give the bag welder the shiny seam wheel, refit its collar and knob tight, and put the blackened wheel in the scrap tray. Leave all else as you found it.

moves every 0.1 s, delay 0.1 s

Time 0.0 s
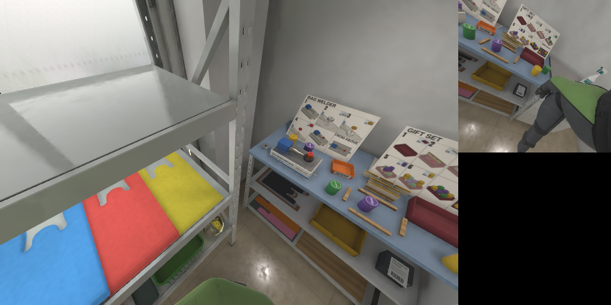C544 R642635226500600500583500556096t515488623i521606624m504606625r487607622e609522181 E556544

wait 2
Ri501500500r500489501
Ri502500500m501500500r500458494
Ri502500500m502500500r502437467
Rm502500500r503449447
Rr502478457
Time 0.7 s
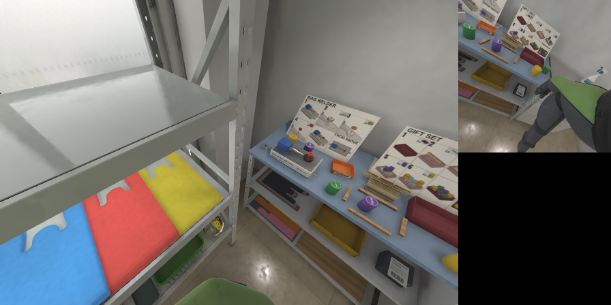C544 R642635226500600500583500556096t515488623i523605624m505606625r488562613e609522181 E556544

Rr501496479
Rr500499493
Rr500500495
R500498500
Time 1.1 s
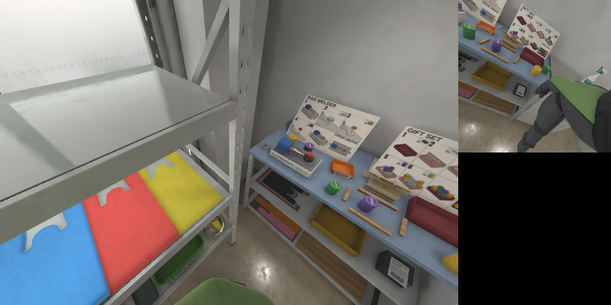C544 R642635226500600500583500556096t515488623i523606624m506606625r490539569e609522181 E556544

R500492500e500492500
R500484500e500484501
R499477500e500478499
R499473500e498476495
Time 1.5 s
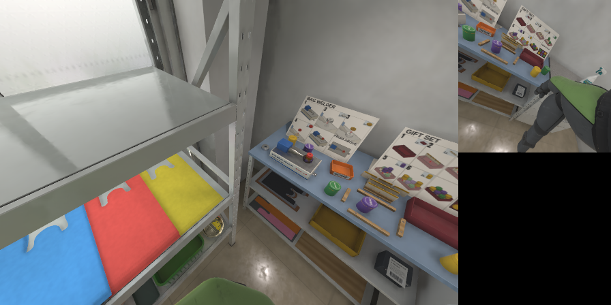C544 R642635226500600500583500556096t515488623i523606624m506606625r490540566e608522181 E556544

R499472500e498476494
R500474500e499477497
R500476500e500477499
R500476500e500477499
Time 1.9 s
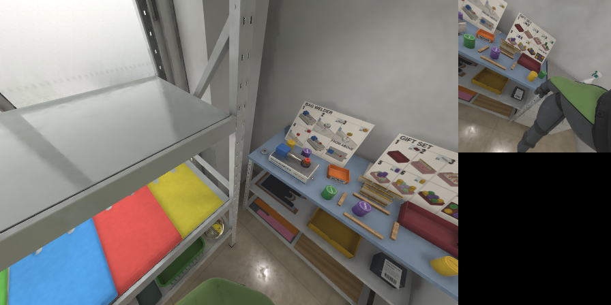C544 R642634226500600501583499556096t515488623i523606624m506606625r490540566e608522179 E556544

R499476500e500477499
R499477500e500478500
R500479500e501478502
R500484500e502481506
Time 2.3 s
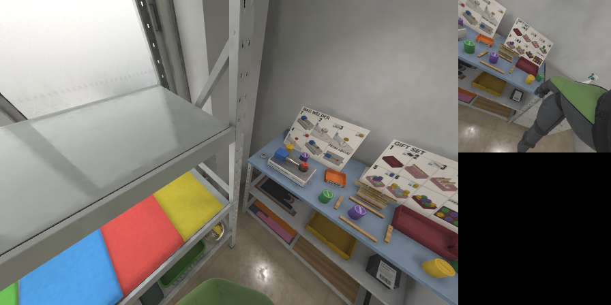C544 R642634226500600501583499556096t515488623i523606624m506606625r490540566e608522179 E556544

R500492500e501490504
hold
hold
hold
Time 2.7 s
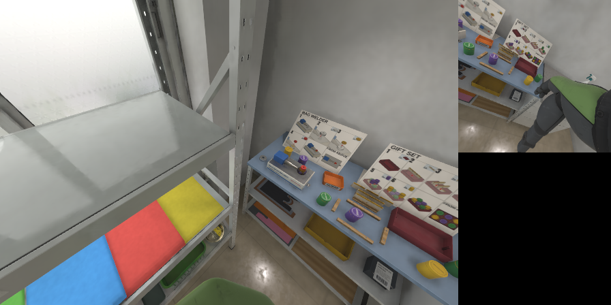C544 R642635226500600500583500556096t515488623i523606624m506606625r490540566e609522180 E556544

hold
R492506486501504499500t500502501i500497501m500498500
R484514471503508498500t500510501i500487501m500490500
R478520459503514497500t500511501i500485501m500488500
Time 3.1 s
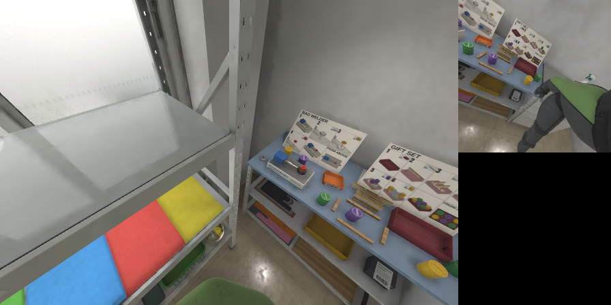C544 R641636223501600501584499554096t515488623i523605624m506606625r490540566e609524177 E556544

R476522454503519497500t500514501i501489500m500488500
R475523454502523498500t500512500i501490500m500488500
R474523455502526499500t500511500i500496500m500489500
R475522457501527500500t500505500i500496500m500495500
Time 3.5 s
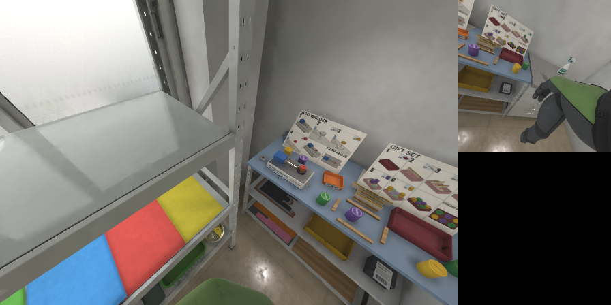C544 R632645206505600505595493530071t515504625i524588626m506591625r490540566e603539154 E556544

R475523456501528501500t500501500i500500499
R476523455500526501500t500509500i500495500m500496500r500501499
R477522455500523502500t500501500i500498500m500498500r500501500
R480520460499519502500t500509499i500494500m500494499r500500499
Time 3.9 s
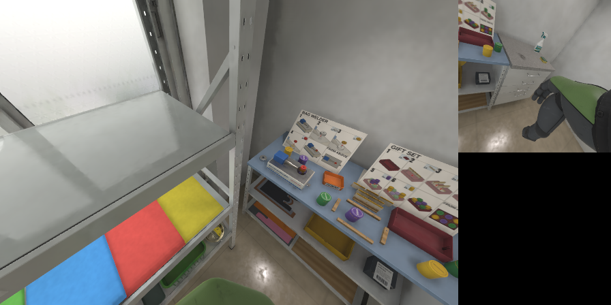C544 R621655186507600504599494490059t515510625i524584625m506585625r490540566e595551140 E556544

R483516467499515502500t500497500i500501500m500501500r500500501
R489509482499508501500
Rr500500501
hold
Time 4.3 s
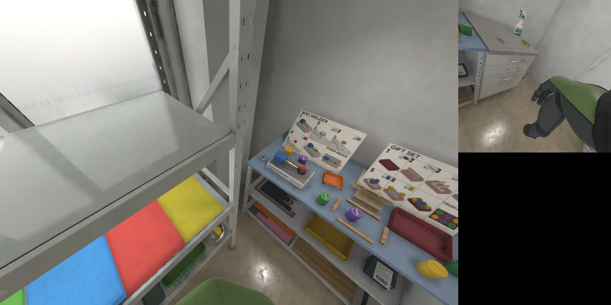C544 R615661173506600503595495469055t515513625i524582625m506583625r490540566e588558133 E556544

hold
hold
B506500503
R500500500 B517500508
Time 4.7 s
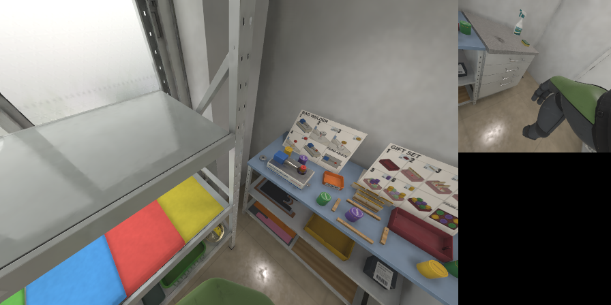C544 R614661173506600502595495469057t515511625i524583625m506584625r490540566e588558133 E556544

B529500514
B540501520
B549501526
B557502529
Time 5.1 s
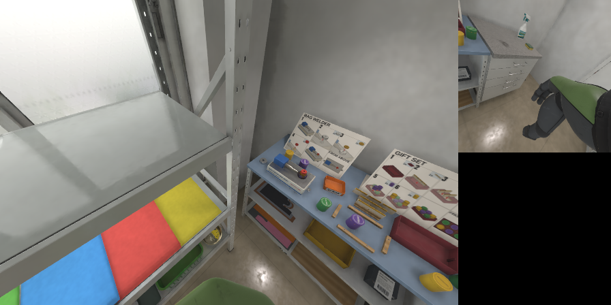C544 R615661173506600503595495469058t515511625i524583625m506584625r490540566e589558133 E556544

B563502531
B566502532
R500500502 B566502532
B565502532
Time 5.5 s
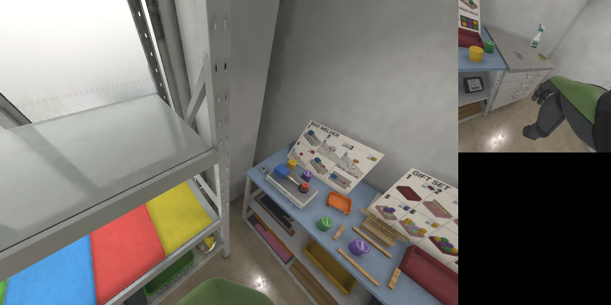C544 R614661173506600502595495469058t515511625i524583625m506584625r490540566e588558133 E556544

B562502530
B556501527
B549501523
B538501519
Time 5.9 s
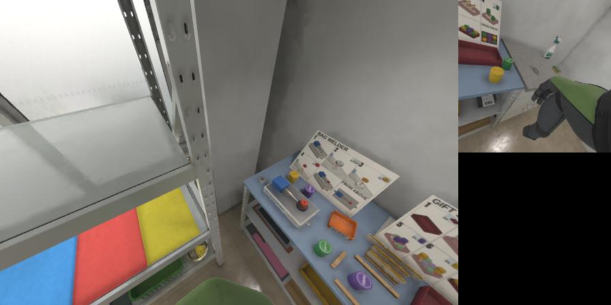C544 R614662173505600502595496469058t515511625i524583625m506584625r490540566e588557133 E556544

B528501514
R498499498 B515500507
hold
hold
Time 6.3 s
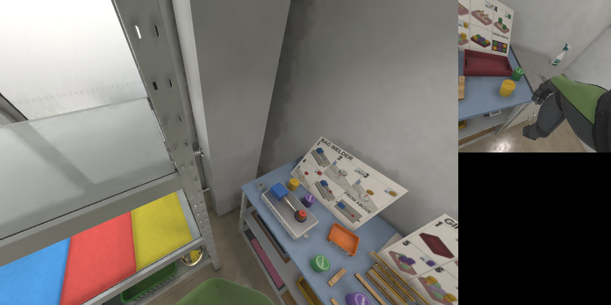C544 R614662172505600502595496469058t515511625i524583625m506584625r490540566e588557133 E556544

hold
hold
hold
hold
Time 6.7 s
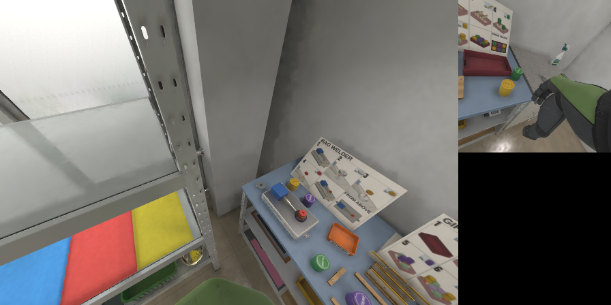C544 R615661173506600502595495469058t515511625i524583625m506584625r490540566e589557134 E556544

hold
hold
hold
B500500504
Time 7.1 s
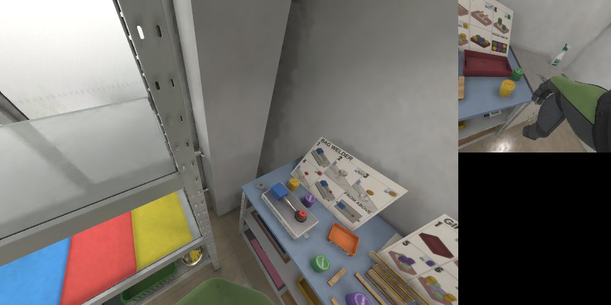C544 R615661173506600502595495469058t515511625i524583625m506584625r490540566e588557133 E556544

B501500511
B502500521
B503500530
R501500502 B504500538
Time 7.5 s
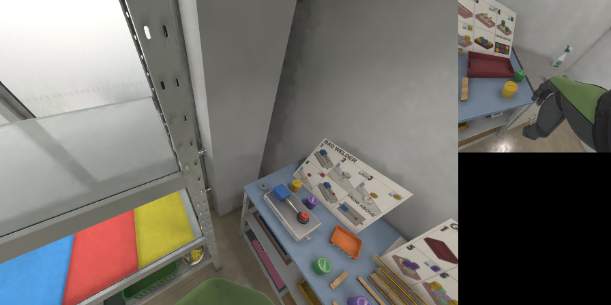C544 R615661173506600502595495469058t515511625i524583625m506584625r490540566e588557133 E556544

B505500546
B505500553
B506500560
B507500565
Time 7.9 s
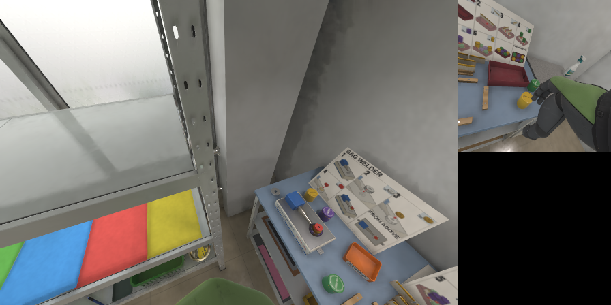C544 R615661173506600502595495469058t515511625i524583625m506584625r490540566e590557135 E556544

B507500571
B507501576
R500500502 B508501579
B508501581
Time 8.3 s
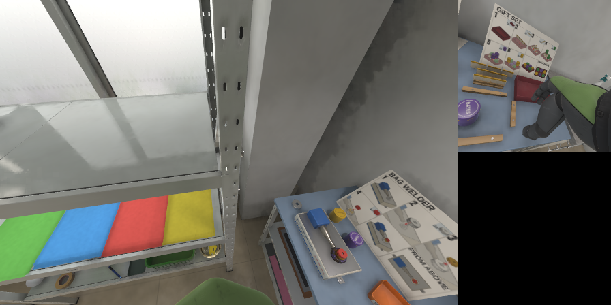C544 R615662173506600502595495469058t515511625i524583625m506584625r490540566e590557135 E556544

B508501584
B508501585
R499499500 B509501584
B508501582
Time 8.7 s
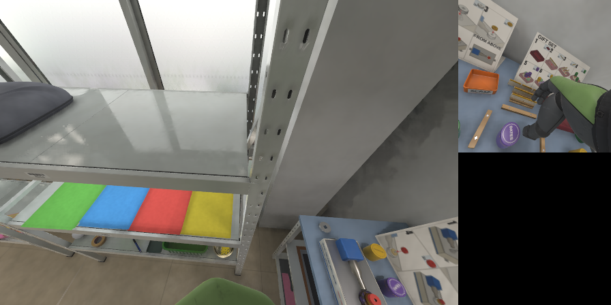C544 R615662173505600502595496469058t515511625i524583625m506584625r490540566e591556136 E556544

B508501580
B508501577
B507501572
B506501567
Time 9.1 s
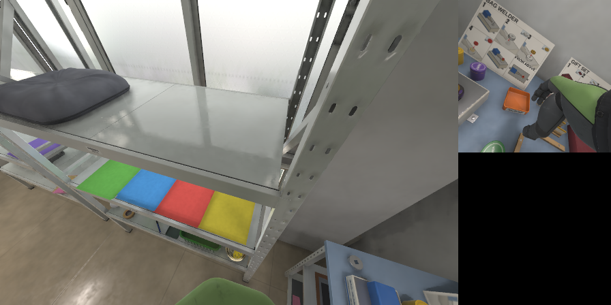C544 R615661173506600502595495469058t515511625i524583625m506584625r490540566e591556136 E556544

B506501562
B506500556
B505500549
B504500541
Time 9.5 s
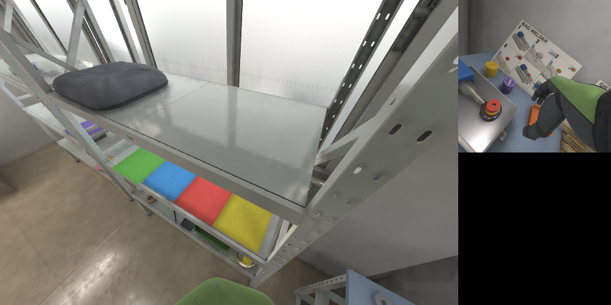C544 R615661173506600502595495469058t515511625i524583625m506584625r490540566e591556136 E556544

R499500499 B503500533
B502500525
B501500516
R500499499 B501500507
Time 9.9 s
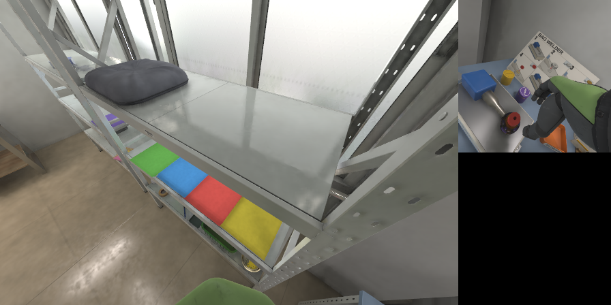C544 R614662173505600502595496469058t515511625i524583625m506584625r490540566e590556135 E556544

hold
hold
hold
E499500
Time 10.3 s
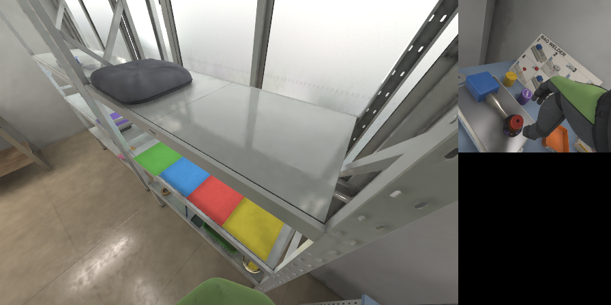C544 R615661173506600502595495469058t515511625i524583625m506584625r490540566e589557134 E556544

E489501
E469502
E441504
E412507
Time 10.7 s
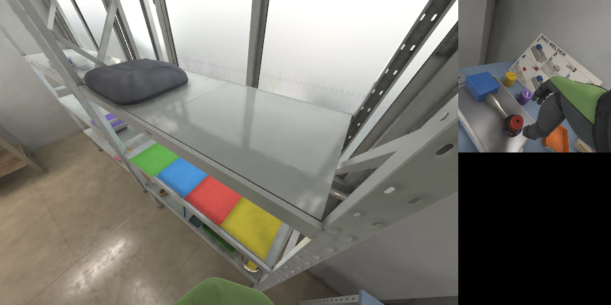C544 R617661177506600502596495473058t515511625i524583625m506584625r490540566e592557137 E554544

E384509
E362510
E344511
E334512
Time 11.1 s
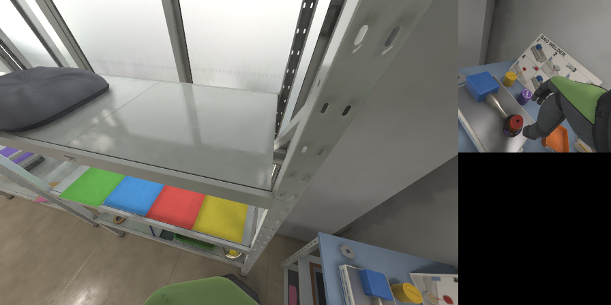C546 R628661231504600505599495517058t515511625i524583625m506584625r490540566e623556184 E529546

E330513
E333513
E343512
E359510
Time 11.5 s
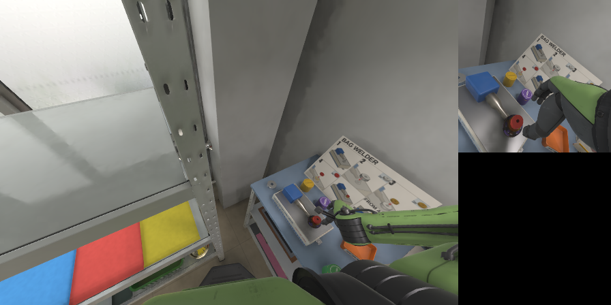C549 R597660313500600506563495577058t515511625i524583625m506584625r490540566e624555274 E488549

E381508
E409506
E440504
hold
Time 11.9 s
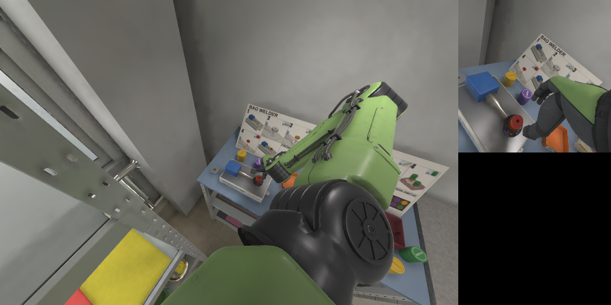C552 R540659350497600505514495599058t515511625i524583625m506584625r490540566e583555331 E456551

hold
hold
hold
hold
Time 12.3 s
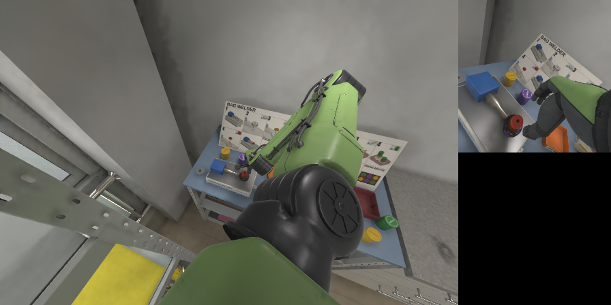C552 R526659353496600505503495600058t515511625i524583625m506584625r490540566e571554339 E450552

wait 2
R502501501500502503500t500504500i500498500m500498500e529517479
R502504500500504505500t501518498i499491500m500492499r500500498e553539455
R501506498502507505500t500505500i500497500m500497500r500500499e554561439
R498507498503510503500t501518497i499490499m500490498r500500498e536569439
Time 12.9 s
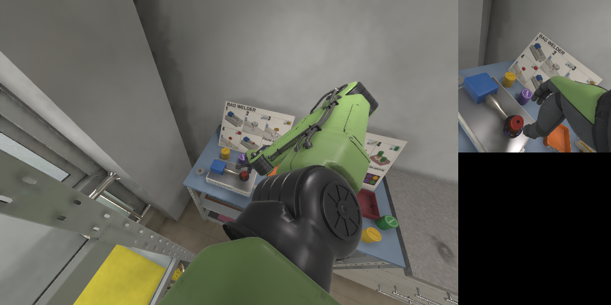C552 R527660353493600505506496600049t515516624i524580625m506581625r490540566e583561330 E450552

R494507499503514501500t499492501i500502500m500501501r500500501
R491507501501519499500
R492506502499524497500
R495506502496528496500m500502500
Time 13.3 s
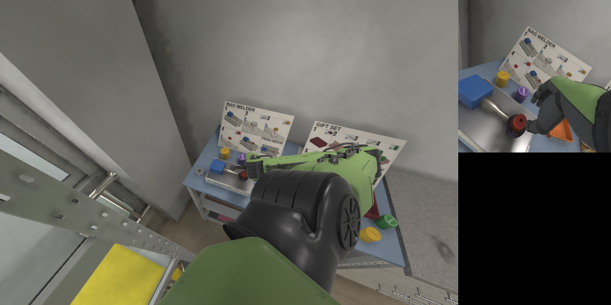C552 R525663353493599509526493596044t515519625i523578625m506578625r490540566e590592307 E450552

R497508502494532497500
R497509501494531498500
R498508501496525499500
R499506501498517499500
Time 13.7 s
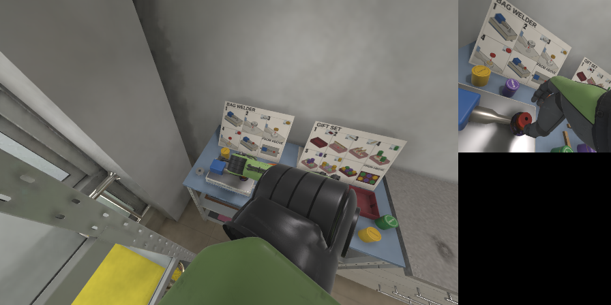C552 R523666353500600503564498577050t515514625i523579625m506580626r490540566e574615299 E450552

R500503500499509500500
hold
hold
R500500500500500500500
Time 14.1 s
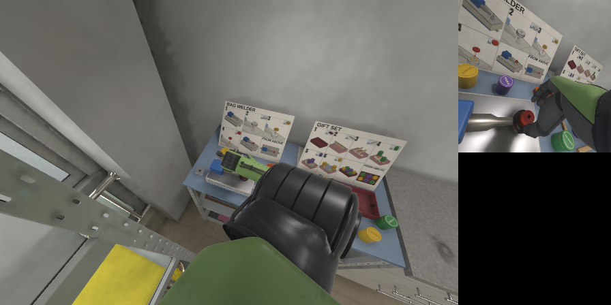C552 R523668352500600501576499565050t515514625i523579625m506580626r490540566e568619299 E450552

hold
hold
hold
hold
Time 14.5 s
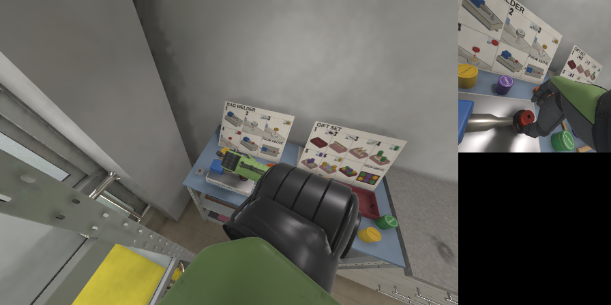C552 R523668353501600500576499565050t515514625i523579625m506580626r490540566e568619299 E450552

R501505500501510501500t501505500i500499500m500498500
R500510499502520503500t501513498i500494500m500494499r500500498
R499513499503524503500t500505499i500498500m500498499r500499500
R499512498503523503500t500498500i500499500m500499500r500500501
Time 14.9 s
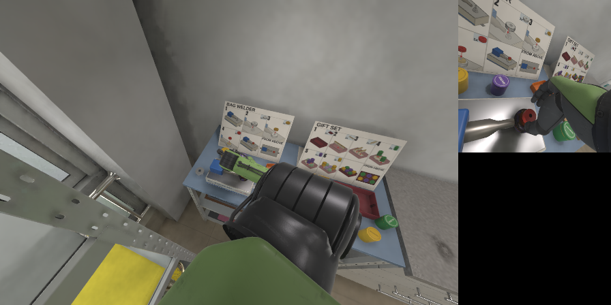C552 R523671352498600502587501550039t515522624i523576626m506576625r490540565e565621298 E450552

R499509498502519502500r500500501
R500507499502513501500
R500504499501507500500
R500502500500503500500
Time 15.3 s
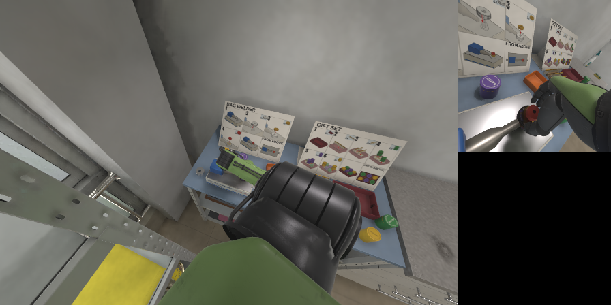C552 R523675352497600507596501527044t515518625i523577626m506577625r490540566e559624298 E450552

R500501500500501500500
hold
hold
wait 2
R499499500t500509500i500491500m500492500
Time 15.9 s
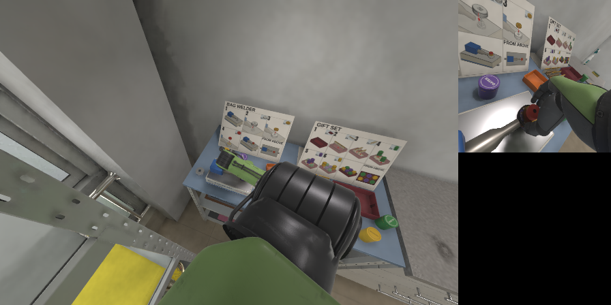C552 R523675352497600507597501526044t515517625i523577626m506576625r490540566e558625298 E450552

R498498499501500501500t500512500i500488500m500488500
Rt500502500i500497500m500497500
Rt501514496i500494498m500494497r500500499
Rt503529489i498486495m500486494r500500497
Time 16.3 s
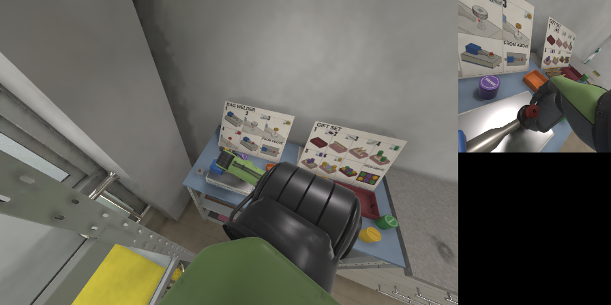C552 R522675352496600507597502526030t515525625i524570626m506570626r490540566e559624297 E450552

Rt505544478i497477492m499478490
R499499500t506544475i497475491m499475489r500500497
Rt506544474i497473490m499474488r500500497
Rt506543475i497474490
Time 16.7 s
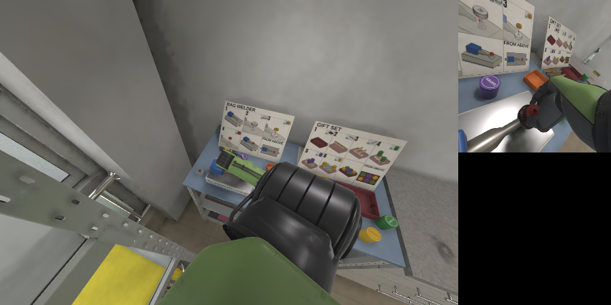C552 R522675352496600507597502526021t516532623i524567625m507569625r490540562e559624297 E450552

R500499500499499500500t505540478i496478491m497476489r500500497
R499499501496489498500t505535483i496482494m495479492r500501497
R499499502492477497500t504529487i496485495m496483493
R500499501494465498500t504524491i497487496m499485495r500501497
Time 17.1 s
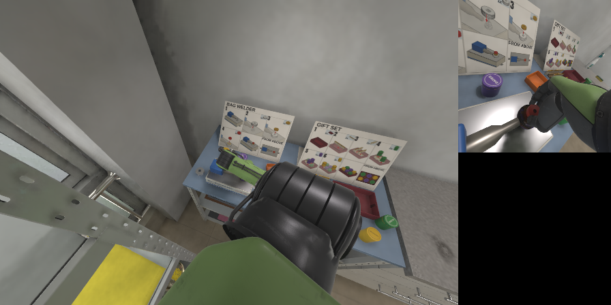C552 R523675352497600503593502536021t515531623i524566625m506569625r490541559e559624297 E450552

R501500500498456500500t503521492i498489496m500487495r500501498
R501500500501448500500t502519493i499490497
R500500499502442499500t501519493m500490496r500501499
R499500499504440499500t501523492m500489496r500501499
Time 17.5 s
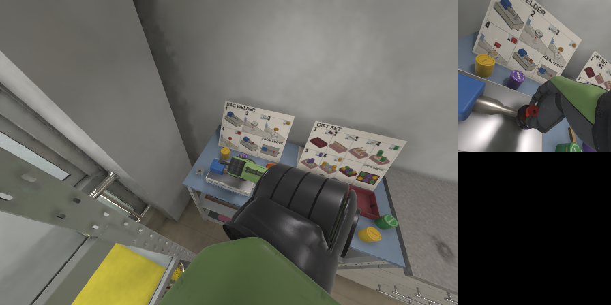C552 R523675352499600498550502587022t517529624i524566625m506567625r490542556e573617296 E450552

R500500500504440499500t501525491i498489497m500488495
R501500500503442500500t502528489i498488496m500487494
R500500501500444501500t502529489i498487496m500486494
R499500502499449501500
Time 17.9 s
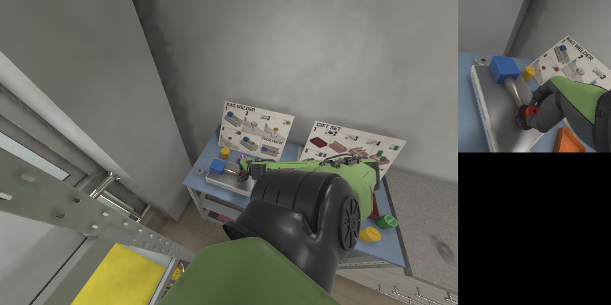C552 R523675352500600503466497594021t517530623i524566625m506568625r490543556e591593304 E450552

R499500502500455500500
R499500501502461501500
R499500501504467502500t501527489i498488496
R499499501504478502500t501526490i498489497m500487495
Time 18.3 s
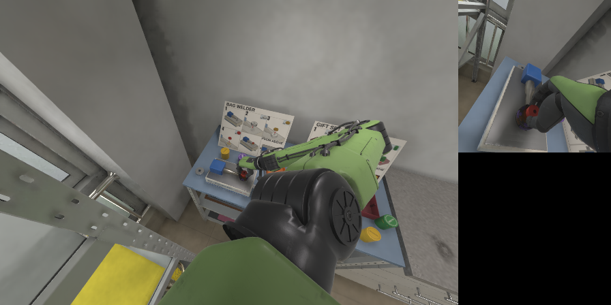C552 R523675352498600503417496556021t516530624i524565625m506567625r490543556e591575318 E450552

R498499501502490501500
hold
Rt501524491i499489497m499487494
R498500501501500501500i499490497m499488495
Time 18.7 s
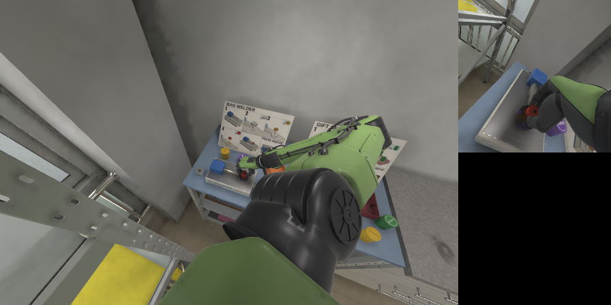C552 R523675351496600505410495543022t516530623i523566625m506567626r490543556e590572320 E450552

Rt501523492
Rt501522492
Ri499491497
hold
Rt501524491i499490497
Rt500521493i499491498m500489495
R498500502499502501500t500509498i499496499m500495498
R499500502499504500500t500499500i500501500m500501500
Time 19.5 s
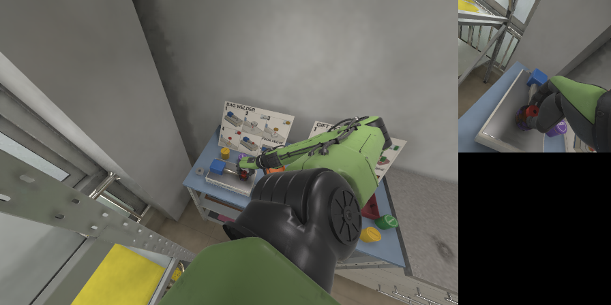C552 R523675352496600505409494542021t516530623i524565625m505567626r490543556e590573319 E450552

R498501502498514499500t500498500i500502500m500502500
R498501502496528498500t500498500i500503500m500503500
R499500501497541499500t501497500i500504500m500504500
R499499500499550500500t501496500i500504500m500504500r500499504
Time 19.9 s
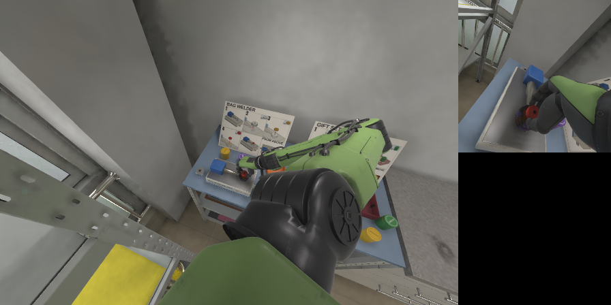C552 R523675352498600502420497560028t515526624i524567625m505569626r490543556e591574318 E450552

R499499500501556501500t500495500i500503500m501502500r500499505
R499500500500558500500i500502500r500499506
R498500500498559500500r500499505
R498500501496560500500t500500501r500499505
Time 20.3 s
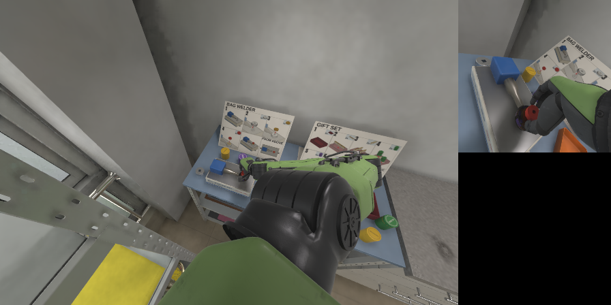C552 R523675352499600502485497599036t515521624i524572625m506573626r490542560e591595302 E450552

R499499503496560501500r500499504
R500500503497561501500i500501500
R501500501501560502500
R501499499506558503500
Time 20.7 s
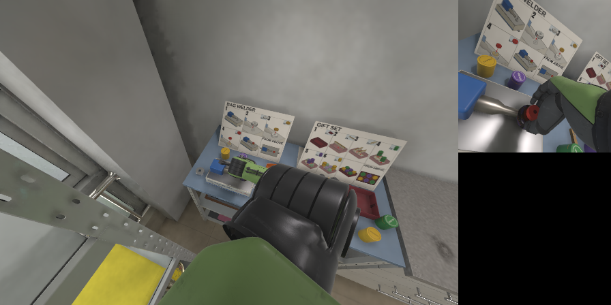C552 R523675352497600498567503574037t515521625i524572625m506573626r490541566e571619296 E450552

R501499498507541501500
R501499499503518500500
hold
R501500500500501500500
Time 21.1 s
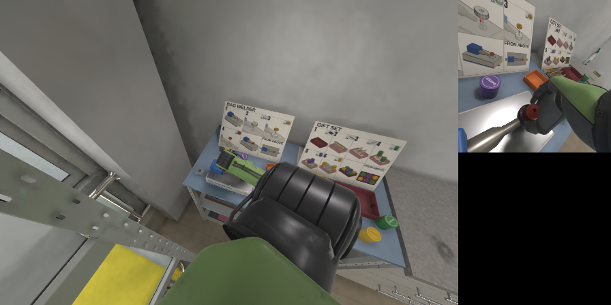C552 R523675352496600507597502526037t515521625i524573625m506573626r490540566e559624297 E450552

hold
Rt500503500m500498500
Rt500506500i500496501m500494500
Rt500506500
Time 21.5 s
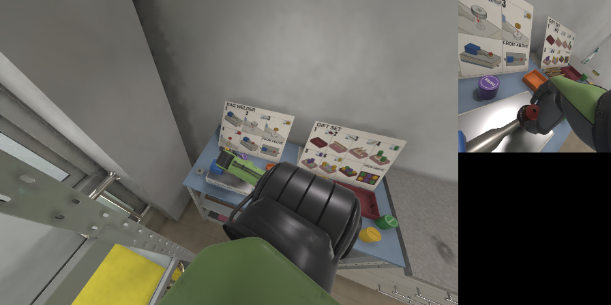C552 R523675352496600508597502525036t515521625i524573625m506572626r490540566e559625298 E450552

Rt499505499i500495500m500499499
Rt500502499i499498499m500497499
Rt500510497i499495498m500493497r500500499
Rt502519494i498490497m500488496r500500497
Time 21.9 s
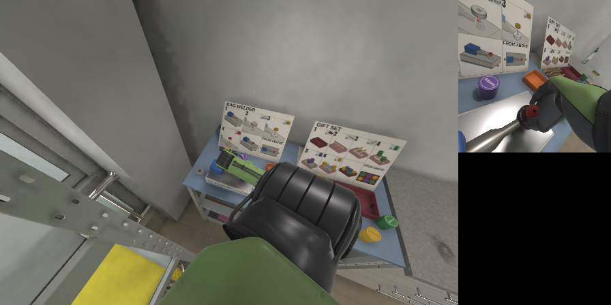C552 R522675352496600508597502525027t515528624i524569626m506570625r490540566e558625298 E450552

R499499500t503527490i498486496m499484494
R499499500500499500500t503529489i498485496m499483494r500500497
R500499501497483499500r500500497
R500499501493461498500t503527489
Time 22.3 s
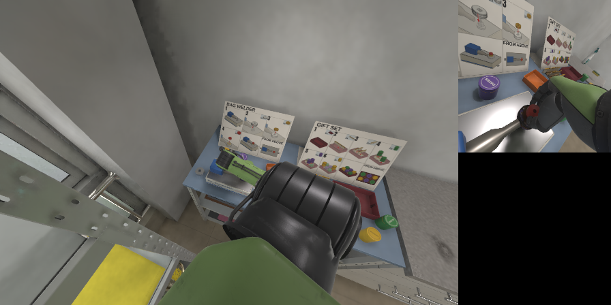C552 R523675352496600507597502526022t515530623i523567625m506568625r490541563e559624297 E450552

R500499501494446497500t502526489i499488496m500485494r500500497
R500499500498441498500t502524491i499489497m500487495r500501497
R500500499502439498500t501523492i499491497m500488495
R500500499504439499500t501521493i499493498m500490496r500501497
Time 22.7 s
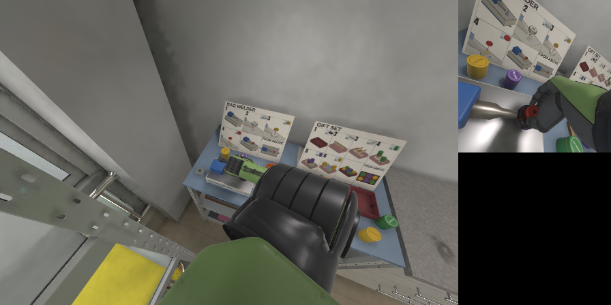C552 R523675352499600498558502581022t516529624i524565625m506567625r490541559e574617296 E450552

R500500499504441500500t500519494i499494498m500492496r500501498
R501500500502444500500t500516495i499495499m500493497
R500500501500445500500t500515496r500501499
R500500502499445500500t500518494i499492498m500490496
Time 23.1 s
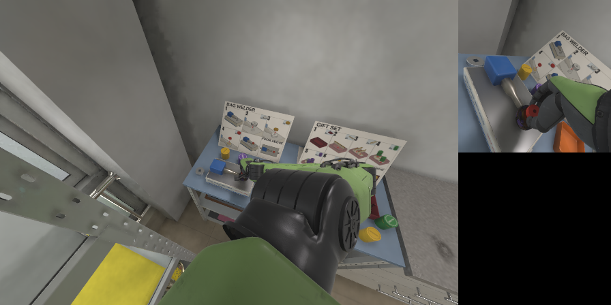C552 R523675352500600503475497597023t516530624i524567625m506568625r490542556e591593304 E450552

R499500502501446500500t500521493i499490497m500488495
R500500501505449502500t500522492
R500499500507461503500t501523492
R500499500504481502500t501524492
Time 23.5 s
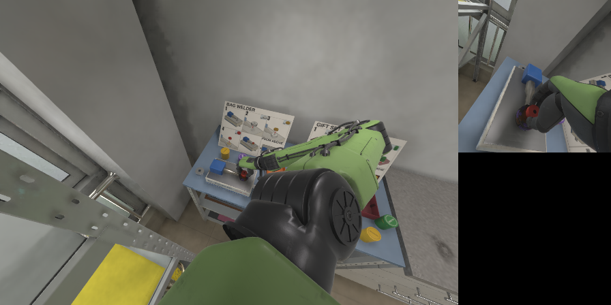C552 R523675352497600504414496551022t515529624i524565624m507567625r490543556e590574318 E450552

R499499501m499488495
hold
hold
R498500501500502501500t501512497i499496499m500494498
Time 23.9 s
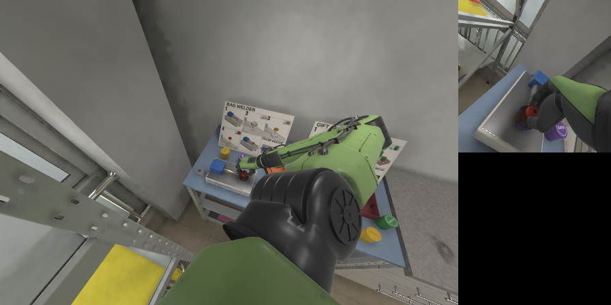C552 R524675351495600507407493535022t515529624i524566625m506567626r490543556e590572320 E450552

R498500502499506500500t501500500i500499500m501500500
R498500502496521499500t500498500i500502500m500501500
R498500502494536498500t500498500i500503500m500503500
R498500502496548499500t500497500i500504500m500504500
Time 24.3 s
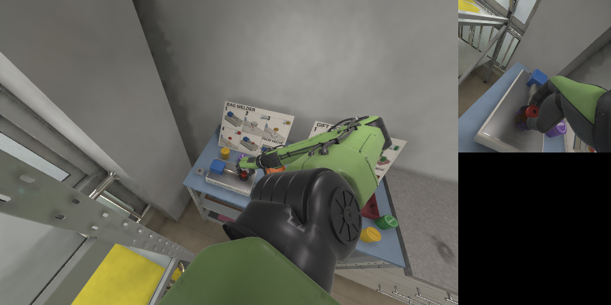C552 R523675352497600504412495547025t515527624i524566625m507569626r490543556e590573319 E450552

R499500501499554500500t501496500i500505500r500499502
R499500499500556501500t501495500i500503500m500502499r500499505
R499500499500556500500r500499506
R497500500498557500500t500498500r500499506
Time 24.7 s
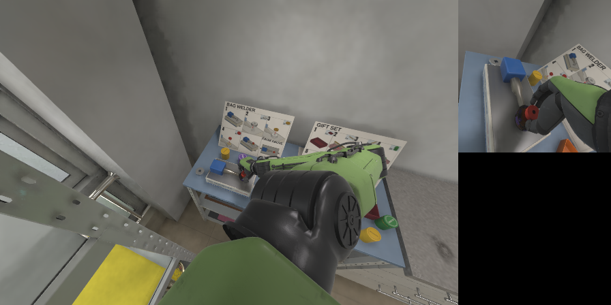C552 R523675352499600502468497595035t515522624i524572625m507572626r490542558e592589306 E450552

R497500502496559500500r500499505
R499499503496560501500i500501500r500499504
R500499502498561501500
R501499501502560502500
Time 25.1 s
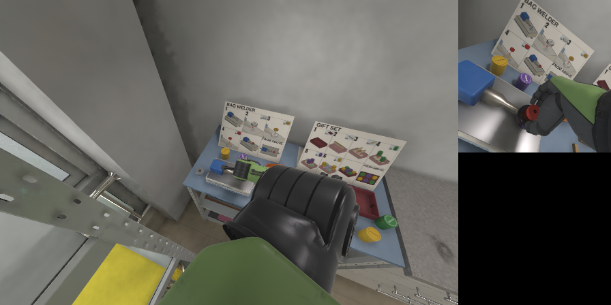C552 R523675352498600499550502587037t515520624i524572625m507573625r490541565e576615295 E450552

R501500499506557502500
R501500499506539501500
R500499500503516500500
R501499500
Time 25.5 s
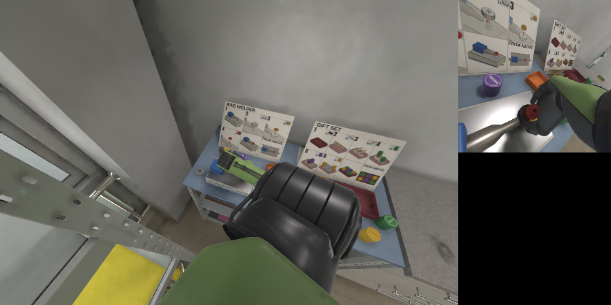C552 R522675352496600507596502528038t515520624i524573625m507573625r490540566e559624297 E450552

hold
R501500500500500500500t500502500i500499500m500498500
Rt500504500i500496500m500495500
hold
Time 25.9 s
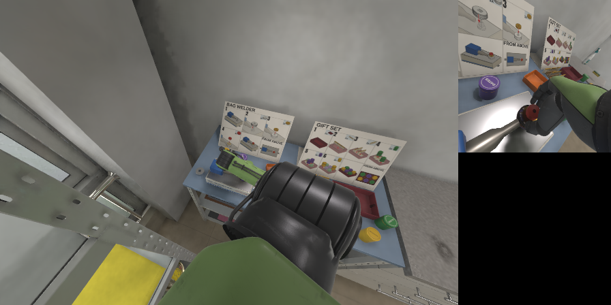C552 R522675352496600507597502526037t515521624i524573625m507573625r490540566e559625298 E450552

Rt500504500i500497500m500498500
Ri500497501m500501500
Rt500503501i500496501
Rt500503500i500496500
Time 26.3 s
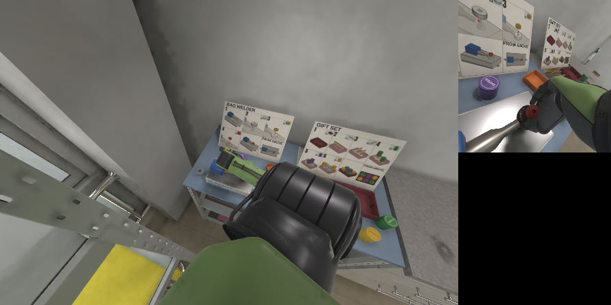C552 R523675352496600507597502526029t515525624i524569625m507570625r490540566e559624298 E450552

Rt500501499i499497499m500498499
R499500500t501512497i499492498m499492498r500500498
Rt502521493i498487496m499488496r500500497
R499500500500499500500
R500499500496481499500t502524491i498486495m500487495r500500497
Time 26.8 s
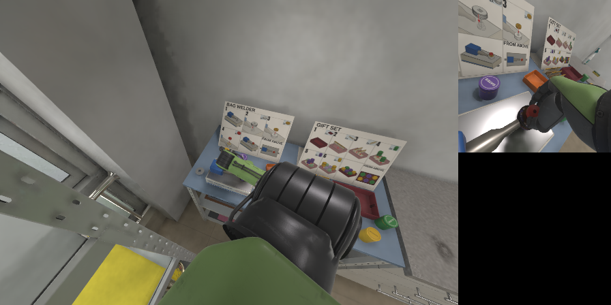C552 R523675352496600507597502526023t515530623i524566625m506569625r490540564e559624297 E450552

R500499501493459497500t502523492i498487496r500500497
R500499501494445497500t502521492i498488496m500489496
R500499500499440498500i498489497r500501497
R500500499503439498500
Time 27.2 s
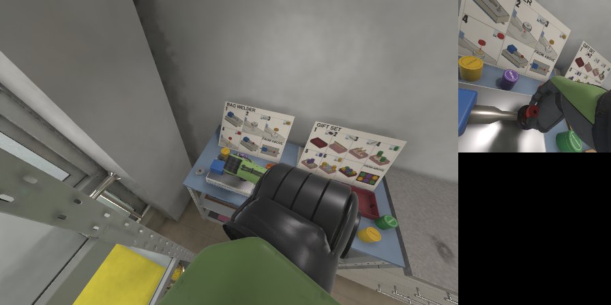C552 R523675352498600498565503576022t516529624i524565625m506567624r490541560e569620296 E450552

R500500498504440499500t502525491r500501497
R501500499504442500500
R501500500502443501500t500522492r500501498
R500500501500444500500
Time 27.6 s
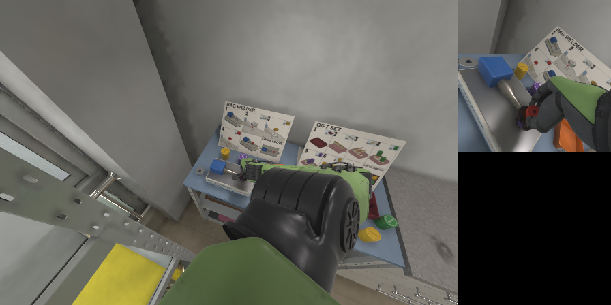C552 R523675352500600503483497599022t517529623i524565625m506567625r490542557e589599300 E450552

R500500501499444499500t499519494i498490497m500492497r500501499
R500501501501446500500t498518494
R500500501506449502500i499490497
R501499501507464503500i499491497m500493497
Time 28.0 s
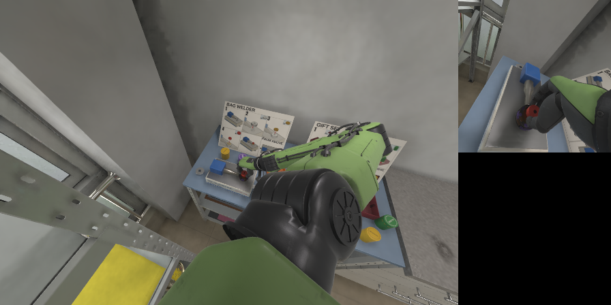C552 R523675352498600503417496556022t516529623i523565625m506567624r490543556e591575317 E450552

R501499501504483502500t500522493i499491497m500492497
Rt500523492i498489497m500490496
Rt500524491i498488496m500489495
Rt500523492
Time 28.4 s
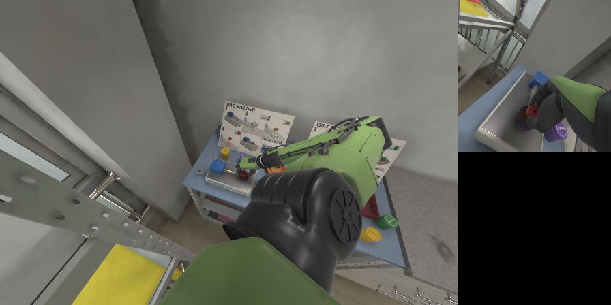C552 R524675351494600507406492534022t516530623i523565625m506568625r490543556e590573319 E450552

R499500502500501500500t500511497i499494498m500495498
R499500502499503500500t500499500i501500500m499500500
R498501503497514499500t500498500i500502500m500502500
R498501503494530497500t500497500i500503500m500503500
R498500502494544498500t500497500i499504500m500504500
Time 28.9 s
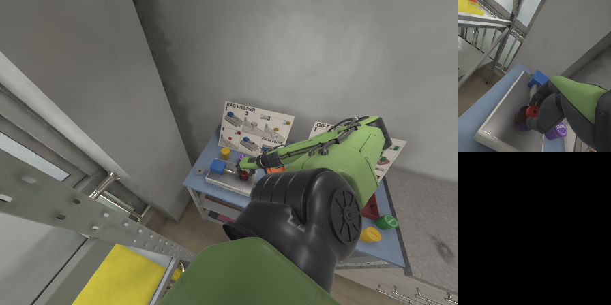C552 R523675352496600505409494542025t515527623i524566625m506569625r490543556e590573319 E450552

R499500501497553500500i500503500m500502500
R499499499501556501500m500501500
R499499498501556500500
R498500499499557500500i500502500r500499502
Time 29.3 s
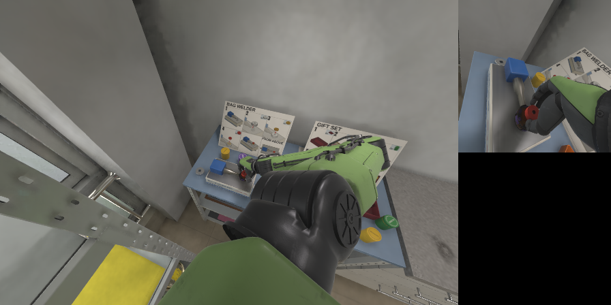C552 R523674352499600502460498592033t515524623i524570625m506572625r490543556e593585309 E450552

R497500501497558500500t500498501r500499505
R497500503496559501500m500501500r500499505
R499500503496560501500t500498501r500499506
R500500501499560502500r500499505
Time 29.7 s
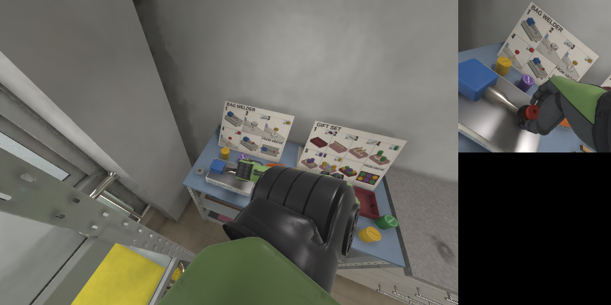C552 R523675352498600499542501591035t515522624i524572625m506572625r490542560e579613296 E450552

R501499499505559503500t500499500r500499504
R501499499507547502500
R501499499504525500500
hold
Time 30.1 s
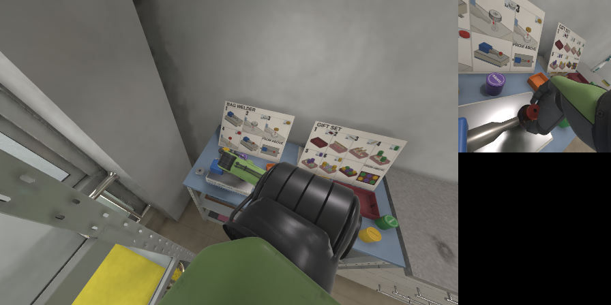C552 R522674352496600506595502532037t515521624i524572625m506573625r490540565e560624297 E450552

hold
Rt500503500i500497500m500497500
Rt500505500i500495500m500495500
hold
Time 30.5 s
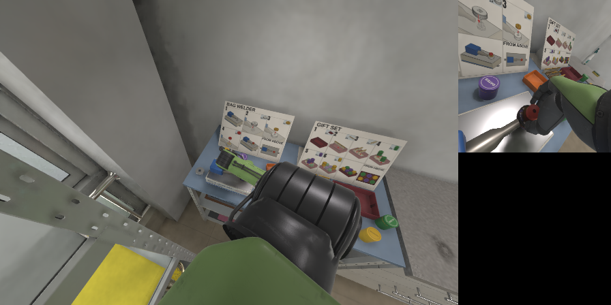C552 R523674352496600507597502526036t515521624i524572625m506573625r490540566e559624298 E450552

Rt500504500i499500500m501500500
Rt500501500i500499500m500499500
R499500500t501510497i499494498m500494498r500500499
Rt502526491i499485496m499486495r500500497
Rt505539482i497478493m499479491
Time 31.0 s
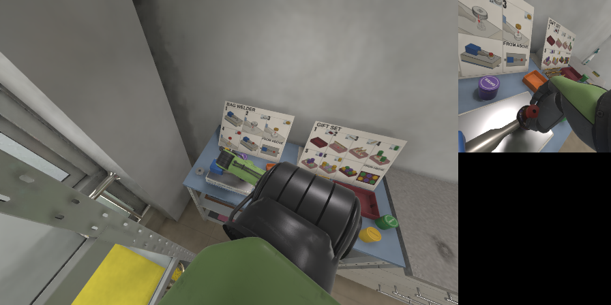C552 R523674352497600507597501526027t515528624i524569625m506570625r490540565e559624298 E450552

R499500500500497500500t505540480i497477492m499478490r500500497
R500499501496479499500m500478490r500500497
R500500501492457498500t505536483i497479493m500480492
R500500501495444497500t504532485i497482494m500482493r500500497
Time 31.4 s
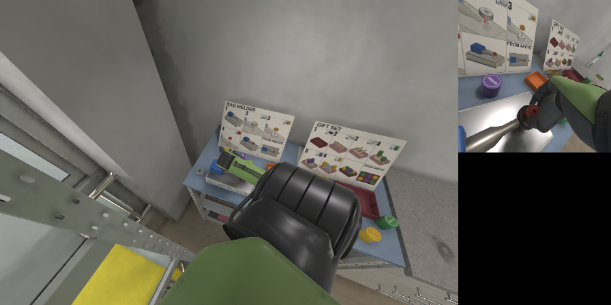C552 R523674352496600504593502537022t515530623i524566625m505568625r490540561e561623297 E450552

R500500500499441498500t503528489i498485496m499485495r500501497
R500500499503440498500t501523492i499489497m500488496
R500500499504440499500t499519494i499491498m501491497r500501498
R500501500504442500500t498514495i499494498m501493497r500501498
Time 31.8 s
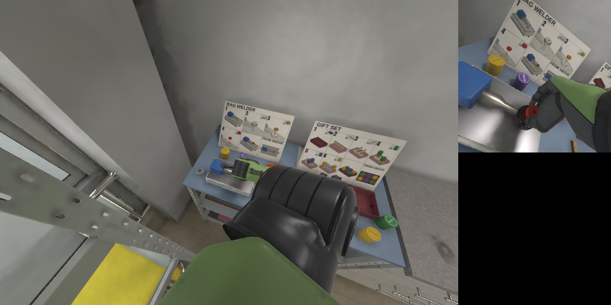C552 R523674352500600500534500594022t517529624i524565625m505567625r490541558e581611297 E450552

R501501500502444501500t498510497i499496499m501495498
R500501501499444500500t498509498m500495498r500501499
R500500501499444499500t499513496i499494498m500493497
R500501501502446500500t500522493i499490497m500489496
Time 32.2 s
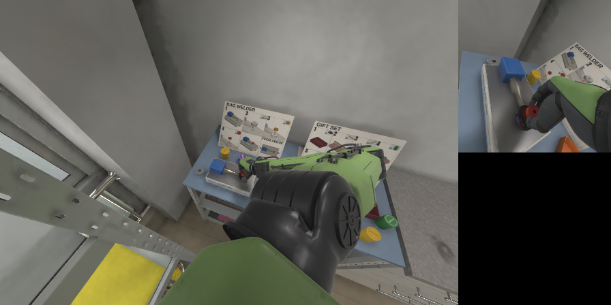C552 R523674352499600502452498588024t516528624i524566625m506568625r490542556e592583310 E450552

R501500501506449502500t501526491i499489497m500488495
R502499500506465503500t501530489i498489497m499487495
R501499501503485502500t501529489
R499500502501497501500t501525490
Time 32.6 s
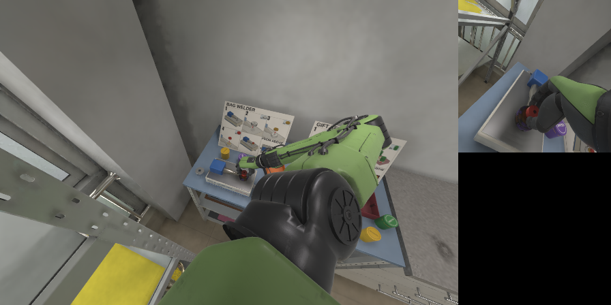C552 R523674352495600506407493536022t516530623i524565625m506567625r490543556e590572320 E450552

Rt500523492i499490497m500488495
Rt500519494i499491498m500490496
R499500502500502500500t500509498i500496499m500495498
R499500502499504500500t500499500i499500500m500501500
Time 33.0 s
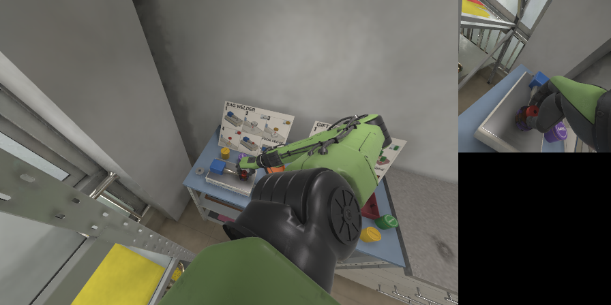C552 R523674352495600507406493533022t516530623i524565625m505567626r490543556e590572320 E450552

R498501503497516499500t500499500i500502500m500502500
R499501503494533498500t500498500i500503500m500503500
R499500502494547499500t500498500i500504500m500504500
R499499500498553500500t500496500i500505500r500499503
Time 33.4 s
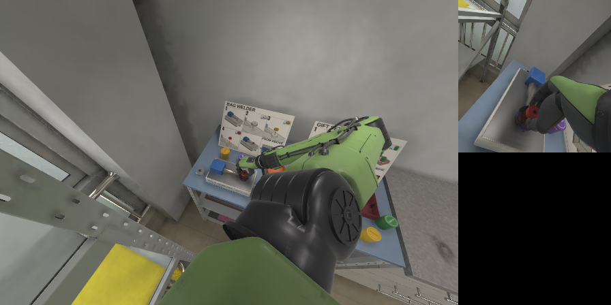C552 R523675352498600503417497555028t515526624i524567625m505569626r490543556e591573319 E450552

R499499499501555500500t500496500r500499505
R499500499501556500500t500496500m501501500r500499505
R498500500499557500500t500498500r500499506
R497500502497559500500r500499505
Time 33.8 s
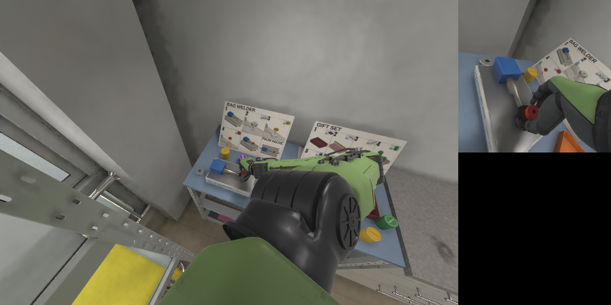C552 R523675352499600503480497598036t515521624i524572625m506573626r490542560e591593303 E450552

R498500503496561501500r500499504
R499500502497561501500
R500499501500560502500
R501499499505559503500
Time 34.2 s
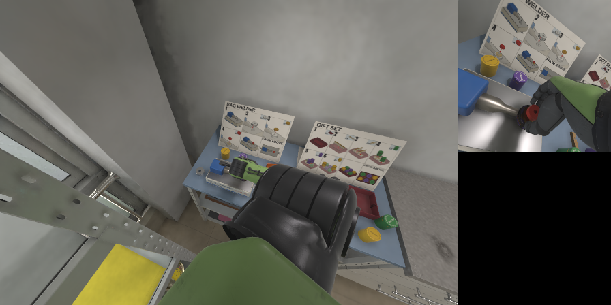C552 R523675352497600498562503578037t515520624i524572625m506573626r490540566e573618296 E450552

R501499499507545502500
R501500499504522500500
hold
R501500500500501500500
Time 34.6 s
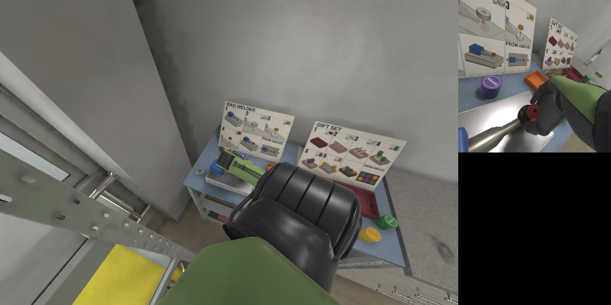C552 R523675352496600507596502527037t515520624i524572625m506573626r490540566e559624297 E450552

hold
hold
hold
hold
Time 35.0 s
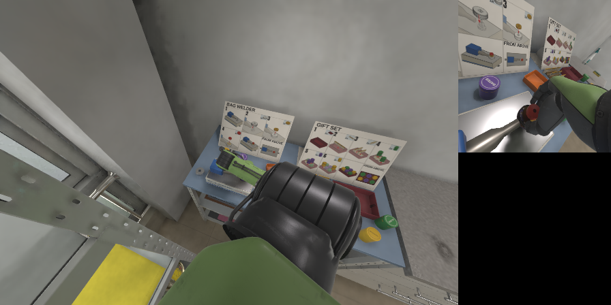C552 R523675352496600508597502526037t515520624i524572625m506573626r490540566e559624298 E450552

hold
R500499500
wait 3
Rt500504501i500495500m500494500
hold
Rt500504500i500495500m500497500
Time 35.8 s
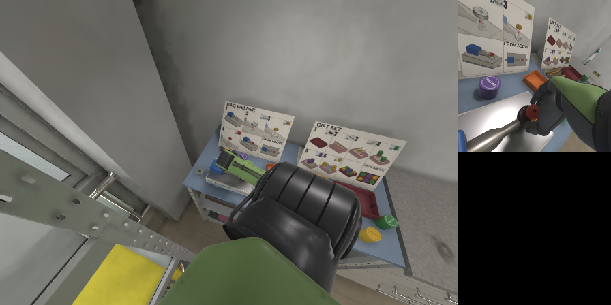C552 R523675352496600508596502526036t515521624i524571625m506572626r490540566e559624298 E450552

R499500500t500506500i500501500m500500499
Rt500511497i499495498m500493497r500500499
Rt502524492i498487496m499486495r500500497
Rt504534485i498480494m499479492
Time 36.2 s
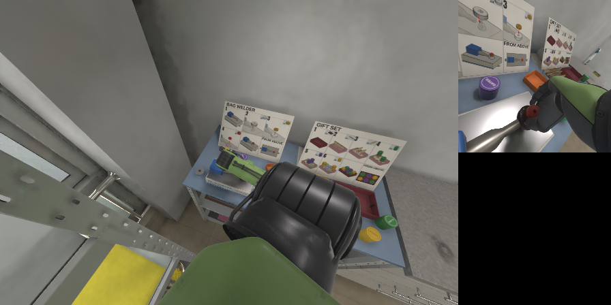C552 R522675352496600508597502526026t515528624i524569625m506571625r490540566e559624298 E450552

Rt504535484i498480494m499478491r500500497
R499499500497487499500t504534484r500500497
R499499501493465498500t504532486i497484495m499481492
R500499501494448497500t502527489i497488496m500483494r500500497
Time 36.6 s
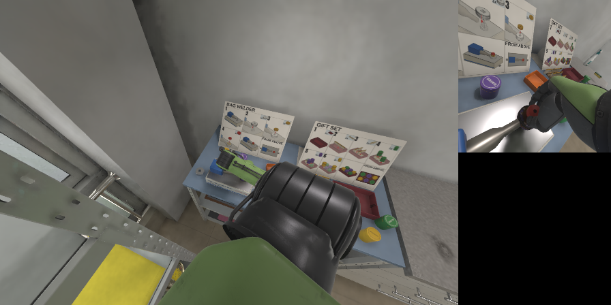C552 R523675352496600505594502533021t516531623i525565625m506569625r490540562e560624297 E450552

R500499500498442498500t501520492i498492497m500487495r500501497
R500500499502440498500t499513496i499496499m501492497
R500500499504440498500t498512496i499497499m500493497r500501497
R500500499504441499500r500501498
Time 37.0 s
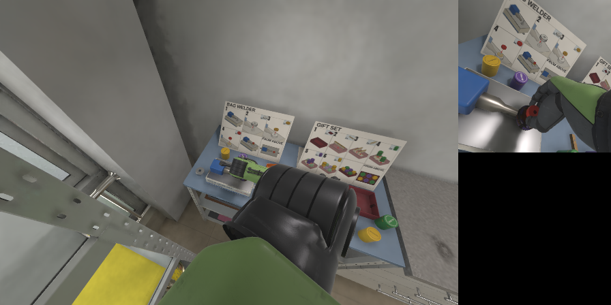C552 R523675352499600499542501591022t517529624i524565624m505567625r490541558e578613296 E450552

R501500499503443500500m500494498
R502500500500444501500t498519494i499494499m500492497r500502499
R501500502498444500500t499525491i499490497m500488495
R501501502500445499500t499527490i499489497m500487495r500501500
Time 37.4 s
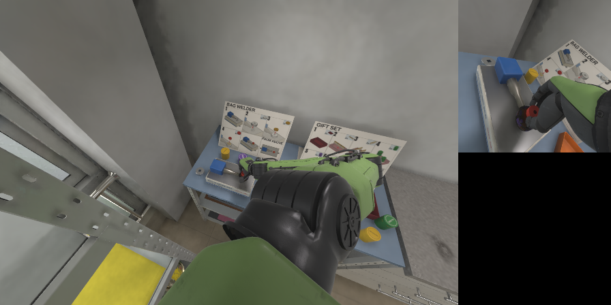C552 R523675352499600503459497591022t517529623i523565625m506567625r490543556e593587308 E450552

R501501502505447501500t499526490
R502499501507457502500t498524491i499491497m500488495
R501499502505477502500t498523492i499493498m500490496
R499499503501493501500t497520493i499493498
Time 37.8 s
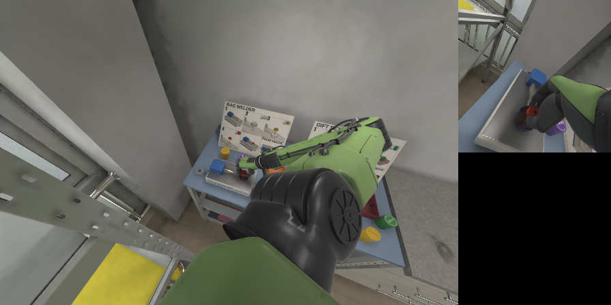C552 R523675352496600506408494539021t517530623i524564625m506567625r490544556e590573320 E450552

R499499503t497518494i499494498m500490496
Rt496516495m500491496
Rt498510497i499497499m500494498
R499500503500503500500t500502500i500499500m500499500
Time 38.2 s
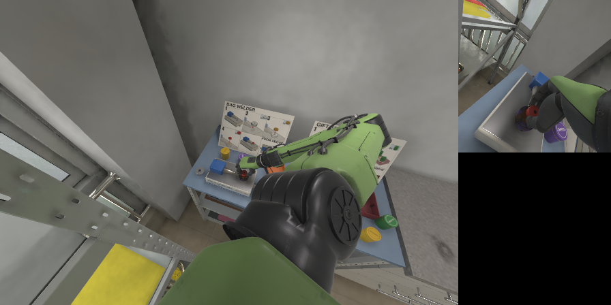C552 R523674351495600507406493533022t517529623i524565625m506567625r490544556e590572321 E450552

R498500503498510499500t500499500i500501500m500501500
R498501503495527498500t500498500i500503500m500503500
R499501503494542498500t500498499i500504500m500504499
R499500501497552500500t500496500i500506501m500505500r500499501
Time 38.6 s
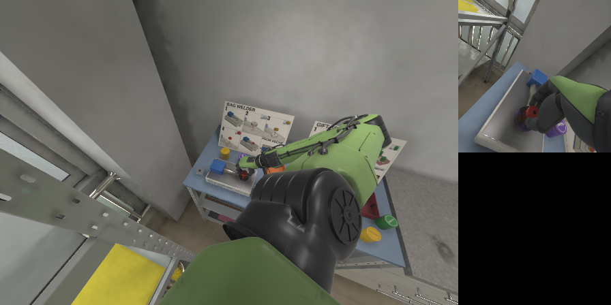C552 R523674352497600504413496549027t516526624i524566625m506569626r490544556e590573320 E450552

R499499500500555501500t500496500m500503500r500498505
R499499499501556501500t499497500i500503500r500499505
R499500500500557500500r500499505
R498501501497558500500i500501500r500499505
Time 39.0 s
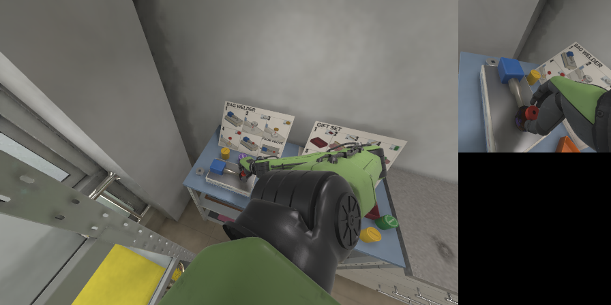C552 R523674352499600503472497596036t516521624i524572626m506573625r490542560e592590306 E450552

R498500502496560500500t500500501m501500500r500499504
R499499503496561501500r500499503
R500499502498561501500
R501499500503559503500
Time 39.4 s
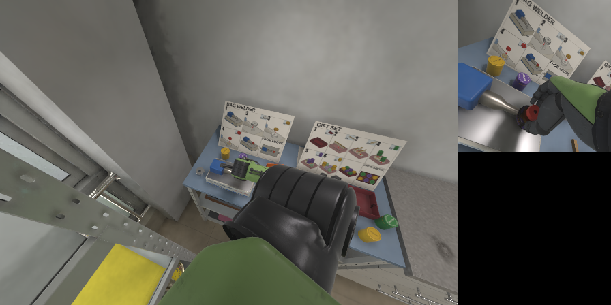C552 R523674352498600499555502583038t515520624i524573626m506573625r490541565e575616296 E450552

R501499499507553503500r500500501
R501500499505532501500
hold
hold
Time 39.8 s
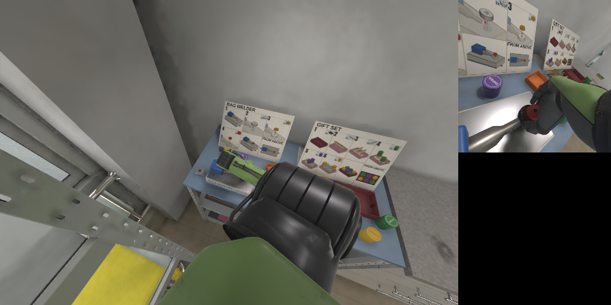C552 R522674352496600507596502528037t515521625i524573626m507573626r490540566e559624298 E450552

R501499500500500500500
hold
Rt500506500i500494500m500494500
hold
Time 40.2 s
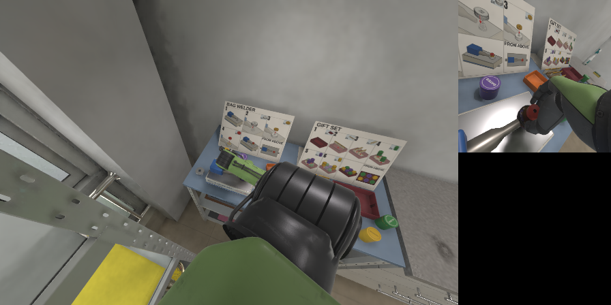C552 R522674352496600507596502527037t515521625i524573626m507573625r490540566e559624298 E450552

Rt500506500i500494500m500499500
Rt500505498i499497499m499496498
Rt501517494i498491497m499490496r500500497
Rt502524491i498488496m499486495
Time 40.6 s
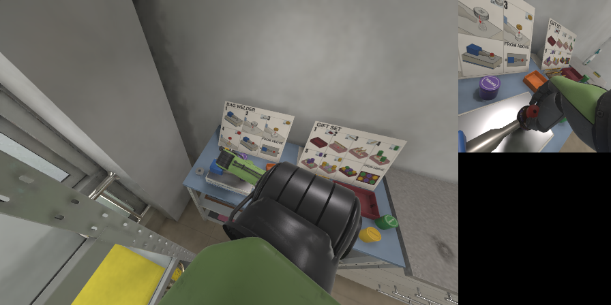C552 R522674352496600507596502527026t516528624i524568625m506570625r490540566e559624298 E450552

R499499500499495500500t503531487i498483494m499482493r500500497
R499499500495475499500t504531487i498483495r500500497
R499499501493454497500t502525490i498487496m500485494r500500497
R500499500496443497500t502524491m501486495r500500497
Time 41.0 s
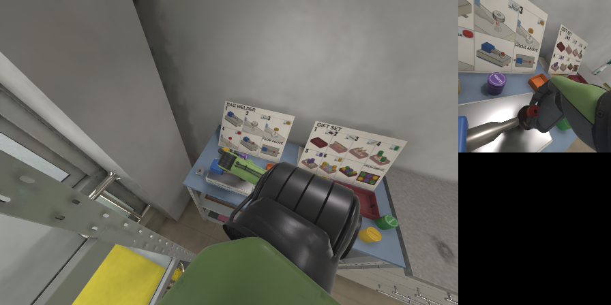C552 R523674352496600501587502549021t516531623i524565625m505568625r490540562e562623297 E450552

R500499499500440498500t500522492i499490497m501488496r500500497
R500500499503439498500m500489496
R500500499504440499500t499522492i499491497m500490496r500501497
R501500499503442500500t499521493i499492498
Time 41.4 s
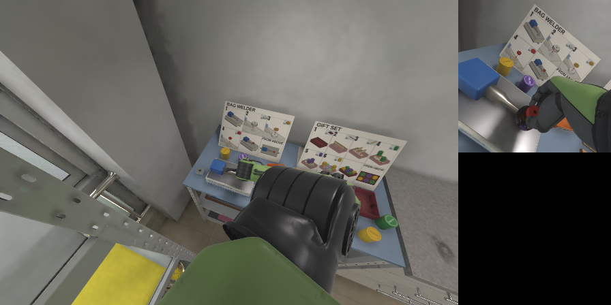C552 R523674352501600501518499598021t517529624i524564624m506567625r490541558e582610297 E450552

R501500501501444501500t498517494i499494498m500492497
R501500502499444500500t497516495m500492497r500501499
R500500502499444499500i499494498
R500500502503446500500t498518494i499493498m500491496r500502499
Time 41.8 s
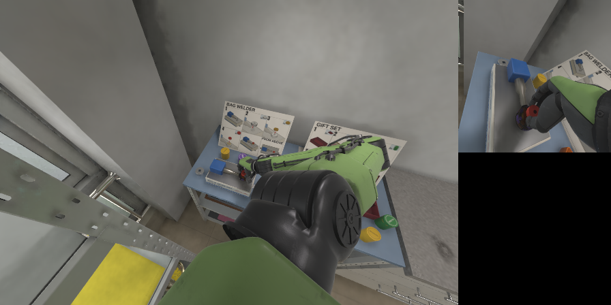C552 R523674352499600502439498579022t517529623i524565624m506568625r490542556e592582312 E450552

R501499501507450502500t499521493i499492498m500490496
R501499501506468503500t499525491m500490496
R500499502t499526490i498490497m500488495
hold
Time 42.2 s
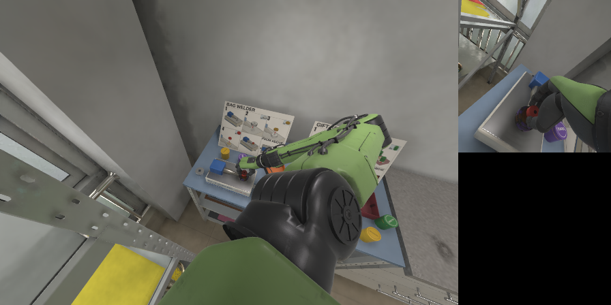C552 R523674351495600507406493532021t517530623i524564625m506567625r490544555e590572320 E450552

Rt499524491i498491497
Rt499519494i499492498m500490496
R499499503500501500500t499507498i500497499m500496498
R498500503499505500500t500499500i500501500m500501500
R497501504496520498500t500498500i500502500m500502500
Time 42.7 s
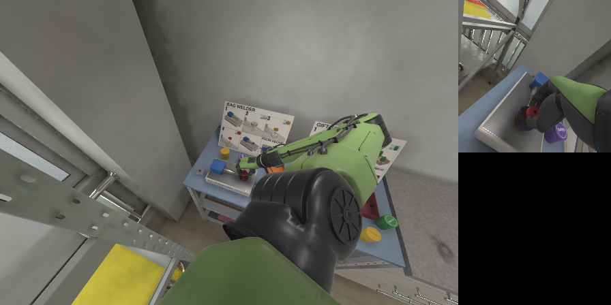C552 R523674351495600507406493532022t517529623i524565625m506568625r490544555e589571321 E450552

R498501503493537497500t500498500i500504500m500503500
R499500502495549499500t500498500i500504500m500505500
R499499501499556501500i500503500m500503500
R500499500502557501500
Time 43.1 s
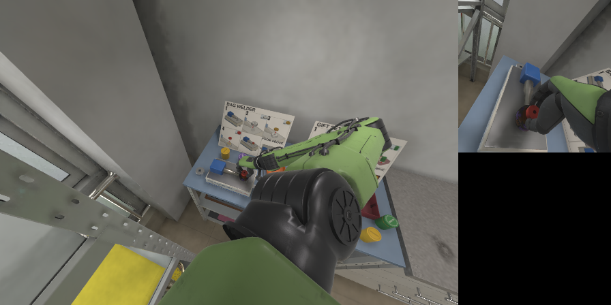C552 R523674352499600501429499571031t516524624i524569625m506571625r490544555e591575317 E450552

R499500500501557500500t501500499
R498500501499558500500t500498500i500501500r500498504
R497500502496560501500t499497501i500502501r500497506
R498499503496561501500r500498507
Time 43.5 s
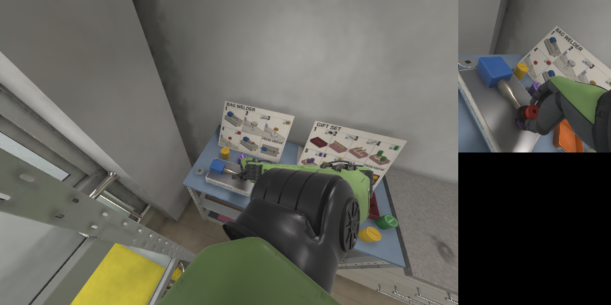C552 R523674352500600502505498600033t517524623i524570625m506573625r490543556e587602299 E450552

R499500502497561501500i500502500r500499506
R501499500501561502500
R501499499506559503500r500500503
R501499499507542502500
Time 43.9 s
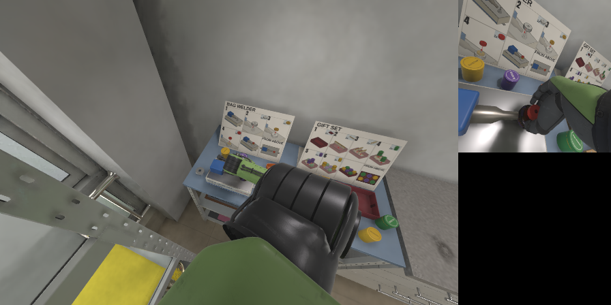C552 R522674352496600500580503560036t516521625i524573625m506573625r490541564e566621296 E450552

R501499499503519500500r500500501
hold
R501500500500500500500
hold
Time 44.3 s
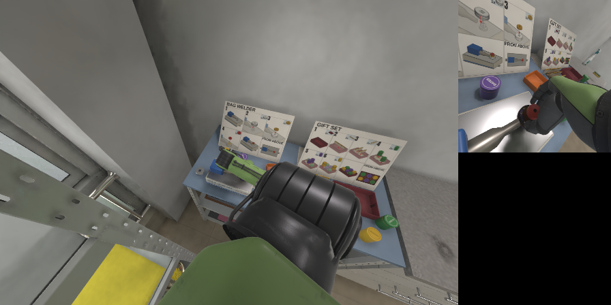C552 R522674352496600507596502527037t515521625i524573625m506573625r490541566e559624298 E450552

Rt500502500i500499500m500498500
Rt500506500i500496500m500495500
Rm500495500
Rt499505500i500496501m501500500
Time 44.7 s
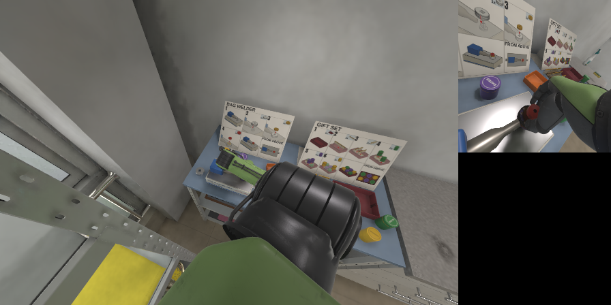C552 R523674352496600507596502527031t516525625i524571625m506571626r490541566e559624298 E450552

Rt499503500i500496501
Rt500501500i500498500m500498499
Rt501510497i499495498m499493498r500500499
Rt501515495i498493497m499490497r500500497
hold
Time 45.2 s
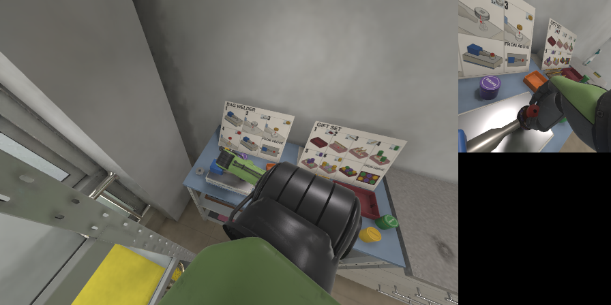C552 R523674352496600507596502527026t515529624i524568626m506571625r490541566e559624298 E450552

R500499500497484499500t502517495i499492498m500489497r500500497
R499499501493461498500t502522492i499489497m500487495r500500497
R500499500494446497500
R500499500499441497500r500500497
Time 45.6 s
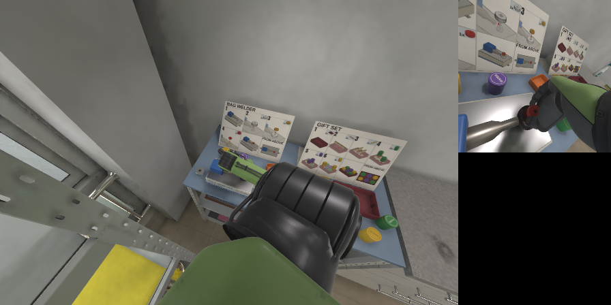C552 R523674352497600501586502551022t516530624i524566625m506569625r490541562e564622297 E450552

R500499499502440498500t501524491m500487495
R500499499504439499500t500527490i498491498m500488496r500501497
R501499499504441500500r500501497
R502499500502443501500t499525491m500489496
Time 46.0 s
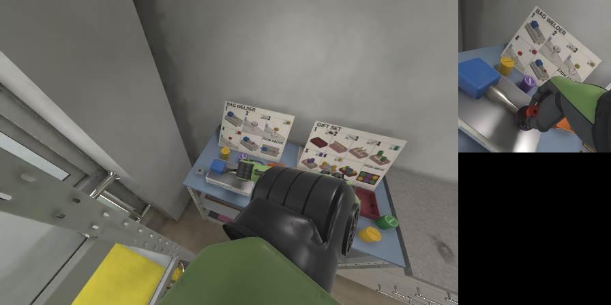C552 R523674352500600501516499599021t517529624i524565624m506567625r490541559e585606298 E450552

R501500502499444500500t498521493i499493498m500490497r500501498
R500500503498444499500t497517494i500494498m500492497
R500500502501445499500t496515495i500495498m500493497r500501499
R501500502506447501500t496513496i500497499m500494498
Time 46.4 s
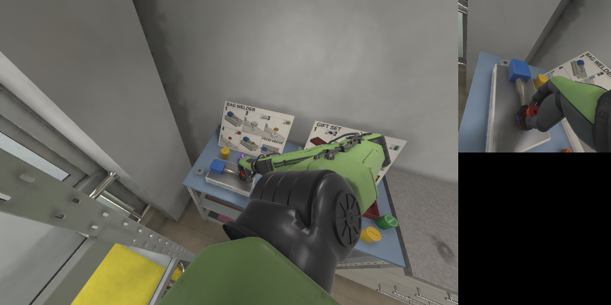C552 R523674352499600501437499578022t517529624i523565625m506567625r490542556e592578315 E450552

R501498501507460503500i500498500m500495498
R501498502504480502500t497520494i499496499m500493497
Rt497521493i499494498m500491496
Rt497520494
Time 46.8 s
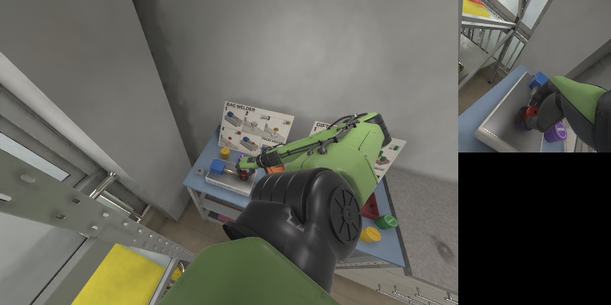C552 R523674351495600507405493532022t516529624i524565625m506568626r490543555e589571321 E450552

Rt497518494
Rt498509497i499498499m500495498
R498500503499503500500t501500500i500501500m499500500
R498500504497514499500t500499500i500502500m500502500
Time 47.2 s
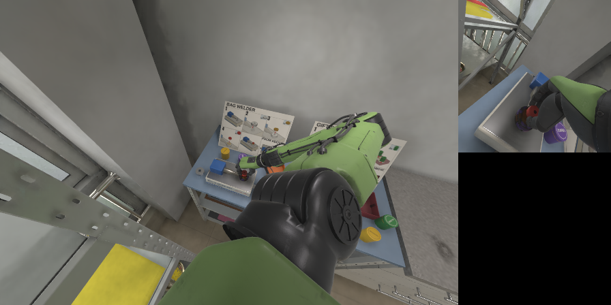C552 R524674351495600507405493531022t516529624i524565625m506568625r490543555e589571321 E450552

R498501504494531498500t500498500i500503500m500503500
R498500502494545498500t500498499i500504500m500504500
R499500501497553500500t500496500i500505501m500504500r500499503
R500500500501557501500t500496500m500502500r500498506
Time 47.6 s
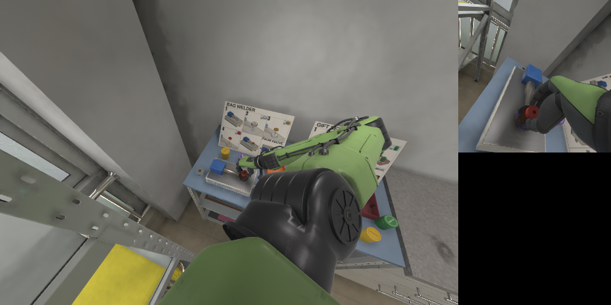C552 R523674352499600501424499565030t515524624i524568625m506571625r490543555e591574318 E450552

R499500499502557500500r500498508
R498500500500557500500
R497500501497559500500r500499504
R498499503496560501500r500500503
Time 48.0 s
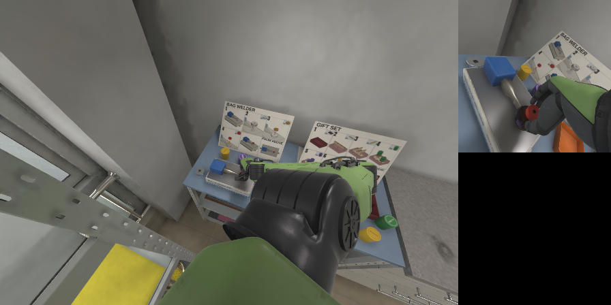C552 R523674352500600502496498600037t515521624i524572626m506573626r490540563e589599301 E450552

R499499503496561501500i500501500
R500500501499561502500
R501499499504560503500
R501499498507550502500
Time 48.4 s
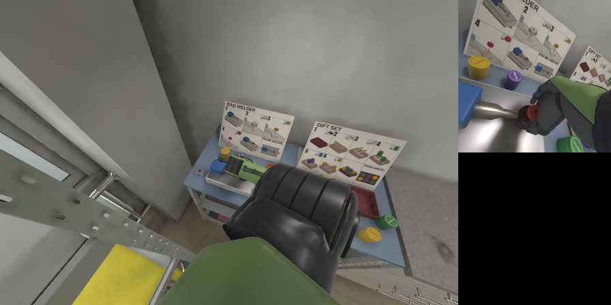C552 R522674352497600499574503567037t515520624i524573626m506573626r490540566e568620296 E450552

R501499499505528501500
hold
hold
hold
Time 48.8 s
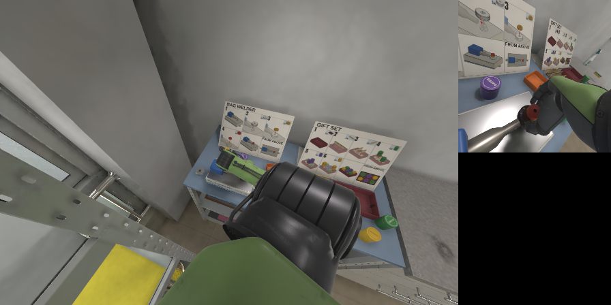C552 R522674352496600508596502527038t515520624i524573626m506573626r490540566e559624298 E450552

Rt500505500i500494500m500494500
hold
Ri500494500m500498500
Rt500504500i500499499m500500499
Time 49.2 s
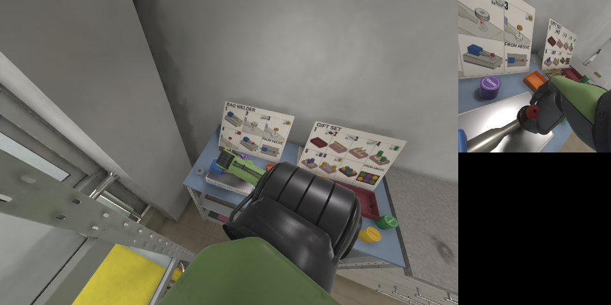C552 R523674352496600507596502527031t515524624i524569626m506571626r490540566e559624298 E450552

hold
R498500500t499500500i499497499m500498499
Rt501513496i498490498m500491497r500500498
Rt502526491i498483496m500484495r500500497
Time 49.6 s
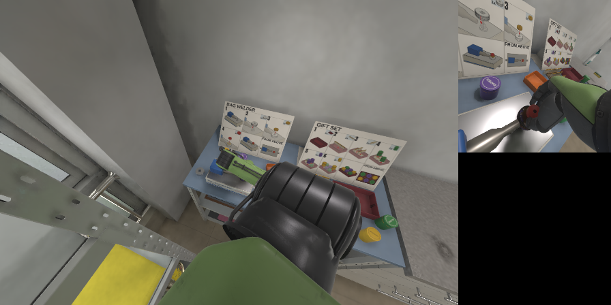C552 R522674352496600507596502527028t515527624i524569625m506571625r490540566e559624298 E450552

Rt505537482i497477492m499478491
Rt505539481i497477492m499478491r500500497
R499499500498491500500m499478491r500500497
R499499500494470498500t504533485i497481493m500480492
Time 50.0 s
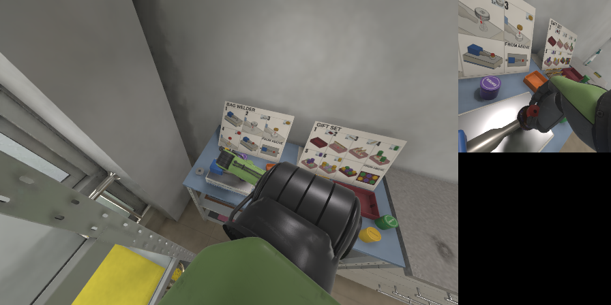C552 R522674352496600507596502527022t515530623i524565625m506569625r490541563e559624298 E450552

R500499501493451497500t503528488i497484495m500483494r500500497
R500499500497442497500t502521493i497489497m500487496
R500500499501440498500t501513496i498494498m500492497r500501497
R500500499504440498500t500511497i498496499m500494498r500501497
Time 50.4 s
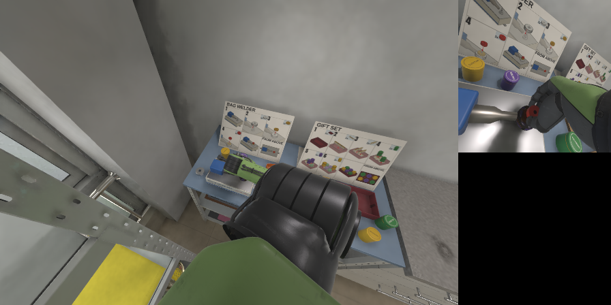C552 R523674352499600498563502578021t516529624i524563625m506568625r490541559e572618296 E450552

R501500499504441499500t498510497i499496499m500496498
R502500499503443500500t497509498i500497499m500497499r500501498
R501501500500444501500t497514497i500495499m500496499
R501501501498444500500t497518495i499493498m500494498r500501500
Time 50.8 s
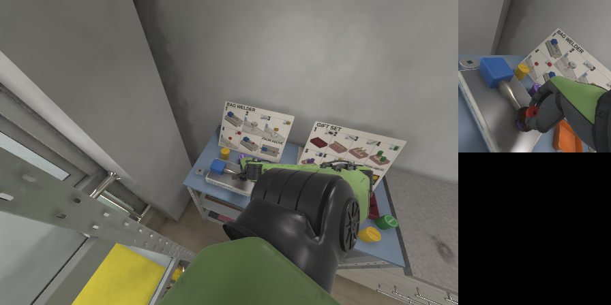C552 R523674352500600503482497598023t518528624i524564625m506567625r490542556e591595303 E450552

R501501502499443499500t498519494i499493498m500493497
R501501502503445500500t497516495
R502500501507453502500t497515495i499495498m500494498
R502499502506472502500
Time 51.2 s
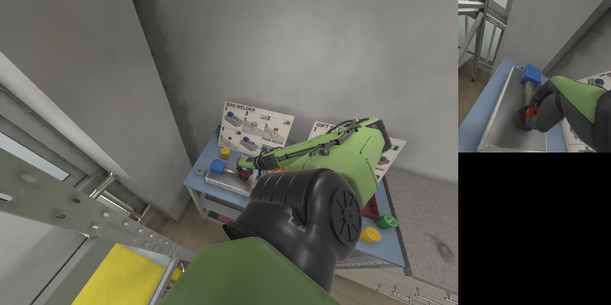C552 R523674352498600503415497553022t517528624i524563625m506566625r490543556e590573320 E450552

R501499503502490501500i499495499
R500500503t497518494i499493498m500492497
Rt497520494i499491498m500491497
Rt498514496i499494498m500494497
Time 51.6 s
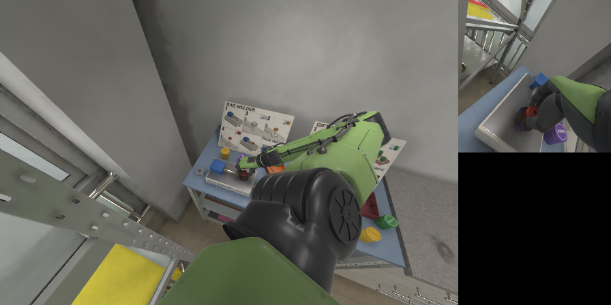C552 R523674351495600507405493530022t517529624i524564625m507567625r490543556e589571321 E450552

R499500503500502500500t500504499i500499500m500498499
R499500503499508500500t500499500i500502500m500501500
R498501504495524498500t500498500i500503500m500503500
R498501503493541497500t500498500i500504500m500504500
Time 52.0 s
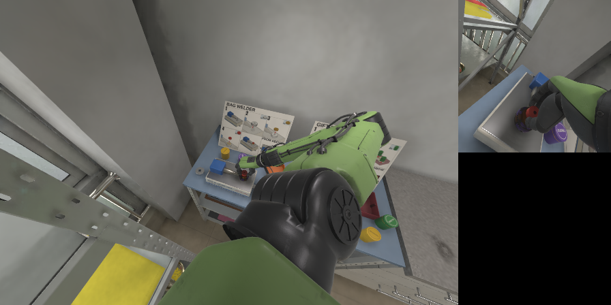C552 R523674352495600506406494534024t517527624i524564625m507568625r490543556e589571321 E450552

R499500502496552499500t500497500i500506500m500505500
R500499500500556501500t500496500i499506500m500503500r500498505
R500500499502557501500t499497500r500497506
R499500499501557500500t499498500r500498507
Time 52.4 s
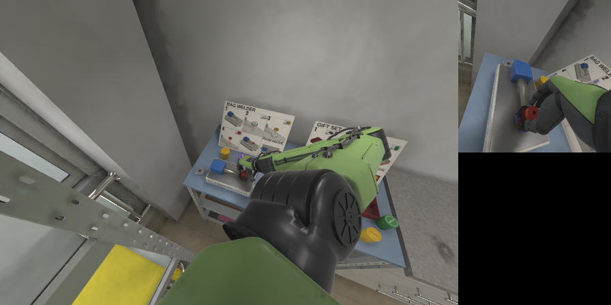C552 R523674352499600501449498586034t516523624i524571625m507573625r490542557e592580312 E450552

R497500500498558500500r500500505
R497500502496559501500r500500504
R499500503496560501500
R500499503497561501500
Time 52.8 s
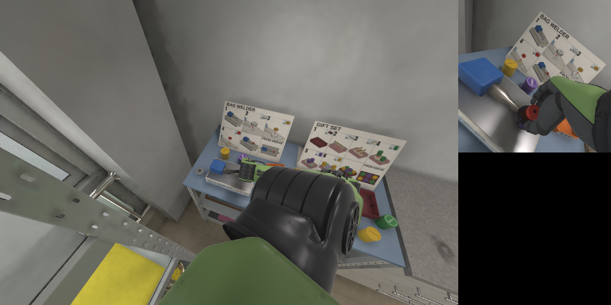C552 R523674352499600500530500595037t515521624i523573625m507573625r490540565e582610297 E450552

R501499501502560503500
R501499499507556503500
R501499498506537501500
hold
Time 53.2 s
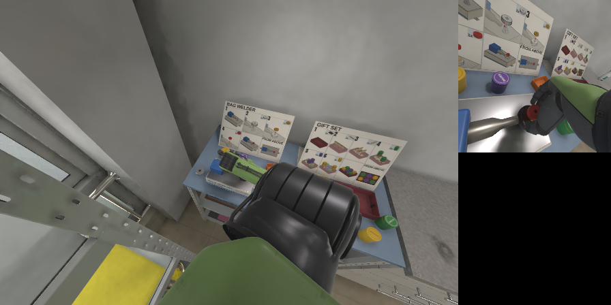C552 R522674352495600505592502540037t515521624i523573625m507573625r490540566e562623297 E450552

R501500500500503500500m499499500
hold
R500500500500500500500
Rt500503500i500497500m500497500
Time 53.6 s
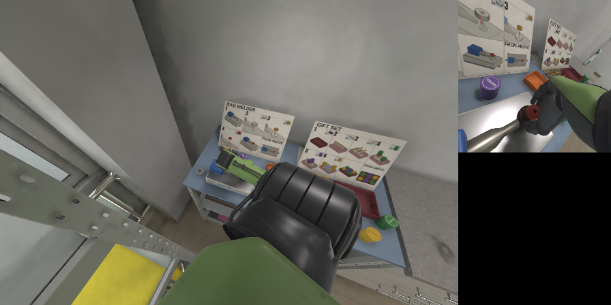C552 R522674352496600507596502527037t515521624i523573625m506573625r490540566e559624298 E450552

Rt500504500i500496500m500495500
Ri500496500m500498500
Rt499503500i500499500m500500499
Rt499503500i500501500
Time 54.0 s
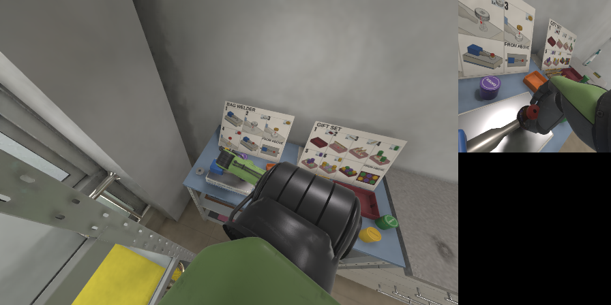C552 R522674352496600507596502527031t516524624i523570625m506571626r490540566e559624298 E450552

Rt500503500m500501500
Rt500499500i500499500
Rt501510498i500493499m500494499r500500499
Rt503527490i498484496m500485495r500500497
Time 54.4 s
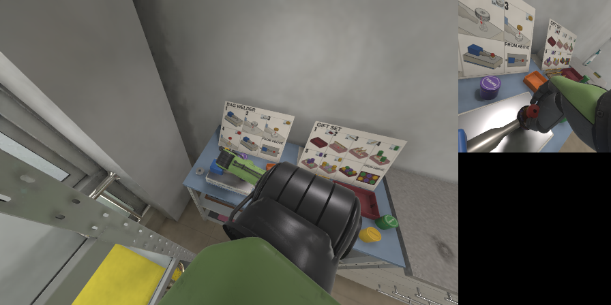C552 R522674352496600507596502527030t515527624i523571625m506572625r490540566e559624298 E450552

Rt506542478i497476491m499477490
R500500500500497500500t506541478m499478490r500500497
R500499501496479499500t505540479i497477492m500478490r500500497
R500499501493457497500t505538481i497478493m501479492
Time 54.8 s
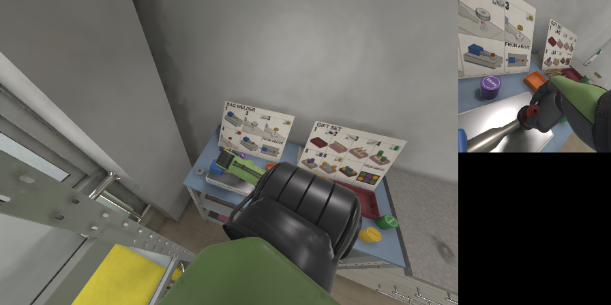C552 R523674352496600507596502529021t515531623i523567625m505569624r490540563e560624298 E450552

R501499501495444497500t504534484i498481494m501481493r500500497
R500500500499440497500t503531487i498484495m499484494r500501497
R500500500503440498500t500526490i499489496m499488495
R500500500504440499500t498519494i499492498m500492497r500501498
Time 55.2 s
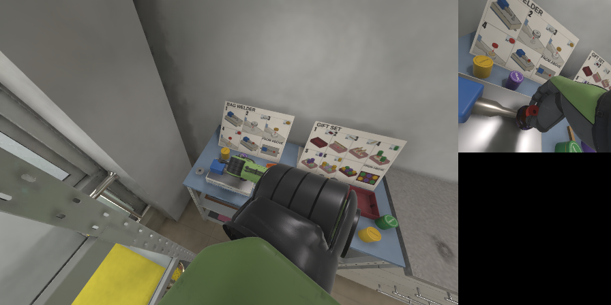C552 R523674352499600498552502585021t518530624i524565625m506568625r490540559e575615296 E450552

R501501500503441500500t497514496i499495499m501495498r500501498
R501500501501443501500t497511497i499497500m501496499
R501500502499444500500i499497499r500501499
R500501502498444498500t497513496i499496499m500495498r500501499
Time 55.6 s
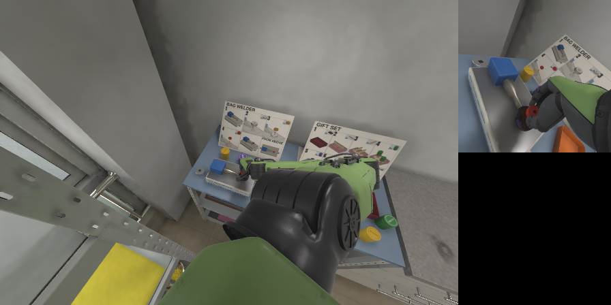C552 R523674352499600503469497595023t517529624i524566625m506568625r490542556e592589307 E450552

R500501502502444499500t497516495i499495498m500494498
R501501501507446502500t498518494i500495498
R502499501507462503500t498523492i500494498m500493497
R501499502503484502500t499527490i499492498m499491496
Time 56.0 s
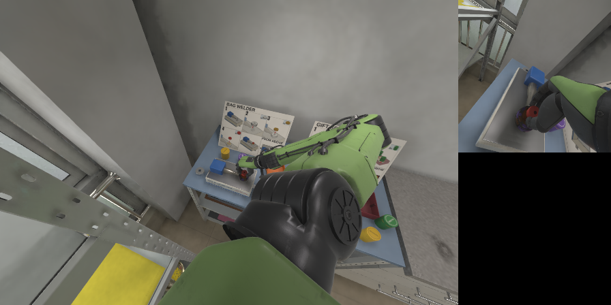C552 R523674352498600505410496543022t516528624i523564624m506567625r490543556e589572321 E450552

Rt499528489i498490497m499488495
hold
Rt499524491i499491498m500489496
R499500504500501500500t499511497i500496499m500495498
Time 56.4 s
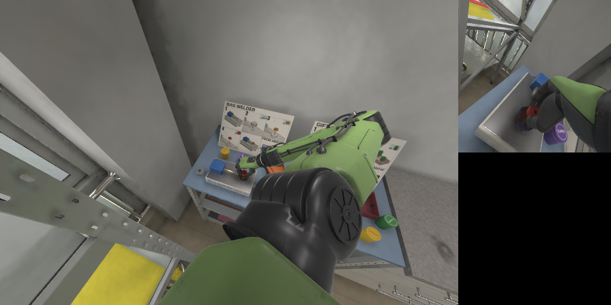C552 R523674351495600507405493529021t516530623i523564625m506568625r490543556e589570322 E450552

R498500504499503500500t500499500i500501500m500501500
R497501504497517499500t500498500i500502500m500502500
R497501504493535497500t500498500i500503500m500503500
R499500502494549498500t500498500i500504500m500504500
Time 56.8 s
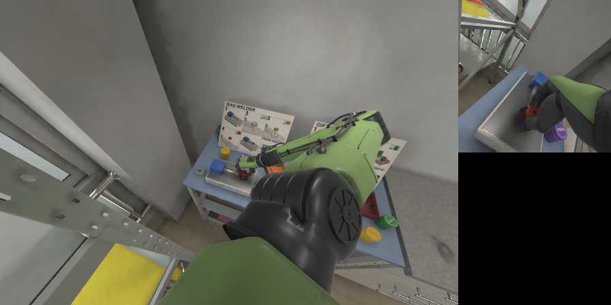C552 R523674352497600505408495538026t517526624i524566625m506569625r490543556e589571321 E450552

R499500501498555501500i500504500m500502500
R500499499502557502500t501500499i500502500m500501500
R499499499502557500500t501501499
R498500500500558500500t500499500i500501500r500499502
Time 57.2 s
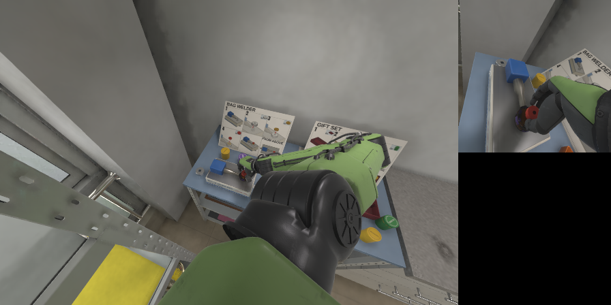C552 R523674352499600502459498591032t516524624i524570625m506572625r490543556e593584310 E450552

R497501502497560501500t499498501i500502500r500499505
R498500503496561501500t499497501m500501500r500498508
R499499502496561501500r500498506
R500499500500561502500t499499500r500499505
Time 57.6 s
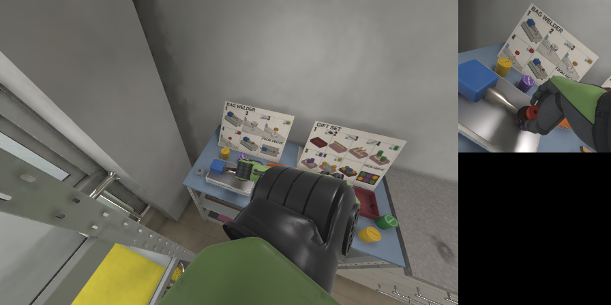C552 R523674352499600499542501591035t516522624i524572625m506572625r490541560e579613296 E450552

R501499499505560503500t499499500i500501500
R501499498507546502500
R501499499504523500500r500500501
hold
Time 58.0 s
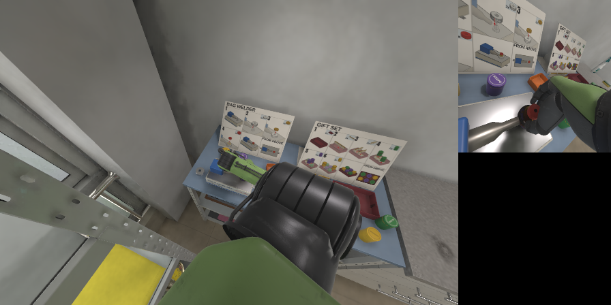C552 R522674352495600506594502534037t515521624i524573625m506573625r490540565e561624297 E450552

R501500500500501500500
hold
Rt500505500i500496500m500495500
hold
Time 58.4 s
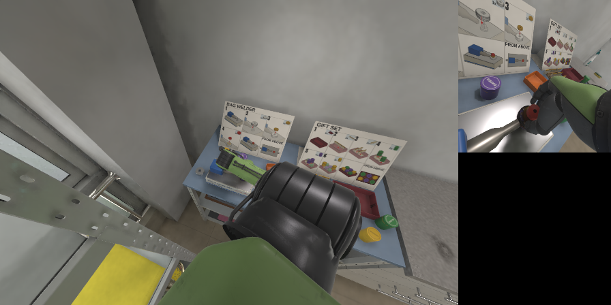C552 R522674352496600507596502528037t515521624i524573625m506573625r490540566e559624298 E450552

Rm500495500
Rt500504500i500496500m500501499
hold
Rt500499500i500501500m500499500
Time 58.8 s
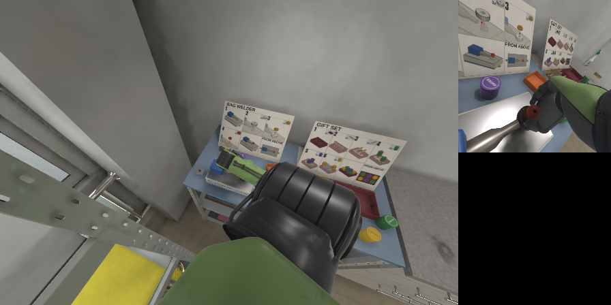C552 R522674352496600507596502528029t515526624i524569625m506571625r490540566e559624298 E450552

Rt501511497i499495499m500492499r500500499
Rt502523492i498489497m500486496r500500497
R500499500498487500500t503529489i498485496m500483494
R499499501493465498500t503529488m499483493r500500497
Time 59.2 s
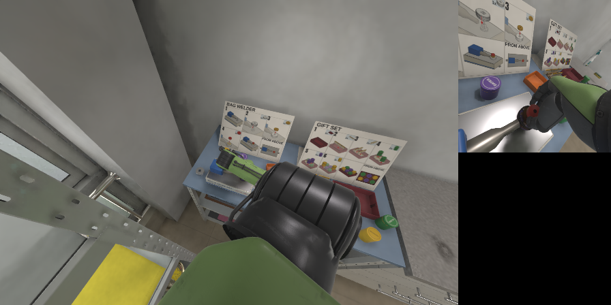C552 R523674352496600507596502528024t515530623i524567625m506570625r490540565e559624298 E450552

R500499501493448496500t502528489i498486496m499483494r500500497
R500499500498442497500t501525490i498488496m500484494
R500499499502440498500t501527489r500500497
R500500499504439499500t500526490i499490497m501487495
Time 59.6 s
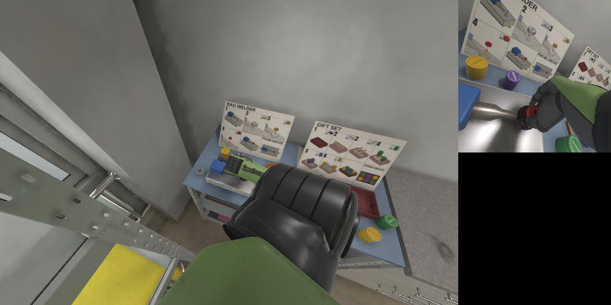C552 R523674352499600498559502581021t517530624i523565625m505567625r490540561e573617296 E450552

R501500499504441500500t499525490i499491497m500488495r500501497
R502499500502443501500t499522492i499493498m500490496
R501499502499444500500t498517495i499495499m500491497r500501498
R500500502498444499500t497515496m500491497r500501499
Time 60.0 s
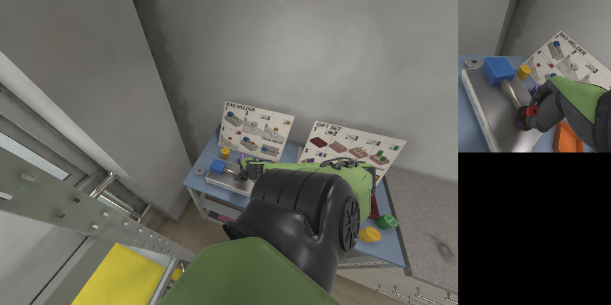C552 R523674352499600503477497597021t518530624i524565625m506568625r490541558e592592305 E450552

R499500502500444499500t496514496i499495499m500492497
R500500502505445501500t497514496i499496499m500493497r500501499
R501499501508454503500t497514496i499498499m500494498r499501499
R501499501505475503500t498516495i500497499
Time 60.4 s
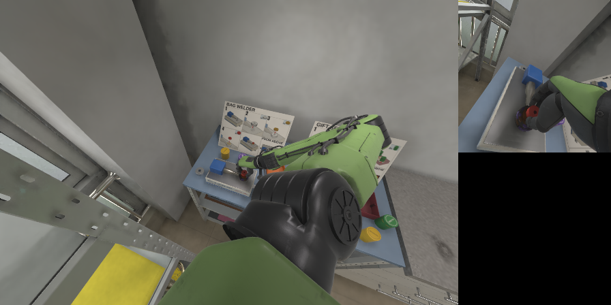C552 R523674352499600503413497549022t516528624i524564625m506567625r490542556e589571321 E450552

Rt498519494i500496499m500492497
Rt498520493i499495498m499491496
R499499503t498521493i499494498m499490496
hold
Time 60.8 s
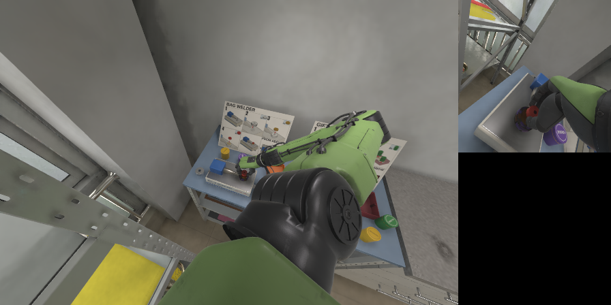C552 R523674351495600507404493528022t517529624i524565625m506567626r489543556e589570322 E450552

Rt498522492i499493498m500489495
Rt499514496i499496499m500493497
R499500503500502500500t500502500i500499500m500499500
R498500503498510499500t500499500i500501500m500501500
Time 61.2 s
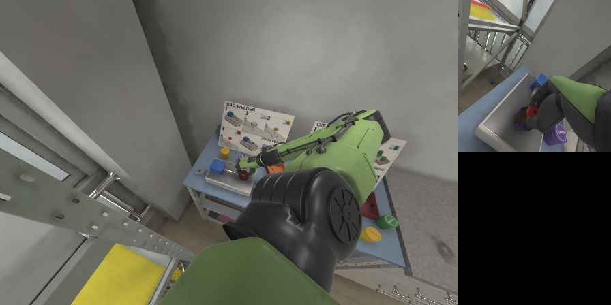C552 R523674352495600507404493528022t517529624i524565624m506568625r489543556e589570322 E450552

R498501504494528497500t500498500i500503500m500503500
R498501503493543497500t500498500i500504500m500504500
R499500502497552500500t500498500i500504500m500505500
R500499500501556502500i500502500
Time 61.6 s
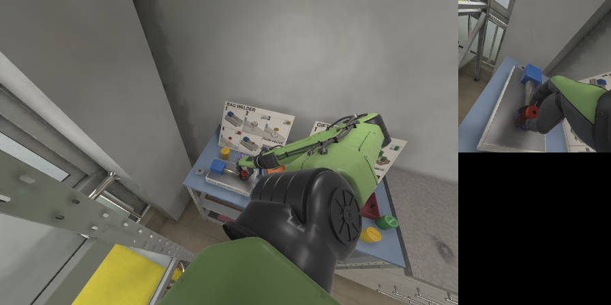C552 R523674352500600500426500567031t516524624i524568625m506571626r489543556e590572320 E450552

R500499499502557501500t501500499
R499500499501557500500t500499499r500500501
R497501501498558500500t500498500i500502501m500499500r500499505
R496500503496560501500t499498501r501497506
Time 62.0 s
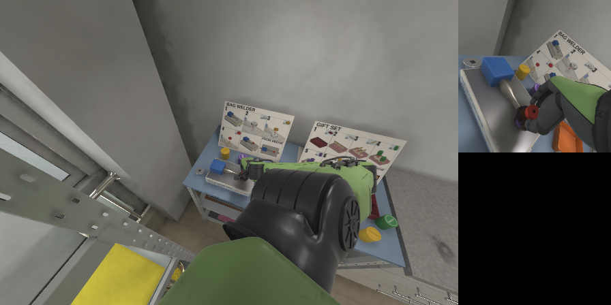C552 R523674352500600502499498600034t516523624i524570625m506574626r489543556e590595303 E450552

R498499503496561501500i500502501r501498507
R500499502498561501500i500501500r500499505
R501499500502560503500r500500504
R501499499506554502500
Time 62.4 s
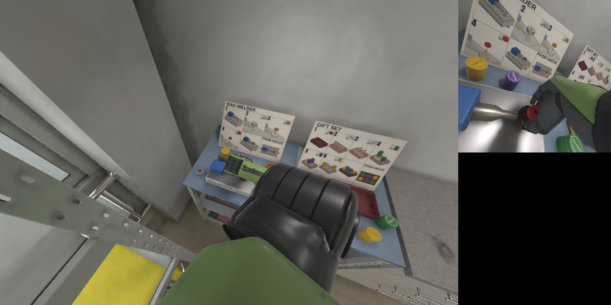C552 R522674352497600499576503565036t515521625i524572626m506573626r490540564e570619296 E450552

R501499499504533501500
R501499500502512500500
R501500500
hold
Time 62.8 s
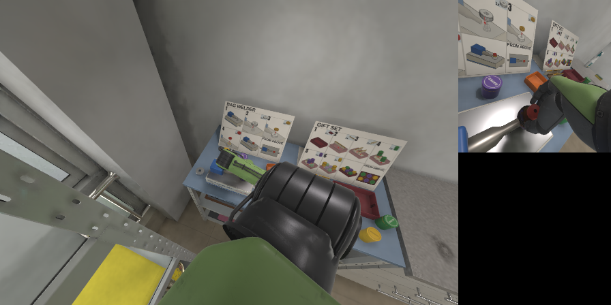C552 R522674352496600506595502530036t515521625i524572625m506573626r490540566e560624298 E450552

Rt500506500i500495500m500494500
hold
Rt500506500i500495500m500499500
Rt500505498m500496498
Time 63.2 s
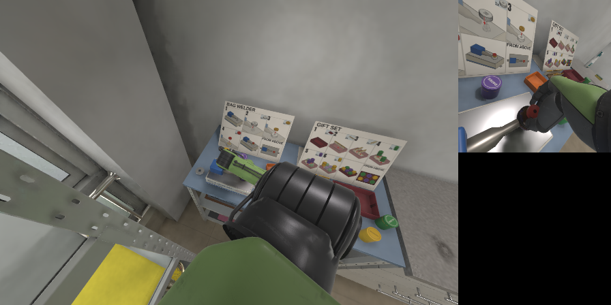C552 R522674352496600506595501530028t516526625i524569626m506571626r490540566e559624298 E450552

Rt501516495i499492498m500490496r500500498
Rt502526490i498487496m500485494r500500497
R499499500499496500500t503530487i497484494m499482493
R499499500495479499500t504531486i497484494m499481492r500500497
R499499500493461498500t504532486i498483494m499480492r500500497
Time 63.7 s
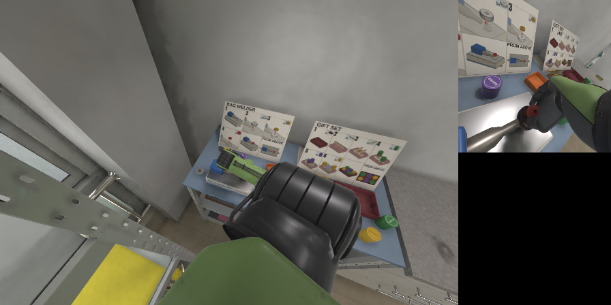C552 R523674352496600506595502532022t515530623i524566625m506570625r490540563e560624298 E450552

R500498500496451498500t503531487i498484495m500481493
R500498500500449499500t501529488i498485496m500483494r500500497
R500499499502449499500t499526490i498488497m500486495
R500499499504449499500t498522492i499491497m500489496r500501497
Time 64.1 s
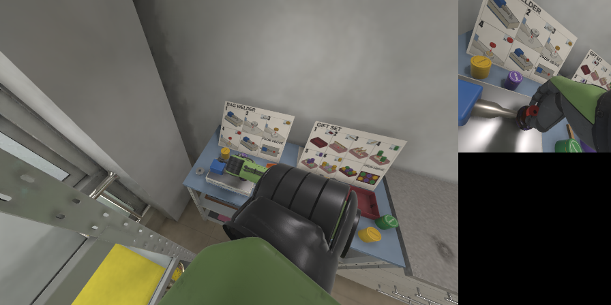C552 R523674352499600498556502583021t518530624i523565625m505567625r490540560e574616296 E450552

R500499499504449500500t497518495i499493498m501491497
R501499500503454500500t496514496i500495498m501494497r500501498
R501499500501473500500t495511497i500497499m501495498r500501499
R500499500500491500500t495509497i500498499m500496498r500501499
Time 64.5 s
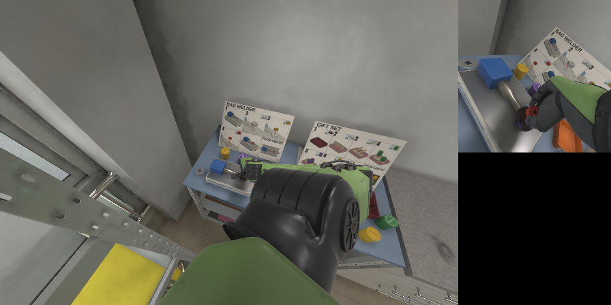C552 R523673352500600503487497599022t518529624i524565625m506567626r490541557e590596302 E450552

R500500501500499501500i499499500r500502499
Rt499513496i499498499m500493497
R501500501t501518494i499495498m500490496
R501499501t502523492i499492497m500487495
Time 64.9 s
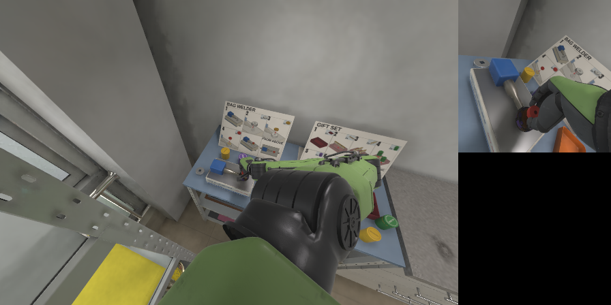C552 R523673352499600503478497598023t514529624i524565625m506569626r490543556e592592305 E450552

R501494502t502525491i499491498m499486495
R503489503t502527490i499490497m499485494
R509489506500501499500m499484494
R516493510500502498500t501525491i498490497m500484494
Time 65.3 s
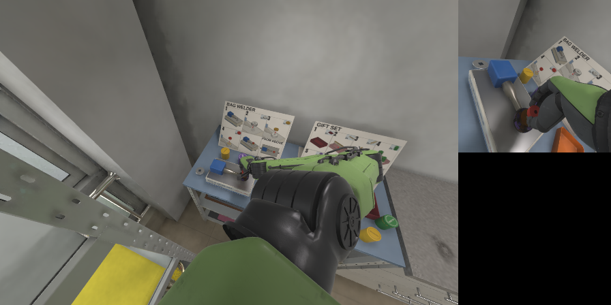C552 R523671352499600503478497598021t515530623i524564624m506569625r490544555e592587308 E450552

R524500516499501496500t501523492i498492498m500485495
R528508519499500496500t501521493i498493499m500486495
R522518515499498499500t500518494i499494499m500488496
R515525509499496502500t500515495i499495499m500489496
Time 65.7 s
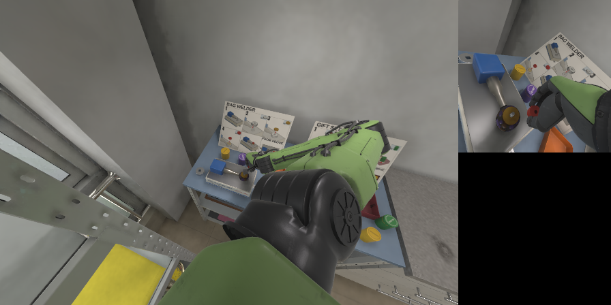C552 R533671358503600502479498598021t515530624i524564625m505569626r490544555e591574318 E450552

R508525503500497503500t500513497i499496499m501490497
R502521500501499503500t499510497i499497499m501491497
R498515500i499498499
R498510501501499500500t500509497m500492497
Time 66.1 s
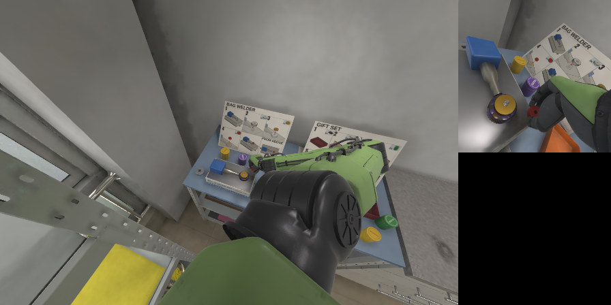C552 R536681361500600501476499597022t515529624i524564625m506569626r490544555e592585309 E450552

R499506501t500510497
R500503500t501514496i499496499m500490496
Rt501519494i499494498m500488495
R500501500t502521493i499493498m499487495
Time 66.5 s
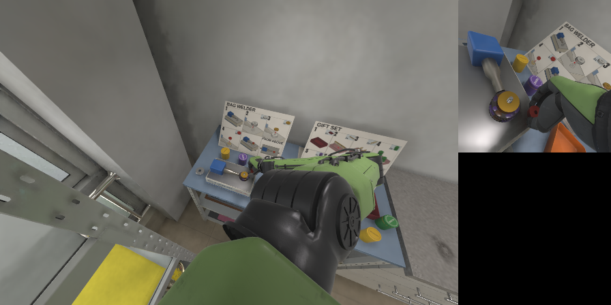C552 R536684361500600502475498597022t514529624i524564625m506569625r490544555e592590305 E450552

hold
hold
Rt502521493
hold
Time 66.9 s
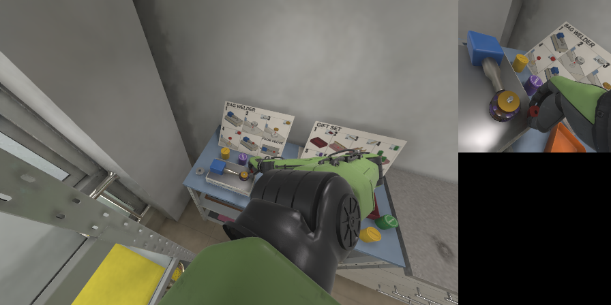C552 R536684361500600502475498597021t515530624i524564624m505568625r490544555e592590305 E450552

hold
Rt501514496i499495499m500491497
R500500500t500504499i500499500m500497499
Rt500499500i500501500m500501500
Rt500498500i500502500m500502500
Rt500497500i500503500m500503500
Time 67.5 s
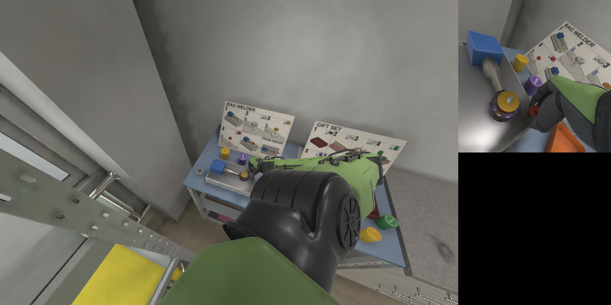C552 R536684361500600502475498597023t515529624i524565625m505569625r490544555e592590305 E450552

Rt500495500i500505500m500504500
Rt500490500i500509500m500508500r500498504
Ri500508501m501505500r500499505
Rr500499505
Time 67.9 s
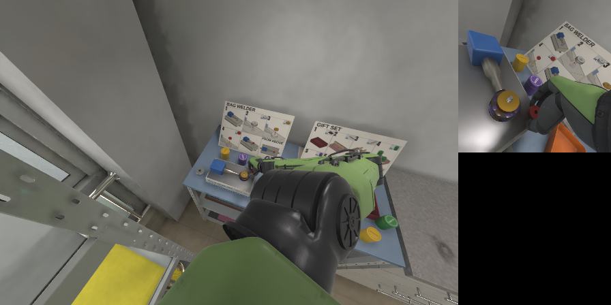C552 R536684361500600502475498597035t515523624i524571625m505574626r490543556e592590305 E450552

Ri500503501r500499506
Rt500499501i500501500
Rr500499504
R500496500500501500500r500499502
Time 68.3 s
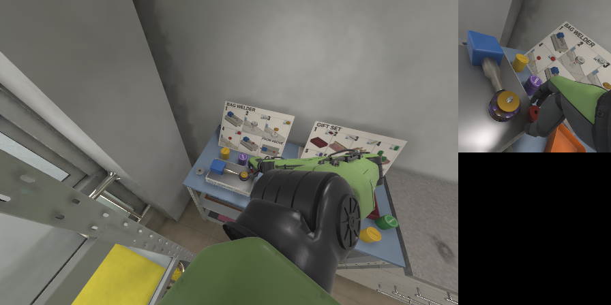C552 R536684361500600502475498597045t515517624i524576626m506577626r490541564e592590305 E450552

R500486500499503501500
R501476500498504501500
R500474500498504499500
R499478500498504498500
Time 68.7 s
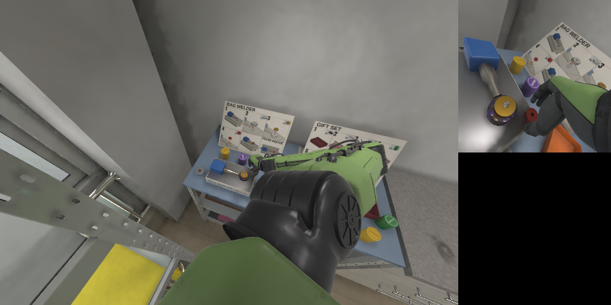C552 R536679361499600501478499598045t515517625i524576626m506577626r490540566e592582312 E450552

R499486499
hold
R501498499
R501499499
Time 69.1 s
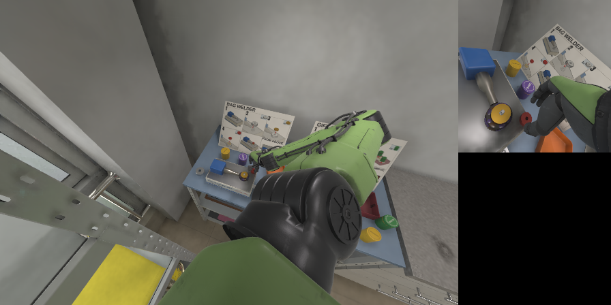C552 R536673361500600499482501598045t515517625i524576626m506577626r490540566e589570322 E450552

R500499499500500500500
hold
hold
hold
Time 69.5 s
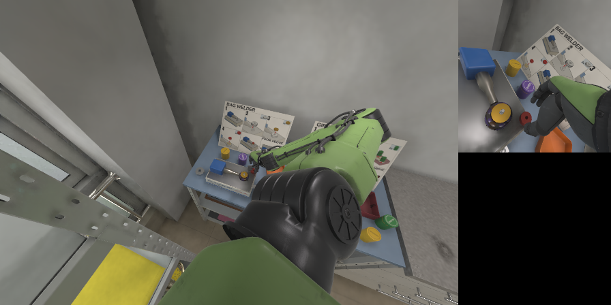C552 R536672361501600499482501598045t515517625i524576626m506577626r490540566e589569322 E450552

hold
Ri500501500
Rt500496500i499506501m500494497
Rt500487501i496515501m499481486
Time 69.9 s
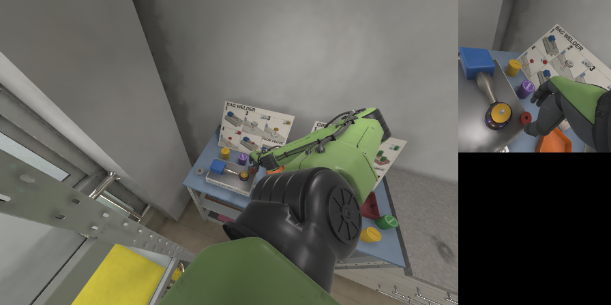C552 R536672361501600499482501598045t515517625i524577626m506577625r490540566e589569322 E450552

Rt500478500i495523500m499470468
Rt500476498i494522497m500476460
Rt500483497i494513496m501487469
Ri496505498m501496484
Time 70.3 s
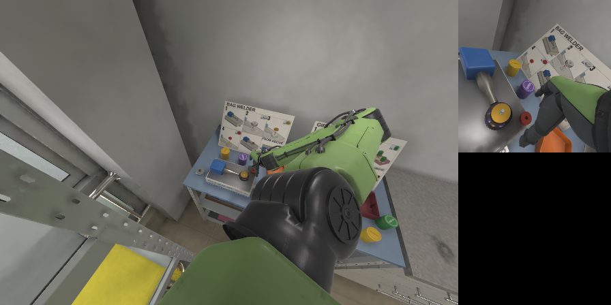C552 R536672361501600499482501598066t515493624i518602625m505546587r490540566e589569322 E450552

Rm501498493
Rm500500495
hold
Rm500500498
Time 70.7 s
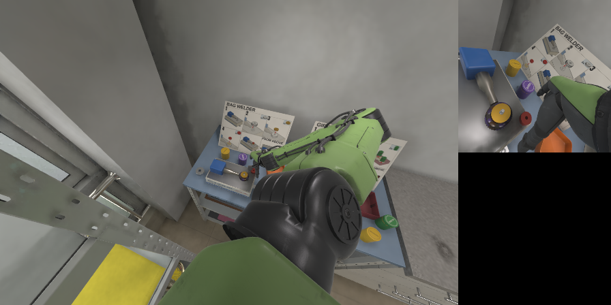C552 R536672361501600499482501598072t515488623i515605624m506544575r490540566e589569322 E450552

hold
R499500499t500512502i500494502
R496500497501501500500t500516501i500489502
R493500495502501501500t500516497i500488501
R491500493t500511492i500489497
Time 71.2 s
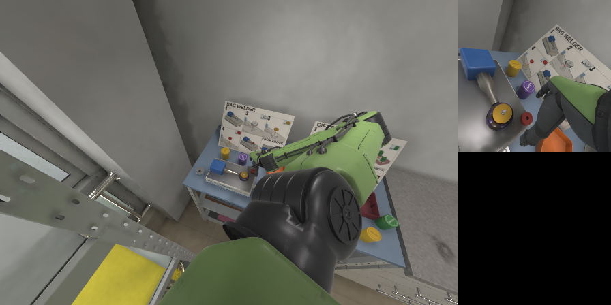C552 R535672360500600500483500599054t515501624i515597626m506544574r490540566e589571321 E450552

R491500493502501501500t501512484i500490491
R491501494t501509486i501487482
R490501495501502500500t500505491i501490485
R490501495501502500500t500502497i500497493
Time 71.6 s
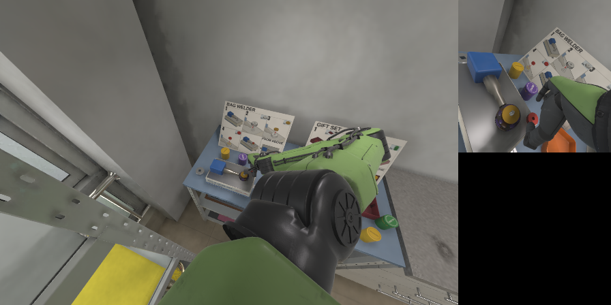C552 R532673357499600502484498599032t516515609i516579612m506543574r490540566e592578315 E450552

R490502494501502500500t500502499i500500501
R491502494501503500500t500506499i500496499m500500498r500500498
R491502495500503500500t500501500i500499499m499500500r500500501
R491503496500502500500t500499500i500500498m500500501r500500501
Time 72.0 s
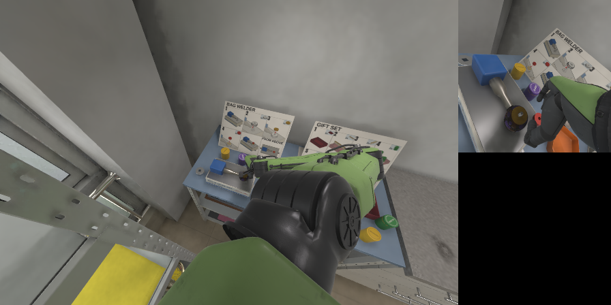C552 R528673355500600503488497599026t516519607i516576608m506544573r490540565e592588308 E450552

R491504495500502500500m500500501r500500501
R492506496499502500500
R494507496
R496508497499501500500
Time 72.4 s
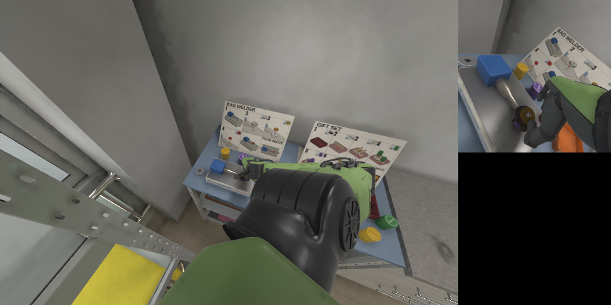C552 R524676353500600502491498600029t516517607i516577607m506543574r490540566e590596302 E450552

R497509499499501500500
R498511500499501500500
R499510500
R500509500499500500500
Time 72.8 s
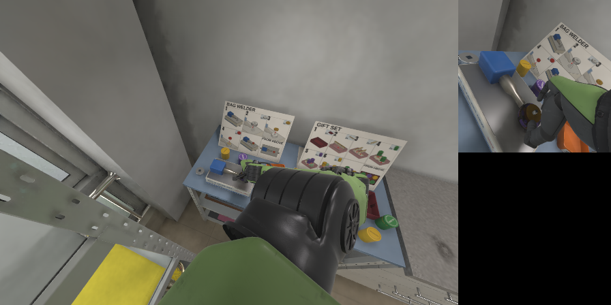C552 R523680352500600501492499600029t516517607i516577607m506544574r490540566e588603298 E450552

R500506500
R500504500
R500502500
R500501500
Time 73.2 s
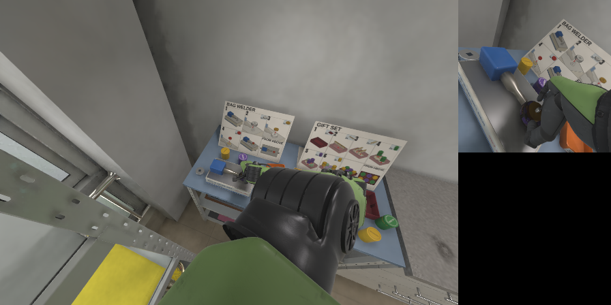C552 R523682352500600500492500600029t516517607i516577607m506544574r490540566e587605296 E450552

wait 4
R500501500
R500502500
Rt501499500
hold
Rt501498500
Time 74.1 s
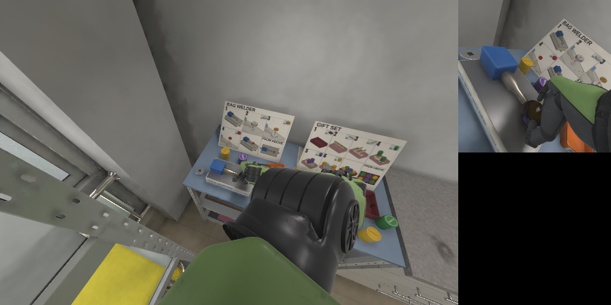C552 R523683352500600500492500600028t515517607i516578607m506544574r490540566e586605296 E450552

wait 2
R500500502t501497500
R501499502
hold
R500499501t501498500
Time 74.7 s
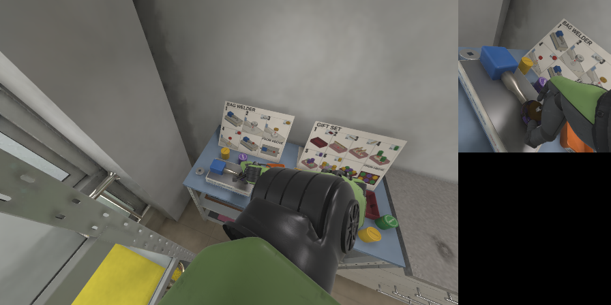C552 R523682352500600500492500600029t516517607i516578607m506544574r490540566e587605296 E450552

hold
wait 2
Rt500499500
Rt500508499i501492500
Rt499504500i500499500
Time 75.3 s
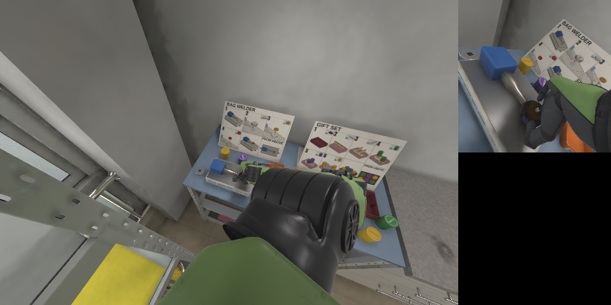C552 R523682352500600500492500600030t517515607i516577607m506544574r490540566e587605296 E450552

Rt500506499i501495499m500500498r500500498
Rt500509497i501492497m500500497r500500497
Rt500501500i500497501m500500501r500500501
Rt500496500i500501501m500500502r500500502
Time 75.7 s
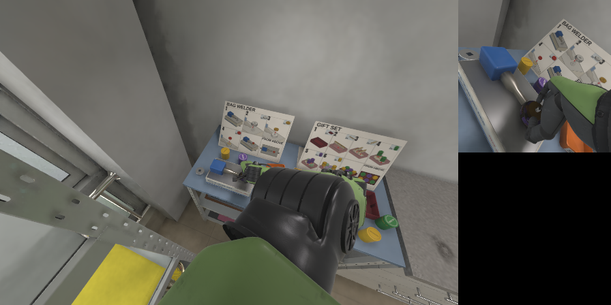C552 R523682352500600500492500600018t516523606i517570606m506544572r490540564e587605296 E450552

Rt501500500i500498500m500500501r500500501
R500500500t501507498i502492497m500500497r500500497
Rt501511497i502489496
Rm500500497r500500497
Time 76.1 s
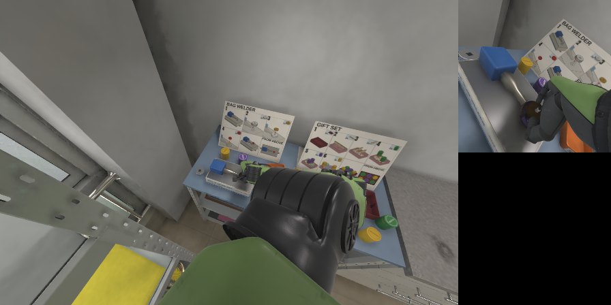C552 R523682352500600500492500600018t517523606i518569607m506544572r490540564e587605296 E450552

R500498500t501511497i501489496m500500497r500500497
R500494500m500500497
R500488499501500499500t501512496i502488496m500500497r500500497
R499482499502500498500m500500497r500501497
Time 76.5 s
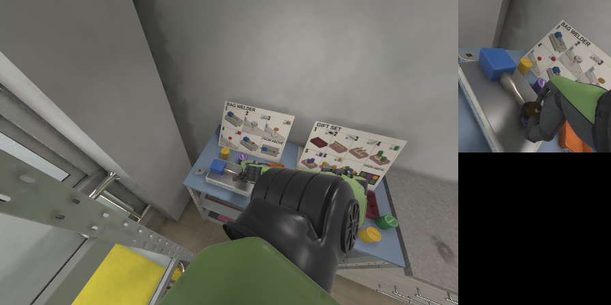C552 R524681352500600501492499600018t517523607i517569607m506544568r490540561e587604296 E450552

R492481502502501499500
R481483506503501501500m500500497r500501498
R467489512502501501500
R453495518501500500500m500501498r500501498
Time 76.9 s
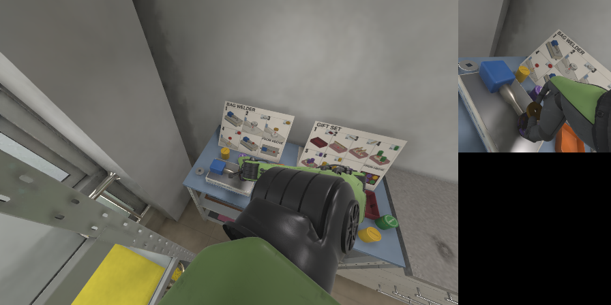C552 R518673354500600504493496600018t517523607i517569608m506544565r490541558e587603299 E450552

R444498521499498499500
R443499522498495499500
R450501519498494500500
R462505515498495501500
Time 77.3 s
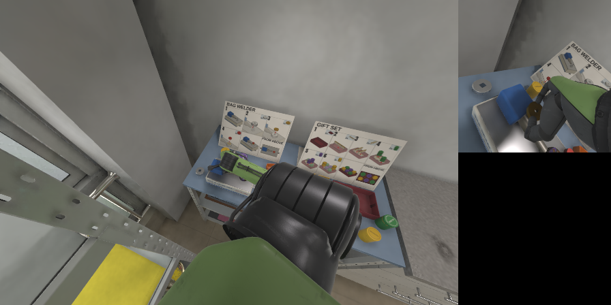C552 R496673363501600502489498599018t517523607i517569608m506545564r490542556e565622297 E450552

R478507509499497502500
R492507504
R499505500500499500500
R501503500
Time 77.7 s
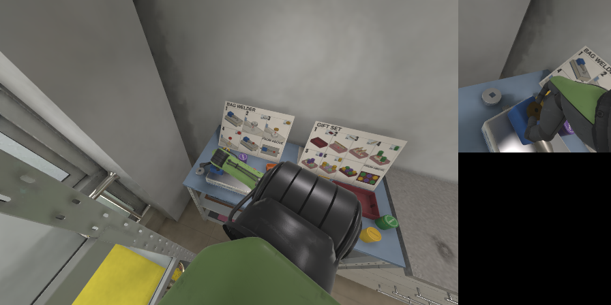C552 R487676366500600500485500599018t517523607i517569608m506545564r490542556e552627298 E450552

R500502500500500500500
R500501500
hold
hold
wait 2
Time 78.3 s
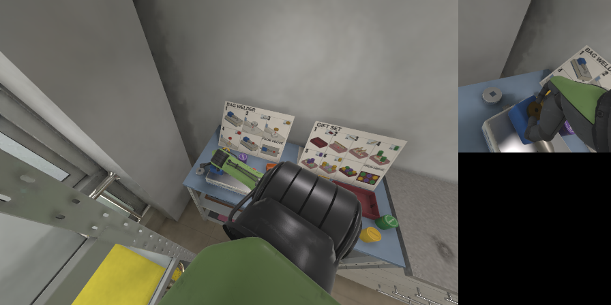C552 R487677366500600500485500599018t517524607i517569608m506545564r490542556e551627298 E450552

hold
Rt500508497i501491496m500500499r500501500
Rt500503499i500497499
Rt500499500i500501500m500500501r500499500
Rt500498500i500502500m500500501r500499500
Rt500496500i500503500
Rt499495500i500504500
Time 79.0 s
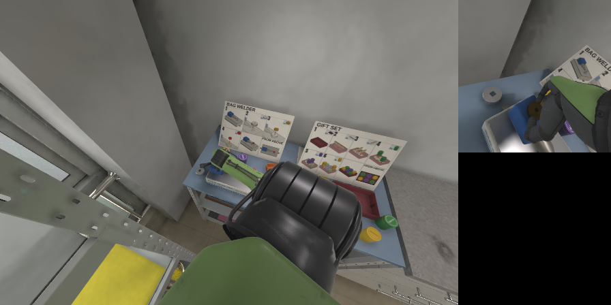C552 R487677366500600500485500599021t517522607i517571608m506545564r490542556e551627298 E450552

Rt498494500i499506500m500499504r500499504
Rt499497500m500500506r500499505
Rm500500506r500499505
Rm500500506r500499506
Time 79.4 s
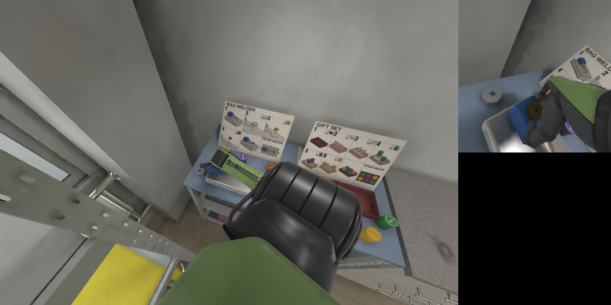C552 R487677366500600500485500599029t516517607i516577608m506544569r490541560e551627298 E450552

hold
Rr500500504
R500498500m500500501
R500490500500501500500m500500501
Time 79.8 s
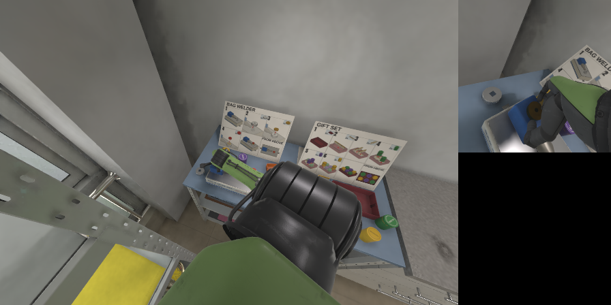C552 R487677366500600500485500599029t516517607i516577608m506544573r490540566e551627298 E450552

R500483500501501499500
R500486500
R499494499
R499498499500501500500
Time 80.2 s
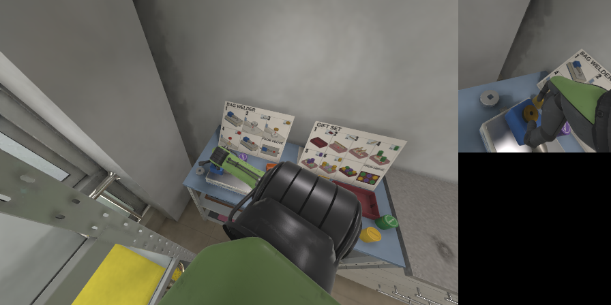C552 R487672366501600501486499599029t516517607i516577608m506544574r490540566e552626299 E450552

R499499500
hold
R500500500
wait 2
Rt500499501i500501502m500500501
Rt501496508i500507510m499501512
Rt502487515i502518516m499514534
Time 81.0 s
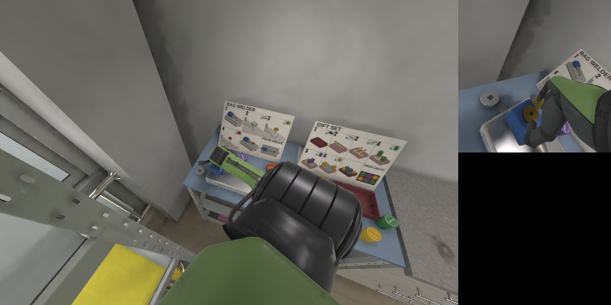C552 R487671366501600501486499599029t516516607i516578608m506544574r490540566e552626299 E450552

Rt499478515i504524513m499536546
Rt499477508i507518505m501557536
Rt499486502i505508501m501547517
Rt499493499i504503500m501529502
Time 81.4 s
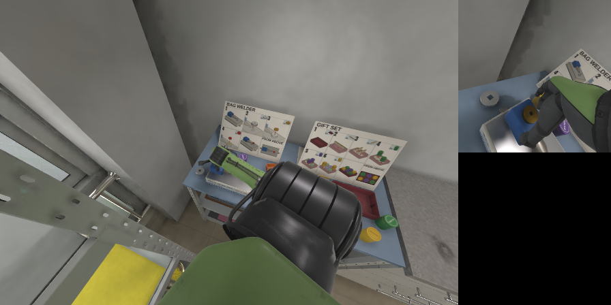C552 R487671366501600501486499599080t516495624i520603624m505577623r490540566e552626299 E450552

hold
hold
hold
R516500493501502500500t499512501i500492501m500491500
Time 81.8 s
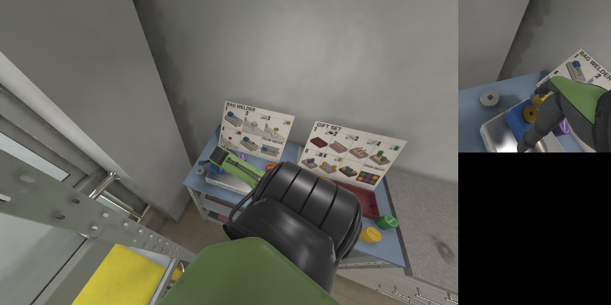C552 R487671366501600501486499599096t516488623i524606624m506606625r490540566e552626299 E450552

R534500485502504500500t499516501i500488501m500487500
R546500481502505500500t500515500i500489500m500487500
R550500480502505500500t500505500i500494499m500494500
R552501479501505500500t500503500i500499499m500495500
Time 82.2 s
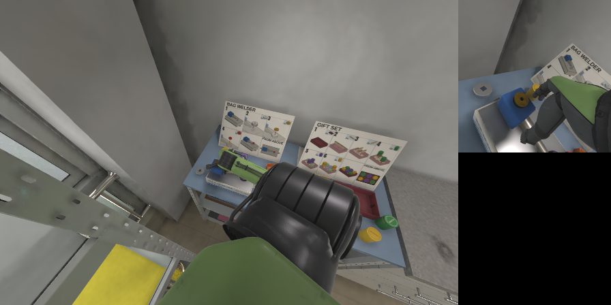C552 R499671361501600503491497600076t515503624i524593626m506594625r490540566e566621297 E450552

R549502480i500496500m500496500
R538508484498501500500t500507500i500498500m500498500
R527516489497500499500t500501500i500497500m500498500
R515523494497500499500i500498500
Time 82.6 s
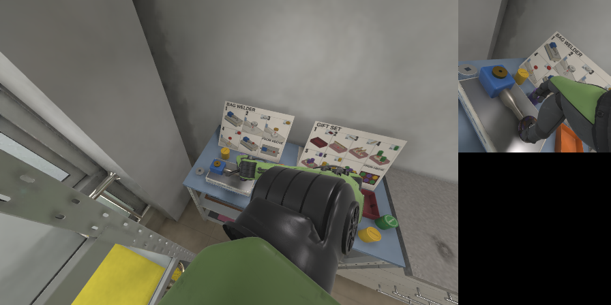C552 R519672354501600504495496600068t515506624i524590625m506589625r490540566e586603300 E450552

R505524497497500501500
R500517499
R500508500
hold
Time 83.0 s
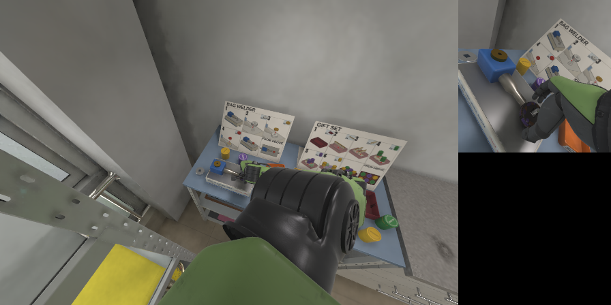C552 R523681352500600500496500600066t515506624i524588625m506588625r490540566e587605296 E450552

R500500500500500500500
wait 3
Rt500509500i500492500m500492500
Rt500512500i500488500m500488500
Rt500505500i500493500m500492500
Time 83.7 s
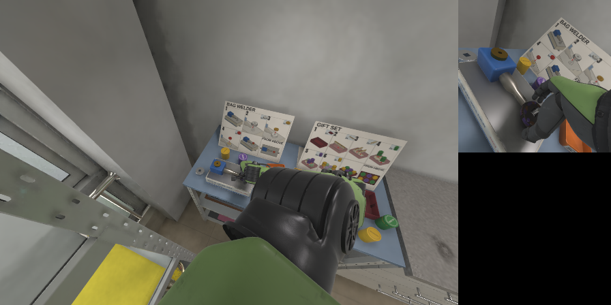C552 R523682352500600500496500600063t515508624i524586626m506586625r490540566e586606296 E450552

Rt501513498i500495499m500495499r500500499
Rt502531493i499488498m500488497r500500497
Rt505549482i498477495m500478493
R500497500t505549480i498477494m500477492r500500497
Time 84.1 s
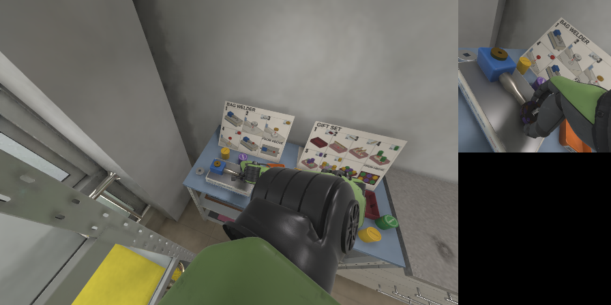C552 R523682352500600500496500600047t515516624i524578625m506579625r490540565e586606296 E450552

R499490500501500500500t505547481i497475494m500476492r500500497
R499479500502500500500t503541486i497479496m499479494
R499469500503501499500t502534490i498483497m499483496r500500497
R500468506505504499500t501526494i499487498m500487497
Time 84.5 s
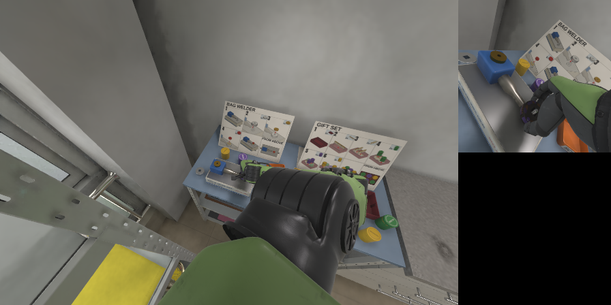C552 R523678352500600501496499600046t515517624i524577625m506578625r490540561e588602298 E450552

R501474517505510499500t501518497i499491499m501491498r500501497
R501484531506520499500t501513498i499493499m500493499r500501497
R502493544505530498500t501510499i499495500m500495499
R502498551502536498500t501509499i499496500r500501498
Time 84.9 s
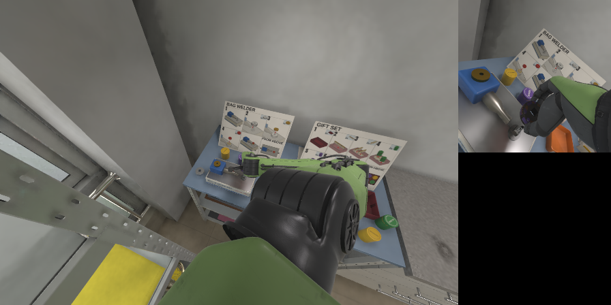C552 R524667360502600509511491599047t515516625i524578625m506578625r490541558e586599305 E450552

R502498555500537499500t501513498i499494499m500494498r500502499
R502497553499532500500t501520497i499491499m500491498
R504497547499524501500t501525495i499489498m500488497
R505497533499515501500t502528494i499487498m500487497
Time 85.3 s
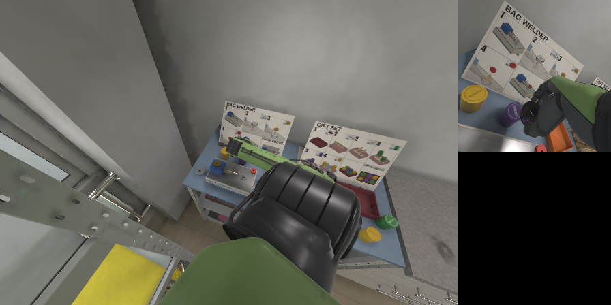C552 R525667381508599506558490581047t515515625i524578625m506578625r490543556e564614311 E450552

R504497515500507500500t501526494
Rt501525494i498488498
Rt501524495m500488497
Rt501522495i499489498m500489497
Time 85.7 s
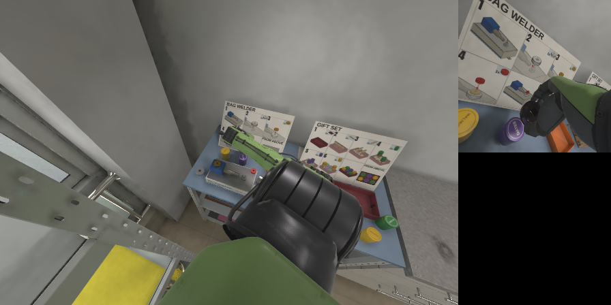C552 R525667390508600504569491572046t515516625i524578625m506578625r490543556e556615316 E450552

hold
Rt501520496i499490499m500490498 B499500500
Ri499491499 B491500494
B476500484
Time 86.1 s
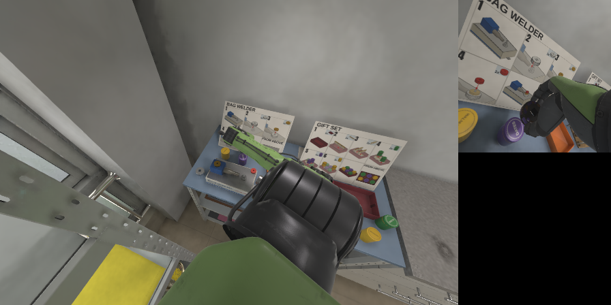C552 R526667390508600504569491572047t515516624i524578625m506578625r490543556e556615316 E450552

Rt501519497 B461501473
R506496495 B452502465
R506497496m500491498 B449502464
B454501469
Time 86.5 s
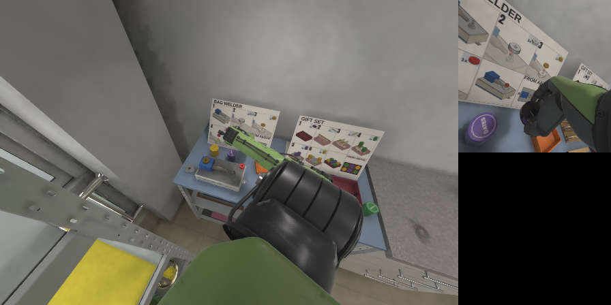C552 R526667390509600504569491572047t515516625i524578626m506578625r490543556e557614315 E450552

Rt501518497i498492499 B465501478
R493500502 B482500487
hold
Rt501519497i499491499
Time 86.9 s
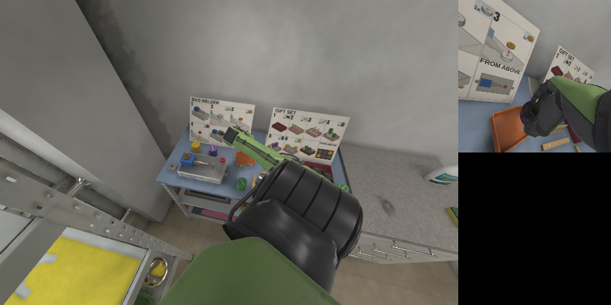C552 R525667391508600505569491572047t515516625i524578626m506578625r490543556e555615317 E450552

hold
R500498499
hold
hold
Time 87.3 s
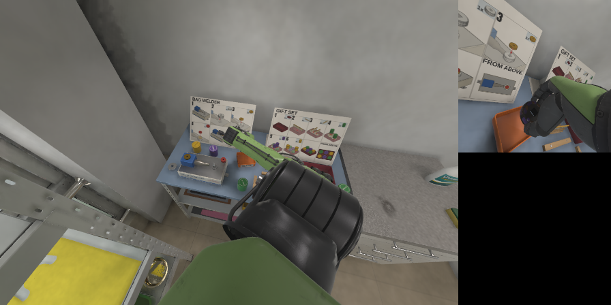C552 R526667390508600504569491572047t515516625i524578626m506578626r490543556e557614315 E450552

hold
hold
hold
hold
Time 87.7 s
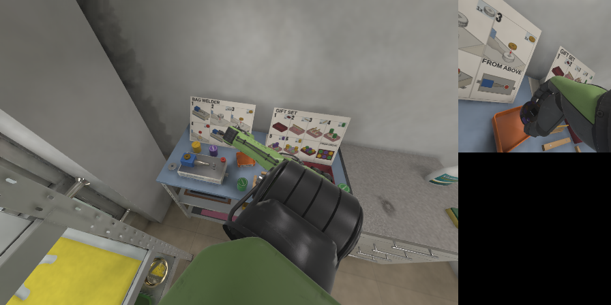C552 R526667390508600504569491572047t515516625i524578626m506578626r490543556e556615316 E450552

R501519500499494502500
R501540502498488503500
R501552502497484504500
R500553502497483504500
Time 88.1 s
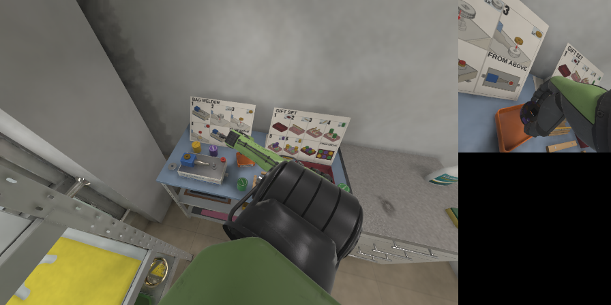C552 R526675391506600503563494578047t515516625i524578626m506578626r490543556e556616314 E450552

R500545500498488504500
R500533500498494504500
R499520500
R500510500
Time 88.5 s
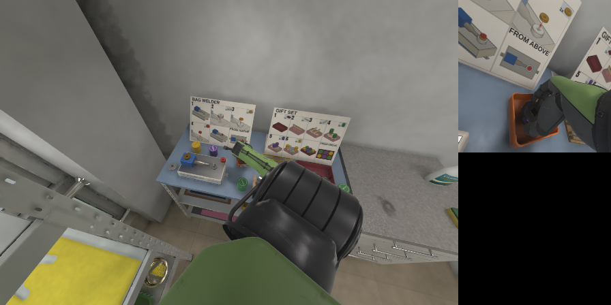C552 R526694391500600500549500587047t515516625i524578626m506578626r490543556e552620311 E450552

R500504500500500501500
R500503499
hold
hold
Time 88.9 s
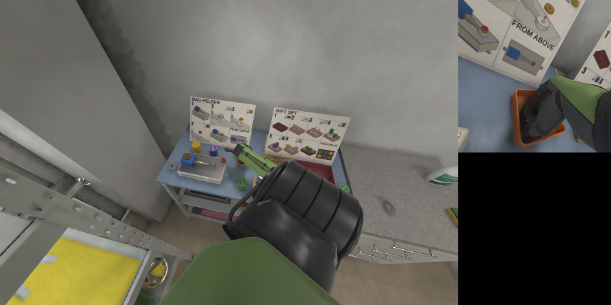C552 R526698391499600499548501588047t515516625i524578626m506578625r490543556e551621311 E450552

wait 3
R500501499t501509499i500496500m500495499
Rt500501500i500499500m500499500
Rt500499500i500502500m500502500
Rt500498500i500503500m500503500
R499500500t500497500i500504500m500504500
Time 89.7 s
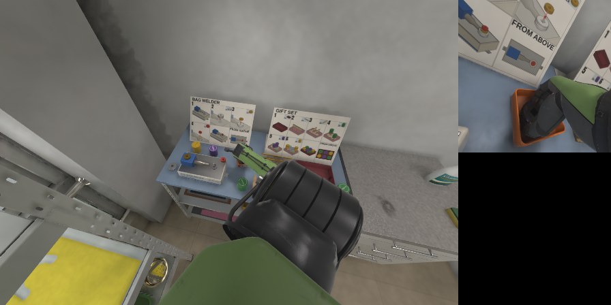C552 R526698391499600499548501588051t515514625i524580626m506580626r490543556e551621311 E450552

Rt500495500i500504500m500504500r500499502
Rt500496500m500502500r500498506
Rt500498500i500501500r500497507
Rr500498506
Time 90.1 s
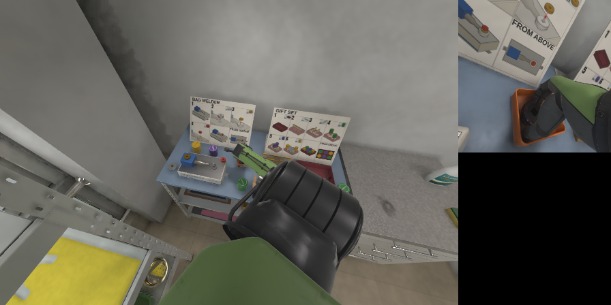C552 R526698391499600499548501588059t515510625i524583626m506584626r490542560e551621311 E450552

R500500500r500499504
R500491499501500499500t500501500r500500503
R499476499502500497500i499501499
R493463499503499497500
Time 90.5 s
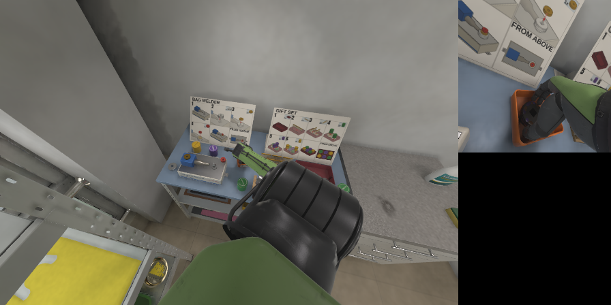C552 R526695391500600500548500588059t515510625i524583626m506584626r490540565e552620311 E450552

R483456497503496497500
R469459494501491498500
R456468493499486499500i501499501
R446478491498481500500
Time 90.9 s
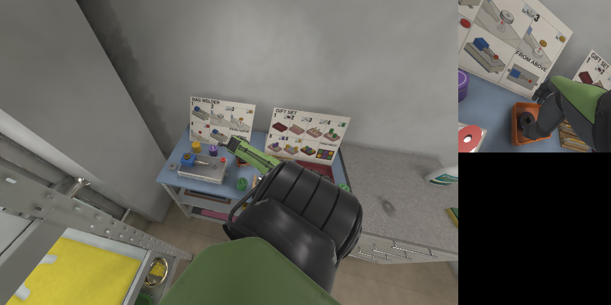C552 R517678390503600504540495592058t515510625i523584625m506584626r490540566e556618311 E450552

R442484491498477500500
R441488490498476500500
R440490490499476500500
R440492490499477501500
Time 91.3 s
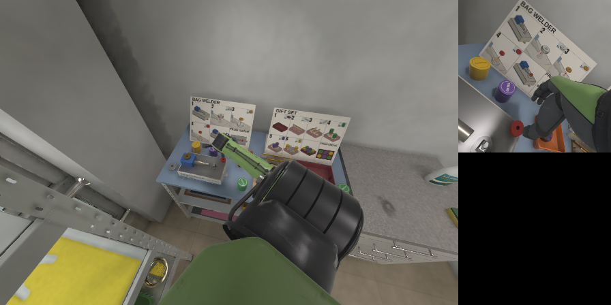C552 R493671386503600501508498600058t515510625i524583626m506584626r490540566e547622310 E450552

R440492491500478501500
R445492491500481501500
R451493492499485501500
R466495494499490501500
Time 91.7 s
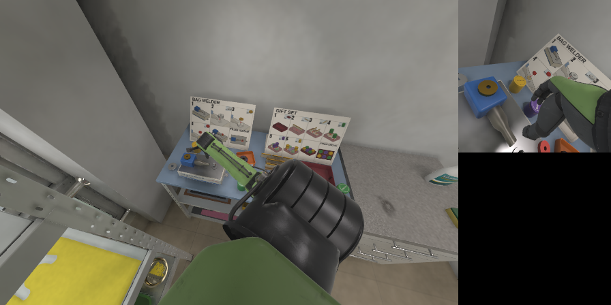C552 R469668382501600502478499598058t515510625i524583626m506584626r490540566e532626308 E450552

R484497496
hold
hold
hold
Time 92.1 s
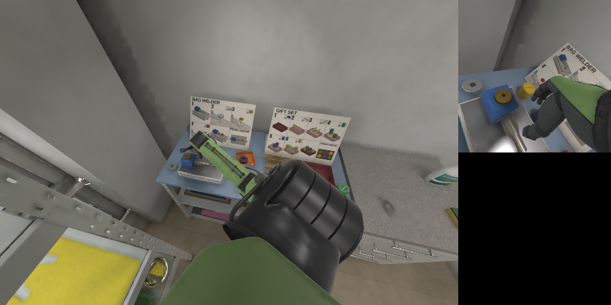C552 R463667381501600501472499596058t515510625i524583626m506584626r490540566e525626308 E450552

hold
B501500501
B507500511
B519500528
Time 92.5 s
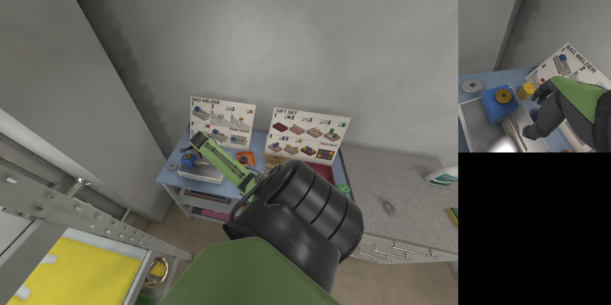C552 R462667381501600501472499596058t515510625i524583626m506584626r490540566e525626308 E450552

R497501501 B530501547
B537502559
B538502559
R498500500 B531502548
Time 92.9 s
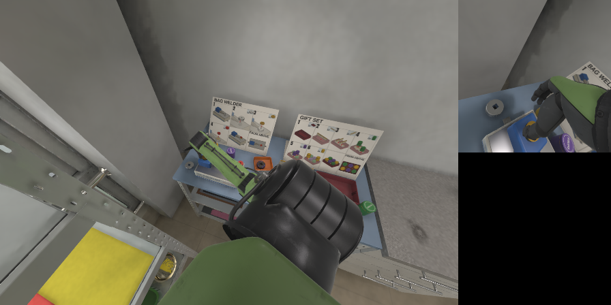C552 R462667380500600501472499596058t515510625i524583626m506584626r490540566e528626306 E450552

R502498498 B520501532
hold
R506497497
hold
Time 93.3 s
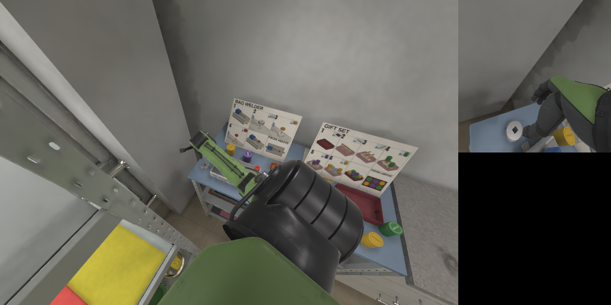C552 R463667381501600501472500596058t515510625i524583626m506584626r490540566e525626308 E450552

hold
hold
hold
hold
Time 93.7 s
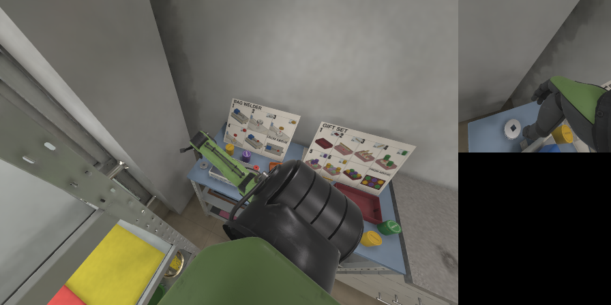C552 R463667380501600501472499596058t515510625i524583626m506584626r490540566e525626308 E450552

hold
R501515499500499500500t500495500i500505500m500504500
R501532499500497500500
R501542498500496500500
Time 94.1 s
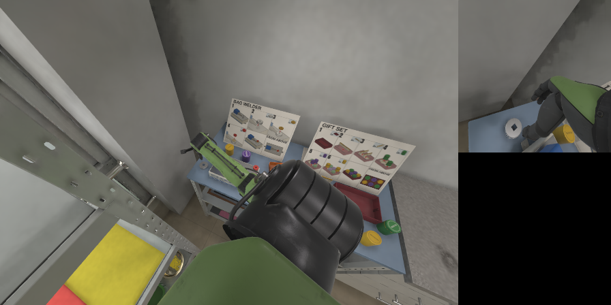C552 R462671380500600501471500596062t515508625i524585626m506586626r490540566e524626308 E450552

R501541498500496500500
R502535498500497500500
R501526499500498501500
R501514500
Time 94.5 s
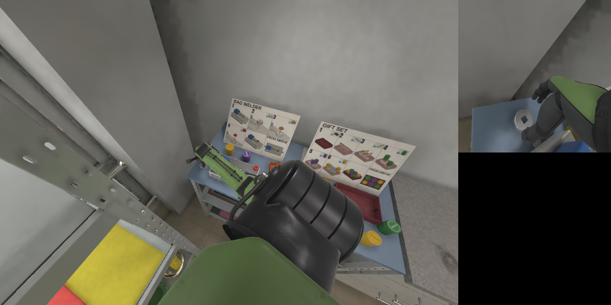C552 R463687380500600500466500594067t515505625i524588626m506587626r490540566e523628305 E450552

R500506500500499500500
hold
hold
hold
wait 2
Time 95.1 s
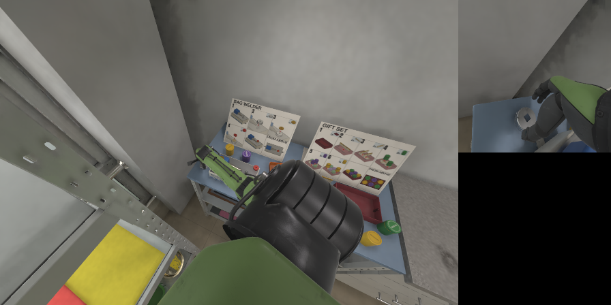C552 R463690380500600500465500594067t515505625i524588626m506587626r490540566e523628305 E450552

hold
hold
R501500499
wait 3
R501511500500499500500
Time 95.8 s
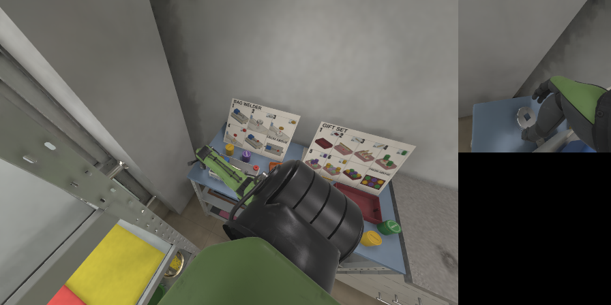C552 R463690379500600500465500594067t515505625i524588626m506587626r490540566e523628304 E450552

R502521500501497500500
R502522500
R500516500500499500500
R500510500
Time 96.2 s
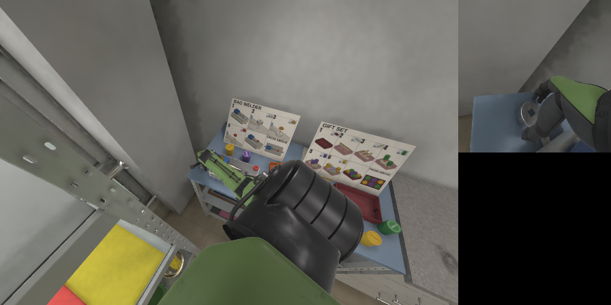C552 R464697380500600501462499593067t515505625i524588626m506587626r490540566e522628304 E450552

R500505500
hold
R500500500500500500500
hold
hold
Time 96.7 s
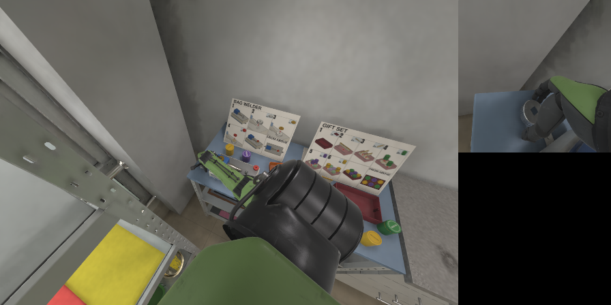C552 R464699380500600500462500593067t515505625i524588626m506587626r490540566e520628305 E450552

hold
R499500501t500507500i500494500m500492500
R498500501t500510500i500490500m500488500
Rt500510500i500490500
Rt500503500i500496500
Rt500506499i499496499m500495499
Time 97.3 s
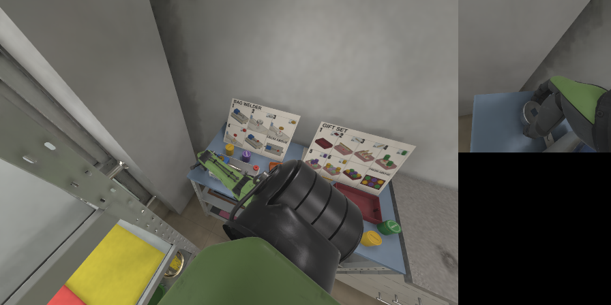C552 R463699380500600500462500593050t515513625i524579626m506579626r490540566e520627305 E450552

Rt502528493i498486497m500485495r500500498
Rt504547483i498476494m500476491r500500497
Rt504547483i498476494m500476491
Rt503543485m500475492r500500497
R500497500t502536489i497480496m499479494r500500497
R500485500t501528493i498485497m499483495
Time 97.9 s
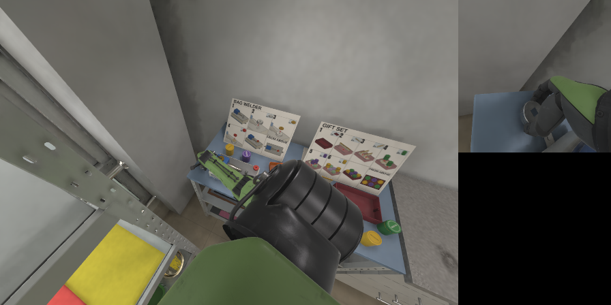C552 R464699380500600500462500593046t516516624i525576625m507577625r490540563e520627305 E450552

R500470500501501500500t501520496i498490498m499487497r500500497
R502455499502503500500t501515498i499493499m500490498
R506447497502505501500t501511498i499495499m500492498r500501497
R514446494502507501500t501509499i499496500m501494499
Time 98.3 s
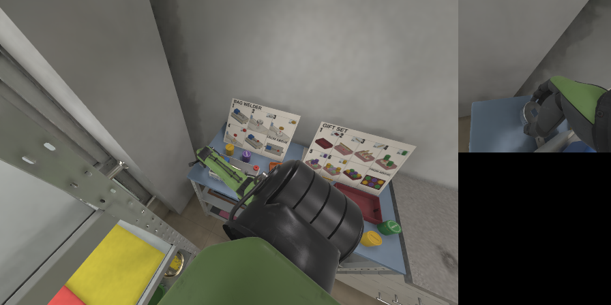C552 R464688380500600502464499593047t515514624i524576625m506577626r490540559e525628304 E450552

R522450491503508501500t500508500i499497500
R532458487503508501500t500513498i499494499m500492498r500502499
R540467484504509501500t501521497i499491499m500489497
R547477482504509501500t501525495i499490498m500488496
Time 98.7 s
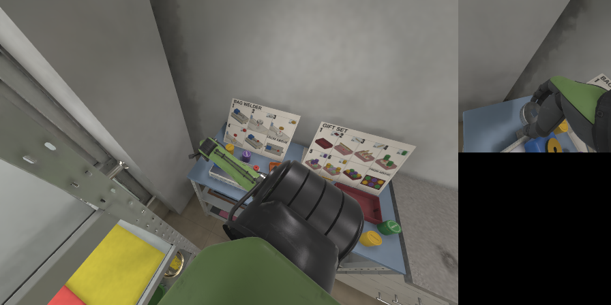C552 R473668377499600506475494597048t515513625i524576626m506577626r490542557e539627304 E450552

R550485481504508501500i499490498m500487496
R552493481504507502500t501522496m500488497
R552497481503505502500
R552499481502503501500t500521497i499491499m500489497
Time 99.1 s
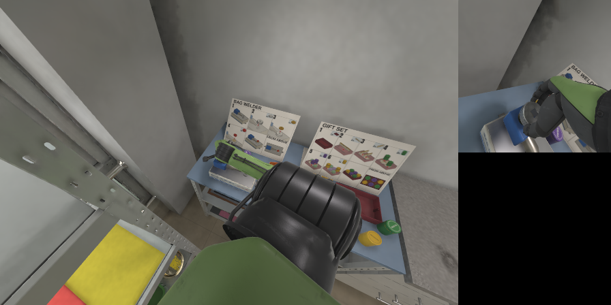C552 R494661370498599513487487598047t516514624i524576625m506576626r490543556e565619303 E450552

R551500481500501500500
R548504481497500498500t500520497i499492499
R543508483495499497500t501519497m500490497
R533513487494500499500t501517498i499493499
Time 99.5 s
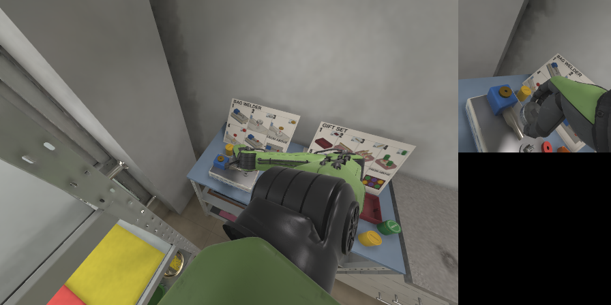C552 R516661362498599514489486598047t515514625i524575626m506576626r490543556e587592311 E450552

R523516491494501501500t501516498i499494499m500491498
R514512494496501502500
R507504496498501501500
R503500498
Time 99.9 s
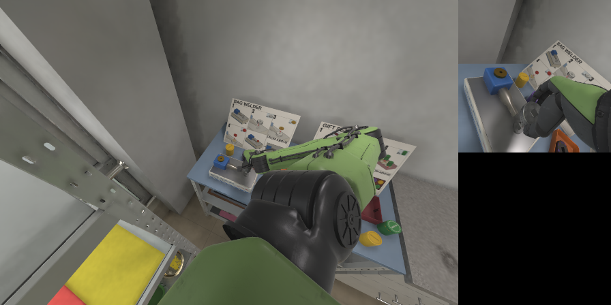C552 R526666358497600506489494599047t515513625i524576626m506576626r490543556e591578316 E450552

hold
hold
hold
hold
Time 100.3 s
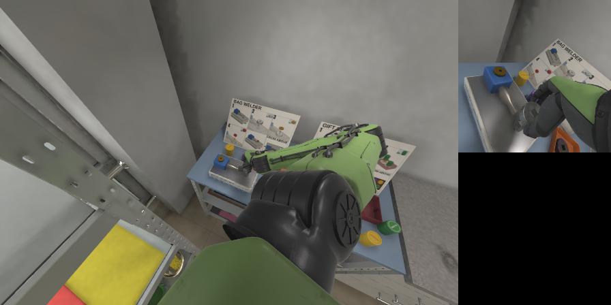C552 R527667358497600505490494599048t515513625i524576626m506577626r490543556e591577317 E450552

hold
R500499499
R500499498
hold
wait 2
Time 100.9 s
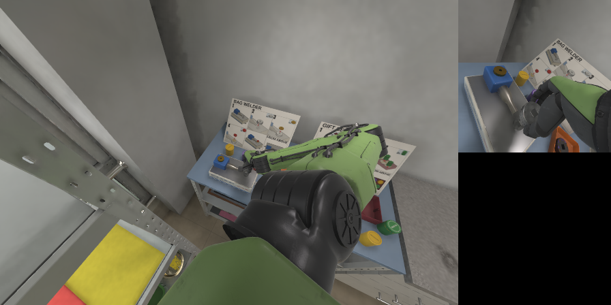C552 R527667358497600505490495599048t515513625i524576626m506577626r490543556e591577317 E450552

R500508501501501499500
R500516502
R500520501500501499500
R499518500500501499500
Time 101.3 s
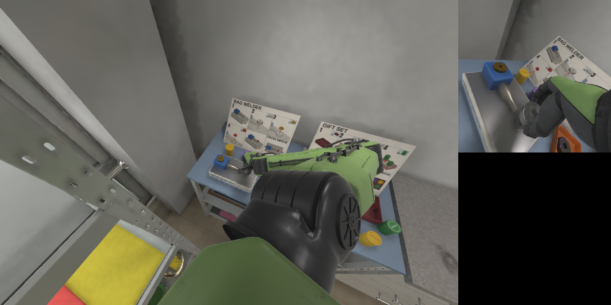C552 R527671358498600506491494599048t515513625i524576626m506577626r490543556e591585311 E450552

R498513500499501499500
R498508500t502517498
R499505500
R500504500
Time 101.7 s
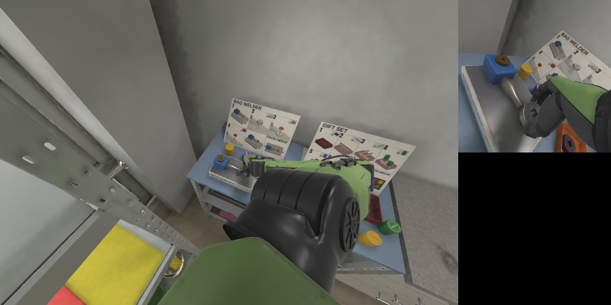C552 R527677358500600504492495600047t516514625i524576626m506576626r490543556e590596303 E450552

hold
hold
hold
hold
hold
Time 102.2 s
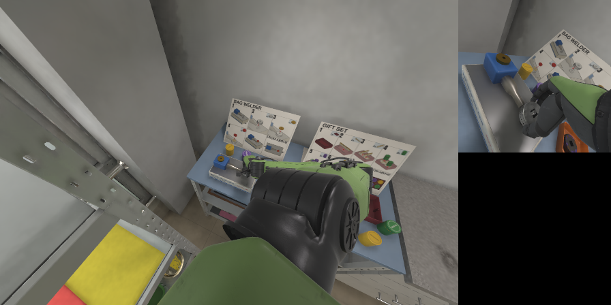C552 R527678358499600504492496600048t516513625i524576626m506576626r490543556e589597302 E450552

R500506500500500500500
R500512501499500500500
R500510500
R500504500t499517497
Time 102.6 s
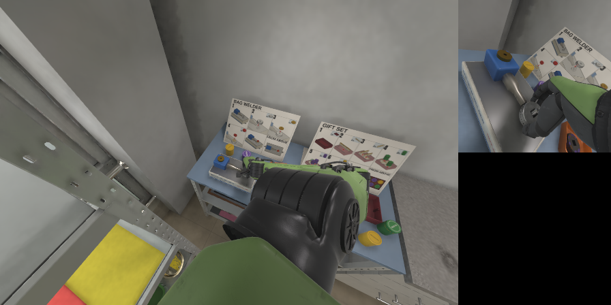C552 R527681359499600503492497600047t517513625i524576625m506576626r490543556e588600300 E450552

hold
hold
Rt500520497i499491499m499489497
R501501501t500521497m499488497
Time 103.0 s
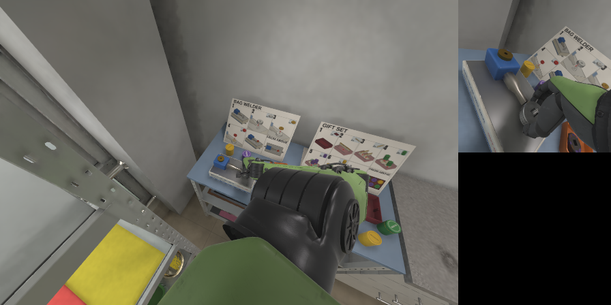C552 R527682358499600503492497600047t516514624i524576626m506577626r490543556e588601300 E450552

hold
Rt499520497
R501501501t499519497
hold
R501502501t499514498i499494499m500491498
Rt500505500i500498500m500497500
R501501501t500499500i500501500m500501500
Rt500498500i500502500m500502500
Rt500497500i500503500m500503500
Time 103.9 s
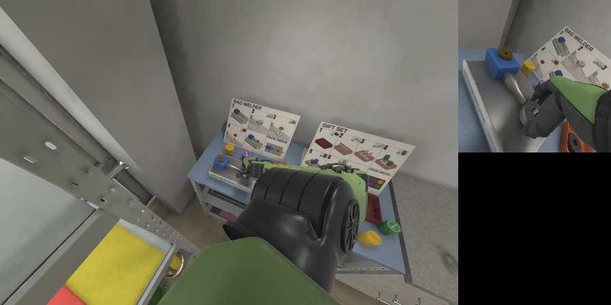C552 R527682358499600503492497600050t516513624i525578626m505578626r490543556e588601300 E450552

Rt500496500i500504500m500504500
Rt499494500i500507500m500507500r500498504
Rt499496500m501505499r500497506
Rt499499500r500498507
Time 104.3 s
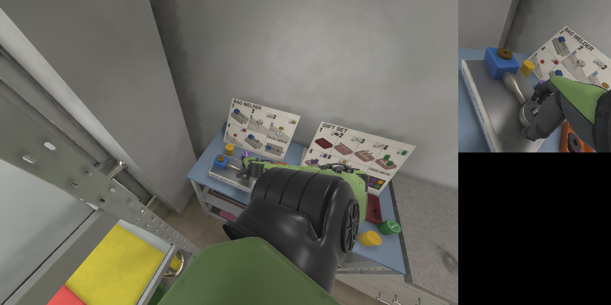C552 R527682359499600503492497600061t516507624i525584626m505584626r490542558e588601300 E450552

Ri499501500r500499505
Rt500502500r500500504
Rt500501500
R500497500500501499500
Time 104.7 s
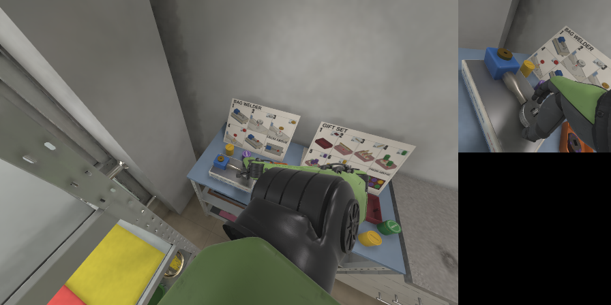C552 R527682359499600503492497600063t515508624i524586626m506585625r490540565e588601300 E450552

R500486500501503499500
R499475499502507499500
R500476498502517500500
R501482498502527501500
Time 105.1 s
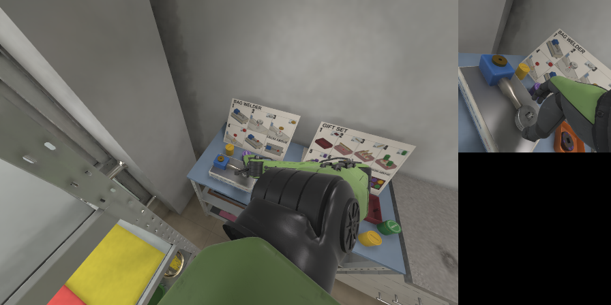C552 R527675359501600505500495600062t515508624i524586626m506585625r490540566e589598303 E450552

R501486499501528500500
R500488499501523499500
R500492499501514499500
R500496500500506500500
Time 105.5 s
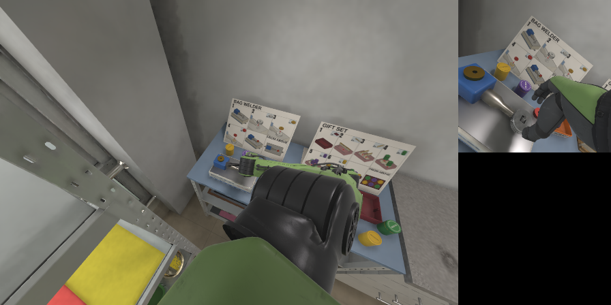C552 R528669358503600507536493593062t515508624i524586626m506585625r490540566e584604302 E450552

R501499500500502500500
hold
R500500500
hold
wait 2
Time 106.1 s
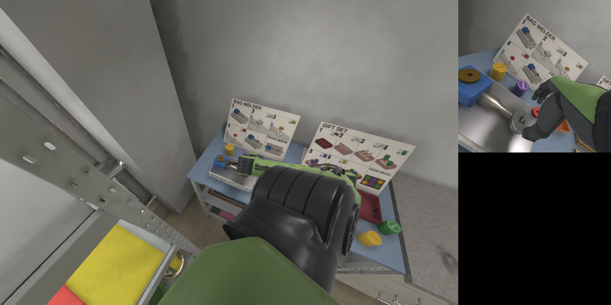C552 R528669358503600507539493592062t515508624i524586626m506585625r490540566e583605302 E450552

hold
hold
R499500501
hold
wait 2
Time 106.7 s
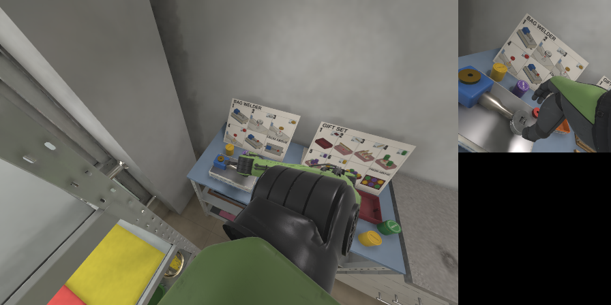C552 R527669358503600507539493592062t515508624i524586626m506585625r490540566e583606302 E450552

Ri500501500m500499500
Rt500495501i498506501m499489498
Rt500488501i495513500m499467479
Rt500483499i494516498m499462461
Rt500485498i494513497m500474456
Ri498507498
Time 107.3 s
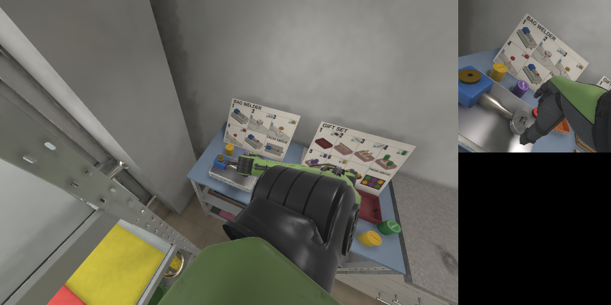C552 R527669358503600507539493592064t515496625i519598626m505553604r490540566e583606302 E450552

Ri498503499m501497491
Rm501499496
hold
hold
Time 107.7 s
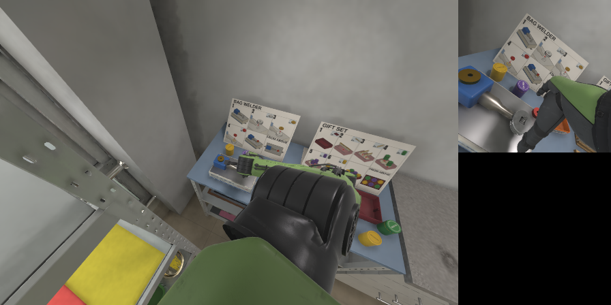C552 R527669358503600507539493592072t515488623i516606624m506543577r490540566e583606302 E450552

hold
R498499500t500503501i500497501
R487497506499497500500t500515502i500485502
R474496512499494500500t500517500i500483498
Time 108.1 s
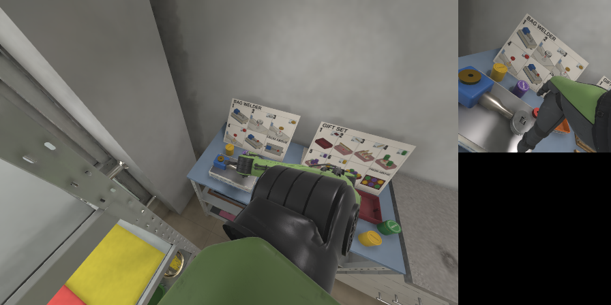C552 R527669359503600506538493592069t515489623i515604624m507543575r490540566e582606302 E450552

R466497516498491501500t500513497i500486495
R464499517498490501500t500509492i500488485
R464499517498489500500t500511484i500490485
R464499517499488500500t501510486i500497492
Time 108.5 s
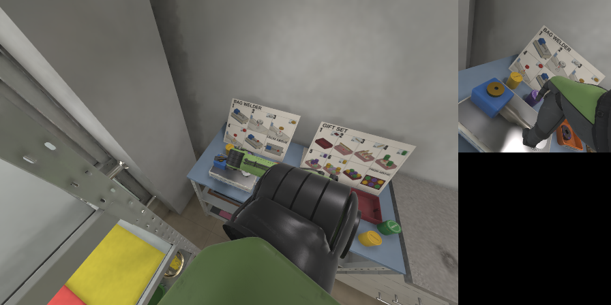C552 R512668365502600504526496597039t516508619i516581615m507543575r490540566e572614302 E450552

R465499517499489500500t500504492i501498496
R465500517499490500500t499500500i500499499
R469500515499492501500t499504500i501494497m500500498r500500498
R475500512499494501500t500502499i500499500m500500499r499500500
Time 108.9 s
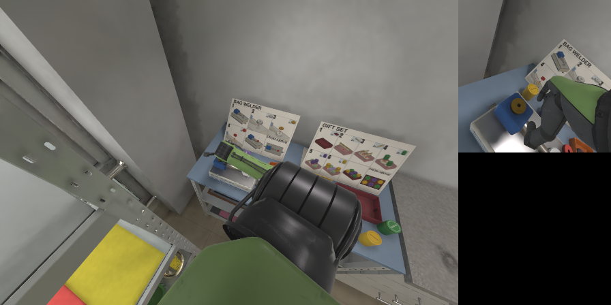C552 R497668372501600502510498599031t516515609i516578608m507543575r490540566e558622304 E450552

R485499507t501507496i501495498m500500498r500500498
R494499503t501499498i500502500m500500501r500500501
R499500500500499500500
hold
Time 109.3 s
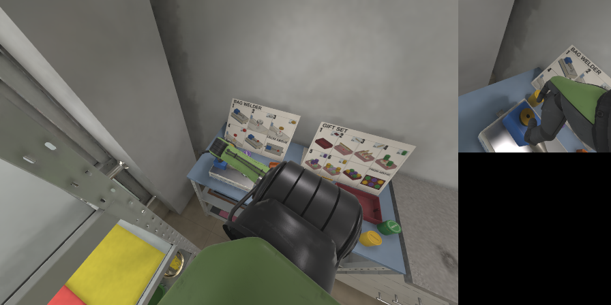C552 R492668375501600501506499600025t517519606i517575607m507543573r490540565e550624306 E450552

hold
Rt499499500
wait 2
R499512499500497501500
R499524498500494501500
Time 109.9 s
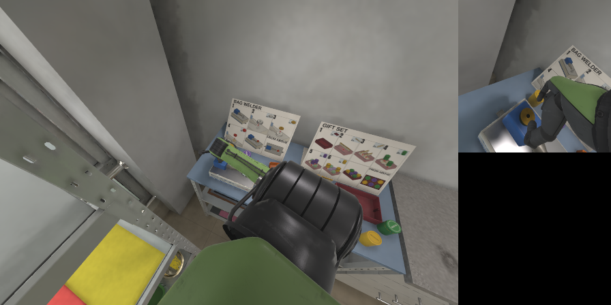C552 R492668375501600501505499600029t516516607i516577607m507543574r490540566e550624305 E450552

R500523498500495501500
R500514500
R500508500499499500500
hold
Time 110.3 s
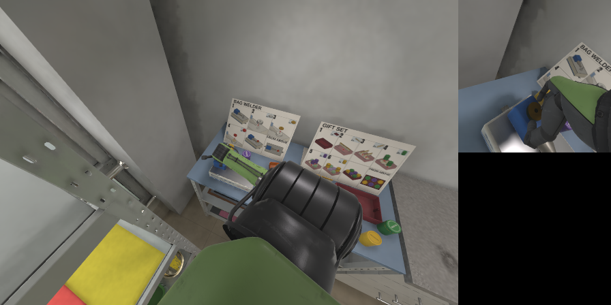C552 R492677375500600500499500600029t516516607i516577607m507543574r490540566e550625303 E450552

R499501500
R500501500
Rt501500500
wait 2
R501500500t501505500i500495501
R501499500
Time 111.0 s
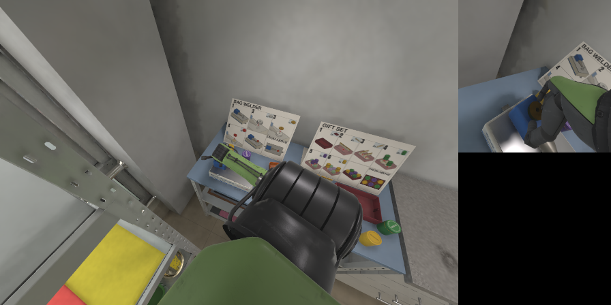C552 R491677375500600500499500600028t515517607i516577607m507543574r490540566e550625303 E450552

R501499501i500495500
Rt501503500i501495500
Ri501495500
hold
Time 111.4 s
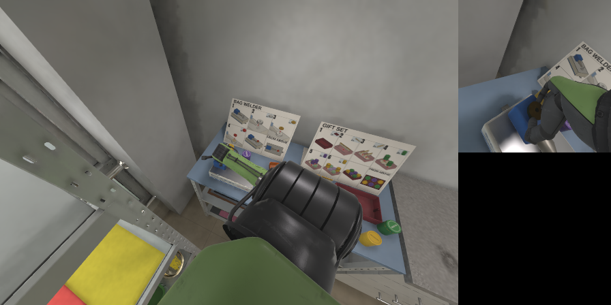C552 R492677375500600500499500600020t516522607i517571608m507543574r490540566e550625303 E450552

Ri500497498m500500499
R500499500t500506498i501493497m500500497r500500497
R500497500501500501500t500510496i501490495
R502494499501501501500m500500497r500500497
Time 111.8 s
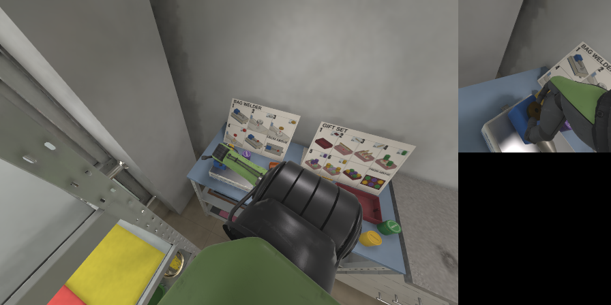C552 R492677375500600500499500600019t517522607i517568607m507543573r490540565e550625303 E450552

R511490494501503500500t501512496i502488495m500500497r500500497
R523489488501506499500m500500497
R539493482501511499500m500500497r500500497
R551498476501516500500i502487495m500500497r500501497
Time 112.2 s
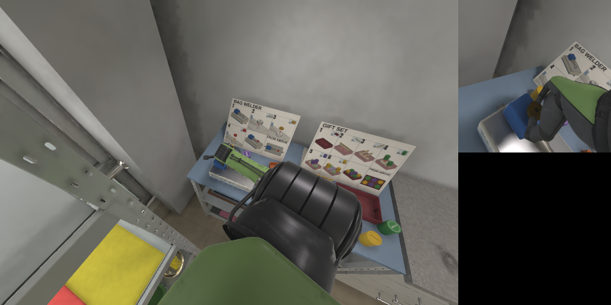C552 R497673372500600502504498600018t517523607i517569607m507543569r490540561e557623302 E450552

R554501474501517500500
R551502475501516500500m500500497r500501498
R540504481501512499500
R529506486500508499500t500511496m500501497r500501498
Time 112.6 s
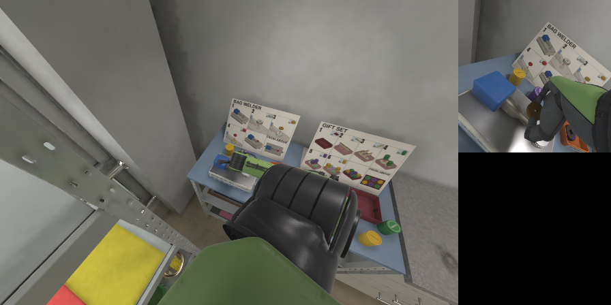C552 R518673362500600504526496596018t517523607i517569608m507544566r490541558e576613300 E450552

R515505492
R506503497500502500500
R501501499
Rt500510496i502488495m500501500r500501500
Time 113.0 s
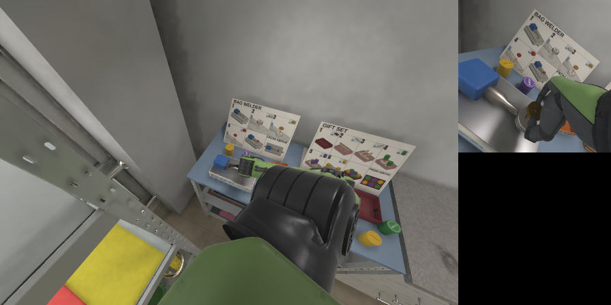C552 R527675359501600504534496594018t517523607i517569608m507544563r490542556e582608299 E450552

R500500499
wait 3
R500504500499500500500
R501508500
R501508500499500500500
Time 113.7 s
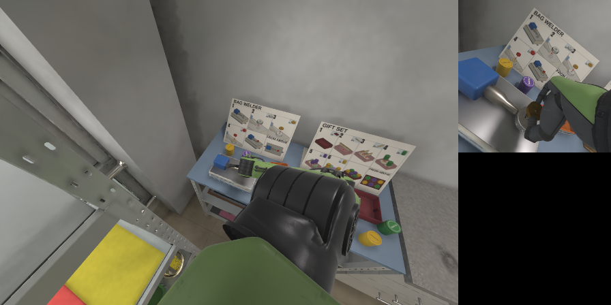C552 R527676358501600503534497594019t517523607i517569608m507545563r490543556e582608299 E450552

R500506500499500500500
hold
R500502501
hold
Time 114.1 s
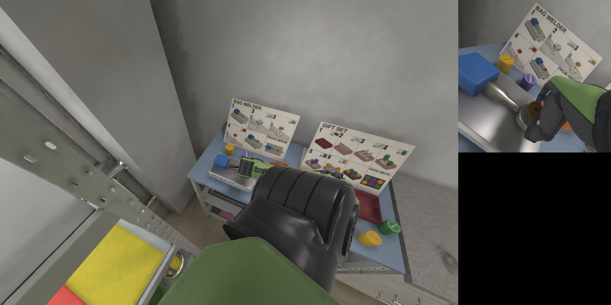C552 R527678359501600502534498594019t517523607i517569608m507545563r490543556e581610298 E450552

hold
hold
R500507500499500500500
R500513500498500501500
R500511501
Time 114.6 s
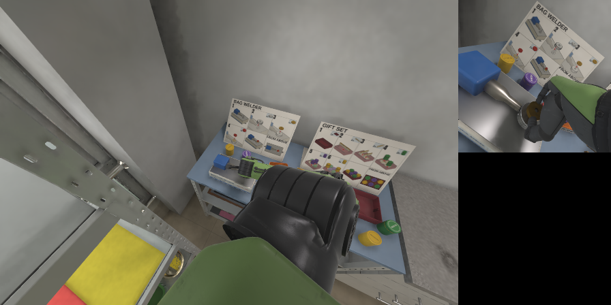C552 R527680359501600501534499594019t517523607i517569608m507545563r490543556e580610298 E450552

R499505501
R500501500
R500501500
hold
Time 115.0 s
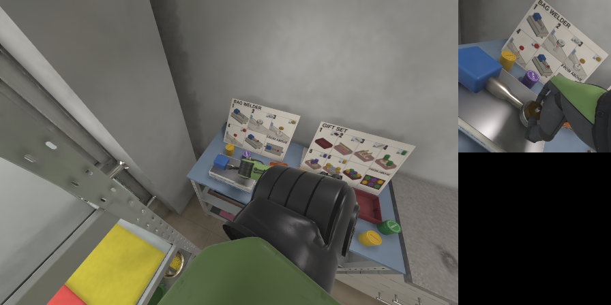C552 R527682359500600500534500594019t517523607i517569608m507545563r490543556e579612297 E450552

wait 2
Rt499505498i501494498
Rt499500500i500499500
Rt500498500i500501500
Rt500497500i500503500
Rt500496500i500504500
Rt498494501i499508500m500499503r500499502
Rt499496500i499509500m500499506r500498506
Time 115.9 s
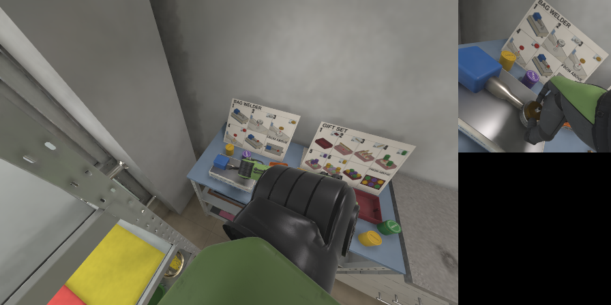C552 R527682358500600500534500594023t517520607i517571607m507545563r490543556e579612297 E450552

Rt497497500i498508500r500497507
Rt499499500i499504500m500500506r500498506
Rt500498500i500499500m500499505r500499504
Rm500499505
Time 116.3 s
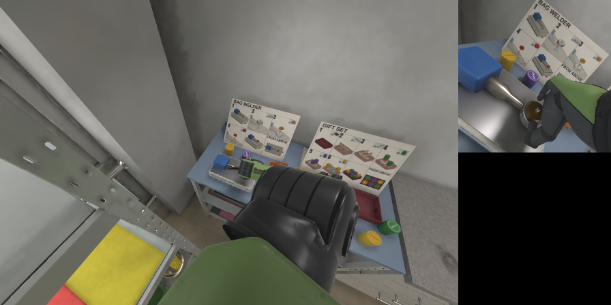C552 R527682358500600500534500594030t515517607i516580608m507544569r490540563e579612297 E450552

Rt501498500r500500502
R500493500501500499500t501498500i500499500
R500481500503501499500t501498500i500499500
R500473501504503498500t501500500
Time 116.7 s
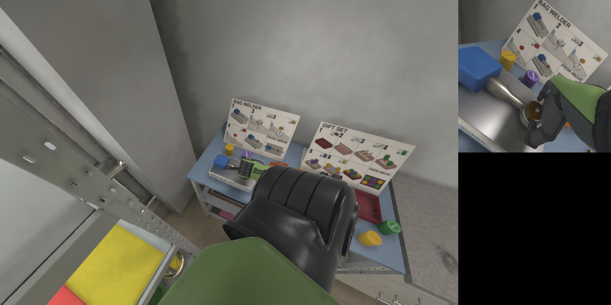C552 R527682358500600500534500594030t516516607i516578608m507543574r490540566e579612297 E450552

R500473500504504498500t500501500
R500480500503503499500
R500490499
R500496500500501499500
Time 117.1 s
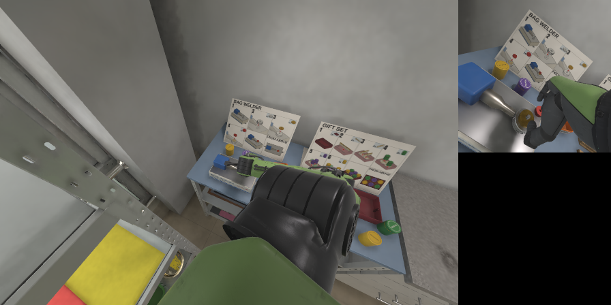C552 R527671359502600505538494592029t516516607i516577608m507543574r490540566e582607301 E450552

hold
R499500500500500500500
hold
hold
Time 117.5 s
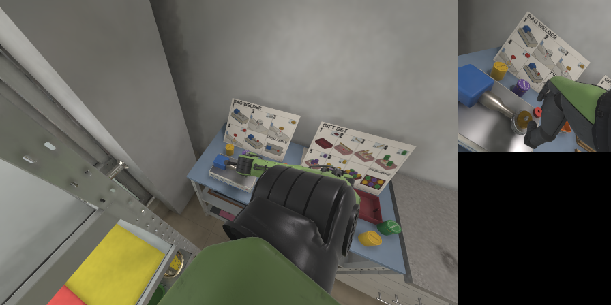C552 R527670359503600506539494592029t516516607i516577608m507543574r490540566e582607301 E450552

hold
Rt500500501i500501502m500500501
Rt502496508i500507510m499501512
Rt502487515i502517516m498514534
Rt499477514i506523513m499544546
R500499500t500477507i505517506m501558536
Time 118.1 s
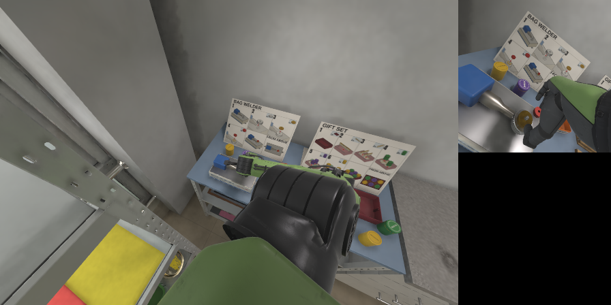C552 R527670359503600506539494592047t518508619i517591622m505549599r490540566e582607301 E450552

Rt499486502i506507502m502541516
Rt499494500i503504500m501525502
Rt498498500
hold
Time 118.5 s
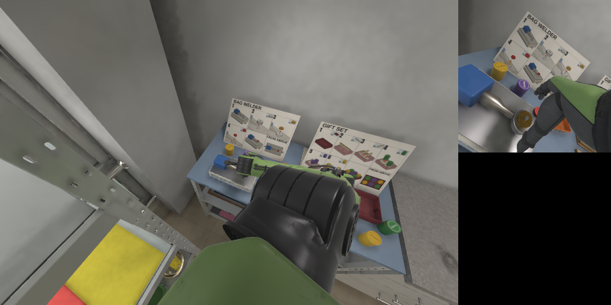C552 R527670359503600506539494592096t516489623i523605624m506603626r490540566e582607301 E450552

hold
R507500503502494500500t500508501i500491501m500491500
R513500506503488500500t500511501i500488501m500488500
R515501507502485500500t500513501i500488500m500488500
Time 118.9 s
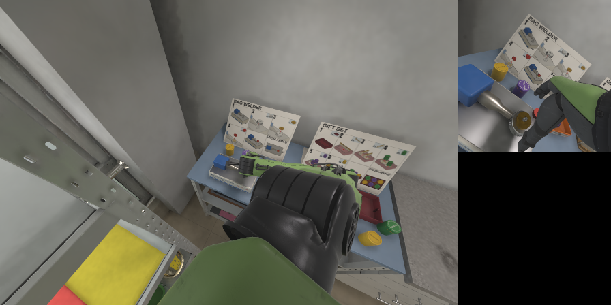C552 R529670360503600508533492594092t515493624i523599626m506601625r490540566e584605302 E450552

R513501506501485501500t500512500i501491499m500488500
R512501506500485500500t500512500i501490500m500488500
R510501506499485499500t500512500i500488500m500488500
R510502506498486499500t500501500i500499500m501500500
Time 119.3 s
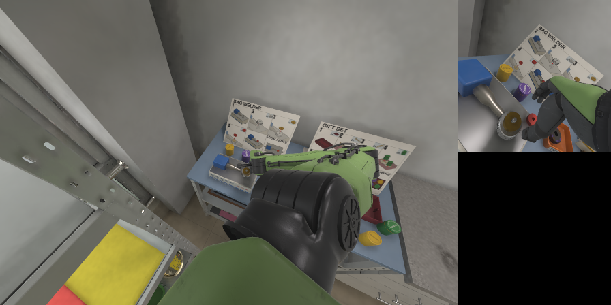C552 R534671363501600509512491599062t515508624i524585625m506585625r490540566e591588309 E450552

R510503505497486498500t500510499i499496499m500496499r500500499
R511505505496486497500t500501500i500496500m500496500r500501500
R510507506495486498500t500504500m500495500r500501500
R509510505495487500500i500499500m500499500r500500501
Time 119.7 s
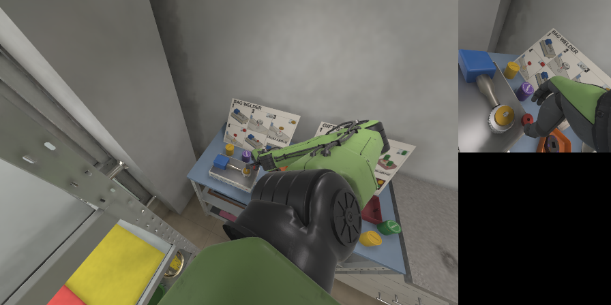C552 R539672365502600504490496599049t515515624i523579625m506580625r490540566e590575318 E450552

R507511504496489501500t501515498i500494499m500494499r500500499
R504508502498493501500t500502500i500499500m500498500r500499500
R502504501499496501500t500508499i500495500m500495499r500500499
Rt499494501i500502501m500501501r500500501
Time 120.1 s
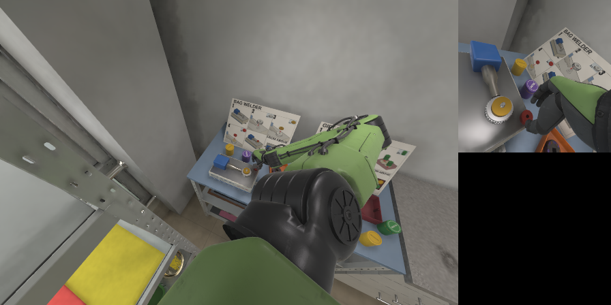C552 R541676366501600500477501597039t515522624i524575625m506576625r490540566e590572320 E450552

hold
hold
Rm500501500
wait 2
R500507499501497500500
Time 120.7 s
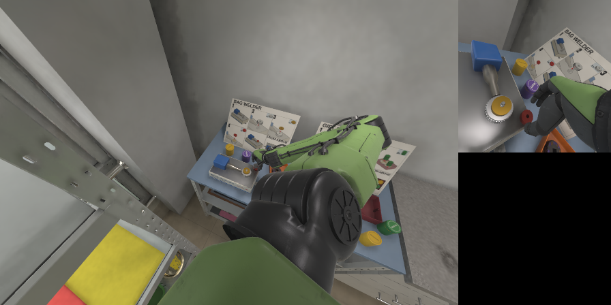C552 R541676366501600499476501597044t515517625i524576626m506577625r490540566e590572320 E450552

R499514499502495500500
R500517499503496501500
R500516499502498502500
R500511500
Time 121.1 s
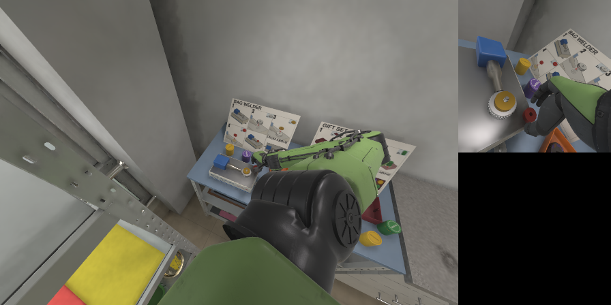C552 R541681366500600502471498596045t515517625i524577626m506577625r490540566e592581312 E450552

R499506500
hold
hold
R500500500
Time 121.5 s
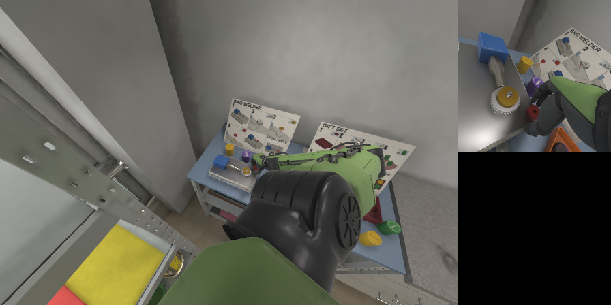C552 R541684366499600503471497596045t515517625i524577626m506577625r490540566e592586308 E450552

hold
hold
Rt500509500i500490500m500491500
Rt500512500i500488500m500488500
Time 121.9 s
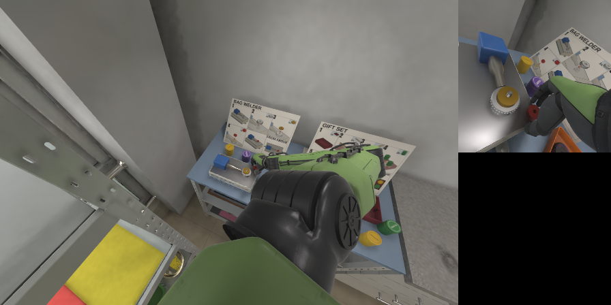C552 R541684366499600503471497596044t515517625i524576626m506577625r490540566e592587308 E450552

Rt500503500i500498500m500497500
Rt501511497i499495498m500495498r500500498
Rt502522493i499489496m500490496r500500497
Rt504533488i498482495m499484494r500500497
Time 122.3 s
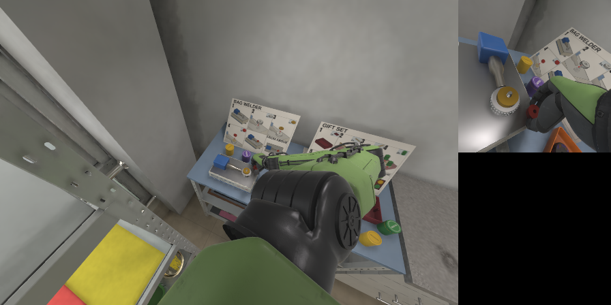C552 R541684366499600503471497596025t515528624i523567625m506568625r490540565e592587308 E450552

Rt504532487i498483495m499483494r500500497
Rr500500497
R500497500r500500497
R500492500499501500500t503529488i498485495m500485494r500500497
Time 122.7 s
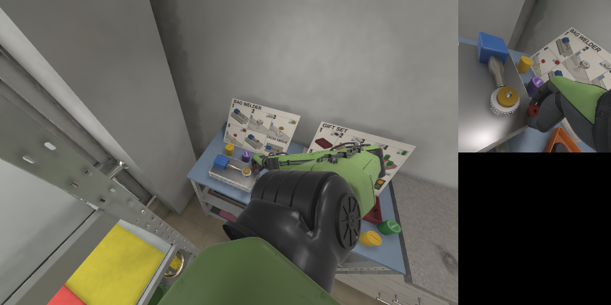C552 R541684366499600503471497596021t515530624i523566625m506567625r490541561e592587308 E450552

R500485500499502498500t502526490i498487496m500486494r500501497
R499477500499502495500t502523492i499488497m500488495
R495474498499503494500t501521493i499489497m499489496r500501497
R489476494500505496500t501519494i499490497m499490496r500501498
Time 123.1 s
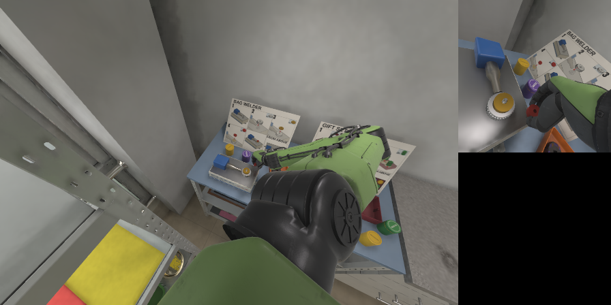C552 R541677366503600501473500596022t515530624i524566625m507567625r490541558e591577316 E450552

R482482489501505500500t501517495i498491498m499491497
R476488484501503504500t501516495i498492498r500501499
R475493482501501506500t501516495i499493498m500492497
R478497485501499505500t501515495
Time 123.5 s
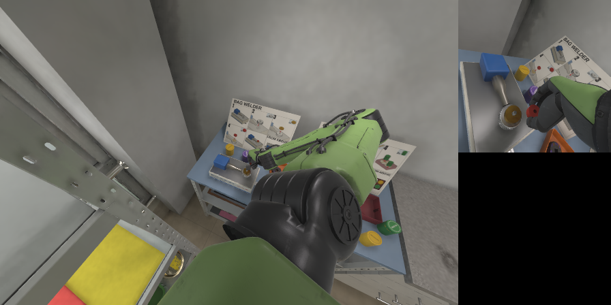C552 R533670361502600502479498598022t515529624i524566625m506567625r490543556e589570322 E450552

R484500490501497503500t501517495i499492498
R491501496t501519494i498491497m500490496
R496500499t502522493i498490497m500489496
hold
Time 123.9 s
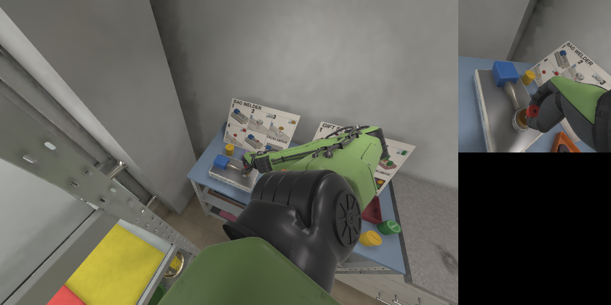C552 R527670358498600503477497597022t515529624i523565625m506567625r490543556e591578316 E450552

Rt502523492i499489497
R500500499
hold
hold
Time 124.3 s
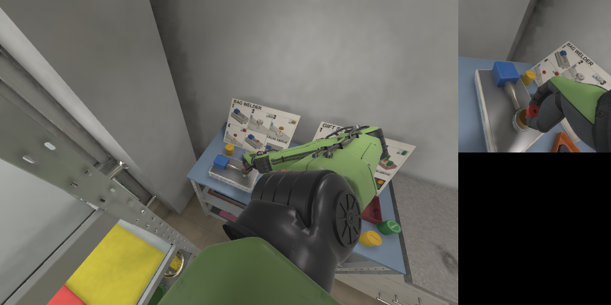C552 R527670358498600503477497597022t515529624i524565625m506567625r490543556e591578316 E450552

hold
R499503500t502521493i498490497
R499507500501499500500
R499507499t502520494i498491497m500490496
R500505499
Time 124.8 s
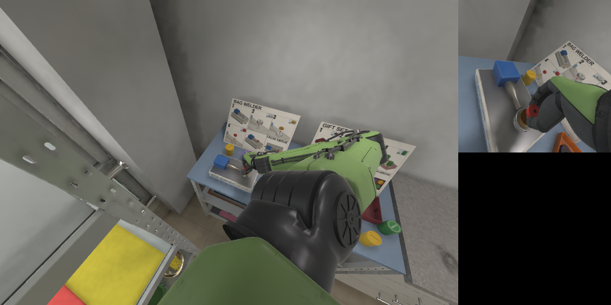C552 R527671358498600503476496597022t515529624i524565625m506567625r490543556e592581313 E450552

R500504500t502519494
R500504501
R500503500t502521493
hold
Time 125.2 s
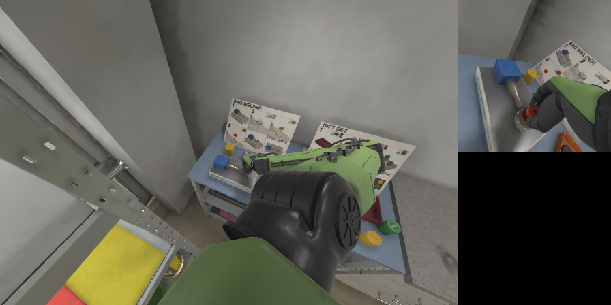C552 R527673358498600504476496597022t515529624i523565625m507567625r490543556e592585310 E450552

hold
Rt502522493i499489497m499489496
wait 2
R500501500
R500502500t502521493i498490497
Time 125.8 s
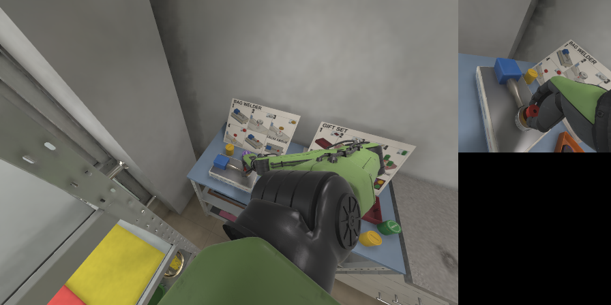C552 R527674357498600504476496597022t515529624i524565625m506567625r490543556e592586310 E450552

R500502500
Rt502520493
R500502500
hold
R500502500500502500500
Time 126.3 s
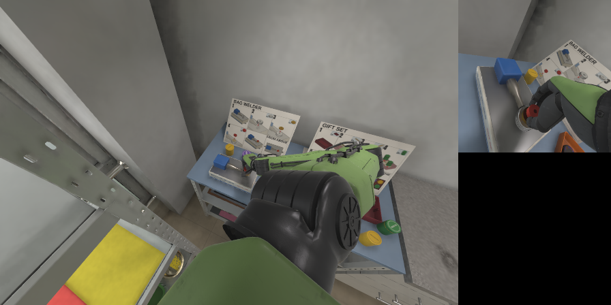C552 R527674358498600504476496597022t515529624i524565625m506567625r490543556e592586309 E450552

R500502500501514500500t502519494i498491498m500490497
R500501500501527500500
R500501501500538499500m500491497
R500501501498544499500t502518495
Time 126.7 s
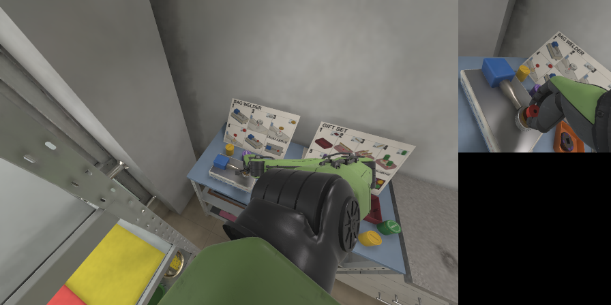C552 R527674358499600505502495600022t515529624i523566625m506567625r490543556e590594305 E450552

R500501501497546500500t501517495i499492498m500492497
R500501501498546501500t501515496i499493498
R501501501499547501500
R500501500500547501500t502514496m499492497
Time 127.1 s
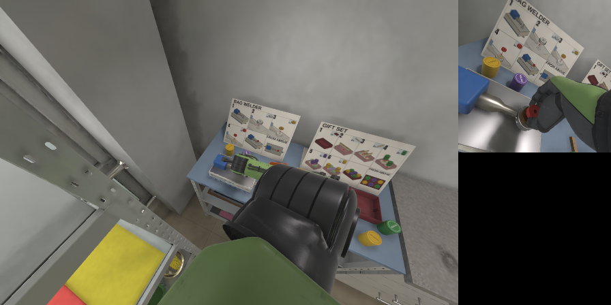C552 R526674358501600502563498578023t514529624i523565625m507567625r490543556e576614299 E450552

R500500499503546501500i499494498m499493498
R500500498506542501500
R500500498505526501500t503517495i499492498m500491497
R500500498502510500500t503519494i499491497m500490496
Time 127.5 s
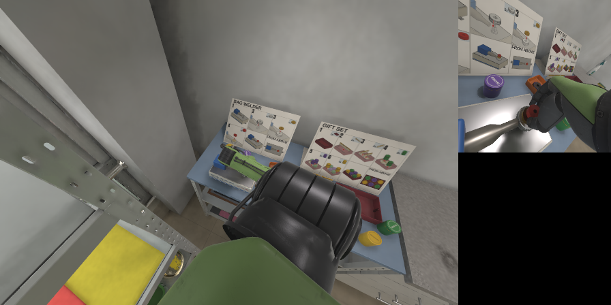C552 R526674358501600507596497526023t514529624i524566625m506568625r490543556e560622301 E450552

Rt503520494i499490497m500489496
Rt502519494i498490497
Rt501515496i498493498m500492498
R499500499499498500500t500505499i499498500m500497500
R500500500498493499500t500499500i500501500m500501500
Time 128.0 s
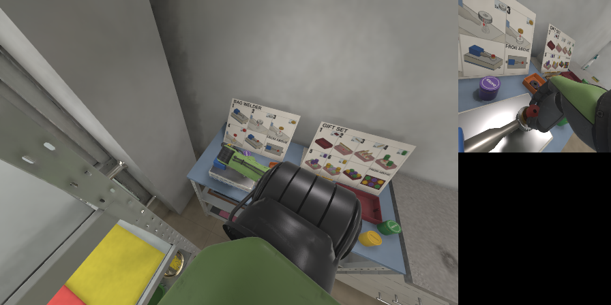C552 R526674358502600508597497523023t515529624i524566625m507567625r490543556e558623302 E450552

R501500500495474499500t500498500i500502500m500502500
R500500500494454499500t500497500i500503500m500503500
R501500499497443499500t499496500i500504500m500504500
R501500498500440499500t499495500i500504500m500504500r500498504
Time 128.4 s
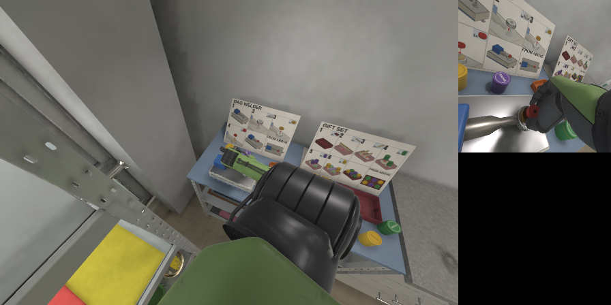C552 R527674358501600502583498556028t516526624i524569625m507570625r490543556e566620300 E450552

R500500498502440499500m500502500r500497506
R500500499503441500500r500497507
R500500499501443501500r500499506
R499500500497444500500
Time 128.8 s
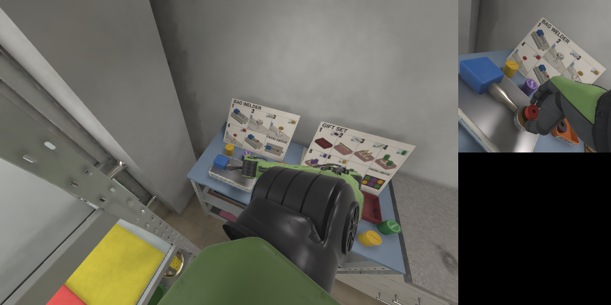C552 R527674358501600505511495599036t515521624i524572625m507573625r490540561e587600302 E450552

R498501500495444499500
R498501500496443498500r500501501
R499500500501445499500
R501499499507449502500r500500501
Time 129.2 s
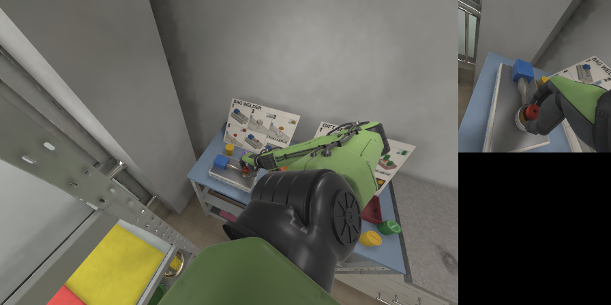C552 R527675358500600501435500576037t515521624i524572625m507573625r490540565e590573319 E450552

R503498498507465503500
R502498499504484502500
hold
hold
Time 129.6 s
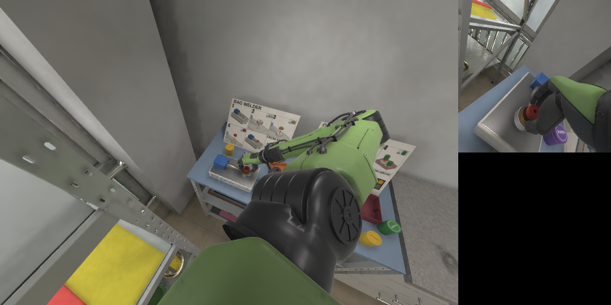C552 R527674358496600508406493533037t515521624i524572625m507573625r490540566e588570322 E450552

R500500500t500501500i500498500m500499500
Rt500505500i500495500m500495500
hold
Rt500504500i500495500m500495500
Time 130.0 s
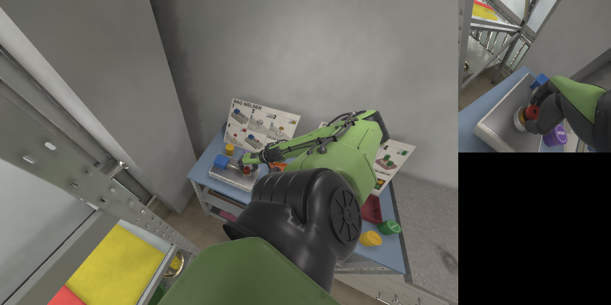C552 R527674358496600508406493533034t515522624i524570625m507572625r490540566e589570322 E450552

Rt500504500i500496500m500495500
Rt501510498i499494499m499495499r500500499
Rt503528490i498486495m499487494r500500497
Rt505539482i497481492m499482491
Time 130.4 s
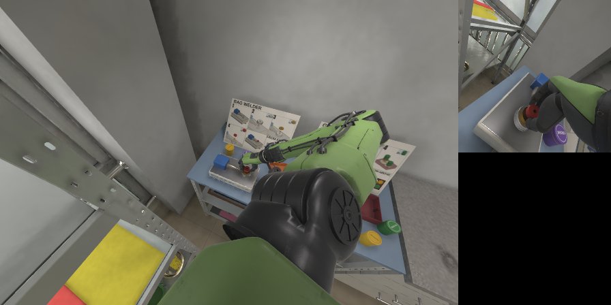C552 R527674358496600508406493533026t515526624i524566626m506567626r490540566e589570322 E450552

R500500500500501500500t504534486i498484494m499485493r500500497
R498500501496515498500t503531488i498483495r500500497
R497500502492536497500t502529489i498484495m500486494
R498500501493550499500t501523492i499488497m500489496r500500497
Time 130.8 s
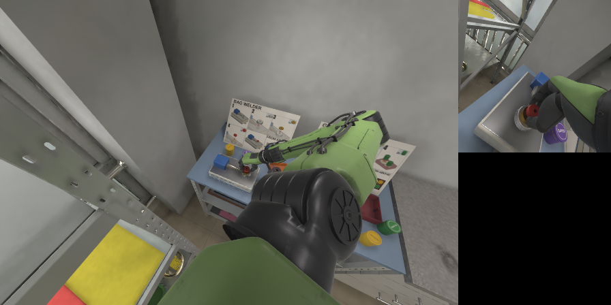C552 R527674358497600506409495541022t516528624i524565625m505566624r490540562e588570322 E450552

R499500500498556502500t501521493i499490497m500491497r500501497
R501499499503557503500t502518495i499493498m500493498
R501499499504557501500t502515496i499495499m500495499r500501498
R500499500503556500500t502512497i499496499m500495499r500501498
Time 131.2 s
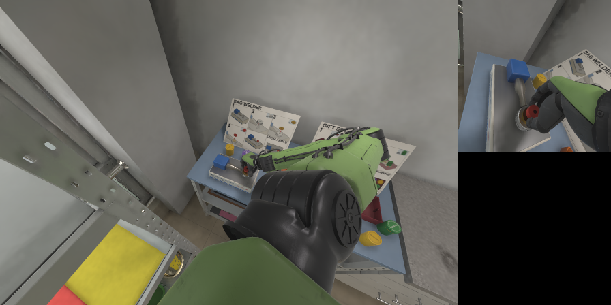C552 R527674358498600502464497593023t514527624i524564625m506566624r490541558e592581313 E450552

R499499500499557499500t501509498i499496499m500497499
R499499501497558500500t501508498i499496499r500501499
R500499501497559501500t501510497i499495498m500495498r500501499
R501499501500559501500t502514496i498492497m500491497
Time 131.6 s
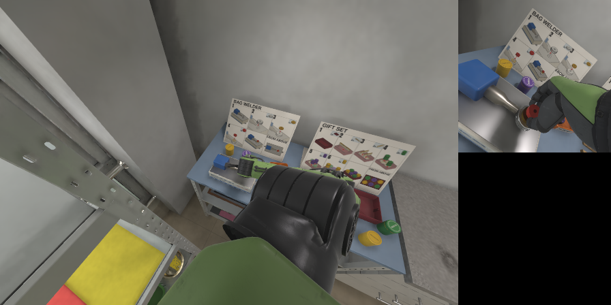C552 R526674358500600503545497589024t514528624i524566625m506568625r490542557e579611299 E450552

R501500499504559502500t503518494i498489497m499488496
R501499498507547501500t503523492i498487496m499485495
R501499498505524500500t503524491i498485495m499484494
Rt502523492
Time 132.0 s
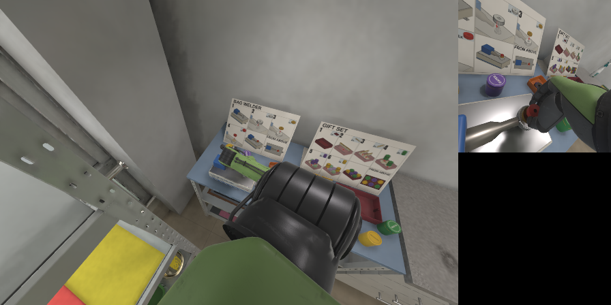C552 R526674358501600507596497529022t515530623i524566625m506568625r490543556e559623301 E450552

R501499499500501500500t502522492
Rt502521493i497486496m500486495
Rt502520493i498487496
R500499499500499499500t501511497i499493498m500492498
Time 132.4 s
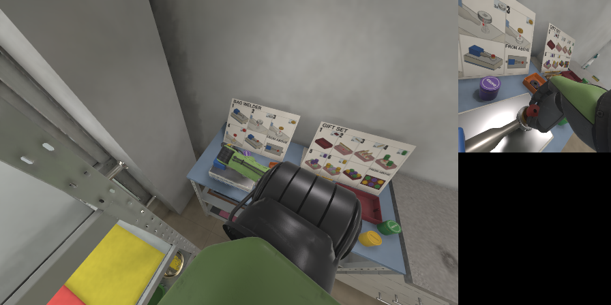C552 R526674358501600508597497522022t515530623i524566625m507568625r490543556e557623301 E450552

R500499499499497499500t500501500i500499500m499499500
R501499500497486499500t500499500i500501500m499501500
R502499500495465499500t500497500i500502500m500502500
R502500500495448498500t499496500i500503500m500503500
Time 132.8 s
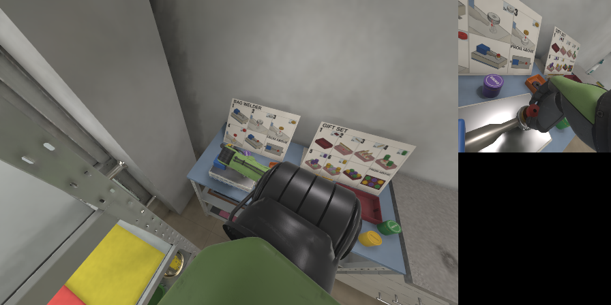C552 R526674358501600505593497536025t516528624i525568626m506570625r490543556e559623301 E450552

R502500499498440498500t499494500i500504500m500504500r500499502
R501500499501439498500t499495500i499503499r500499505
R501500499503441499500i499502500m500501500r500497506
R501501500502442500500r500498506
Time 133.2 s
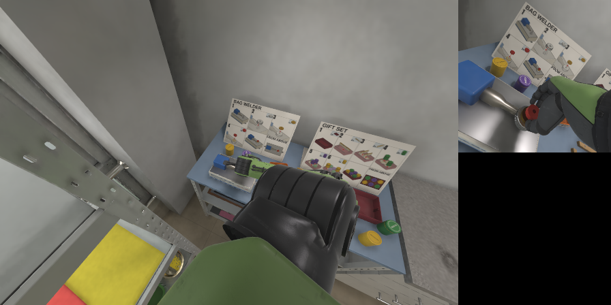C552 R526674358501600504534496594035t515522624i524572625m506574625r490542559e579611299 E450552

R501501500499443500500r500499505
R500501500496444500500
R499501501495444499500t500499501
R499501501497444498500r500500501
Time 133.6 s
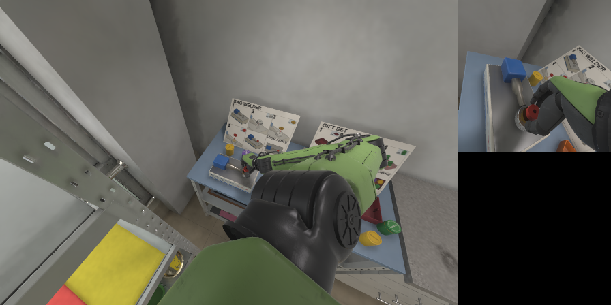C552 R527674358499600502454498589036t515521624i524573626m506573625r490540565e592582313 E450552

R500500500504447500500
R502499499508454502500
R503498498506473503500
R502499499502491501500
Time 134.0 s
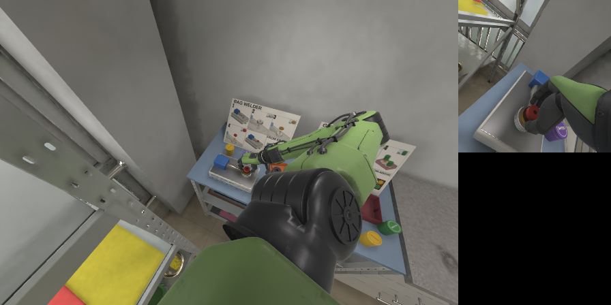C552 R527674358497600507407494537037t515521625i524573626m506573625r490540566e589571322 E450552

R501499500500499500500
hold
hold
R500500500t500506500i500494500m500495500
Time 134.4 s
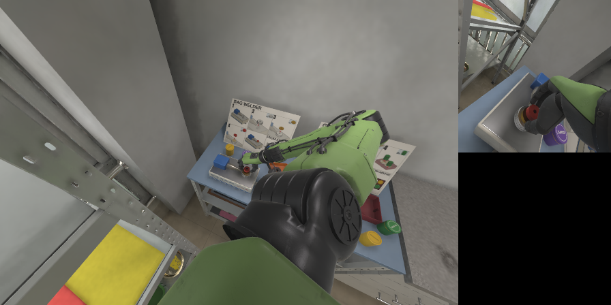C552 R527674358496600507406494534037t515521625i524573626m506573625r490540566e589570322 E450552

hold
Rt500506500i500493500m500495500
Rt500502499i500498499m500499499
Rt501511497i499494498m500495498r500500499
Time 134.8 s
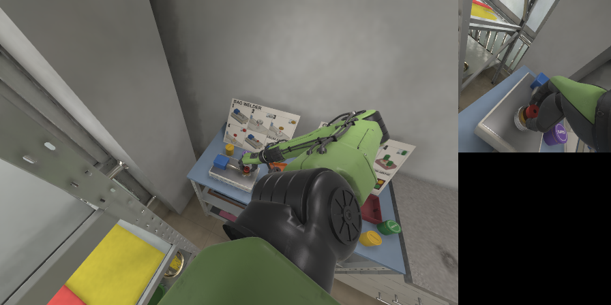C552 R527674358496600507406494534027t515526625i524567626m506568626r490540566e589570322 E450552

Rt502522493i498489497m500490497r500500497
R499500500499505500500t503531488i498484495m500486495
R498501501495523498500t503533486i498483494m499485494r500500497
R498500501492542497500t503532487r500500497
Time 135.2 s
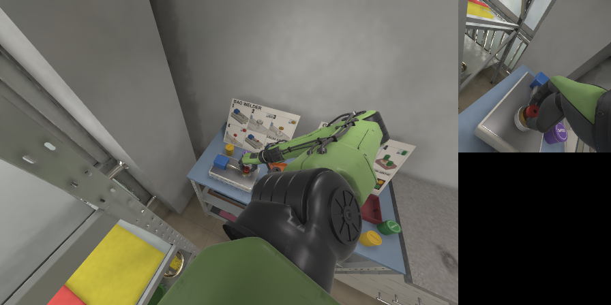C552 R527674358497600506409495540022t515528624i524565625m506566625r490540563e589571322 E450552

R498500501495553500500t503530489i498486496m499487495
R500499500500557502500t504527490i498487496m500488496r500500497
R501498499504557502500t504524492i498491497m500491497r500501497
R501499500504555501500t503517495i498493498m500493498
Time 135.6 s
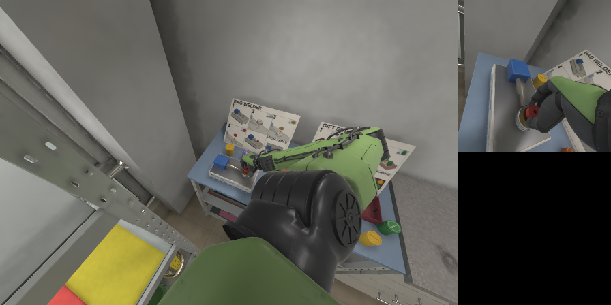C552 R527674358498600502463497593022t515528624i524564625m506566625r490540559e592578315 E450552

R499499500501557500500t501513497i499495499m500495499r500501498
R499499501498559499500t501511497i499495499m500496499r500501498
R500499501497560500500t501509498i499495499m500496499
R500500501498560501500t501508498i499495499m500496499r500501499
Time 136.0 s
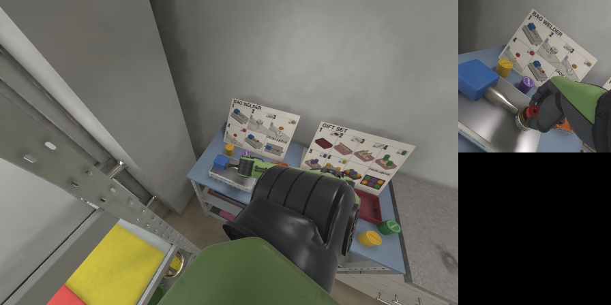C552 R526674358500600503546497589023t515528624i524566626m506568625r490542557e582608299 E450552

R501500500502559502500t501509498m500494498r500502499
R501499498506555502500t502511497i499493498m500493497
R501500498506536500500t502511497i499492498m500491497
Rt501511497i498491497
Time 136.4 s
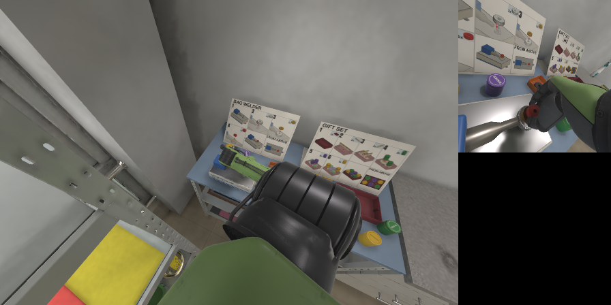C552 R526674358500600507596498528023t516530624i524567626m506569625r490544555e560622300 E450552

Rt501513496i498490497m499489497
R501499498500500500500t501514496i498489497
Rt501515495m499489496
Rt501512497i499491498m500491497
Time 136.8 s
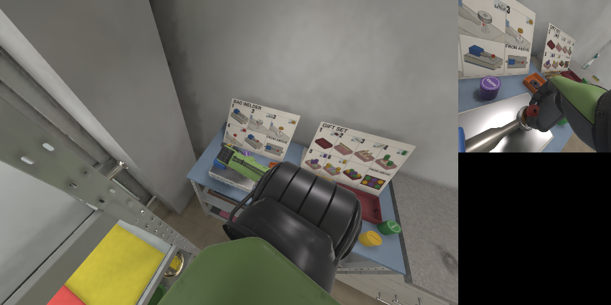C552 R526674358501600508598497522022t516530624i524566626m506568625r490544555e557623301 E450552

R501499499499498499500t500505499i499497499m500496499
R501499499498494499500t500499500i500501500m500501500
R502499500496476499500t500498500i500502500m500502500
R502500500494455499500t499497500i500502500m500503500
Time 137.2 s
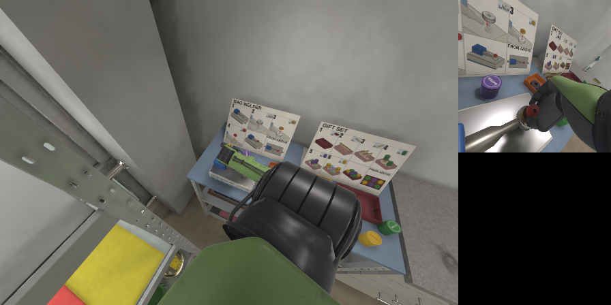C552 R526674358501600506596497529025t517529624i524569626m506570625r490544555e558623301 E450552

R502500500496443498500t499496500i500503500m500504500
R502500499500440498500t499494500i499505499m500504500r500498504
R501500499502440499500t499495500i499503499m500502500r500497506
R501501499503441499500m500499500r500498507
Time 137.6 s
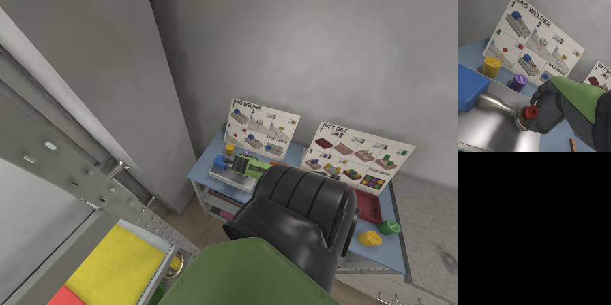C552 R527674358501600503545497589035t516524624i524573625m506574625r490542557e576613299 E450552

R501500499501442500500r500499506
R500500499498443500500r500499504
R499502500496443499500t500499500r500499503
R499502501496444498500
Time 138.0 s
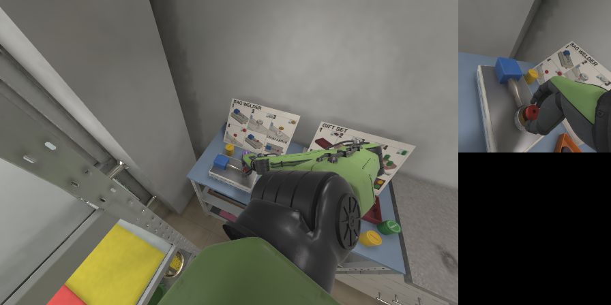C552 R527674358499600503464497593036t515522624i523573625m506573625r490540565e592586310 E450552

R500501500500446499500r500500501
R502499499506448501500
R503498499507462502500
R503498499504483502500
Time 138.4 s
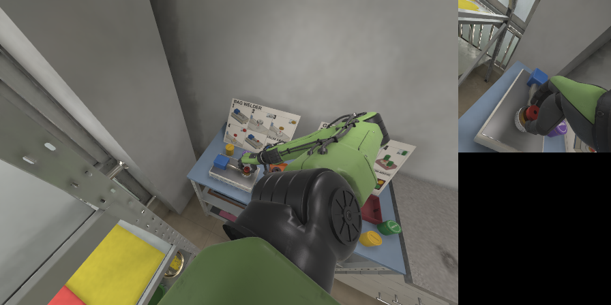C552 R527675358497600506409495542037t515521624i523573625m506573625r490540566e589571321 E450552

hold
hold
hold
hold
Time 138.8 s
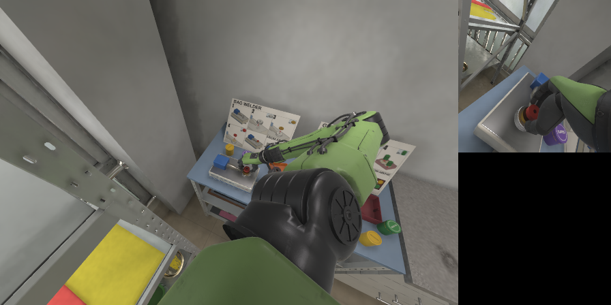C552 R527674358495600507406493534037t515521624i523573625m506573625r490540566e589571322 E450552

Rt500504500i500496500m500495500
hold
Ri500496500m500495500
Rt500503500i500496500m500496500
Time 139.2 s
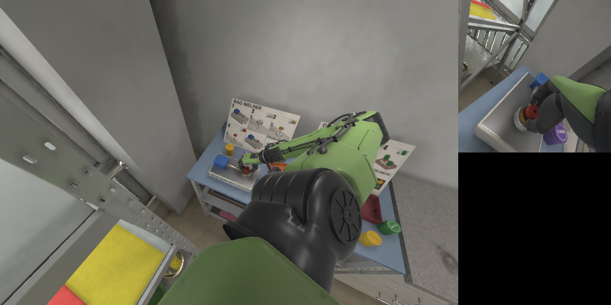C552 R527674358496600507406493535030t515524624i523570625m506569625r490540566e589571322 E450552

Rt500503500i500496500
Rm500500499
Rt500511498i500496499m500494498r500500499
Rt503529490i498487496m500485494r500500497
R499500500499505499500t504536484i498483494m499481492
R498501501494523498500t503527490i498487496m499486494r500500497
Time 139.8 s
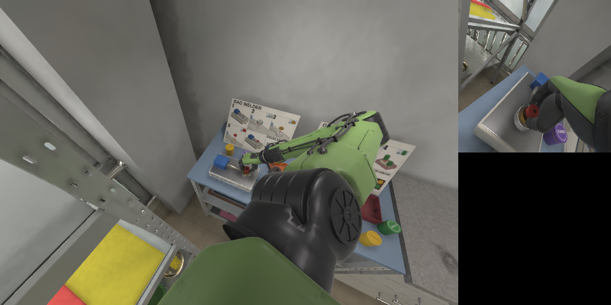C552 R527674358496600507407494535023t515528624i524566625m506566625r490540564e589571322 E450552

R497500500492541498500t502525491m500486495r500500497
R498500500495552500500t502526491
R499499499500557502500t503526491m500488496r500500497
R500499498504557502500t503524492i499490497m499489496r500501497
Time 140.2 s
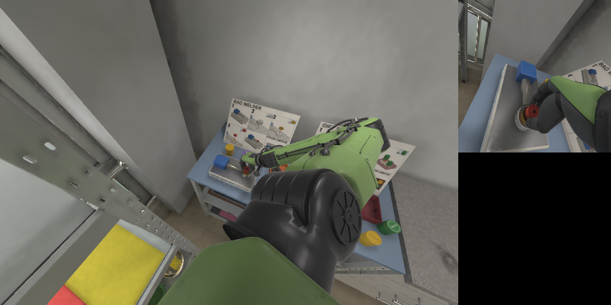C552 R527675358499600501444499583023t515527624i523565625m506564624r490540561e590574319 E450552

R499499498504556501500t502518495i499493499m499492498
R498499499501558500500t501515496i499494499m500494498r500501498
R498499500498559500500t501512497i499495499r500501498
R498499501497560501500t501510497i499495498m500495498
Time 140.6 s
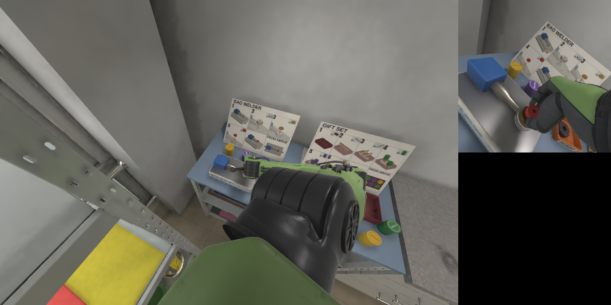C552 R527674358500600504525496597024t515527624i524566626m506566625r490541558e587601302 E450552

R499499501498560501500t501509498r500501499
R499499500502559502500t501511497m500494498r500501499
R499499499507555502500t502516495i499492498m500491497
R499499498507536501500t503523493i499489497m500488496
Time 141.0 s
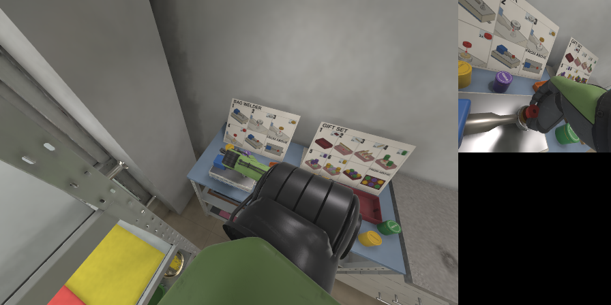C552 R526674358501600504590498543024t515527624i523567625m506566625r490543556e565620300 E450552

R499499499503515500500t503524492i499487496m500487495
R499499500501503500500t503524492m500486495
Rt502522492i498487496m500487495
Rt502518495i498490498m499490497
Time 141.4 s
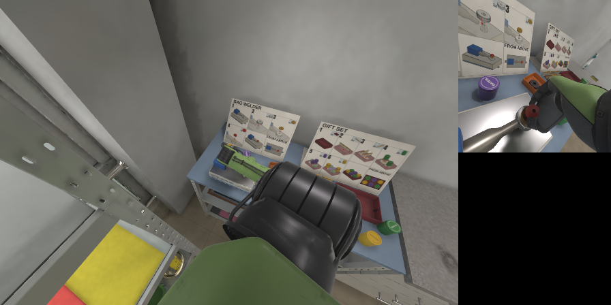C552 R526674357502600508598497522023t515528624i524566625m507566625r490543556e557623301 E450552

R499499501500498500500t501507498i499496499m499496499
R499499501498494499500t500499500i500501500m500501500
R500499501496476499500t500498500i500502500m500502500
R500499501494455499500t500497500i500503500m500503500
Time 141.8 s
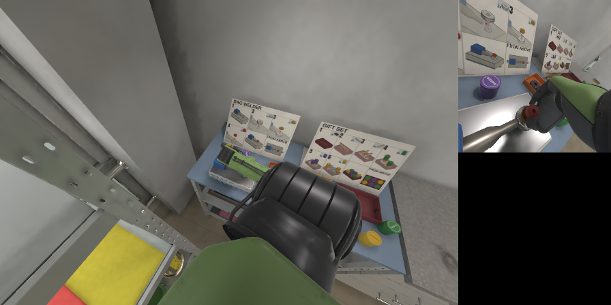C552 R526674358502600506596497529026t516527624i524568626m506567625r490543556e558623301 E450552

R500500501496443499500t500496500i500503500m500504500
R500500500500440499500t500495500i500504499m501504499r500499504
R500501498502441499500i500502500m501503500r500499505
R500501498503442499500r500499505
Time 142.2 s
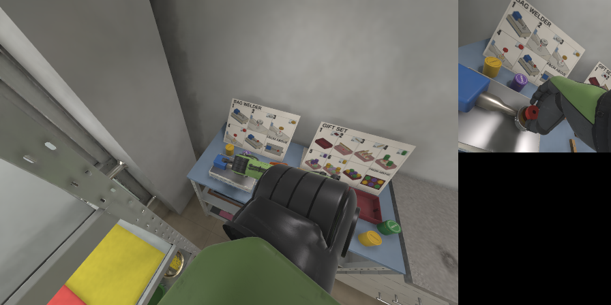C552 R527674358501600503544497590034t515523624i524572625m506572625r490542558e576613299 E450552

R501500499501443500500r500499506
R500500500498444501500r500499505
R499502501496445500500r500499504
R499502501496445499500
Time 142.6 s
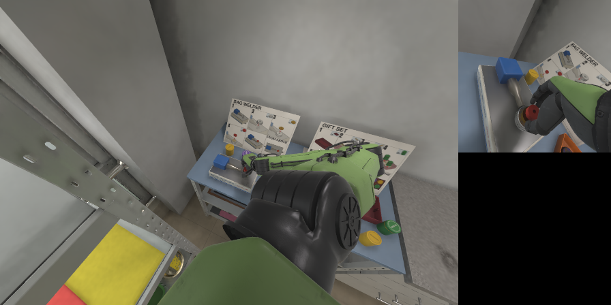C552 R527674358499600503463497593036t515521624i524573626m507573625r490541565e592586310 E450552

R500501501500446499500
R502499500506449501500
R503499499507464503500
R503499499504484502500
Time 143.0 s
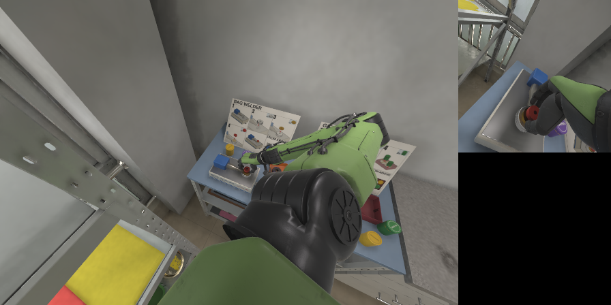C552 R527675358497600506410495542036t515521624i524573626m507573625r490540566e589571321 E450552

R501499500
hold
hold
hold
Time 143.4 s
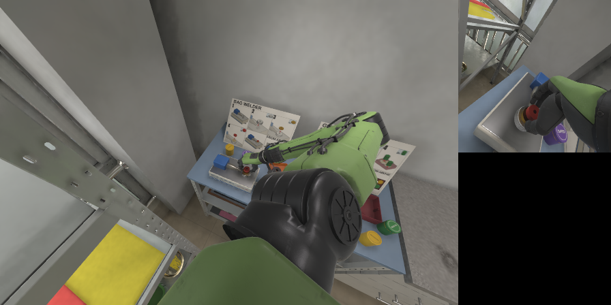C552 R527674358496600507407493536036t515521624i524573626m507573625r490540566e589571321 E450552

R500500500500500500500t500504501i499494500m499495500
hold
Rt500504500i500494500m500495500
Ri500499500m500498500
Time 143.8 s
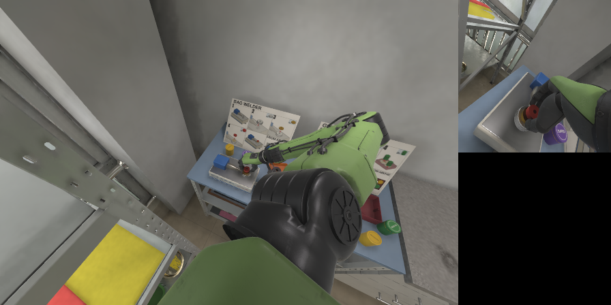C552 R527674358496600507407493536029t516524625i523568626m506569625r490540566e589571321 E450552

Rt500511497i499494498m500495498r500500499
Rt502523493i498489497m499490496r500500497
R500500500499503500500t503529489i498486495m499487494
R499500500496512499500t503529489i498485495m500487494r500500497
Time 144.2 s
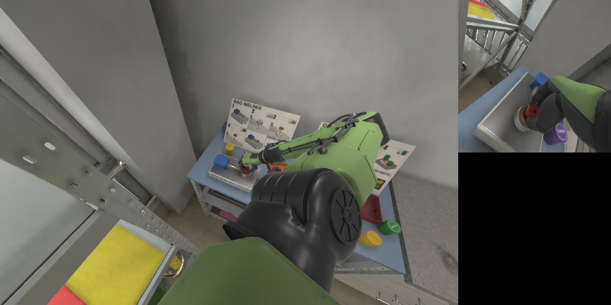C552 R527675358496600507407493536024t515528624i523566625m506566625r490540564e589571321 E450552

R498500501493522498500t503529489i498483495m500486495r500500497
R498500501494528497500
R498499500497532498500i498485495m500487495r500500497
R499499499500541500500t504527490i498487496m500490496
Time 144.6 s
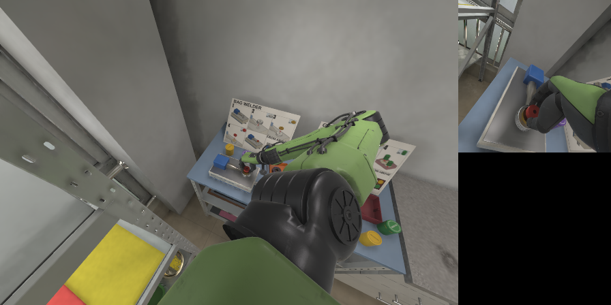C552 R527674358500600500424500565022t514527624i523565625m506565624r490540561e589570322 E450552

R500499498502549502500t504522493i499490497m500493498r500501497
R501499498504553502500t504518495i499492498m500494499
R500499498503555500500t504513497i499494499m500496499r500501498
R499499499500556499500t502511498i499495499m500496499r500501499
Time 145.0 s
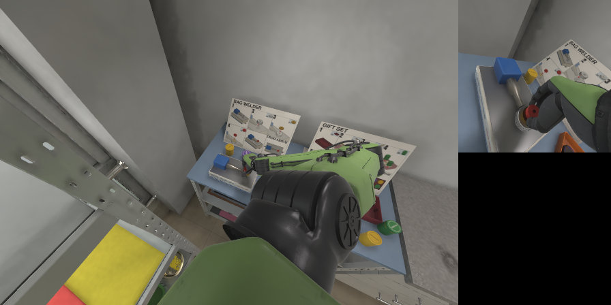C552 R527674358499600504485495599023t515528624i524566626m507566625r490541557e592586310 E450552

R498499500498558500500t501508498m499497499
R499499501497559501500t501506498i499495498r500501499
R499499501498559501500
R499499500502558502500t503508498i499494498
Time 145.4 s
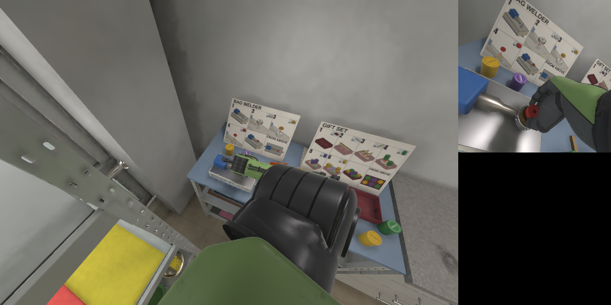C552 R526674358501600502565498576024t515528624i524567626m506567625r490542556e576614298 E450552

R499499499507555502500t503514497i499491498m500493498
R499499499506535501500t504521493i498486496m500488496r500500501
R500499499503514500500t504524492i497483495m500486495
Rt503521493i497483495m500487495r500501500
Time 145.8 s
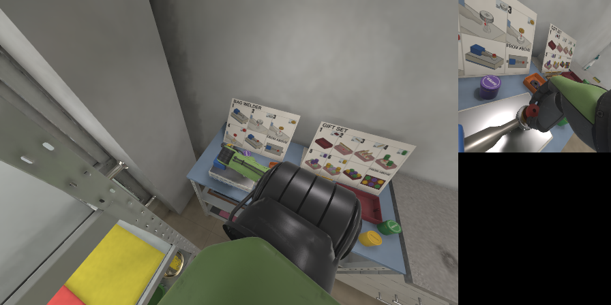C552 R526674357501600508597497522023t515530624i524568626m506567625r490543556e558623301 E450552

Rt503519493i497484495m500489495
Rt502515495i498488497m500492497
R499499500499498499500t501506498i499496499m500497499r500499500
R499499500498494499500t500499500i500501500m500501500
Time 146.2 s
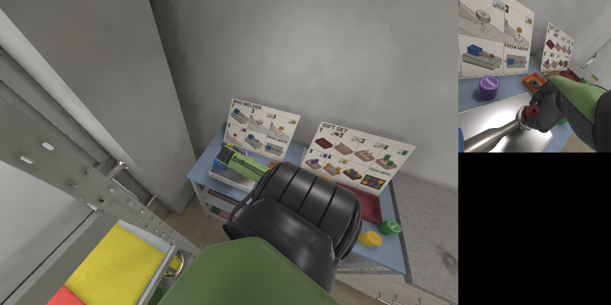C552 R526674357501600508598497521023t516529624i524567626m506567625r490543556e557623301 E450552

R500499501495476499500t500498500i500502500m500502500
R501499501494455499500t500497500i500502500m500503500
R501499501496444499500t500496500i500503500m500503500
R501500500500441498500t499494501i500503500m500504500r500499504
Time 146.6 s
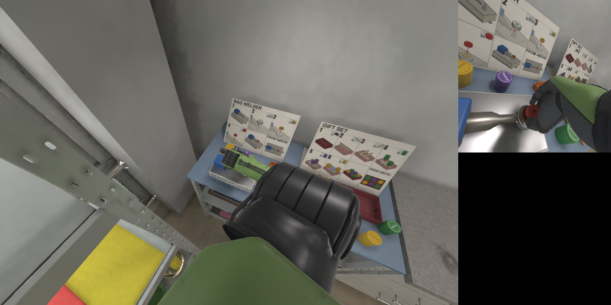C552 R527674358501600502579498562029t516527624i524571626m506570625r490542556e565620300 E450552

R501501499502440499500m500502500r500499505
R500501498503440500500r500499505
R501500499501442500500r500499505
R500500500498445500500r500499505
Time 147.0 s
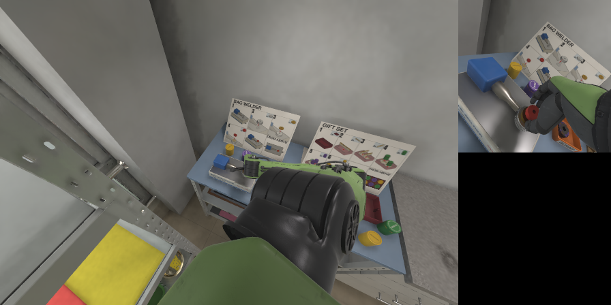C552 R527674358500600505503495600037t515521625i524573626m506573625r490541561e587601302 E450552

R499502501496448500500m501500500
R499502501496450499500
R501501501498457499500
R502499500501465500500
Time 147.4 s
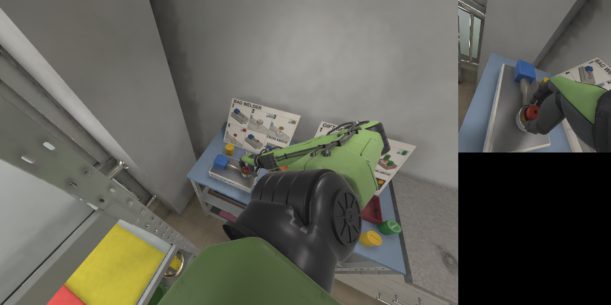C552 R526675357500600500434499575037t515521625i524573626m507573625r490540566e591575318 E450552

R502499500504470502500
R502499499506472502500
R501500500505480502500
hold
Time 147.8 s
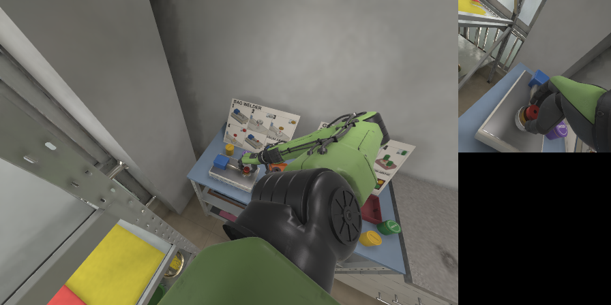C552 R527674358497600506408494540037t515521625i524573626m507573625r490540566e589571322 E450552

hold
R500499499500500500500
R500499499
hold
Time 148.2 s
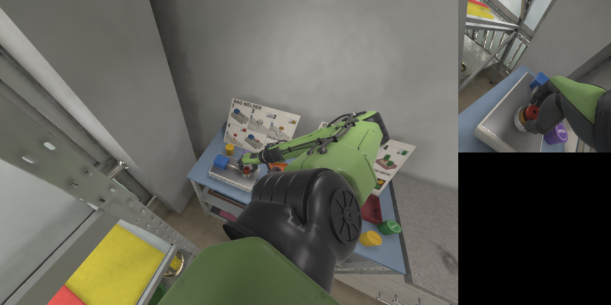C552 R527674358496600507407493536037t515521625i524573626m507573625r490540566e589571322 E450552

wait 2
Rt500506500i500493500m500495500
hold
Rt500506500i500493500m500495500
Rt500503499i499496499m500499500
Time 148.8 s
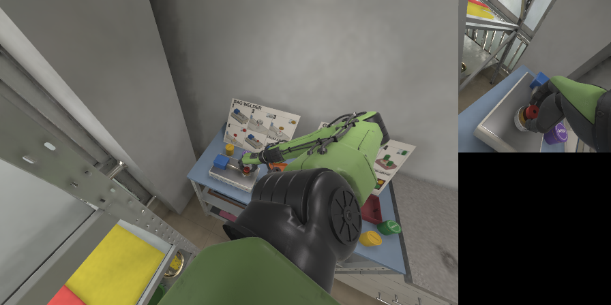C552 R527674358496600507407493536029t515525625i524568626m507569625r490540566e589571321 E450552

Rt501515496i499491498m499493498r500500498
Rt502525491i498487495m499488495r500500497
R500500500499503499500t502525491i498487495
R499500501496514498500t502524492i498487496r500500497
R498500501494524498500i498486496m500489496r500500497
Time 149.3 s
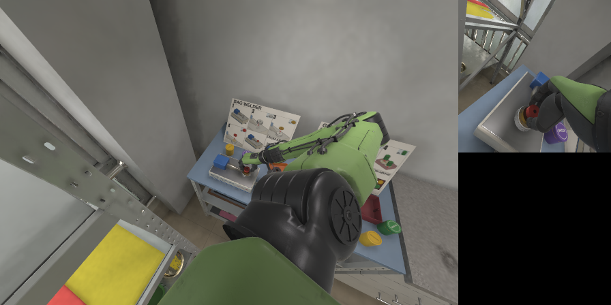C552 R527675358496600506408494538023t515528624i524566625m506567625r490540563e589571321 E450552

R498500501495529498500t503522493m500490497
R499500500497534499500t503521493i498488497m500491497r500500497
R499499500500544501500t503519495i498490498m500492498
R500499499503553502500t503517495i498491498m500494498r500501497
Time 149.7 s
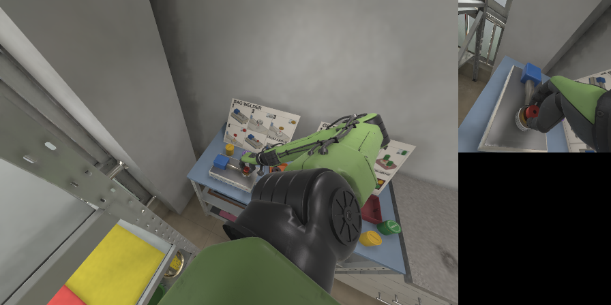C552 R527675358500600500431499572023t514528624i524565625m506566624r490540560e590573320 E450552

R501499498504556501500t503515496i498493498m500495499
R500499499502556500500t503511497i499494498m500497499
R499499500499556499500t502509498i499494498m500497499r500501499
R499499500497557500500t501508498
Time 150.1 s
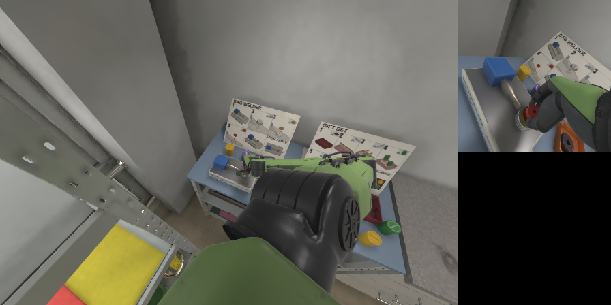C552 R527674358499600505504495600024t515528624i524566626m506567625r490541557e589597303 E450552

R499499501497557501500t502510498i498493498m500496499r500501499
R499499500499557501500t502512497i498491498m500494498
R500499499503557502500t503515496i498490497m500493497
R499499498507550501500m499492497r499501500
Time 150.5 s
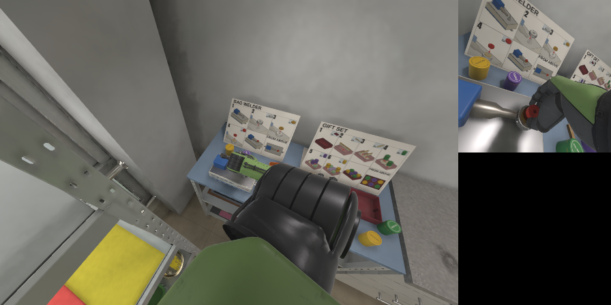C552 R526675358500600502577499564024t514528624i524567626m507568625r490542556e568619299 E450552

R499499498505530500500t503513496m499492498
Rt503513496i498488497
R500499499501501500500t503514496i498487497m500491498
Rt502515496m500491497
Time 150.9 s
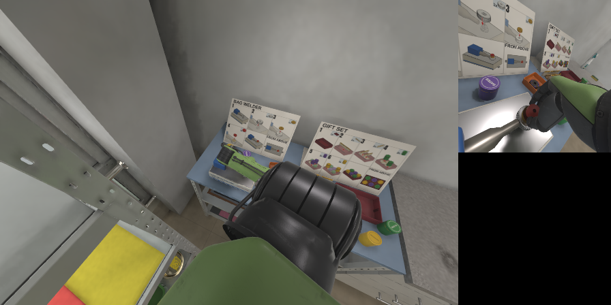C552 R526675357502600508598497521023t515529624i524568626m506568625r489543556e557623301 E450552

Ri498487496m500492497
Rt501510497i499491497m500495498
R499499500499498499500t500503499i500497499m500498499
R500499500497492499500t500499500i500501500m500501500
R501499501495472499500t500498500i499502500m500502500
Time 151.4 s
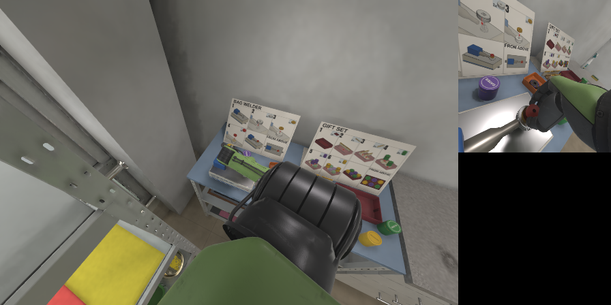C552 R526675357502600508598497522024t515529624i525568626m506568625r489543556e557623301 E450552

R501499501494453499500t500496500i499503500m500503500
R501499500497444498500t500495500i500504500m500504500
R501500499500442498500t500495500i500504500m500504500r500498504
R501501499502442499500t500496500i500502499m500501500r500499505
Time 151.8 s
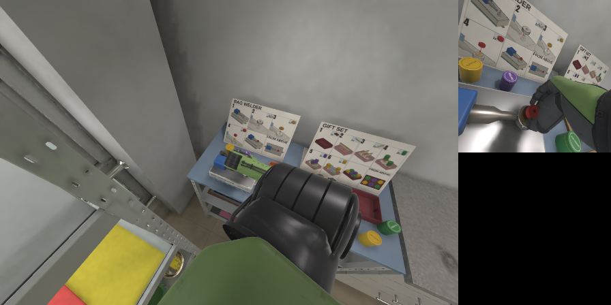C552 R527674358501600502570498571032t515525624i524572626m506572625r489543556e571617299 E450552

R500501499503442500500i500500499r501499505
R501501499501443501500r501499505
R500501500498444500500i500499500r500499504
R499502501496445499500r500499504
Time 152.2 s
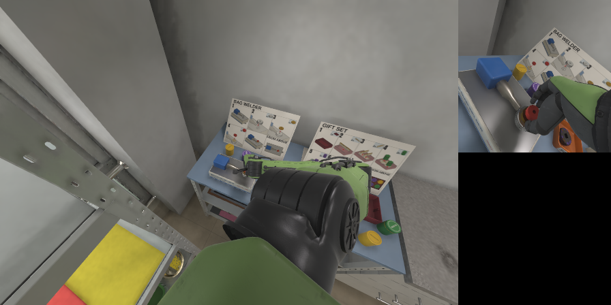C552 R527674358500600505493495600037t515521624i524573625m506573625r490542562e590593305 E450552

R499501501496447498500
R500500501498456499500
R501500501501466501500
R502500500504471502500
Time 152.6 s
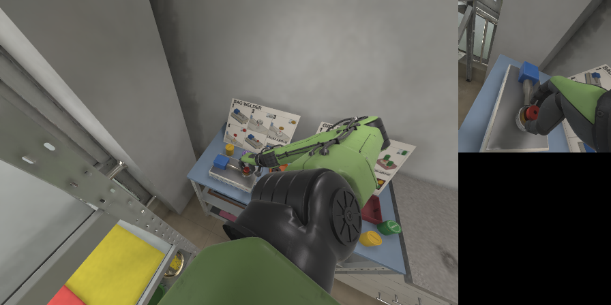C552 R527675357500600501427499568036t515521624i524573625m506573625r490541566e590572320 E450552

R503499499507474502500
R502500499505484501500
R500500500502494501500
hold
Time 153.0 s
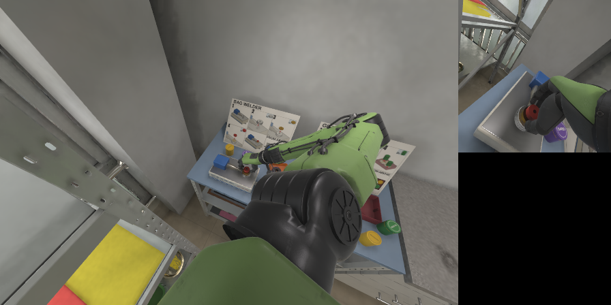C552 R527675358496600507408493538036t515521624i524573625m506573625r490541566e589571321 E450552

hold
hold
hold
Rt500504500i500495500m500495500
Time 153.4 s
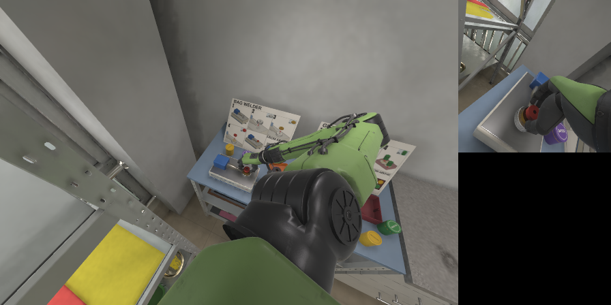C552 R527675358495600507407493537036t515521624i524573625m506573625r490541566e589571321 E450552

hold
Rt500504500i500495500m500495500
Rt499504500i500496500m500496500
Rm501500500
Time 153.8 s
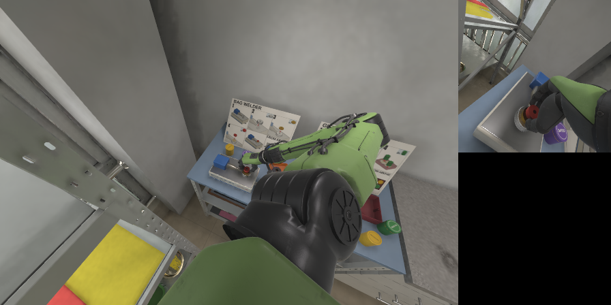C552 R527675358495600507407493537028t516525624i524568625m506568625r490541566e589571321 E450552

Rt500507498i499496499m500496498
Rt503525491i498488496m500487494r500500498
Rt504535486i497483494m499482492r500500497
R500500500498506499500t503526491i498487496m499486495
R499499500495517498500t502524492r500500497
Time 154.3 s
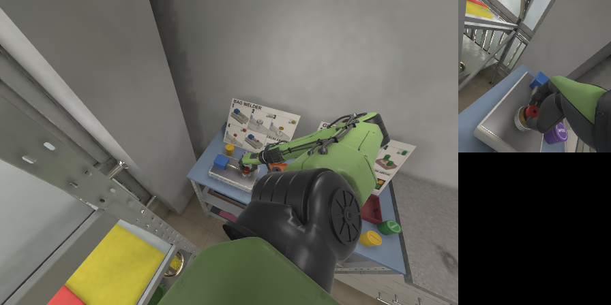C552 R527675358495600507408493538022t515528624i524565625m506566624r490541564e589571321 E450552

R498500501494526498500t502522493m500488496r500500497
R499500501495530498500t502519494i498490497m501490497
R499499500498537500500t502517495i498492498m501492498r500500497
R500499499501547501500
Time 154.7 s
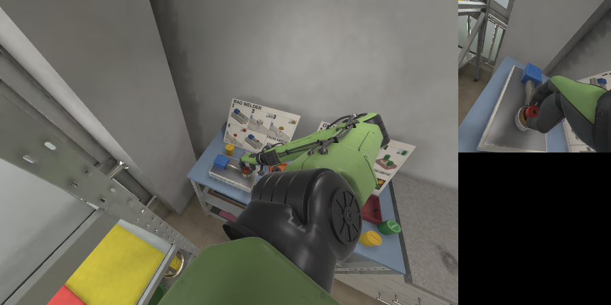C552 R527675358500600500429499570023t515527624i524565625m506566625r490541561e589572321 E450552

R501499498503555502500t502517495i499493498r500501497
R500499498504556501500
R499499499501556500500t501515496m500493497r500501498
R498499500498556500500t501514496r500501498
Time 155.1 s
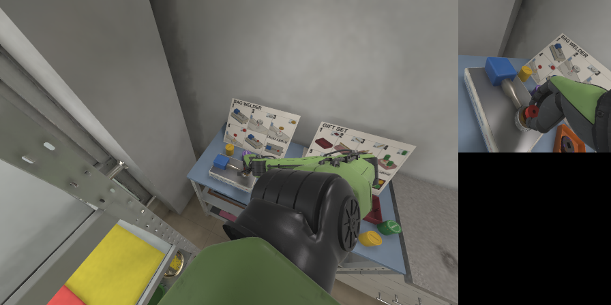C552 R527674358499600505500495600023t516528624i524566625m506566625r490542557e591592306 E450552

R498499500497557500500t501515496r500501499
R499499500498558501500t501516495m500491497r500501499
R499499500501557502500t502518494i498490497m500490496
R499499499505556502500
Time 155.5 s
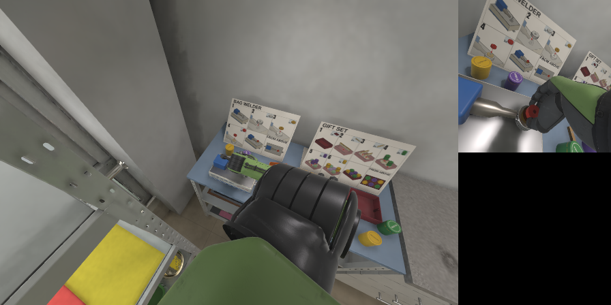C552 R526675358500600502575498566023t515528624i524566625m506567625r490543556e572616298 E450552

R498499498506545501500t503519494i498489497m499489496
R498498498504523500500t503520493m499488496
Rt503521493i498487496
Rt502520493
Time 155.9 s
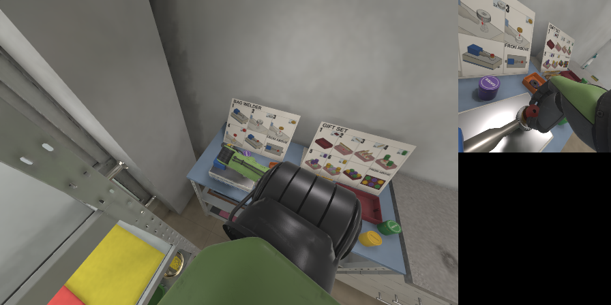C552 R526675357502600508598497521023t516529624i525567625m506567625r490543555e557623301 E450552

Rt502520494
Rt501511497i498493498m500494498
R499499500499498500500t500501500i500499500m500499500
R499498500497487499500t500499500i500501500m500501500
R500498501494466499500t500498500i500502500m500502500
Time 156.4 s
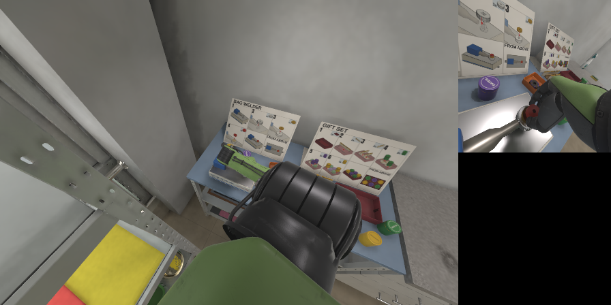C552 R526675357502600507598497522024t516528624i525567625m505567625r490543555e557623301 E450552

R500499501495449499500t500496500i500503500m500503500
R501500500498443499500t499494500i499505500m500504500r500499502
R501501499501442499500i499504500r500499505
R501501499502441499500m501502500r500499506
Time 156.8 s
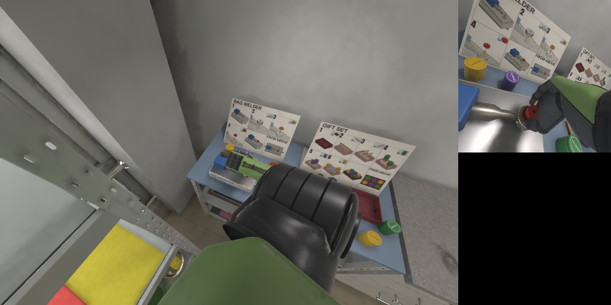C552 R527674358501600502566498575032t516524624i525571626m505571625r490543556e573616299 E450552

R500501499502442499500r500499505
R500500499500443501500r500499505
R499501500497444501500r500499504
R499502501496445499500
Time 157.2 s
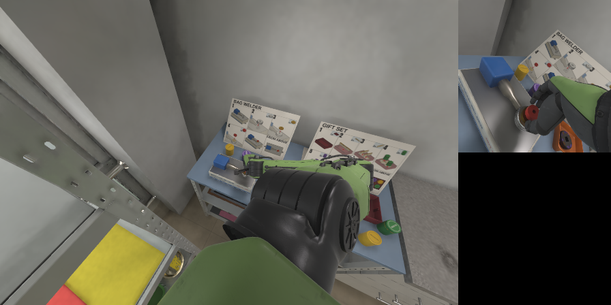C552 R527674358500600505488495599037t515521624i524573626m506573625r490541563e591591307 E450552

R499501501497449498500
R500500500499459500500r500500501
R501499500502468501500
R502499499505472502500
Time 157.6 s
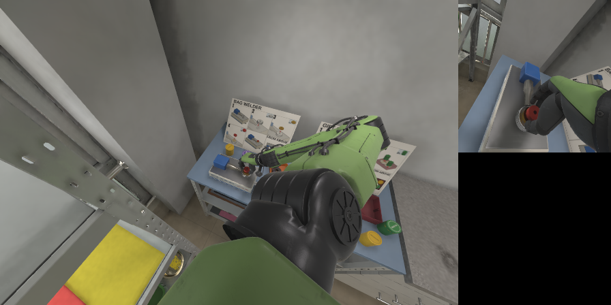C552 R527675357499600501425499566037t515521624i524573626m506573625r490540566e590572320 E450552

R502499499506476502500
R502500500504487501500
hold
R499500500
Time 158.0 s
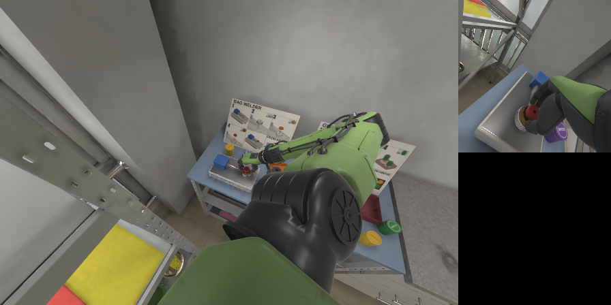C552 R527675358496600507408494538037t515521624i524573626m506573625r490540566e589571321 E450552

hold
Rt500504500i500494500m500495500
hold
Ri500494500m500495500
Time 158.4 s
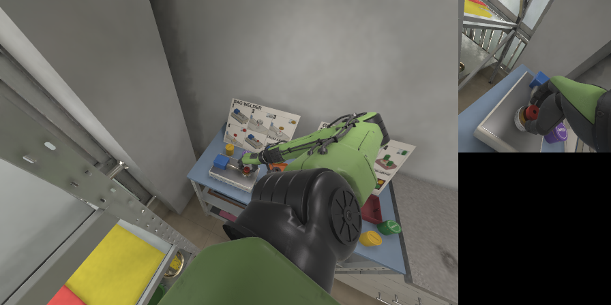C552 R527675358496600507408494538035t515522624i524572626m506572625r490540566e589571321 E450552

Rt500503500i500496500m500496500
hold
Rt500503501m500500499
Rt501511498i499493498m500494498r500500499
Rt502526491i498486495m499487494r500500497
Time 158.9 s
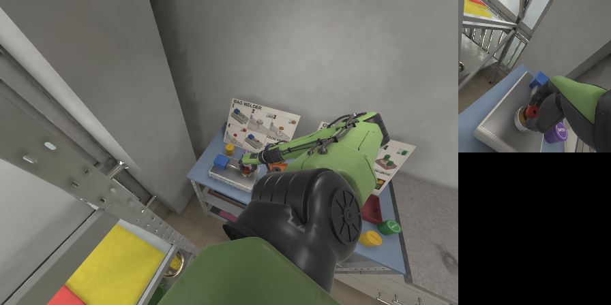C552 R527675358496600507408494538026t515526625i524566626m506568625r490540566e589571321 E450552

R500500500499504500500t503531487i497483494m499483493
R499500501496514499500t502524491i498486496m499486495r500500497
R499500501494524498500t501522493r500500497
R499500501495530498500t501520494i498489497m500489497
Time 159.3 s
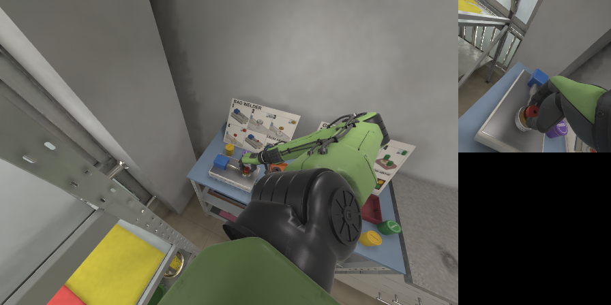C552 R527675358498600503414496550022t516528624i524564625m506566625r490541562e589571321 E450552

R499500500498536499500t501517495i498491497m500491497r500500497
R500499499500545501500t501512497i499494499m500494499
R501498498503553502500t501509497i499496499m500496499r500501497
R501499498504555501500t501507498i499497499m500496499
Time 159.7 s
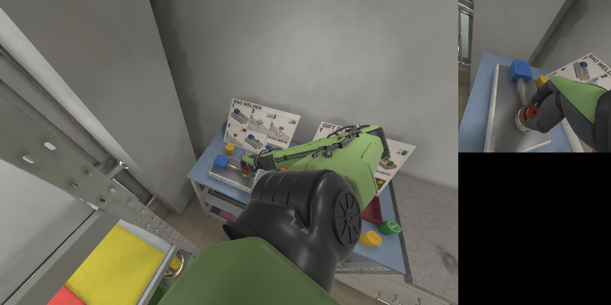C552 R527674358498600502456498590023t515527624i524564626m506566625r490541559e591577316 E450552

R500499499502556500500t500504499i499497499m500497499
R499499499499556500500t500505499m500496499r500501500
R499499500497557500500t500510498i499493498m500494498
R499499500497557501500t501513497i498491498m500491498r500501499
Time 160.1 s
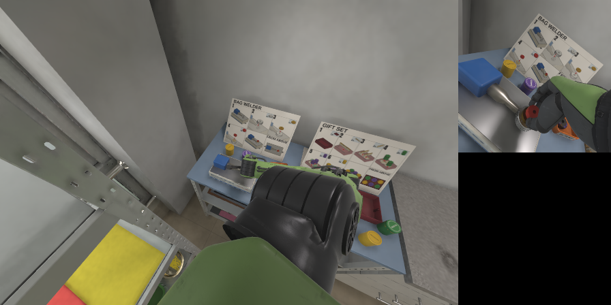C552 R526674358500600504537497593024t515527624i524565626m506567626r490542558e584605300 E450552

R499499500500557501500m499491497
R500499499504556502500t501511498i498492498m499492498
R499500498507548501500t501508498i499493498m500493498
R499500498505528500500t500506498i499494498m500494498r500501499
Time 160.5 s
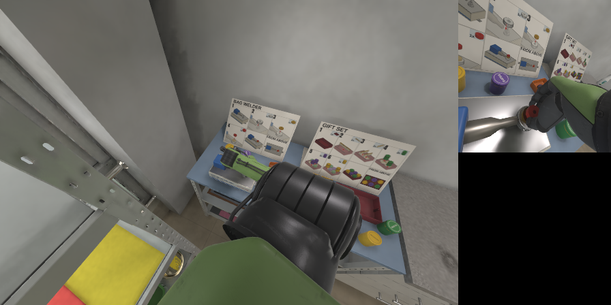C552 R526674358500600506593498536023t516528624i524565626m506567626r490543557e563621300 E450552

R499499498502509500500t500504499m500495499
Rt500502499i499495498r500500501
Rt500505499i499493498m500493498r500499502
Rt500504499i499495499m500495499r500499501
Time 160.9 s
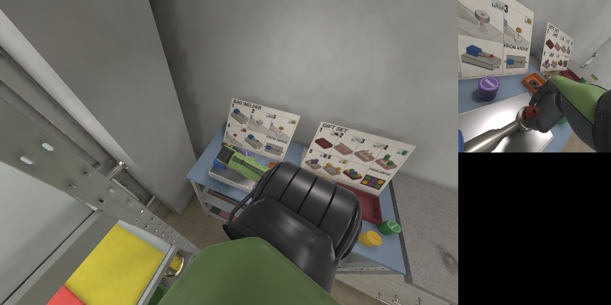C552 R526674358502600509598497520024t516527624i524566626m506568626r490543557e557623301 E450552

R498500499499498500500t500501500i500499500m500499500r500500499
R499500500497490499500t500499500i500501500m500501500r500501498
R500499500494470499500t500497500i500502500m500502500r500501499
R500500500494452499500t500496500i499503500m500503500
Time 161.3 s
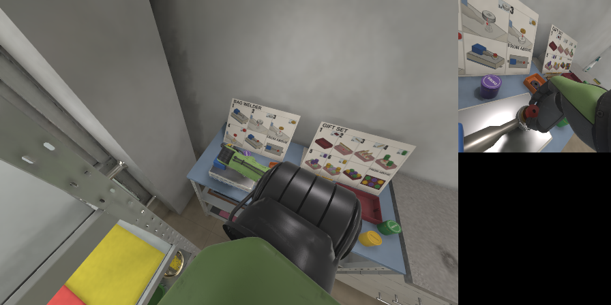C552 R526674358502600505595497531026t516527624i525568626m507569626r490543556e558623301 E450552

R501500500497444499500t500494500i499506499m500505499r500500501
R501500499500442499500t499496500i499506499r500498505
R500500499502442499500i500503499m500501499r500497507
R500501499503442499500r500497507
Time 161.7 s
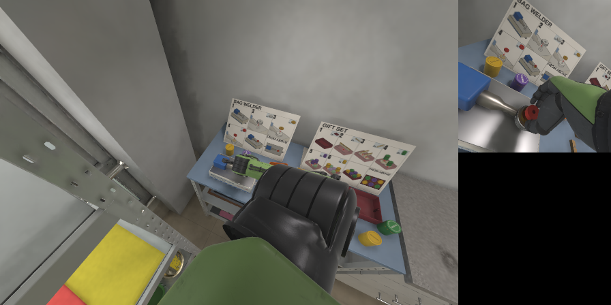C552 R527674358501600503543497590037t516522624i524574625m507574625r490542559e577613299 E450552

R501501500501443501500i500499500r500499505
R500501500498444501500
R499501501496445499500
R499501501497448499500r500500501
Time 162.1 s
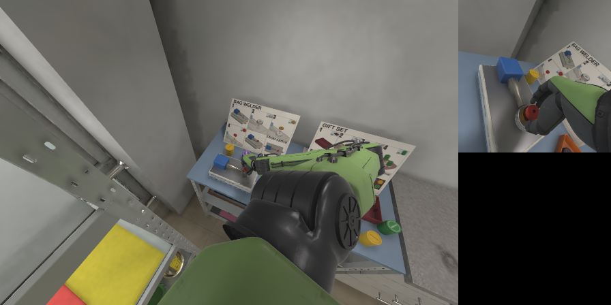C552 R527675358499600503463497593037t515521624i524573625m507573625r490540565e592586310 E450552

R499501501499457500500
R501500500501466501500
R502499500504471502500
R502499499506475502500
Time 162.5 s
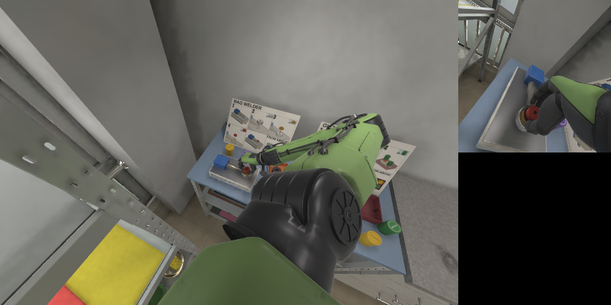C552 R527675358498600502417497555037t515521624i524573625m507573625r490540566e590572321 E450552

R501499500505485501500
hold
hold
hold
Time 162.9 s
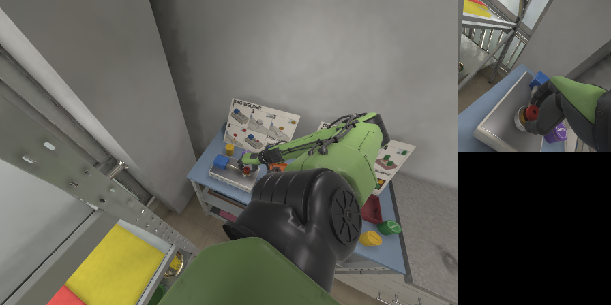C552 R527675358496600507408493539037t515521624i524573625m507573625r490540566e589571321 E450552

hold
Ri500499500
Rt500504500i500495500m500495500
hold
Rt500504500i500495500m500495500
Rt500503500i500495500m500495500
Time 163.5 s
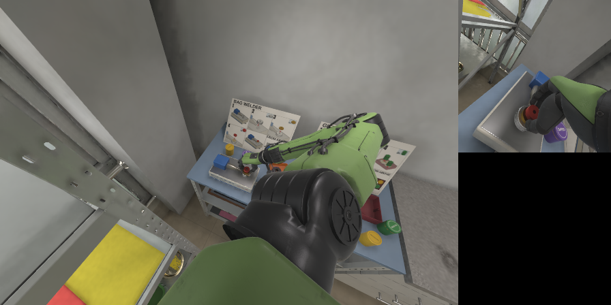C552 R527675358496600507408493539030t515524624i524569625m507569625r490540566e589571321 E450552

Rt500499500i500499500m499500500
Rt501513497i499495498m499494498r500500499
Rt502525492i498489496m499489495r500500497
Rt503530489i498487495m500486494
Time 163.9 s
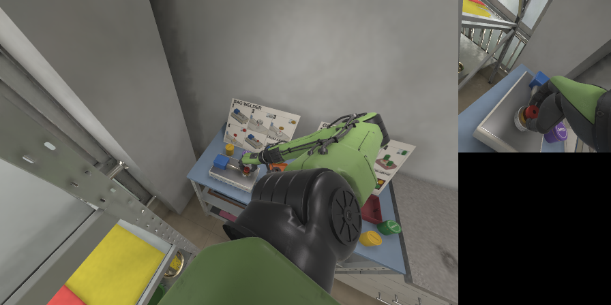C552 R527675358496600507408493539024t515526624i524565625m506566625r490540565e589571321 E450552

R499500500498507500500t502527490i498488496m500488495r500500497
R499500501495518499500i498487496m500486495r500500497
R498500501494526498500t502525491m499487495
R499500501496530498500t503527490m499486495r500500497
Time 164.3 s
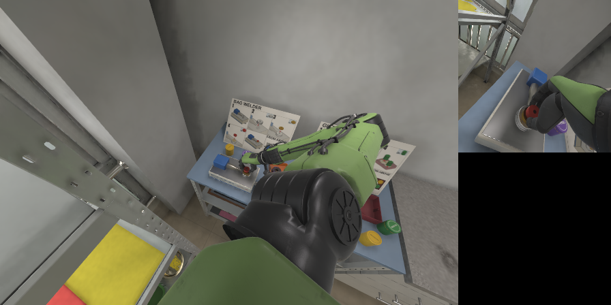C552 R527675358498600503416497554022t515528624i523565624m506566625r490540561e589572321 E450552

R499499500498538500500t503525492i499489497m500488496
R500499499501549502500t502523492i499490497m500490496r500501497
R501499499503554502500t502522493i499491498
R500499498503555500500t502519494i499493498m500492497r500501498
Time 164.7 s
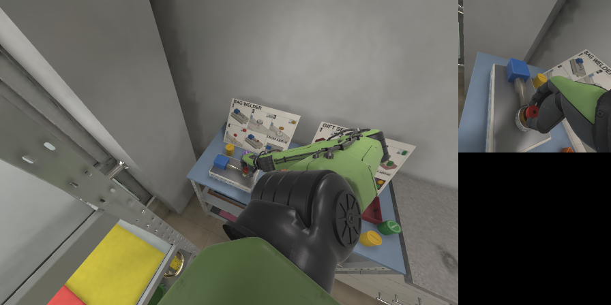C552 R527675358498600502463497593022t515527624i524564625m506565625r490541558e592579314 E450552

R499499499501556499500t501515496i499494499m500493498r500501498
R499499500498556500500t501513496m500494498
R499499501497557500500t501512497m500492497r500501499
R499499501498558500500i499494498
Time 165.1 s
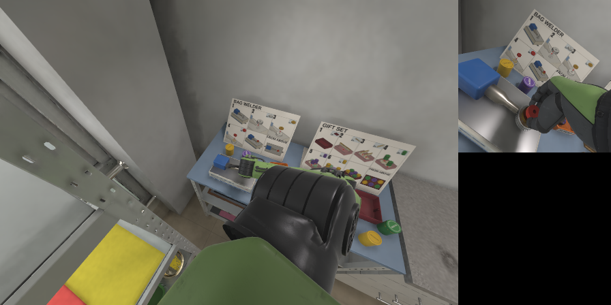C552 R526675358500600503543497590023t514528624i524565625m506567625r490542556e582607299 E450552

R500499500501557501500t502513497i499493498
R500499498506555502500t503515496i499492498m499490497
R499499498507542501500t503516495i498491497
R499499498504521500500
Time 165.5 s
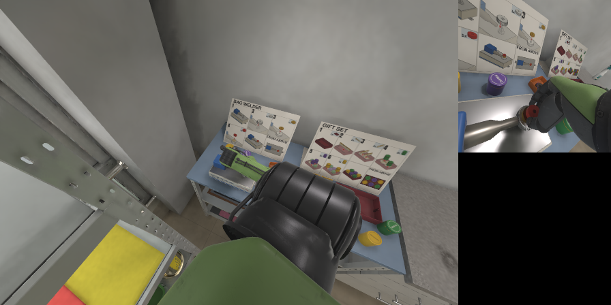C552 R526675357500600507595498531023t515529624i524566626m506567625r490543556e561622300 E450552

Rt501514496
R500499499m500489496
Rt500516495i498488497m500488496
Rt500508498i499494499m500494498
R499499499498497499500t500501500i500501500m499500500
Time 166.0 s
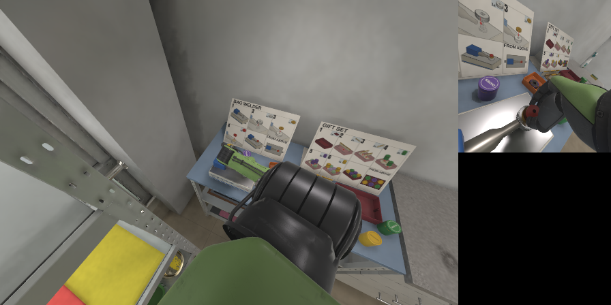C552 R526675357501600508598497520023t516529624i524566625m506567625r490543556e557623301 E450552

R500499500496485499500t500499500i500502500m500502500
R501499500494464499500t500497500i500502500m500502500
R501499500495449499500t500496500i500502500m500503500
R502500500498443499500t499494500i500503500m500504500r500499503
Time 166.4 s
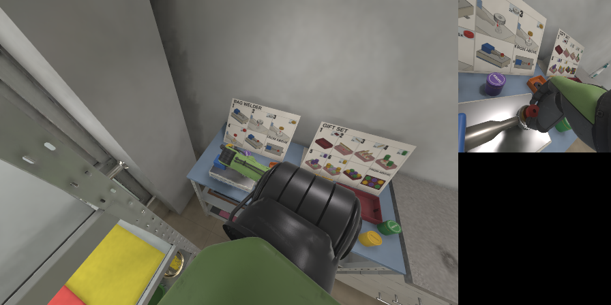C552 R526674358501600503590498544027t516527624i524570626m505570625r490543556e563621300 E450552

R501501500501442499500i500503499m501504500r500499505
R501501499503442499500m501501500r500499505
R500500499502443500500i500501500r500499506
R500500499500444501500r500499505
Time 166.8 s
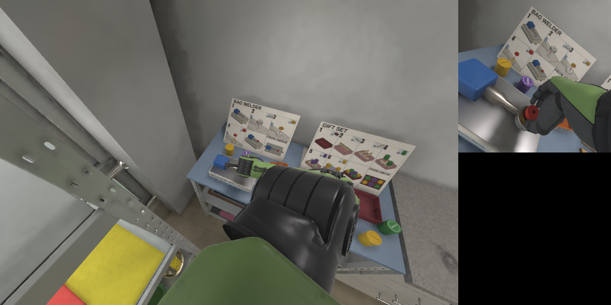C552 R527674358501600504527496596036t516522624i524573625m506574625r490541560e584606300 E450552

R500501500497445500500r500499504
R499502501496446499500
R499501502497451499500r500500501
R501500502500460500500t499499500
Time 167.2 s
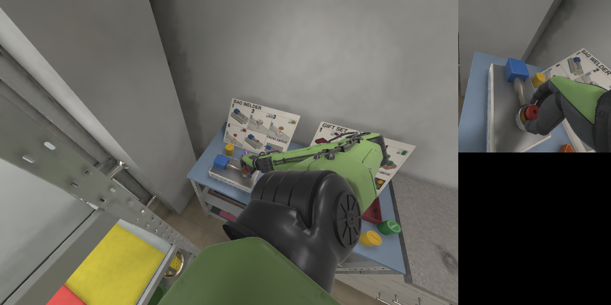C552 R526675357499600502449498586037t516522624i524573626m506573625r490540565e591578315 E450552

R502500500503468501500
R502500499505472502500
R502499499506478502500
R501499500503489501500
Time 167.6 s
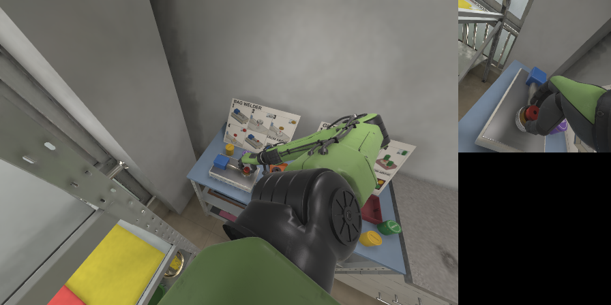C552 R527675358497600504413495549037t515521624i524573626m506573625r490540566e589572321 E450552

hold
hold
hold
hold
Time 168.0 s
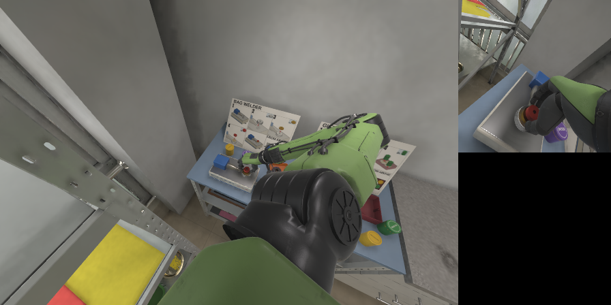C552 R527675358496600507408493539037t515521624i524573626m506573625r490540566e589572321 E450552

Rt500504500i500494500m500495500
hold
Ri500494500m500495500
Rt500503501i500496500m500495500
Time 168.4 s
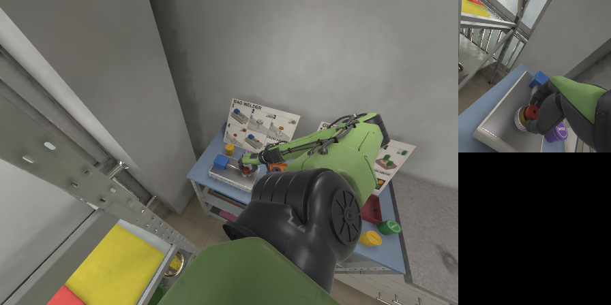C552 R527675358496600507408493540031t515523624i524569626m506569625r490540566e589572321 E450552

Rt500503500
Rt501505499i499496499m500497499
Rt502522493i498488496m499490495r500500498
Rt504535486i497482493m499484492r500500497
R500500500499505500500t503530489i498484495m499486494
R499500501496516499500t502524492i498486496m500488496r500500497
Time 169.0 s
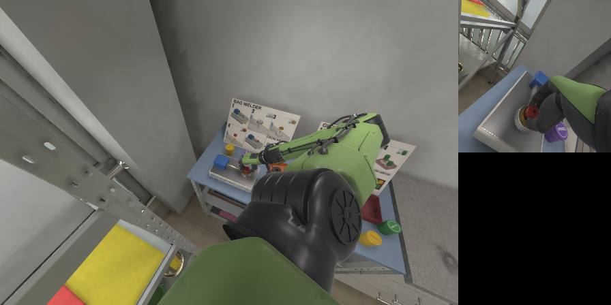C552 R527675358496600506408493540023t515527624i523565625m506565625r490540564e589572321 E450552

R498500501494525498500t501518495i499489497m500490497r500500497
R499500501495529498500t501516496i499491498m500492498
R499500501498536499500t502514496i499493498m500493498r500500497
R500499500501546501500t502511498i499496499m500495499
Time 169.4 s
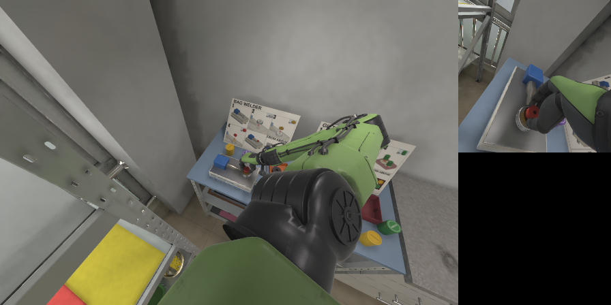C552 R527675358499600501425499567023t514526624i524563625m506565625r490540560e590572321 E450552

R502498498503554502500t502508498i499498499m500497499r500501497
R501499498503555501500
R500500499501555499500i499496499
R499499500498556499500t501509498i499493499m500494498r500501499
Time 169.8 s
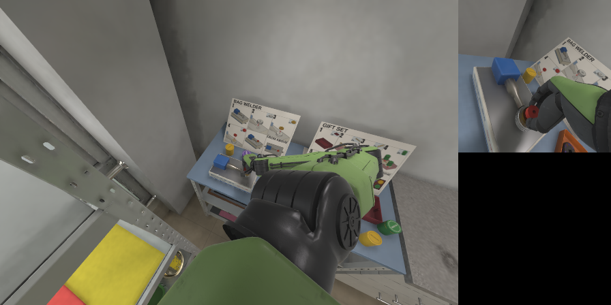C552 R527674358498600504490495599024t515526624i524565626m506566626r490541557e591591306 E450552

R499499501497557500500t501514496i499490497m500491496r500502499
R500499501497557501500t501517496i498488497m500488496
R500499500500557501500t502515496i498490497m499489496
R500499498504555502500
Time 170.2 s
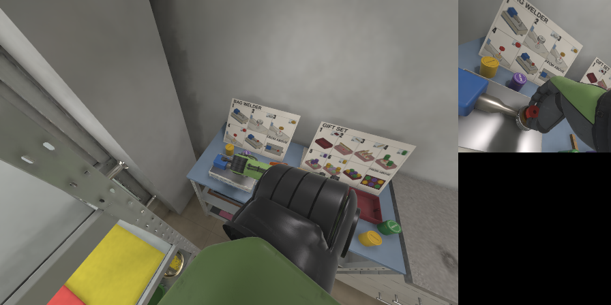C552 R526675358500600502567498574022t514528624i524564626m507567625r490543556e572616299 E450552

R500499497507546501500t502512497i498492497m499491497
R499499497505526500500t501509497m500492497
Rt501508498i499492498m500492498
R500499498t500509498i498490498m500490497
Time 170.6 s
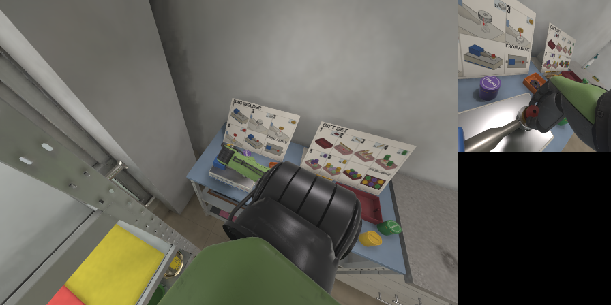C552 R526674357501600508598497521023t516529624i524566626m506568625r490543556e557623301 E450552

Rt500512497i498488497m500488496
Rt500508498i499493498m500493498
R499499499499498499500t500502500i500499500m500499500
R500499499497488499500t500499500i500502500m500502500
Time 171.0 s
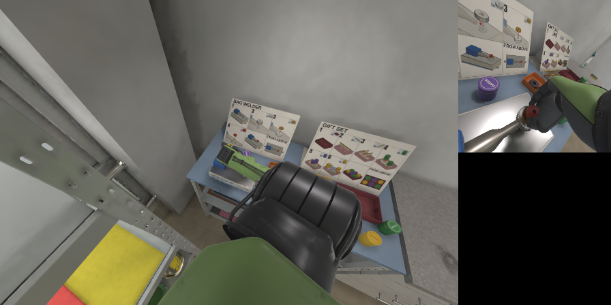C552 R526674358501600509598497520023t516528624i524565626m506567626r490543556e557623301 E450552

R500499500494468499500t500497500i500503500m500503500
R501500500494451499500t499496499i500503499m500503499
R501500500497444499500t499495500i500506499m500504500r500499501
R501501500501443499500i499504499r500498505
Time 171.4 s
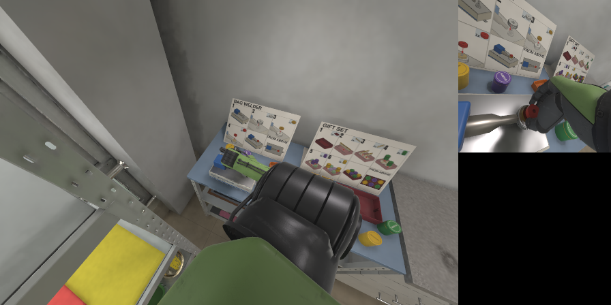C552 R527674358501600502582498557030t516526624i525570626m506571626r490543556e566620300 E450552

R501501499502442499500t499497501i499502500m500501500r500497507
R501500499503442499500r500498506
R500500499501443501500r500499505
R499501500498445501500
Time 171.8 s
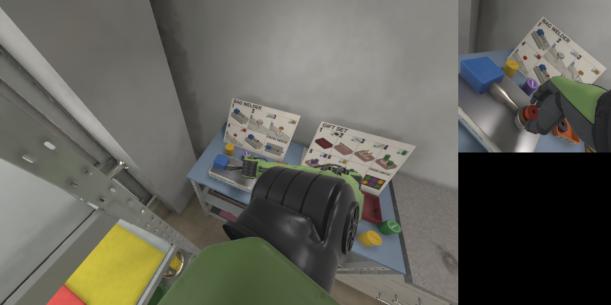C552 R527674358501600505512495599037t515521624i524573626m506573626r490540563e587600302 E450552

R499502501496446499500r500500502
R500501502497449499500
R500500501499459500500
R501499500502467501500
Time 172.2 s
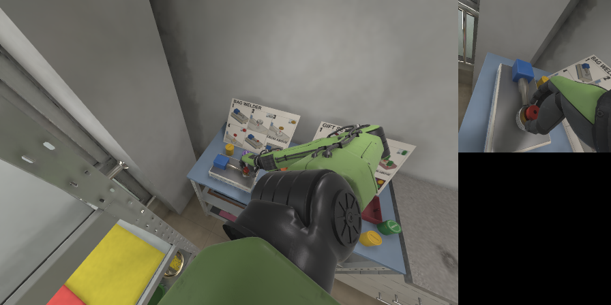C552 R526675357499600501438499578037t515521625i524573626m506573626r490540566e591575318 E450552

R502499500505471502500
R503499499506476502500
R501500500504487501500
hold
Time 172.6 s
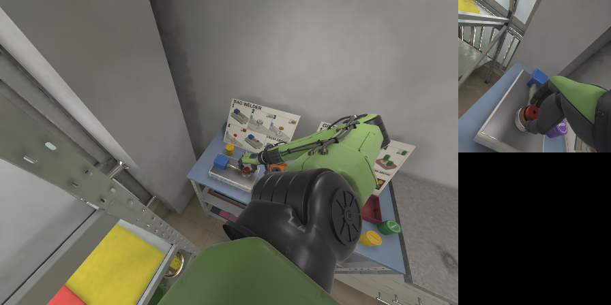C552 R527675358496600505410494544037t515521625i524573626m506573626r490540566e589572321 E450552

hold
hold
Rt500506500i500494500m500495500
hold
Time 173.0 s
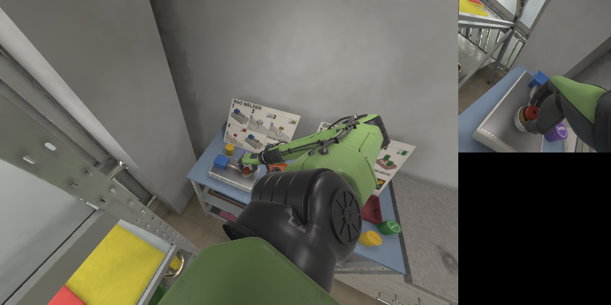C552 R527675358495600507409493541037t515521625i524573626m506573626r490540566e590572320 E450552

R500500500i500494500m500494500
Rt500502499i500498499m500499499
Rt501512497i499495498m500496498r500500499
Rt502522493i499490497m499491496r500500497
R499500500499503500500t503532488i498485496m499486495
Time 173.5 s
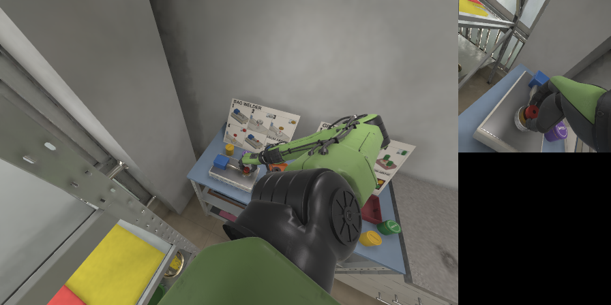C552 R527675358495600507409493541026t515526624i524566625m506567625r490540565e589572320 E450552

R499500500496513499500t504536485i498483495m499485494r500500497
R498500501494523498500t504534486r500500497
R498500501495529498500
R498500501497534499500t504529489i498487496m500487495r500500497
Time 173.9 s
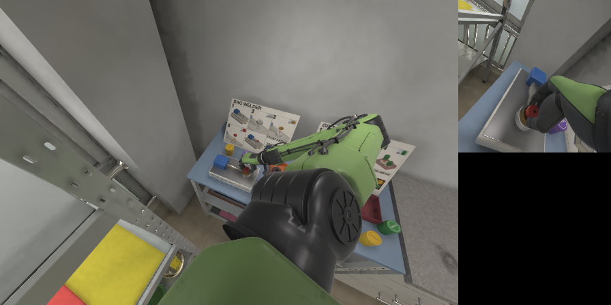C552 R527675358497600502418497557022t515528624i524565625m505566624r490540562e589572321 E450552

R499499500500544501500t503522493i498492497m500492497r500501497
R501498499502552502500t503520494i498493498m500493498
R501498499503555501500t503516496i499495499m500495499r500501498
R499499500502555499500t502513497i499495499m500495499r500501498
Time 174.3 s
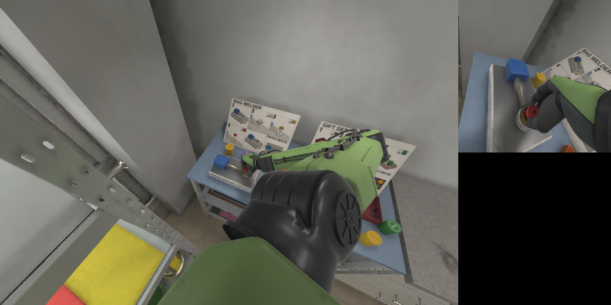C552 R527674358497600502466497594023t515527624i524565625m506566624r490541558e592582312 E450552

R499499500499556499500t501512497
R499499501497557500500t501511497m500495498r500501499
R500499501497557501500t501509498i499495499r499501499
R500499500499556501500
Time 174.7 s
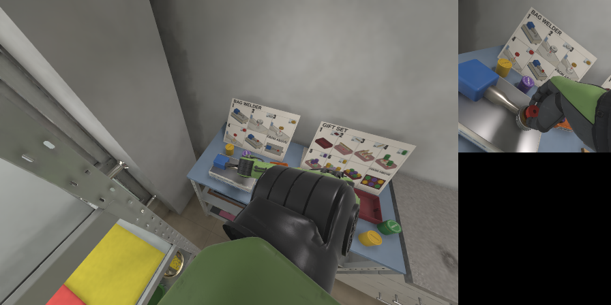C552 R526674358500600503547497588023t515528624i524566625m506568625r490542556e579611299 E450552

R501499499504556502500t502512497i499493498m500491497r500501500
R501499498507550501500t503513496i499491497m500489496
R501500497505530500500
Rt502511497
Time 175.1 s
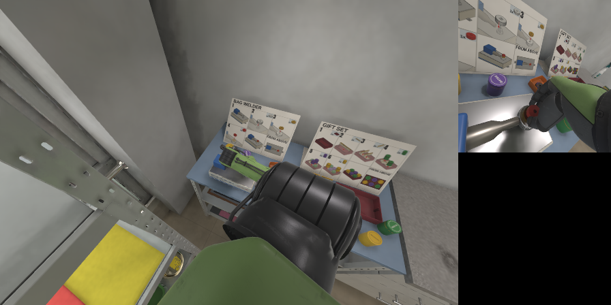C552 R526674358500600507596498529022t515530624i524566626m507569625r490543556e559623301 E450552

R501499498t502512496m499488496
R501499498t503514496i497490497m499487496
Rt502511497i498493498m499490497
R501499498499499499500t501503499i500498499m500497499
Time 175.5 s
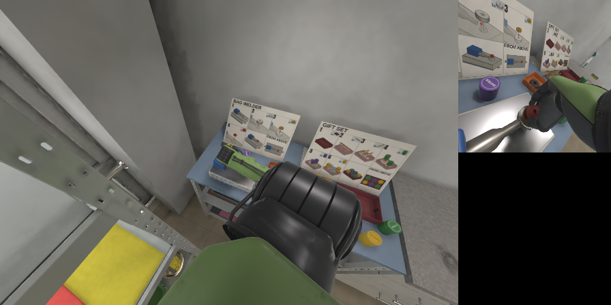C552 R526674358501600509598497520022t515530624i525566625m507569625r490543556e557623301 E450552

R501499498497494499500t500499500i501501500m500501500
R501499499494480499500t500498500i500502500m500502500
R502499500493466499500t499496500i500503500m500503500
R502500500496458499500t499494500i499504500m500504500
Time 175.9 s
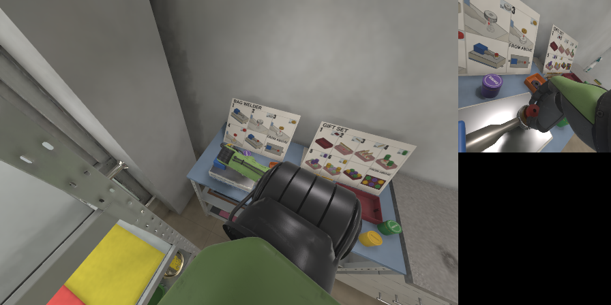C552 R526674357501600505595497532026t515529624i526569626m507572625r490543556e559623301 E450552

R502500500499457500500t500493501i499504500m500504500r500498504
R501500499500458500500m499501500r500499505
R500500499501462499500m499498500r500499505
R500501499501476499500r500499505
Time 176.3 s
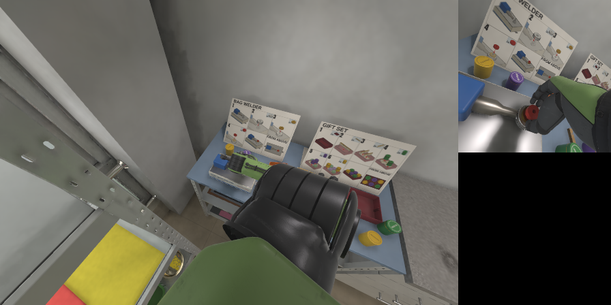C552 R526674358501600502559498581037t515522624i524573626m507575625r490542559e574615299 E450552

R500501499500491500500t500499500r500499505
R499500500r500499504
hold
hold
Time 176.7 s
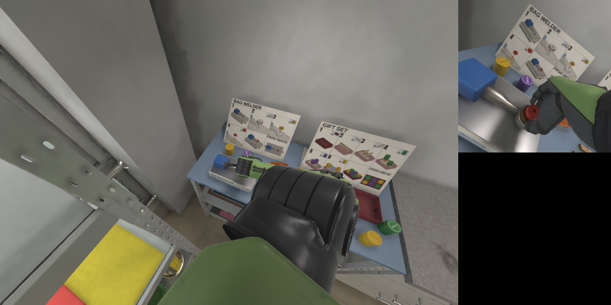C552 R526674357501600503540497592038t515521625i524574626m506573625r490541565e580610299 E450552

hold
hold
hold
Rt500502500i499498500m500499500
Rt500506500i499494500m500495500
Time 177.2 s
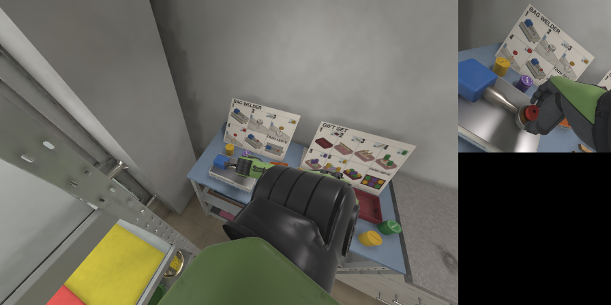C552 R526674357501600503540497591038t515520625i524574626m506573625r490541566e580610299 E450552

Ri500494500
Rt500505500i500494500m500495500
Rt500501500i500498500m500499500
Rt501510497i499494498m500495498r500500499
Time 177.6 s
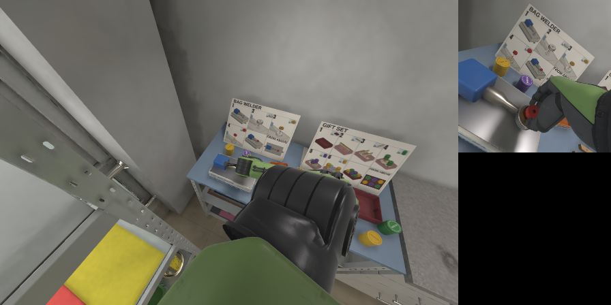C552 R526674357501600503540497591027t515526625i524568626m506569626r490541566e580610299 E450552

Rt502521493i499489496m500490496r500500497
Rt502527490i498486495m499487494
Rt502522493i498488497m499489496r500500497
R500499500499515501500t501519494i498489497r500500497
R500500501499539501500
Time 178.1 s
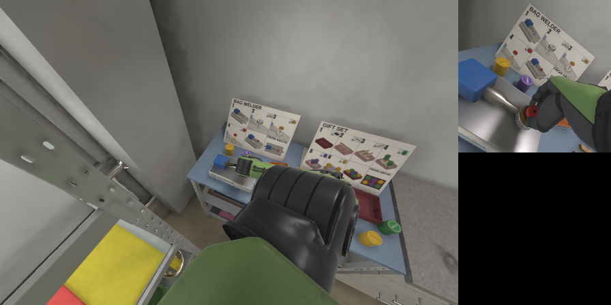C552 R526674357501600503542497591022t516529624i523566625m505567625r490541562e580610299 E450552

R501500501499555501500t502520493r500500497
R500500500501559499500t504521493
R500500498502544498500t506522493m500488496r500501497
R500500497501521499500t509521493
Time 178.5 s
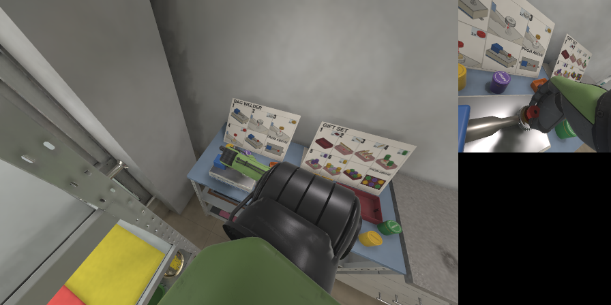C552 R526674358502600502593497537021t510531623i524564625m506570625r490541559e562621301 E450552

Rt509519494m499485495r500501498
Rt510517495i499492498m499486495r500501499
Rt509516495m499487496r500501499
Rt504508498i499496499m499494498
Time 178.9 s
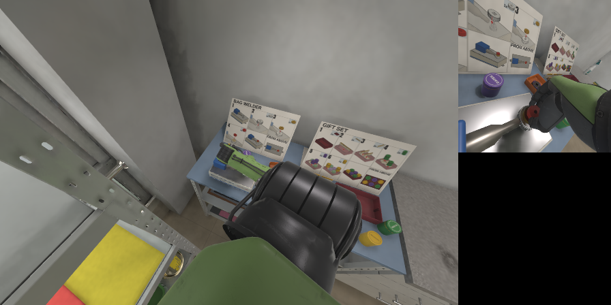C552 R526674358503600503596496528022t511530623i524564625m507570625r490542557e557623302 E450552

Rt499500500i499500500m499500500r500499501
R501500497500501500500t499498500i499502500m500501500r500499501
Rt500497500i499503500m500502500
Rt500497500i499503500m500503500
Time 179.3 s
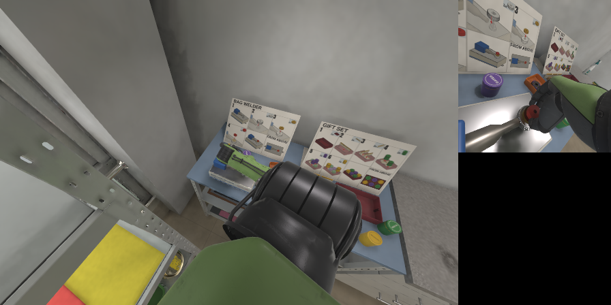C552 R526674358503600503596496528026t511528623i525567625m507572626r490542557e557623302 E450552

Rt501492501i499506500m500507500r500499503
Rt503492501i499507500m500505500r500499505
Rm500500499r500499506
Rt503497500i500502500m500498500r500500505
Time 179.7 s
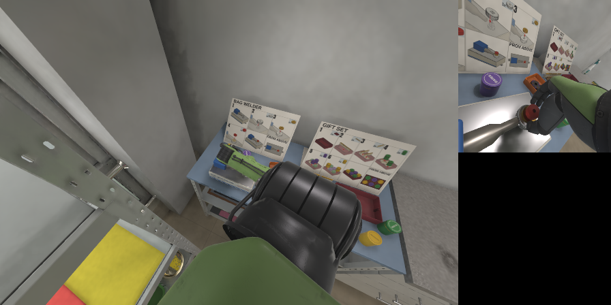C552 R526674358503600503596496527040t512521624i523574625m507577626r490541561e557623302 E450552

Rr500500504
hold
hold
R500492499502497501500t500495500i500504500m500505500
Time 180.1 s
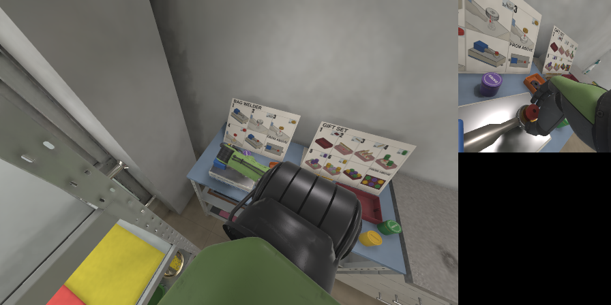C552 R526674358503600503596496527041t515519624i524575625m507575626r490540566e557623302 E450552

R500483498504492501500t500486500i500513500m500513500
R501474492502483500500t500479500i500521500m499520500
R501469485500475498500t501475499i500521500m499524500
R500470478498470497500t501481498i500515499m500519499
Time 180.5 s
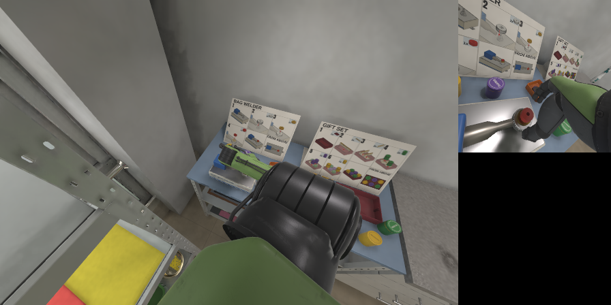C552 R526666356502600507590495544074t514503625i524592626m506592626r490540566e563620302 E450552

R499473474497469497500i500510498
R499478474498473497500i500505499
R500483477499479499500t500499500m500501500
R500491485499488500500
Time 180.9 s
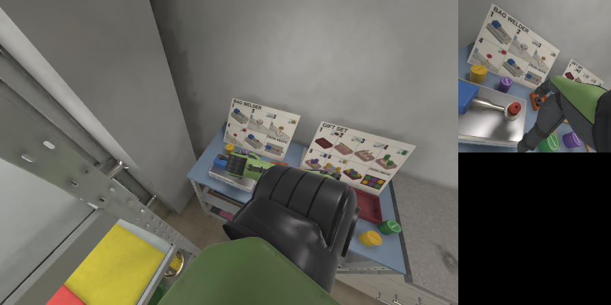C552 R526655346504600506564493577096t515488623i524606624m507606625r490540566e577612300 E450552

R499497494499495500500
hold
R499500500
hold
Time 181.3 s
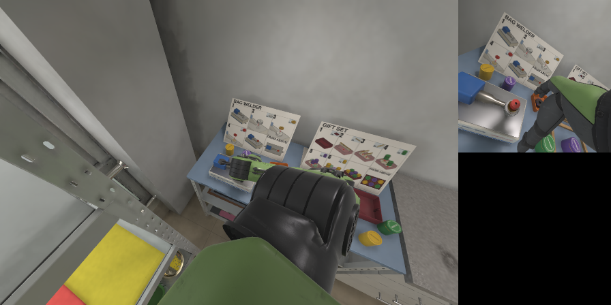C552 R526654343504600506557493582096t515488623i524606624m506607625r490540566e582608300 E450552

R500499499
hold
hold
hold
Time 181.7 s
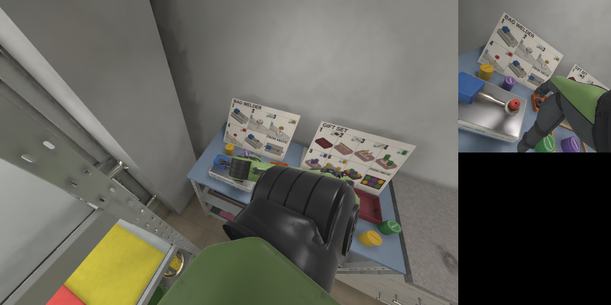C552 R526653343504600506558493581096t515488623i524606624m506607625r490540566e581608300 E450552

hold
hold
hold
hold
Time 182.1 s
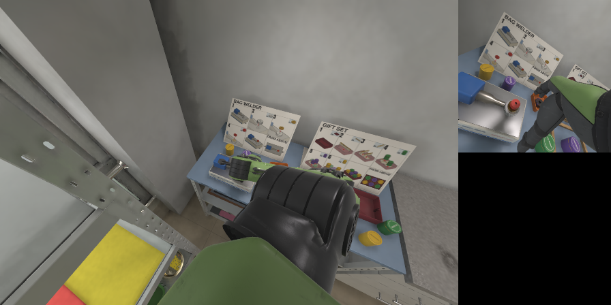C552 R526653343504600506558493581096t515488623i524606624m506607625r490540566e581608300 E450552

hold
hold
hold
hold
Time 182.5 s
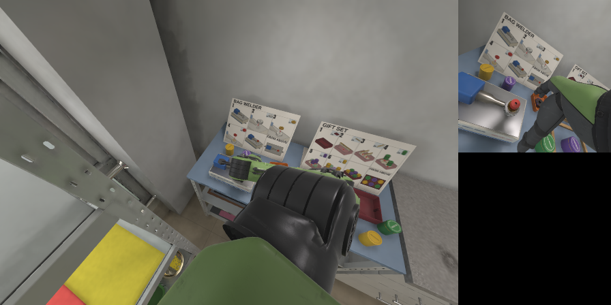C552 R526653343504600506558493581096t515488623i524606624m506607625r490540566e581608300 E450552

done
